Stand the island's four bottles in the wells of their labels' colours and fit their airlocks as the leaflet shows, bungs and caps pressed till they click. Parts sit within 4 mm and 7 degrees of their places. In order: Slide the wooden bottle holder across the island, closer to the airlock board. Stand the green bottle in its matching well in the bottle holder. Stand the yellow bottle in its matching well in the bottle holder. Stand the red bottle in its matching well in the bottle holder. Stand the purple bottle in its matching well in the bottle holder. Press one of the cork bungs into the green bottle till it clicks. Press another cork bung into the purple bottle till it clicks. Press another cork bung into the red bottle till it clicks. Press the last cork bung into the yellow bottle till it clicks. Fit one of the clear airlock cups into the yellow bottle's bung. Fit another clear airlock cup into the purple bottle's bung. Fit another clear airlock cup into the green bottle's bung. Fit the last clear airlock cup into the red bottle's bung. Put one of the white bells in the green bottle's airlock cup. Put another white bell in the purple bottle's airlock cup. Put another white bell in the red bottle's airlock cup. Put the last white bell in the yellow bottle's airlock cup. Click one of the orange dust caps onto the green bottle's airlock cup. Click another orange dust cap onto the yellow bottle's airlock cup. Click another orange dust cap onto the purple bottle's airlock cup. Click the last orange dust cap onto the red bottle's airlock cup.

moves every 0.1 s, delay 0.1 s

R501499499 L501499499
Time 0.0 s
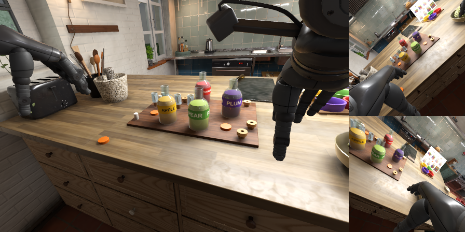C528 R542543306500600500552500586096t515488623i521606624m504606625r487607622l472604602e593515242 L437527326500600500449500414096t515512623i521394624m504394625r487393622l472396602e378532276 E531520

R501497499 L501497498
R500492498e498495500 L500492498e499495499
R499486497501500500500e497489498 L500486497501500500500e498487497
R499480497e496483497 L499480497e496480496
R500476497e495478496 L500476497e497475495
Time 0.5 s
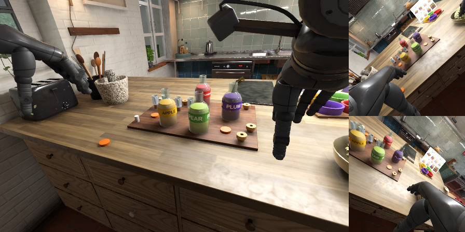C527 R543543308500600501552499586096t515488623i521606624m504606625r487607622l472604602e594516243 L439527328500600501448501414096t515512623i521394624m504394625r487393622l472396602e379532277 E531520

R501472498e494476495 L500472498e498471494
R501473499e494477496 L501472499e499470493
R501475500e495478497 L501475500e498473494
R501478500e496478497 L502477500e498475496
R501478500e496478496 L501477500e498476497
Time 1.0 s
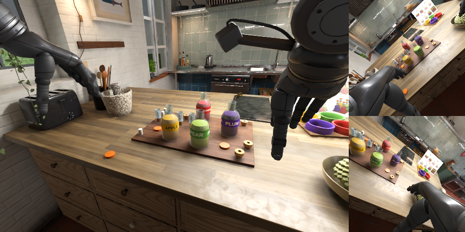C524 R547543314500600500552500585096t515488623i521606624m504606625r487607622l472604602e595518247 L443527335500600501448501415096t515512623i521394624m504394625r487393622l472396602e382530281 E531520

R502480500e496479497 L501479500e498477497
R502480500e497479497 L502479500e498477497
R502478500e496478497 L502478500e498476497
R502479500e497479498 L502478500e498477497
R501479500e497480499 L501478500e498477498
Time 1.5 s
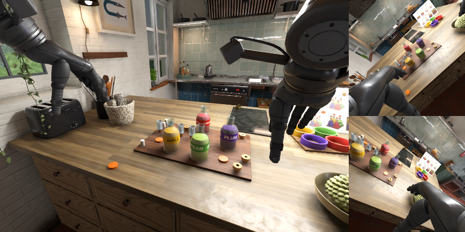C522 R551545319500600500552500585096t515488623i521606624m504606625r487607622l472604602e597520250 L446529340500600501448501415096t515512623i521394624m504394625r487393622l472396602e385530284 E531520

R501478500e496478499 L502477500e499476498
R501477500e497478498 L502477500e499476498
R502479500e498479499 L502479500e499478499
R502480500e498479499 L502479500e499478500
R502479500e498479499 L502478501e499478500
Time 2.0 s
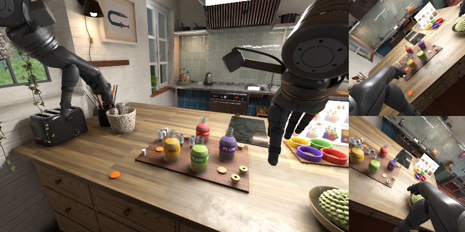C521 R553546323500600500552500585096t515488623i521606624m504606625r487607622l472604602e598521252 L448530343500600501448501415096t515512623i521394624m504394625r487393622l472396602e386530286 E531520

R502479500e498479500 L501478501e500478500
R502480500e498480501 L501479500e499479500
R501483500499500500500e499481501 L502483500499500500500e498482502
R501488500e500485501 L502488500e498488503
hold
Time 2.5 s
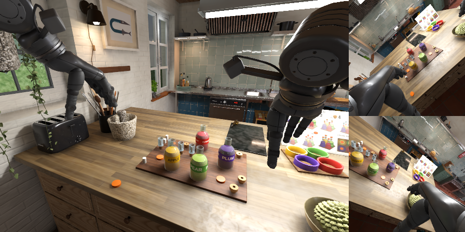C520 R554549325500600500552500585096t515488623i521606624m504606625r487607622l472604602e599523253 L449532345500600500448500415096t515512623i521394624m504394625r487393622l472396602e387531288 E531520

hold
hold
L501497498
hold
hold
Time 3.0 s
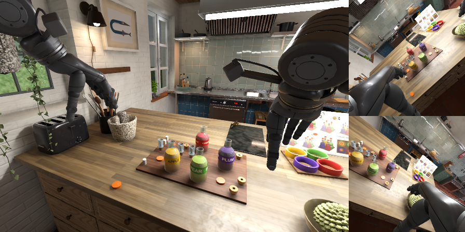C520 R554548325500600500552500585096t515488623i521606624m504606625r487607622l472604602e599523253 L449532345500600500448500415096t515512623i521394624m504394625r487393622l472396602e387531288 E531520

R501499499500500501500
R500501500500500503500
R498503500500501506500e502501499
R495505499500502509500e503500497
R493506499500503513500e505500496
R491507499499504517500e507502495
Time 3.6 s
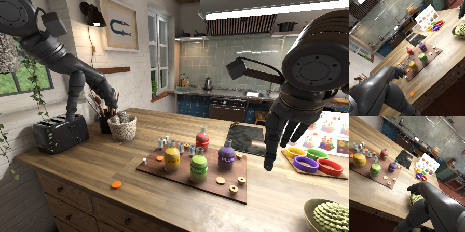C520 R552550325491600500553505584096t515488623i521606624m504606625r487607622l472604602e601523252 L449532345500600500448500415096t515512623i521394624m504394625r487393622l472396602e386531288 E531520

R489508499499506522500e509504494
R487508499498508525500e510505493
R485505499497509529500e511505492
R484501499496512533500e512505490
R484498499494515537500e514507489
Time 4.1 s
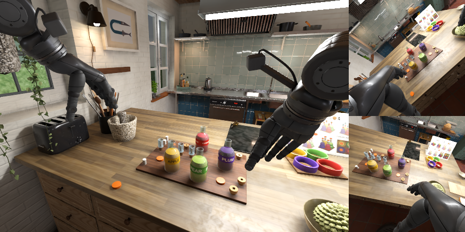C520 R543554325449586500556533576096t515488623i521606624m504606625r487607622l472604602e606526248 L449532345500600500448500415096t515512623i521394624m504394625r487393622l472396602e386531288 E531520

R485493500492518540500e514507488
R489486502490520544500e515507486
R495480506487523547500e516508484
R502475510485527550500e516509483
R512472514482529552500e516510482
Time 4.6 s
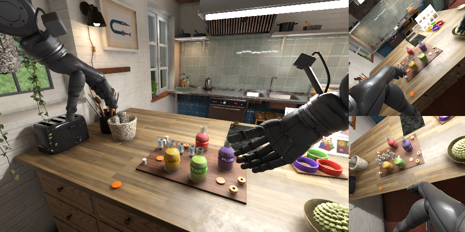C520 R535546327406529518534581548096t515488623i521606624m504606625r487607622l472604602e614530240 L449532345500600500448500415096t515512623i521394624m504394625r487393622l472396602e386531288 E531520

R525470518480531555500e517512481
R539470522477533558500e517512479
R554474524475534560500e516513478
R569483525475534562500e515513477
R582494523475535564500e514513476
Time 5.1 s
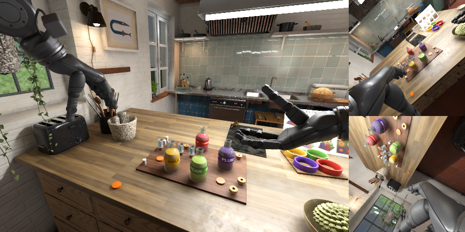C520 R554529340442461571456589513096t515488623i521606624m504606625r487607622l472604602e622536229 L449532345500600500448500415096t515512623i521394624m504394625r487393622l472396602e386531288 E531520

R593506518474536565500e513513476
R600518510476537565500
R604524500480538565500
R605524490485539562500
R601518479490540557500
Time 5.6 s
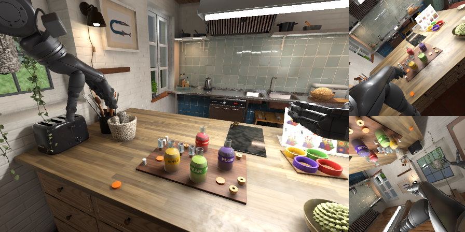C520 R613538346547495588412499547096t515488623i521606624m504606625r487607622l472604602e628542217 L449532345500600500448500415096t515512623i521394624m504394625r487393622l472396602e386531288 E531520

R593510469494539550500
R584507461497538545500
R571506456499536541500
R559508452499534539500
R548511449499532538500
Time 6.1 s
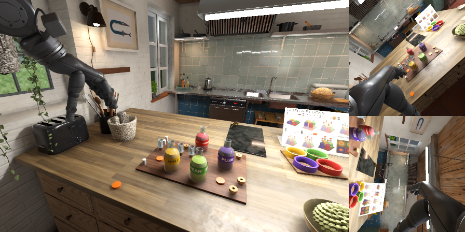C520 R652545328573548548473456586096t515488623i521606624m504606625r487607622l472604602e629542205 L449532345500600500448500415096t515512623i521394624m504394625r487393622l472396602e386531288 E531520

R536514450498529535500
R526516451498527533500
R516515454498524531500
R509515456497521529500
R503513460497518526500
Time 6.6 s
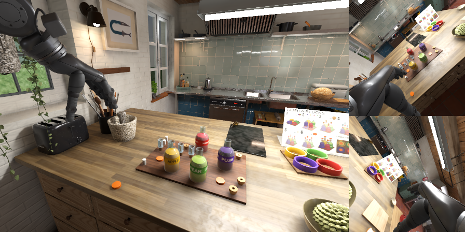C520 R666557299541590513547467582096t515488623i521606624m504606625r487607622l472604602e629544197 L449532345500600500448500415096t515512623i521394624m504394625r487393622l472396602e386531288 E531520

R499511465497516523500
R496508469497514521500
R495507474496511518500
R494506479497509514500
R494504483497507511500
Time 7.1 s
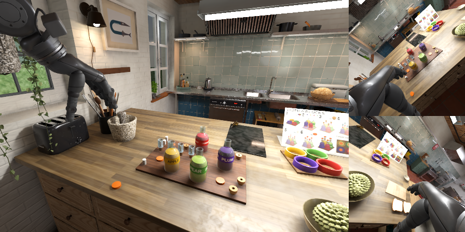C520 R663562284511599503571490570096t515488623i521606624m504606625r487607622l472604602e629545193 L449532345500600500448500415096t515512623i521394624m504394625r487393622l472396602e386531289 E531520

R495502487498505509500
R497501492499503506500
R499500496499502503500
hold
hold
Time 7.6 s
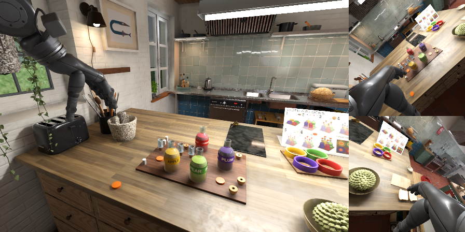C520 R660563279500600500576500565096t515488623i521606624m504606625r487607622l472604602e629545192 L449532345500600500448500415096t515512623i521394624m504394625r487393622l472396602e386531289 E531520

hold
hold
hold
B504499506
B510498517
B519497531
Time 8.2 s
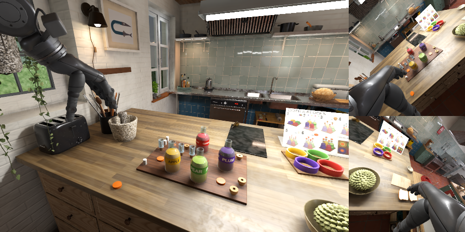C520 R661562279500600500576500565096t515488623i521606624m504606625r487607622l472604602e630545193 L449532345500600500448500415096t515512623i521394624m504394625r487393622l472396602e387531290 E531520

B527496544
B534496555
B539495565
B543495571
B546495576
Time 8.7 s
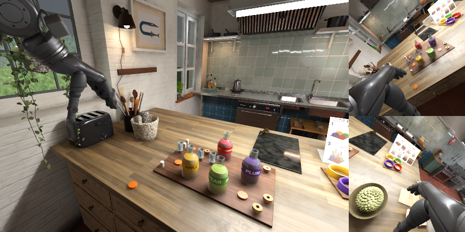C520 R660563279500600500576500565096t515488623i521606624m504606625r487607622l472604602e626545187 L449532345500600500448500415096t515512623i521394624m504394625r487393622l472396602e386531290 E531520

B547495578
B546494577
B545494575
B541495568
B537496560
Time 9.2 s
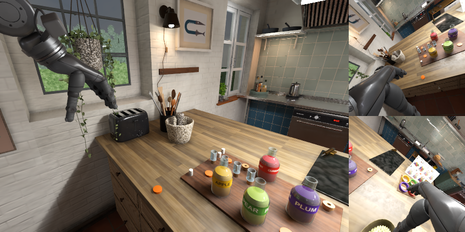C520 R660563279500600500576500565096t515488623i521606624m504606625r487607622l472604602e628545191 L449532345500600500448500415096t515512623i521394624m504394625r487393622l472396602e385531288 E531520

B530496550
B523497539
B514498525
B507499511
hold
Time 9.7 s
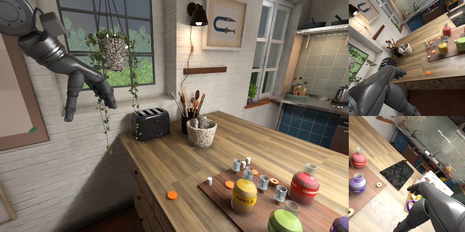C520 R660563279500600499576500565096t515488623i521606624m504606625r487607622l472604602e628545190 L449532345500600500448500415096t515512623i521394624m504394625r487393622l472396602e385531287 E531520

hold
hold
hold
hold
hold
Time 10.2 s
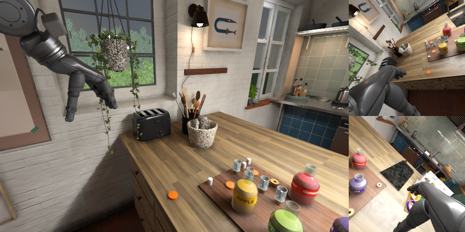C520 R660563279500600500576500565096t515488623i521606624m504606625r487607622l472604602e629545192 L449532345500600500448500415096t515512623i521394624m504394625r487393622l472396602e386531289 E531520

hold
hold
E499500
E487504
E462510
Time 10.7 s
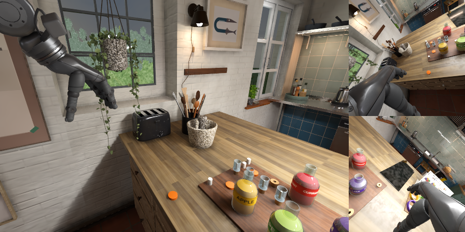C520 R660563281500600500576500565096t515488623i521606624m504606625r487607622l472604602e629545193 L448532345500600500449500414096t515512623i521394624m504394625r487393622l472396602e385531287 E531520

E429519
E396528
E369535
E352540
E346541
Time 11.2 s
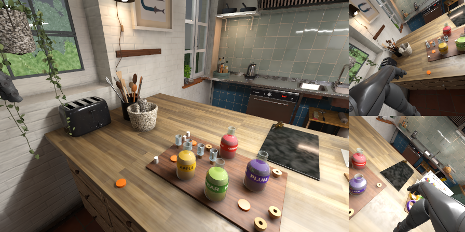C529 R611560354500600500532500595096t515488623i521606624m504606625r487607622l472604602e629542263 L396529303500600500499500400096t515512623i521394624m504394625r487393622l472396602e371528221 E500528

E352540
E369535
E396528
E432518
hold
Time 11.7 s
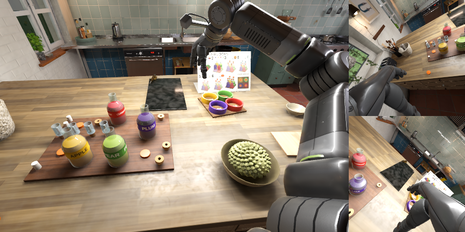C539 R511556397500600500468500595096t515488623i521606624m504606625r487607622l472604602e581538335 L371525224500600500560500420096t515512623i521394624m504394625r487393622l472396602e401524145 E463538

hold
hold
hold
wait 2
R501502502
R506512509501502500500t500506501i500494501m500494500r500494500l500496502
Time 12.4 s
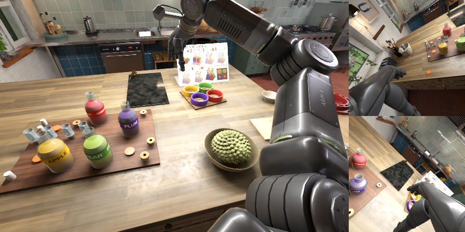C539 R502556397500600500463500593096t515488623i521606624m504606625r487607622l472604602e575538339 L372525218500600500564500423096t515512623i521394624m504394625r487393622l472396602e405524140 E460539

R512523518502505500500t500511501i500489501m500488500r500488500l500491504
R518534525503507500500t500511501i500488501m500488500r500488500
R521539529504508501500t500512500i500488500m500488500r500488500
R522542531505508501500t500512500i500488500m500488500r500488500l501494503
R522542531505508501500t500512500i500489500m500488500r500488500l501490503
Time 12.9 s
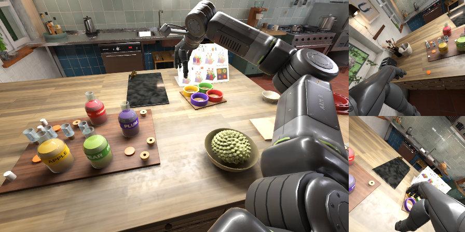C539 R510570408500600505473495596073t515503624i521590626m504591625r488591622l472596606e580545338 L372525218500600500564500423096t515512623i521394624m504394625r487393622l472396602e405524140 E460539

R522542531504509501500t500513500i500489500m500488500r500488500l501488503
R521541530504509501500t500505500i500498500m500499500r500495500l500490501e502508500
R521542530505508500500t501518498i500492499m500496499r500496500l500493500
R521541531505508500500t500501500i500497500m500497500r500498500l500498500
R522542531505509500500t500506499i500495499l500498500
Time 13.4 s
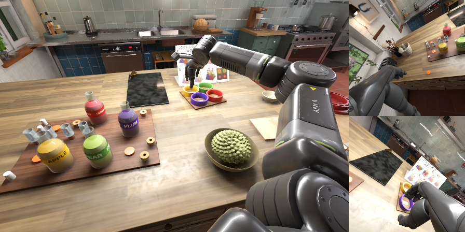C539 R521592424500599512487488598042t516521624i521577625m504580625r488579622l473580609e580550339 L372524218500600500564500423096t515512623i521394624m504394625r487393622l472396602e405523140 E460539

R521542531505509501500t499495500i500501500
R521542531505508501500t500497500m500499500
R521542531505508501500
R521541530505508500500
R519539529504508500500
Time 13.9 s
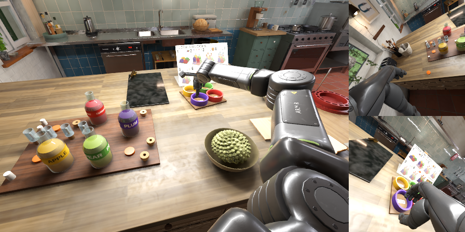C539 R533614441501598520502480598044t515518624i521576625m504577625r488577622l473579609e573557343 L372524218500600500564500423096t515512623i521394624m504394625r487393622l472396602e405523140 E460539

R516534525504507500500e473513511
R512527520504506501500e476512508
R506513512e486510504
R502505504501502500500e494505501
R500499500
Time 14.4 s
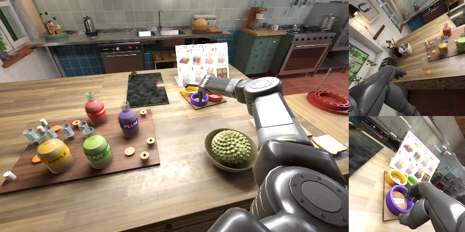C539 R540629451502597524512476596044t515518624i521576625m504577625r488577622l473579609e564563346 L372525218500600500564500423096t515512623i521394624m504394625r487393622l472396602e405524140 E460539

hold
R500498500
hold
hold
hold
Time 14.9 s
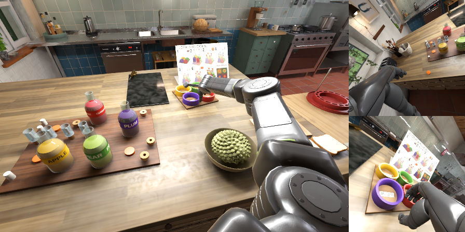C539 R540628451503597524512475596044t515518624i521576625m504577625r488577622l473579609e564563346 L372524218500600500564500423096t515512623i521394624m504394625r487393622l472396602e405523140 E460539

hold
hold
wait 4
R488502500
R477506500
R471508500
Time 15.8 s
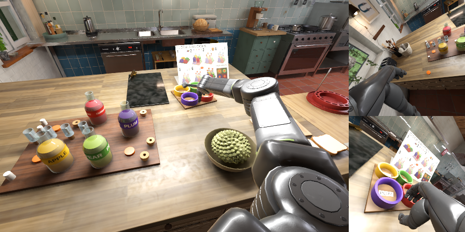C539 R534630451503597524512475596044t515518624i521576625m504577625r488577622l473579609e561564347 L372524218500600500564500423096t515512623i521394624m504394625r487393622l472396602e405523140 E460539

R473509501
R474511501
R478512501
R487515500
R495516499
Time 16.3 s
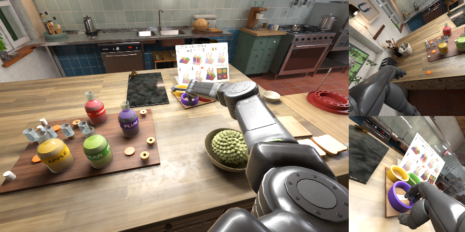C539 R524636451503597524512476596044t515518624i521576625m504577625r488577622l473579609e551568348 L372525218500600500564500423096t515512623i521394624m504394625r487393622l472396602e406523140 E460539

R500511499
hold
hold
hold
Rt500504500i500496500m500495500r500495500l500496500
hold
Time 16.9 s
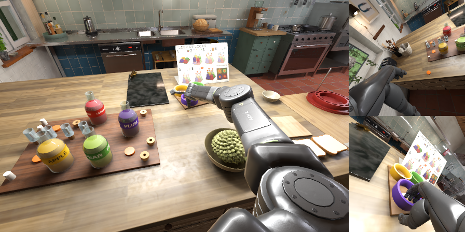C539 R524639451503597524512475596043t515518624i521576625m504576625r488576622l473579609e549570348 L372525218500600500564500423096t515512623i521394624m504394625r487393622l472396602e405523140 E460539

Rt500504500i500496500m500495500r500495500l500496500
Rt500503500i500496500m500495500r500495500l500496500
Rt500503500i500496500m500495500r500495500l500496500
Ri500496500m500495500r500499500l500495500
Rt500503500i500496500m500495500l500495500
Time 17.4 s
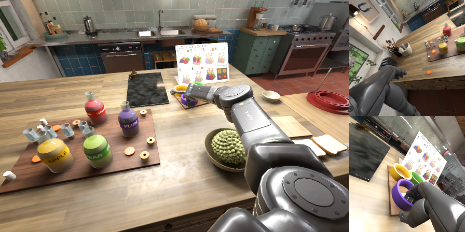C539 R524638451503597525512475596030t516523624i521569625m504567625r488571622l472575609e549570348 L372525218500600500564500423096t515512623i521394624m504394625r487393622l472396602e405523140 E460539

Rt499503500i500496500m500495500r500501499l500495500
Rt499503500i500496500m500495500l500495500
Rt500503500i500496500m500495500l500495500
Rt500503500i500496500m500495500l500494500
Rt500503500i500496500m500500499
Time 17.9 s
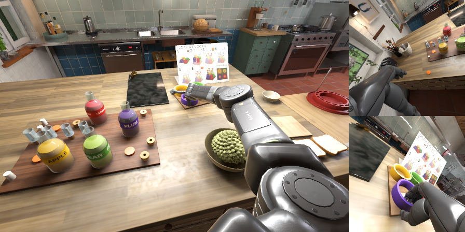C539 R524638451503597525512475596020t515527624i521563625m504561626r488572621l472572609e549570348 L372525218500600500564500423096t515512623i521394624m504394625r487393622l472396602e406523140 E460539

Rt500503500i500496500m500501499l501494500
R500502499t500503500i500496500l501494500
Rt500503500i500501500
Rt500503500i500501500l500493499
Rt500503500
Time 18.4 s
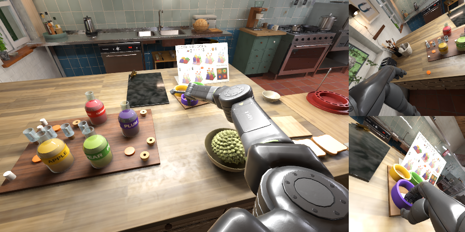C539 R524638452504597525512475596015t515532624i521561626m504562625r488572621l472569610e549570349 L372525218500600500564500423096t515512623i521394624m504394625r487393622l472396602e405523140 E460539

Rt500503500l500494499
Rt500503500l501494500
Rt500503500l501494500
Rt500503500l501494500
Rt500503500l501493499
Rt500503500l501492499
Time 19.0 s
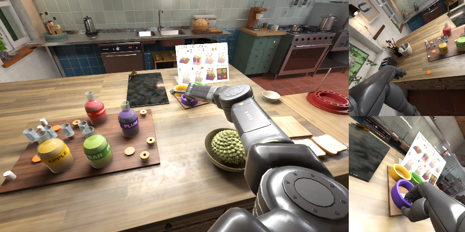C539 R524638452504597525512475596011t515536624i521562626m504563625r488572621l472564610e549570349 L372525218500600500564500423096t515512623i521394624m504394625r487393622l472396602e405523140 E460539

Rt500499500i500499500r500501500l501494499
Rt501514494i500491497m500496498r500499500
Rt503528486i499483493m500492496r500497500
Rt504531484i499481492m500490496r500496499
Rt505531483i499481492r500495499
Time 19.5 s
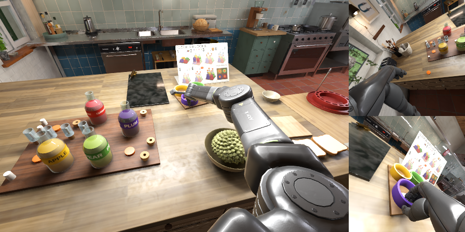C539 R524639451503597524512475596005t515541623i521560625m504562624r488572621l473558609e549570348 L372524218500600500564500423096t515512623i521394624m504394625r487393622l472396602e405523140 E460539

Rt505532482i499480491m501490496r500494499
Rt505533481i499479491m501489496r500495499
hold
Rr500494499
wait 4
R501499491
R503499481
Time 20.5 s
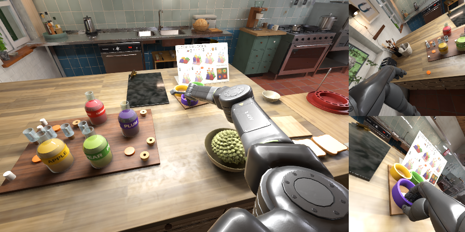C539 R524639450503597524512475596005t515542622i522560625m504562625r487571622l473558609e551569348 L372524218500600500564500423096t515512623i521394624m504394625r487393622l472396602e406523140 E460539

R504499470t505531482i498478490r500493498
R505499462e538486492
R506499456t506529483i498477490m500487494e538487490
R506499455
R506499455
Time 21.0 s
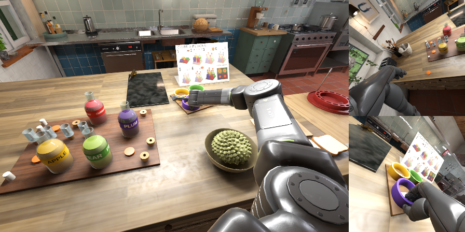C539 R526639433503597525511475596004t514543622i520561625m504564626r488574622l473558609e569563343 L372524217500600500564500423096t515512623i521394624m504394625r487393622l472396602e405524139 E460539

R506499456
R504499457
R502499457
R496499458
R491499460t509529484m501485493r500490497
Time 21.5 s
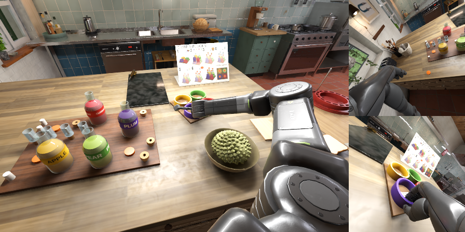C539 R528639414503597525511475596004t513543622i519561625m504564626r488575622l473558609e582562337 L372524218500600500564500423096t515512623i521394624m504394625r487393622l472396602e405523139 E460539

R484499461
R479499463e497498502
R474498464
R471498465
R472499467
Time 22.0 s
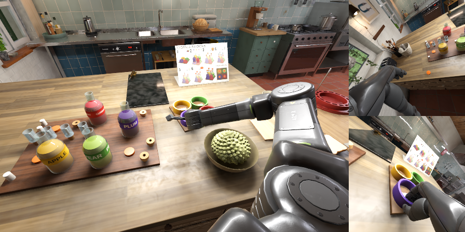C539 R518639397503597525512475596004t515543622i519562626m504563625r488571621l473558609e580563338 L372525218500600500564500423096t515512623i521394624m504394625r487393622l472396602e405524139 E460539

R474498471t507527485i501475489
R478498475
R483498480
R489498487
Rt505526485i504474488m501486493
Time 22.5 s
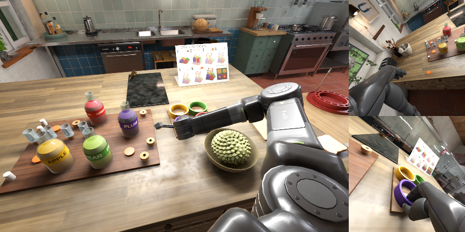C539 R510639388503597525512475596003t516544622i516562625m504562625r488569620l471556608e576564341 L372525218500600500564500423096t515512623i521394624m504394625r487393622l472396602e405524139 E460539

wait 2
Rt503520490i502479491m500490495r500497500
R497497497t501507497i501493498m500496499r500499500l500501500
R497496497t500499500i500501500m500501500r500501500
Rt500499500i500501500m500501500r500501500l500501500
R497496498t500498500i499501500m500501500r500502500l500502500
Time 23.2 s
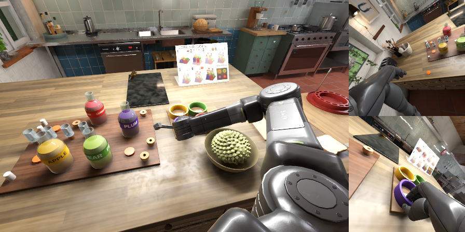C539 R509639387503597524512476596007t516543622i517564626m504564626r488570621l471557608e576564341 L372525218500600500564500423096t515512623i521394624m504394625r487393622l472396602e405524139 E460539

Rt500498500i500501499m500501499r500502500l500503500
Rt500491501i500504499m500505499r500506500l500507500
Rt499483502i502509499m500511499r500512500l500514501
Rt499479502i503514499m501513499r500514501l502521501
Rm500508500r500509501l503521500
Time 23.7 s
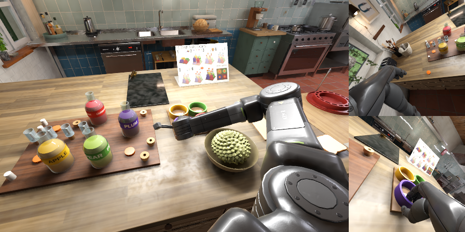C539 R509638387503597524512476596027t516531623i517572625m504573625r487580621l470563608e576564342 L372525218500600500564500423096t515512623i521394624m504394625r487393622l472396602e405524140 E460539

Rt500491500i503503500m500501500r500502500l505518499
Ri502497501m500498501r500498500l502504499
R500494501t500494501i501500501m500502501r500501500l500502501e501495500
R500479500t500489500i500507500m500509500r500508500l499506501e506491498
R494466497500498500500t500485500i500513500m500514500r500514500l499510499e506487498
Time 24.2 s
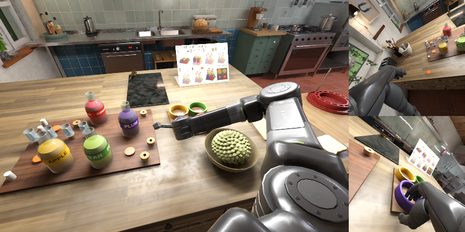C539 R509635387503597524512475596051t515514624i521581625m504580626r487587622l473585609e576562341 L372525218500600500564500423096t515512623i521394624m504394625r487393622l472396602e405524140 E460539

R482465492498494499500t500483500i500516500m500517500r500516500l500512497e499489501
R468468486497490499500t500482500i500517500m500517500r500514500l500513495
R457474482496488499500t500486499i500511500m500514500r500509500l500511495
R452477481496487499500i500506500
R450479480496486498500i500502499
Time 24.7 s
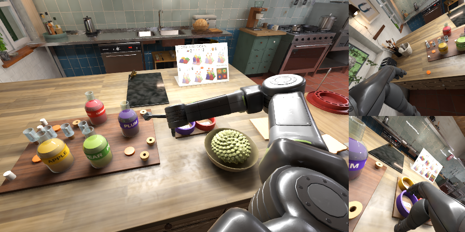C539 R495620381501598521498479598096t515492624i521602625m504603626r487606622l472601604e570557344 L372524218500600500564500423096t515512623i521394624m504394625r487393622l472396602e405523140 E460539

R451478480496485498500r500499500e469488510
R452478480496485499500r500498500e469487509
R452478480496486499500e468486508
R451479479495486499500e464486506
R451479479495485499500
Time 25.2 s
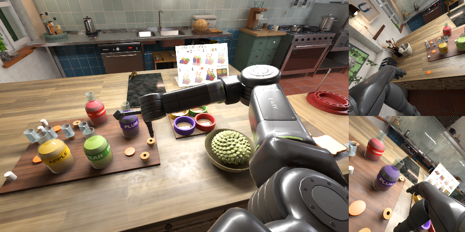C539 R469611370499599514472487595096t515490623i521599626m504605626r487605622l472603603e553552349 L372526218500600500564500423096t515512623i521394624m504394625r487393622l472396602e405525140 E460539

R452479479496485499500
R452475480496486500500
R452478480496486499500
R452479480496486499500e461486497
R453479480496486499500
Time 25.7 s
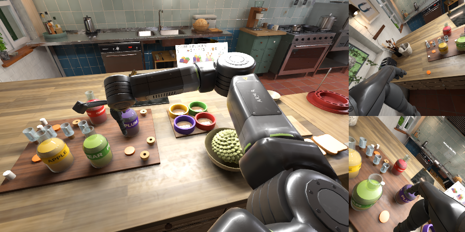C539 R442597358499600505446496584096t515490623i521599626m504605626r487605622l472603603e534545349 L372524218500600500564500423096t515512623i521394624m504394625r487393622l472396602e406523140 E460539

R456480482496487500500
R463483485497489500500
R473487489498491500500
R487492494
hold
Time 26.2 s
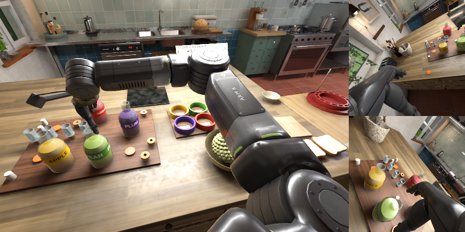C539 R425590351500600500432500574096t515490623i521599626m504605626r487605622l472603603e521543346 L372525218500600500564500423096t515512623i521394624m504394625r487393622l472396602e406524140 E460539

hold
hold
hold
hold
R502500501
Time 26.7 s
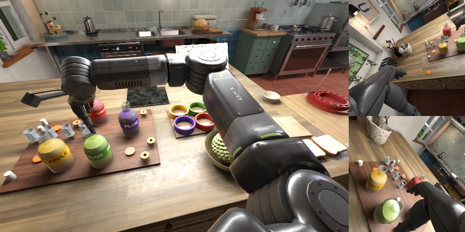C539 R425590351500600500432500574096t515490623i521599626m504605626r487605622l472603603e520543346 L372525218500600500564500423096t515512623i521394624m504394625r487393622l472396602e406524140 E460539

hold
hold
hold
hold
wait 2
R500510499t500509501i500499499m500495500r500495500l500496502
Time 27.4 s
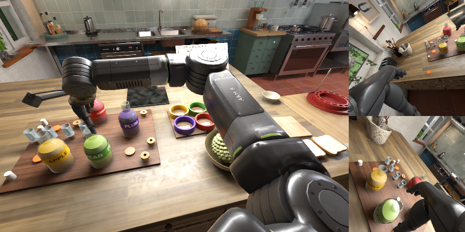C539 R425590351500600500432500574096t515490623i521599626m504605626r487605622l472603603e521543346 L372525218500600500564500423096t515512623i521394624m504394625r487393622l472396602e406524140 E460539

R499521499t500515501i500494499m500490500r500489500l500491504
R498528499t500515501i500494499m500489500r500489500l500490505e497512501
R498525500t500512500i500495498m500489500r500489500l500489503e495509500
R500520499t500512500i500493499m500488500r500489500l500488501
R501514500t500513500i500489500m500488500r500489500l500488500
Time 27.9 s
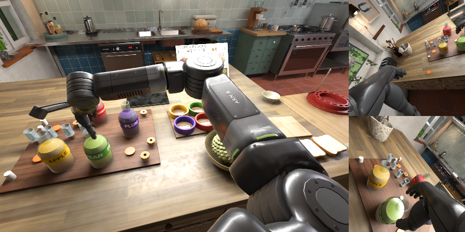C539 R424601350500600500432500574069t515508625i521591625m504591626r487591622l473588609e519548347 L372525218500600500564500423096t515512623i521394624m504394625r487393622l472396602e406523140 E460539

R501509500t500512500i500488500m500488500r500489500l500489500
R501505501t500509500i500488500m500488500r500488500l500488500
Rt500509500i500488500m500488500r500488500l500488500
Rt500509500i501488500m500487500r500488500l500494500
Rt500509500i501488500m500489500r500489500l500495500
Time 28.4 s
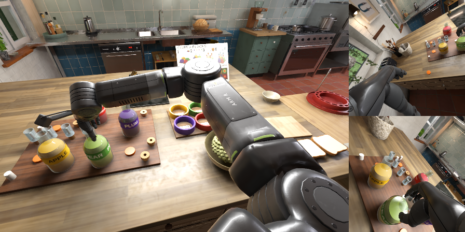C539 R424605350500600500432500574035t515523625i521574626m504572626r487572622l473568609e519549347 L372525218500600500564500423096t515512623i521394624m504394625r487393622l472396602e406523140 E460539

Rt501512496i500493498m500497498r500497500l500502500
Rt503529489i499487496m500494496
Rt504540482i499481493m501491495
hold
Rt504538483i499475492m501486495r500497500l500497500
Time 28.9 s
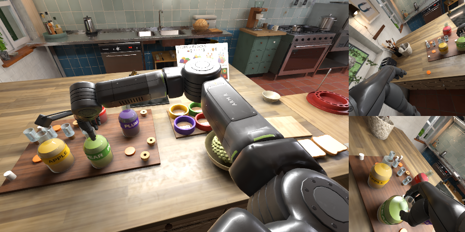C539 R424605350500600500432500574030t516527624i522573625m504572625r487567622l472569609e519550347 L372525218500600500564500423096t515512623i521394624m504394625r487393622l472396602e406523140 E460539

Rm501485495
hold
hold
R501487500
R502475501
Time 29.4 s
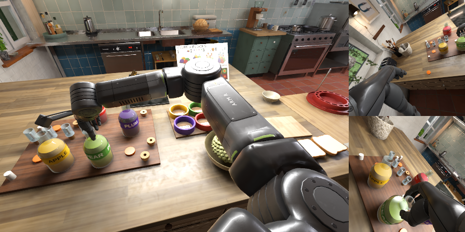C539 R424605350500600500432500574030t516527624i523572625m504571626r487564622l472566609e519549347 L372525218500600500564500423096t515512623i521394624m504394625r487393622l472396602e406524140 E460539

R507466504500501501500
R517464507500503500500
R532472512500506500500e526485503
R544481517500509500500e537492505
R550490521500510500500e543498505
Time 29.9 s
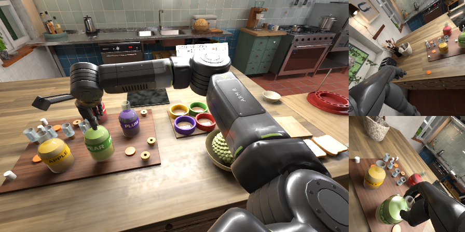C539 R433592354500600500437500578030t515527624i523572625m504571626r487564622l472566609e530543348 L372525218501600500564500423096t515512623i521394624m504394625r487393622l472396602e407523140 E460539

R550490522500510500500e542499503
R549490521500510500500e542497500
R549489520500510500500e542499498
R550490520500510500500e542501496
R549489520500510500500e540501494
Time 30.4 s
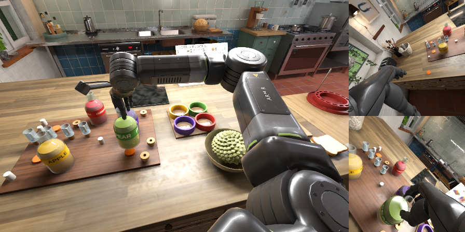C539 R458590365500600500452500588030t515527624i523572625m504571626r487564622l472566609e552544348 L372525218500600500564500423096t515512623i521394624m504394625r487393622l472396602e406524139 E460539

R550490521500511499500e539501492
R549490521500510499500e539502490
R548489523500510500500e537503489
R546490524500510500500e533505489
R543491528500510500500e527506490
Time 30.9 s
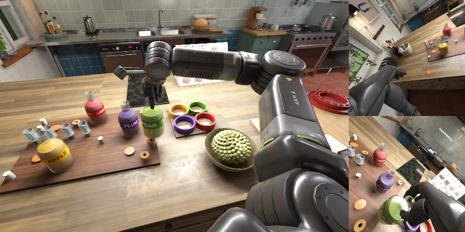C539 R483586376500600499469500595030t515527624i523572625m504571626r487564622l472566609e571546343 L372524218500600500564500423096t515512623i521394624m504394625r487393622l472396602e405523140 E460539

R540493531500510499500e522505491
R537493535501511499500t506537483i497475492e516504493
R534493538501511500500e510501495
R533494540501510500500
R533493541500510500500
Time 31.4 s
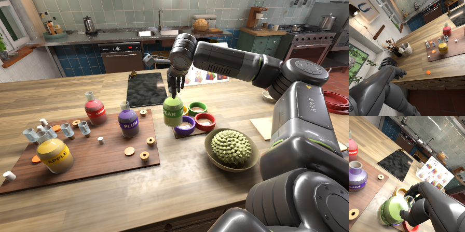C539 R502585394500600499487500599030t517527624i521573625m504571626r487564622l472566609e578548339 L372525218500600500564500423096t515512623i521394624m504394625r487393622l472396602e405524139 E460539

R533494541500510500500
R532493540501510500500
R532494540501510500500
R532493540501510500500e492497504
R532493540501510499500e488494505
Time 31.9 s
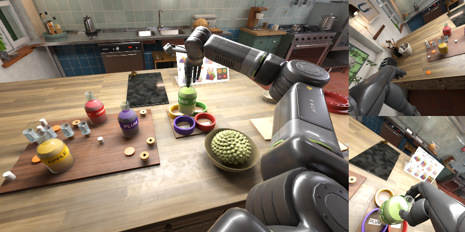C539 R520584416499600499505501600030t518527624i521573625m504571626r487564622l472566609e577549340 L372525218500600500564500423096t515512623i521394624m504394625r487393622l472396602e405524139 E460539

R531493539501510499500t502537483e485494506
R527495534501510500500e484496506
R522498528501508500500
R513506517501505500500
R505512507
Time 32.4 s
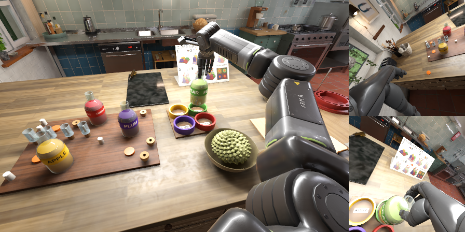C539 R535585435499600499522501598030t517527624i521573625m504571626r487564622l472566609e569547343 L372524218500600500564500423096t515512623i521394624m504394625r487393622l472396602e405523139 E460539

R500514500
R499510498
R499504498
hold
hold
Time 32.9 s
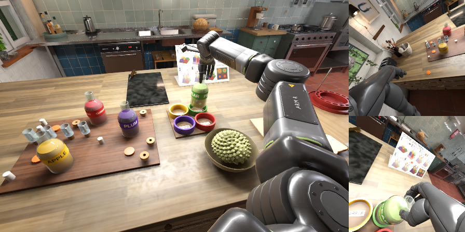C539 R535592435500600499522501598030t517527624i521573625m504571626r487564622l472566609e570550343 L372524218500600500564500423096t515512623i521394624m504394625r487393622l472396602e405523139 E460539

Rt502537484
hold
hold
R499494497
R498493496
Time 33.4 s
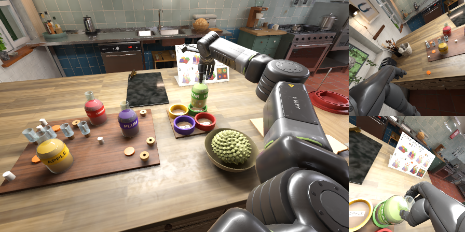C539 R535592435500600499522501598030t516527624i521573625m504571626r487564622l472566609e570549343 L372524218500600500564500423096t515512623i521394624m504394625r487393622l472396602e405523139 E460539

hold
hold
hold
hold
hold
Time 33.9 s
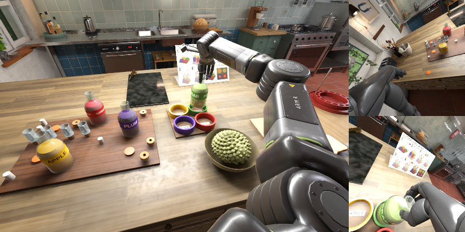C539 R535591435500600499522501598030t516527624i521573625m504571626r487564622l472566609e570549343 L372524218500600500564500423096t515512623i521394624m504394625r487393622l472396602e405523139 E460539

hold
R498502500
R497510502
R497513502t502537484
R498510500
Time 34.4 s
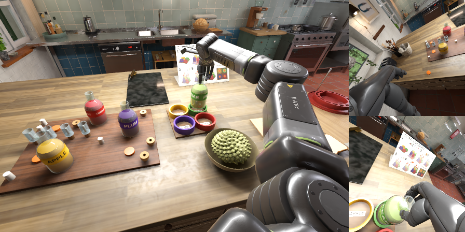C539 R534595436500600499522501598030t516527624i521573625m504571626r487564622l472566609e569551344 L372524218500600500564500423096t515512623i521394624m504394625r487393622l472396602e405523139 E460539

R499503498
hold
hold
R500494498
hold
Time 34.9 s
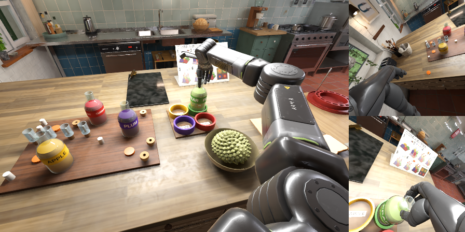C539 R534598436500600499522501598030t514527624i521572625m504571626r487564622l472566609e569552343 L372524218500600500564500423096t515512623i521394624m504394625r487393622l472396602e405523139 E460539

hold
hold
R500503498
R500511498
R500515499
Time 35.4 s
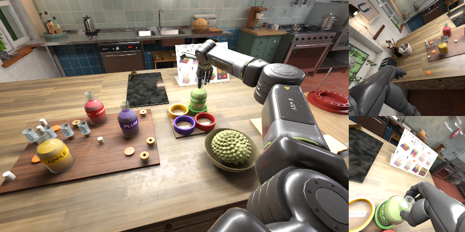C539 R534602436500600499522501598030t514527624i521572625m504571626r487564622l472566609e569553344 L372524218500600500564500423096t515512623i521394624m504394625r487393622l472396602e405523139 E460539

R499511499
hold
R499499498
R500499499
hold
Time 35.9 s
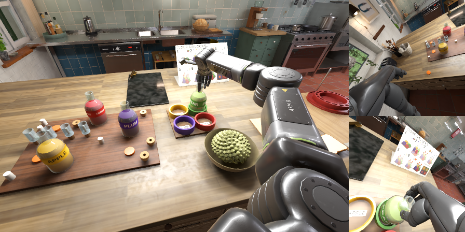C539 R534605437499600500522500598030t514527624i521572625m503571626r487564622l472566609e569554344 L372524218500600500564500423096t515512623i521394624m504394625r487393622l472396602e405523140 E460539

R499502499t503529490i499481495m501488496
R499501500t501510498i500493499m501496499
R499500500t500499500i500501500m500501500r500501500l500501500
Ri500502500m500502500r500502500l500502500
Rt500499500i500502500m500502500r500503500l500503500
Rt500499500i500502500m500502500r500503500l500503500
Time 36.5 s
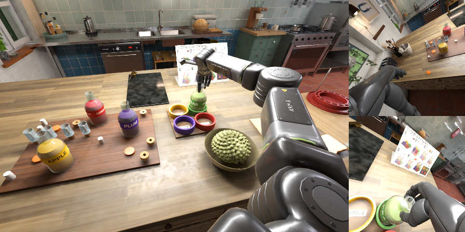C539 R534605437499600500522500598035t514524624i521574626m503574626r487566622l472568609e569554344 L372524218500600500564500423096t515512623i521394624m504394625r487393622l472396602e405523140 E460539

Rt501494500i500505500m500505500r500507500l500507500
R500499499t501488500i500509500m501509500r500511500l500513500
Rt501491500i500506500m501506500r500512500
Ri500501500m500501500
Rt501500500i500498500r500503500
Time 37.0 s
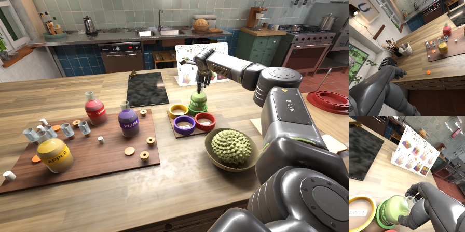C539 R534605436499600500522500598053t515514624i521582626m504581626r487579622l472581609e569554344 L372524218500600500564500423096t515512623i521394624m504394625r487393622l472396602e405523140 E460539

hold
R500500501i500499500m500499499
hold
R500500501
hold
hold
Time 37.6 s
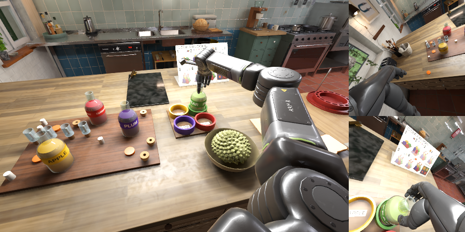C539 R534605437499600500522500598050t515514624i521580626m504579625r487580622l472582609e569554344 L372524218500600500564500423096t515512623i521394624m504394625r487393622l472396602e405523140 E460539

R500483500e499491500
R500466500
R500455499
R500459499
R499473499
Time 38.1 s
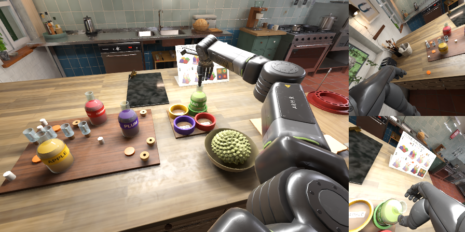C539 R535589437499600500522500598050t515514624i521580626m504579625r487580622l472582609e568549344 L372525218500600500564500423096t515512623i521394624m504394625r487393622l472396602e405523140 E460539

hold
hold
hold
hold
R500499500 B500501500
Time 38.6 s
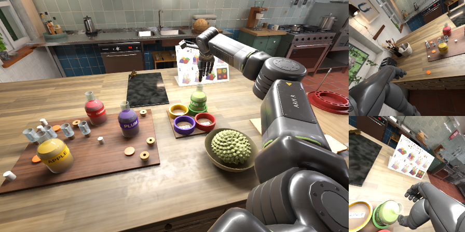C539 R534588437500600500522500598050t515514624i521580626m504579625r487580622l472582609e568548344 L372525218500600500564500423096t515512623i521394624m504394625r487393622l472396602e405523140 E460539

B504506504
B511517511
B518530518
B524541524
B529549528
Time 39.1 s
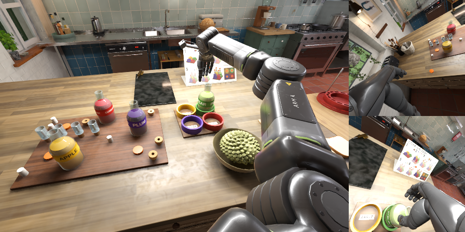C539 R533588437499600500522500598050t515514624i521580626m504579625r487580622l472582609e570548343 L370524217500600500564500423096t515512623i521394624m504394625r487393622l472396602e405524141 E460539

B532553531
B532553531
R505500500500500500500 B529550530
B525543525
B520533520
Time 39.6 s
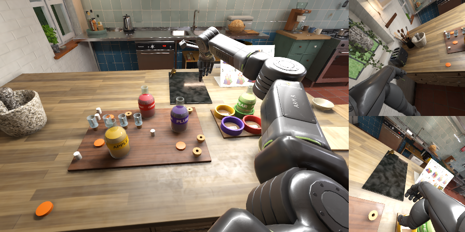C539 R535588437500600500522500598050t515514624i521580626m504579625r487580622l472582609e570548344 L372525218501600500564499423096t515512623i521394624m504394625r487393622l472396602e407523140 E460539

R505500500 B514522513
hold
hold
hold
hold
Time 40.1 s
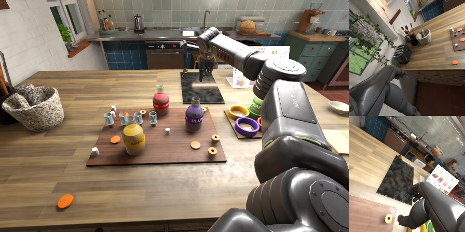C539 R535588437500600500522500598050t515514624i521580626m504579625r487580622l472582609e568549344 L373524218500600500564500423096t515512623i521394624m504394625r487393622l472396602e406523140 E460539

hold
hold
hold
hold
hold
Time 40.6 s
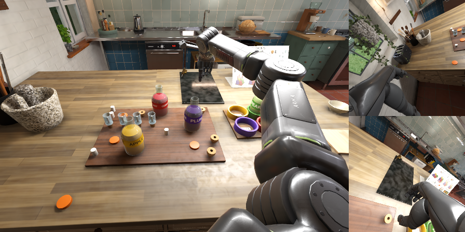C539 R535588437500600500522500598050t515514624i521580626m504579625r487580622l472582609e568548344 L372525218500600500564500423096t515512623i521394624m504394625r487393622l472396602e406524140 E460539

hold
R489500489500497500500t500494500i500505500m500506500r500506500l500505500
R476500478500494500500t500489500i500511500m500512500r500511500l500511499
R466499469500491500500t500484500i500515500m500516500r500516499l500514497
R462499464500490500500t500482500i500517500m500517501r500517499l500513495
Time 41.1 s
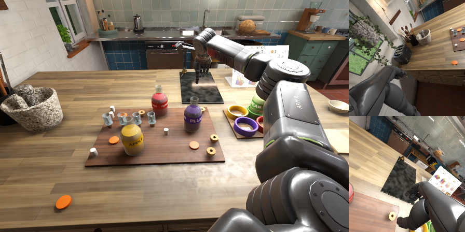C539 R524588428500600500513500599077t515501625i521593626m504593625r487593622l472595607e571549343 L372525218500600500564500423096t515512623i521394624m504394625r487393622l472396602e405523140 E460539

R460500462500489500500t500485499i500514499m500514500r500514500l500510495
R460500462500489500500r500508500e504497498
R459501462499489500500r500504500
R459501463499489500500
R459501463499489500500
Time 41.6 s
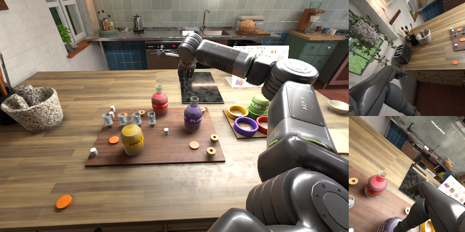C539 R506589410500600501495500600096t515490624i521604625m503604625r487605622l473600605e573549342 L372525218500600500564500423096t515512623i521394624m504394625r487393622l472396602e405523140 E460539

R459500463499489501500
R460500463499489501500e489496504
R460500463500489500500e488494504
R460500462500489500500
R460501462499489500500
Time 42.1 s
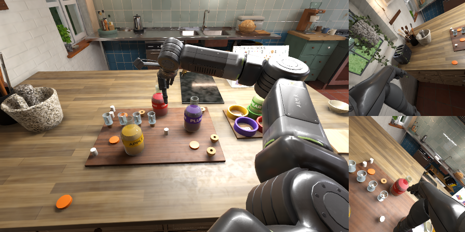C539 R483589389500600501474499596096t515489624i521604625m503604625r487605622l473600604e567547345 L372524218500600500564500423096t515512623i521394624m504394625r487393622l472396602e405523140 E460539

R460501463499489500500
R460501463499490500500
R461501464500490500500e475492505
R462501465500490501500
R467500469500491501500
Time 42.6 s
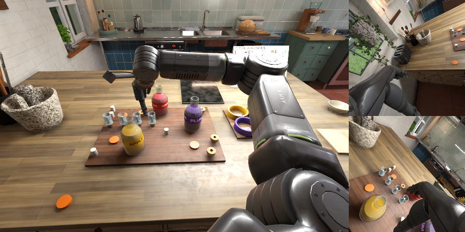C539 R464589372500600500458500591096t515489624i521604625m503604625r487605622l473600604e555544347 L372524218500600500564500423096t515512623i521394624m504394625r487393622l472396602e406523140 E460539

R474499476499493500500
R486499487499496500500
hold
R501500500
hold
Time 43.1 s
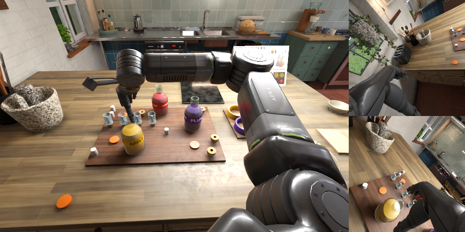C539 R457589365500600499452500588096t515489624i521604625m504604625r487605622l473600604e549544348 L372524218500600500564500423096t515512623i521394624m504394625r487393622l472396602e406523140 E460539

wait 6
R501500501
hold
R501500501
hold
hold
R499511502501499500500t500508501i500495501m500494500r500495500l500495503
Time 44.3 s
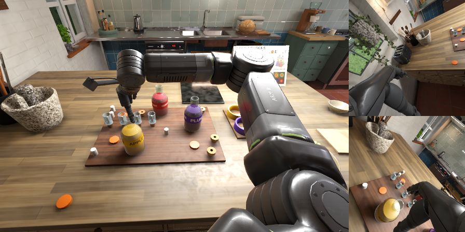C539 R457589365500600499452500588096t515489624i521604625m504604625r487605622l473600604e549544348 L372524218500600500564500423096t515512623i521394624m504394625r487393622l472396602e406523140 E460539

R497523503t500513501i500489501m500488500r500489500l500490504
R496529503t500513500i500488500m500488500r500488500l500490504
R497526502t500510499i500490499m500488500r500488500l500492502
R499520501t500511499i500491499m500488500r500488500l500490501
R500515501t500513500i500488500m500488500r500488500l500487500e500504501
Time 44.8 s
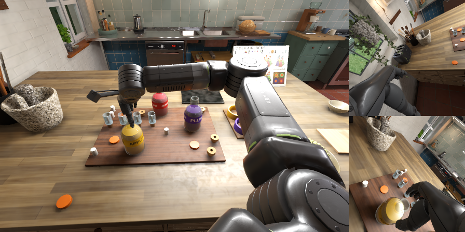C539 R456601366500600500452500588069t515505624i521589625m504589625r487590622l473588609e548549349 L372524218500600500564500423096t515512623i521394624m504394625r487393622l472396602e406523140 E460539

R500509501t500514500i500487500m500488500r500488500l500488500e498500500
R500505500t500512500i500488500m500488500r500488500l500488500
R501504500t500509500i500488500m500488500r500488500l500488500
Rt500508500i500489500m500488500r500488500l500495500
Ri500495500m500495500r500495500l500495500
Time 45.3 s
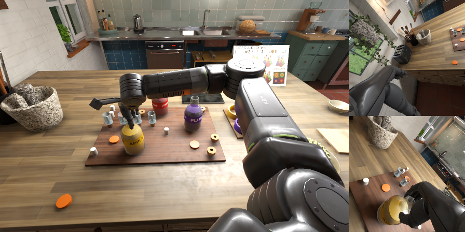C539 R455604366500600500452500588033t515522624i521571626m504569626r487569622l472567609e547549349 L372524218500600500564500423096t515512623i521394624m504394625r487393622l472396602e406523140 E460539

Rt501512497i500494498m501498498r500497500l500501500
Rt503528491i499487496m501495497
Rt503531489i499484495m501493497
Rt503526491i499485496
Rt503529490i500481495m500489497r500497500l500497500
Rt504532488i500479494m500487496
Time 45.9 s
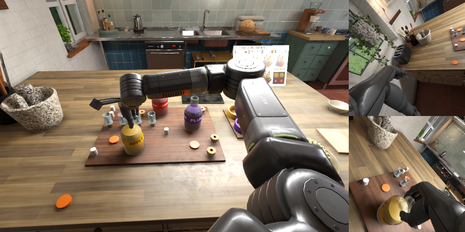C539 R456604366500600500452500587030t515525624i522571625m504569625r487564622l472566609e547550349 L372524218500600500564500423096t515512623i521394624m504394625r487393622l472396602e406523140 E460539

Rt504534487i499478494
Rt504535486
hold
R501497501t505538483i499476492m501487495
R501487501
R502476501t505538484
R508467500500502501500
R518464499500503500500
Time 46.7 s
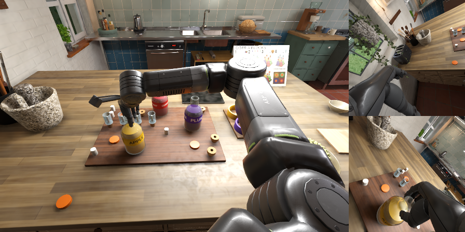C539 R456600366500600500452500588030t516525624i521571626m504569625r487563622l472565609e549547348 L372524218500600500564500423096t515512623i521394624m504394625r487393622l472396602e406523139 E460539

R533473497500506500500
R546483497500508500500
R554491498500509500500e543502490
R555491499500510500500t504537484i499476492e545502487
R554491499500510500500e545503484
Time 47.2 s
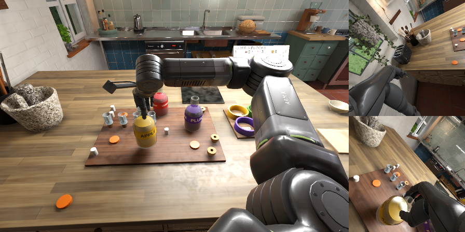C539 R479592366499600500465499594030t516525624i521571626m504569625r487563622l472565609e568547344 L372525218500600500564500423096t515512623i521394624m504394625r487393622l472396602e405524140 E460539

R553492498500509500500e543506481
R553490497500509500500e543507478
R553491497500510499500
R554492498500510499500
R553491498500510500500
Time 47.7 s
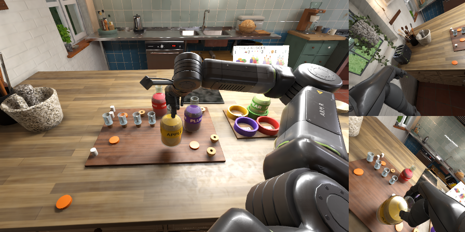C539 R504589365500600500480500598030t516525624i521571626m504569625r487563622l472565609e590552332 L372525218500600500564500423096t515512623i521394624m504394625r487393622l472396602e405523140 E460539

R553491498500510500500
R552492499499510499500
R550492503499509499500t503536485
R547492507500509500500
R544492514500510500500
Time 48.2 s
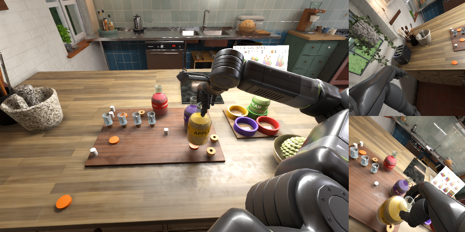C539 R533587366499600500499500600030t516525624i521571626m504569625r487563622l472565609e606560316 L372524218500600500564500423096t515512623i521394624m504394625r487393622l472396602e405523140 E460539

R541493522500510499500
R537494531500510499500e507507490
R533494537500509499500e502505498
R532494541500510500500
R531494541501510500500
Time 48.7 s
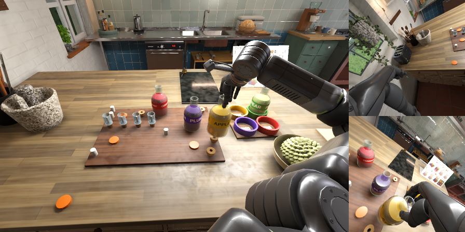C539 R551585379499600499515501599030t516525624i521571626m504569625r487563622l472565609e608562311 L372524218500600500564500423096t515512623i521394624m504394625r487393622l472396602e405523140 E460539

R531494542501510499500
R531494542501509499500
R530494542501510500500
R531494541501510500500
R530493542501510499500
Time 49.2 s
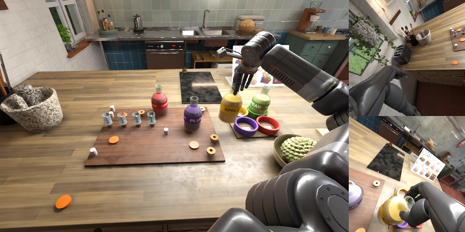C539 R569585401499600499532501595030t516525624i521571626m504569625r487563622l472565609e605559317 L372524218500600500564500423096t515512623i521394624m504394625r487393622l472396602e405523140 E460539

R530493542501509499500
R529493541501509499500
R529494540501510500500
R525495536501509500500
R520499530501507499500e479489519 Le500499500
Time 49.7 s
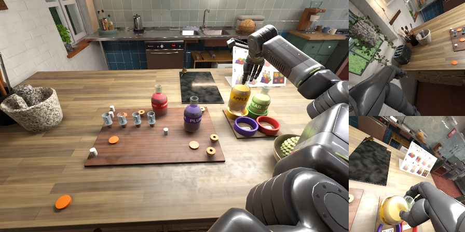C539 R586584422499600499548501588030t516525624i521571626m504569625r487563622l472565609e595555328 L372524218500600500564500423096t515512623i521394624m504394625r487393622l472396602e405523139 E460539

R511506519501504499500
R504511509
R499514502
R498511500
R498505499
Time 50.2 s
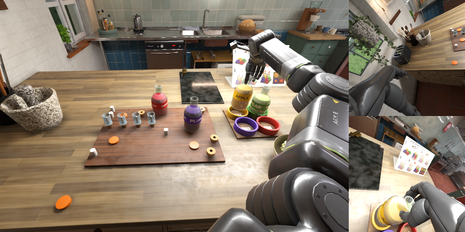C539 R591592429499600500552501585030t516525624i521571626m504569625r487563622l472565609e591554330 L371525217500600500564500423096t515512623i521394624m504394625r487393622l472396602e405524139 E460539

hold
hold
hold
hold
hold
R497494498
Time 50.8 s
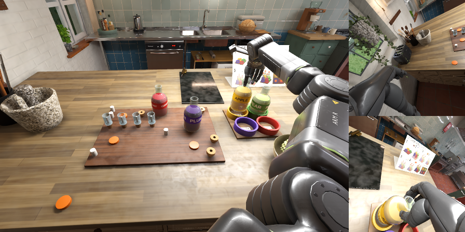C539 R591593429499600500552501585030t516525624i521571626m504569625r487563622l472565609e592554330 L371524218500600500564500423096t515512623i521394624m504394625r487393622l472396602e405524139 E460539

R496493498
hold
hold
hold
hold
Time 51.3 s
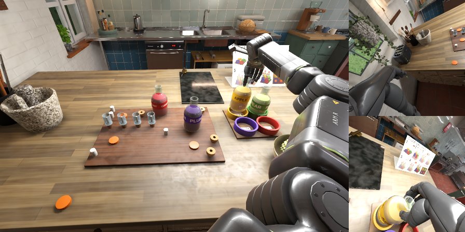C539 R590592429499600500552501585030t516525624i521571626m504569625r487563622l472565609e592554330 L371524218500600500564500423096t515512623i521394624m504394625r487393622l472396602e405524139 E460539

hold
hold
R499503496
R500511494
R501514494
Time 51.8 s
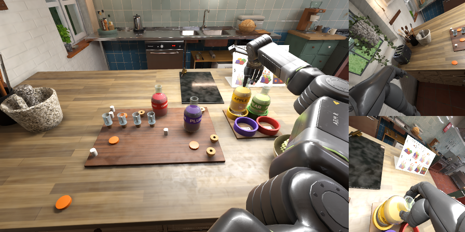C539 R590595428499600500552500585030t516525624i521571626m504569625r487563622l472565609e593555329 L371525218500600500564500423096t515512623i521394624m504394625r487393622l472396602e405524139 E460539

R500509497
R499503499
hold
hold
hold
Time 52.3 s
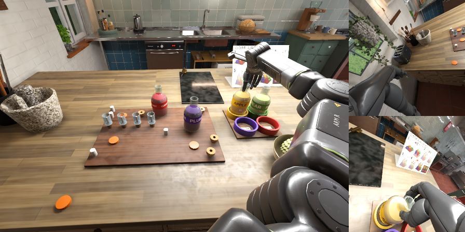C539 R591599427499600500552500585030t516525624i521571626m504569625r487563622l472565609e594556328 L371524218500600500564500423096t515512623i521394624m504394625r487393622l472396602e405524139 E460539

hold
R499504499
R499512499
R499515499
R499510499
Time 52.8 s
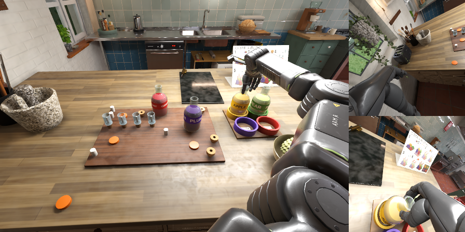C539 R591604427499600500552501585030t516525624i521571626m504569625r487563622l472565609e594557328 L371524218500600500564500423096t515512623i521394624m504394625r487393622l472396602e405524139 E460539

R499504499
hold
hold
Rt502537485
R499504500t501529490i500481495m501490497
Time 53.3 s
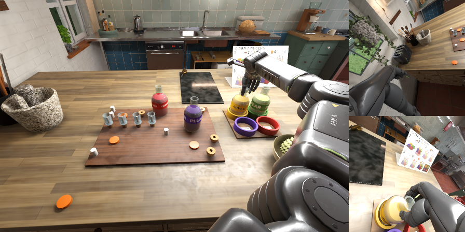C539 R591605428499600500552500585030t515525624i521571626m504569625r487563622l472565609e594557329 L372525218500600500564500423096t515512623i521394624m504394625r487393622l472396602e405524140 E460539

Rt500510498i500494499m500497499
R499503500t500499500i500501500m500501500r500501500l500501500
Rt500499500i499501500m500501500r500502500l500502500
Rt500498500i500502500m500502500r500503500l500503500
R499501500t501498500i500502500m500502500r500503500l500503500
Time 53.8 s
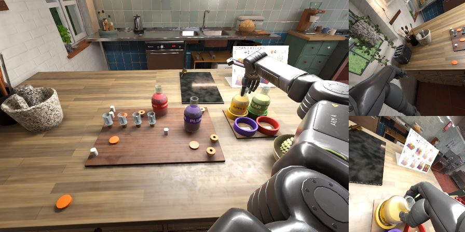C539 R591606428499600500552500585035t515522624i521573626m504571625r487565622l472567609e594557329 L372525218500600500564500423096t515512623i521394624m504394625r487393622l472396602e405524140 E460539

Rt501494500i500505500m500505500r500507500l500507500
R499499500t500489500i500509500m500509500r500512500l500514500
Rt500492500i500506500m500507500r500512500
Rt499497500i500502500m500503500
R499496500t500499500m500501500r500505500l500503500
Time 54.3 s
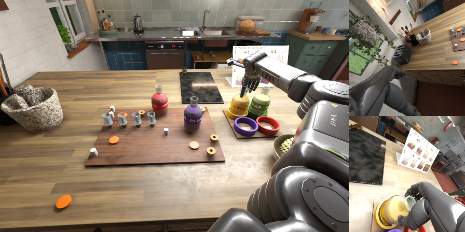C539 R591606428499600500552500585052t515513624i521581626m504580625r487579622l472581609e594557329 L372525218500600500564500423096t515512623i521394624m504394625r487393622l472396602e405524140 E460539

R499483500t500495500i500505500m500506500r500508500l500507500
R498469500t500489500i500511500m500512500r500512500l500511499
R493461500t500484500i500516500m501516500r500516500l500513496
R484462500500499500500t500482500i500514500m501518500r500514499l500513495
R469473501500495499500t500486499i500512499m500514500r500513500l500510495
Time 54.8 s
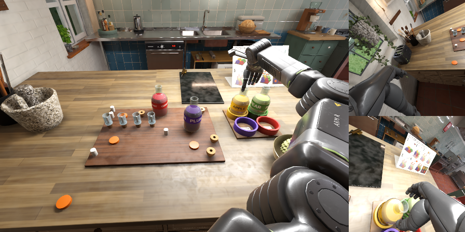C539 R588592428499600500552500586085t515497625i521597626m504596626r487596622l472597606e593555330 L372524218500600500564500423096t515512623i521394624m504394625r487393622l472396602e405524140 E460539

R455486502500492499500i500507499l500507497
R447495503500491500500i500504499e488495508
R444499503500491500500l500501500e486493510
R443500503500491500500
R443500502500490500500
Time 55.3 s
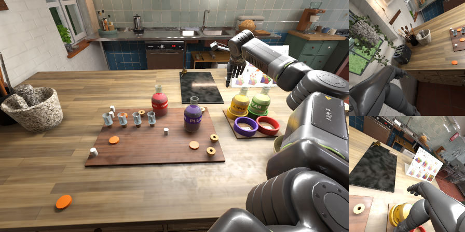C539 R563589429500600501538500592096t515489623i521604625m504605626r487604622l472603603e587552335 L372524218500600500564500423096t515512623i521394624m504394625r487393622l472396602e405523140 E460539

R444500502500490500500
R443500502500490500500
R443500503500491500500
R444500503500491500500
R444500503500491501500
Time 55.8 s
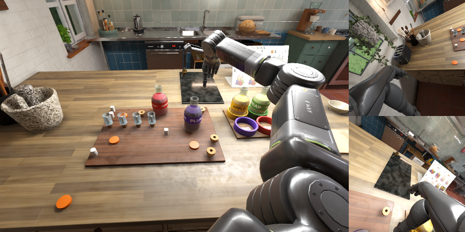C539 R531589430500600500520500598096t515489623i521604625m504605626r487604622l472602604e574551342 L372524218500600500564500423096t515512623i521394624m504394625r487393622l472396602e405523140 E460539

R444500502500491501500e469493512
R444500502500491500500
R444499502500490500500
R444500502500490500500
R445500502500491500500
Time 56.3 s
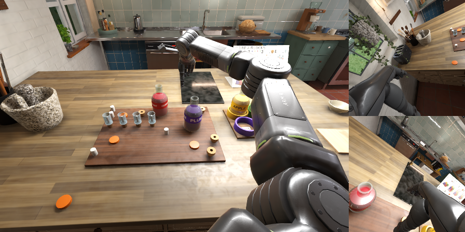C539 R505589432500600500505500600096t515489623i521604625m504605626r487604622l472602604e556548348 L372524218500600500564500423096t515512623i521394624m504394625r487393622l472396602e406523140 E460539

R445500502501491500500
R448500502501491500500
R455500502500492500500
R464500501500494501500
R480500500
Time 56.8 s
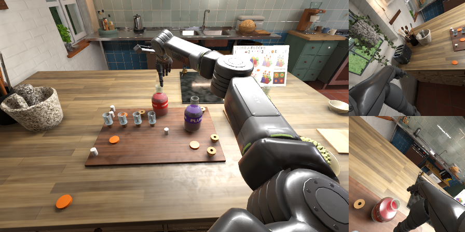C539 R481590433500600499490501600096t515489623i521604625m504605626r487604622l472602604e536549349 L372524218500600500564500423096t515512623i521394624m504394625r487393622l472396602e406523140 E460539

R494499500501499500500
hold
hold
hold
hold
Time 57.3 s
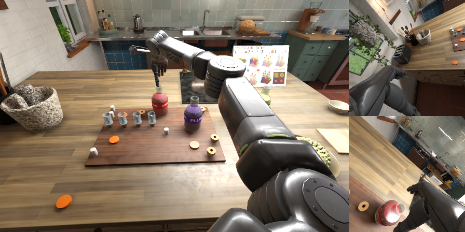C539 R479590433500600500490500599096t515489623i521604625m504605626r487604622l472602604e534549349 L372524218500600500564500423096t515512623i521394624m504394625r487393622l472396602e406523140 E460539

R501499500
R503500501
hold
hold
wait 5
R501510499t500509501i500495501m500495500r500496500l500495502
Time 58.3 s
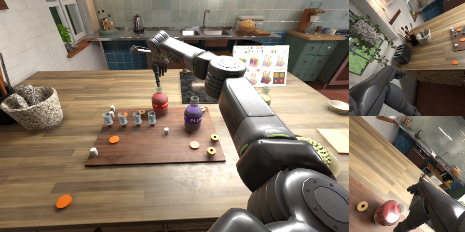C539 R480590433500600500490500599096t515489623i521604625m504605626r487604622l472602604e534549349 L372524218500600500564500423096t515512623i521394624m504394625r487393622l472396602e406523140 E460539

R501521498t500514501i500489501m500490500r500490500l500491504e505506501
R502527498t500514501i500490500m500489500r500489500l500489505
R501524499t500511500i500494499m500489500r500489500l500489502
R502520499t500511500i500493499m500488500r500489500l500488501
R501514499t500512500i500490500m500488500r500489500l500489500
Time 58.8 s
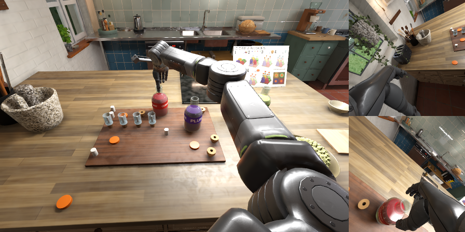C539 R480601432500600500490500599070t515506625i521592626m504591626r487591622l473586610e536554350 L372525218500600500564500423096t515512623i521394624m504394625r487393622l472396602e406523140 E460539

R501508500t500511500i500489500m500488500r500489500l500490500
R500505500t500510500i500489500m500488500r500488500l500490500
Rt500509500i500489500m500487500r500488500l500489500
Rt500509500i500488500m500487500r500487499l500494500
Rt500510500i500487500m500489500r500489499l500495500
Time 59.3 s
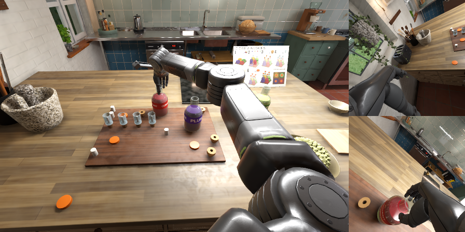C539 R480605433500600500490500599034t515523625i521573626m504571626r487570622l472568610e536555350 L372525218500600500564500423096t515512623i521394624m504394625r487393622l472396602e406523140 E460539

R501499499t500505498i500497499m500497498r500496500l500501500
Rt502522493i499490497m501494497
Rt504536485i499483494m501491495
Rt503530489i499485495
Rt502528490i499483495m501488496r500498500l500498500
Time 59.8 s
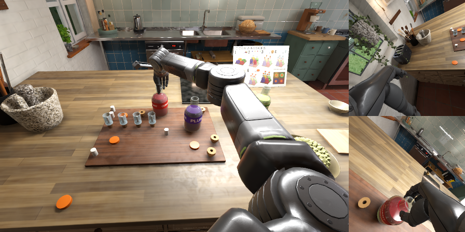C539 R480605432500600500490500599030t515526624i521572625m504571626r487566622l472568610e537555350 L372525218500600500564500423096t515512623i521394624m504394625r487393622l472396602e406523140 E460539

Rt502527491
hold
Rr500499500
hold
R501496500
R501486500
R501473499t503529489i499481495m500487496
R500459497t503533487i499479494m500486495
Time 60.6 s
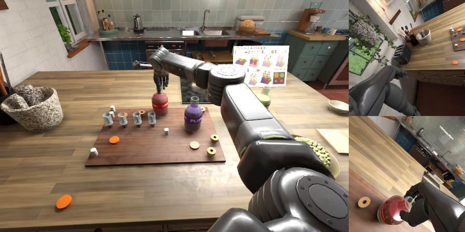C539 R480603432500600500490500599030t515526624i521572625m504571626r487564622l472566610e537553349 L372525218500600500564500423096t515512623i521394624m504394625r487393622l472396602e406523139 E460539

R502447493t504537484i499477493m501485494
R503442489t504538483i500476493m501484495e506475496
R504442487e505474496
R505445486e505476495
R505445486e504477494
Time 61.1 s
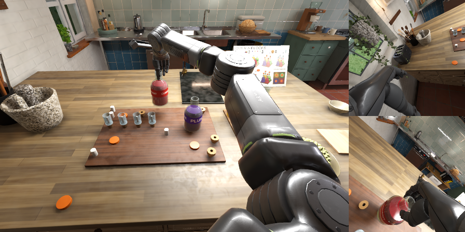C539 R481579429500600500490500599029t516527624i523571626m503571626r487564622l472566610e540542348 L372525218500600500564500423096t515512623i521394624m504394625r487393622l472396602e406524139 E460539

R505445486e501477494
R505447486t503536484e498477494
R505451487e497479493
R504456488t503535485i497477493e496481493
R503465490e495486494
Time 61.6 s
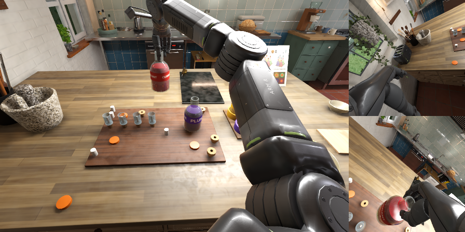C539 R484555423500600500490500599029t515527624i523571626m503571626r487564622l472566610e540532345 L372525218500600500564500423096t515512623i521394624m504394625r487393622l472396602e406524139 E460539

R502472493e494488495
R502482496e496492496
Rt503534486i499477493m502485494e498497498
hold
L501499498
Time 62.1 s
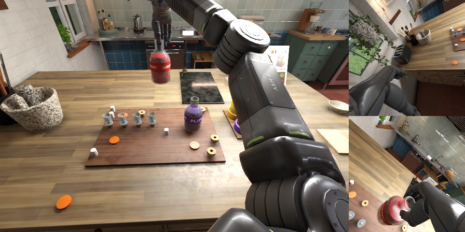C539 R484547421500600500490500599030t515527624i521572626m503571626r487564622l472566610e538529344 L372525218500600500564500423096t515512623i521394624m504394625r487393622l472396602e406524139 E460539

B500499499
B495492491
B487479476
B479466461
B475460453
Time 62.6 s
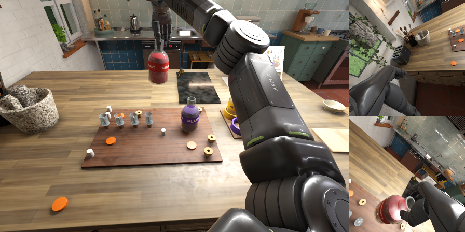C539 R485546420501600500489500599030t516527624i521572626m503571626r487564622l472566610e547529345 L373526218502600500564499423096t515512623i521394624m504394625r487393622l472396602e411524142 E460539

B476461454
R505496499 B481468462
B489481479
Rt503536485
hold
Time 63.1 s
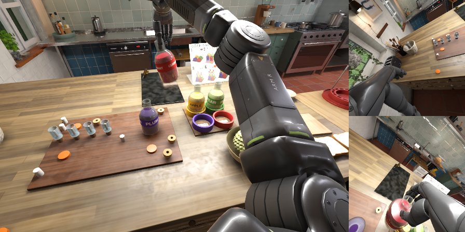C540 R483547420499600500490500599030t514526624i521571626m503571626r487564622l472566610e534529343 L370524216499600500564500423096t515512623i521394624m504394625r487393622l472396602e401525138 E460539

Rt505537484i499477492
hold
hold
Rt503536485m501484494
hold
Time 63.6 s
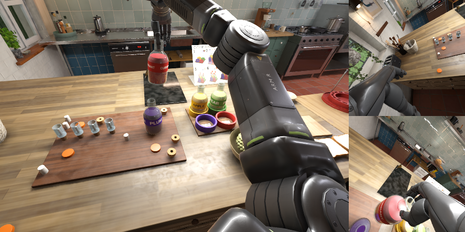C539 R485547421500600500490500599030t515526624i521571626m503570626r487564622l472566610e539529344 L372525218500600500564500423096t515512623i521394624m504394625r487393622l472396602e406523139 E460539

hold
hold
hold
R511498492500502500500
R526502487500504500500
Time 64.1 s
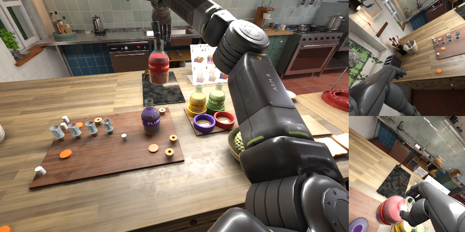C539 R486547420500600500490500600029t515526624i521571625m503570626r487564622l472566610e541530345 L372525218501600500564499423096t515512623i521394624m504394625r487393622l472396602e407524139 E460539

R538505482500506500500 L506497499
R541506479500507500500
R544507476500507500500
R544508474500508500500
R545509474499508500500e546512488
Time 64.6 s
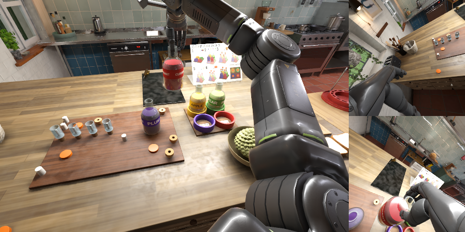C539 R505553409500600501503499600029t515526624i521571625m503570626r487564622l472566610e564536343 L372525218500600500564500423096t515512623i521394624m504394625r487393622l472396602e405523139 E460539

R545510476499508500500
R547513481499508500500
R546517487499508500500
R545521495499508499500
R542524502500507499500
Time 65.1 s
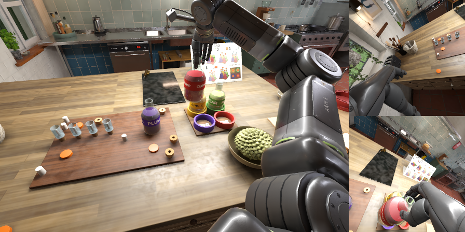C539 R527561402500600500516500599029t515526624i521571625m503570626r487564622l472566610e584545335 L372525218500600500564500423096t515512623i521394624m504394625r487393622l472396602e405523140 E460539

R540526508500507500500
R541528511500507500500
R541529512500507500500
R540528512500507499500
R537525510500506499500
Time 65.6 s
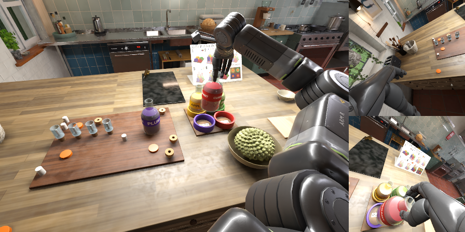C539 R548578407500600500528500596029t515526624i521571625m503570626r487564622l472566610e595554328 L372525218500600500564500423096t515512623i521394624m504394625r487393622l472396602e405523139 E460539

R533522509500505500500
R528518508501505500500
R522514507501504500500
R516509505501503500500
R512506503500502500500
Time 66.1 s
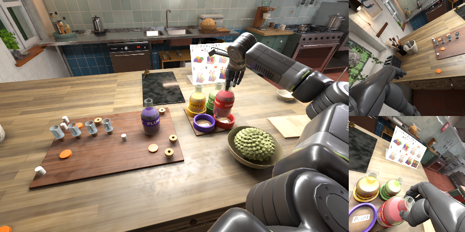C539 R564590412500600500536500593029t515526624i521571625m503570626r487564622l472566610e599557324 L372524218500600500564500423096t515512623i521394624m504394625r487393622l472396602e405524139 E460539

R506501501
hold
hold
hold
hold
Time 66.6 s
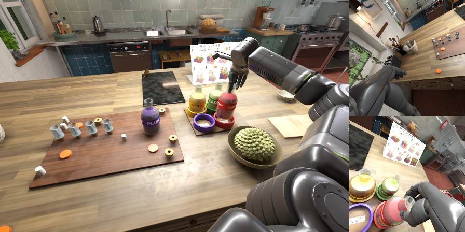C539 R566592413500600500537500593029t515526624i521571625m503570626r487564622l472566610e599557323 L372524218500600500564500423096t515512623i521394624m504394625r487393622l472396602e405524139 E460539

R498495499
hold
R498494498
hold
R498495499
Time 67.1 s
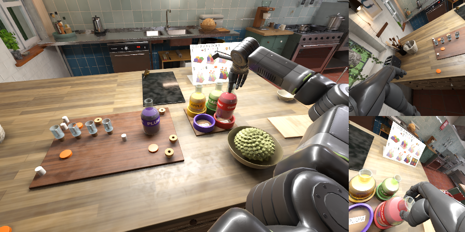C539 R566592412500600500537500593029t515526624i521571625m503570626r487564622l472566610e599557323 L372524218500600500564500423096t515512623i521394624m504394625r487393622l472396602e405524139 E460539

hold
hold
hold
Rt502535485m502484493
hold
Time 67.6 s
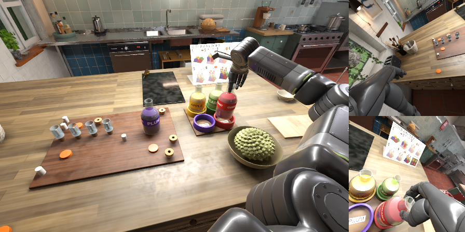C539 R566592412500600500537500593029t515526624i521571625m503570626r487564622l472566610e599557323 L372524218500600500564500423096t515512623i521394624m504394625r487393622l472396602e405524139 E460539

hold
R502503500
R506511500t503537485
R505514500
R502509499
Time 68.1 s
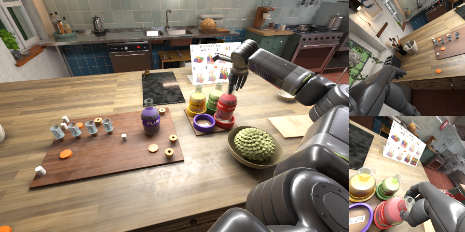C539 R568597413500600500537500593030t514526624i521571625m503570626r487564622l472566610e600558322 L372524218500600500564500423096t515512623i521394624m504394625r487393622l472396602e405524139 E460539

R499503499
Rt504538484
hold
hold
hold
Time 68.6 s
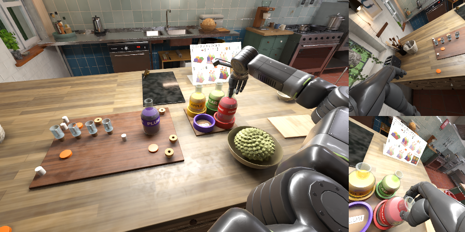C539 R568599413500600500537500593030t514526624i521571625m503570626r487564622l472566610e600558322 L372525218500600500564500423096t515512623i521394624m504394625r487393622l472396602e405524139 E460539

hold
R499504499
R499512499
R499515499
R499511499
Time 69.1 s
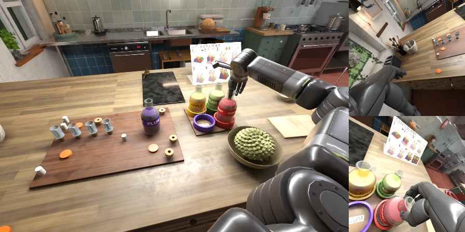C539 R568603413500600500537500593030t514526624i521571625m503570626r487564622l472566610e601558322 L372524218500600500564500423096t515512623i521394624m504394625r487393622l472396602e405524139 E460539

R499504499
hold
R500501500t505538484i499477493
hold
R500503501t504530489i498483495m501488496
Rt501511498i499494499m500496499
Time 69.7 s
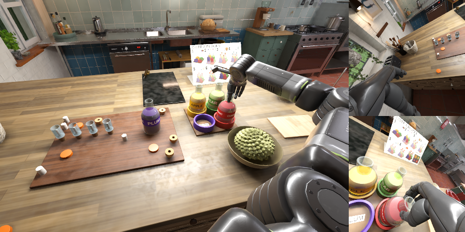C539 R568605413500600501537499593030t515525624i521570625m504569625r487564622l472566610e601558322 L372525218500600500564500423096t515512623i521394624m504394625r487393622l472396602e405524140 E460539

R500502501t499500500i500501500m500501500r500501500l500501500
R500501501t500499500i500502500m500502500r500502500l500502500
Rt500499500i500502500m500502500r500503500l500503500
Rt500499499i500503500m500503500r500503500l500503500
Rt500495499i500505500m500505500r500507500l500507500
Rt500489499i500510500m500509500r500512500l500512500
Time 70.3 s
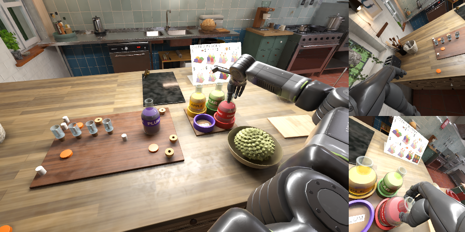C539 R568605413500600500537500593039t515521624i522575625m503574625r487568622l472571610e601558322 L372525218500600500564500423096t515512623i521394624m504394625r487393622l472396602e405523140 E460539

Rt500491500i499507500m501506500r500512500l500511500
Rt500496500i499502500
L498500500
hold
R499500501t500501501
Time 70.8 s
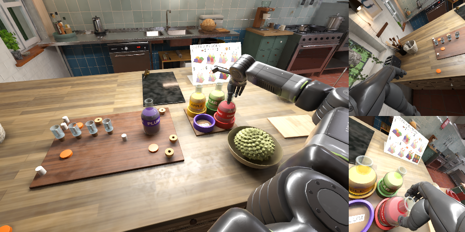C539 R568606413500600500537500593052t514513624i521580625m504580625r487580622l472582610e601558322 L372525218500600500564500423096t515512623i521394624m504394625r487393622l472396602e405524140 E460539

hold
hold
hold
R498484500t501495500i500506500m500506500r500506500l500506500
R497468500t501489500i500511500m500511500r500511500l501508499
R492460499t500484500i500516500m500516500r500516500l501511497
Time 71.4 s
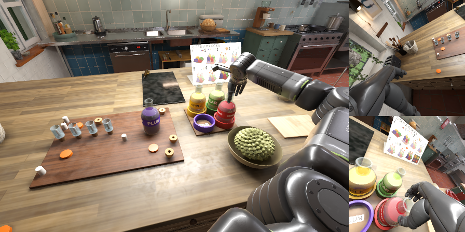C539 R568600413500600500537500593061t515509625i521585626m504585626r487586622l472587610e600558323 L372525218500600500564500423096t515512623i521394624m504394625r487393622l472396602e405524140 E460539

R485462498500498499500t500482499i500517500m500517500r500515499l500513495
R471474496500495499500t500486498i500514499m500514499r500514499l499512495
R458487495500492500500t500492499m500508500l499508496
R449496493500490500500l500504498
R446500493499489500500m500501500e485491513 Le500500500
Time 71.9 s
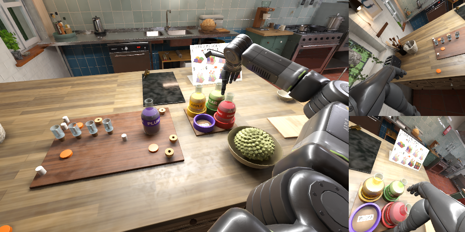C539 R552589411500600501528499596096t515490624i521604625m504604626r487605621l472600604e596556327 L372525218500600500564500423096t515512623i521394624m504394625r487393622l472396602e405524140 E460539

R444501492499489500500
R444500492500489500500
R444502492500489500500
R444501492500489500500
R445501492500490500500
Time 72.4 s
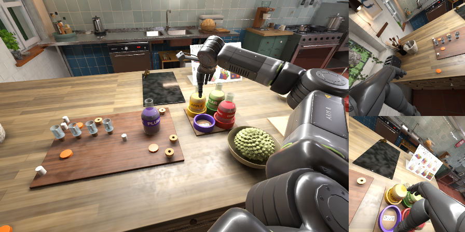C539 R524589407501600500508500600096t515490624i521604625m504604625r487605621l472603603e586551336 L372525218500600500564500423096t515512623i521394624m504394625r487393622l472396602e405524140 E460539

R446501492500490500500
R446501492500489501500
R445501492500489501500e470492514
R446501492500489500500e466490514
R445500492500489500500e464491513
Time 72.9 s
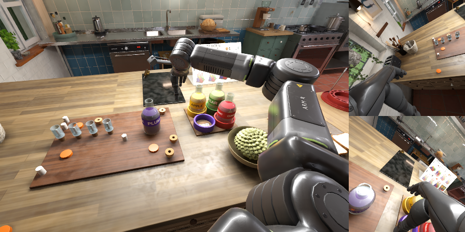C539 R496590402501600500489500599096t515490624i521604625m504604625r487605621l472603603e570547343 L372525218500600500564500423096t515512623i521394624m504394625r487393622l472396602e405524140 E460539

R446501492500490500500
R449501493500491500500
R456500494500491500500
R465500495500493501500
R481500497500496501500
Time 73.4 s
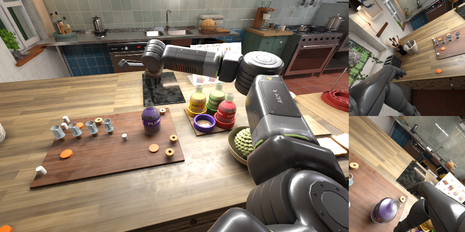C539 R472591399501600500473500596096t515490624i521604625m504604625r487605621l472603603e553546348 L372525218500600500564500423096t515512623i521394624m504394625r487393622l472396602e406524140 E460539

hold
R501499500
hold
hold
hold
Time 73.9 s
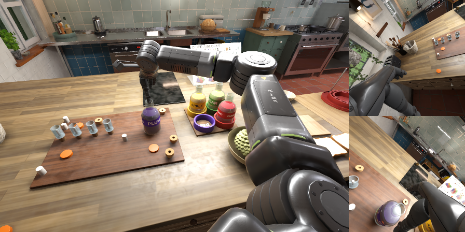C539 R470591399500600500472500596096t515490624i521604625m504604625r487605621l472603603e552546348 L372525218500600500564500423096t515512623i521394624m504394625r487393622l472396602e405524140 E460539

R502500500
hold
hold
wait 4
R502510500t500508501i500495501m500494500r500493500l500496502
R503521500t500513501i500489501m500489500r500488500l500492504
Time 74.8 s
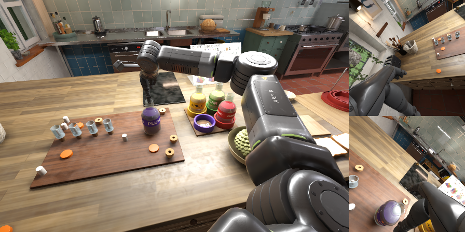C539 R470591399500600500472500596096t515490624i521604625m504604625r487605621l472603603e553547348 L372525218500600500564500423096t515512623i521394624m504394625r487393622l472396602e406524140 E460539

R503526499t500513500i500487500m500488500r500487500l500492504e504507500
R502524499t500510499i500490499m500488500r500487500l500493503e502504500
R502519500t500510500i500490500m500488500r500487500l500491503e502505500
R501514500t500513500i500488500m500488500r500487500l500490502
R501508500t500514500i500487500m500488500r500488500l500488501
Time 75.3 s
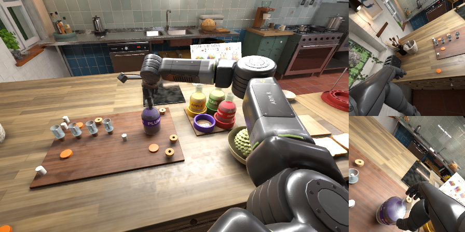C539 R472603398500600500472500596062t515509624i521586625m504585625r487584621l472590609e553550348 L372525218500600500564500423096t515512623i521394624m504394625r487393622l472396602e406523140 E460539

R500505500t500511500i500489500m500488500r500488500l500488500
Rt500509500i500488500m500488500r500488500l500489500
Rt500509500i500488500m500488500r500489500l500489500
Rt500506500i500492500m500495500r500496500l500489500
Rt501507499i500496499m500499499r500499500l500495500
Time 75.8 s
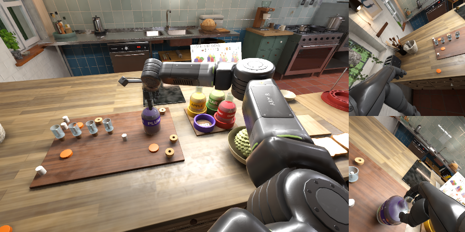C539 R471605399500600500472500596033t515522625i521570626m504569626r487565621l472571609e553550348 L372525218500600500564500423096t515512623i521394624m504394625r487393622l472396602e406523140 E460539

R501500499t502523493i500489496m500495497
Rt504537485i499481493m500491496
Rt504539483i499478492m500489495
Rt504539483i499474492m501485495r500498500l500498500
Rr500497500l500497500
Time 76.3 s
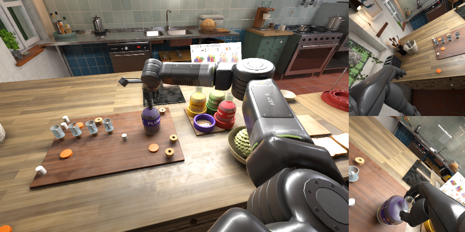C539 R471605398500600500472500596030t515525624i521571625m503570625r487565621l472567609e553550349 L372525218500600500564500423096t515512623i521394624m504394625r487393622l472396602e406523140 E460539

hold
Rt503532488i499478493m500487496
Rt502527491i499481495m500489497
R500497500
R501487500
R502475501t502530489i499480494m501488496
R508466501500501501500t503533487i499478493m501487495
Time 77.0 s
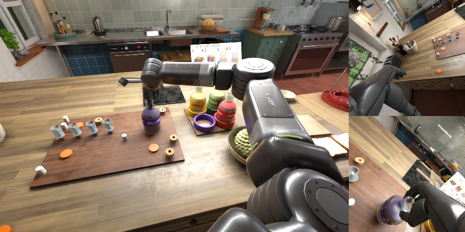C539 R472603398501600500472501596031t515525624i521571626m503570626r487563621l472565609e554549348 L372525218500600500564500423096t515512623i521394624m504394625r487393622l472396602e406523139 E460539

R518462501501504501500t503536485i499476492m501486495
R534471501501507500500t504538484i499475492
R546479503500509500500m501485494
R554487505500511500500e536500489
R554487506500511500500t504537484e534500488
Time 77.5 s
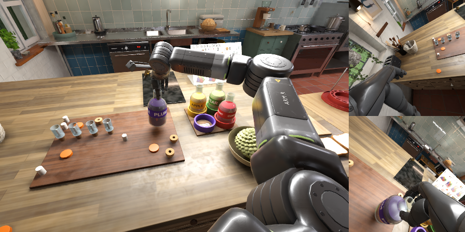C539 R487591400500600500482500598030t515525624i522571626m504570626r487563621l472565609e567547344 L372525218500600500564500423096t515512623i521394624m504394625r487393622l472396602e406523140 E460539

R554487505500511500500t504536485i498476492e534501486
R552487504500511500500e531504486
R552487504500511499500e530506485
R553487504500511499500t503535486m501486495e527505485
R553488504500511500500e526505484
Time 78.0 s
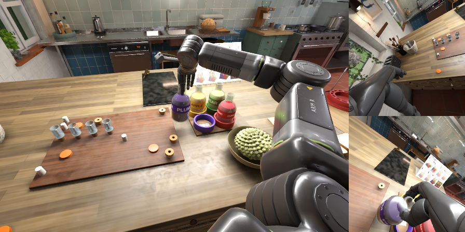C539 R517587403500600500505500600030t515525624i522570626m504570626r487563621l472565609e583550336 L372525218500600500564500423096t515512623i521394624m504394625r487393622l472396602e405524139 E460539

R551488504500511500500e524506484
R546489504500510500500e519507487
R538493504500508499500e515505488
R524504502500505499500
R510512500
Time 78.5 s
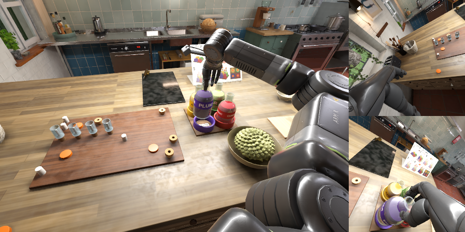C539 R538585405500600500520500598030t515525624i522570626m505570626r487563621l472565609e592553330 L372524218500600500564500423096t515512623i521394624m504394625r487393622l472396602e405523139 E460539

R501515499t504534487i498477493
R499511499
R499504499
R499499499
hold
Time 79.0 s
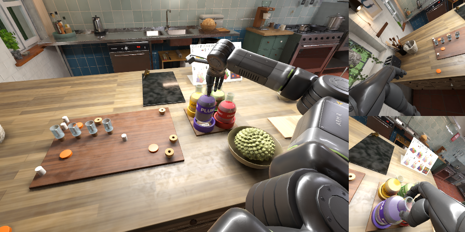C539 R540592405500600500520500598031t515525624i520571626m505570626r487563621l472565609e594554329 L372525218500600500564500423096t515512623i521394624m504394625r487393622l472396602e405524139 E460539

R499495499t504533487i500477493
hold
hold
R498494498
R497494498
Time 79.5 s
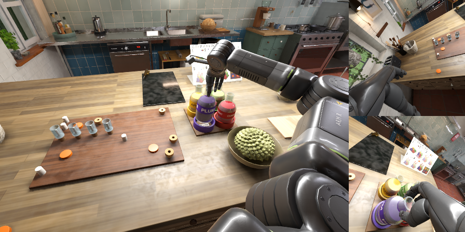C539 R540592406500600500520500598031t516525624i522571626m505570626r487563621l472565609e594554329 L372524218500600500564500423096t515512623i521394624m504394625r487393622l472396602e405523139 E460539

R497494498
hold
Rt503532488i498478493
hold
hold
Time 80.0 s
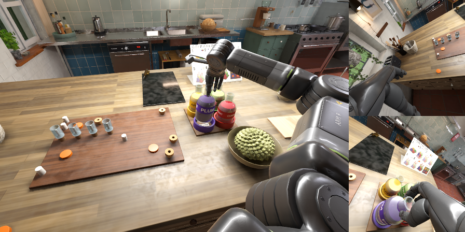C539 R539592405500600500520500598031t516525624i522571626m505570626r487563621l472565609e593554329 L372524218500600500564500423096t515512623i521394624m504394625r487393622l472396602e405523139 E460539

hold
hold
hold
hold
hold
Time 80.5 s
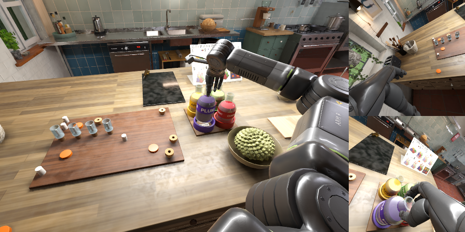C539 R539592405500600500520500598031t516525624i521571626m505570626r487563621l472565609e593554329 L372524218500600500564500423096t515512623i521394624m504394625r487393622l472396602e405523139 E460539

hold
R500496498
hold
hold
hold
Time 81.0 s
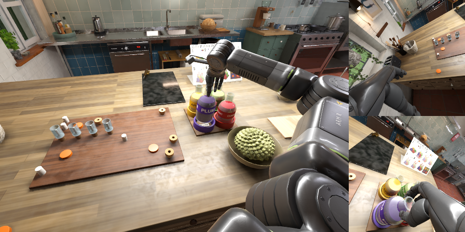C539 R540592405500600500520500598031t516525624i521571626m505570626r487563621l472565609e594554329 L372524218500600500564500423096t515512623i521394624m504394625r487393622l472396602e405523139 E460539

R502503500
R504510501
R504513501
R501510500
R500504499
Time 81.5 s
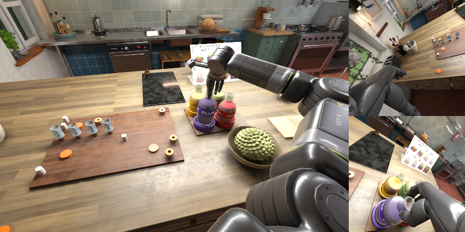C539 R541597406500600500520500598031t516525624i521571626m505570626r487563621l472565609e595555328 L372524218500600500564500423096t515512623i521394624m504394625r487393622l472396602e405523139 E460539

hold
hold
hold
hold
R498504499
R498512499
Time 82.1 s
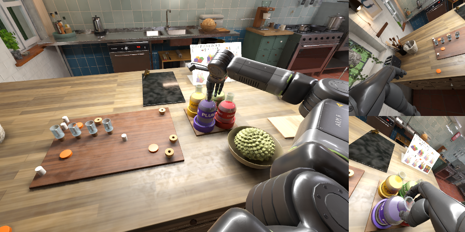C539 R541600406500600500520500598031t516525624i521571626m505570626r487563621l472565609e595556328 L372524218500600500564500423096t515512623i521394624m504394625r487393622l472396602e405523140 E460539

R498515499
R497511499
R498504499
hold
Rt502533488
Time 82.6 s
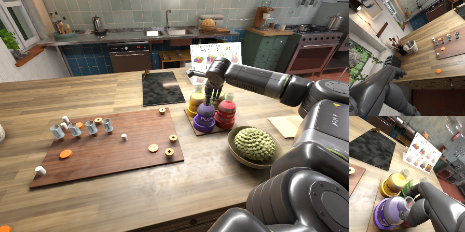C539 R540605406500600500520500598031t516524624i521570626m505570626r487563621l472565609e595556329 L372525218500600500564500423096t515512623i521394624m504394625r487393622l472396602e405523140 E460539

hold
R500503500t501526492i499483495m500489496
Rt500509498i500494499m500496499
R500502500t500499500i500501500m500501500r500501500l500501500
Ri500502500m500502500r500502500l500502500
R500501500t500499500i500502500m500502500r500503500l500503500
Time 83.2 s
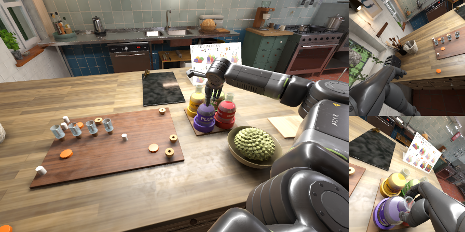C539 R541605406500600500520499598035t516522625i521572626m504571626r487563621l472566609e595556329 L372525218500600500564500423096t515512623i521394624m504394625r487393622l472396602e405524140 E460539

R500501500t500499500i500502500m500502500r500503500l500503500
Rt500494500i500505500m500505500r500507500l500507500
Rt500489499i500509499m500510499r500512500l500514500
Rt500492500i500506500m500507500r500512500l501512500
Rt500497500i500502500m500503500r500509500l501508499
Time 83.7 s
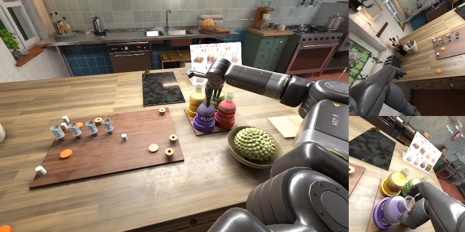C539 R541606406500600500520500598052t516513624i521580626m504580625r487576621l472579610e595556329 L372525218500600500564500423096t515512623i521394624m504394625r487393622l472396602e405523140 E460539

hold
R499500501l500501500
R499500502
Rt499501500
hold
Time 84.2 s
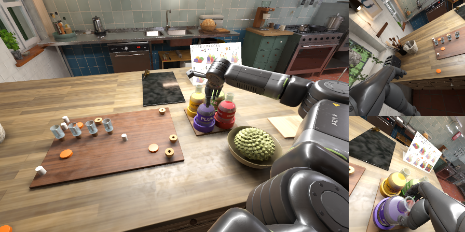C539 R541606406500600500520500598051t515514624i521580626m504580626r487580621l473582609e594556329 L372525218500600500564500423096t515512623i521394624m504394625r487393622l472396602e405523140 E460539

hold
R500485500t500494500i500505500m500505500r500506500l500506500
R499470500t500489500i500511500m500511500r500511500l500511499
R494462500t500484500i500516500m500516500r500515500l500514497
R487466500500499500500t500483500i500517500m500517500r501516500l500513495
R474480500500496500500t500485499i500514499m500515500r501514500l500510495
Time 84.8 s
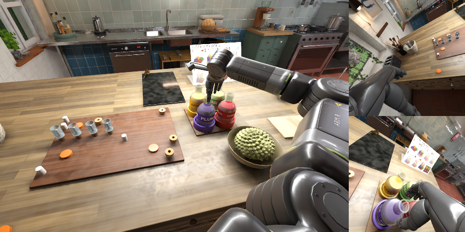C539 R539594406500600500520500598077t515501625i521593626m504593626r487593622l472595607e593554330 L372525218500600500564500423096t515512623i521394624m504394625r487393622l472396602e405523140 E460539

R461496500499493500500r500510500l500507496
R452508500499492500500m500504499e477490516
R451514498500492500500
R456518493501492500500
R461523487500491500500
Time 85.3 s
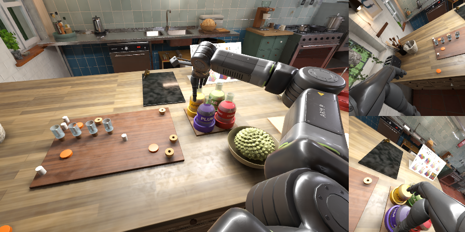C539 R517596405500600500507500600096t515489624i521602625m504605625r487606622l473600604e583551337 L372525218500600500564500423096t515512623i521394624m504394625r487393622l472396602e405523140 E460539

R468526480500492500500
R474529474500493500500
R480532468500494500500
R483534465500493501500
R486534464500493501500
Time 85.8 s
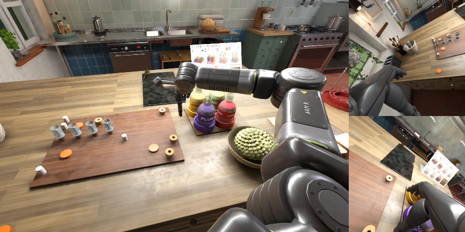C539 R505610393501600500495500600096t515489623i521602625m504605625r487606622l473600604e580554339 L372525218500600500564500423096t515512623i521394624m504394625r487393622l472396602e405523140 E460539

R488533466500494500500e499505500
R489528471499495500500
R490522476499496500500
R494513486499497500500
R498504495
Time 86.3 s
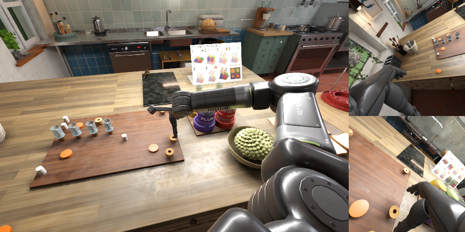C539 R499625378500600500485500599096t515489623i521602625m504605625r487606622l473600604e578557340 L372525218500600500564500423096t515512623i521394624m504394625r487393622l472396602e405524140 E460539

R500500500
hold
hold
hold
hold
R500500501
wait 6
R501509500t500508501i500496500m500494500r500495500l499494503
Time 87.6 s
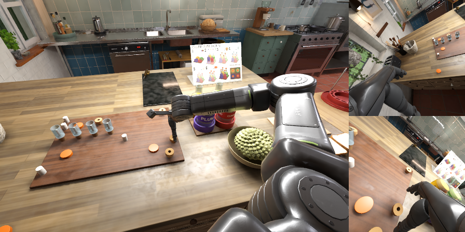C539 R499625378500600499485501599096t515489623i521602625m504605625r487606622l473600604e579557340 L372525218500600500564500423096t515512623i521394624m504394625r487393622l472396602e405524140 E460539

R501518499t500514501i500491500m500488500r500489500l499489505
R501523498t500513500i500491499m500487500r500488500l500489504
R500521499t500510500i500494499m500487501r500489500l500489502
R501518500t500511500i500493499m500488500r500488500l500488500
R500512500t500514500i500489500m500488500r500488500l500489500
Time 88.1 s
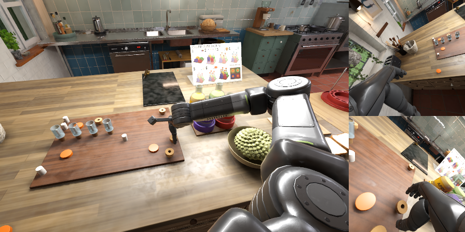C539 R499635377500600499485501599067t515507625i521590626m504587626r487589622l473583609e577560341 L372525218500600500564500423096t515512623i521394624m504394625r487393622l472396602e405524140 E460539

R500507500t500512500i500489500m500488500r500488500l500489500
R500504500t500510500i500488500m500488500r500488500l500488500
R500502500t500509500i500488500m500488500r500488500l500490500
Rt500509500i500488500m500488500r500488500l500495500
Rt500510500i500488500m500495500r500494500l500498500
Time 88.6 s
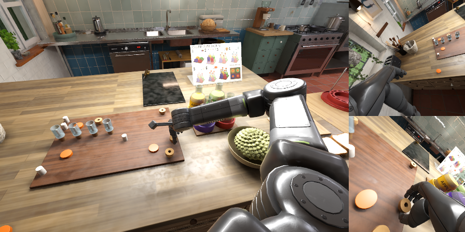C539 R499638377500600499485501599035t515521625i521573626m504571626r487572622l472567609e577561341 L372525218500600500564500423096t515512623i521394624m504394625r487393622l472396602e405524140 E460539

Rt501509498i500497499m500498499r500497500l500502500
Rt502522493i499492497m500496497
Rt503531488i499487495m500492496
R500500501t502528490i499485495
Rt502528491i499480495m500487496r500497500l500497500
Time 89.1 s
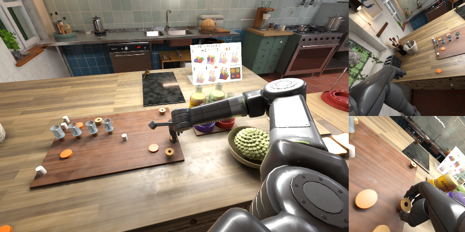C539 R499638377500600499485501599031t516526624i521573625m504571625r487567622l472568609e577561341 L372525218500600500564500423096t515512623i521394624m504394625r487393622l472396602e405524140 E460539

Rt502526491m501486496
Rt502527491r500497500
hold
hold
R500484501
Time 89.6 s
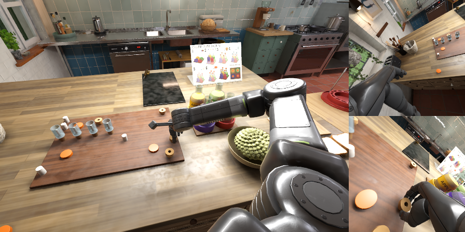C539 R499638377500600499485501599031t516525624i520572625m504570626r487564622l472565609e577561341 L372525218500600500564500423096t515512623i521394624m504394625r487393622l472396602e405524140 E460539

R501468504e508488497
R506460514501502500500
R512463525500505500500t501528490i500481495
R517464535500507500500
R518464540500507500500
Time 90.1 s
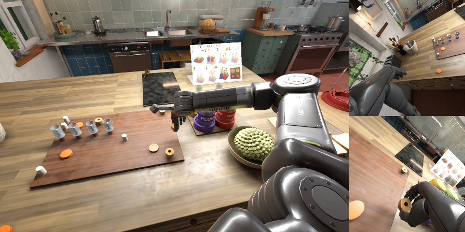C539 R503620386500600500490500600031t516525624i521572625m504570626r487563622l472565609e581556339 L372525218500600500564500423096t515512623i521394624m504394625r487393622l472396602e405524140 E460539

R519465542500507500500
R518466541500507500500
R518466540500507500500
R518465540500507499500e493490503
R520466539500507499500e491489504
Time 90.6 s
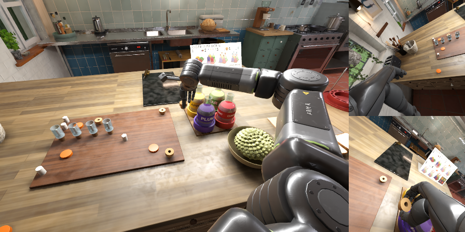C539 R513602407500600499503501600031t515525624i521572625m504570626r487563622l472565609e580552339 L372525218500600500564500423096t515512623i521394624m504394625r487393622l472396602e405524140 E460539

R523468538501507500500e490490505
R528472535501507500500e495493502
R534475532501508500500e496495502
R540479528501509500500t500528491e500494499
R544482524501509500500
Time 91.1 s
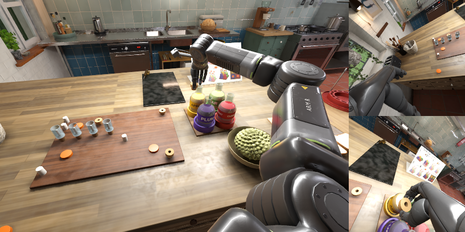C539 R529589424500600500517500599031t515525624i521572625m504570626r487563622l472565609e577548340 L372525218500600500564500423096t515512623i521394624m504394625r487393622l472396602e405524140 E460539

R548483522500508500500
R550485521500508499500
R549486521500509499500
R548487521501509499500
R543491518501508500500t503529490i499483495
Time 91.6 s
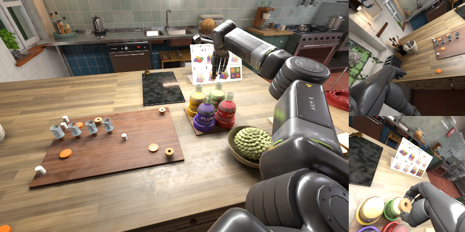C539 R554581435500600499531501595031t513524624i521571625m504570626r487563622l472565609e576547340 L372524218500600500564500423096t515512623i521394624m504394625r487393622l472396602e405523140 E460539

R536499515501507500500
R521512509
R508521504500501499500
R501517500
R499506500
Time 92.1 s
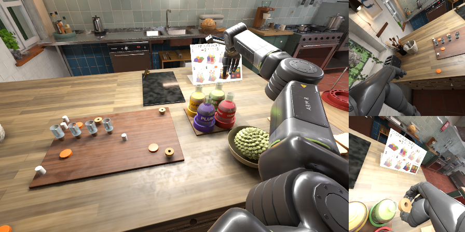C539 R565586439500600499537501593031t513525624i521571625m504570626r487563622l472565609e575549341 L372524218500600500564500423096t515512623i521394624m504394625r487393622l472396602e405523140 E460539

hold
hold
Rt504529490
hold
R499499499
hold
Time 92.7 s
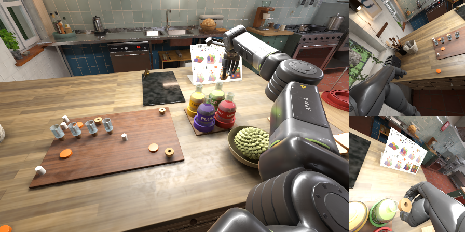C539 R565587439500600500537500593031t514524624i521571625m504570626r487563622l472565609e576549341 L372524218500600500564500423096t515512623i521394624m504394625r487393622l472396602e405523140 E460539

hold
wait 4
R494504501
R490509503
R490513503e495501503
R494512503e497501501
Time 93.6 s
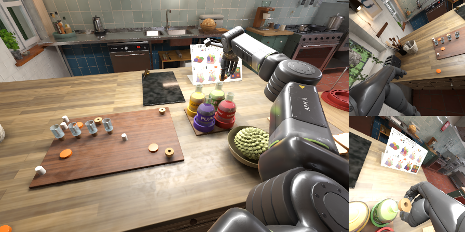C539 R562589440500600500537500593031t514524624i521571625m504570626r487563622l472565609e574549342 L372524218500600500564500423096t515512623i521394624m504394625r487393622l472396602e405523140 E460539

R497510501e500501500
R499509500
R500504500
hold
R499499499
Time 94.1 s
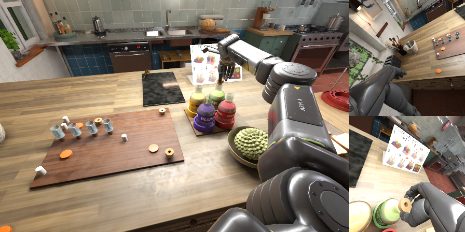C539 R561595441500600500537500593031t514525624i521571625m504570626r487563622l472565609e574551342 L372525218500600500564500423096t515512623i521394624m504394625r487393622l472396602e405524140 E460539

hold
hold
R499504499t505534487i499479494m500486494
R499508499t505538485i499477493m500484494
R499511500t505538484
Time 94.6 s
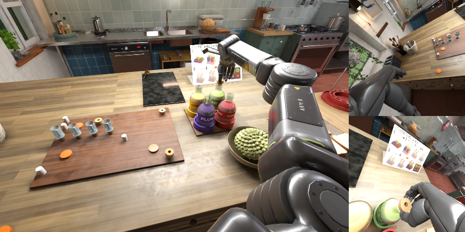C539 R562596441500600500537500593030t516525624i521571625m503569625r487563622l472565609e574551342 L372525218500600500564500423096t515512623i521394624m504394625r487393622l472396602e405524140 E460539

R499511500i499476492
R499513499
R499516500
Rt504538483i500476493m501486496
hold
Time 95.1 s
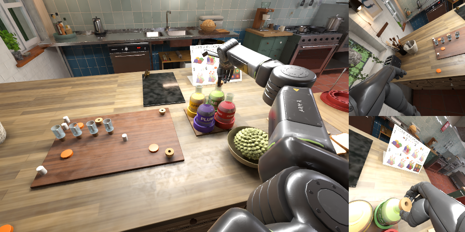C539 R561598442500600502537499593030t516527624i521572625m503570625r487563622l472565609e575552343 L372525218500600500564500423096t515512623i521394624m504394625r487393622l472396602e405524141 E460539

hold
R500510501t503529489i499481495m501489497
R500506501t501510498i499493499m501496499
R500502501t500499500i500501500m500501500r500501500l500501500
R500498501t500499500r500502500l500502500
R499497501t500499500i500502500m500502500r500503500l500503500
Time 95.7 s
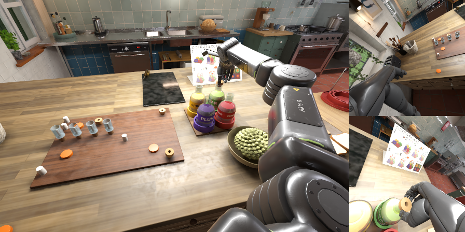C539 R562597441500600500537500593034t516524624i521574626m503572625r487564622l472566609e574552342 L372525218500600500564500423096t515512623i521394624m504394625r487393622l472396602e405524140 E460539

R499497500t500499500i500502500m500502500r500503500l500503500
Rt500495500i500505500m500505500r500507500l500507500
Rt500488500i500509500m500509500r500512500l500515500
Rt500490500i500506500m501506500r500512500
Rt500495500i500502500r500509500
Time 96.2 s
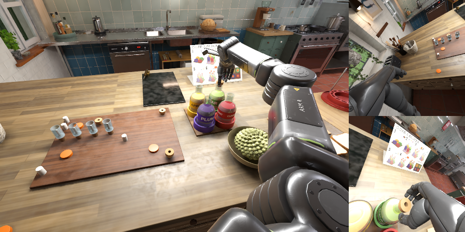C539 R561597441500600500537500593052t515514624i521582626m503580626r487577622l472581610e574552342 L372525218500600500564500423096t515512623i521394624m504394625r487393622l472396602e405524140 E460539

R499497500t500499500m501501500r500505500
R499483500t500494500i500504500m500506500r500508500l500507500
R496470497t500489501i500510500m500512500r500512500l501508499
R483472489500497500500t500484500i500515500m500516500r500516500l501511497
R470484480500494500500t500483500i500516500m500518500r500516500l500512495
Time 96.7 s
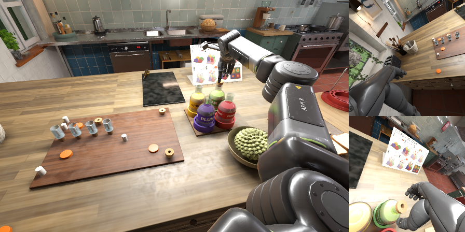C539 R559588439500600500536500593074t515502625i521591626m504591626r487592622l473590609e575549341 L372525218500600500564500423096t515512623i521394624m504394625r487393622l472396602e405524140 E460539

R459497473500492500500t500487499m500513500e515499492
R454504469500491500500i500507499r500508499l499508496e514499492
R450508467499490500500
R451507467499491500500
R451508467499491500500l500502499
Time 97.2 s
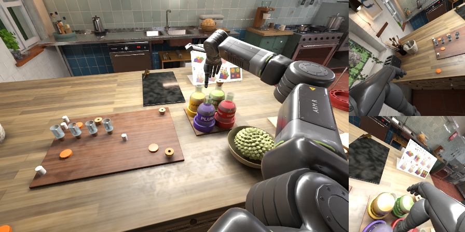C539 R536589424500600500521500598096t515490624i521604625m504604626r487605621l472602604e581549338 L372524218500600500564500423096t515512623i521394624m504394625r487393622l472396602e405523140 E460539

R451509467499490500500
R455510465499490501500
R459512462500490501500
R466515458500491501500e504502498
R472518455499491500500e505500497
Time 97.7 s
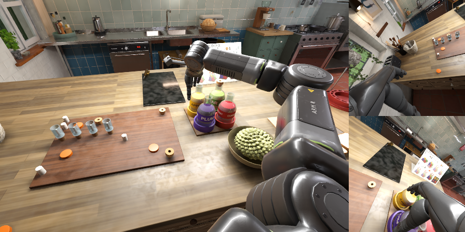C539 R514595405500600501504499600096t515490624i521604625m504604626r487606621l472603603e581551338 L372525218500600500564500423096t515512623i521394624m504394625r487393622l472396602e405523140 E460539

R477520452499491500500
R480522450499491500500
R481522449499491500500
R481522449499491500500
R481522450499491500500
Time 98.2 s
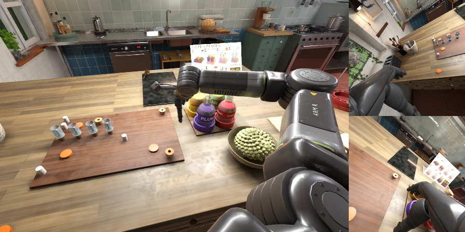C539 R503606379500600500488500599096t515490624i521604625m504604626r487606621l472603603e584553337 L372525218500600500564500423096t515512623i521394624m504394625r487393622l472396602e405523140 E460539

R481523450499491500500
R482524453499491500500
R484526459500492500500e488503507
R490530474e489505508
R495531489e491506505
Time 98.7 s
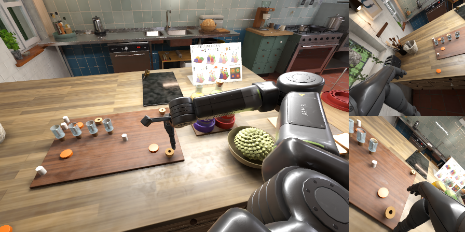C539 R495620357500600501475499597096t515489624i521604625m504604626r487606621l472603603e579556340 L372525218500600500564500423096t515512623i521394624m504394625r487393622l472396602e405524140 E460539

R499522498
hold
R501500501499500501500
hold
R500499501
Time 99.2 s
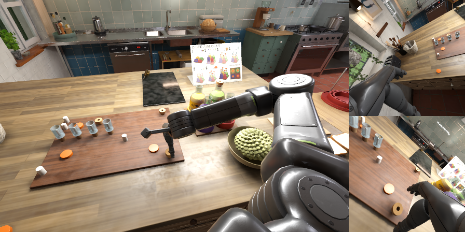C539 R495625357500600500474500597096t515489624i521604625m504604626r487606621l472603603e578557340 L372525218500600500564500423096t515512623i521394624m504394625r487393622l472396602e405524140 E460539

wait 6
R500500501
hold
R501501501
hold
R500500501
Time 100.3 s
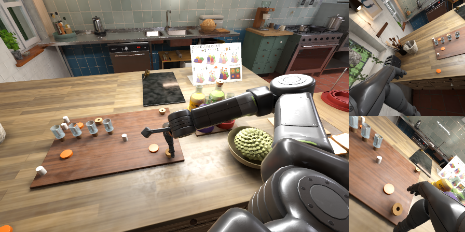C539 R495626357500600500474500597096t515489624i521604625m504604626r487606621l472603603e579558340 L372525218500600500564500423096t515512623i521394624m504394625r487393622l472396602e405524140 E460539

R500501500t500505501i500496501m500498500r500496500l500498501
R500509500t500511501i500490501m500493500r500491500l500494503
R500518499t500514501i500487501m500489500r500487500l500492504
R500522499t500511500i500489500m500489500r500487500
R500521499t500510499i500491499m500489499r500487500l500494503
R500517499t500511500i500490500m500489500r500487500l500492503
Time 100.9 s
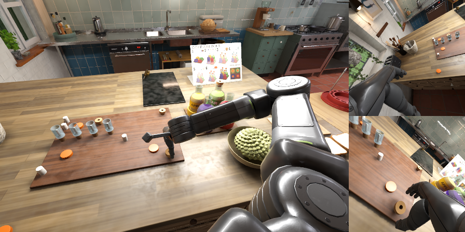C539 R495633356500600499474500597072t515504625i521590626m504592626r487590621l472595607e577560341 L372525218500600500564500423096t515512623i521394624m504394625r487393622l472396602e405524140 E460539

R500512500t500513500i500489500m500488500r500488500l500490502
R500508500t500512500i500488500m500488500r500488500l500489501
R500504501t500509500i500488500m500488500r500488500l500489500
R500502501t500509500i500487500m500488500r500488500l500489500
Rt500509500i500492500m500488500r500495500l500489500
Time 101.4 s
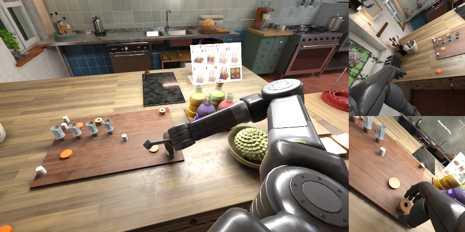C539 R495638356500600500474500597038t515521625i521572626m504574625r487571621l472579609e576562342 L372525218500600500564500423096t515512623i521394624m504394625r487393622l472396602e405524140 E460539

Rt500503499i500497499m500500499r500497500l500491500
Rt501515496i499492497m500500498
Rt502527491i499486495m501497497
Rt503529490i499483495m501494498
Rt503528491i500480495m501490498r500499500l500499500
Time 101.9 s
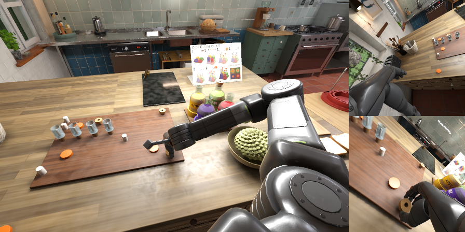C539 R495638356500600500474500597032t515525624i521572625m504571625r487566621l472569609e576562342 L372525218500600500564500423096t515512623i521394624m504394625r487393622l472396602e405524140 E460539

Ri499479494r500498500l500498500
hold
Rm500490497
hold
hold
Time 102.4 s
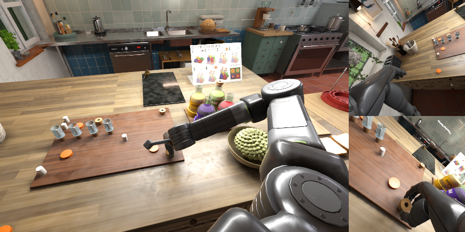C539 R495638356500600500474500597031t515525624i521571625m504571625r487564621l472567609e576562342 L372525218500600500564500423096t515512623i521394624m504394625r487393622l472396602e405524140 E460539

R500485501
R502470503
R510461511500502500500
R519464519500505499500
R525465527500508500500
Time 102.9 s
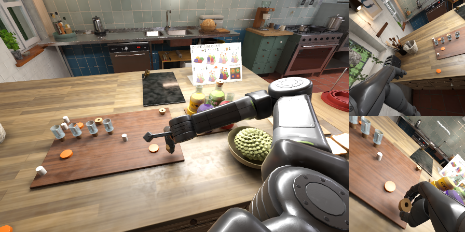C539 R498626359500600500476500597031t515525624i520571625m504571625r487564621l472567609e583558338 L372525218500600500564500423096t515512623i521394624m504394625r487393622l472396602e405524140 E460539

R528467531500509500500
R530468533500509500500
R530468532500508499500
R531467533500508499500
R530468533500509500500
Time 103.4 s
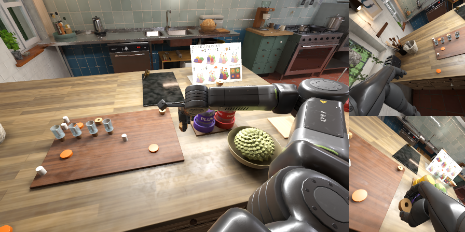C539 R513609374500600500491500600031t515525624i520571625m504571625r487564621l472567609e593556330 L372525218500600500564500423096t515512623i521394624m504394625r487393622l472396602e405524140 E460539

R530468533500509500500
R529468532500508500500
R530468532500509500500
R530468532500509499500
R530468533500509499500
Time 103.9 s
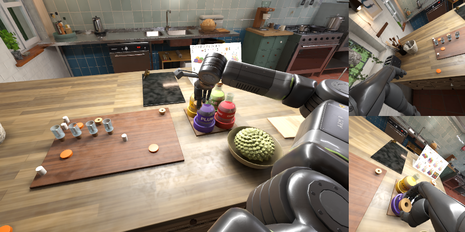C539 R529593391499600499507501600031t515525624i520571625m504571625r487564621l472567609e595556328 L372525218500600500564500423096t515512623i521394624m504394625r487393622l472396602e405524140 E460539

R528469531501508500500
R525477528501508500500
R521488523501506499500
R512505514500504499500
R504518506
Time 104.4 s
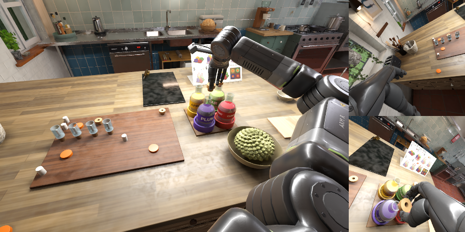C539 R542582405500600500520500598031t515525624i520571625m504571625r487564621l472567609e594554329 L372525218500600500564500423096t515512623i521394624m504394625r487393622l472396602e405524140 E460539

R500516501
hold
R499500500
R499500500
hold
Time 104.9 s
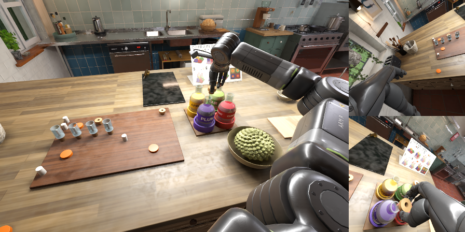C539 R543587406500600500521500598031t515525624i520571625m504571625r487564621l472567609e594555329 L372525218500600500564500423096t515512623i521394624m504394625r487393622l472396602e405524140 E460539

hold
hold
R498499500
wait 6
R496506501
R493511502
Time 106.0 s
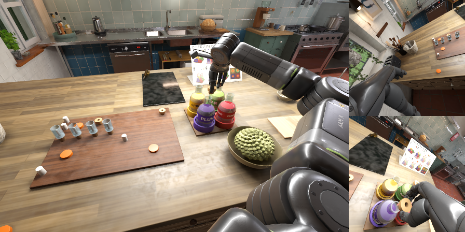C539 R542588406500600500521500598031t515525624i520571625m504571625r487564621l472567609e594555329 L372525218500600500564500423096t515512623i521394624m504394625r487393622l472396602e405524140 E460539

R493514502
R495513502
R497511501
R498509500
Rt504527491
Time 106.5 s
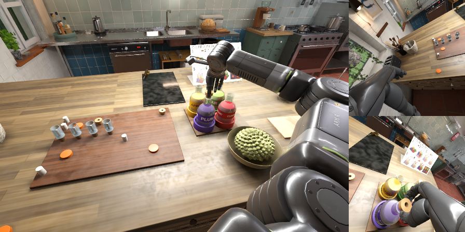C539 R540594406500600499521500598031t515525624i520571625m504571625r487564621l472567609e594556330 L372525218500600500564500423096t515512623i521394624m504394625r487393622l472396602e405524140 E460539

hold
hold
R499504500t504535486i500475492m500489496
R499509500t504537485m500488496
R500512500t504539483i499473491m501486495r500498500l500498500
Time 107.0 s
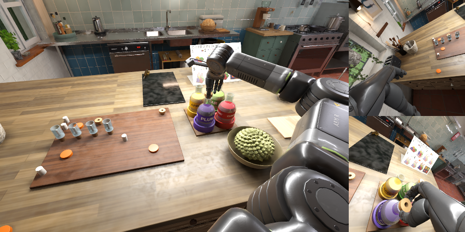C539 R540596406500600500521500598031t516525624i521571625m503570625r487564621l472567609e594556329 L372525218500600500564500423096t515512623i521394624m504394625r487393622l472396602e405524140 E460539

R499511501t505538484
R499514500
R500517501
R500517501t504539483i500473492m501487496
hold
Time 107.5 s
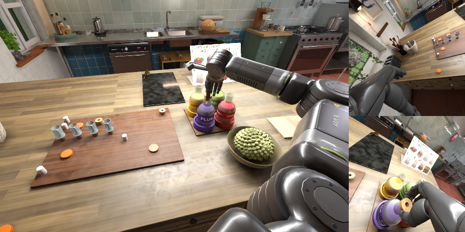C539 R540598407500600502521498598030t516525624i520570625m503570625r487562621l472565609e594557331 L372525218500600500564500423096t515512623i521394624m504394625r487393622l472396602e405524141 E460539

hold
R500511501t503530489i500480495m501490498
R500506501t501511498i500493499m500496500
R500502501t500499500i499500500m500501500r500501500l500501500
R500499501t500499500i499501500r500502500l500502500
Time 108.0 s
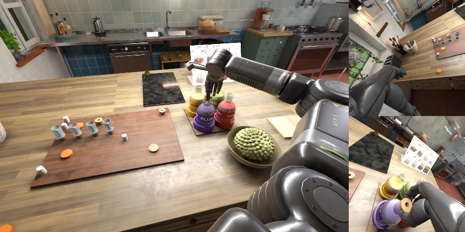C539 R540597407500600501521499598032t516524624i521571626m503571625r487562621l472565609e594556330 L372525218500600500564500423096t515512623i521394624m504394625r487393622l472396602e405523141 E460539

R500498500t500499500i499502500m500502500r500503500l500503500
Rt500499500i500502500m500502500r500503500l500503500
Rt500495500i500506500m500505500r500507500l500507500
R499498500t500489499i500509499m500510500r500512500l500513500
Rt500491500i501507499m501507500r500512500l501512500
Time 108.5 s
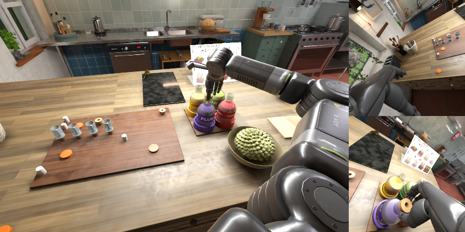C539 R540597406500600500521500598045t515517624i520578626m503577625r487571621l472574610e594556329 L372525218500600500564500423096t515512623i521394624m504394625r487393622l472396602e405524140 E460539

Rt500495500i501503500m501503500r500510500l501509499
R499497501m501500500r500506500l500505500
R499485501t500495500i500505500m500506500r500509500l500508500
R496473501t500489500i500511500m500512500r500513500l500509499
R484476506500498500500t500484500i500516500m500516500r500515500l501511497
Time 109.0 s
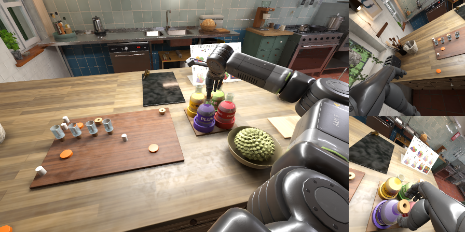C539 R540591406500600500521500598063t515508624i521586626m504586625r487587622l472589609e593556330 L372525218500600500564500423096t515512623i521394624m504394625r487393622l472396602e405524140 E460539

R471489512500495500500t500482500i500516500m500517500r500516500l501510496
R459504518500494500500t500487499m500513500r501510500
R453513521500493500500i500507499r500508500l499508496e466495522
R450518522500493500500r500504500l499506497e462494522
R450518522501493500500t500499500e460498521
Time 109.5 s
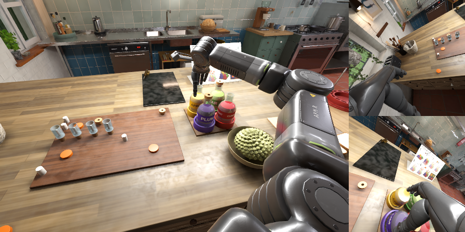C539 R517594416500600499509501600096t515490623i521603625m504605625r487605622l472602604e578553340 L372525218500600500564500423096t515512623i521394624m504394625r487393622l472396602e405524140 E460539

R450518522501493500500e456502520
R451518521501493500500e456505517
R451518521501493500500e452504515
R452518521501493500500
R455521520501493500500
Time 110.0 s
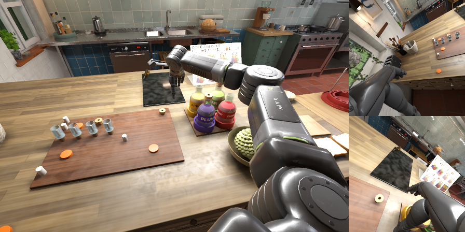C539 R495602426501600499498501600096t515489623i521603625m504605625r487605622l472604603e554555348 L372525218500600500564500423096t515512623i521394624m504394625r487393622l472396602e405524140 E460539

R461525517500494501500
R473534512500496501500
R487540507
R496542503
R500535501
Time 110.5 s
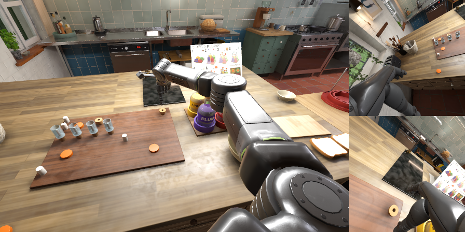C539 R483620431500600499491501600096t515489623i521603625m504605625r487605622l472604603e539563350 L372525218500600500564500423096t515512623i521394624m504394625r487393622l472396602e406524140 E460539

R501520500
R501507499
R501500500501500500500
R501499500
hold
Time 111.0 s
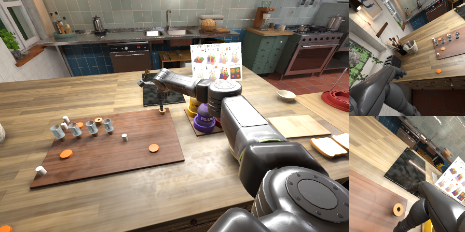C539 R482626432500600500492500600096t515489623i521603625m504605625r487605622l472604603e538566349 L372525218500600500564500423096t515512623i521394624m504394625r487393622l472396602e406524140 E460539

hold
hold
R501499499
R502498499
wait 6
R501509499t500505501i500495500m500494500r500495500l500496502
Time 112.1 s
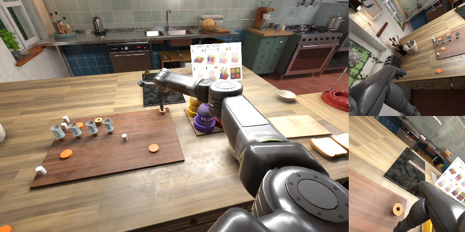C539 R483626431500600500492500600096t515489623i521603625m504605625r487605622l472604603e539566349 L372525218500600500564500423096t515512623i521394624m504394625r487393622l472396602e406524140 E460539

R501518498t500511501i500490500m500489500r500489500l500492504e497505500
R501524498t500511501i500491500m500488500r500489500l500492504
R501520499t500511500i500494499m500488500r500489500l500494503
R501517498t500510500i500493499m500488500r500488500l501493503
R501512499t500510500i500490500m500488500r500488500l501490502
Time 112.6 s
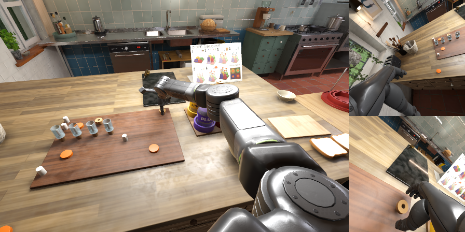C539 R483636431500600500492500600069t515505625i521590626m504588625r487589622l472593608e537570349 L372525218500600500564500423096t515512623i521394624m504394625r487393622l472396602e405524140 E460539

R500507499t500510500i500489500m500488500r500488500l500489501
R501504500t500510500i500488500m500488500r500488500l500488500
R501501500t500509500i500488500m500488500r500488500l500489500
R501500500t500509500i500488500m500488500r500488500l500487500
Rt500510500i500488500m500495500r500494500l500488500
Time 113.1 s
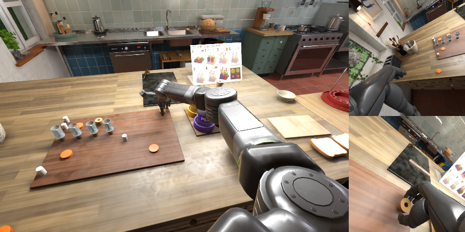C539 R483638431500600500492500600036t515519625i521572626m504569625r487570622l473574609e537571349 L372525218500600500564500423096t515512623i521394624m504394625r487393622l472396602e405524140 E460539

Rt500511500i500494500m500495500r500494500l500495500
Rt500505499i500497499m500498499r500495500l500495500
Rt501517495i499491497m500494498
Rt503528491i499484495m500491497
Rt503531490i499483495m500491497
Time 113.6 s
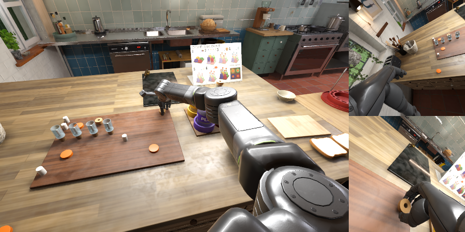C539 R483638431500600500492500600031t515522624i521569626m504567626r487562622l472565609e537571349 L372525218500600500564500423096t515512623i521394624m504394625r487393622l472396602e405524140 E460539

Rt503531490i500480494m501488496r500499500l500498500
Rr500497500l500497500
hold
hold
R500483500
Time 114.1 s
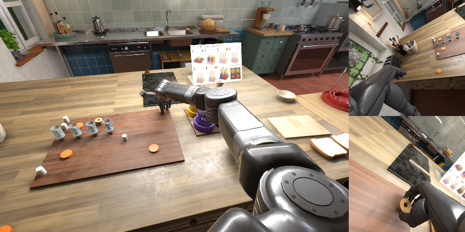C539 R483638431500600500492500600030t516523624i522569626m504567626r487559622l472562609e537571349 L372525218500600500564500423096t515512623i521394624m504394625r487393622l472396602e405524140 E460539

R500466500
R501451500
R501447499
R502444499e506473503
R503445499
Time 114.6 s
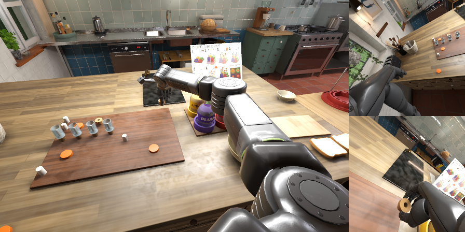C539 R483615431500600500492500600030t516523624i522569626m504567626r487559622l472562609e541561350 L372525218500600500564500423096t515512623i521394624m504394625r487393622l472396602e405524140 E460539

R510451498
R517457496500502500500
R528466494500505500500
R538474492499507500500
R547482490499508500500
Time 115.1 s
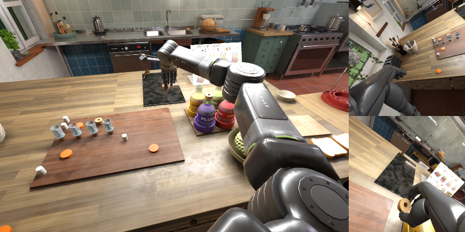C539 R494595428500600500498500600030t516523624i522569626m504567626r487559622l472562609e552553349 L372525218500600500564500423096t515512623i521394624m504394625r487393622l472396602e406524140 E460539

R552485489500508500500e544495490
R555488488500508500500e544495488
R555488488499509500500
R554489488499509500500
R553488488500508500500
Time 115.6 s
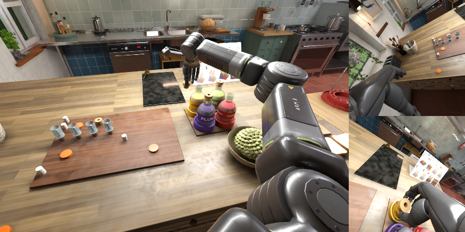C539 R521589423500600500513500599030t516523624i522569626m504567626r487559622l472562609e574551342 L372525218500600500564500423096t515512623i521394624m504394625r487393622l472396602e405524140 E460539

R553488488500508500500
R554488488499508500500
R553488489499508500500
R553489489499509499500
R553488488500509499500
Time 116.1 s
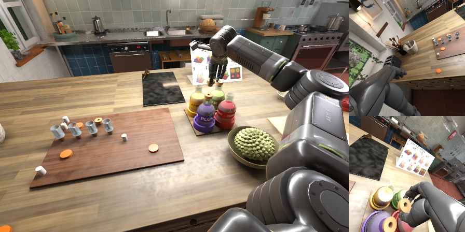C539 R549583416500600500527500596030t516523624i522569626m504567626r487559622l472562609e590554332 L372525218500600500564500423096t515512623i521394624m504394625r487393622l472396602e405524140 E460539

R552489488500508500500
R547493490500507500500
R539501492499507499500
R523514495
R508523498
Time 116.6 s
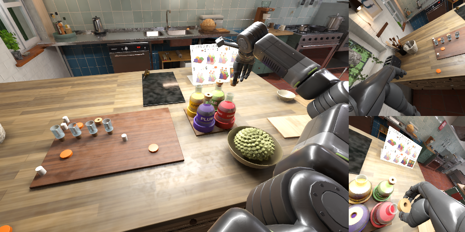C539 R571582412500600500539500592030t516523624i522569626m504567626r487559622l472562609e599556324 L372525218500600500564500423096t515512623i521394624m504394625r487393622l472396602e405524140 E460539

R500518500500500500500
hold
hold
hold
Rt504530490i498479494
hold
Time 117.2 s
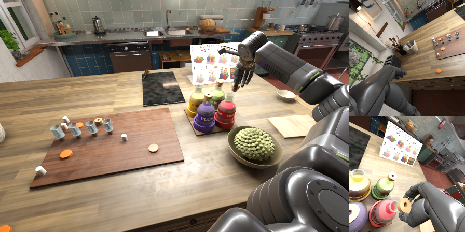C539 R572587411500600500539500592030t516523624i522569626m504567626r487559622l472562609e601557322 L372525218500600500564500423096t515512623i521394624m504394625r487393622l472396602e405524140 E460539

R497499501
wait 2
Rt502529491i499480494
hold
Rt501528491i499481494
hold
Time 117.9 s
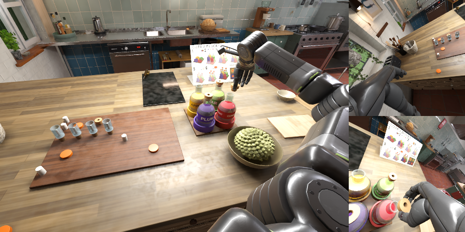C539 R571587412500600500539500592030t517522625i521569626m504566626r487559622l472562609e601557322 L372525218500600500564500423096t515512623i521394624m504394625r487393622l472396602e405524140 E460539

Rt501527492
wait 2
R495505503
R493511505
R493514504
R495513502
R497511501
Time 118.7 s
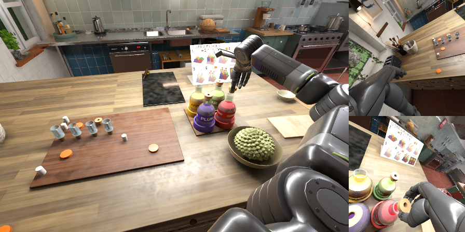C539 R569591413500600500539500592030t517522625i521569626m504566626r487559622l472562609e600557323 L372525218500600500564500423096t515512623i521394624m504394625r487393622l472396602e405524140 E460539

R499509501
hold
R499501500t500528491
hold
hold
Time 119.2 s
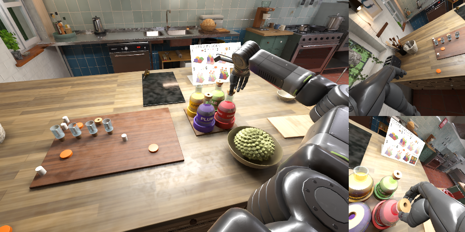C539 R569595413500600500539500592030t516522625i521569626m504566626r487559622l472562609e600557323 L372525218500600500564500423096t515512623i521394624m504394625r487393622l472396602e405524140 E460539

R499504500
R499508500
R499511500
R499511500
R499513500t502530491
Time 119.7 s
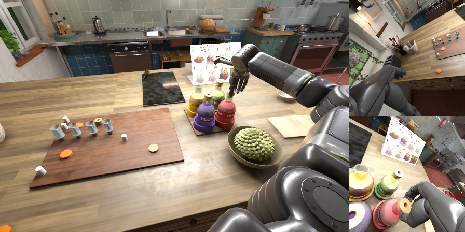C539 R569597413500600501539500592030t515522624i521568626m504566625r487559622l472562609e600557323 L372525218500600500564500423096t515512623i521394624m504394625r487393622l472396602e405524140 E460539

R499516501t502531490i499481494
R499516501t503533488i499480494
Rt503534488
Rt504535487i499479493m500488496
Rt504536487i499478493
Rt503528491i499483495m500491497
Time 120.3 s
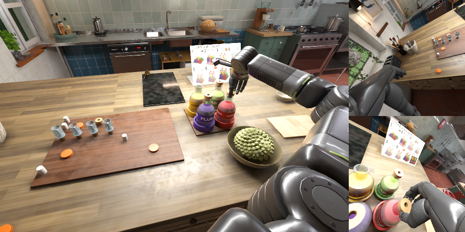C539 R569598414500600502539499592030t515523624i522569626m504566625r487559622l472562609e600558324 L372525218500600500564500423096t515512623i521394624m504394625r487393622l472396602e405523141 E460539

R500510501t501510498i499494499m501497499
R500506501t500499500i500501500m501500500r500501500l500501500
R500502501t500499500i500501500m501501500r500502500l500502500
R499497500t500498500i500502500m500502500r500503500l500503500
R499495500t500499500i500502500m500502500r500503500l500503500
Rt500496500i500505500m500507500r500507500l500507500
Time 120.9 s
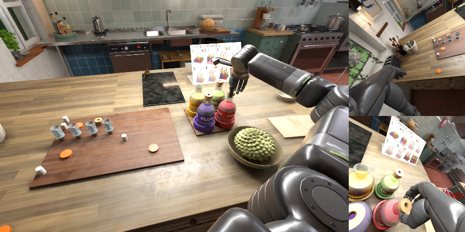C539 R569597413500600500539500592036t515519624i521571626m504569625r487562622l472565609e600557323 L372524218500600500564500423096t515512623i521394624m504394625r487393622l472396602e405523140 E460539

Rt501491500i500509500m500511500r500513500l499517500
R499498500t501493500r500517500l500515500
Rt500497500r500512500l500511500
Rr500507500
hold
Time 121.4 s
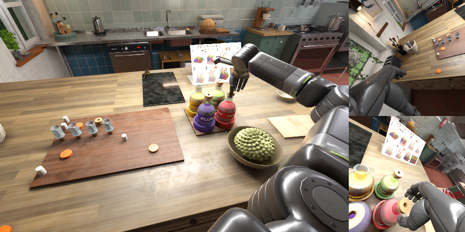C539 R569597413500600500539500592053t515512624i521580626m504580625r487580622l472582609e600557323 L372525218500600500564500423096t515512623i521394624m504394625r487393622l472396602e405524140 E460539

Rt500501500
R498494500
R498484500
R499475500
R499472500
R499478500
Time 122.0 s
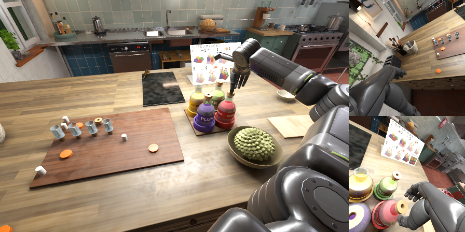C539 R569590413500600500539500592052t515513624i521580626m504580625r487581622l472583609e599557324 L372525218500600500564500423096t515512623i521394624m504394625r487393622l472396602e405524140 E460539

R498488500
hold
hold
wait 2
R499499501
B505507505
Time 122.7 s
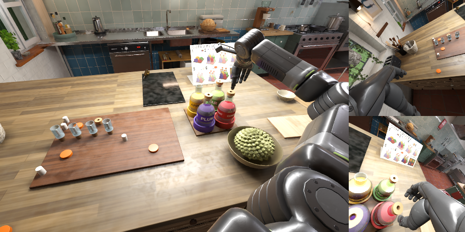C539 R569586413500600500539500592052t515513624i521580626m504580625r487581622l472583609e599556324 L372525218500600500564500423096t515512623i521394624m504394625r487393622l472396602e405524140 E460539

B512519514
B520533524
B526543531
B530548534
R496498499 B529548534
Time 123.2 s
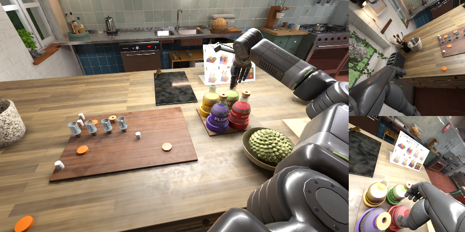C539 R567586413500600500539500592052t515513624i521580626m504580625r487581622l472583609e592556326 L370525217500600500564500423096t515512623i521394624m504394625r487393622l472396602e401524138 E460539

B526542530
B519532523
B511518513
hold
hold
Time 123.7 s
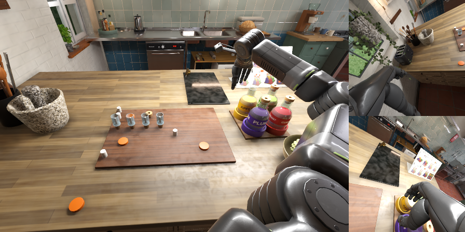C539 R570585413501600500539500592052t515513624i521580626m504580625r487581622l472583609e602556325 L373525218501600500564500423096t515512623i521394624m504394625r487393622l472396602e408523140 E460539

hold
hold
hold
hold
hold
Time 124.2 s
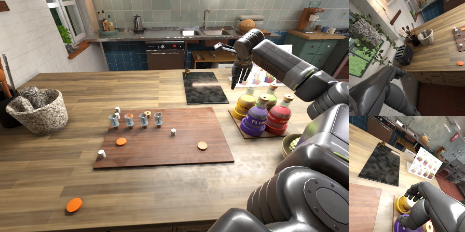C539 R569586413500600500539500592052t515513624i521580626m504580625r487581622l472583609e598556324 L372525218500600500564500423096t515512623i521394624m504394625r487393622l472396602e405524140 E460539

hold
hold
hold
R484504502500497500500t500497500i500503500m500503500r500503500l501503500
R467508503500494500500t500492500i500508500m500508500r500508500l501505500
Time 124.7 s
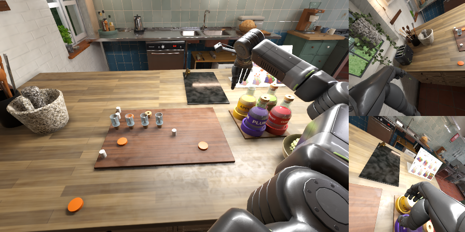C539 R569586413500600500539500592052t515513624i521580626m504580625r487581622l472583609e598556325 L372525218500600500564500423096t515512623i521394624m504394625r487393622l472396602e405524140 E460539

R452512504500491500500t500487500i500513500m500514500r500513500l501509499
R448513505500490500500t500483500i499516500m500517500r500515499l500511497
R446515505500489500500t500483499i500516499m500517500r500516499l500512495
R446515505500489500500r500512500
R446516505500490500500i500505499l499508496
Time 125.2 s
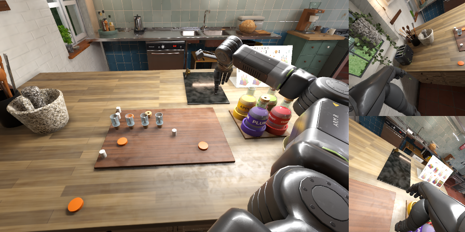C539 R545593415500600500523500597095t515492624i521602625m504602625r487601621l473597606e589556333 L372525218500600500564500423096t515512623i521394624m504394625r487393622l472396602e405524140 E460539

R446515505500490500500
R446515505500489500500
R446515505500489500500e471501518
R446515505501489501500e469501516
R446514505501490501500e467501515
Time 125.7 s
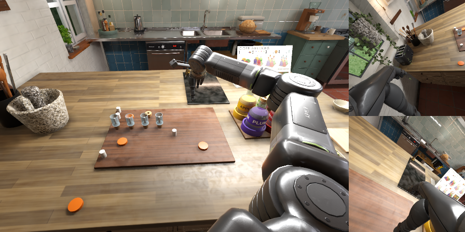C539 R514602418500600499502501600096t515489623i521604625m504605625r487606622l472603603e574557342 L372525218500600500564500423096t515512623i521394624m504394625r487393622l472396602e405524140 E460539

R447515505500490500500
R447515505500489500500
R447515505501489500500
R447514505501490501500
R447515504500490501500
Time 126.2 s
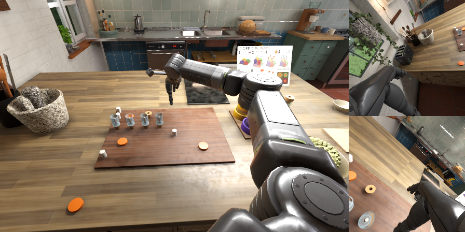C539 R489609421500600500485500599096t515489623i521604625m504605625r487606622l472603603e554560349 L372525218500600500564500423096t515512623i521394624m504394625r487393622l472396602e405524140 E460539

R447515504500489500500
R451517504501490500500
R459520504501492501500
R476525502501495501500e474510499
R491527501
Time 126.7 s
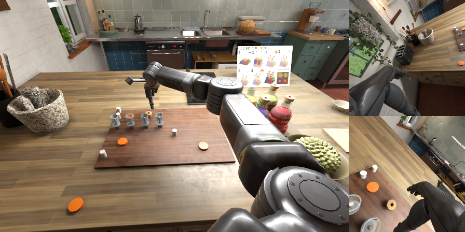C539 R465619423500600499468501595096t515489623i521604625m504605625r487606622l472603603e533565349 L372525218500600500564500423096t515512623i521394624m504394625r487393622l472396602e406524140 E460539

R500518501
R502507500
hold
R501498500500500500500
hold
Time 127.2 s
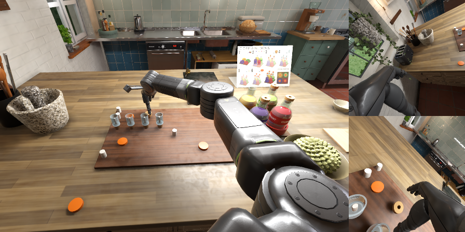C539 R464625423499600500468500595096t515489623i521604625m504605625r487606622l472603603e532567349 L372525218500600500564500423096t515512623i521394624m504394625r487393622l472396602e406524140 E460539

hold
R501499499
hold
hold
hold
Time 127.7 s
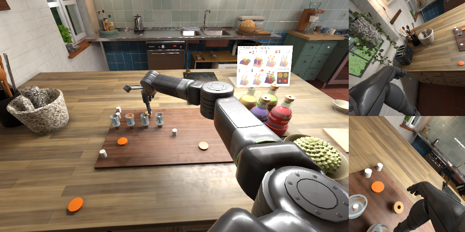C539 R464625423500600500468500595096t515489623i521604625m504605625r487606622l472603603e532567349 L372525218500600500564500423096t515512623i521394624m504394625r487393622l472396602e406524140 E460539

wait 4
R502500500
hold
hold
hold
R500508500t500509501i500495501m500494500r500495500l500496502
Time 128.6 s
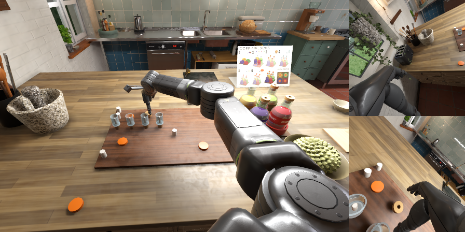C539 R464625423500600500468500595096t515489623i521604625m504605625r487606622l472603603e532567349 L372525218500600500564500423096t515512623i521394624m504394625r487393622l472396602e406524140 E460539

R500518501t500515501i500489501m500489500r500490500l500491504
R500523502t500514501i500487500m500488500r500489500l500490505
R500521502t500511500i500490500m500488500r500489500l500490503
R500516501t500512500i500490500m500488500r500489500l500488501
R501512500t500513500i500488500m500488500r500489500l500488501
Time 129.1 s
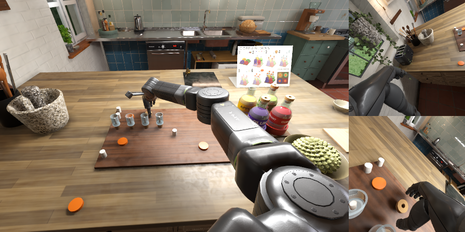C539 R464635423500600499468501595065t515508625i521588626m504588625r487590622l472586609e529572348 L372525218500600500564500423096t515512623i521394624m504394625r487393622l472396602e406524140 E460539

R501507500t500512500i500490500m500488500r500489500l500488500
R501504500t500510500i500489500m500488500r500488500l500488500
R501501500t500509500i500488500m500488500r500488500l500489500
R501500500t500509500i500487500m500488500r500487500l500495500
Rt500500499i500497500m499500500r500492500
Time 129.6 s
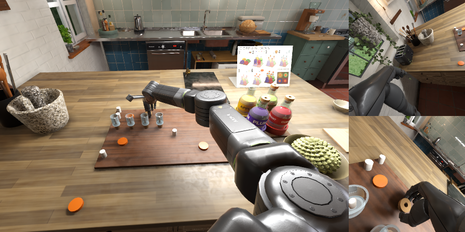C539 R464638424500600500468500595033t515522625i521571626m504570626r487571622l472569609e529573348 L372525218500600500564500423096t515512623i521394624m504394625r487393622l472396602e406524140 E460539

Rt501511497i500495498m500500499
Rt503524493i499490497m500498498
Rt503530490i499485495m500493497
Rt503527491i499483495
Rt503527491i500480495m500490497r500497500l500497500
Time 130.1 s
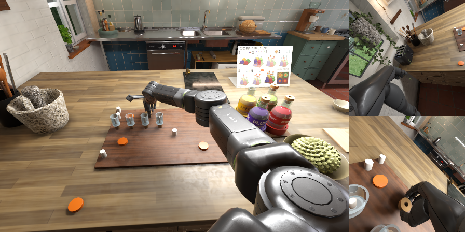C539 R464638424500600500468500595031t515526623i521573625m503571625r487567622l472569609e529573348 L372525218500600500564500423096t515512623i521394624m504394625r487393622l472396602e406524140 E460539

Ri500479495
Rm501490497
hold
hold
R502484500
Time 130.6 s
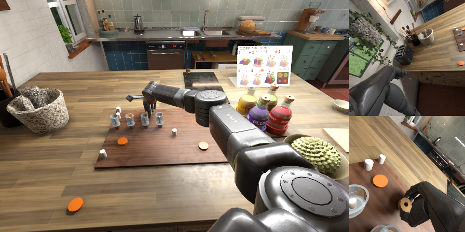C539 R464638424500600500468500595031t515525624i522572626m504570625r487564622l472567609e529573348 L372525218500600500564500423096t515512623i521394624m504394625r487393622l472396602e406524140 E460539

R506469500
R520464500500503500500e525480506
R535470499500507500500e536481505
R548476500500509500500
R553479500500509500500
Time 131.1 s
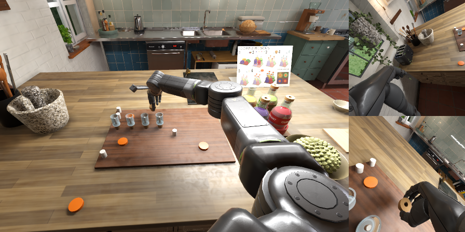C539 R479623424500600500477499597030t515525624i522572626m504570625r487564622l472567609e543566349 L372525218500600500564500423096t515512623i521394624m504394625r487393622l472396602e406524140 E460539

R555480501499510500500
R554481500499510500500
R553481500499510500500
R554480500500510500500
R553480500500509500500
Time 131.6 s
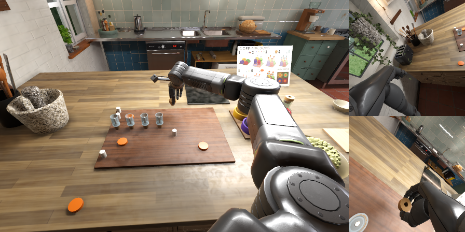C539 R504614424499600500493500600030t515525624i522572626m504570625r487564622l472567609e565561346 L372525218500600500564500423096t515512623i521394624m504394625r487393622l472396602e405524140 E460539

R554480501499509500500e533491488
R553481501499510500500e529491488
R553481500500510499500e529491487
R553481500500510499500e527494486
R553481500499509500500
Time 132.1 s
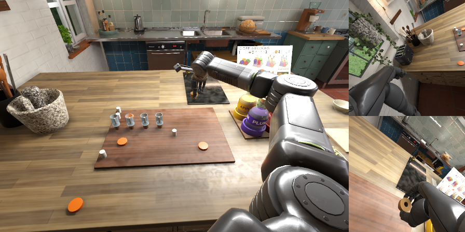C539 R531604424500600500510500599030t515525624i522572626m504570625r487564622l472567609e581557339 L372525218500600500564500423096t515512623i521394624m504394625r487393622l472396602e405524140 E460539

R553480501499510500500
R553480501500510500500
R552481501500510499500
R554480500500510499500t504528490i498480494
R552480500500509500500
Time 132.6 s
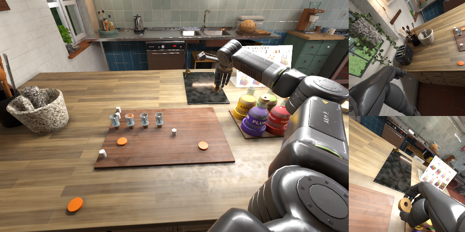C539 R559594424500600500528500596031t515525624i522572626m504570625r487564622l472567609e591556332 L372524218500600500564500423096t515512623i521394624m504394625r487393622l472396602e405523140 E460539

R552481501500510500500
R552481501500510500500
R553480501500510499500
R552480501500510499500
R551481500500510499500
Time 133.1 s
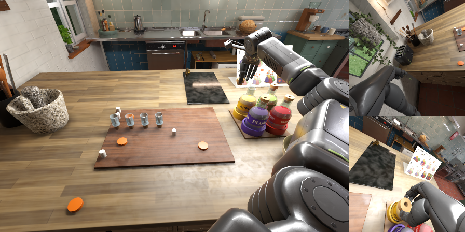C539 R587584425499600500544501590030t515525624i521572626m504570625r487564622l472567609e595555328 L372524218500600500564500423096t515512623i521394624m504394625r487393622l472396602e405523140 E460539

R546487500500509499500
R538495500500507500500
R523509501500504500500
R509520501500502499500
R500517500
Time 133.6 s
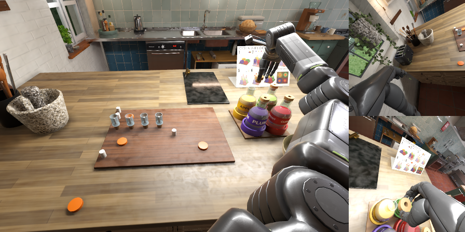C539 R604587425500600499553501585030t515525624i521572626m504570625r487564622l472567609e595555328 L372524218500600500564500423096t515512623i521394624m504394625r487393622l472396602e405523140 E460539

hold
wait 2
R498499500
hold
R497499501
R496499501
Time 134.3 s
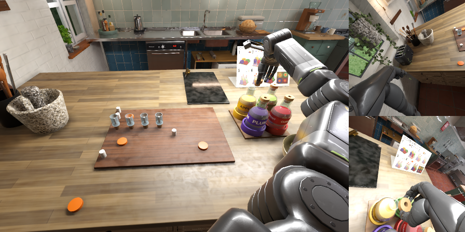C539 R603587425500600500553500585030t515525624i521572626m504570625r487564622l472567609e596556327 L372524218500600500564500423096t515512623i521394624m504394625r487393622l472396602e405523140 E460539

Rt502527491
hold
hold
hold
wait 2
R495504504
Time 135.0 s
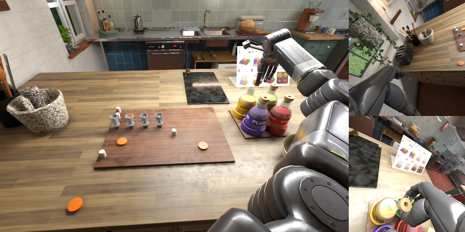C539 R603587425500600500553500585031t515525624i521572626m504570625r487564622l472567609e596556327 L372524218500600500564500423096t515512623i521394624m504394625r487393622l472396602e405523140 E460539

R492509508
R491512508
R494511505
R497510502
R499508500
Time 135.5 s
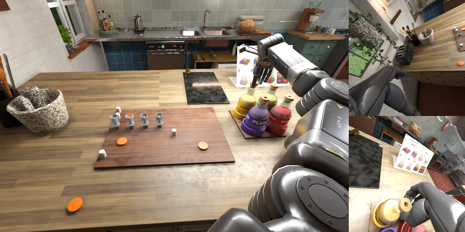C539 R600593428500600499553501585031t515525624i521572626m504570625r487564622l472567609e594556329 L372524218500600500564500423096t515512623i521394624m504394625r487393622l472396602e405523140 E460539

R499504499
hold
hold
hold
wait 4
R499505500t504535486i500476492m501489496
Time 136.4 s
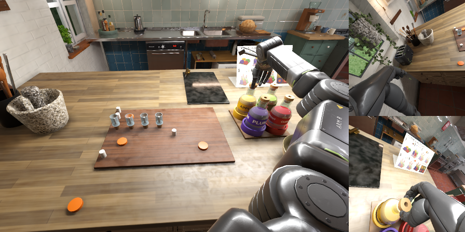C539 R600594427500600500553500585030t515525624i521572626m504570625r487564622l472567609e594557329 L372524218500600500564500423096t515512623i521394624m504394625r487393622l472396602e405523140 E460539

R499512500t504537485i499475492
R499515499t504538484i499473491m501486496r500498500l500498500
R499514499t505539484
R499514500
Rt505539483i499474492m500486496
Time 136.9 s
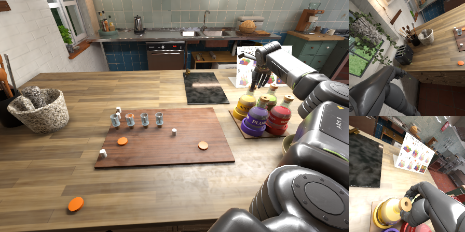C539 R601597428500600502553499585030t514526624i521572625m504570625r487562622l472565609e595557329 L372525218500600500564500423096t515512623i521394624m504394625r487393622l472396602e405524141 E460539

R499513501
hold
Rt504530489i499480495m501490497
R500509501t501511498i500493499m500496499
R500505501t500499500i500501500m501500500r500501500l500501500
R500501501t500498500m500501500r500502500l500502500
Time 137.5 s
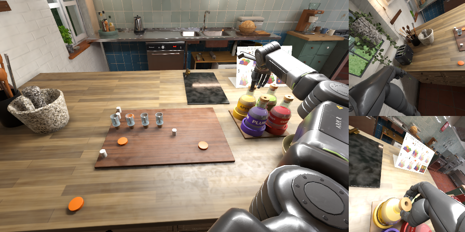C539 R601597428500600501553499585032t514526624i522574626m504571625r487562622l472565609e595557329 L372525218500600500564500423096t515512623i521394624m504394625r487393622l472396602e405523141 E460539

R500497501t500498500i500501500m500501500r500503500l500503500
R499495500t500498500i500502500m500502500r500503500l500503500
Rt500494500i500505500m500505500r500507500l500507500
Rt501488500i500509500m500509500r500511500l500515500
R498498500t501490500i499505500m500506500r500511500l500514500
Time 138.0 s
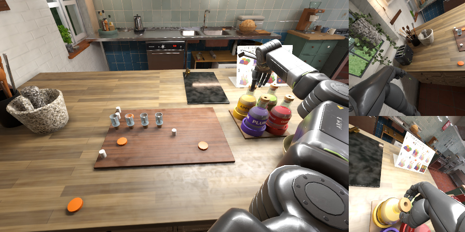C539 R601597427500600500553500585045t514518624i522579626m504577625r487571622l472574610e595557328 L372524218500600500564500423096t515512623i521394624m504394625r487393622l472396602e405523140 E460539

Rt501495500i499501500r500510500
hold
hold
hold
R498483500t500496500i500505499m500505500r500506500l500505500
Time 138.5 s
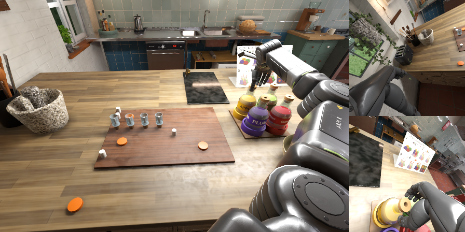C539 R600597427500600500553500585053t515513624i521580626m504580625r487580622l472583609e595557328 L372524218500600500564500423096t515512623i521394624m504394625r487393622l472396602e405523140 E460539

R495470499t500490500i500511499m500511500r500511500l501507499
R482472497500497500500t500485500i500515500m500516500r500516499l501511497
R468485494500494500500t500482500i500517500m500517500r500515499l500512496
R455497492500492500500t500485499i500511500m500514500r500514500l500511495
R448506491500491500500m500509500r500509500l500508496
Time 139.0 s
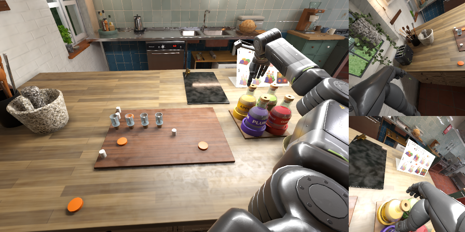C539 R589587425500600500547500588094t515492624i521601625m504601625r487601622l472598605e595556328 L372524218500600500564500423096t515512623i521394624m504394625r487393622l472396602e405523140 E460539

R445510490500490500500i500503500l500505497
R444511490499490500500
R444511490499490500500i500502500e496499504
R444510491500490500500e493497506 Le499500500
R445510491500490501500
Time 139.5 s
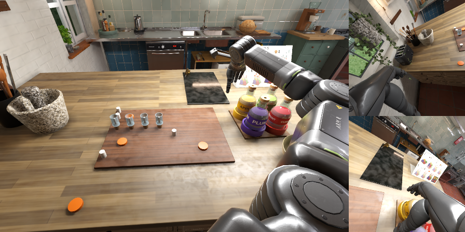C539 R562594420500600500531500595096t515489623i521604625m504605625r487605622l472603602e594557329 L372525218500600500564500423096t515512623i521394624m504394625r487393622l472396602e405524140 E460539

R444510490500490501500
R445511490499490500500
R445510490500490500500
R445510491500490500500
R445510490500490501500
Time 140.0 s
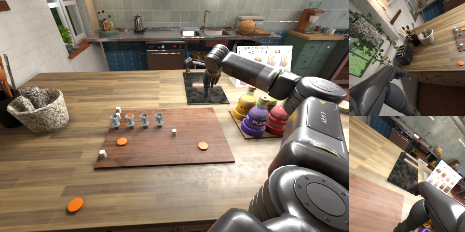C539 R530600415500600500512500599096t515489623i521603625m504605625r487605622l472603602e586557335 L372525218500600500564500423096t515512623i521394624m504394625r487393622l472396602e405524140 E460539

R445511490500490500500e478500515
R446510490500490500500e477500514
R445510491500490500500e474500514
R445511490500490500500e472501514
R446510490500490501500
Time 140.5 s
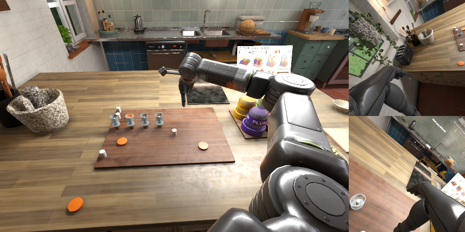C539 R505605410500600500496500600096t515489623i521603625m504605625r487605622l472603602e573557343 L372525218500600500564500423096t515512623i521394624m504394625r487393622l472396602e405524140 E460539

R446510490500490501500
R446510490500490500500
R446510490500490500500
R447510490500490500500
R450510491500491500500
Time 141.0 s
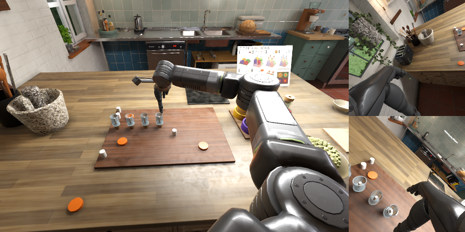C539 R477610405500600500478500598096t515489623i521603625m504605625r487605622l472603602e556560348 L372525218500600500564500423096t515512623i521394624m504394625r487393622l472396602e405524140 E460539

R457508492500492500500e469502504
R465506494500494501500e473499503
R481503497501496501500e484500502
R494501498
hold
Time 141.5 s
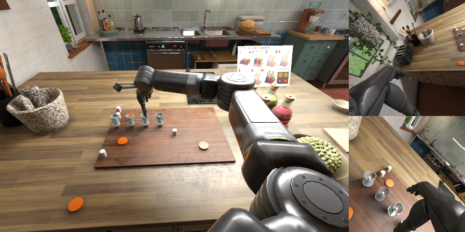C539 R463613402500600500469500595096t515489623i521603625m504605625r487605622l472603602e545560350 L372524218500600500564500423096t515512623i521394624m504394625r487393622l472396602e406523140 E460539

hold
R501499501
hold
R500499500
hold
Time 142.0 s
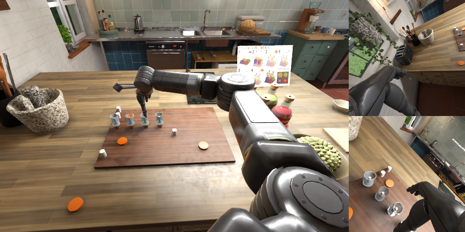C539 R463613402500600500469500595096t515489623i521603625m504605625r487605622l472603602e545560350 L372524218500600500564500423096t515512623i521394624m504394625r487393622l472396602e406523140 E460539

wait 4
R502500500
R503500500
hold
hold
hold
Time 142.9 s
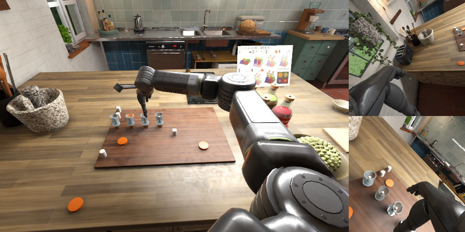C539 R463613402500600500469500595096t515489623i521603625m504605625r487605622l472603602e545560350 L372524218500600500564500423096t515512623i521394624m504394625r487393622l472396602e406523140 E460539

R500510500t500509501i500497500m500496500r500496500l500498502
R500521500t500514501i500492500m500490500r500490500l500494504
R500526499t500515501i500491500m500488500r500488500l500493504
R499523499t500512500i500494499m500488500r500488500l500494503
R500519500t500513500i500492499m500488500r500488500l500492503
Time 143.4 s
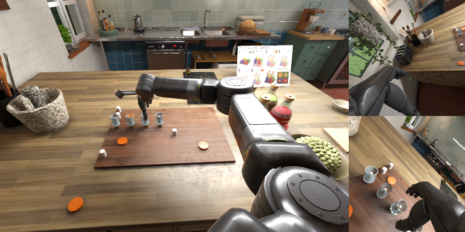C539 R463622402500600500469500595073t515505624i521592626m504593625r487593622l472597606e545565349 L372524218500600500564500423096t515512623i521394624m504394625r487393622l472396602e406523140 E460539

R500513500t500514500i500490500m500488500r500488500l500490503
R501508500t500514500i500489500m500488500r500488500l500491502
R501504500t500511500i500489500m500488500r500488500l500489501
R501502500t500509500i500489500m500488500r500488500l500488500
Rt500508500i500488500m500488500r500488500l500489500
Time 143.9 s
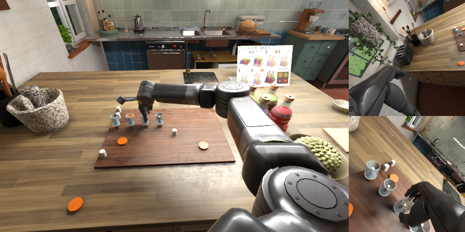C539 R463627402500600500469500595037t515523625i521576626m504574626r487574622l472580609e544567349 L372524218500600500564500423096t515512623i521394624m504394625r487393622l472396602e406523140 E460539

Rt500504500i500487500m500493500r500495500l500489500
Rt500503499i500498499m500499499r500497500
Rt501515496i500496498m500499498
Rt502525492i500492497m500496498
Rt502525492i500488497m500494498
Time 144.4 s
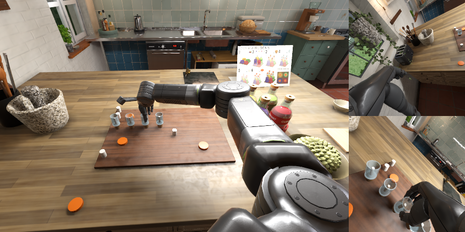C539 R463627402500600500469500595031t515526624i521573625m504571625r487567622l472569609e544567349 L372524218500600500564500423096t515512623i521394624m504394625r487393622l472396602e406523140 E460539

Ri499485497m501491498r500499500l500498500
Rm501490497
Ri499484496r500499500
hold
hold
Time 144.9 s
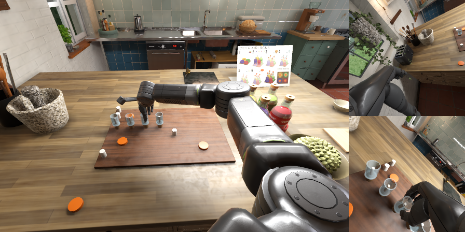C539 R463627402500600500469500595030t515527624i521573625m504571625r487566622l472567609e544567349 L372524218500600500564500423096t515512623i521394624m504394625r487393622l472396602e406523140 E460539

R500483500
R501467500
R505455501e506480501
R511455501499501500500e511477500
R523460504499504500500e517482499
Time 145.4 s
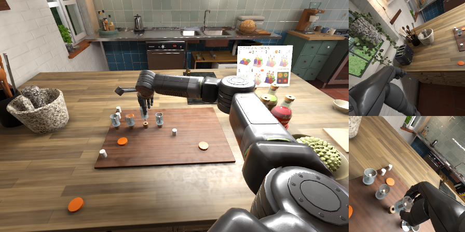C539 R465612403499600500469500595030t515527624i521573625m504571625r487566622l472567609e547560350 L372525218500600500564500423096t515512623i521394624m504394625r487393622l472396602e406524140 E460539

R537471506500507500500e527490497
R547477508500509500500e533492495
R553482509500510500500e536493493
R554484509499510500500
R554483509500509500500
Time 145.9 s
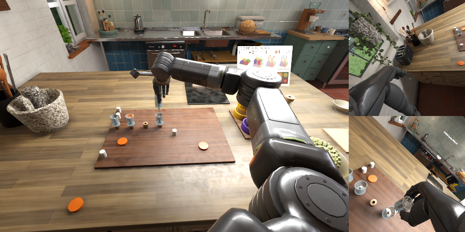C539 R487600406499600500484500599030t515527624i521573625m504571625r487566622l472567609e563556346 L372525218500600500564500423096t515512623i521394624m504394625r487393622l472396602e405524140 E460539

R554484508500509499500
R553483508500510499500
R553483509499510500500
R552484509499509500500
R553484509500509500500
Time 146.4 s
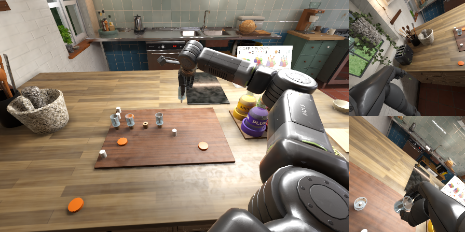C539 R515592411499600500501500600030t515527624i521573625m504571625r487566622l472567609e579555340 L372525218500600500564500423096t515512623i521394624m504394625r487393622l472396602e405524140 E460539

R554484509500510499500
R553483509500510499500
R553483509500509500500
R553483509500509500500
R553484509500510499500
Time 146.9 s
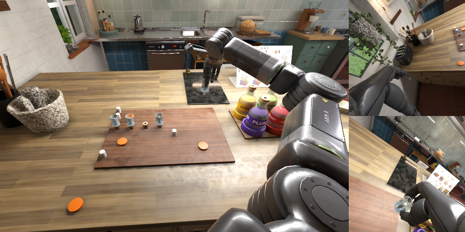C539 R546583416499600500519501598030t515527624i521573625m504571625r487566622l472567609e589555333 L372525218500600500564500423096t515512623i521394624m504394625r487393622l472396602e405524140 E460539

R552484509500510499500
R553483509500510500500
R553483509500510500500
R551484509500509499500
R552484509500509499500
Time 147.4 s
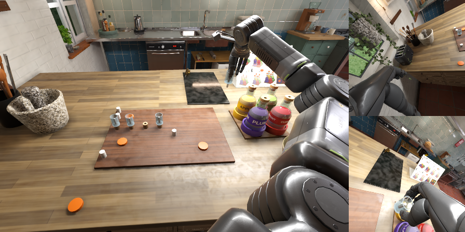C539 R571575420499600500535501594030t515527624i521573625m504571625r487566622l472567609e593554330 L372525218500600500564500423096t515512623i521394624m504394625r487393622l472396602e405524140 E460539

R551484509500510500500
R552483509500510499500
R551484509500509499500e494491504 Le500501500
R546489508500509499500
R537496507501508499500
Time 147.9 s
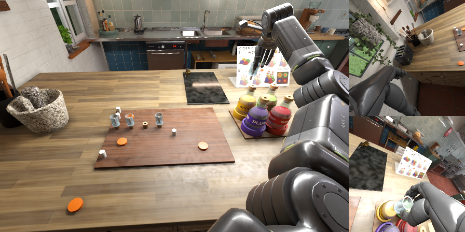C539 R599568424499600499551501586030t515527624i521573625m504571625r487566622l472567609e591551331 L372525218500600500564500423096t515512623i521394624m504394625r487393622l472396602e405524140 E460539

R521511504
R508520502
R501517500
hold
hold
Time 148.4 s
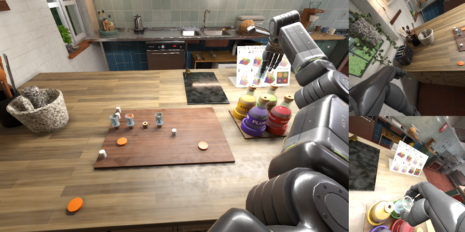C539 R604574425500600500553500585030t515527624i521573625m504571625r487566622l472567609e592553330 L372525218500600500564500423096t515512623i521394624m504394625r487393622l472396602e405524140 E460539

hold
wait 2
R496498501
R495498501
hold
hold
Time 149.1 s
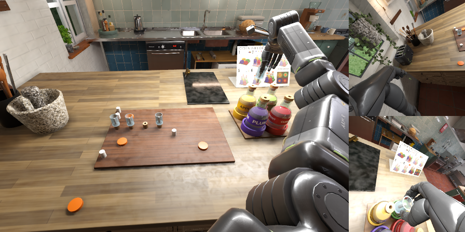C539 R603574425500600500553500585030t515527624i521573625m504571625r487566622l472567609e592552331 L372525218500600500564500423096t515512623i521394624m504394625r487393622l472396602e405524140 E460539

hold
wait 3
R495504503
R492509506
R492512506
R495512504
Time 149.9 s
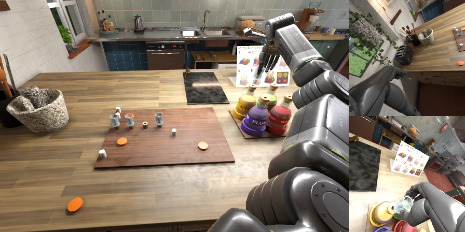C539 R601578427500600500553500585030t515527624i521573625m504571625r487566622l472567609e591553331 L372525218500600500564500423096t515512623i521394624m504394625r487393622l472396602e405524140 E460539

R498510501
R499508500
hold
hold
hold
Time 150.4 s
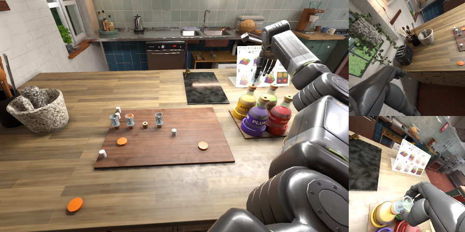C539 R601581427500600500553500585030t515527624i521573625m504571625r487566622l472567609e592554331 L372525218500600500564500423096t515512623i521394624m504394625r487393622l472396602e405524140 E460539

R498504500
R499510500
R499512500
R499509500
R499504500
R499501500
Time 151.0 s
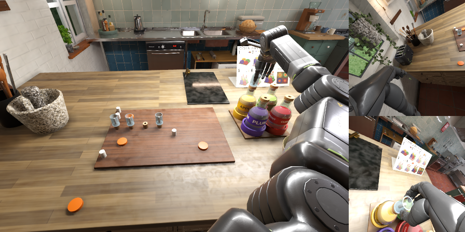C539 R601586427500600500553500585030t515526624i521573625m504571625r487566622l472567609e593555330 L372525218500600500564500423096t515512623i521394624m504394625r487393622l472396602e405524140 E460539

hold
hold
R499499500t500512497i500493499m500495499
Rt500501500i500500501m500499500
Rt500499500i500501500m500501500r500501500l500501500
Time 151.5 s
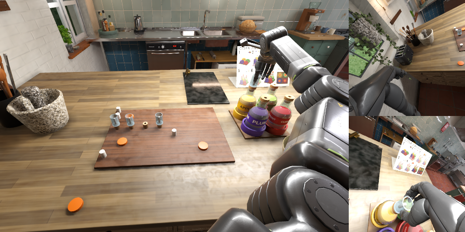C539 R601586427500600500553500585032t515526624i521573626m504571626r487566622l472567609e593555330 L372525218500600500564500423096t515512623i521394624m504394625r487393622l472396602e405524140 E460539

Rt500499500i500501500m500502500r500502500l500502500
Rt500499500i500502500m500502500r500503500l500503500
Rt500498500i500503500m500503500r500504500l500504500
Rt500489500i500508500m500508500r500512500l500512500
Rr500512500l501511500
Rt500492500i500503500l501509500
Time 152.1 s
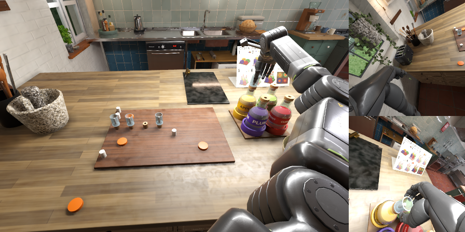C539 R601586427500600500553500585051t515515624i521582626m504580626r487579622l472580610e593555330 L372525218500600500564500423096t515512623i521394624m504394625r487393622l472396602e405524140 E460539

Ri500499500
R498496500t500498500i500499500m500501500r500502500l500503500
R498482500t500493500i500506500m500507500r500507500l500507499
R497468500t500488500i500512500m500512500r500512500l500511498
R489465499500499500500t500484500i500516500m500516500r500516500l500514496
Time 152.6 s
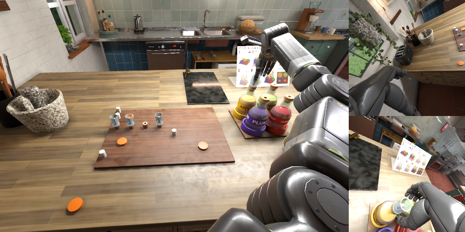C539 R601579427500600500553500585065t515507624i521587626m504587626r487587622l473589609e591554331 L372525218500600500564500423096t515512623i521394624m504394625r487393622l472396602e405524140 E460539

R478473497500497500500t500483499i500517499m500517499r500514500l499513495
R463489494500494500500t500487499m500513500r500513500l499510495
R451504492500492500500i500506499
R446513491499491500500
R445514491499491500500
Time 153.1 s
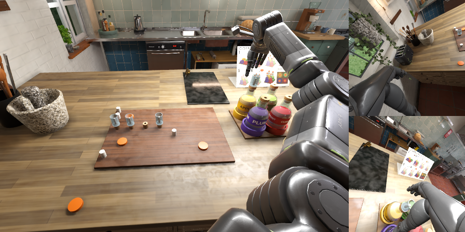C539 R579576424500600500542500591096t515489623i521604625m503605626r487605622l472602603e592554331 L372525218500600500564500423096t515512623i521394624m504394625r487393622l472396602e405524140 E460539

R444514492500490500500l500501499
R443514491500490501500
R444514491500491501500e494499504
R445514491500491500500e491498506
R444514491500490500500e489498508
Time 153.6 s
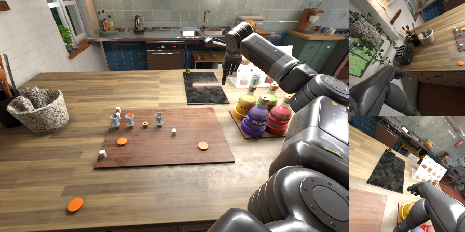C539 R554584420500600500528500596096t515489623i521604625m503605626r487605622l473600605e590555332 L372525218500600500564500423096t515512623i521394624m504394625r487393622l472396602e405524140 E460539

R445514491499490500500
R445513491499491501500
R444515491500491501500
R445514492500491500500
R446514492500491500500
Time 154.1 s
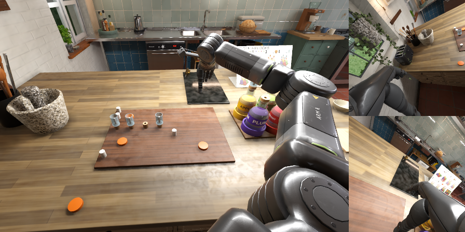C539 R526591415500600500512500599096t515489623i521604625m503605626r487605622l473600605e581555338 L372524218500600500564500423096t515512623i521394624m504394625r487393622l472396602e405524140 E460539

R445514491500491500500
R445514491500491501500e472499513
R446514491500491500500
R446513491500490500500
R446514491500490500500
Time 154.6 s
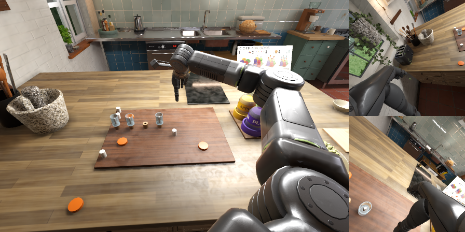C539 R497599411500600499495501600096t515489623i521604625m503605626r487605622l473600605e567556345 L372525218500600500564500423096t515512623i521394624m504394625r487393622l472396602e405524140 E460539

R446513491500491501500
R446514491500491501500
R446514491500491500500
R446514491501491500500e461504505
R446514491501491500500e459504503
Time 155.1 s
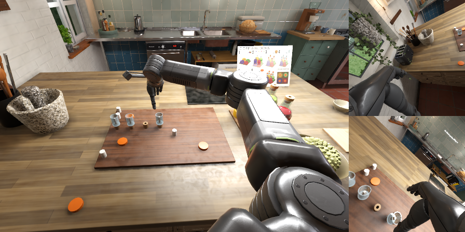C539 R469606406500600499479501598096t515489623i521604625m503605626r487605622l473600605e547559350 L372525218500600500564500423096t515512623i521394624m504394625r487393622l472396602e405524140 E460539

R448514491500491501500e460504501
R450514491500491501500
R457511493500492500500
R465508494501494500500
R481504497501497501500
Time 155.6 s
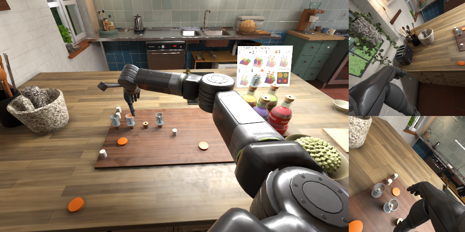C539 R445613402500600499465501594096t515489623i521604625m503605626r487605622l473600605e528561349 L372525218500600500564500423096t515512623i521394624m504394625r487393622l472396602e406524140 E460539

R494501499
hold
hold
hold
hold
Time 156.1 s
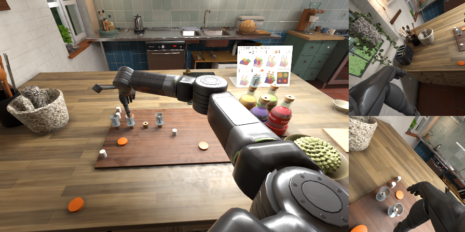C539 R443613402500600500464500593096t515489623i521604625m504605626r487605622l473600605e526562349 L372525218500600500564500423096t515512623i521394624m504394625r487393622l472396602e405524140 E460539

R502499499
R504500499
R505500500
hold
hold
hold
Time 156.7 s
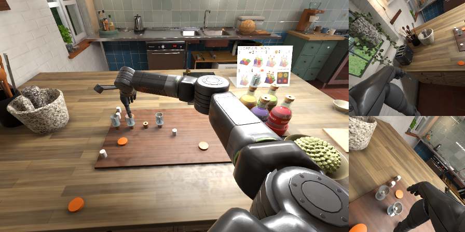C539 R444613402500600500464500593096t515489623i521604625m504605626r487605622l473600605e528562349 L372525218500600500564500423096t515512623i521394624m504394625r487393622l472396602e406524140 E460539

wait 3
R500509499t500504501i500495501m500496500r500495500l500494503
R500520498t500510501i500489501m500490500r500490500l500489505
R500526498t500513501i500487501m500489500r500489500l500489504
R500523499t500512500i500490500m500489500r500489500l500489502
R500518500t500510500i500491500m500489500r500489500l500488500
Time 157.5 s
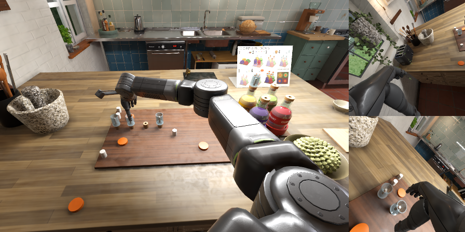C539 R444622401500600500464500593075t515502625i521591626m504594626r487593622l473587609e527566348 L372525218500600500564500423096t515512623i521394624m504394625r487393622l472396602e406524140 E460539

R501514500t500511500i500491500m500489500r500489500l500489500
R501508500500500500500t500511500i500491500m500488500r500489500l500489500
R501504500t500510500i500490500m500488500r500488500l500488500
Rt500509500i500489500m500487500r500488500l500490500
Rt500510500i500487500m500487500r500487500l500495500
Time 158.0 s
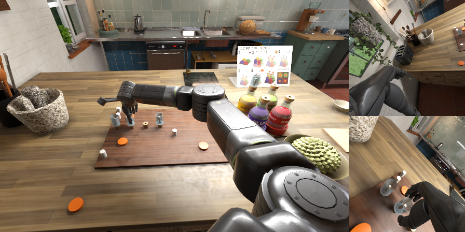C539 R444627401500600500464500593046t515516625i521578626m504577626r487577622l473570609e526569348 L372525218500600500564500423096t515512623i521394624m504394625r487393622l472396602e406524140 E460539

Rt500510499i500490499m500489499r500492500l500498500
Rt500510499i500492499r500494499
Rt501506499i500495499m501498499r500495499l500498500
Rt501515496i499491497m501496498
Rt502525493i499486496m501494497
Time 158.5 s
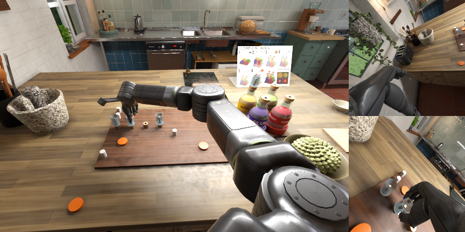C539 R444627401500600500464500593033t515521625i522569626m504568626r487564621l472565609e526569348 L372525218500600500564500423096t515512623i521394624m504394625r487393622l472396602e406524140 E460539

Rt502526492i499485496m500493497
Rt503526492i499484496m500491497r500498500l500498500
Ri499483495
Ri499482495
Rt502524493
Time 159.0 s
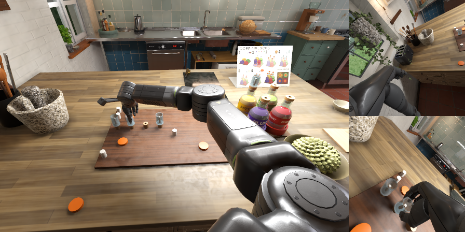C539 R444627401500600500464500593030t515524624i521570626m504569625r487561621l472563609e526569348 L372525218500600500564500423096t515512623i521394624m504394625r487393622l472396602e406524140 E460539

R501497500e499494501
R501483500
R502466500
R507455499
R514453499500501500500
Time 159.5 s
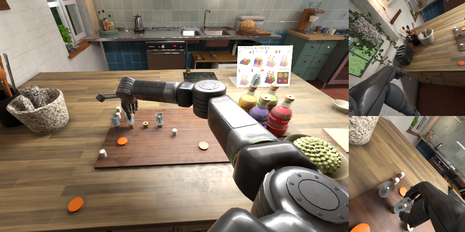C539 R444618401500600500464500593030t515523624i521569626m504568625r487561621l472563609e528563349 L372525218500600500564500423096t515512623i521394624m504394625r487393622l472396602e406524140 E460539

R528461500500504500500
R541471500499507500500
R552480499499509500500e545490501
R556482499500509500500e547490499
R558485499500509500500e547492496
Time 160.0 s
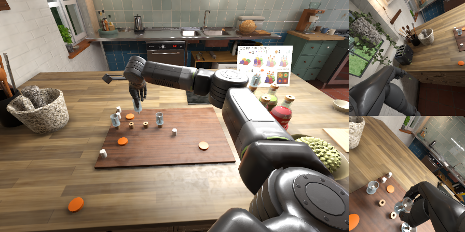C539 R465601401499600500475500597030t515523624i521569626m504568625r487561621l472563609e547556350 L372525218500600500564500423096t515512623i521394624m504394625r487393622l472396602e405524140 E460539

R558485499499510500500
R558485499499510500500
R558486499499509499500
R557485499500509499500
R557485499500509500500t501524493
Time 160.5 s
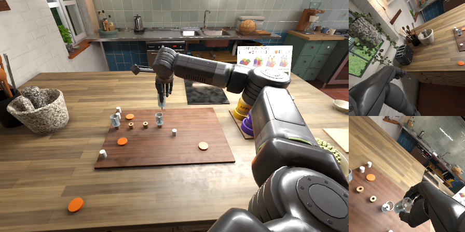C539 R492595400500600500490500600030t515523624i521569626m504568625r487561621l472563609e570555344 L372525218500600500564500423096t515512623i521394624m504394625r487393622l472396602e405524140 E460539

R556485499499510500500
R557485499499510499500
R556485499500509499500
R556485499500509500500
R556485499499509500500
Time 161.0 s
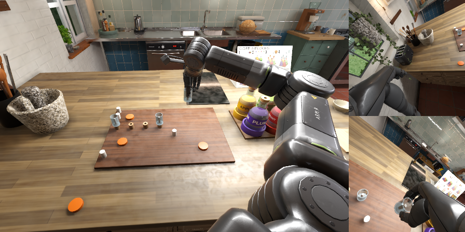C539 R521587399500600500507500600030t515524624i521569626m504568625r487561621l472563609e588555334 L372525218500600500564500423096t515512623i521394624m504394625r487393622l472396602e405524140 E460539

R556484499499509500500
R557485499500509499500
R556485499500509499500
R556485499500510500500
R556484499500510500500
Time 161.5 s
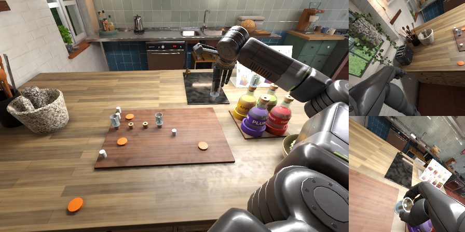C539 R553579399499600500525500597030t515524624i521569626m504568625r487561621l472563609e601556322 L372525218500600500564500423096t515512623i521394624m504394625r487393622l472396602e405524140 E460539

R555485499500509499500e515505483
R555485500500509499500e513506485
R555485500499509500500e510505487
R556484500500510500500e508504488
R555485499500510499500e506503490
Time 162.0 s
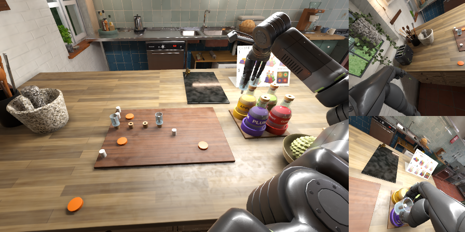C539 R580571398499600500539501592030t515524624i521569626m504568625r487561621l472563609e607558314 L372524218500600500564500423096t515512623i521394624m504394625r487393622l472396602e405523140 E460539

R554486499500509499500e504503492
R549490499500508499500e503503494
R542498500500507499500
R525511500500505499500
R509521500
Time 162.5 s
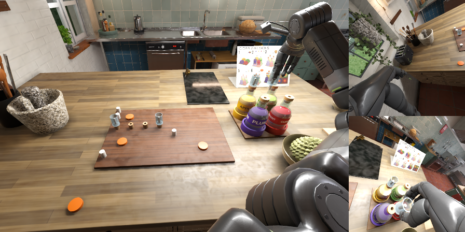C539 R606569397499600500553501585030t515524624i521569626m504568625r487561621l472563609e609560311 L372525218500600500564500423096t515512623i521394624m504394625r487393622l472396602e404524140 E460539

R500517500
hold
R498500500500500500500
hold
hold
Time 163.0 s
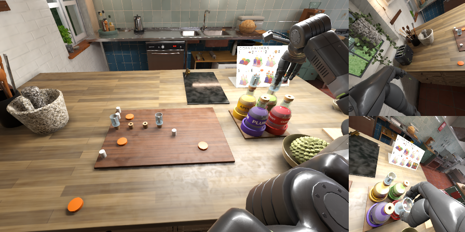C539 R606574397500600500553500585030t515524624i521569626m504568625r487561621l472563609e610561308 L372525218500600500564500423096t515512623i521394624m504394625r487393622l472396602e405524140 E460539

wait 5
R496499501
R495498501
hold
hold
hold
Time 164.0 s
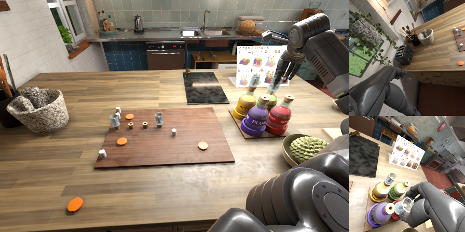C539 R606574398500600500553500585030t515524624i521569626m504568625r487561621l472563609e610561309 L372525218500600500564500423096t515512623i521394624m504394625r487393622l472396602e405524140 E460539

R494504503
R490509506
R490512507
R493512504
R496511502
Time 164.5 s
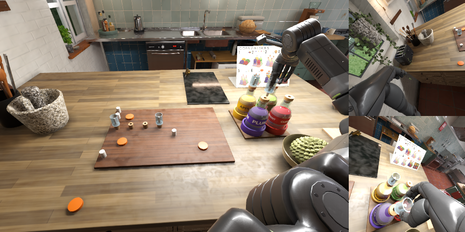C539 R603578400500600500553500585030t515524624i521569626m504568625r487561621l472563609e610560309 L372525218500600500564500423096t515512623i521394624m504394625r487393622l472396602e405524140 E460539

R498509500
R498505500
hold
Rt500524493
hold
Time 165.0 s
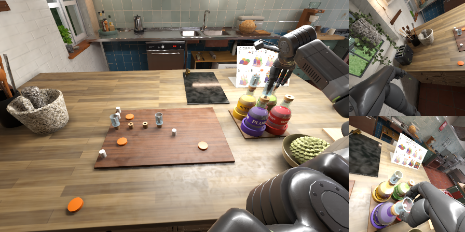C539 R602581400500600500553500585030t514524624i521569626m504569626r487561621l472563609e611561308 L372525218500600500564500423096t515512623i521394624m504394625r487393622l472396602e405524140 E460539

R499500500
R499505500t501517496i500486496m501493498
R499510500
R499511500
R499508500t502518496i499487497
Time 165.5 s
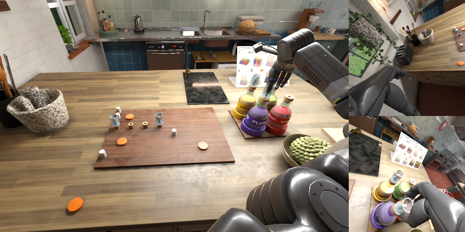C539 R603585400500600500553500585031t513522624i522568626m504569626r487561621l472563609e611561307 L372525218500600500564500423096t515512623i521394624m504394625r487393622l472396602e405524140 E460539

R498504500
hold
Rt503520495m500492498
Rt504523494i499485496
Rt503518496i499488497m500493498
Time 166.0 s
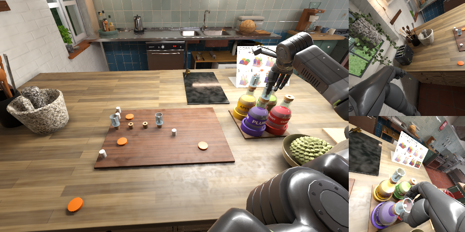C539 R602586400500600500553500585031t513523624i522569626m504569626r487561621l472563609e611561307 L372525218500600500564500423096t515512623i521394624m504394625r487393622l472396602e405524140 E460539

Rt501506499i500496499m500498499
Rt500499500i500501500m500501500r500501500l500501500
R498499501t500498500i500501500m500501500r500502500l500502500
Rt500498500i500502500m500502500r500503500l500503500
Rt500498500i500502500m500502500r500503500l500503500
R499499500t500495500i500506500m500506500r500507500l500507500
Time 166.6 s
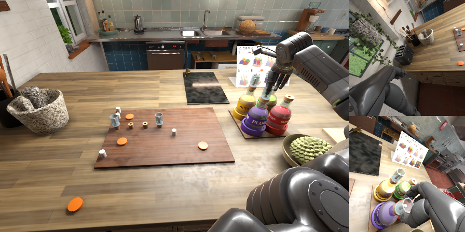C539 R602586400500600500553500585036t513520624i522571626m504571626r487563621l472565609e611561307 L372525218500600500564500423096t515512623i521394624m504394625r487393622l472396602e405524140 E460539

Rt501492500i499510500m500509500r500512501l500515500
Rt501494500i499508499r500512501l500515500
Rt501497500m500504499r500511500
Rt501499500l500504500
R499496501m500501500r500504500l500502500
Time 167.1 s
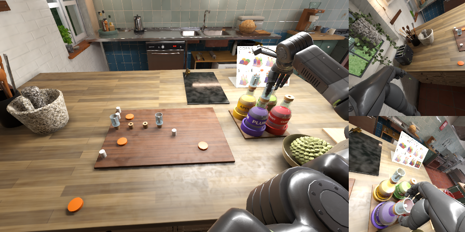C539 R602585400500600500553500585052t514513624i521581625m504580625r487578622l472582609e611561307 L372525218500600500564500423096t515512623i521394624m504394625r487393622l472396602e405524140 E460539

R499483500t501494500i500506500m500507500r500508500l500507500
R496468500t501489500i500511500m500512500r500513500l501508499
R487465501500498500500t500484500i500516500m500516500r500516500l501511497
R475473501500496500500t500482499i500515500m500517500r500517500l501510496
R460490501500494500500t500486499m500513500r500510500l500509496
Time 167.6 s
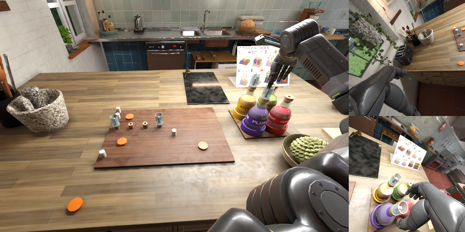C539 R600574400499600500552500585080t515500625i521595625m504594626r487595622l473593608e609559312 L372525218500600500564500423096t515512623i521394624m504394625r487393622l472396602e404524140 E460539

R448504500500492500500i500505500r500508500l499508496
R442512500500490499500i500504500l499506497
R442513500500490500500
R441513501499490500500
R441513501499491500500
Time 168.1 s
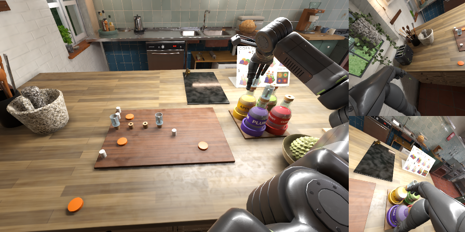C539 R570578400500600500537500593096t515489623i521603625m504604625r487606622l472603603e605557317 L372525218500600500564500423096t515512623i521394624m504394625r487393622l472396602e405524140 E460539

R441513501500491500500
R441513500500490501500
R442513500500490501500
R442513501500491500500
R442513501500491500500
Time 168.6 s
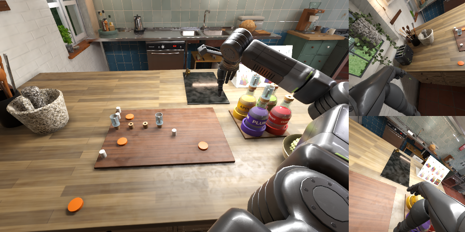C539 R544585400500600500522500598096t515489623i521603625m504604625r487606622l472603603e596556328 L372525218500600500564500423096t515512623i521394624m504394625r487393622l472396602e405524140 E460539

R442513501500490500500e474495522 Le500500500
R442513500500490501500e472494521
R443512500500491501500
R442514500500491500500
R443513501501491500500
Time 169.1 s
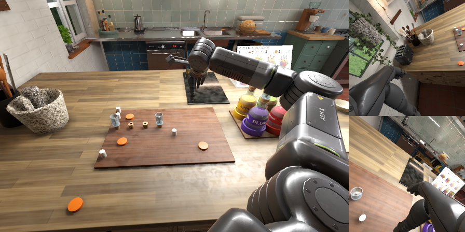C539 R514591400500600499505501600096t515489623i521603625m504604625r487606622l472603603e580554339 L372525218500600500564500423096t515512623i521394624m504394625r487393622l472396602e405524140 E460539

R442513500500490500500
R442513500500490501500
R443513501500491501500e460500514
R443513501501491500500
R443512500501491500500
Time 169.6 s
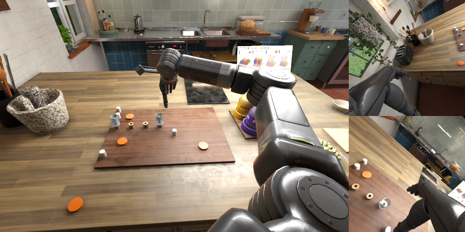C539 R484599400500600499488501599096t515489623i521603625m504604625r487606622l472603603e559555348 L372525218500600500564500423096t515512623i521394624m504394625r487393622l472396602e405524140 E460539

R443513499500490500500
R444513500500490501500
R443513500501491501500
R444513500501491501500e449504500
R444513500500491500500
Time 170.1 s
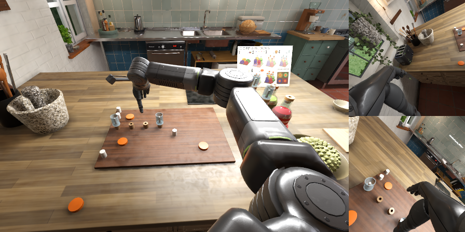C539 R455606400500600499472501596096t515489623i521603625m504604625r487606622l472603603e534558350 L372525218500600500564500423096t515512623i521394624m504394625r487393622l472396602e405524140 E460539

R445512501501491500500
R447512500501491501500
R454510500501492501500
R463508500501494501500
R480504501501496501500
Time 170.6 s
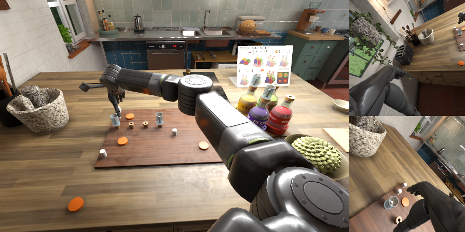C539 R428612400500600499457501590096t515489623i521603625m504604625r487606622l472603603e509561344 L372525218500600500564500423096t515512623i521394624m504394625r487393622l472396602e406523140 E460539

R495500501
hold
hold
hold
hold
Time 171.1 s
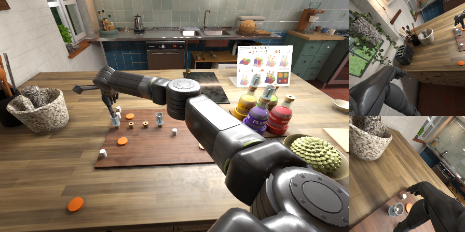C539 R425613400500600500455500589096t515489623i521603625m504604625r487606622l472603603e507562343 L372524218500600500564500423096t515512623i521394624m504394625r487393622l472396602e406523140 E460539

R501499499
R503499499
hold
hold
hold
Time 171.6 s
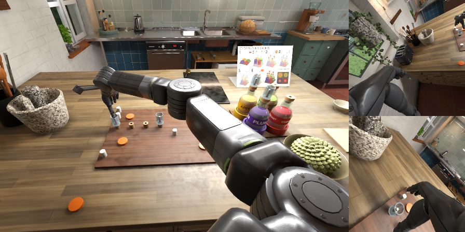C539 R425613400500600500455500589096t515489623i521603625m504604625r487606622l472603603e508562343 L372525218500600500564500423096t515512623i521394624m504394625r487393622l472396602e406523140 E460539

hold
hold
hold
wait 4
R502499500
R503499500
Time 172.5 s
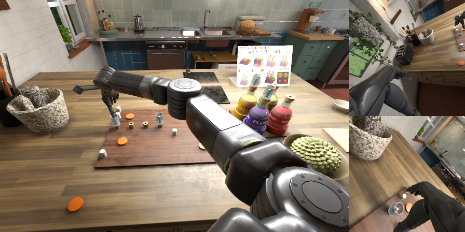C539 R425613400500600500455500589096t515489623i521603625m504604625r487606622l472603603e508562343 L372525218500600500564500423096t515512623i521394624m504394625r487393622l472396602e406523140 E460539

hold
R502499501
hold
R501501500t500506501i500498500m500498500r500498500l500498501
R502510500t500512501i500493500m500492500r500493500l500494503
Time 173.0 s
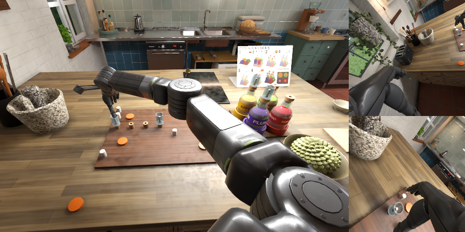C539 R425613400500600500455500589096t515490624i521602625m504604625r487605622l472603603e508562343 L372525218500600500564500423096t515512623i521394624m504394625r487393622l472396602e406523140 E460539

R502520500t500514501i500490500m500488500r500489500l500492504
R502525500t500512500i500492499m500488500r500489500
R502523501t500511500i500491499m500488500r500489500l500494503e498509498
R502518500t500512500i500489500m500488500r500489500l500492503e496506499
R501512500t500513500i500488500m500488500r500489500l500490502
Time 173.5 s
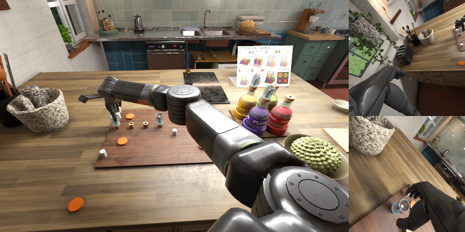C539 R426624400500600500455500589061t515510625i521587625m504586625r487588622l472592608e507567342 L372525218500600500564500423096t515512623i521394624m504394625r487393622l472396602e406524140 E460539

R501508499t500512500i500488500m500488500r500489500l501488501
R502505500t500509500i500488500m500488500r500488500l500492499
Rt500509500i500488500m500488500r500488500l500495498
Rt500509500i500488500m500489500r500487499l499493499
Rt500498500i500500499m500494500r500494499l500489500
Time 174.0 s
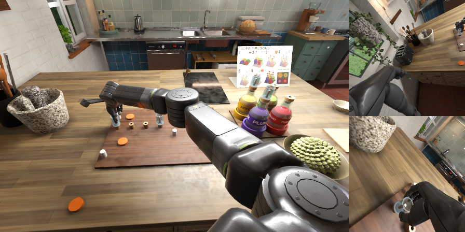C539 R426627400500600500455500589032t515522625i521570626m504568626r487568622l472575609e507569342 L372525218500600500564500423096t515512623i521394624m504394625r487393622l472396602e406524140 E460539

R501499500t501508498i500496499m500499499r500495500l500489500
Rt501520494i499492497m501498497
Rt502524493i499489498m501497498
Ri499488497m500494498
Ri500485497m500491498r500498500l500499500
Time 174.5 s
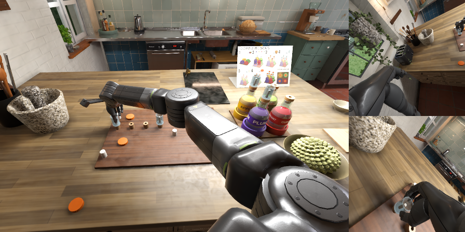C539 R426627400500600500455500589030t515526624i521572626m504570626r487565622l472566609e507569342 L372525218500600500564500423096t515512623i521394624m504394625r487393622l472396602e406524140 E460539

Ri500484496
Rt501521494l500499500
hold
Rt502523493
R501497500i499484496
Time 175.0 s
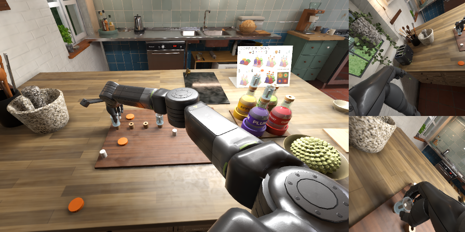C539 R426627400500600500455500589030t515525624i522571626m504569626r487563622l472565609e507569342 L372525218500600500564500423096t515512623i521394624m504394625r487393622l472396602e406524140 E460539

R501485500t502524493m501491497
R502471500
R502458500
R502453500
R502450500
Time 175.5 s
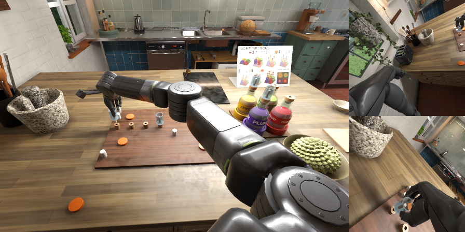C539 R425612400499600500455500589030t515525624i521571626m504569626r487563622l472565609e508562343 L372525218500600500564500423096t515512623i521394624m504394625r487393622l472396602e406524140 E460539

R502451500e498474500 Le500500500
R501455500e498474498
R501462500
R502476500
hold
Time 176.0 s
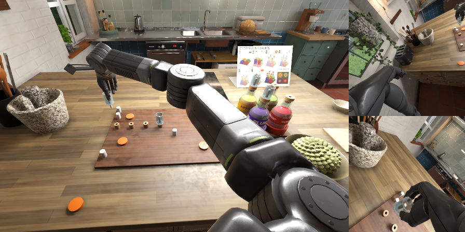C539 R426592401500600500455500589030t515525624i521571626m504569626r487563622l472565609e508551343 L372525218500600500564500423096t515512623i521394624m504394625r487393622l472396602e406523140 E460539

hold
hold
hold
hold
B498497500
B492489500
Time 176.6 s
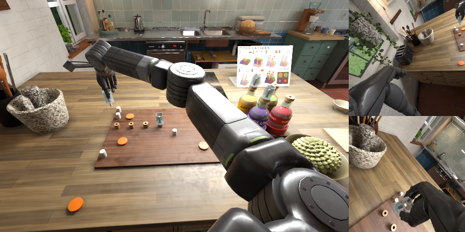C539 R426592401500600500455500589030t515525624i521571626m504569626r487563622l472565609e508551343 L372525218501600500564500423096t515512623i521394624m504394625r487393622l472396602e406523140 E460539

Rt503524493 B483477500
B474466500
B467457499
B464452499
B463451499
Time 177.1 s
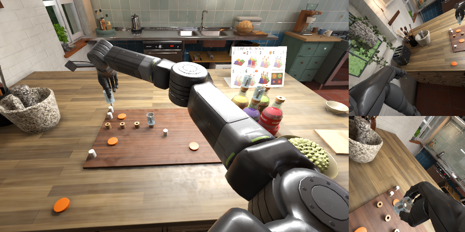C539 R427592401499600500455500590030t515525624i521571626m504569626r487563622l472565609e510551344 L374524218500600500564500423096t515512623i521394624m504394625r487393622l472396602e407523140 E460539

B465454500
B470461500
B478470500
B486481500
hold
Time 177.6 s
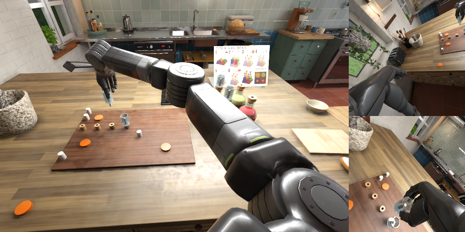C539 R425591400499600500455500589030t515525624i521571626m504569626r487563622l472565609e506551343 L372524218500600500564500423096t515512623i521394624m504394625r487393622l472396602e405524140 E460539

hold
hold
hold
hold
hold
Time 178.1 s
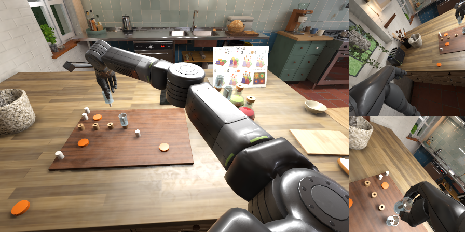C539 R426592400500600500455500589030t515525624i521571626m504569626r487563622l472565609e509551343 L372525218501600500564500423096t515512623i521394624m504394625r487393622l472396602e407523140 E460539

hold
hold
R499499499
hold
R501499500
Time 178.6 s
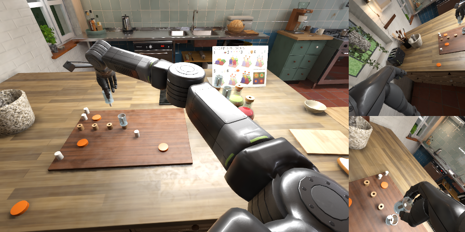C539 R426592400500600500455500589030t515525624i521571626m504569626r487563622l472565609e508551343 L372525218500600500564500423096t515512623i521394624m504394625r487393622l472396602e406523140 E460539

R513495500500502500500
R529490499500504500500
R543485499500507500500
R551483498500508500500
R554482497499509500500
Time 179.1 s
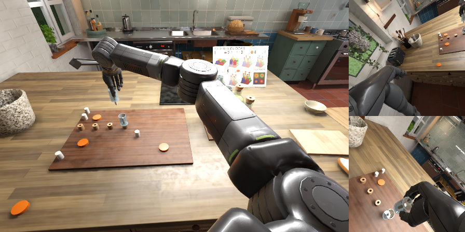C539 R437588400500600500462499592030t516525624i521571626m504569626r487563622l472565609e523549348 L372525218500600500564500423096t515512623i521394624m504394625r487393622l472396602e406523140 E460539

R555481497499509500500
R555481497499509500500e549491502
R555481497500509500500e545491500
R555481497499509500500e544492497
R555482498499509500500
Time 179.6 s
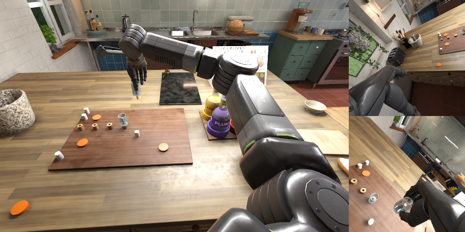C539 R465579398499600501477499597030t516525624i521571626m504569626r487563622l472565609e548545349 L372525218500600500564500423096t515512623i521394624m504394625r487393622l472396602e406524140 E460539

R555481498499509499500
R555482498499509499500
R554481498499509500500
R554482498499509500500
R553483501500509499500
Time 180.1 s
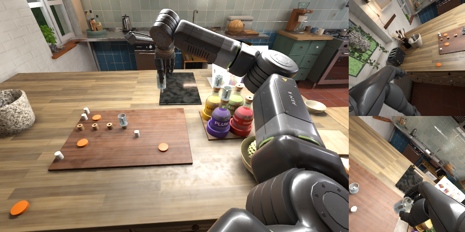C539 R493569397499600500493500600030t516525624i521571626m504569626r487563622l472565609e568545344 L372525218500600500564500423096t515512623i521394624m504394625r487393622l472396602e405524140 E460539

R553485504500509499500
R553487509500510499500
R553489513499510500500
R552491517499509500500e520500489
R552493520500509500500
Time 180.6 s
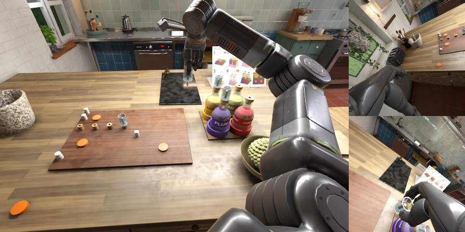C539 R520563401499600500510500599030t516525624i521571626m504569626r487563622l472565609e581547338 L372525218500600500564500423096t515512623i521394624m504394625r487393622l472396602e405524140 E460539

R551493521500509499500
R552493521500510499500
R551493521500510500500
R552494521500510500500
R551494521501509499500
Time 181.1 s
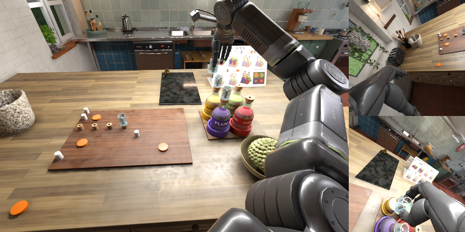C539 R547559412499600499527501596030t516525624i521571626m504569626r487563622l472565609e586548335 L372524218500600500564500423096t515512623i521394624m504394625r487393622l472396602e405523140 E460539

R551493521501509499500
R551493521500510499500
R550493520500510500500t503523493m500490496e496492502
R546497519501509500500e497491501
R541504517501509499500e496495502
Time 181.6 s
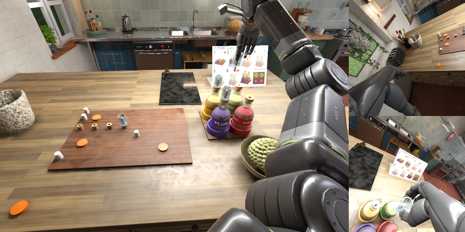C539 R574557422499600499543501590030t516525624i521571626m504568625r487563622l472565609e585545335 L372524218500600500564500423096t515512623i521394624m504394625r487393622l472396602e405523140 E460539

R529517512501506499500
R516531508
R506536504
R501535501
R498523500
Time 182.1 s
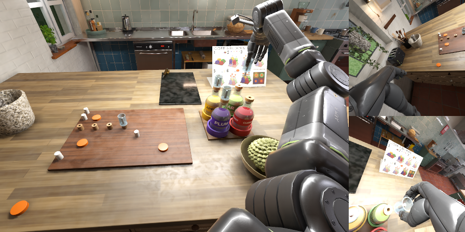C539 R586569427499600500549500587030t517525624i521571625m504568625r487563622l472565609e589550333 L372524218500600500564500423096t515512623i521394624m504394625r487393622l472396602e405523140 E460539

hold
hold
hold
Rt501523493m500492497
hold
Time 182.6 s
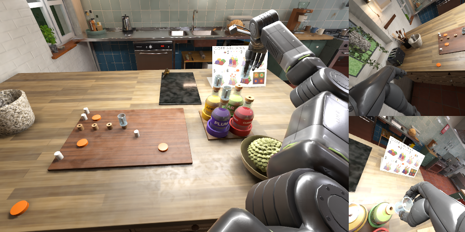C539 R585574427499600500549500587030t516525624i521571625m504568625r487563622l472565609e590551332 L372524218500600500564500423096t515512623i521394624m504394625r487393622l472396602e405523140 E460539

R498499500
R497499500
R496499500
R497499500
hold
hold
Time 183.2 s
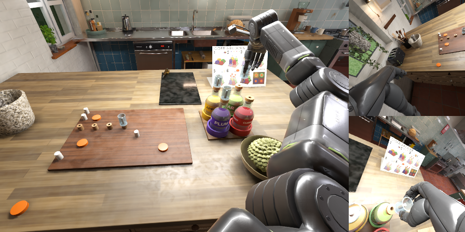C539 R585574427499600500549500587030t516525624i521571625m503568625r487563622l472565609e590551332 L372524218500600500564500423096t515512623i521394624m504394625r487393622l472396602e405523140 E460539

hold
Rt500523493
hold
hold
R495507502
R492514505
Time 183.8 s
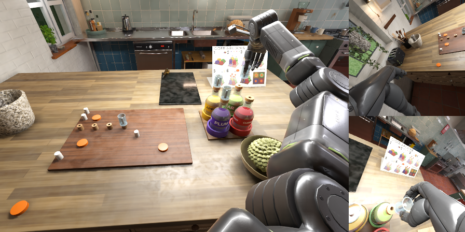C539 R584575427499600500549500587030t515525624i521571625m503569625r487563622l472565609e590552332 L372524218500600500564500423096t515512623i521394624m504394625r487393622l472396602e405523140 E460539

R493516504
R496514502
R499508500
hold
hold
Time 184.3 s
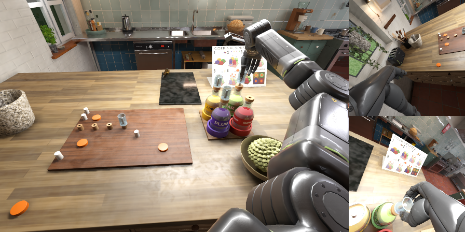C539 R583581428499600500549500587030t515525624i521571625m503569625r487563622l472565609e590553332 L372524218500600500564500423096t515512623i521394624m504394625r487393622l472396602e405523140 E460539

hold
R499504500
R499510500
R499512500
R499509500
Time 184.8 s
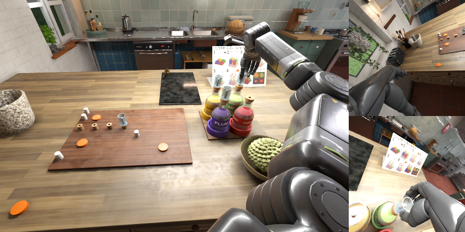C539 R583584428499600500549500587030t515525624i521571625m503569625r487563622l472565609e591554332 L372524218500600500564500423096t515512623i521394624m504394625r487393622l472396602e405523140 E460539

R499504500
hold
hold
Rt501512497i499492498m501495498
R498499500t500499500i500499500m500499500
Ri500501500m500501500r500501500l500501500
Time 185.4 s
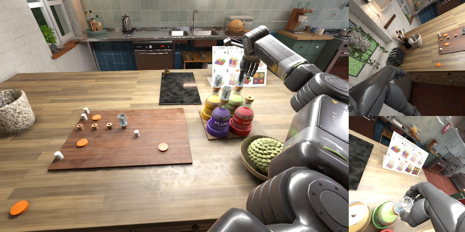C539 R583585428499600500549500587032t515523624i521571625m504569625r487563622l472565609e591554332 L372524218500600500564500423096t515512623i521394624m504394625r487393622l472396602e405523140 E460539

Rt500499500i500502500m500502500r500502500l500502500
Rt500499500i500503500m500503500r500503500l500503500
Rt500498500i500503500m500503500r500504500l500504500
Rt500492500i500508500m500508500r500511500l500512500
Rt500491500m500508500r500511500l501512500
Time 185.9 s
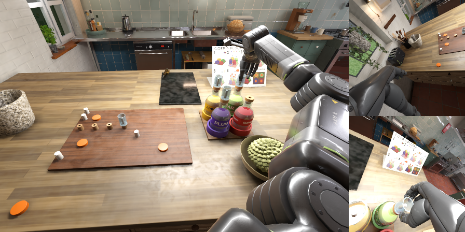C539 R583585428499600500549500587038t514521624i521575626m503573625r487567622l472569609e591554332 L372524218500600500564500423096t515512623i521394624m504394625r487393622l472396602e405523140 E460539

Rt501493500i500504500r500512500l501510500
Rl500506500
R499496500m501501500
R499483500t500494500i500506500m501506500r500507500l500507500
R497469500t500489500i500512500m500512500r500512500l500511498
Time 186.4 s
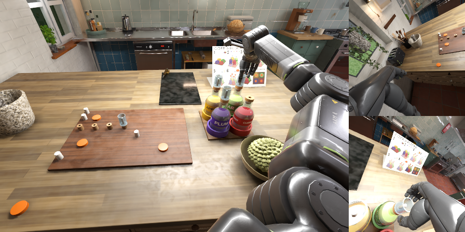C539 R583584428499600500549500587053t515513624i521580626m504580625r487581622l473583609e590553332 L372524218500600500564500423096t515512623i521394624m504394625r487393622l472396602e405523140 E460539

R489464500500499499500t500484500i500516500m500516500r500516500l500513496
R478470501500497499500t500483499i500514500m500518499r501514499l499513495
R463485502499494500500t500486499i500513499m500514500r500513499l499511495
R452497503499492500500e487493507
R445505503500491499500m500503500r500505500
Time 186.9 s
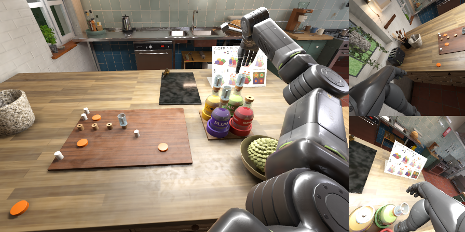C539 R572572429499600500543501590096t515490624i521603625m504603625r487602621l472602603e584549336 L372524218500600500564500423096t515512623i521394624m504394625r487393622l472396602e405523140 E460539

R444507502500490500500
R442508502500490500500
R443507503500490500500
R444507503500491500500
R444507502500491500500
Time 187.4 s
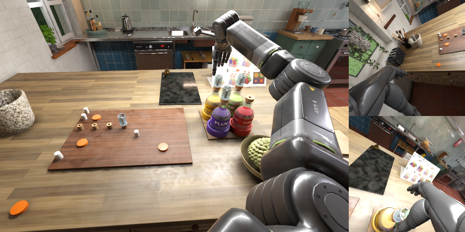C539 R544575430500600500527500596096t515489623i521605625m504605625r487605621l472603603e574548341 L372524218500600500564500423096t515512623i521394624m504394625r487393622l472396602e405523140 E460539

R444507502500490500500
R445507502500490501500
R445508501500491501500e472497509
R445509499500491500500
R447511495500491500500
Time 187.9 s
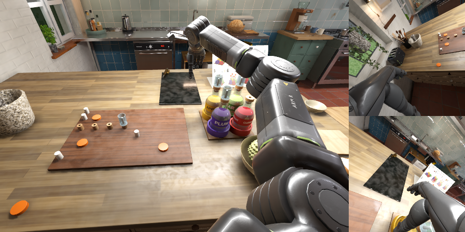C539 R515580431500600500511500599096t515489623i521605625m504605625r487605621l472603603e560548347 L372525218500600500564500423096t515512623i521394624m504394625r487393622l472396602e405524140 E460539

R449515491500491500500
R451516486500491500500
R452518482500491500500
R453520480500491501500e483505503
R454520480500491501500e483505502
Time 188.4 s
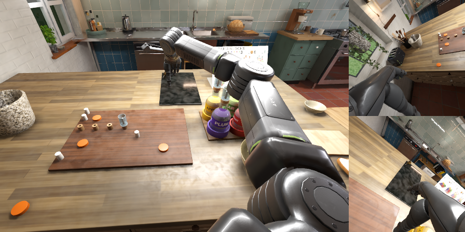C539 R489589425500600499494501600096t515489623i521605625m504605625r488605621l472603603e549552349 L372525218500600500564500423096t515512623i521394624m504394625r487393622l472396602e405524140 E460539

R453520479501491500500e480506502
R452520479500491500500e477506501
R453521479500491500500
R454521480500491500500
R453521479500491500500
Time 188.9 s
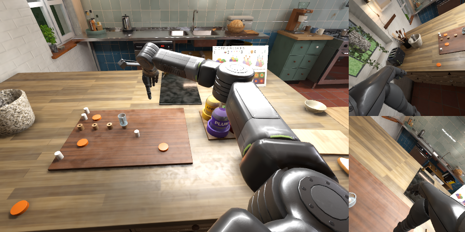C539 R465600414500600500478500598096t515489623i521605625m504605625r487605621l472603603e537555350 L372524218500600500564500423096t515512623i521394624m504394625r487393622l472396602e406523140 E460539

R455520480500491500500
R455520479500491501500
R457519481500492501500
R462517483500493500500e471506493
R470513487500494500500
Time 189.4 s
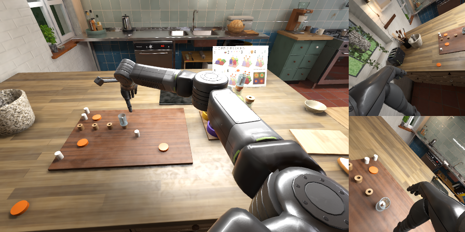C539 R441610404501600499464501593096t515489623i521605625m504605625r488605621l472603603e521560348 L372524218500600500564500423096t515512623i521394624m504394625r487393622l472396602e406523140 E460539

R483507492
hold
R502498500
hold
hold
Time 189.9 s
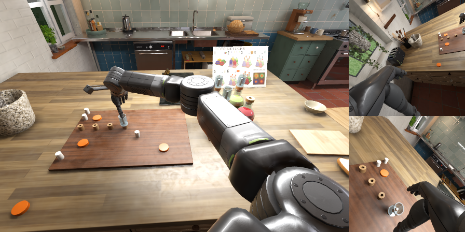C539 R435614401501600499460501592096t515489623i521605625m504605625r488605621l472603603e517561347 L372525218500600500564500423096t515512623i521394624m504394625r487393622l472396602e406524140 E460539

R501499500
hold
hold
hold
hold
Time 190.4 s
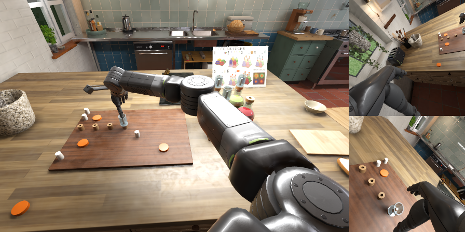C539 R435614401501600499460501592096t515489623i521605625m504605625r488605621l472603603e517561347 L372525218500600500564500423096t515512623i521394624m504394625r487393622l472396602e406524140 E460539

hold
hold
R503499500
R504499500
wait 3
R501510499501500501500t500506501i500496501m500496500r500496500l500497502
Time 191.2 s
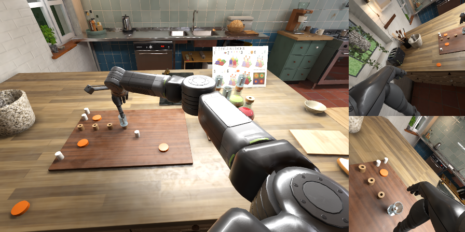C539 R435614401501600499460501592096t515489623i521605625m504605625r488605621l472603603e518561347 L372525218500600500564500423096t515512623i521394624m504394625r487393622l472396602e406524140 E460539

R501520499t500512501i500490501m500491500r500491500l501493504
R501526499t500514500i500487500m500488500r500488500l501490504
R501523499t500512500i500489500m500488500r500488500l501490504
R501518499t500511500i500490500m500488500r500488500l500489502
R501512499t500513500i500488500m500488500r500488500l499489500
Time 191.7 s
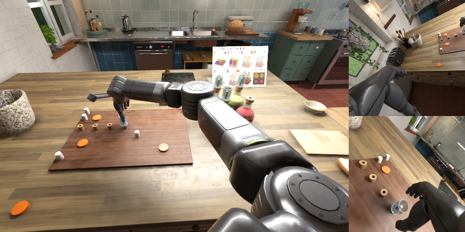C539 R435624401500600500460500592071t515505624i521590626m504591625r488591621l473589609e518567346 L372525218500600500564500423096t515512623i521394624m504394625r487393622l472396602e406524140 E460539

R501507500t500512500i500489500m500488500r500488500l499491500
R501505500t500511500i500489500m500488500r500488500l499490500
Rt500509500i500488500m500488500r500488500l500488500
Rt500509500i500487500m500488500r500488500l500489500
Rt500509500i500494500m500489500r500490500l500496500
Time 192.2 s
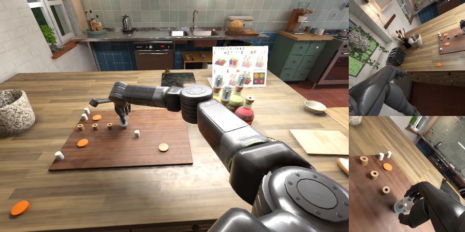C539 R435627401500600500460500592036t515521624i521572626m504572625r488572622l472571609e517568346 L372525218500600500564500423096t515512623i521394624m504394625r487393622l472396602e406524140 E460539

Rt500498500i500500499m500495500r500495500l500497500
Rt501509498i500493498m500499499r500496500l500497500
Rt501518495i499488497m500497498
Rt501520495
Rt501519495i499487497m500495498r500498500l500498500
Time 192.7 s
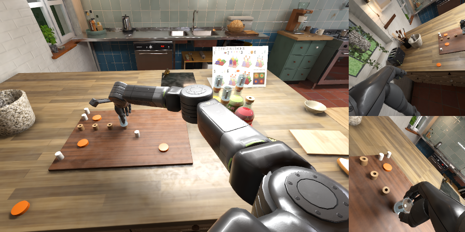C539 R435627401500600500460500592031t515523624i521570626m504569625r488563622l472565609e517568346 L372525218500600500564500423096t515512623i521394624m504394625r487393622l472396602e406524140 E460539

hold
Rm501494498
hold
hold
R502482500
R502465500e505481503
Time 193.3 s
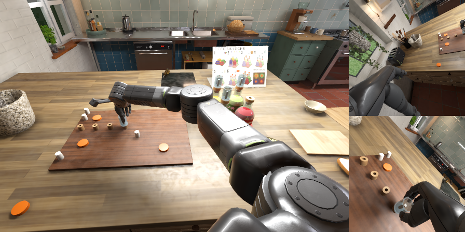C539 R435626401500600500460500592031t515523624i521570626m504569625r488562622l472564609e518567346 L372525218500600500564500423096t515512623i521394624m504394625r487393622l472396602e406524140 E460539

R506453500t502519495i500486497e510475504
R513454499e514477505
R526457499500503500500
R539466499500507500500
R548472500499509500500t502521494i499485496m500493498
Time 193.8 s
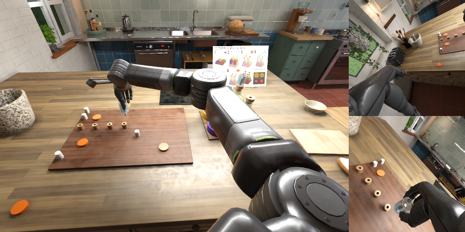C539 R445603400500600501464499593031t515523624i522570626m504569625r488562622l472564609e529556349 L372524218501600500564500423096t515512623i521394624m504394625r487393622l472396602e406523140 E460539

R553476500499510500500t502524493i498483495m500492497
R555477499500510500500t503525492
R555477499500510500500e544489498
R554477499499510500500
R554478499499509500500
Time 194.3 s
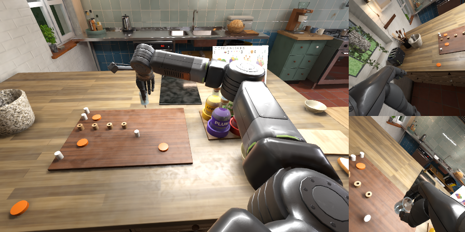C539 R471591400499600501481499598030t515524624i521570626m504568625r488562622l472564609e551551349 L372524218500600500564500423096t515512623i521394624m504394625r487393622l472396602e405523140 E460539

R555478499499509500500
R554478499499510499500
R554477499500510499500
R554477499500510500500
R554477500499509500500
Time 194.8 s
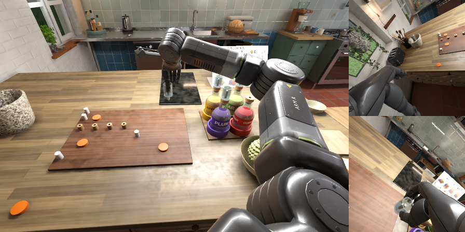C539 R502579399499600501500499600030t516524624i521570626m504568625r488562622l472564609e571550343 L372524218500600500564500423096t515512623i521394624m504394625r487393622l472396602e405523140 E460539

R553478500499509499500t501524493i500482495
R553477499500509499500e529497484
R553477499500510500500
R553477499499510500500
R553478499499510499500
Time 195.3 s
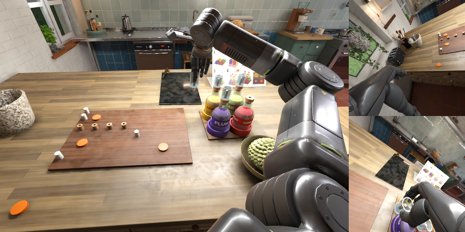C539 R527568399499600500515500599030t515524624i522570626m504568625r488562622l472564609e586549335 L372524218500600500564500423096t515512623i521394624m504394625r487393622l472396602e405523140 E460539

R553478500500510499500
R552478500500509500500
R552477500500509500500
R553477499500510499500
R552478499500510499500
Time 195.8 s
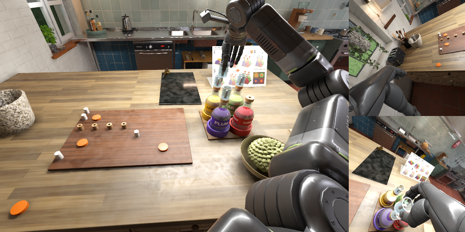C539 R554557398499600501532500595030t515524624i522570626m504568625r488562622l472564609e594552329 L372524218500600500564500423096t515512623i521394624m504394625r487393622l472396602e405523140 E460539

R552477500500509500500
R551478500500509500500
R550480500500510499500
R544489500499510499500
R536501500500508499500
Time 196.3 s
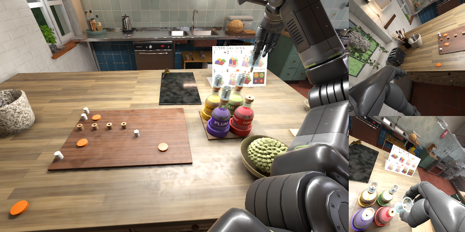C539 R581547398499600500547500588030t514524624i522570626m504568625r488562622l472564609e597552326 L372524218500600500564500423096t515512623i521394624m504394625r487393622l472396602e405523140 E460539

R525517500500505499500t503524493
R516530500
R507542501
R501548501
R498544500e513514482 Le500499500
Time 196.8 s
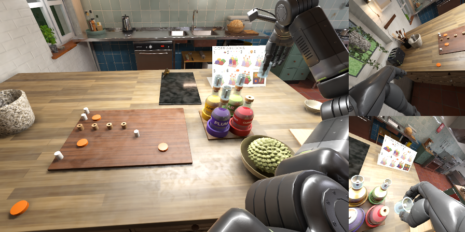C539 R589564398500600500551500586030t515524624i522570626m504568625r488562622l472564609e605558317 L372524218500600500564500423096t515512623i521394624m504394625r487393622l472396602e405523140 E460539

R498536500
R497519501
hold
R498499500
hold
hold
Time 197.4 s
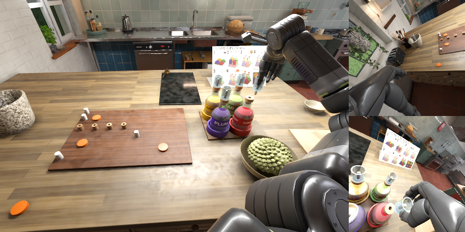C539 R589574398500600500551500586030t515524624i522570626m504568625r488562622l472564609e607562313 L372524218500600500564500423096t515512623i521394624m504394625r487393622l472396602e405523140 E460539

hold
R498499501
R496499501
hold
hold
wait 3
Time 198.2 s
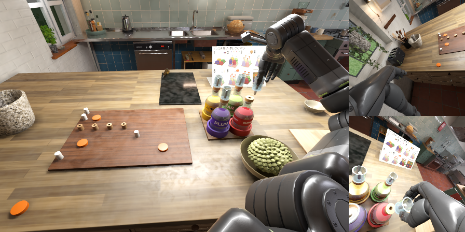C539 R588574398500600500551500586030t515524624i522570626m504568625r488562622l472564609e607562314 L372524218500600500564500423096t515512623i521394624m504394625r487393622l472396602e405523140 E460539

hold
R493503503
R489508505
R489511505
R493512503
R496511501
R498509500
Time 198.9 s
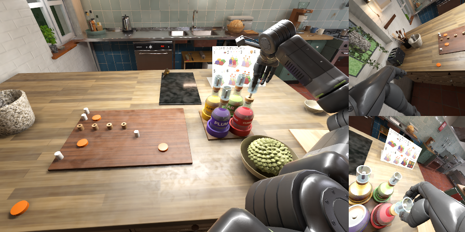C539 R585579399500600500551500586030t515524624i522570626m504568625r488562622l472564609e607561314 L372524218500600500564500423096t515512623i521394624m504394625r487393622l472396602e405523140 E460539

R499505500
hold
hold
hold
Rt504524493
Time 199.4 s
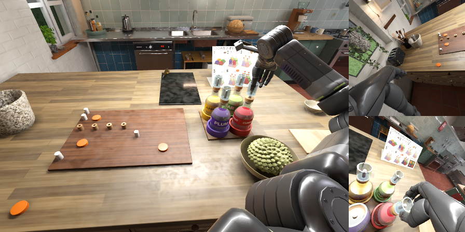C539 R585581399500600500551500586030t515524624i522570626m504568625r488562622l472564609e607562313 L372524218500600500564500423096t515512623i521394624m504394625r487393622l472396602e405523140 E460539

hold
R499504500
R499510500
R498512500
R498509501
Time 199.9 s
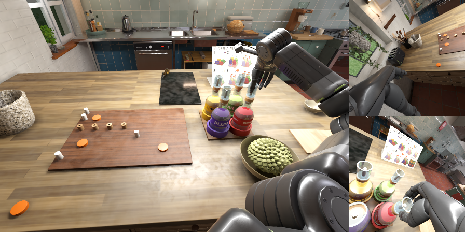C539 R585584399500600500551500586030t516524624i522570626m504568625r488562622l472564609e608562312 L372524218500600500564500423096t515512623i521394624m504394625r487393622l472396602e405523140 E460539

R498505501
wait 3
Rt501513497i499491498m500496499
R498500500t501500500i500500501m500499500
Rt500499500i500501500m500501500r500501500l500501500
Rt500498500i500501500m500502500r500502500l500502500
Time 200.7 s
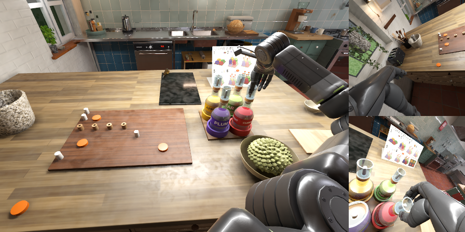C539 R585585399500600500551500586033t516522624i521572627m504569625r488562622l472564609e608562312 L372524218500600500564500423096t515512623i521394624m504394625r487393622l472396602e405523140 E460539

Rt500498500i500502499m500502500r500503500l500503500
Rt500498500i500502500m500503500r500504500l500504500
Rt500493500i500508499m500509500r500511500l500511500
Rt499492500i500508499m500510500r500512500l500513500
Rm500507500r500512500l501512499
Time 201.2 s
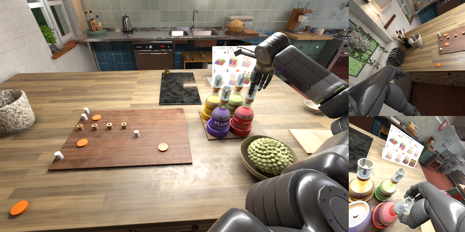C539 R585586399500600500551500586048t516516624i521579625m504578625r488573622l472575610e608562312 L372524218500600500564500423096t515512623i521394624m504394625r487393622l472396602e405523140 E460539

Ri500502500m500502500r500508500l501508499
R499492501t500498500i500502500m500501500r500506500l500506500
R499477501t500493500i500507500m500507500r500510500l500509500
R497463500t500488500i500512500m500513500r500514500l500509499
R495456500t500485500i500514500m500515500r500515500l501509497
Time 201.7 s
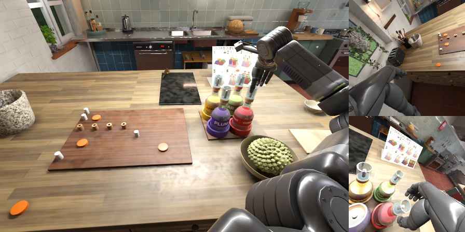C539 R585578399500600500551500586065t515507624i521588625m504587625r487588622l472590609e607561314 L372524218500600500564500423096t515512623i521394624m504394625r487393622l472396602e405523140 E460539

R489458499500499500500l500508497
R478470498500496500500l500505498
R467487497500493500500
R456502496500490499500l500501500
R449512495500489499500
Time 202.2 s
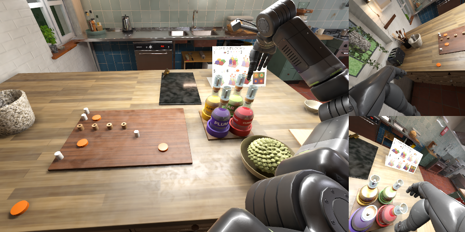C539 R572566398500600501543499590086t515496624i521597625m504597625r487598622l472597606e602557320 L372524218500600500564500423096t515512623i521394624m504394625r487393622l472396602e405523140 E460539

R445517495500488500500
R444518495499488501500
R444518495499489500500
R444518494500489500500
R444518494500488500500
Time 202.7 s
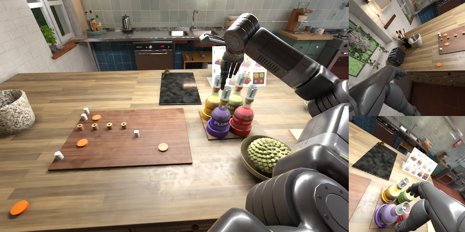C539 R544575395500600500524500597086t515496624i521597625m504597625r487598622l473596606e597555326 L372524218500600500564500423096t515512623i521394624m504394625r487393622l472396602e405523140 E460539

R445518494500488501500
R445518495500488501500e481492516 Le500500500
R446518495500489500500
R446516495500489500500
R445518494500488500500
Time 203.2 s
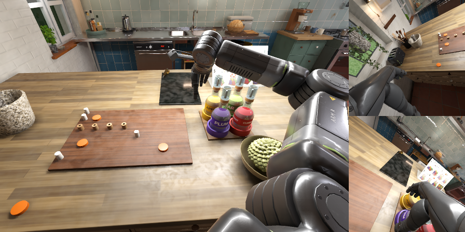C539 R516585392500600500503500600086t515496624i521597625m504597625r487598622l473596606e587552335 L372524218500600500564500423096t515512623i521394624m504394625r487393622l472396602e405523140 E460539

R445518495500488501500
R446518495500489501500
R446518495500489500500e465496517
R445518494500488500500e463497516
R445517494500488501500e463499514
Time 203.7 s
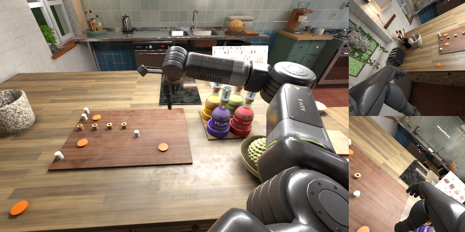C539 R488595389500600500482500598086t515496624i521597625m504597625r487598622l473596606e569550344 L372525218500600500564500423096t515512623i521394624m504394625r487393622l472396602e405523140 E460539

R446518494500489501500e463502512
R447518494501489500500e459504511
R448518495501488500500e458505509
R452521495500488501500e464506506
R461528496500491501500
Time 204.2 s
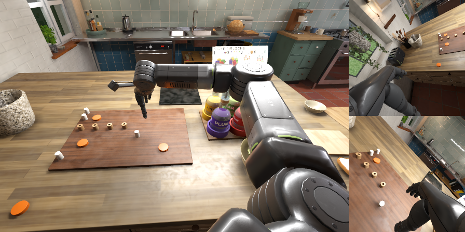C539 R461605386500600500462500593086t515496624i521597625m504597625r487598622l473596606e549552349 L372525218500600500564500423096t515512623i521394624m504394625r487393622l472396602e406523140 E460539

R475536497501495501500
R488541499
R497541500
R500533501500500500500
R501517500
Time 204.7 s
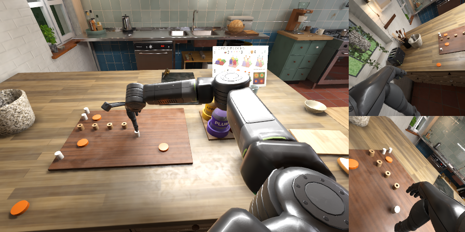C539 R453624385500600500458500591086t515496624i521597625m504597625r487598622l473596606e541561350 L372524218500600500564500423096t515512623i521394624m504394625r487393622l472396602e406523140 E460539

hold
hold
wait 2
R502499501
R503499501
R503499500
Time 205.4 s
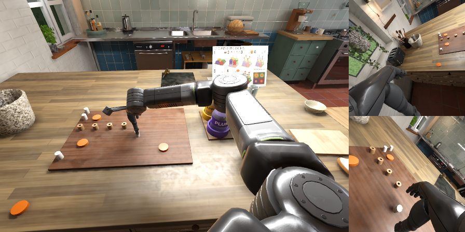C539 R454625385500600500458500591086t515496624i521597625m504597625r487598622l473596606e542561350 L372524218500600500564500423096t515512623i521394624m504394625r487393622l472396602e406523140 E460539

R502499500
hold
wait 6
R500500499
hold
hold
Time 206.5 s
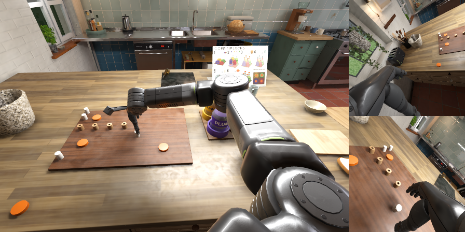C539 R454625385500600500458500591086t515496624i521597625m504597625r487598622l473596606e542561350 L372524218500600500564500423096t515512623i521394624m504394625r487393622l472396602e406523140 E460539

hold
R501509501t500506500i500494500m500495500r500495500l500495502
R501518501t500512500i500488500m500489500r500489500l500489503e496504500
R501522500t500512500i500487500m500488500r500489500l500488502
R500519501t500512500i500488500m500488500r500489500l500489500
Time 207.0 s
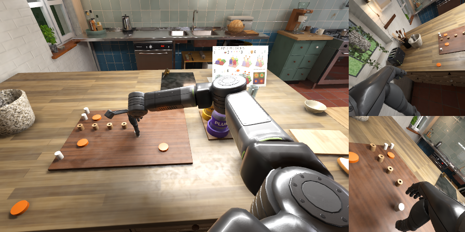C539 R454632385500600500458500591063t515508624i521584625m504586625r488587622l473583610e541563350 L372524218500600500564500423096t515512623i521394624m504394625r487393622l472396602e406523140 E460539

R500516500t500511500i500488500m500488500r500488500
R500512500t500511500i500488500m500488500r500488500l499492499
R501507500t500510500i500488500m500488500r500488500l499488500
R501504500t500509500i500488500m500488500r500488500l500487500
Rt500510500i500488500m500488500r500487500l500487500
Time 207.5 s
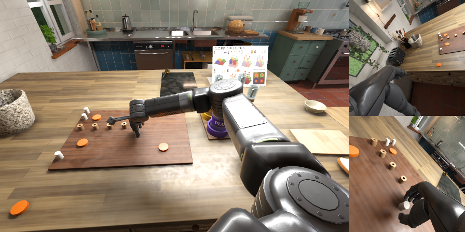C539 R454637385500600500458500591029t515523625i521566626m504567626r488568622l472567609e540566350 L372524218500600500564500423096t515512623i521394624m504394625r487393622l472396602e406523140 E460539

Rt500510500i500489500m500488500r500488500l500495500
Rt500511500i500494500m500494500r500494500l500495500
Rt500503500i499499500m500499500r500494500l500496500
Rt500505498i499497499m501499499l500495500
Rt501510496i499494497m501497497
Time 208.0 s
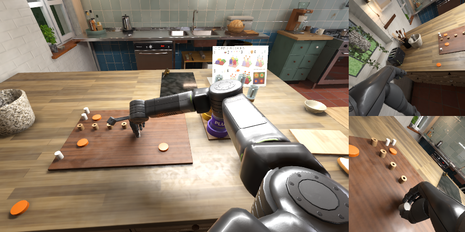C539 R454637385500600500458500591018t515528625i521560626m504562626r487557622l472559609e540566350 L372524218500600500564500423096t515512623i521394624m504394625r487393622l472396602e406523140 E460539

Rt501513496i500492497m501496498
Rt501512496m500496498
Rt501513496i500491497m500494498r500497500l500498500
Ri499491498m500493498
hold
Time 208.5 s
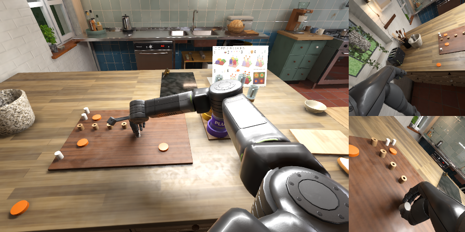C539 R454637385500600500458500591015t515530624i522559625m504561625r487554622l472556609e540566350 L372524218500600500564500423096t515512623i521394624m504394625r487393622l472396602e406523140 E460539

hold
R502484501
R504468503500501500500
R514460509500503500500
R526463515500506500500
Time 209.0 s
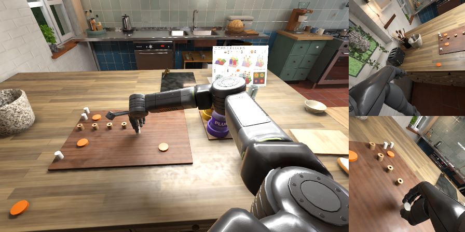C539 R458625388500600501461499592015t515530624i521558626m504561626r487553622l472556609e543562350 L372524218500600500564500423096t515512623i521394624m504394625r487393622l472396602e406523140 E460539

R535464522500508500500e528483498
R539466524500508500500e527482498
R540467525499509500500
R540468525499509500500
R539466525500509500500
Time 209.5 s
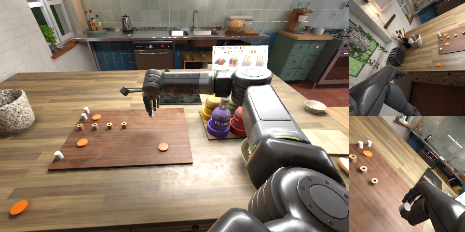C539 R475609398499600500474500596015t515530624i521558626m504561626r487553622l472556609e557554348 L372524218500600500564500423096t515512623i521394624m504394625r487393622l472396602e406523140 E460539

R540467525500509500500
R540467525500509500500
R539467525500509500500e515490495
R539467525500509500500e513490495
R539467525500509500500e511488495
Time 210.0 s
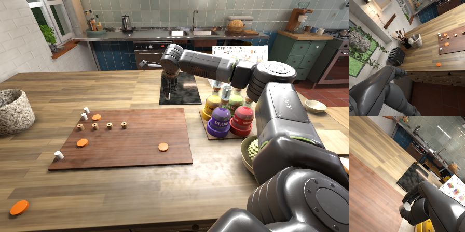C539 R495593411499600500490500599015t515530624i521558626m504561626r487553622l472556609e566550345 L372524218500600500564500423096t515512623i521394624m504394625r487393622l472396602e405523140 E460539

R540469524500509499500
R541469523500509499500
R543472519500509500500
R545476516500509500500
R549479512501510500500
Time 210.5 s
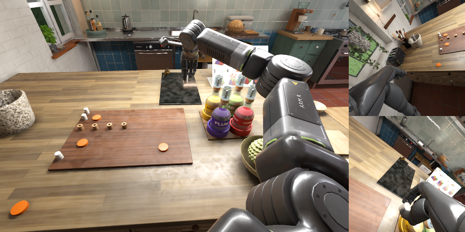C539 R517578422499600500506500600015t515530624i521558626m504561626r487553622l472556609e571547343 L372524218500600500564500423096t515512623i521394624m504394625r487393622l472396602e405523140 E460539

R552482508500511499500
R554485505500511499500
R554486504500510500500
R554487504500510500500
R554487504500511500500
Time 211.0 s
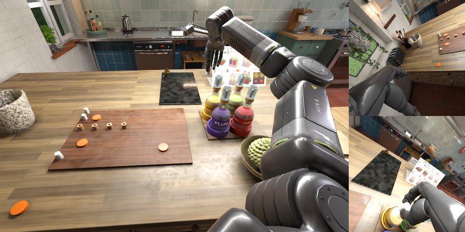C539 R545570425499600500524500597015t515530624i521558626m504561626r487553622l472556609e580547338 L372524218500600500564500423096t515512623i521394624m504394625r487393622l472396602e405523140 E460539

R554487504500511499500e512496492
R554487504500510499500
R554486504500510500500
R553488503500511500500
R547493503500510499500
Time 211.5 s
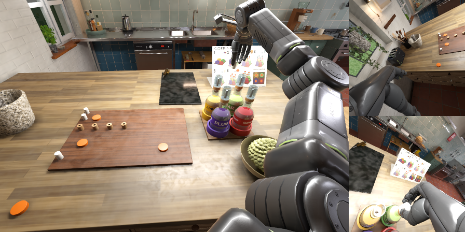C539 R576563427499600500544501590015t515530624i521558626m504561626r487553622l472556609e585546335 L372524218500600500564500423096t515512623i521394624m504394625r487393622l472396602e405523140 E460539

R539499503500508499500
R524512502t502513497i500492497
R509521501501502499500
R500517500
R498506500
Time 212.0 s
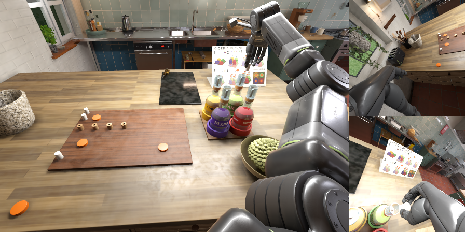C539 R585570428500600501549500587015t515529624i522558626m504560626r487553622l472556609e587548334 L372524218500600500564500423096t515512623i521394624m504394625r487393622l472396602e405523140 E460539

R498500500
Rt502509498i499495498m500496498
hold
hold
R497499500t501510498
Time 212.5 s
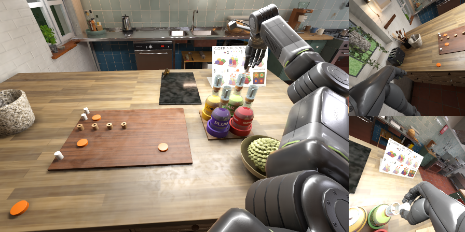C539 R585570428500600501549500587015t516529624i521558625m504560625r487553622l472556609e588549334 L372524218500600500564500423096t515512623i521394624m504394625r487393622l472396602e405523140 E460539

hold
R497498500
hold
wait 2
Rt500510497
hold
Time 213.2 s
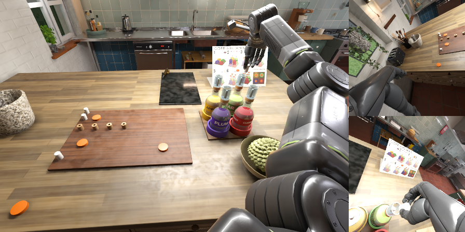C539 R584570428500600501549500587015t516529625i521558625m504560625r487553622l472556609e587548334 L372524218500600500564500423096t515512623i521394624m504394625r487393622l472396602e405523140 E460539

hold
R495510501t499508498m500497499
R492520503t499506498i500496498
R494523503t500505499i500496499
R497519501i500497499
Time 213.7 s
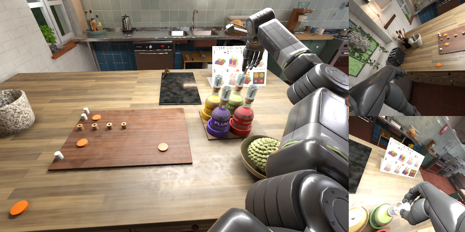C539 R583575429500600501549500587016t515528624i522558625m503560625r487553622l472556609e588550334 L372524218500600500564500423096t515512623i521394624m504394625r487393622l472396602e405523140 E460539

R499511500t501505499m500498499
Ri499498499
hold
Rt500506499
hold
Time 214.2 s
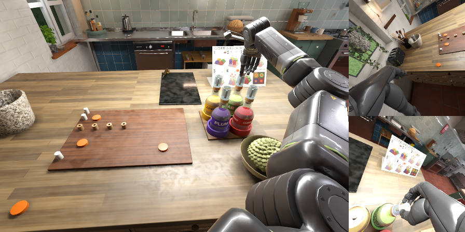C539 R582579429500600501549499587016t515528624i521558625m503560625r487553622l472556609e589551333 L372524218500600500564500423096t515512623i521394624m504394625r487393622l472396602e405523140 E460539

hold
hold
hold
R499500500t500503500i500499500m500499500
R499501500t500499500i500501500m500501500
Rr500501500l500501500
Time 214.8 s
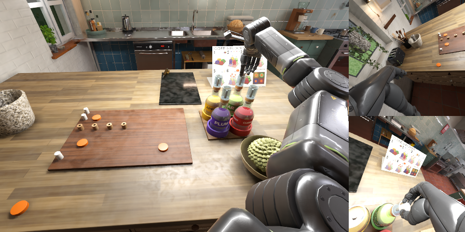C539 R582579429500600501549499587017t515527625i521559625m503561625r487553622l472556609e589551333 L372524218500600500564500423096t515512623i521394624m504394625r487393622l472396602e405523140 E460539

Rt500498500i500502500m500502500r500502500l500502500
Rt500498500i500503500m500503500r500503500l500503500
Rt500497500i500504500m500504500r500504500l500504500
Rt500493499i500514500m500512500r500511500l500510500
Rt500496499i500516500m501513500r500516500l500514500
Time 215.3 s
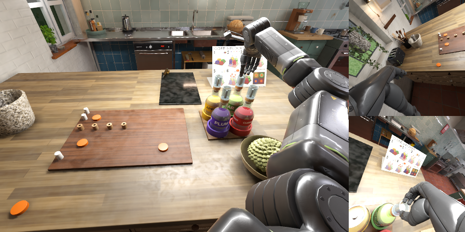C539 R582579429500600501549499587026t515523625i521563624m503565625r487559622l472561609e589551333 L372524218500600500564500423096t515512623i521394624m504394625r487393622l472396602e405523140 E460539

Rt500498500i500515501m501512501l500512500
Ri500505500m501508500r500508500l501508500
Ri500498500m500499500
R498498500i500496500m500496500
R498490500
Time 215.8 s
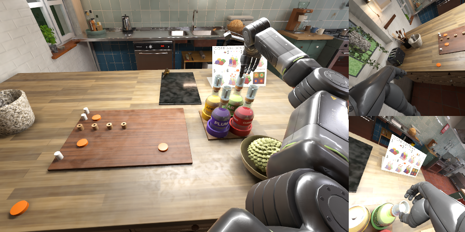C539 R582580429500600501549500587039t515521625i521575625m504576625r487573622l473574609e589551333 L372524218500600500564500423096t515512623i521394624m504394625r487393622l472396602e405523140 E460539

R499482500
R499478500i500499500m500499500
R499479500
R498486500
hold
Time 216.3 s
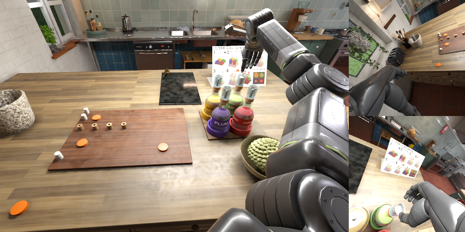C539 R583571429500600501549500587037t515521625i521572625m504573625r487573622l473574609e587549334 L372524218500600500564500423096t515512623i521394624m504394625r487393622l472396602e405523140 E460539

hold
hold
B502503503
B508511511
B517523523
B526535533
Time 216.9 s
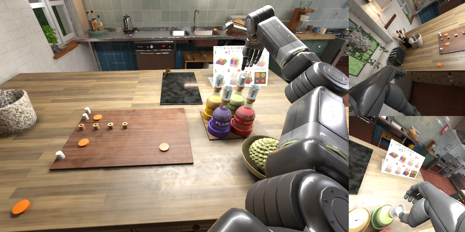C539 R582571429499600501549500587036t515521625i521572625m504572625r487573622l473574609e581549335 L371523218499600500564500423096t515512623i521394624m504394625r487393622l472396602e401523139 E460539

B532544541
B534548545
B534549547
B532546543
B527538536
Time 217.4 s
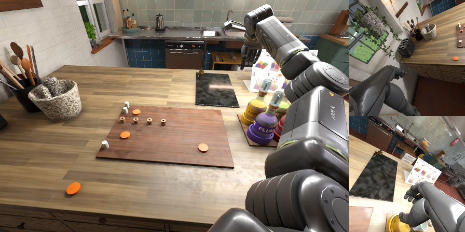C539 R582570429500600501549499587036t515521625i521572625m504572625r487573622l473574609e584549335 L372525217501600500564499423096t515512623i521394624m504394625r487393622l472396602e405523138 E460539

B520527527
B511515516
B507506508
B512506511
B525513523
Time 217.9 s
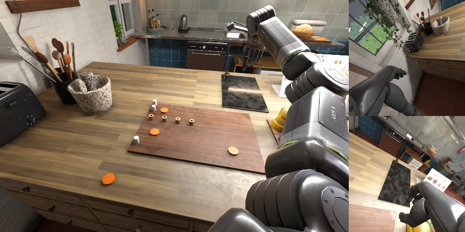C539 R583571429500600501550499587036t515521625i521572625m504572625r487573622l473574609e586549336 L373524218500600500564500423096t515512623i521394624m504394625r487393622l472396602e406523140 E460539

B538521534
B548526542
B553529547
B552529547
B547527542
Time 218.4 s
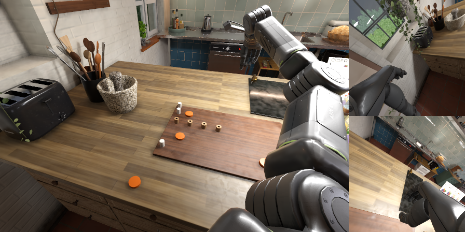C540 R582571429501600500549499587036t515521625i521572625m504572625r487573622l473574609e588548333 L371525218501600500564499423096t515512623i521394624m504394625r487393622l472396602e406523139 E460539

B538521534
R508498495500500501500 B526514524
B513507513
hold
hold
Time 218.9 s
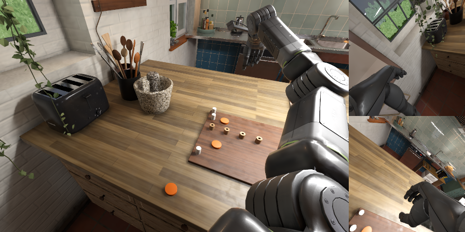C539 R583570428500600500549500587036t515521625i521572625m504572625r487573622l473574609e589549333 L372525217501600500564500423096t515512623i521394624m504394625r487393622l472396602e407524139 E460539

hold
hold
hold
hold
hold
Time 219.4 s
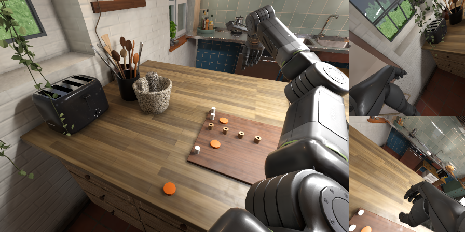C539 R582571429500600500549500587036t515521625i521572625m504572625r487573622l473574609e586549334 L372524218500600500564500423096t515512623i521394624m504394625r487393622l472396602e405523140 E460539

hold
hold
R494511501500495500500t500496500i500504500m500504500r500505500l500505500
R488524502500489500500t500490500i500510500m500510500r500510500l500507500
R483534502500484500500t500485500i500515500m500515500r500514500l500515500
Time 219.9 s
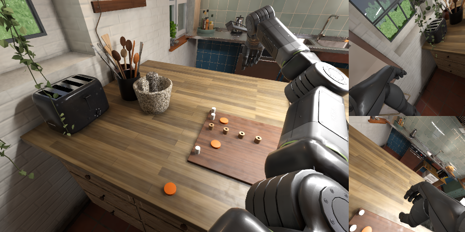C539 R580575429500600500543500590044t515517625i521576625m504577625r487577622l473579609e588550334 L372524218500600500564500423096t515512623i521394624m504394625r487393622l472396602e405523140 E460539

R482538503500482500500t500482500i500517500m500517500r500516500l500516498
R481540503500481500500t500484500i500516500m500516500r500516499l500514496
R481541503500481500500i500510500m500510500l500508497
R480541503501481500500
R480541503501482501500
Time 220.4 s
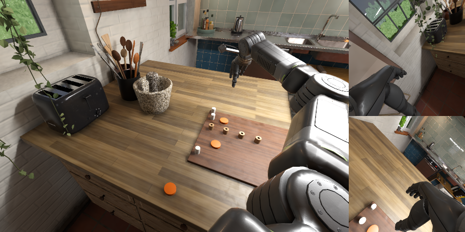C539 R571596431500600500511500599086t514497625i521597625m504597625r487598621l473597606e591556332 L372524218500600500564500423096t515512623i521394624m504394625r487393622l472396602e405523140 E460539

R480541503500481501500
R480541503500481500500
R481540503501482500500
R482538503501483500500
R484533503500485500500
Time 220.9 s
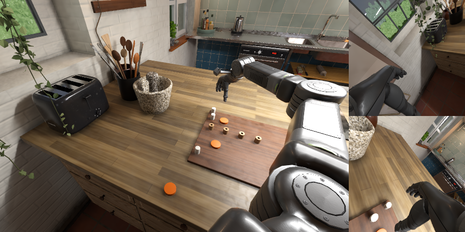C539 R562616432500600501481499598086t514496625i521597625m504597625r487598621l472598606e588560334 L372524218500600500564500423096t515512623i521394624m504394625r487393622l472396602e405523140 E460539

R487527502500487500500e488505509
R492515501
hold
hold
hold
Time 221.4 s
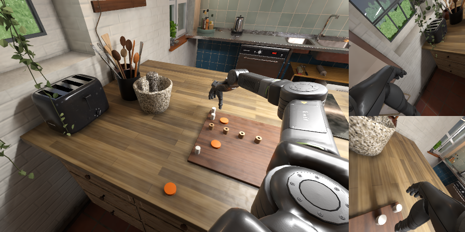C539 R558625433500600501467499595086t514496625i521597625m504597625r487598621l472598606e585561336 L372524218500600500564500423096t515512623i521394624m504394625r487393622l472396602e405523140 E460539

R499499500500499500500
hold
R499499500500500500500
hold
hold
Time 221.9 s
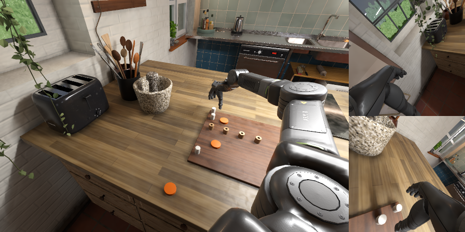C539 R558625433500600501467499594086t514496625i521597625m504597625r487598621l472598606e584561336 L372524218500600500564500423096t515512623i521394624m504394625r487393622l472396602e405523140 E460539

hold
R499508500t501504500i500494500m500494500r500493500l500497502
R499518500t501510500i500489500m500489500r500488500l500492503
R499522501t500510500i500488500m500488500r500487500l500490503
R499520501t500509499i500488500m500488500r500487500l500488502
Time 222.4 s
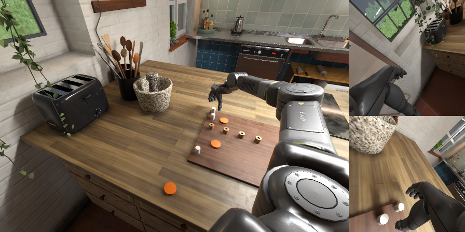C539 R558631433500600500467499594068t515505625i521587625m504587625r487587621l473588609e583563337 L372524218500600500564500423096t515512623i521394624m504394625r487393622l472396602e405523140 E460539

R498515501t500509499i500488500m500488500r500488500l500491500
R499511500t500510500i500488500m500488500r500488500
R499507500t500511500i500488500m500488500r500488500l500493499
Rt500510500i500488500m500488500r500488500l499490500
R499501500t500510500i500488500m500488500r500489500l500490500
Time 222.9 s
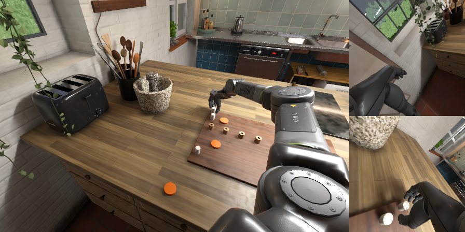C539 R558637433500600501467499594035t515519624i521569626m504569625r487568621l473574609e581565338 L372524218500600500564500423096t515512623i521394624m504394625r487393622l472396602e405523140 E460539

Rt500510500i500488500m500488500r500490500l500489500
Rt500510500i500494500m500495500r500495500l500489500
Rt500511500i500496500m500496500r500496500l500495500
Rt500503499i500497499m500499499r500495500l500493500
Rt501507497i499494497m500496498l500495500
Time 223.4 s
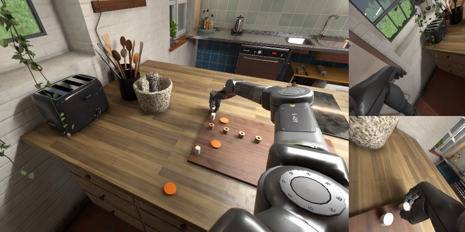C539 R558637433500600501467499594017t515528625i521560626m504561626r487558622l472561610e581565338 L372524218500600500564500423096t515512623i521394624m504394625r487393622l472396602e405523140 E460539

Rt501511495i499491496m500494497
Rt501513496i499493497m500496498
Rt501514496i500492498m500494498r500497500l500497500
hold
hold
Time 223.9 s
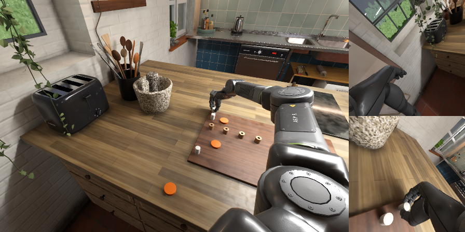C539 R558637433500600501467499594016t515528624i521559625m503559625r487553622l472555610e581565338 L372524218500600500564500423096t515512623i521394624m504394625r487393622l472396602e405523140 E460539

hold
R500485499
R499472496
R498467485
R496471472
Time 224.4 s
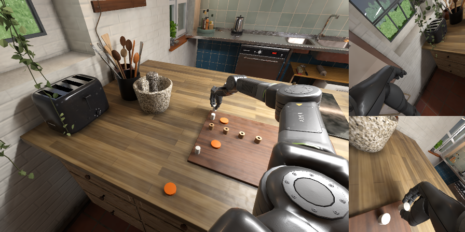C539 R558628431500600501467499594016t515528624i521558625m503559626r487552621l472554610e586562335 L372524218500600500564500423096t515512623i521394624m504394625r487393622l472396602e405523140 E460539

R496477460
R495481454
R494483451
R493483451
R493484452
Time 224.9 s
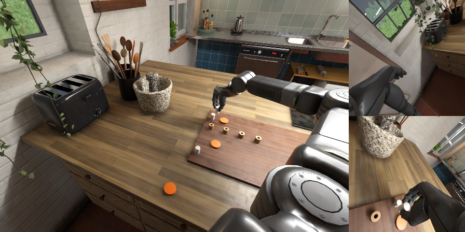C539 R555618408500600502467498594015t515528624i521558625m503559626r487552621l472554610e604558319 L372524218500600500564500423096t515512623i521394624m504394625r487393622l472396602e405523140 E460539

R494485453
R494485457e519501471
R495488463e515503476
R496493478
hold
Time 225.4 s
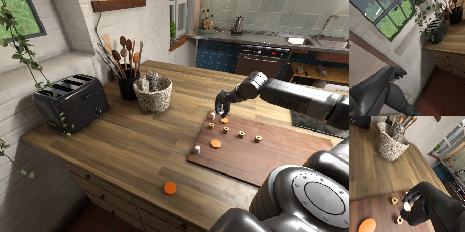C539 R553612389500600502467498594015t515528624i521558625m503559626r487552621l472554610e612558306 L372524218500600500564500423096t515512623i521394624m504394625r487393622l472396602e405523141 E460539

hold
hold
hold
R499499500
B499499496
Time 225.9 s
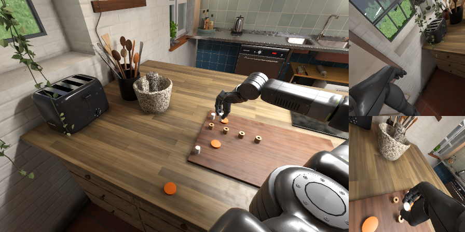C539 R553612388500600501467499594015t515528624i521558625m503559626r487552621l472554610e612558306 L372524218500600500564500423096t515512623i521394624m504394625r487393622l472396602e405523140 E460539

B495496483
B489492466
B484489450
B480486439
B478485433
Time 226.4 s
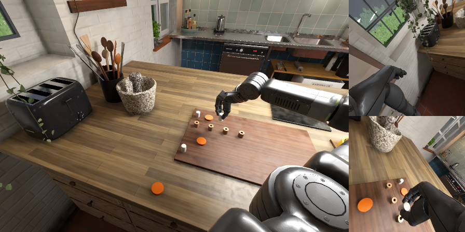C539 R554612388500600501467500594015t515528624i521558625m503559626r487552621l472554610e613558305 L372524218500600500564500423096t515512623i521394624m504394625r487393622l472396602e406523140 E460539

B478485434
B481487442
B485489454
B491493470
B496497485
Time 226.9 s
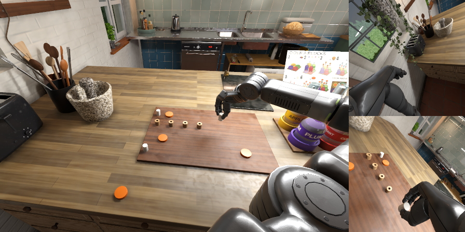C539 R553612389499600501467499594015t515528624i521558625m503559626r487552621l472554610e611558306 L371524218500600500564500423096t515512623i521394624m504394625r487393622l472396602e404523141 E460539

B497497487
B494492474
B490485456
B487481442
B484479435
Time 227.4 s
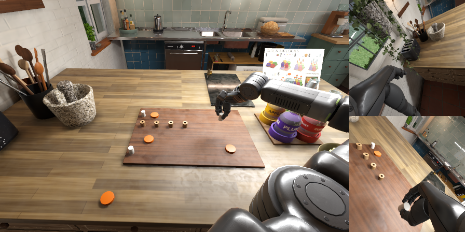C539 R554612389500600501467499594015t515528624i521558625m503559626r487552621l472554610e614558306 L372525218501600500564500423096t515512623i521394624m504394625r487393622l472396602e407523140 E460539

B484479434
B486480439
Rt501513497i499491497m501493497 B489484450
B492489466
B496495485
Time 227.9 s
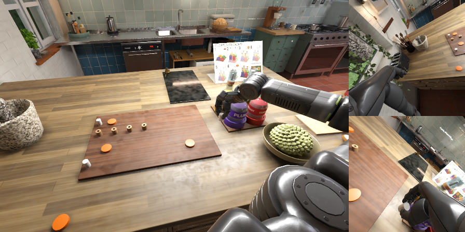C539 R553612388499600501467499594016t515528624i521558625m504559625r487552621l472554610e611558306 L371524218500600500564500423096t515512623i521394624m504394625r487393622l472396602e404523140 E460539

hold
hold
hold
hold
hold
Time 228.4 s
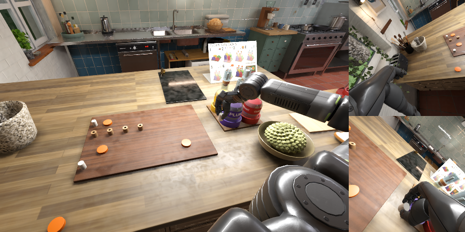C539 R553612389500600501467499594016t515528624i521558625m504558625r487552621l472554610e613558306 L372524218500600500564500423096t515512623i521394624m504394625r487393622l472396602e406523140 E460539

R500483500
R499466501
R499456502500501500500
R501456503500503500500
R504464506500508500500
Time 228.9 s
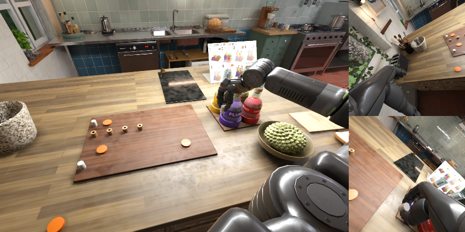C539 R554596389500600501469499595016t515528624i521558625m504558625r487552621l472554610e612558306 L372524218500600500564500423096t515512623i521394624m504394625r487393622l472396602e405523140 E460539

R508473509500515500500
R511480512499519500500 L499500501
R512483512500519500500
R511484512500518500500
R512484512500519499500
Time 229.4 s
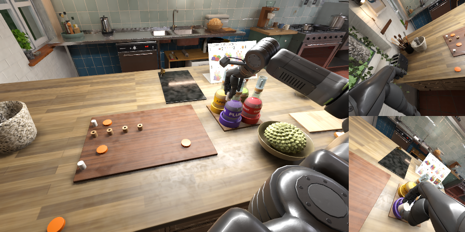C539 R559585394499600501498499600016t515528624i521558625m504558625r487552621l472554610e609557311 L372524218500600500564500423096t515512623i521394624m504394625r487393622l472396602e405523140 E460539

R511483513500519499500
R511484513500519500500
R511484513500519500500
R511484512500519500500
R511484512500519499500
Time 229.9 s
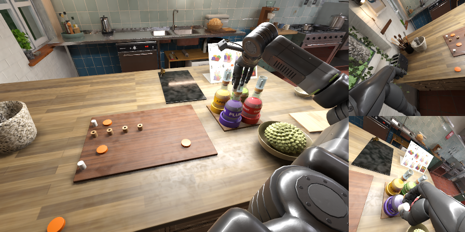C539 R566577400499600501532499595016t515528624i521558625m504558625r487552621l472554610e604556318 L372524218500600500564500423096t515512623i521394624m504394625r487393622l472396602e405523140 E460539

R511484512500518499500
R511483513500518500500
R512484513500518500500
R511484513500519500500
R511484512500519499500
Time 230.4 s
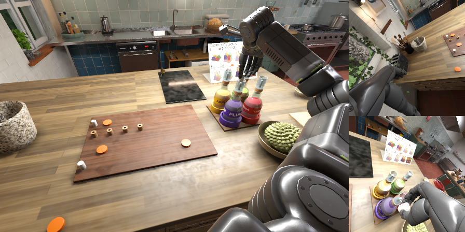C539 R573569406499600501561500579016t515528624i521558625m504558625r487552621l472554610e597555327 L372524218500600500564500423096t515512623i521394624m504394625r487393622l472396602e405523140 E460539

R511483512500519499500
R511484512500518500500e480491515
R510490511500517500500
R508497509500515499500
R504511505500509499500
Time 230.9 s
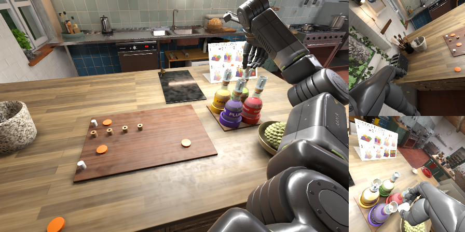C539 R579564412499600501584500555016t515528624i521558625m504558625r487552621l472554610e588552334 L372524218500600500564500423096t515512623i521394624m504394625r487393622l472396602e405523140 E460539

R501521502
R501518500
hold
hold
hold
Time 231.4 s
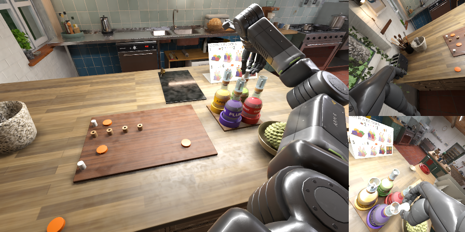C539 R579570412500600501584500554016t515527624i521558625m504558625r487552621l472554610e589554333 L372524218500600500564500423096t515512623i521394624m504394625r487393622l472396602e405523140 E460539

hold
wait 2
R496505505t501513497i500493498m500495498
R493510509t501511498i500495499
R493515508t501509498
R495517504t501508498i499495498
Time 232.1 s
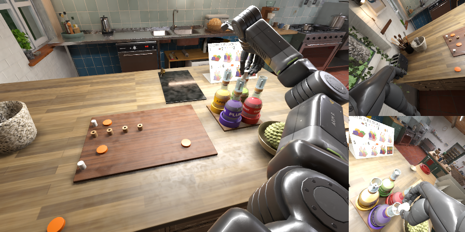C539 R578573415500600501584500554016t515528624i521558626m504559625r487552621l472554610e588554334 L372524218500600500564500423096t515512623i521394624m504394625r487393622l472396602e405523140 E460539

R498516501t501507498m501496498
R499511500i499496498
R499506500t500507499i500497499
Rm500497499
Rt500507499
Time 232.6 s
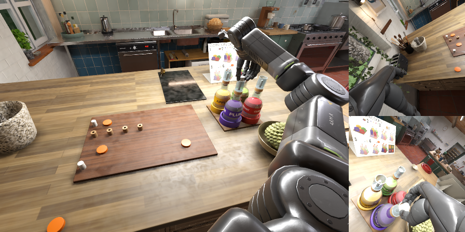C539 R577579415500600501584499554017t515526624i521558625m504558625r487552621l472554610e589555333 L372524218500600500564500423096t515512623i521394624m504394625r487393622l472396602e405523140 E460539

R499500500
Rt500505499i500498499m500498499
R499501500t500502500i500499500m500499500
Rt500499500i500501500m500501500r500501500l500501500
R499502500t500499500r500502500l500502500
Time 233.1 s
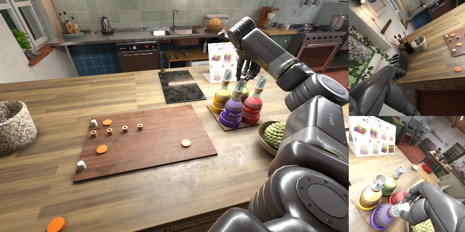C539 R577579415500600501584499554018t515526625i521558625m504559626r487552621l472554610e589555333 L372524218500600500564500423096t515512623i521394624m504394625r487393622l472396602e405523140 E460539

Rt500498500i500502500m500502500r500503500l500503500
Rt500498500i500503500m500503500r500503500l500503500
Rt500495499i500509500m500509500r500507500l500507500
Rt500494500i500516500m500513500r500511500l501511500
R500501501t500497500i500517500m500516500r500516500l500514500
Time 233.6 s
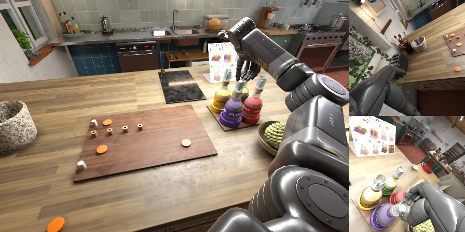C539 R577579415500600501584499554027t515522625i521563625m504563625r487558621l472560610e589555333 L372524218500600500564500423096t515512623i521394624m504394625r487393622l472396602e405523140 E460539

Rt500501500i500514500m500513500r500513500l500509500
Ri500502500m500510500l500508499
Ri500496501m500499501
Rm500495501l500503500
Ri500497500
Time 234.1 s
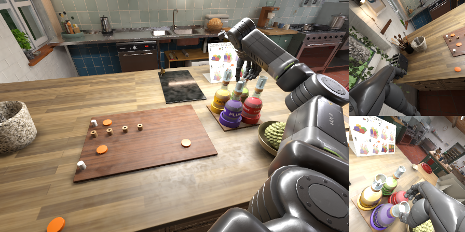C539 R577579415500600501584500554040t515521624i521574625m504577625r487573621l473575609e589555333 L372524218500600500564500423096t515512623i521394624m504394625r487393622l472396602e405523140 E460539

Rm500497500
Re501493499 Le500500500
hold
Re501491499
Re501492498 Le500500500
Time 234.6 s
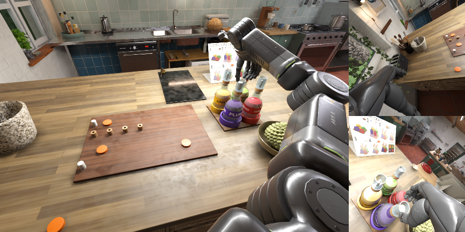C539 R577579415500600501584500554036t515521624i521572625m504573625r487573621l472575609e589554333 L372524218500600500564500423096t515512623i521394624m504394625r487393622l472396602e405523140 E460539

hold
R499499500e501490498
Re501492498
hold
Re501494498
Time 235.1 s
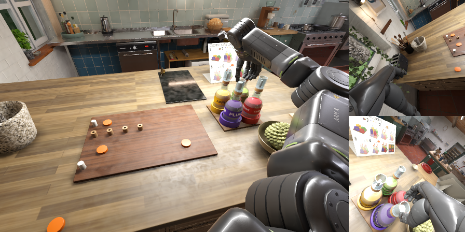C539 R577579415500600501584500554036t515521624i521572625m504573625r487573621l472575609e590549332 L372524218500600500564500423096t515512623i521394624m504394625r487393622l472396602e405523140 E460539

Re501491498
Re500489499
hold
Re500494499
hold
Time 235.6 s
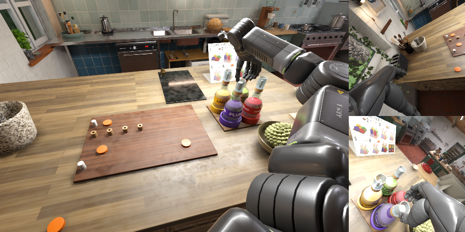C539 R577579415500600501584500554036t515521624i521572625m504573625r487573621l472575609e590546331 L372524218500600500564500423096t515512623i521394624m504394625r487393622l472396602e405523140 E460539

hold
hold
hold
R497485499t500496500i500503500m500503500r500503500l500503500
R493473496500499500500t500491500i500509500m500509500r500509500l500509500
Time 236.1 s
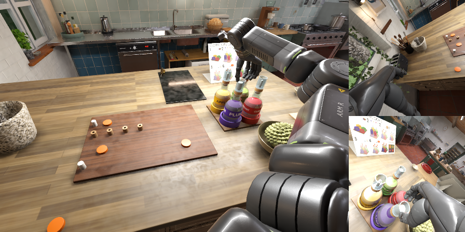C539 R577578415500600501584500554037t515521624i521573625m504573625r487574621l472576609e590545331 L372524218500600500564500423096t515512623i521394624m504394625r487393622l472396602e405523140 E460539

R479477487500494500500t500486500i500514500m500514500r500514500l500514500
R465492477500488500500t500483500i500517500m500517500r500517500l500516498
R456502470500485500500t500483500i500516500m500516500r500516500l500513496
R453506468499484500500i500511500r500511500l500508497
R452508468499483500500
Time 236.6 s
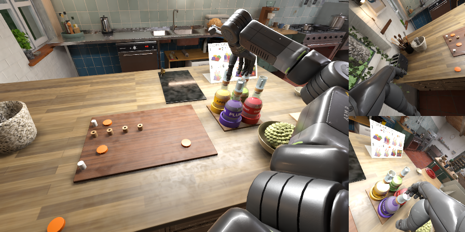C539 R561573404500600501572499569083t515498625i521596625m504596626r487596622l472595607e593547329 L372524218500600500564500423096t515512623i521394624m504394625r487393622l472396602e405523140 E460539

R450508468499483500500
R450508467499484500500
R450508467499484500500
R451508467499483501500
R451509468499483501500
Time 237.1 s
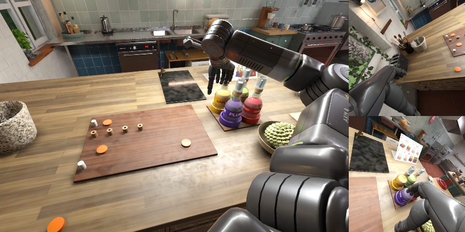C539 R536577387500600501549499587086t515496624i521598625m504597626r487598622l472598606e592547330 L372524218500600500564500423096t515512623i521394624m504394625r487393622l472396602e405523140 E460539

R451508468499483500500e488486507
R451508468500483500500e485483508
R452507468500484501500
R451509468499484501500
R451510471499484500500
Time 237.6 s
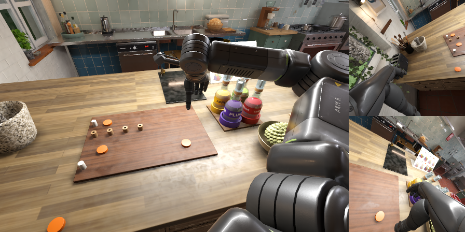C539 R511582370500600501522499598086t515496625i521598625m504597626r487598622l472598606e584540335 L372524218500600500564500423096t515512623i521394624m504394625r487393622l472396602e405523140 E460539

R451512474499484500500e470483513
R450515478499484500500e466483513
R449517481500484501500e463484512
R449519485500484501500
R448521487500485501500
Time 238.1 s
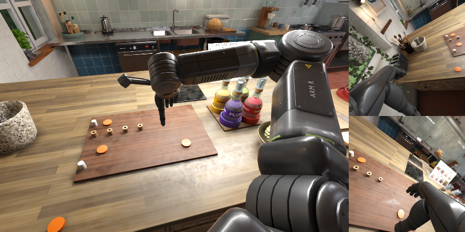C539 R483591358500600501490499600086t515496625i521598625m504597626r487598622l472598606e566532342 L372524218500600500564500423096t515512623i521394624m504394625r487393622l472396602e406523140 E460539

R448522489499485500500
R448522489499485500500
R448522490500485501500e454502507
R448522490501485501500e455504505
R449522490500485501500e456508503
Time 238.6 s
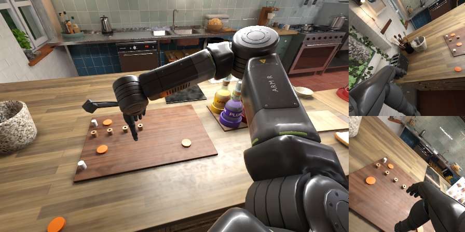C539 R459602352501600500467500594086t515496625i521598625m504597626r487598622l472598606e542532346 L372524218500600500564500423096t515512623i521394624m504394625r487393622l472396602e406523140 E460539

R448522489500485501500e456510501
R449522490500485501500e457512499
R448522490501485501500e457515497
R449522490500485501500e457516494
R449521490500485501500e459517492
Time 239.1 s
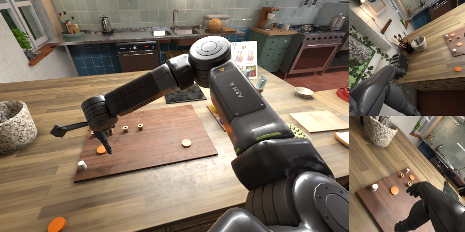C539 R431614346501600499443501582086t515496625i521598625m504597626r487598622l472598606e519539345 L372524218500600500564500423096t515512623i521394624m504394625r487393622l472396602e406523140 E460539

R450520491501485501500e461518490
R452520491501486501500e462519488
R458518492501487501500
R467513495500490501500
R481507498500494501500
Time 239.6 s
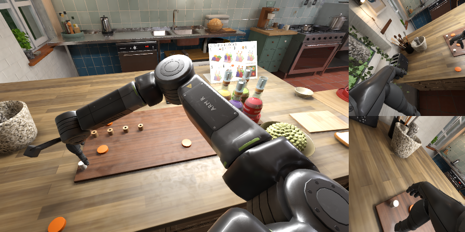C539 R409624341501600499425501566086t515496625i521598625m504597626r487598622l472598606e501548339 L372525218500600500564500423096t515512623i521394624m504394625r487393622l472396602e406523140 E460539

hold
hold
hold
hold
hold
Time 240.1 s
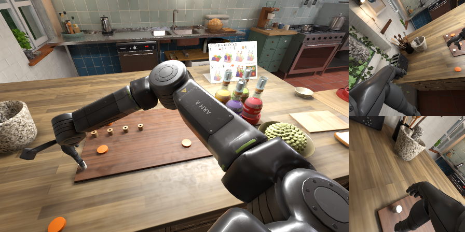C539 R407625341500600499424501565086t515496625i521598625m504597626r487598622l472598606e499549339 L372524218500600500564500423096t515512623i521394624m504394625r487393622l472396602e406523140 E460539

R502499501
R503499502
hold
hold
hold
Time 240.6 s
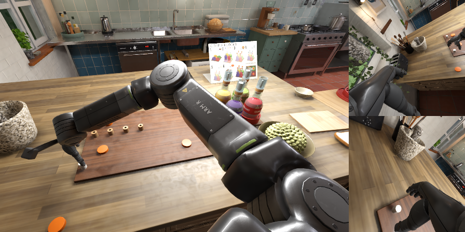C539 R407625341500600500424500565086t515496625i521598625m504597626r487598622l472598606e500549339 L372524218500600500564500423096t515512623i521394624m504394625r487393622l472396602e406523140 E460539

hold
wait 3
R502509499t500505500i500494500m500495500r500494500l501496502
R502518499t500511500i500489500m500489500r500489500l501492503
R502523499t500511500i500488500m500489500r500488500l501491503
R501520500t500511500i500488500m500488500r500488500l500491502e495511498
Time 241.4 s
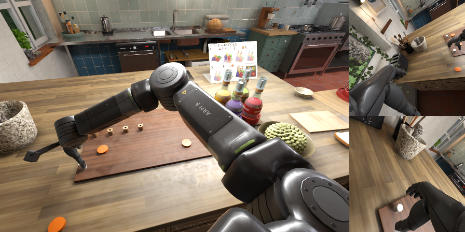C539 R407630341500600500424501565067t515505625i521587625m504588626r487588622l473591609e499553339 L372524218500600500564500423096t515512623i521394624m504394625r487393622l472396602e406523140 E460539

R502517500t500510500i500488500m500488500r500488500l500488501e496507498
R501511500t500510500i500488500m500488500r500488500l500488500
R501507500t500509500i500488500m500487500r500488500l500489500
R501504500t500509500i500488500m500487500r500488500l500490500
Rt500510500i500487500m500487500r500488500l500489500
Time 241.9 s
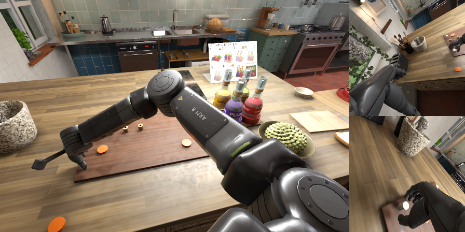C539 R407636341500600500424501565038t515518625i521571626m504571626r487571622l473575609e498556338 L372524218500600500564500423096t515512623i521394624m504394625r487393622l472396602e406523140 E460539

Rt500511500i500488500m500489500r500488500l500489500
Rt500512500i500494500m500494500r500494500
Rt500502499i500498499m500498499r500494500l500494500
Rt501506498i500496498m500498498r500495500l500493500
Rt501510496i499493497m500496497
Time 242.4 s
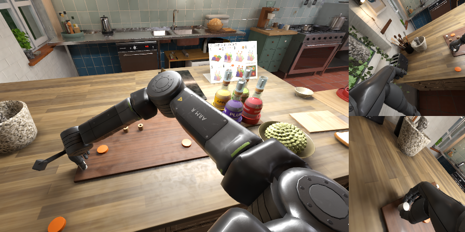C539 R407636341500600500424501565018t515527625i521560626m504560626r487558622l473561610e498556338 L372524218500600500564500423096t515512623i521394624m504394625r487393622l472396602e406523140 E460539

Rt501514496i499493498m500496498
hold
Ri500491498m500495499r500499500l500499500
hold
Rm501494498
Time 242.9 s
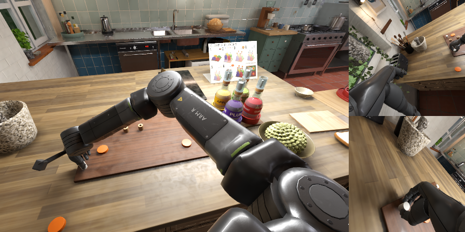C539 R407637341500600500424501565016t515529624i521559626m504560626r487554622l472556610e498556338 L372524218500600500564500423096t515512623i521394624m504394625r487393622l472396602e406523140 E460539

hold
R502496500
R502483500
R502468501
R506458502500501500500
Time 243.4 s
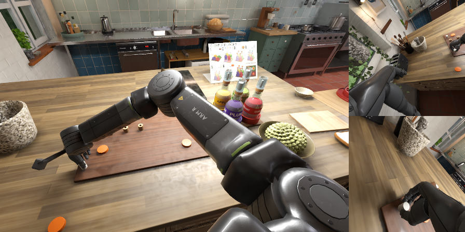C539 R408632341500600500424500565016t515528624i522559626m504560626r487554622l472556610e500552339 L372524218500600500564500423096t515512623i521394624m504394625r487393622l472396602e406523140 E460539

R513455504500502500500e516471505
R526463510500507500500e523471507
R538472515500512500500
R548481518500514500500
R551483520500515500500
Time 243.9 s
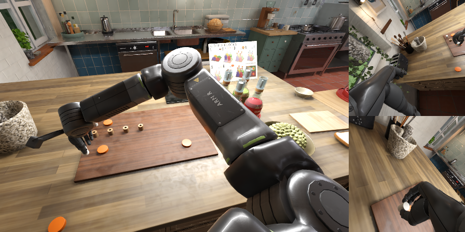C539 R420614345500600500432500574016t515528624i522559626m504560626r487554622l472556609e513540344 L372524218500600500564500423096t515512623i521394624m504394625r487393622l472396602e406523140 E460539

R552485521500515500500e539487508
R552485521499515499500e541487506
R552485521499515499500e542488504
R552485520500515499500
R553486521500515499500
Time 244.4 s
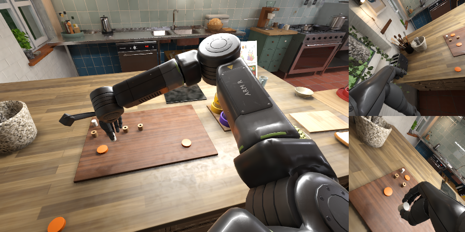C539 R445606356499600500454500589016t515528624i522559626m504560626r487554622l472556610e535534347 L372524218500600500564500423096t515512623i521394624m504394625r487393622l472396602e406523140 E460539

R553485521500515500500
R553485522500515500500e544497496
R552485521500515499500e541497494
R552485521499515499500e541501493
R551485521499515499500e541502491
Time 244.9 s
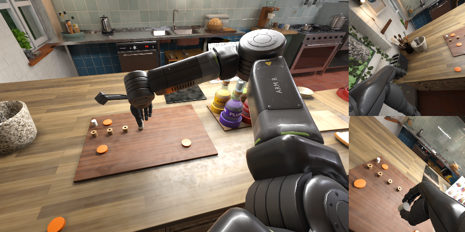C539 R475598367499600500482500598016t515528624i522559626m504560626r487554622l472556609e558534345 L372524218500600500564500423096t515512623i521394624m504394625r487393622l472396602e406523140 E460539

R551486521500515499500
R551485521500515499500
R551484521500515500500
R551485521500515500500
R551485521500515499500e532510486
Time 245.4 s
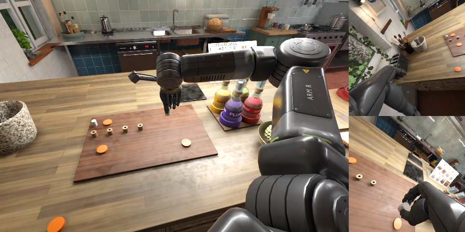C539 R498591377499600500506500600016t515528624i522559626m504560626r487554622l472556609e577539338 L372524218500600500564500423096t515512623i521394624m504394625r487393622l472396602e406523140 E460539

R552485521500515499500e528511486
R550485521500515499500e525512487
R550486521500515499500e522515488
R550485521500515499500e518513489
R551485521500515500500e516512489
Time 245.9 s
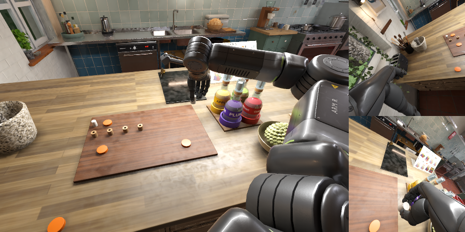C539 R528583388500600500535501594016t515528624i522559626m504560626r487554622l472556610e590546331 L372524218500600500564500423096t515512623i521394624m504394625r487393622l472396602e405523140 E460539

R550485521500515500500
R550485521500515499500
R550485520500515499500
R550484521501515499500
R550485521501515499500
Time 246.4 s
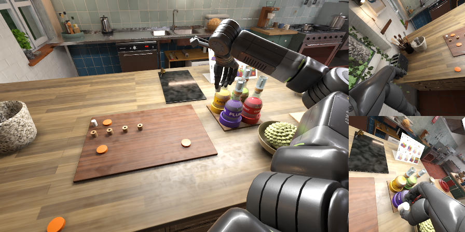C539 R551576397499600499556501583016t515528624i522559626m504560626r487554622l472556609e595550327 L372524218500600500564500423096t515512623i521394624m504394625r487393622l472396602e405523140 E460539

R550485521500515499500
R550485521500515499500
R550485521500515499500
R549484521501515499500
R549484521501515499500e492484505
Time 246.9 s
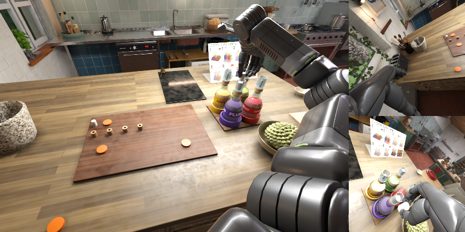C539 R578569408499600499576501565016t515528624i522559626m504560626r487554622l472556609e594549328 L372524218500600500564500423096t515512623i521394624m504394625r487393622l472396602e405523140 E460539

R549484521501515499500
R548484521501514499500
R543490519501513499500
R536497517501511499500
R522510511501507498500
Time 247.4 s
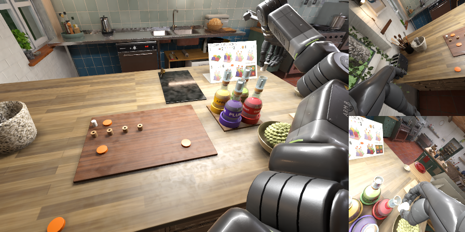C539 R603563418499600499590502544016t515528624i522559626m504560626r487554622l472556609e586540333 L372524218500600500564500423096t515512623i521394624m504394625r487393622l472396602e405523140 E460539

R507520505
R500517502
hold
R498499500500500500500
hold
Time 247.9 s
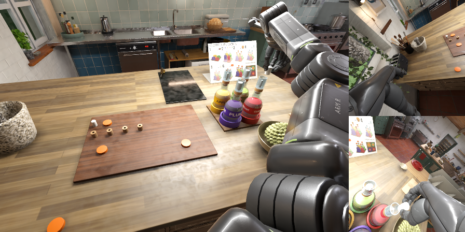C539 R607569420500600500592500540016t515528624i522559626m504560626r487554622l472556609e586542333 L372524218500600500564500423096t515512623i521394624m504394625r487393622l472396602e405523140 E460539

hold
hold
hold
R497499500
R496499500
hold
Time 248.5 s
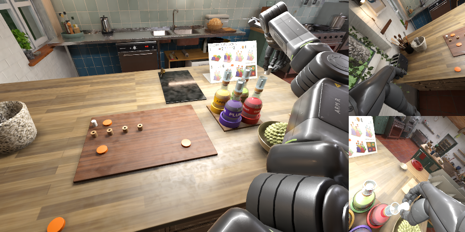C539 R607569419500600500592500540016t515528624i522559626m504560626r487554622l472556609e586542333 L372524218500600500564500423096t515512623i521394624m504394625r487393622l472396602e405523140 E460539

hold
hold
Rt502513497i499491497
hold
hold
R497509504t501510497i499492497m500495498
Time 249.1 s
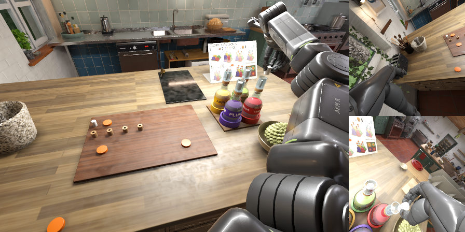C539 R606569420500600500592500540016t516528624i522559626m504559626r487554622l472556609e586542333 L372524218500600500564500423096t515512623i521394624m504394625r487393622l472396602e405523140 E460539

R495519507t500509498i499493497m500496498
R496523506t500507498i499494497
R498519503i499495498m500497499
R499511500t500507499
Rt500507499i500496499m500498500
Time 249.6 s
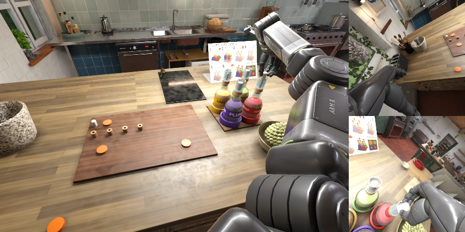C539 R606578422500600500592500540017t516527624i521558625m504559625r487554622l472556609e587545334 L372524218500600500564500423096t515512623i521394624m504394625r487393622l472396602e405523140 E460539

Rt500506499m500498499
Ri500496499
Rt500505499i500497499m500498499
Rt500502500i500499500m500499500
R499500500t500499500i500501500m500501500r500501500l500501500
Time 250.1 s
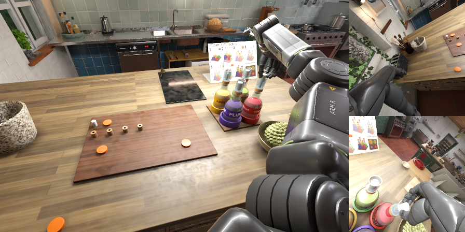C539 R606579421500600500592500540017t515527625i521559625m504559625r487554622l472556609e587545334 L372524218500600500564500423096t515512623i521394624m504394625r487393622l472396602e405523140 E460539

Rt500499500i500501500m500501500r500502500l500502500
Rt500498500i500502500m500502500r500503500l500503500
Rt500498500i500503500m500503500r500503500l500503500
Rt500495500i500509500m500508500r500507500l500507500
Rt500494500i499514500m500512500r500514500l500514500
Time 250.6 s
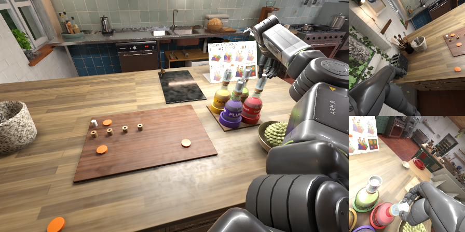C539 R606579422500600500592500540022t515524625i521561625m504562625r487557622l472559609e587546334 L372524218500600500564500423096t515512623i521394624m504394625r487393622l472396602e405523140 E460539

Rt500497500i499515500m500511500r500512500l501511500
Ri500508500m500509500r500510500l500509500
Rt500501500i500501500m500503500r500505500l500505500
Ri500497500m500499500
Ri500497500
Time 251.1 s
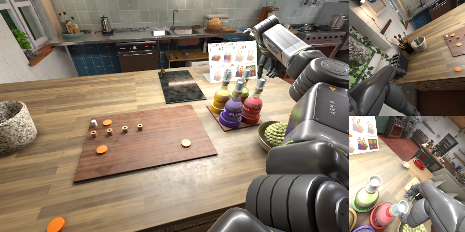C539 R606579421500600500592500540039t515520625i521575625m504575625r487572622l473574610e587546333 L372524218500600500564500423096t515512623i521394624m504394625r487393622l472396602e405523140 E460539

hold
R498495500
R498487500
R498480500e494488502
R498477500
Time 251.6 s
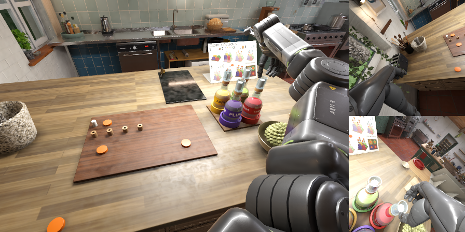C539 R605576421500600500592500540037t515521625i521572625m504573625r487573622l473575610e586543334 L372524218500600500564500423096t515512623i521394624m504394625r487393622l472396602e405523140 E460539

R499481500
R499490500
hold
hold
hold
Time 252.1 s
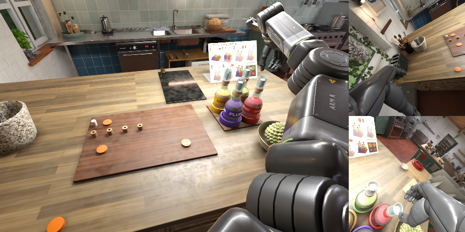C539 R606570421500600500592500540037t515521625i521572625m504573625r487573622l473575610e584540334 L372524218500600500564500423096t515512623i521394624m504394625r487393622l472396602e405523140 E460539

hold
B501501501
B505508511
B511520529
B517531545
B519535550
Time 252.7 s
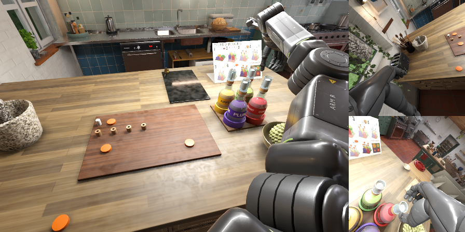C539 R604571421499600500592501540037t515521625i521572625m504573625r487573622l473575610e577540335 L371523217499600500564500423096t515512623i521394624m504394625r487393622l472396602e401523137 E460539

B517532544
B512521529
B507510515
B509511518
R511505502 B516520534
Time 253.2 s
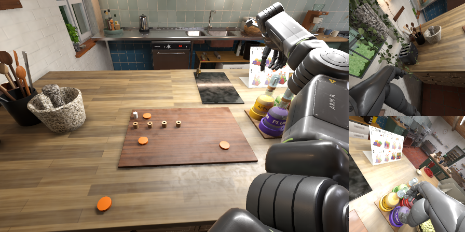C539 R607569422501600500592499540037t515521625i521572625m504573625r487573622l473575610e585541336 L373525218501600500564500423096t515512623i521394624m504394625r487393622l472396602e408523140 E460539

B523529548
B524531549
B521526539
B512514521
hold
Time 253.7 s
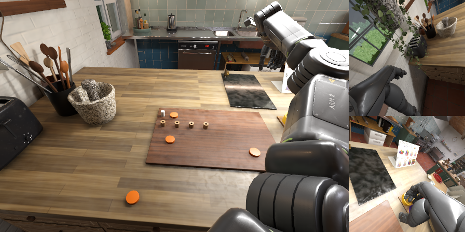C539 R605568421502600500591499541037t515521625i521572625m504573625r487573622l473575610e587540334 L371526218502600500564499423096t515512623i521394624m504394625r487393622l472396602e409523139 E460539

hold
hold
hold
hold
hold
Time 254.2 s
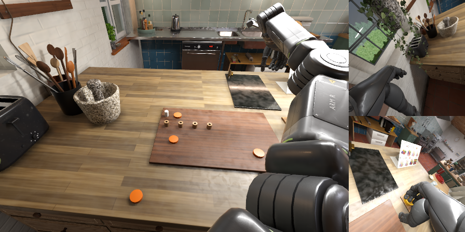C539 R605570422500600500592501540037t515521625i521572625m504573625r487573622l473575610e582540334 L371523218500600500564500423096t515512623i521394624m504394625r487393622l472396602e403523140 E460539

hold
hold
hold
hold
R486506501500496500500t500496499i500504500m500504500r500504500l500504500
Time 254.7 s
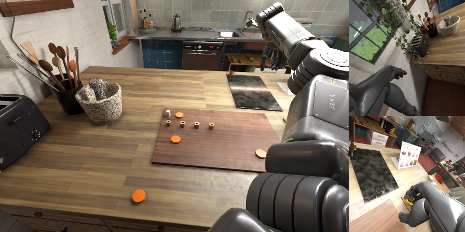C539 R606570422500600500592500540037t515521625i521572625m504573625r487573622l473575610e584540335 L372524218500600500564500423096t515512623i521394624m504394625r487393622l472396602e405523140 E460539

R468512501500491500500t500491499i500510500m500510500r500510500l500510500
R456517501500488500500t500486500i500515500m500514500r500514500l500515499
R453519501500487500500t500483500i500517500m500517500r500516500l500513498
R451522501500485500500t500483500i500516500m500516500r500516500l500511497
R450523501500485500500t500489500i500510500l500507498
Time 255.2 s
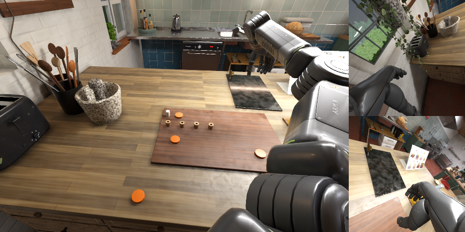C539 R586579422501600500581500558076t515502625i521593626m504592626r487592622l472592608e588545333 L372524218500600500564500423096t515512623i521394624m504394625r487393622l472396602e405523140 E460539

R450523502500485501500l500505498
R449522502500485501500l500503499
R449522502500485501500e492499506
R449522501500485500500e491497505
R451522501500485500500e488502509
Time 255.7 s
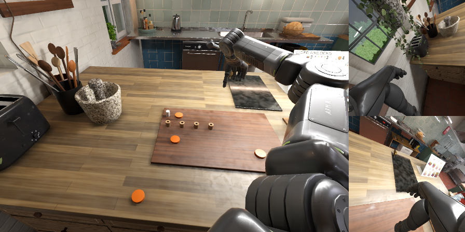C539 R563590423500600500565500576086t515496625i521597625m504597625r487598622l472598606e585546335 L372524218500600500564500423096t515512623i521394624m504394625r487393622l472396602e405523140 E460539

R451522501500485501500e487503509
R450523502500485501500
R450522502500485500500
R450523501500485500500
R451522501500485501500
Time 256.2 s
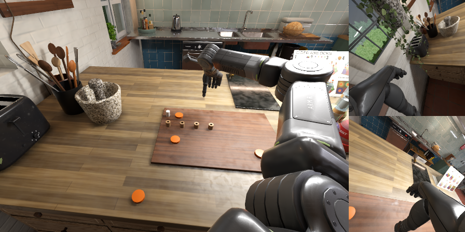C539 R537602424501600500542500591086t515496625i521597625m504597625r487598622l472598606e576547341 L372524218500600500564500423096t515512623i521394624m504394625r487393622l472396602e405523140 E460539

R451522501500486501500
R452522501500486500500
R451523501500485500500e472503510
R451523502501485501500e470504510
R452522502501486501500e469506509
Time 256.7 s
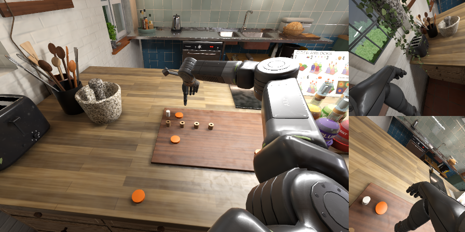C539 R512614424500600499517501599086t515496625i521597625m504597625r487598622l472598606e562549346 L372524218500600500564500423096t515512623i521394624m504394625r487393622l472396602e406523140 E460539

R455521501500486500500
R460518501500488500500
R468514501500491500500
R482508500501495501500
R494502500501498501500
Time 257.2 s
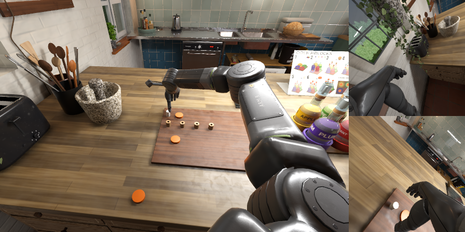C539 R492624425500600499496501600086t515496625i521597625m504597625r487598622l472598606e549553349 L372524218500600500564500423096t515512623i521394624m504394625r487393622l472396602e406523140 E460539

hold
hold
hold
hold
R501499500
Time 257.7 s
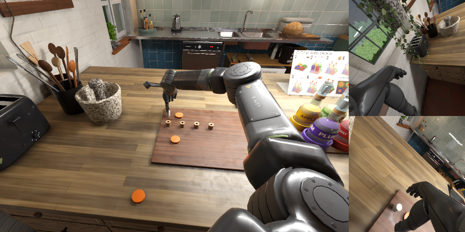C539 R491625425500600500496500600086t515496625i521597625m504597625r487598622l472598606e549553349 L372524218500600500564500423096t515512623i521394624m504394625r487393622l472396602e406523140 E460539

hold
R502499499
hold
R501499500
hold
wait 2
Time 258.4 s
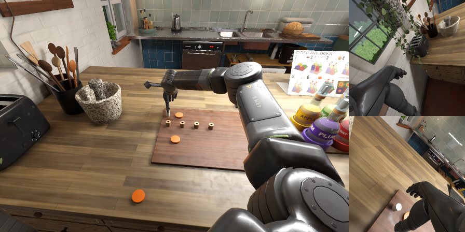C539 R492624425500600500496500600086t515496625i521597625m504597625r487598622l472598606e549553349 L372524218500600500564500423096t515512623i521394624m504394625r487393622l472396602e406523140 E460539

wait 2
R500508500t500505500i500495500m500495500r500496500l500497501
R500517501t500511500i500489500m500489500r500490500l500492503
R500522501t500511500i500488500m500488500r500489500
R500521501t500510500i500489500m500488500r500489500l500491502
R499516501t500510500i500488500m500488500r500489500l500488501
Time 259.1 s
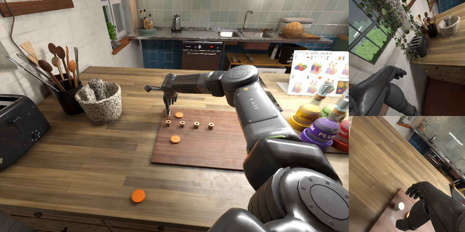C539 R492631425500600500496500600065t515507625i521586625m504586625r487587622l472591608e547557349 L372524218500600500564500423096t515512623i521394624m504394625r487393622l472396602e406523140 E460539

R500511500t500510500i500488500m500488500r500488500l500486500
R501507500t500509500i500488500m500488500r500488500l500488500e496502501
R501504500t500509500i500488500m500488500r500487500l500488500e496499501
R500501500t500510500i500487500m500487500r500487499l500487500
Rt500511500i500488500m500488500r500487499l500488500
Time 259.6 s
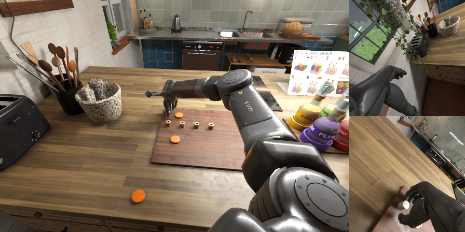C539 R491636426500600500496500600032t515521625i521568626m504568626r487569622l472571609e546559350 L372524218500600500564500423096t515512623i521394624m504394625r487393622l472396602e406523140 E460539

Rt500512500i500494500m500494500r500494500l501495500
Rt500504499i500498499r500495500l501496500
Rt500505498i500496498m500498498r500494500l500494500
Rt501508497i500493498m500496498l500494500
Rt501512497i500492498m500496498
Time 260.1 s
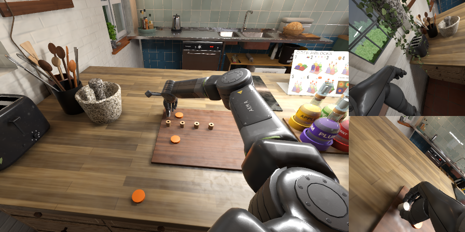C539 R491636426500600500496500600018t515528624i521560625m504560625r487556622l472559609e546558350 L372524218500600500564500423096t515512623i521394624m504394625r487393622l472396602e406523140 E460539

Rt501512497
Rt501513496i499492497m501494498r500498500l500498500
Rt501514496i499491497
hold
hold
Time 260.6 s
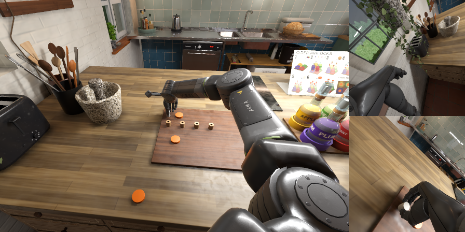C539 R491636426500600500496500600016t515529624i521559625m504560625r487553622l472555609e546559350 L372524218500600500564500423096t515512623i521394624m504394625r487393622l472396602e406523140 E460539

R500483500
R500466500
R501456500
R502459499
R500473499
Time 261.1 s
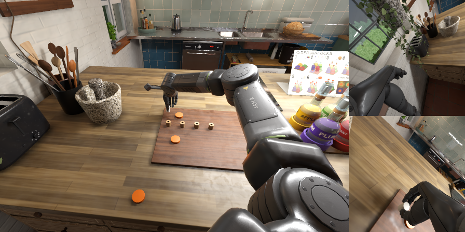C539 R491623426500600500496500600016t515529624i521559625m504560625r487552621l472555609e549552349 L372524218500600500564500423096t515512623i521394624m504394625r487393622l472396602e406523140 E460539

R500489500
R500499500
hold
hold
B494494496
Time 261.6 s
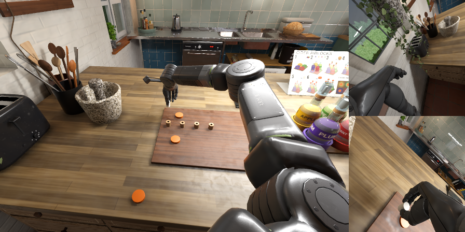C539 R491619426500600500496500600016t515529624i521559625m504560625r487552621l472555609e550551349 L372524218500600500564500423096t515512623i521394624m504394625r487393622l472396602e406523140 E460539

B483483489
B471471481
B464465477
B462463476
B467468479
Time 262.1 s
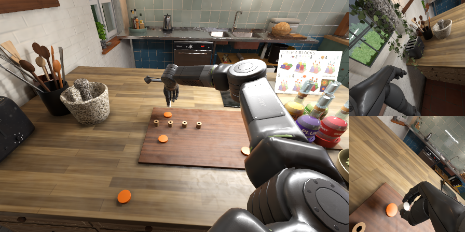C539 R493619425500600500496500600016t515529624i521559625m504560625r487552621l472555609e556551348 L373524218500600500564500423096t515512623i521394624m504394625r487393622l472396602e409523140 E460539

B476477484
B489489492
B493492495
B487484491
B476472483
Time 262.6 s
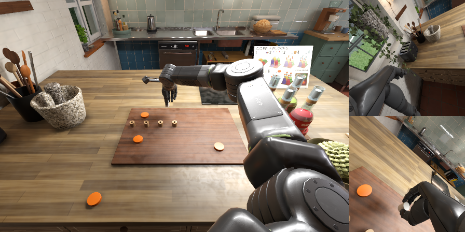C539 R490619425500600500495500600016t515529624i521559625m504560625r487552621l472555609e552552349 L370525218501600500564499423096t515512623i521394624m504394625r487393622l472396602e408523141 E460539

B468463477
B465459476
B469462479
B477472484
B488486491
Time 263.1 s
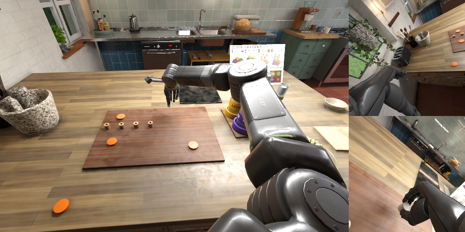C539 R491619426498600500496500600016t515529624i521559625m504560625r487552621l472555609e548551349 L372522218499600500564501423096t515512623i521394624m504394625r487393622l472396602e403523140 E460539

hold
hold
hold
hold
hold
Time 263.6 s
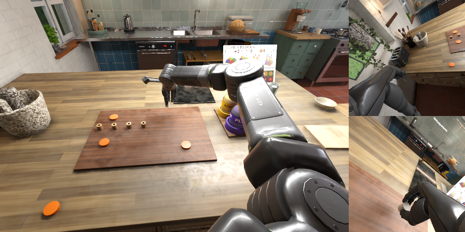C539 R492619426500600500496500600016t515529624i521559625m504560625r487552621l472555609e552551349 L372525218501600500564499423096t515512623i521394624m504394625r487393622l472396602e408523140 E460539

hold
hold
hold
hold
hold
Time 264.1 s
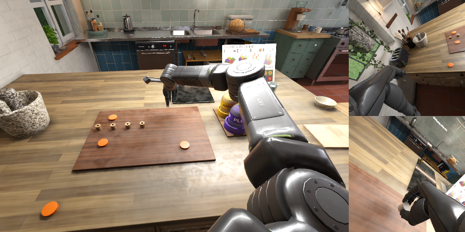C539 R491619426500600500496500600016t515529624i521559625m504560625r487552621l472555609e550551349 L372524218500600500564500423096t515512623i521394624m504394625r487393622l472396602e406523140 E460539

R514491501500502500500
R529482502500505500500
R540474502500507500500
R543471502500507500500
R546469502500507500500
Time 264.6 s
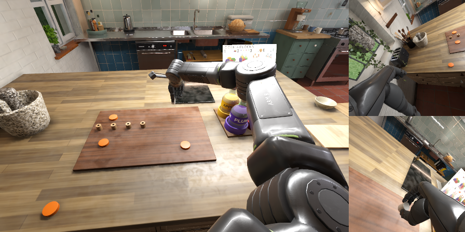C539 R505610426500600500504500600016t515529624i521559625m504560625r487552621l472555609e560548347 L372524218500600500564500423096t515512623i521394624m504394625r487393622l472396602e406523140 E460539

R546469502500508500500
R546469502500508500500e527493490
R545470503499507500500e524493489
R546470503499507500500e522494489
R546470503500508500500
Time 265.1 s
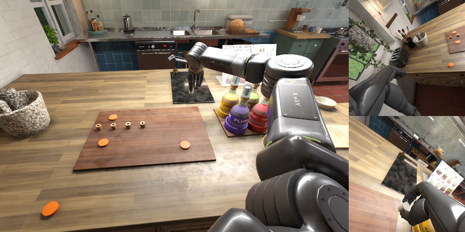C539 R526596428499600500516500599016t515529624i521559625m504560625r487552621l472555609e574545341 L372524218500600500564500423096t515512623i521394624m504394625r487393622l472396602e406523140 E460539

R546469503500508500500
R546469503500508499500
R546469503500508499500t502514496m500494497
R545469503500508500500
R545469503500508500500
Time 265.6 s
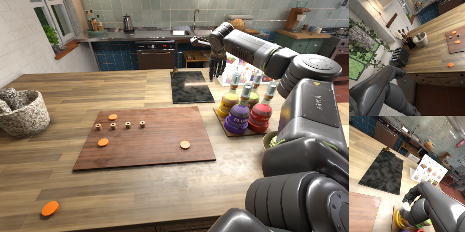C539 R553578429499600500531500595015t516529624i521559625m504559625r487552621l472555609e582544337 L372524218500600500564500423096t515512623i521394624m504394625r487393622l472396602e405523140 E460539

R545469503500508499500
R545470503500508499500
R544471502500507500500e500488499
R540477502500507500500
R532487502500506499500
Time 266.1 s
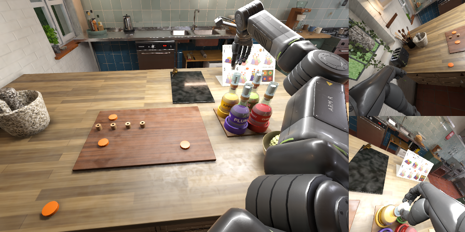C539 R574565430499600500542500591015t516529624i521559625m504559625r487552621l472555609e583540335 L372524218500600500564500423096t515512623i521394624m504394625r487393622l472396602e405523140 E460539

R519506501
R506518501
R500517500
R498506501
R498500500
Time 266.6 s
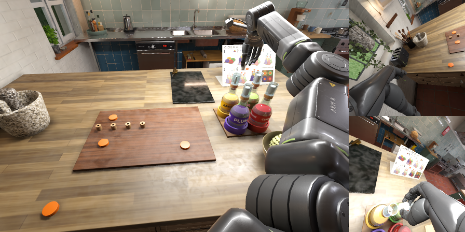C539 R581569431500600500546500589015t516529624i521559625m504559625r487552621l472555609e585543334 L372524218500600500564500423096t515512623i521394624m504394625r487393622l472396602e405523140 E460539

hold
hold
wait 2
Rt500514496m500494498
hold
hold
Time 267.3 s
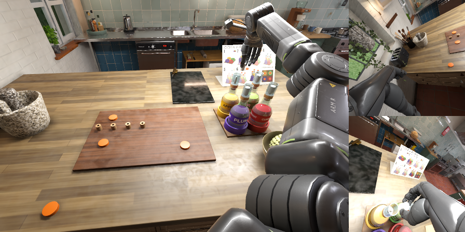C539 R581569431500600500546500589015t516529624i521559625m504559625r487552621l472555609e585543335 L372524218500600500564500423096t515512623i521394624m504394625r487393622l472396602e405523140 E460539

R493504500t500511497i499492498m501495498
R487510501t500509498i499493498
R488515501t500508498i500494498m501496498
R493517500t500508498i500494498
R497516500t500507499i500495499m500496499
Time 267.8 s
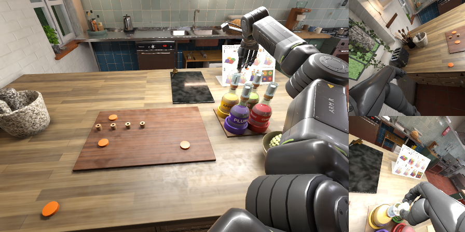C539 R578574431500600500546500589016t515528624i521559626m504559625r487552621l472555609e585545335 L372524218500600500564500423096t515512623i521394624m504394625r487393622l472396602e405523140 E460539

R499512500
R499506500m500497499
Ri499496498
Rt500507498
R499500500
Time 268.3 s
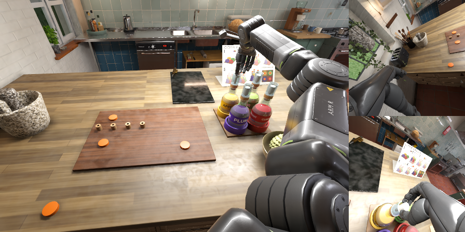C539 R578578431500600500546500589017t515527625i521558626m504559626r487552621l472555609e586546334 L372524218500600500564500423096t515512623i521394624m504394625r487393622l472396602e405523140 E460539

Ri500496499
hold
hold
R499500500t500506499i500497499m500498499
R499501500t500502500i500499500m500499500
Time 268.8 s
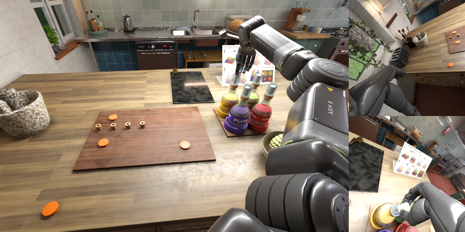C539 R578578431500600500546500589017t515527624i521558626m504559625r487552621l472555609e586546334 L372524218500600500564500423096t515512623i521394624m504394625r487393622l472396602e405523140 E460539

Rt500499500i500501500m500501500
Rt500499500r500501500l500501500
Rt500499500i500502500m500502500r500503500l500503500
Rt500498500i500503500m500503500r500504500l500504500
Rt500496500i500506500m500506500r500506500l500506500
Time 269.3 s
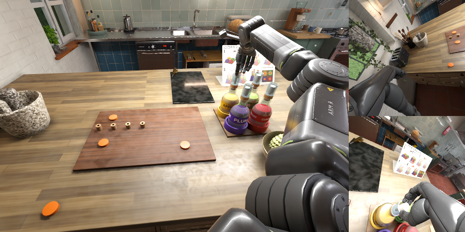C539 R578578431500600500546500589020t515525625i521559625m504560625r487554621l472556609e586546334 L372524218500600500564500423096t515512623i521394624m504394625r487393622l472396602e405523140 E460539

Rt500493500i500515500m500512500r500511500l498513500
Rt500496500i500516500m500515500r500515500l500512500
Rt500499500i500514500m500513500r500513500l501511500
Rt500502500i500502500m500506500l501507500
Ri500497500m500498500
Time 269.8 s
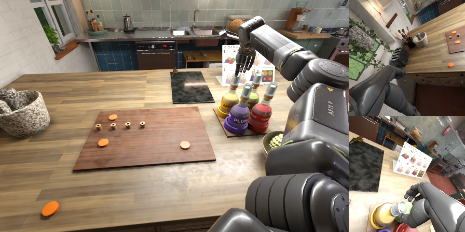C539 R578579431500600500546500589042t515520625i521577625m504577625r487571621l472572609e586546334 L372524218500600500564500423096t515512623i521394624m504394625r487393622l472396602e405523140 E460539

Rm500495500
Ri500497500
R498497500t500497500i500502500m500501500r500504500l500504500
R497485499t500491500i500508500m500508500r500509500l500509500
R493475498t500486500i500514500m500514500r500514500l500514500
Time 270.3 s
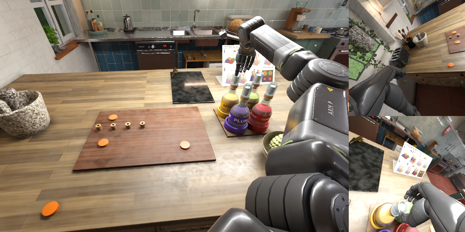C539 R577578431500600500546500589039t515520625i521574625m504574625r487574621l472577609e586546334 L372524218500600500564500423096t515512623i521394624m504394625r487393622l472396602e405523140 E460539

R477481492500496500500t500483500i500517500m500517500r500517500l500514498
R461497486500492500500t500482500i500518500m500518500r500518500l500513496
R451509483500490500500t500482499i500516500m500518500r501514500l501510496e507503495
R448514482500490500500t500487499m500513500r501513500
R447516481500490500500i500506499r500508500l500507497
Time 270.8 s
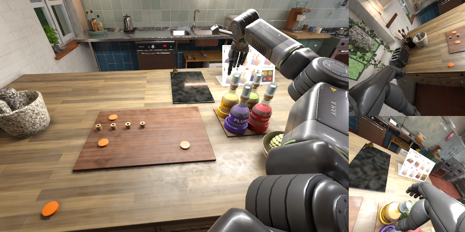C539 R562575426500600501536499593092t515493625i521601626m504600626r487599622l473595607e587545333 L372524218500600500564500423096t515512623i521394624m504394625r487393622l472396602e405523140 E460539

R446516480500490500500l499507497
R446516481500490501500
R446515481500490501500
R447516482499490500500e490496506
R447515481499489500500e486493508
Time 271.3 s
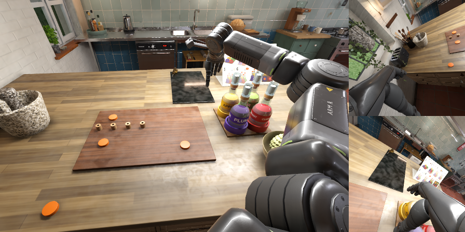C539 R534583416500600501519499598096t515490624i521604625m504605625r487605622l472602604e585546335 L372524218500600500564500423096t515512623i521394624m504394625r487393622l472396602e405523140 E460539

R446515481500489500500e485493508
R446516481500490501500e481494510
R448515482500490501500
R448516482500490500500
R447516481500489500500
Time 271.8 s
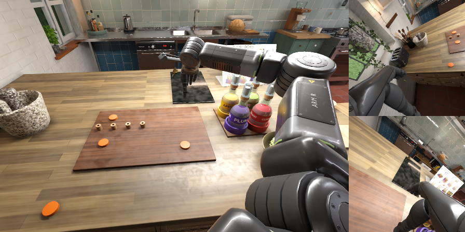C539 R507592406500600501501499600096t515490624i521604625m504605625r487605622l472602604e574543341 L372524218500600500564500423096t515512623i521394624m504394625r487393622l472396602e406523140 E460539

R447516481500490500500e471495511
R447515481500490501500e470495510
R447515481500490501500e466496510
R448515481500490500500e465499509
R448516481501489500500e463500508
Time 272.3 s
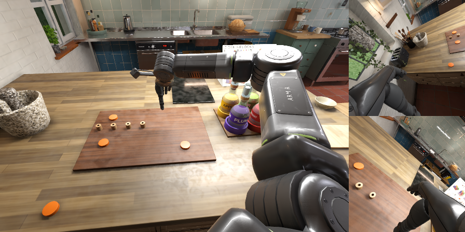C539 R480600396499600501483499598096t515490624i521604625m504605625r487605622l472602604e558541346 L372524218500600500564500423096t515512623i521394624m504394625r487393622l472396602e406523140 E460539

R448516481500489500500e461503507
R449515482500490501500e460503505
R448515481500490501500e459504503
R448515481501490500500e458507501
R448515481501490500500e456508499
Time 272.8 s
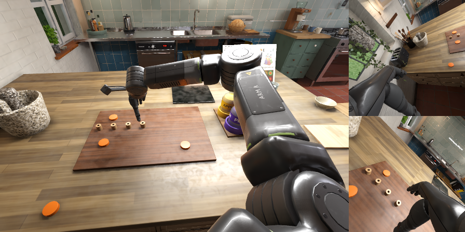C539 R453608386499600501464499593096t515490624i521604625m504605625r487605622l472602604e536543349 L372524218500600500564500423096t515512623i521394624m504394625r487393622l472396602e406523140 E460539

R449516482500490501500e456510497
R449515482500490501500e457510494
R450516481500490501500e457514492
R453518482501490501500e459515490
R460520485501491500500
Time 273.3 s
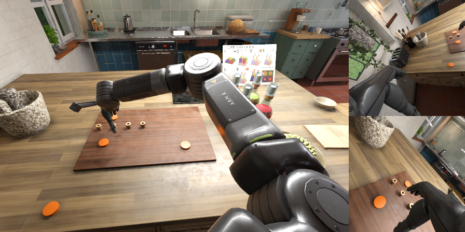C539 R424618376499600501447499585096t515490623i521604625m504605625r487605622l472602604e514549345 L372524218500600500564500423096t515512623i521394624m504394625r487393622l472396602e406523140 E460539

R475525491
R491528497
R500519501500500501500
R502507501
hold
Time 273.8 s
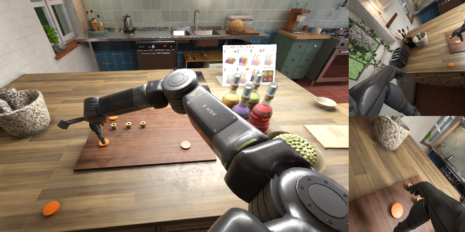C539 R417629373499600501443498582096t515490623i521604625m504605625r487605622l472602604e507556343 L372524218500600500564500423096t515512623i521394624m504394625r487393622l472396602e406523140 E460539

hold
hold
hold
R502499500
R503499500
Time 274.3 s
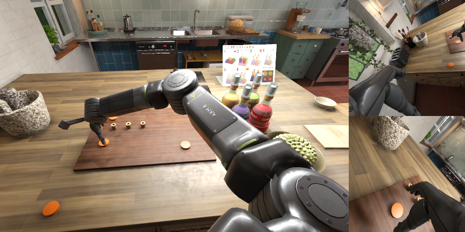C539 R417629373499600502443498582096t515490623i521604625m504605625r487605622l472602604e507556343 L372524218500600500564500423096t515512623i521394624m504394625r487393622l472396602e406523140 E460539

hold
hold
hold
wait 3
R502509500t500508501i500495501m500495500r500495500l500495503
R502519499t500514501i500489501m500489500r500489500l500490504
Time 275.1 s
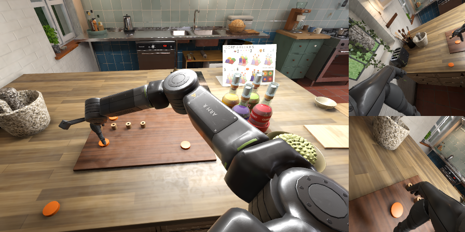C539 R417629373499600502443498582096t515490624i521604625m504605625r487605622l472602604e507557343 L372524218500600500564500423096t515512623i521394624m504394625r487393622l472396602e406523140 E460539

R502524498t500514501i500487501m500488500r500489500l500489505e496512498
R502520498t500511500i500490500m500488500r500489500l500489502e497508498
R502517499t500510500i500491500m500488500r500489500l500488501
R501512500t500511500i500491500m500488500r500489500l500489500
R501507500t500511500i500491500m500488500r500488500l500490500
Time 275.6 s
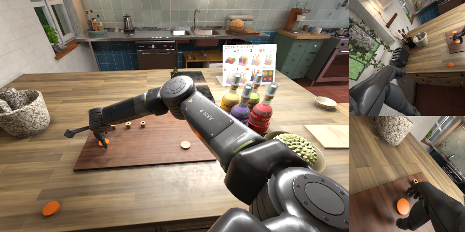C539 R417640373499600501443498582059t515511625i521585626m504584625r487586622l473580610e506562342 L372524218500600500564500423096t515512623i521394624m504394625r487393622l472396602e406523140 E460539

R501504499t500510500i500491500m500488500r500488500l500490500
Rt500509500i500489500m500488500r500488500l500497500
Rt501510500i500488500m500495500r500493500l500496500
Rt501499499i500492499m500500499r500494500
Rt501505499i500496499m500498499r500494500l500496500
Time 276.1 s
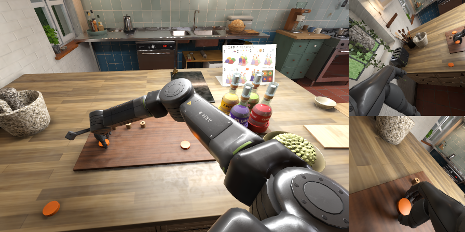C539 R417640373499600501443498582042t514516625i521573626m504572626r487571622l473571610e505563343 L372524218500600500564500423096t515512623i521394624m504394625r487393622l472396602e406523141 E460539

Rt502515497i499493498m500495499
Rt502526494i499489497m501493498
Rt503528494i499488497
Ri500486497m501492498r500499500l500498500
hold
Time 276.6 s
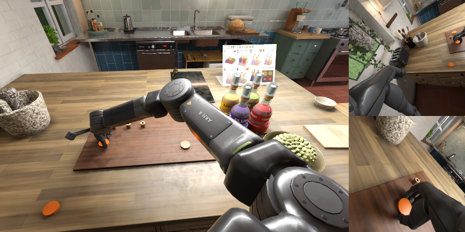C539 R417640373499600501443498582039t515518624i521572626m504571625r487566622l473568610e505563342 L372524218500600500564500423096t515512623i521394624m504394625r487393622l472396602e406523140 E460539

hold
R501485501
R501468501
R502452501e508471505
R505448500e512470504
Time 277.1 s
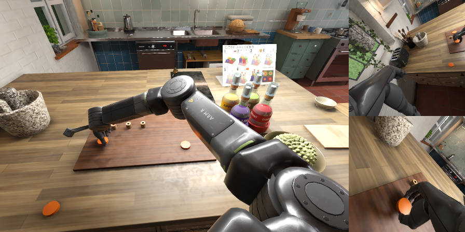C539 R417632372499600501443498582039t515518624i522573626m504571626r487565622l473567610e508556343 L372524218500600500564500423096t515512623i521394624m504394625r487393622l472396602e407523140 E460539

R512450501500501500500e516470504
R520455503500502500500
R533467504500505500500
R541470506500507500500
R549477507499509500500
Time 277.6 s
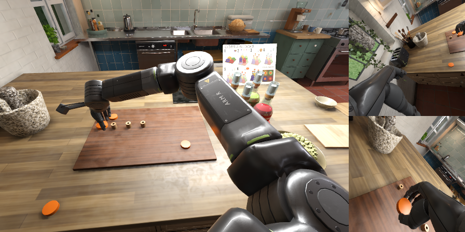C539 R427610374498600502447497585039t515518624i522573626m504571626r487565622l473567610e521543346 L372523218500600500564500423096t515512623i521394624m504394625r487393622l472396602e407522140 E460539

R553480507499509500500e545484505
R555483507500509500500
R555483507500509499500
R556484507499509499500
R555483508499509499500t502525494i499485496m500490497
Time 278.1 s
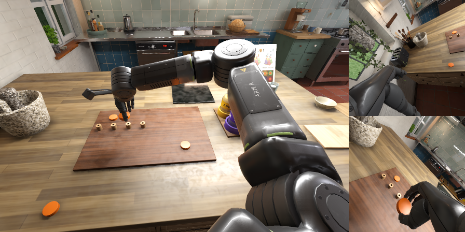C539 R454601377499600502461497592039t515518624i522573626m504571626r487565622l473567610e545538348 L372524218500600500564500423096t515512623i521394624m504394625r487393622l472396602e406523140 E460539

R556483508500509500500e547498493
R555483508500509500500e546498490
R556483508499509500500e546502488
R555483507499509499500e542506487
R555482508500509499500e542508485
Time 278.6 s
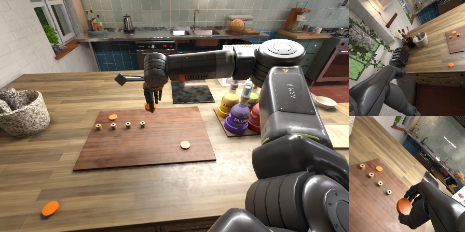C539 R482592381498600502476498597039t515518624i521572626m504571625r487565622l473567610e570539342 L372524218500600500564500423096t515512623i521394624m504394625r487393622l472396602e406523140 E460539

R554483508500509499500e541510483
R554483508500509499500e538512482
R554484508499509499500
R553485511499509500500
R552487514500509500500
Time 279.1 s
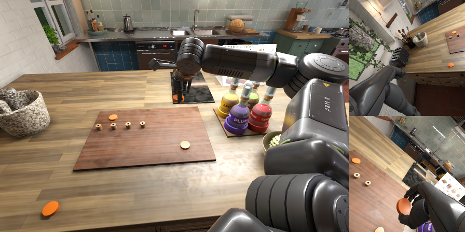C539 R510583385499600502492498600039t515518624i521572626m504571625r487565622l473567610e589547333 L372524218500600500564500423096t515512623i521394624m504394625r487393622l472396602e405523140 E460539

R551489518500509499500
R550490521500509499500
R550492524500509499500
R550493526500510500500
R549494527500510500500
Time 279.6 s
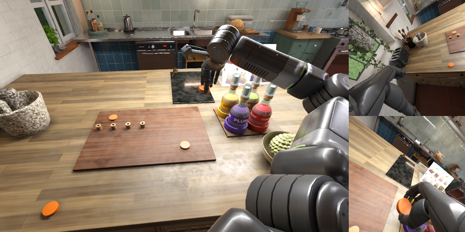C539 R537578395500600502508498600039t515518624i521572626m504571625r487565622l473567610e598554326 L372524218500600500564500423096t515512623i521394624m504394625r487393622l472396602e405523140 E460539

R550494527500509499500
R550494526500509499500
R549494526500510499500
R548494526501510500500
R548494527501509500500
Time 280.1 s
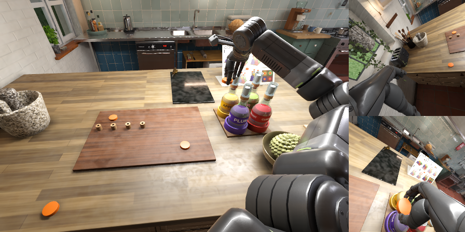C539 R563575408500600501525499597039t515518624i521572626m504571625r487565622l473567610e599556324 L372524218500600500564500423096t515512623i521394624m504394625r487393622l472396602e405523140 E460539

R549493527500509499500
R549493526500509499500t501525494m500490496
R549493526501509499500
R548493526501510499500e488485510 Le500501500
R546493526501509499500
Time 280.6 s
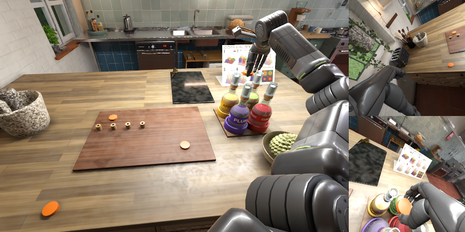C539 R589573421500600501541499591039t515518624i521572626m503571625r487565622l473567610e595552327 L372524218500600500564500423096t515512623i521394624m504394625r487393622l472396602e405523140 E460539

R545491525501509499500
R538494521500508499500
R529495517501506499500
R515496511
R504497505501501499500
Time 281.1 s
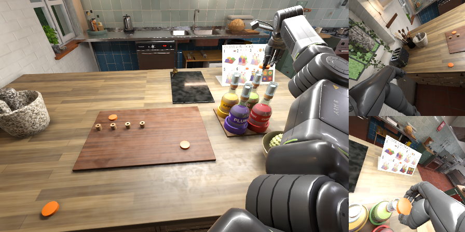C539 R610570431500600501553499585039t515518624i521572625m503571625r487565622l473567610e582542336 L372524218500600500564500423096t515512623i521394624m504394625r487393622l472396602e405523140 E460539

hold
hold
hold
hold
R497498500
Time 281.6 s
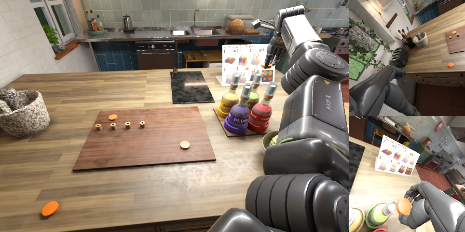C539 R610570432501600502553498585039t515518624i521572625m503571625r487565622l473567610e581542336 L372524218500600500564500423096t515512623i521394624m504394625r487393622l472396602e405523140 E460539

R496498500
R496499500
R497499500
hold
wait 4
R495506502
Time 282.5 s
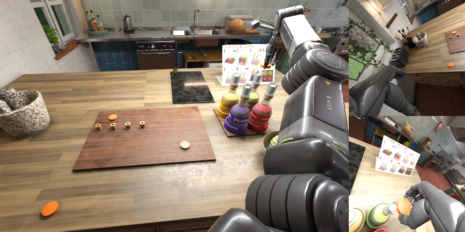C539 R610570432501600502553498585039t515518624i521572625m503571625r487565622l473567610e582542336 L372524218500600500564500423096t515512623i521394624m504394625r487393622l472396602e405523140 E460539

R492513504t500525495i499486497
R492517505
R493516504
R496514502
R498510500
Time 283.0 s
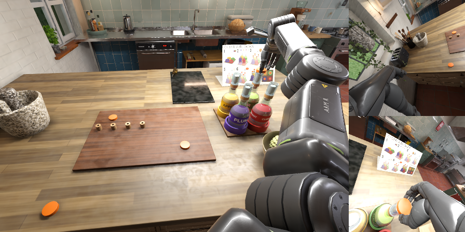C539 R607578434501600502553498585039t513518625i521572626m503571625r487565622l473567610e583545336 L372524218500600500564500423096t515512623i521394624m504394625r487393622l472396602e405523140 E460539

R499505499
hold
R498499500
hold
hold
R499504500t502530492i500484496m501489496
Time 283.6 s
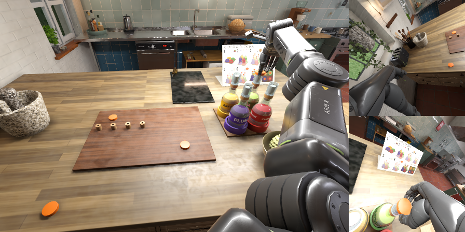C539 R607579434501600502553498585039t513518625i521572626m503571625r487565622l473567610e584546336 L372524218500600500564500423096t515512623i521394624m504394625r487393622l472396602e405523140 E460539

R499509500t504537488i499479494m501486495
R499511500t504538488
R500513500t505540486i499477493m501484494r500498500l500499500
R500514501t506541486i499475493m501486497
R501513501t506540486
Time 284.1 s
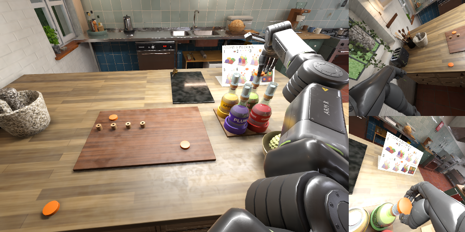C539 R607581435501600503552497585038t513520624i521573625m503572625r487564622l473566610e585548337 L372524218500600500564500423096t515512623i521394624m504394625r487393622l472396602e405523141 E460539

Rt506539486i499475493
Rt506537487i500475493
Rt505535488i500476493m501486496
Rt505534489i499477494
R501510502t503519496i499487498m501492499
R501507502t500502500i500499500m500499500
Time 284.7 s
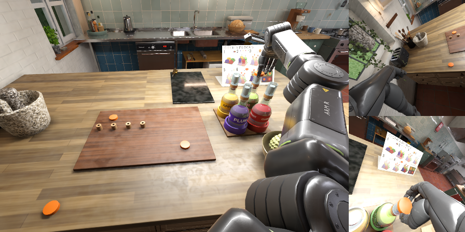C539 R607581435501600503553497585039t513520624i521574626m503573625r487563622l473566610e585548337 L372524218500600500564500423096t515512623i521394624m504394625r487393622l472396602e405523142 E460539

R501503502t500499500i500501500m500501500r500501500l500501500
R501499501t500499500i500502500m500501500r500502500l500502500
R500496501t500499500i500502500m500502500r500503500l500503500
R499495500t500499500i500503500m500503500r500504500l500504500
Rt501493500i500506500m500507500r500511500l500511500
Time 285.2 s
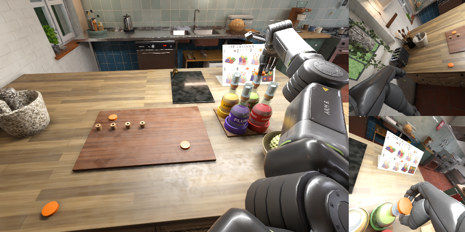C539 R607581434501600502553498585044t513517624i521577626m503575626r487566622l472569610e584547335 L372523218500600500564500423096t515512623i521394624m504394625r487393622l472396602e405523140 E460539

Rt502491500i500509500m501510500r500515500l500519500
Rt502493500i500506500m501507500
R499499500t501497500r500510500l500508499
hold
hold
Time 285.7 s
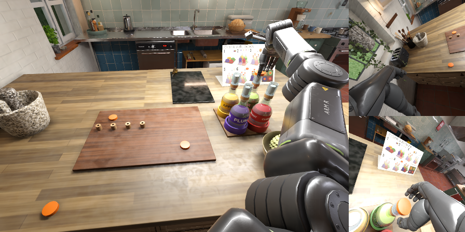C539 R607580434501600502553498585061t515509624i521584626m504584625r487584622l472587609e584547336 L372524218500600500564500423096t515512623i521394624m504394625r487393622l472396602e405523140 E460539

hold
R499499499
hold
hold
hold
R499482500t500496500i500505499m500505499r500505500l501502500
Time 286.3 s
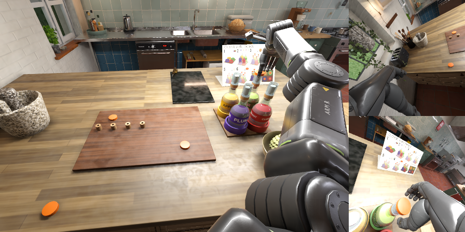C539 R607580434501600502553498585061t515509624i521584626m504584625r487584622l472587609e584547335 L372524218500600500564500423096t515512623i521394624m504394625r487393622l472396602e405523140 E460539

R498466499t500490500i500510499m500511499r500511500l501507498
R492458497t500486500i500514500m500515500r500514499l500510496e488478502
R486462493500498499500t501484499i499513500m500516500r500516499l499512495
R479477488500496499500l499510496
R473494483500494500500i500505499r500506500
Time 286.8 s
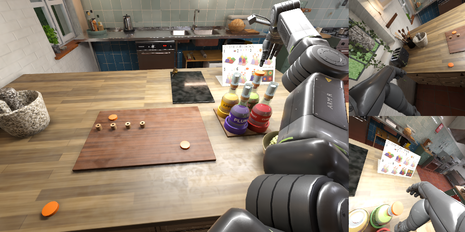C539 R602564431501600502550498586096t515490624i521602625m504603625r487604621l472601604e584540335 L372524218500600500564500423096t515512623i521394624m504394625r487393622l472396602e406523140 E460539

R468504479500492500500t500499500l500502499
R461509476500490500500l500502499
R453512473499489501500
R449514471499489501500
R448514469499489500500
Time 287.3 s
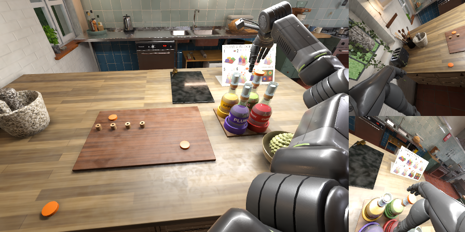C539 R582569419501600503535497594096t515489623i521604625m504605625r487605621l472603603e596552326 L372524218500600500564500423096t515512623i521394624m504394625r487393622l472396602e405523140 E460539

R449514470499489500500
R450514470499488501500
R450514470499488501500
R449514470499489501500
R449515471499489500500
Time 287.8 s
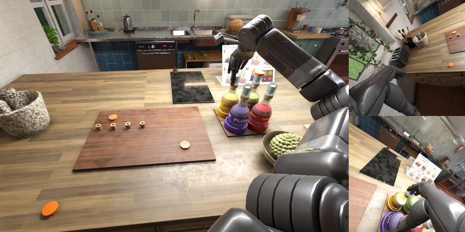C539 R557576403500600503516497599096t515489623i521604625m504605625r487605621l472603603e601558322 L372524218500600500564500423096t515512623i521394624m504394625r487393622l472396602e405523140 E460539

R449515471499488500500
R450514471499488501500
R450514470499489501500
R450514470499489500500
R450514471500489500500
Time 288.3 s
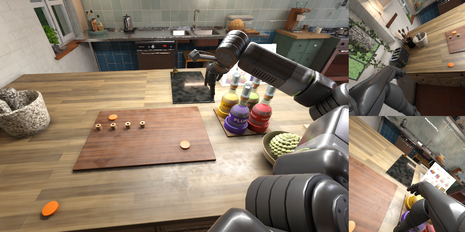C539 R532583388500600502496498600096t515489623i521604625m504605625r487605621l472603603e599556324 L372524218500600500564500423096t515512623i521394624m504394625r487393622l472396602e405523140 E460539

R450514471500489501500e488487511 Le500500500
R451514471499489501500
R451512471500489500500
R451515471499489500500
R451514471499489501500
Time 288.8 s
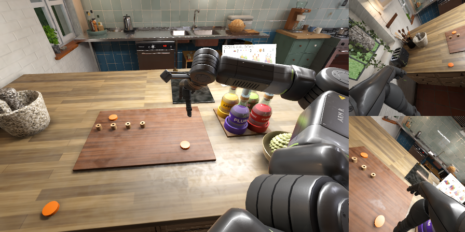C539 R506591373500600502477498597096t515489623i521604625m504605625r487605621l472603603e590548332 L372524218500600500564500423096t515512623i521394624m504394625r487393622l472396602e405523140 E460539

R451513471500489501500e469480518
R451513471500488500500
R451513471500488500500
R451514471499489500500
R451514471500489501500e453487516
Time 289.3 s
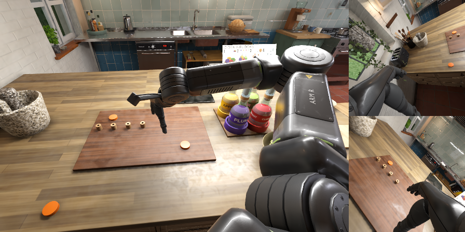C539 R481598357500600502458498591096t515489623i521604625m504605625r487605621l472603603e571539342 L372524218500600500564500423096t515512623i521394624m504394625r487393622l472396602e406523140 E460539

R451514471500489501500e450488513
R452514471500489500500e449492511
R452514471500489500500e446496508
R452513471500489501500e447498505
R452514471499489501500e448501502
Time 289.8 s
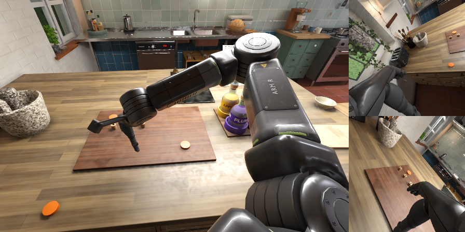C539 R453606340499600502439498579096t515489623i521604625m504605625r487605621l472603603e543535347 L372524218500600500564500423096t515512623i521394624m504394625r487393622l472396602e406523140 E460539

R453513472500489501500e449504499
R453513472500489501500e449506496
R453513471500489501500e449509493
R453513471500489500500e450510490
R453513471500489500500e453511488
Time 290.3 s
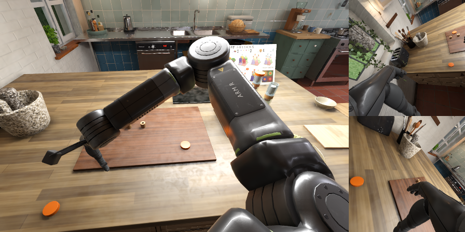C539 R428613325499600501425498566096t515489623i521604625m504605625r487605621l472603603e517538344 L372524218500600500564500423096t515512623i521394624m504394625r487393622l472396602e406523140 E460539

R453513471500489501500e454511485
R453514471500489501500e455513482
R452513471500489501500e456514479
R454514472500489501500e460516478
R458515474500490501500e463518477
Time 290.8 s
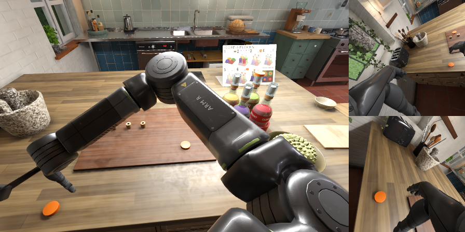C539 R406620311499600501414498551096t515489623i521604625m504605625r487605621l472603603e494545335 L372524218500600500564500423096t515512623i521394624m504394625r487393622l472396602e406523140 E460539

R465519479500491501500e469520479
R480525489e480520486
R494527497
R501517501
hold
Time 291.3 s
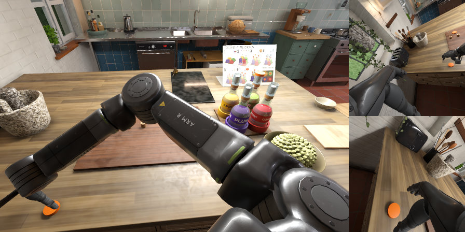C539 R396632305498600501410498544096t515489623i521604625m504605625r487605621l472603603e485554329 L372524218500600500564500423096t515512623i521394624m504394625r487393622l472396602e407522141 E460539

hold
hold
hold
hold
R502500502
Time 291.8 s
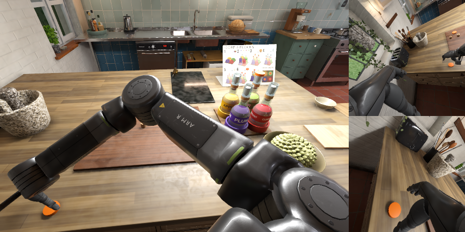C539 R396632305498600501410498544096t515489623i521604625m504605625r487605621l472603603e485554329 L372524218500600500564500423096t515512623i521394624m504394625r487393622l472396602e407523141 E460539

R503500502
hold
hold
hold
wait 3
R501508497t500505501i500492501m500493501r500494500l500496502
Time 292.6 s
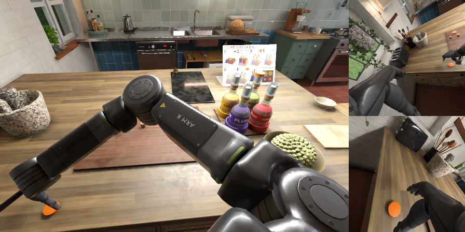C539 R397632306498600501410498544096t515489623i521604625m504605625r487605621l472603603e486554329 L372524218500600500564500423096t515512623i521394624m504394625r487393622l472396602e407523141 E460539

R502518493t500510501i500486501m500488501r500488500l500492504
R502523492t500512500i500487500m500487500r500488500l500492504
R501521495t500511500i500490500m500489500r500488500l500494503
R501516497t500511500i500489500m500489500r500488500l501492503
R502513498t500513500i500488500m500488500r500488500l501489502e496506496
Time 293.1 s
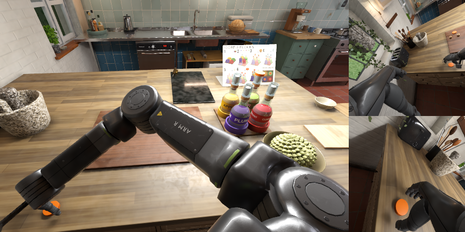C539 R397642303498600501410498544067t515505624i521586626m504588626r487588622l472593608e484562328 L372524218500600500564500423096t515512623i521394624m504394625r487393622l472396602e407523141 E460539

R501507500t500512500i500489500m500488500r500488500l500489501e496502496
R501504501t500510500i500488500m500488500r500488500l500489500e498502498
Rt500510500i500489500m500488500r500488500l500489500
Rt500510500i500494500m500494500r500495500l500489500
Rt500499500r500495500l500495500
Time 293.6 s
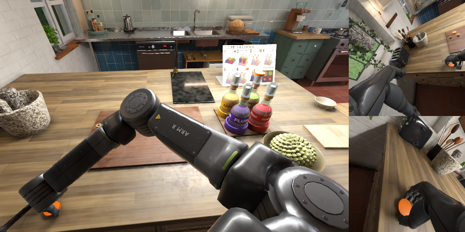C539 R397644303498600501410498544041t515516625i521572626m504571626r487570622l473574609e483562327 L372524218500600500564500423096t515512623i521394624m504394625r487393622l472396602e406522141 E460539

Rt500508499i500493498m500498499r500495500l500493500
Rt501518497i499488497m500496498
Rt502526494i499485496m500494498l500496500
hold
Rt502527494i499484496m500493498r500497500l500497500
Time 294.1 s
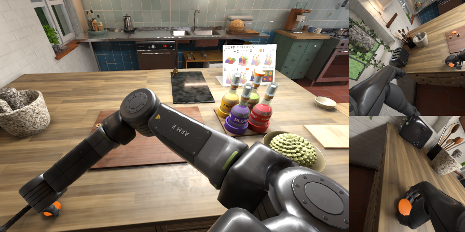C539 R397644303498600501410498544039t515517624i521571626m504571625r487565622l473567609e483562327 L372524218500600500564500423096t515512623i521394624m504394625r487393622l472396602e406522141 E460539

Rt502526494i499483496
Rm501492498l500498500
Ri500483496
hold
R501498501
R501485501
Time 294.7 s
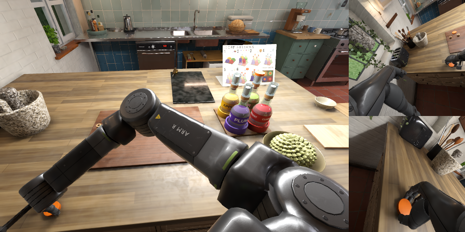C539 R397644303498600501410498544039t515517624i522571626m504570625r487562622l473565609e483562327 L372524218500600500564500423096t515512623i521394624m504394625r487393622l472396602e406523141 E460539

R501469501
R505457504
R512456507500501500500e512468509
R524463515500505500500
R534473523500509500500
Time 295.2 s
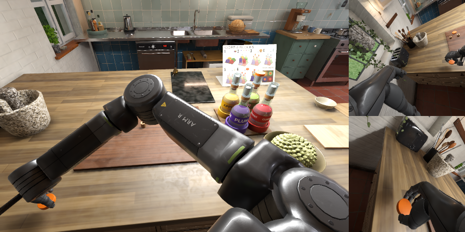C539 R400627305498600501411497546039t515517624i522571626m504571626r487562622l473565609e489549332 L372524218500600500564500423096t515512623i521394624m504394625r487393622l472396602e407522141 E460539

R542482529500511499500
R545484531500512499500e536483520
R547486532499512500500e538484518
R546486532500511500500
R547486532500511499500
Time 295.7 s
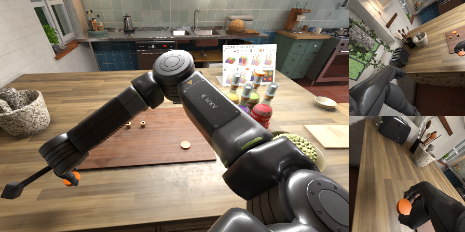C539 R421618319497600501422497562039t515517624i522571626m504571626r487562622l473565609e509541342 L372524218500600500564500423096t515512623i521394624m504394625r487393622l472396602e406523140 E460539

R547486532500511499500e545489513
R547486532500511499500e546488510
R546486531500511499500e545491507
R546486532500512499500e549494506
R546486532500512500500e550496503
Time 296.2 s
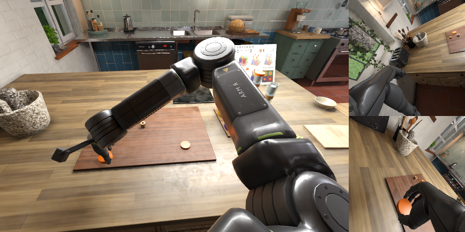C539 R447610337498600502437498578039t515517624i522571626m504571626r487562622l473565609e533537347 L372524218500600500564500423096t515512623i521394624m504394625r487393622l472396602e406523140 E460539

R547486532500512500500e551497500
R546486531500511500500t503525494e551498497
R546486532500511499500e549500494
R546486532500511499500e547502491
R546486532499511499500
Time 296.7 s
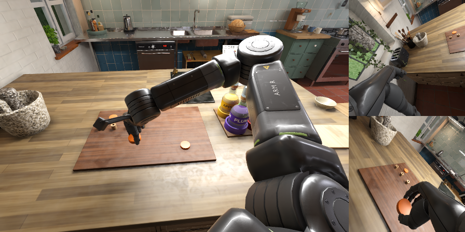C539 R468604352499600502453497588039t515517624i522571626m504571626r487562622l473565609e559537345 L372524218500600500564500423096t515512623i521394624m504394625r487393622l472396602e406523140 E460539

R546486532500511500500
R546486532500512500500
R545486532500512500500
R545486532500511499500e535510484
R545487531500511499500
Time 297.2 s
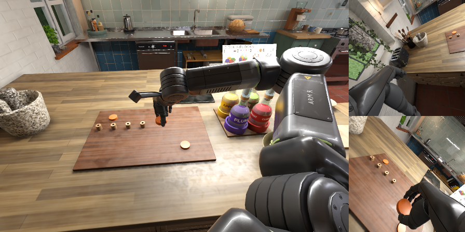C539 R494596369499600502473498596039t515517624i522571626m504571626r487562622l473565609e581543337 L372524218500600500564500423096t515512623i521394624m504394625r487393622l472396602e405523140 E460539

R545486532500511499500
R545486532500512500500
R545485532500512500500
R545487532500511499500
R545486532500511499500
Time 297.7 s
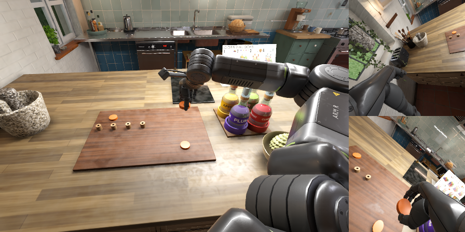C539 R516590384499600501492498600039t515517624i522571626m504571626r487562622l473565609e593551330 L372524218500600500564500423096t515512623i521394624m504394625r487393622l472396602e405523140 E460539

R545486532501511500500
R545485532501512500500
R544486532500512499500
R544486532500512499500
R544486532500511499500
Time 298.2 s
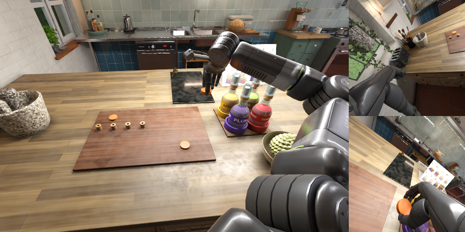C539 R539583400500600501512499599039t515517624i522571626m504571626r487562622l473565609e596554327 L372524218500600500564500423096t515512623i521394624m504394625r487393622l472396602e405523140 E460539

R544486532501511500500
R544486532501511500500
R545486532500512499500e494491504
R544486531500511499500e491486506
R542485531501511499500
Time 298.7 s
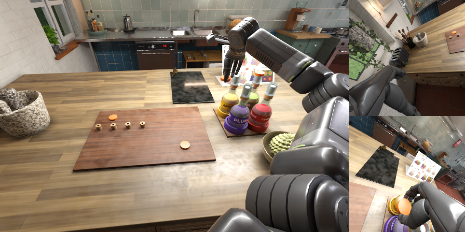C539 R563576416500600501532499595039t515517624i522571626m504571626r487562622l473565609e594550329 L372524218500600500564500423096t515512623i521394624m504394625r487393622l472396602e405523140 E460539

R540486529501511499500
R534488525501509499500
R527491520501507499500
R514494511501504499500
R504497504
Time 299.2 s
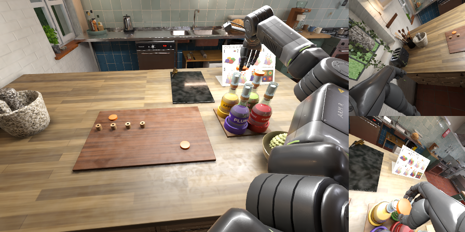C539 R581570429500600501546499589039t515517624i522571626m504571626r487562622l473565609e588544333 L372524218500600500564500423096t515512623i521394624m504394625r487393622l472396602e405523140 E460539

hold
hold
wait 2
R497499500
R496499500
hold
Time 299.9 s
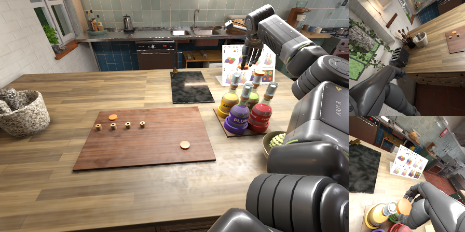C539 R581570429501600502546498589039t515517624i522571626m504571626r487562622l473565609e588544333 L372524218500600500564500423096t515512623i521394624m504394625r487393622l472396602e405523140 E460539

hold
hold
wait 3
R495506502
R491513504
R490517505
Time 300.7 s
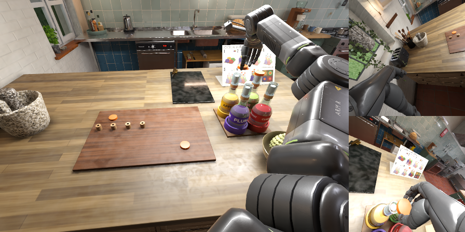C539 R580573430501600502546498589039t515517624i522571626m504571626r487562622l473565609e587545333 L372524218500600500564500423096t515512623i521394624m504394625r487393622l472396602e405523140 E460539

R492517504
R496515502
R498511500
R499505500t504525494i499482495
R499501500
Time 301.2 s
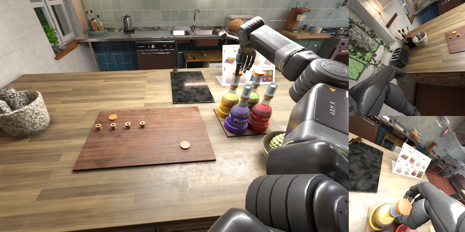C539 R578580431501600502546498589039t516517624i522571626m504571626r487562622l473565609e587547333 L372524218500600500564500423096t515512623i521394624m504394625r487393622l472396602e405523140 E460539

hold
hold
hold
R499504500t502533491i498478494m500490497
R499508499t502534490i498477493
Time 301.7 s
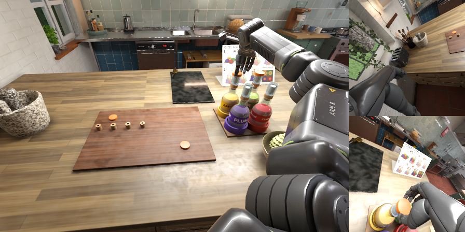C539 R578580431501600502546498589039t517517624i521571626m504570626r487562622l473565609e587547333 L372524218500600500564500423096t515512623i521394624m504394625r487393622l472396602e405523140 E460539

R499511499t502535490
R500514500t502534490
hold
Rt502532491i500478494
hold
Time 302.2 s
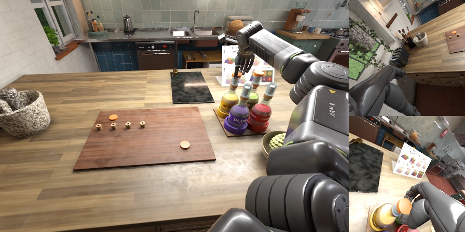C539 R578581432501600504546496589038t516518624i520572626m503571625r487562622l473565609e588548334 L372524218500600500564500423096t515512623i521394624m504394625r487393622l472396602e405523141 E460539

hold
R501512501
hold
R501511501t501519496i500487497m501494498
R501508501t500503500i500498500m500499500
R501504501t500499500i500501500m500501500r500501500l500501500
R501500501t500498500i500501500m500501500r500502500l500502500
R500497501t500498500i500502500m500502500r500503500l500503500
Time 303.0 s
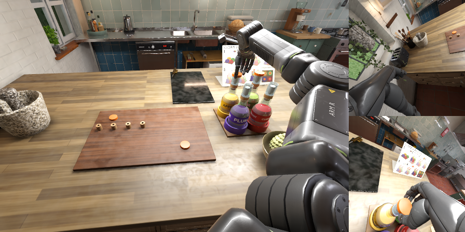C539 R578581431501600502546498589043t516516624i521574626m503572625r487563622l473565609e588547333 L372524218500600500564500423096t515512623i521394624m504394625r487393622l472396602e405523140 E460539

R499496500t500498500i500502500m500502500r500503500l500503500
Rt500495500i500507500m500507500r500511500l500510500
Rt500492500i500510499m500511500r500519500l500517500
R499498500t499495500i500508499
Rr500510500l501508500
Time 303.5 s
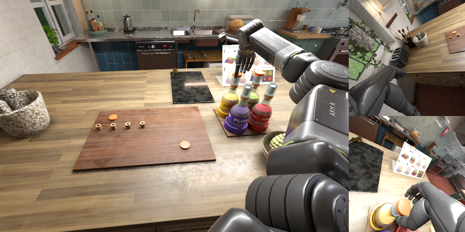C539 R578580431501600502546498589060t516509624i521584625m503583626r487581622l472582610e588547333 L372524218500600500564500423096t515512623i521394624m504394625r487393622l472396602e405523140 E460539

Rl500505500
Rt500501500
R498496500m501500500
R498487500e497492501
R499479500
R499474499
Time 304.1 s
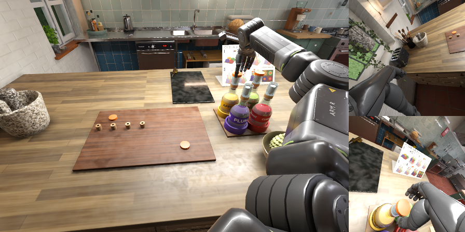C539 R578577431501600502546498589060t515509624i521585625m504585625r487584622l472587610e586545334 L372524218500600500564500423096t515512623i521394624m504394625r487393622l472396602e405523140 E460539

R499478499
R499486500
hold
hold
hold
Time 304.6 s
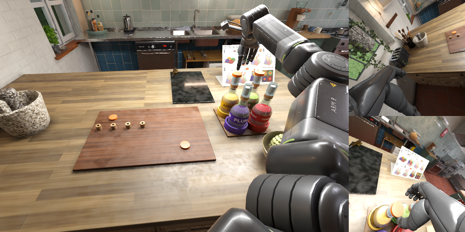C539 R578570431501600502546498589060t515509624i521585625m504585625r487584622l472587610e585543334 L372524218500600500564500423096t515512623i521394624m504394625r487393622l472396602e405523140 E460539

B504504503
B512513510
R496499500 B522525519
B530535527
B536543532
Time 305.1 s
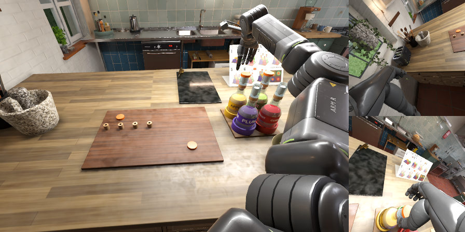C539 R576570431500600502546498589060t515509624i521585625m504585625r487584622l472587610e587542333 L370524218500600500564500423096t515512623i521394624m504394625r487393622l472396602e404523141 E460539

B539546534
B539546534
B536542532
B530535526
B522526520
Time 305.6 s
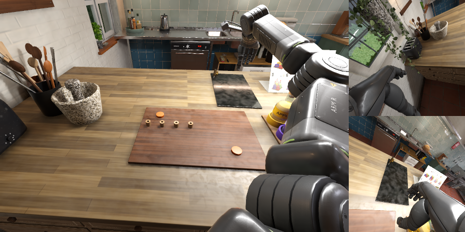C539 R578570431502600502546498589060t515509624i521585625m504585625r487584622l472587610e590543333 L372524218501600500564500423096t515512623i521394624m504394625r487393622l472396602e408523140 E460539

R504500499500500501500 B512514511
hold
R506501500
hold
hold
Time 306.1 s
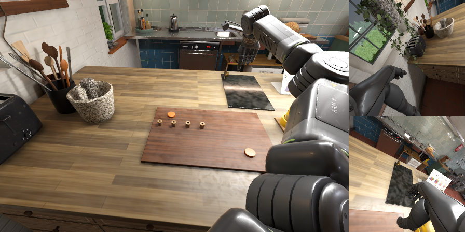C539 R578570431500600502547498588060t515509624i521585625m504585625r487584622l472587610e585543334 L372523218500600500564500423096t515512623i521394624m504394625r487393622l472396602e405523140 E460539

hold
hold
hold
hold
hold
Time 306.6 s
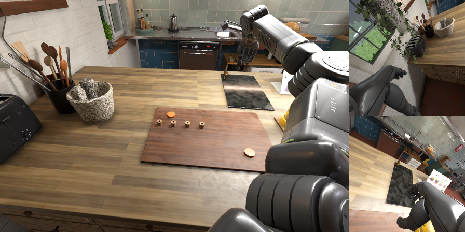C539 R578570431501600502546498589060t515509624i521585625m504585625r487584622l472587610e586543334 L372524218500600500564500423096t515512623i521394624m504394625r487393622l472396602e406523140 E460539

R487509499500498500500t500497500i500502500m500502500r500503500l500502500
R471519498500495500500t500492500i500508500m500508500r500509500l500507498
R459527497500493500500t500487500i500513500m500513500r500514500l500510496
R453531497500492500500t500484500i500515500m500517500r500515500l500513494
R451533497500492500500t500487499i500509500m500513500
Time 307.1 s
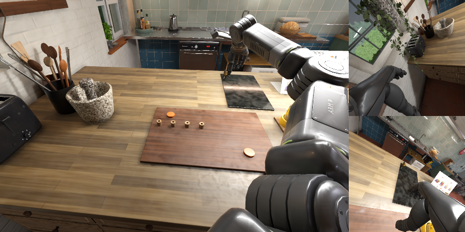C539 R563581430501600502539498592086t515496624i521598625m504597626r487598622l473596607e585546335 L372524218500600500564500423096t515512623i521394624m504394625r487393622l472396602e405523140 E460539

R451533497500492500500i500505500r500507500
R452532497500491500500i500503499
R452533497500491500500e486499508
R451533496500491500500
R452532496500492501500
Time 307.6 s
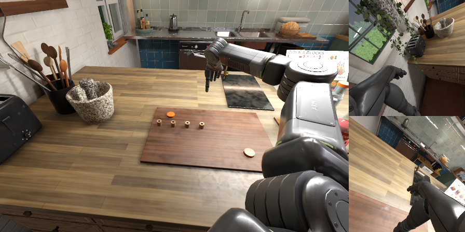C539 R539598428501600502524498597096t515489623i521605624m504605626r487605622l472602604e579546339 L372524218500600500564500423096t515512623i521394624m504394625r487393622l472396602e405523140 E460539

R452533497500492501500
R452533497500492500500
R452533497500492500500
R452533497500491500500e469504511
R453532497500492500500
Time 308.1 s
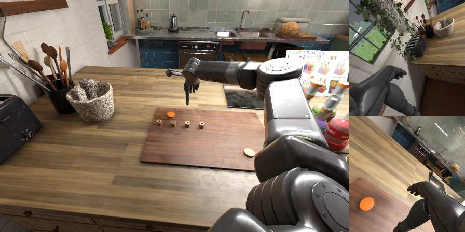C539 R514616427500600502509498600096t515489623i521605624m504605626r487605622l472602604e565549345 L372524218500600500564500423096t515512623i521394624m504394625r487393622l472396602e406523140 E460539

R455531496501492500500
R461527497501493501500
R469522497500494501500
R482511499
hold
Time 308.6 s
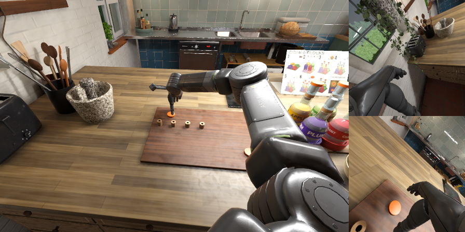C539 R496628426500600502498498600096t515489623i521605624m504605626r487605622l472602604e552554349 L372524218500600500564500423096t515512623i521394624m504394625r487393622l472396602e406523140 E460539

R501499500501500500500
hold
hold
hold
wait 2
R501499500
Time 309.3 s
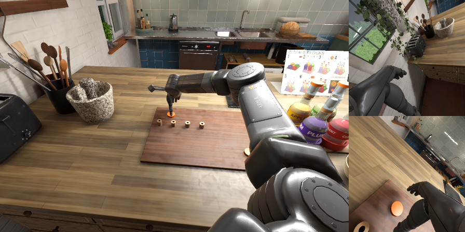C539 R496628426500600502498498600096t515489623i521605624m504605626r487605622l472602604e552554349 L372524218500600500564500423096t515512623i521394624m504394625r487393622l472396602e406523140 E460539

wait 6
R500509499t500509501i500491501m500495500r500496500l500495503
R499519499t500514501i500485501m500490500r500490500l500490504
R498523499t500514501i500486501m500489500r500489500l500490505
R498521500t500511500i500488500m500489500r500489500l500489502
R499517500t500511500i500488500m500489500r500489500l500488501
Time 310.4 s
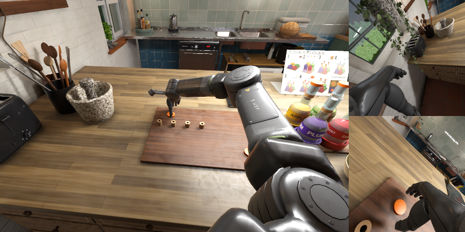C539 R496637425500600502498498600071t515504625i521588626m504593626r487593622l473589609e549558349 L372524218500600500564500423096t515512623i521394624m504394625r487393622l472396602e406523140 E460539

R500512500t500512500i500489500m500488500r500489500l500488500
R500507500t500511500i500488500m500488500r500489500l500489500
R500504500t500510500i500488500m500488500r500488500l500490500e496498500
Rt500509500i500494500m500487500r500488500l500496500e497498500
Rt500502500i500499500m500492500r500490499l500498500
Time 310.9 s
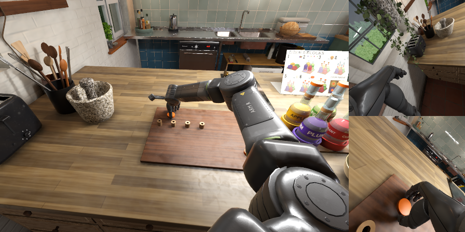C539 R495640426500600502498498600044t515515625i521573626m504576626r487577622l473572609e547559350 L372524218500600500564500423096t515512623i521394624m504394625r487393622l472396602e406523140 E460539

Rt501507499i500495499m500501499
Rt502516496i500489497m500501498
Rt503524494i500487496m500499498
Rt503523495i499487497m500497499
Rt503524495i499483496m500494499r500497500l500497500
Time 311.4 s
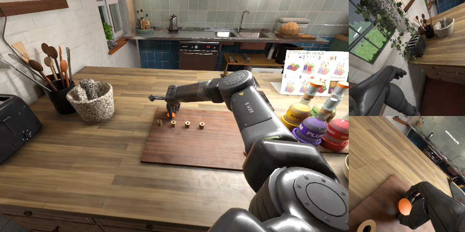C539 R495641426500600502498498600040t515519624i521573625m504573624r487569621l473572609e547560350 L372524218500600500564500423096t515512623i521394624m504394625r487393622l472396602e406523140 E460539

Rt502522495i499482496m500493499
Rt502523495i499481496r500497500l500497500
hold
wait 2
R501492500
R501483500
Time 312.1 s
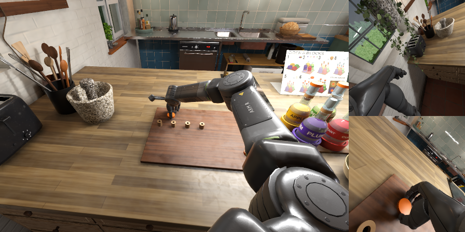C539 R496640426500600502498498600039t514518624i521573626m504572625r487566621l473568609e548559350 L372524218500600500564500423096t515512623i521394624m504394625r487393622l472396602e406523140 E460539

R500475500
R500476499
R501483499
hold
hold
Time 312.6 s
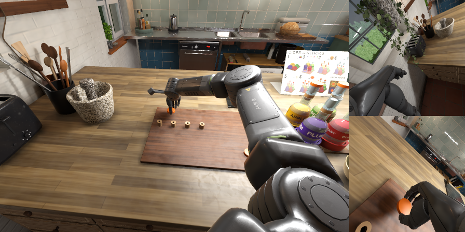C539 R496631425500600503498497600039t514518624i521573626m504572625r487566621l473568609e551556349 L372524218500600500564500423096t515512623i521394624m504394625r487393622l472396602e406523140 E460539

hold
B498498497
B490492489
R501499500 B480483478
B469474467
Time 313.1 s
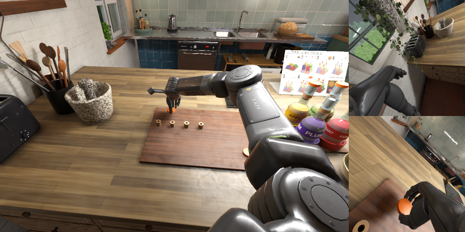C539 R496632425501600502498498600039t514518624i521573626m504572625r487566621l473568609e556556348 L372525218501600500564499423096t515512623i521394624m504394625r487393622l472396602e409523140 E460539

B461467459
B454461452
B451460449
B450460448
B454463451
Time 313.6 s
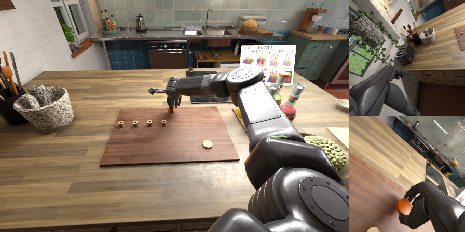C540 R496632425500600502498498600039t514518624i521572626m504572625r487566621l473568609e556556347 L372524217500600500564500423096t515512623i521394624m504394625r487393622l472396602e406523140 E460539

B460467457
B468474465
B478481476
B489490487
Rt504523495
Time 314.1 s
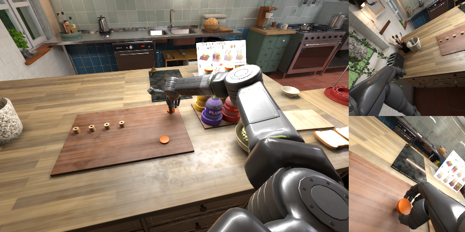C539 R494631426499600503498497600039t514518624i521572626m504572625r487566621l473568609e549556349 L371524218500600500564500423096t515512623i521394624m504394625r487393622l472396602e403523141 E460539

hold
hold
hold
hold
hold
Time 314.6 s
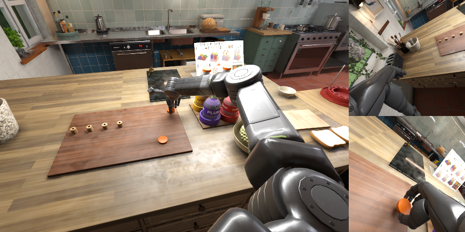C539 R496631425500600502498498600039t515518624i521572626m504572625r487566621l473568609e552556349 L372525218501600500564500423096t515512623i521394624m504394625r487393622l472396602e406523140 E460539

hold
hold
hold
R499483500
R500466499t501524495m500494498
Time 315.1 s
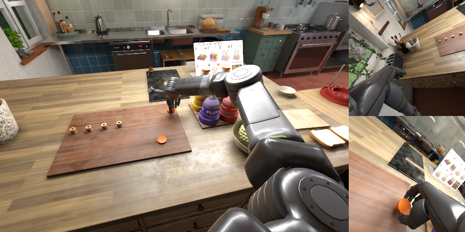C539 R496631425500600502498498600039t515518624i521572626m504572625r487566621l473568609e551555349 L372524218500600500564500423096t515512623i521394624m504394625r487393622l472396602e406523140 E460539

R501451499
R503448499e510478496
R507447499
R513449499
R522454498500503500500
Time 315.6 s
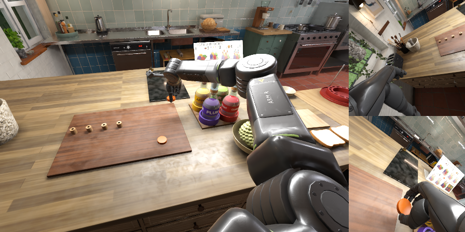C539 R497607425500600503498497600039t514518624i521572626m504572625r487566621l473568609e558545347 L372524218500600500564500423096t515512623i521394624m504394625r487393622l472396602e405523140 E460539

R530458497500505500500
R538463496499506500500
R543466496499506500500e528490488
R546467496500507500500e529493487
R547467496500507500500
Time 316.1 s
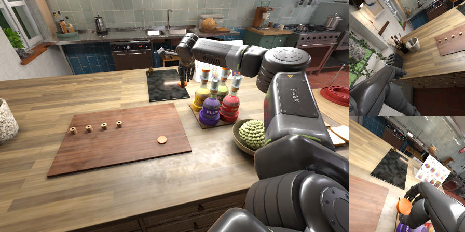C539 R515586424500600503507497600039t514518624i521572626m504572625r487566621l473568609e572540341 L372524218500600500564500423096t515512623i521394624m504394625r487393622l472396602e405523140 E460539

R546467496500506499500
R546467496499506499500
R545468496500506500500
R546469496500507500500
R542475497500506499500
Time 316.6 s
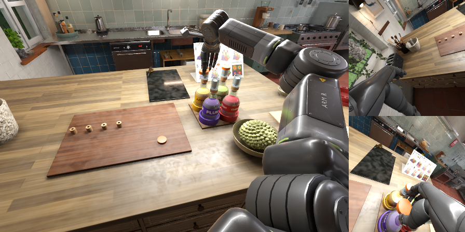C539 R539570421500600503519497598039t514518624i521572626m504572625r487566621l473568609e584542335 L372524218500600500564500423096t515512623i521394624m504394625r487393622l472396602e405523140 E460539

R534485498499505499500
R519504499
R507518500
R500517500
hold
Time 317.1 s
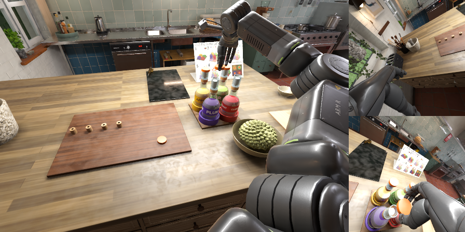C539 R551569420501600502525498597039t514518624i521572626m504572625r487566621l473568609e588545333 L372524218500600500564500423096t515512623i521394624m504394625r487393622l472396602e405523140 E460539

R498500500
hold
hold
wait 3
R498499500
hold
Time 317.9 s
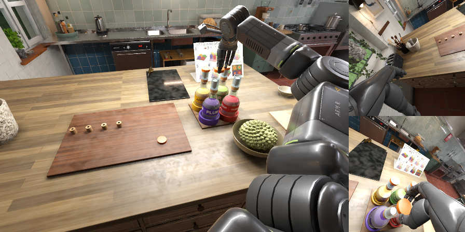C539 R551570420501600502525498597039t514518624i521572626m504572625r487566621l473568609e588545333 L372524218500600500564500423096t515512623i521394624m504394625r487393622l472396602e405523140 E460539

hold
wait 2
Rt504524495
hold
hold
R497507499
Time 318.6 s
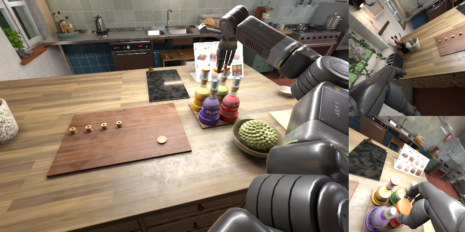C539 R551570420501600502525498597039t515518624i521572626m504571625r487566621l473568609e588545333 L372524218500600500564500423096t515512623i521394624m504394625r487393622l472396602e405523140 E460539

R495515498
R495519497
R496517498t502523495m501494498
R498514499
R499511500
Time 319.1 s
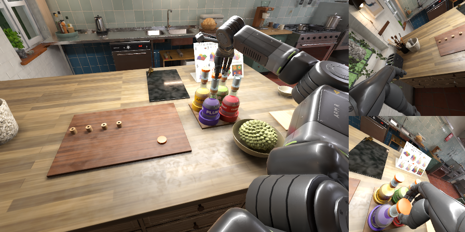C539 R549578419501600502525498597039t515518624i521572626m504571625r487566621l473568609e589547332 L372524218500600500564500423096t515512623i521394624m504394625r487393622l472396602e405523140 E460539

R499506500
hold
hold
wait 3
R499500500
R499504500t502535490i500476493m500491497e501499499
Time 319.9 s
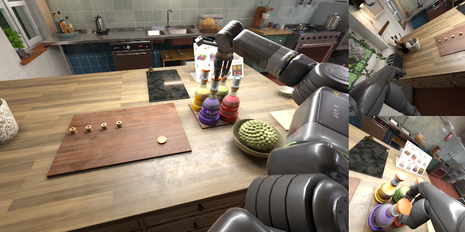C539 R549580419501600502525498597039t515518624i521572626m504571625r487566621l473568609e589548332 L372524218500600500564500423096t515512623i521394624m504394625r487393622l472396602e405523140 E460539

R499509500t503540487i499473492m500489496e502499498
R499511500t504542486i499471491m500487496r500499500l500499500
R500513500m501487496r500498500l500498500
R500514501
Rt505540485i499473492m501489497
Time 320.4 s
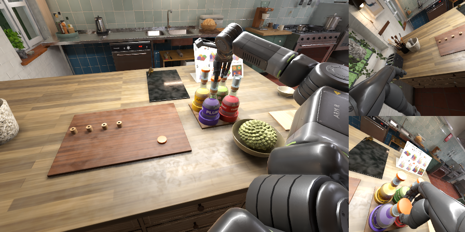C539 R549581420500600504524496597038t513519624i521572626m504571624r487564621l473567609e590548333 L372524218500600500564500423096t515512623i521394624m504394625r487393622l472396602e405523141 E460539

R501513501t505539487i499475493m500490498
Rt505537488
Rt505535489i499475493
Rt505533489i499476493m501490497
R501512501t503522495i499485497m501494499
R501508501t501505500i500496500m500498500
R501505501t500499500i500501500m500501500r500501500l500501500
R501501501t500499500i500501500m500501500r500502500l500502500
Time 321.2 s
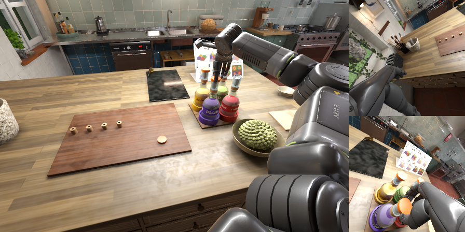C539 R549581420500600503525497597040t513518624i521574626m504573625r487564621l473566609e590548333 L372524218500600500564500423096t515512623i521394624m504394625r487393622l472396602e405523141 E460539

R501497501t500499500i500502500m500502500r500503500l500503500
Rt500499500i500502500m500503500r500503500l500503500
R499497500t501495500i500507499m500507500r500510500l500509500
Rt502491500i500510499m500511500r500513501l500517500
Rt502493500i500508499m500508500r500514501l500514500
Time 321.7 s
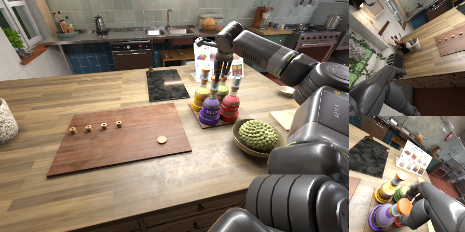C539 R549580419500600502525498597050t513514624i521579626m504579625r487572621l473574610e589547332 L372524218500600500564500423096t515512623i521394624m504394625r487393622l472396602e405523140 E460539

Rt501497500m500504500r500510500
Rl500503499
R499495500t500498500i500502500m500502500r500505500l500505499
R498482500t501492500i500507500m500508500r500509500l500508498
R493474499t501487500i500513500m501513500r500514500l500511497
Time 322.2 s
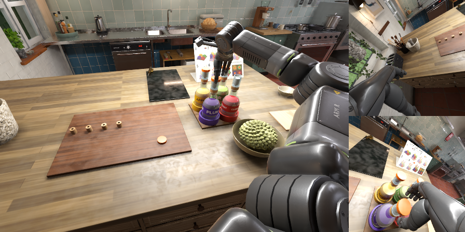C539 R549579419501600502525498597063t514508624i521586625m503586625r487586622l472588609e589547332 L372524218500600500564500423096t515512623i521394624m504394625r487393622l472396602e405523140 E460539

R479481496501497500500t500484499i500515500m501517500r500517500l500512495
R466496493500494500500t500487499i500510500m500513500l500510495
R454508492500492500500t500493499i500505500r500507500
R450515492500491500500i500503500e486493508
R448518492500491500500l499504498e483491509
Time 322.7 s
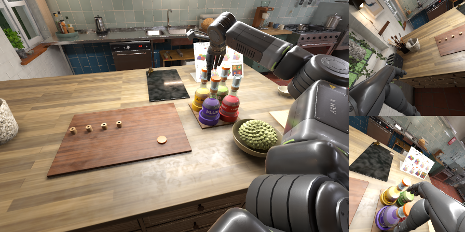C539 R532577416500600503514497599096t515489623i521603625m504605625r487605622l473600605e583543336 L372524218500600500564500423096t515512623i521394624m504394625r487393622l472396602e405523140 E460539

R450518491500491500500
R452520488500491500500i500501500
R456522485500491500500
R462526481500492500500
R467530477500493501500
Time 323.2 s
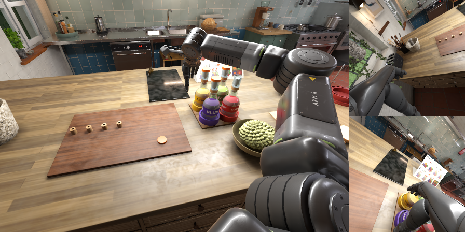C539 R510587411501600503500497600096t515489623i521605624m504605625r487605622l472603603e575542340 L372524218500600500564500423096t515512623i521394624m504394625r487393622l472396602e405523140 E460539

R474534473500493501500e497504502
R478536470500493500500
R479538468500493500500
R480538468499493500500
R481539468499493500500
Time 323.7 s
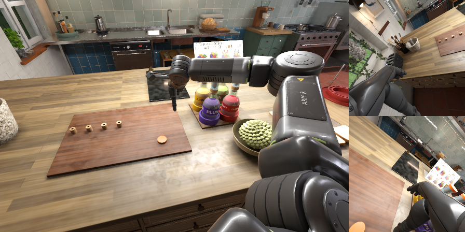C539 R497605396500600503488497599096t515489623i521605625m504605625r487605622l472604603e573545342 L372524218500600500564500423096t515512623i521394624m504394625r487393622l472396602e405523140 E460539

R480539468500494501500
R481538469500494501500e488506506
R482535471500494500500
R484530475500495500500
R488524480499496500500
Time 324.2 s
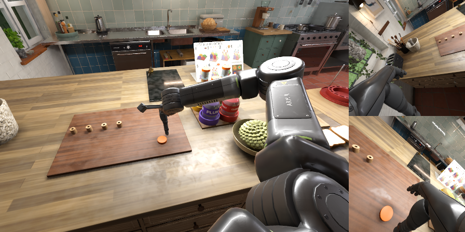C539 R487624380500600503477497597096t515489623i521605625m504605625r487605622l472604603e567549345 L372524218500600500564500423096t515512623i521394624m504394625r487393622l472396602e405523140 E460539

R494512490
R498503497500499500500
hold
hold
hold
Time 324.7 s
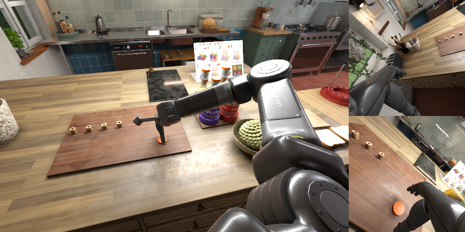C539 R485629376500600503474497597096t515489623i521605625m504605625r487605622l472604603e565551346 L372524218500600500564500423096t515512623i521394624m504394625r487393622l472396602e406523140 E460539

hold
R501500501
hold
R501500501
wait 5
R501509501t500509501i500495501m500494500r501495500l500496502
R501518502t500515501i500489501m500489500r501490500l500492504
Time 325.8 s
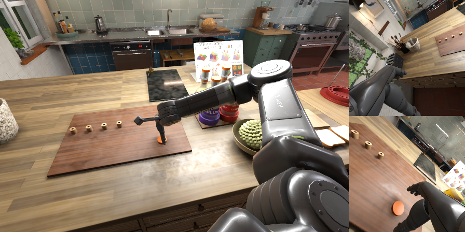C539 R486631376500600503474498597092t515494624i521601626m504602625r487602622l472601604e565551346 L372524218500600500564500423096t515512623i521394624m504394625r487393622l472396602e406523140 E460539

R501523502t500515501i500487500m500488500r500489500l500492504e498515502
R500521502t500512500i500490500m500488500r500489500l500494503e498515501 Le501500499
R500517502t500512500i500490500m500488500r500489500l500493503
R500511501t500513500i500488500m500488500r500489500l500490502
R501508500t500513500i500489500m500488500r500489500l500489501
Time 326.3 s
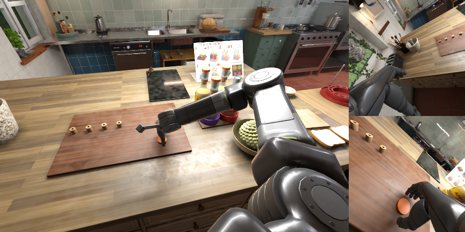C539 R486640377500600503474498597056t515513625i521584626m504584625r488586622l472589609e563557347 L372524218500600500564500423096t515512623i521394624m504394625r487393622l472396602e406523140 E460539

R500504500t500510500i500489500m500488500r500488500l500488500
Rt500509500i500488500m500488500r500488500l500489500
Rt500499500i500499500m501500500r500493500
Rt501508498i500498499m500500499
Rt502518496i499494498m500498498
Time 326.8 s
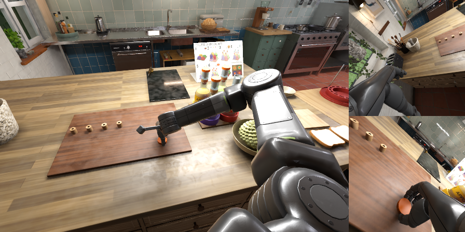C539 R486641377500600503474497597043t514517625i521575626m504575625r488572622l472574609e563557347 L372524218500600500564500423096t515512623i521394624m504394625r487393622l472396602e406523140 E460539

Rt502524494i499489497m500495498
hold
Rt502522494i500485497m501491498r500497500l500497500
Rt502522495
hold
Rm500491498
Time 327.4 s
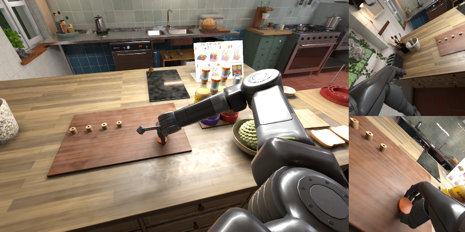C539 R486641377500600503474497597039t515521624i522575625m504575625r488569622l472572609e563557347 L372524218500600500564500423096t515512623i521394624m504394625r487393622l472396602e406523140 E460539

hold
hold
R501486500
R504471500
R514460502500502500500
R527461504500505500500t501515497i499490499m500493499
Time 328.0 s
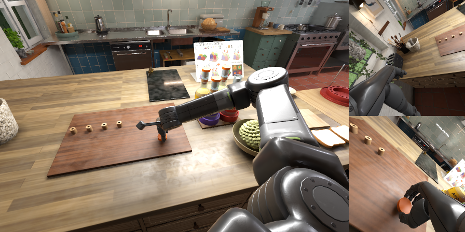C539 R488631377500600503475497597039t515521624i522575625m504575625r488569622l472571609e568554345 L372524218500600500564500423096t515512623i521394624m504394625r487393622l472396602e406523140 E460539

R536462505500507500500t501516497e538490483
R541464506500507500500t501519496i499488498e538493480
R542465506500508500500t502521495i499486497m501492498
R542465506499508500500t502523494
R542464506499508500500
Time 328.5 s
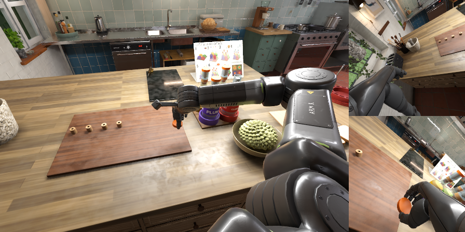C539 R508612380499600503488497599039t515521624i521575625m504575626r488569622l472571609e588553334 L372524218500600500564500423096t515512623i521394624m504394625r487393622l472396602e406523140 E460539

R542465506500508499500m500491497
R542465506500507499500
R542465507500507500500
R542465509500508500500
R541467511500508499500
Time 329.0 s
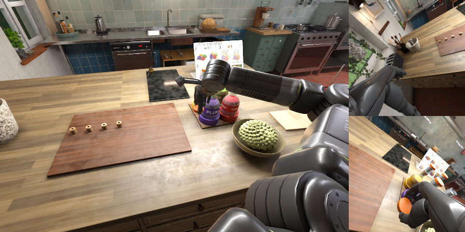C539 R530594383499600503502497600039t515521624i521575625m503575625r488569622l472571609e601558323 L372524218500600500564500423096t515512623i521394624m504394625r487393622l472396602e405523140 E460539

R540470516499508499500
R539475521499509499500
R539478528500510500500t500515497i499490498m501494498
R538481533500510500500t500516497i499489498m501493498
R537483536500510499500t501519496i499488498
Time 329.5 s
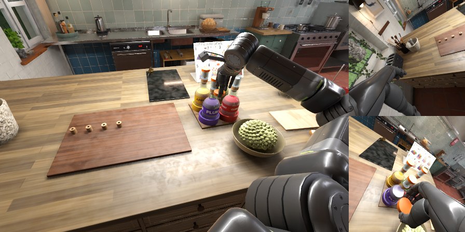C539 R551581395500600502518498598040t515520624i521575625m504575625r488569622l472571609e603559320 L372524218500600500564500423096t515512623i521394624m504394625r487393622l472396602e405523140 E460539

R536485537500509499500t501521495i500487497m501492498
R537485538501510499500t502523494i500486497
R536485538501510499500
R535485537501509500500
R533486535501509500500
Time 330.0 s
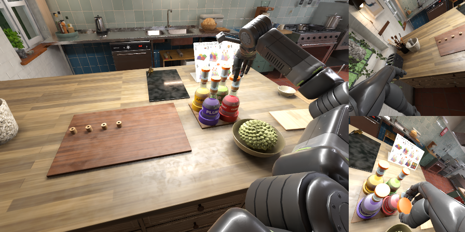C539 R571574413500600502534498594039t514521624i522574625m504575625r488569622l472571609e598555325 L372524218500600500564500423096t515512623i521394624m504394625r487393622l472396602e405523140 E460539

R528488530501508499500e485485511
R521490524501506499500
R512492514
hold
Rt502519496i499488498m500492498
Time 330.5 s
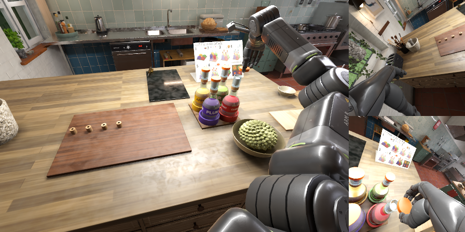C539 R581570423500600502542498591039t515521624i522574625m504575625r488569622l472571609e593550329 L372524218500600500564500423096t515512623i521394624m504394625r487393622l472396602e405523140 E460539

Rt502515497i499490498m500493498
hold
hold
R498499501
R497499500
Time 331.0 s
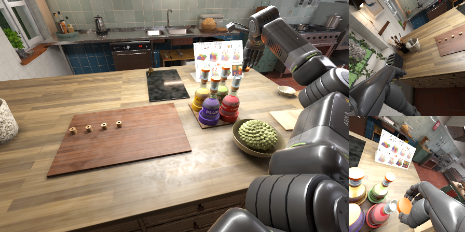C539 R580570423501600503542497591040t515520624i522575625m504575625r488569622l472571609e593550329 L372524218500600500564500423096t515512623i521394624m504394625r487393622l472396602e405523140 E460539

R497499500
hold
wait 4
R495506503
R492514506
R491518507
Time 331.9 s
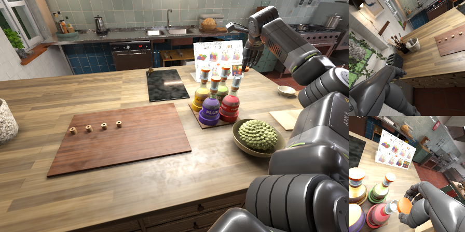C539 R579572424501600503542497591040t515520624i522575625m504575625r488569622l472571609e592550330 L372524218500600500564500423096t515512623i521394624m504394625r487393622l472396602e405523140 E460539

R493517505
R496514503
R498511501
R499506500
hold
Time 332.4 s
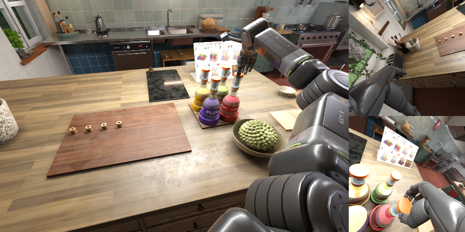C539 R577580426501600503542497591040t515520624i522575625m504575625r488569622l472571609e593551330 L372524218500600500564500423096t515512623i521394624m504394625r487393622l472396602e405523140 E460539

hold
hold
hold
R498504500t501524494i499486497m500491498
R499508500t501528492i499484496
R499511500t502530491i499482496m501489497r500499500l500498500
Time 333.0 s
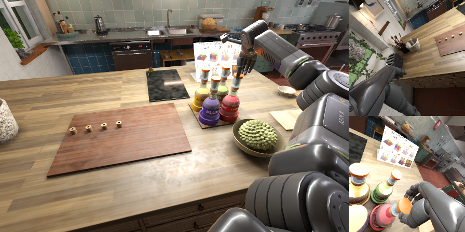C539 R577581426501600503542497591039t515520624i522574625m504574625r488569622l472571609e593552330 L372524218500600500564500423096t515512623i521394624m504394625r487393622l472396602e405523140 E460539

R500513500t503533489i499480495m501487497r500498500
R501513501t503536487i499478494m501486496
Rt505540484i499476493
R501512502
hold
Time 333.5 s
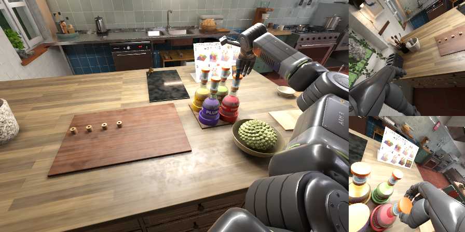C539 R577581427501600504542496591038t515522624i522575625m504575625r488567622l472569609e593552331 L372525218500600500564500423096t515512623i521394624m504394625r487393622l472396602e406523141 E460539

hold
R502512502
R502511502t502525493i499485497m500491498
R502507502t500504499i500497500m500498500
R502504502t500499500i500501500m500501500r500501500l500501500
R501500502t500499500i500501500m500501500r500502500l500502500
R501497501t500499500i500502500m500502500r500503500l500503500
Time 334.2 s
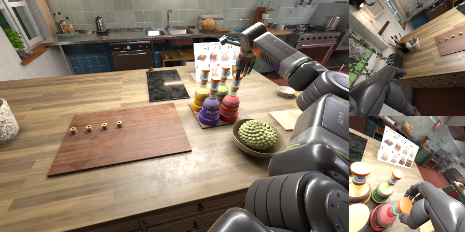C539 R577581426501600503542497591043t514519624i522577625m504577625r488568622l472571609e593552330 L372524218500600500564500423096t515512623i521394624m504394625r487393622l472396602e405523140 E460539

Rt500499500i500503500m500503500r500503500l500504500
R500497499t501491500i500507500m500507500r500510500l500510500
Rt501487500i499509500m500509500r500513500l501512500
R498498500t500491500i499505500m500505500r500513500
Rt500497500m500501500l501505500
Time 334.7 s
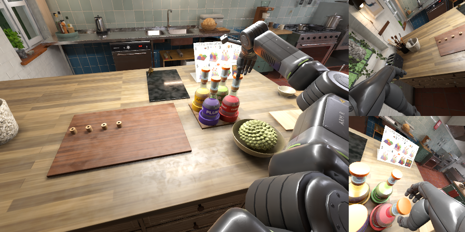C539 R577581426501600503542497591062t515508624i521585625m504586625r488582622l473583610e593552330 L372524218500600500564500423096t515512623i521394624m504394625r487393622l472396602e405523140 E460539

Rl500504500
hold
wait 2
R499484499t500495500i500505500m500505500r500505500l500503499
R498469497t500491500i500509500m500510500r500510499l500507498
R495464485
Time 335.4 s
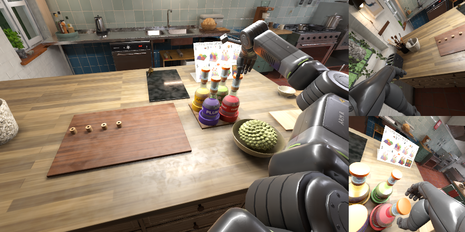C539 R577577425500600503542497591066t515506624i521587625m504587625r488588622l473589609e592551330 L372524218500600500564500423096t515512623i521394624m504394625r487393622l472396602e405523140 E460539

R492469472i500505500l500505498
R490476462
R490482459
R491487463
R492490471
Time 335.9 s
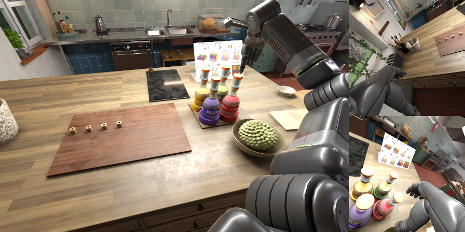C539 R573563408501600504542496591080t515500624i521594625m504594625r488595621l473592608e598554325 L372524218500600500564500423096t515512623i521394624m504394625r487393622l472396602e405523140 E460539

R494495484
hold
R499500500
hold
hold
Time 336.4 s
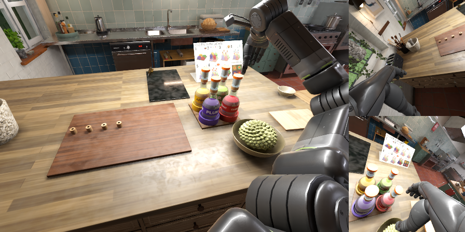C539 R572562404501600503542497591080t515500624i521594625m504595625r488595621l473592608e599555324 L372524218500600500564500423096t515512623i521394624m504394625r487393622l472396602e405523140 E460539

hold
hold
hold
hold
hold
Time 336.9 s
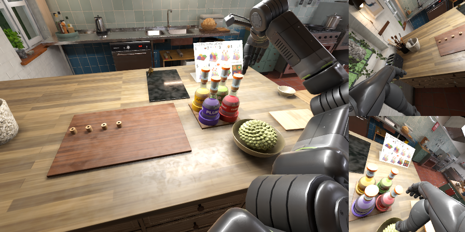C539 R572562404501600503542497591080t515500624i521594625m504595625r488595621l473592608e599555324 L372524218500600500564500423096t515512623i521394624m504394625r487393622l472396602e405523140 E460539

hold
hold
hold
hold
hold
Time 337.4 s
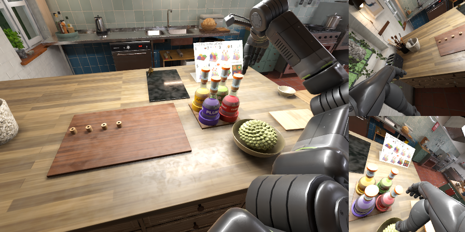C539 R572562404501600503542497591080t515500624i521594625m504595625r488595621l473592608e599555324 L372524218500600500564500423096t515512623i521394624m504394625r487393622l472396602e405523140 E460539

done
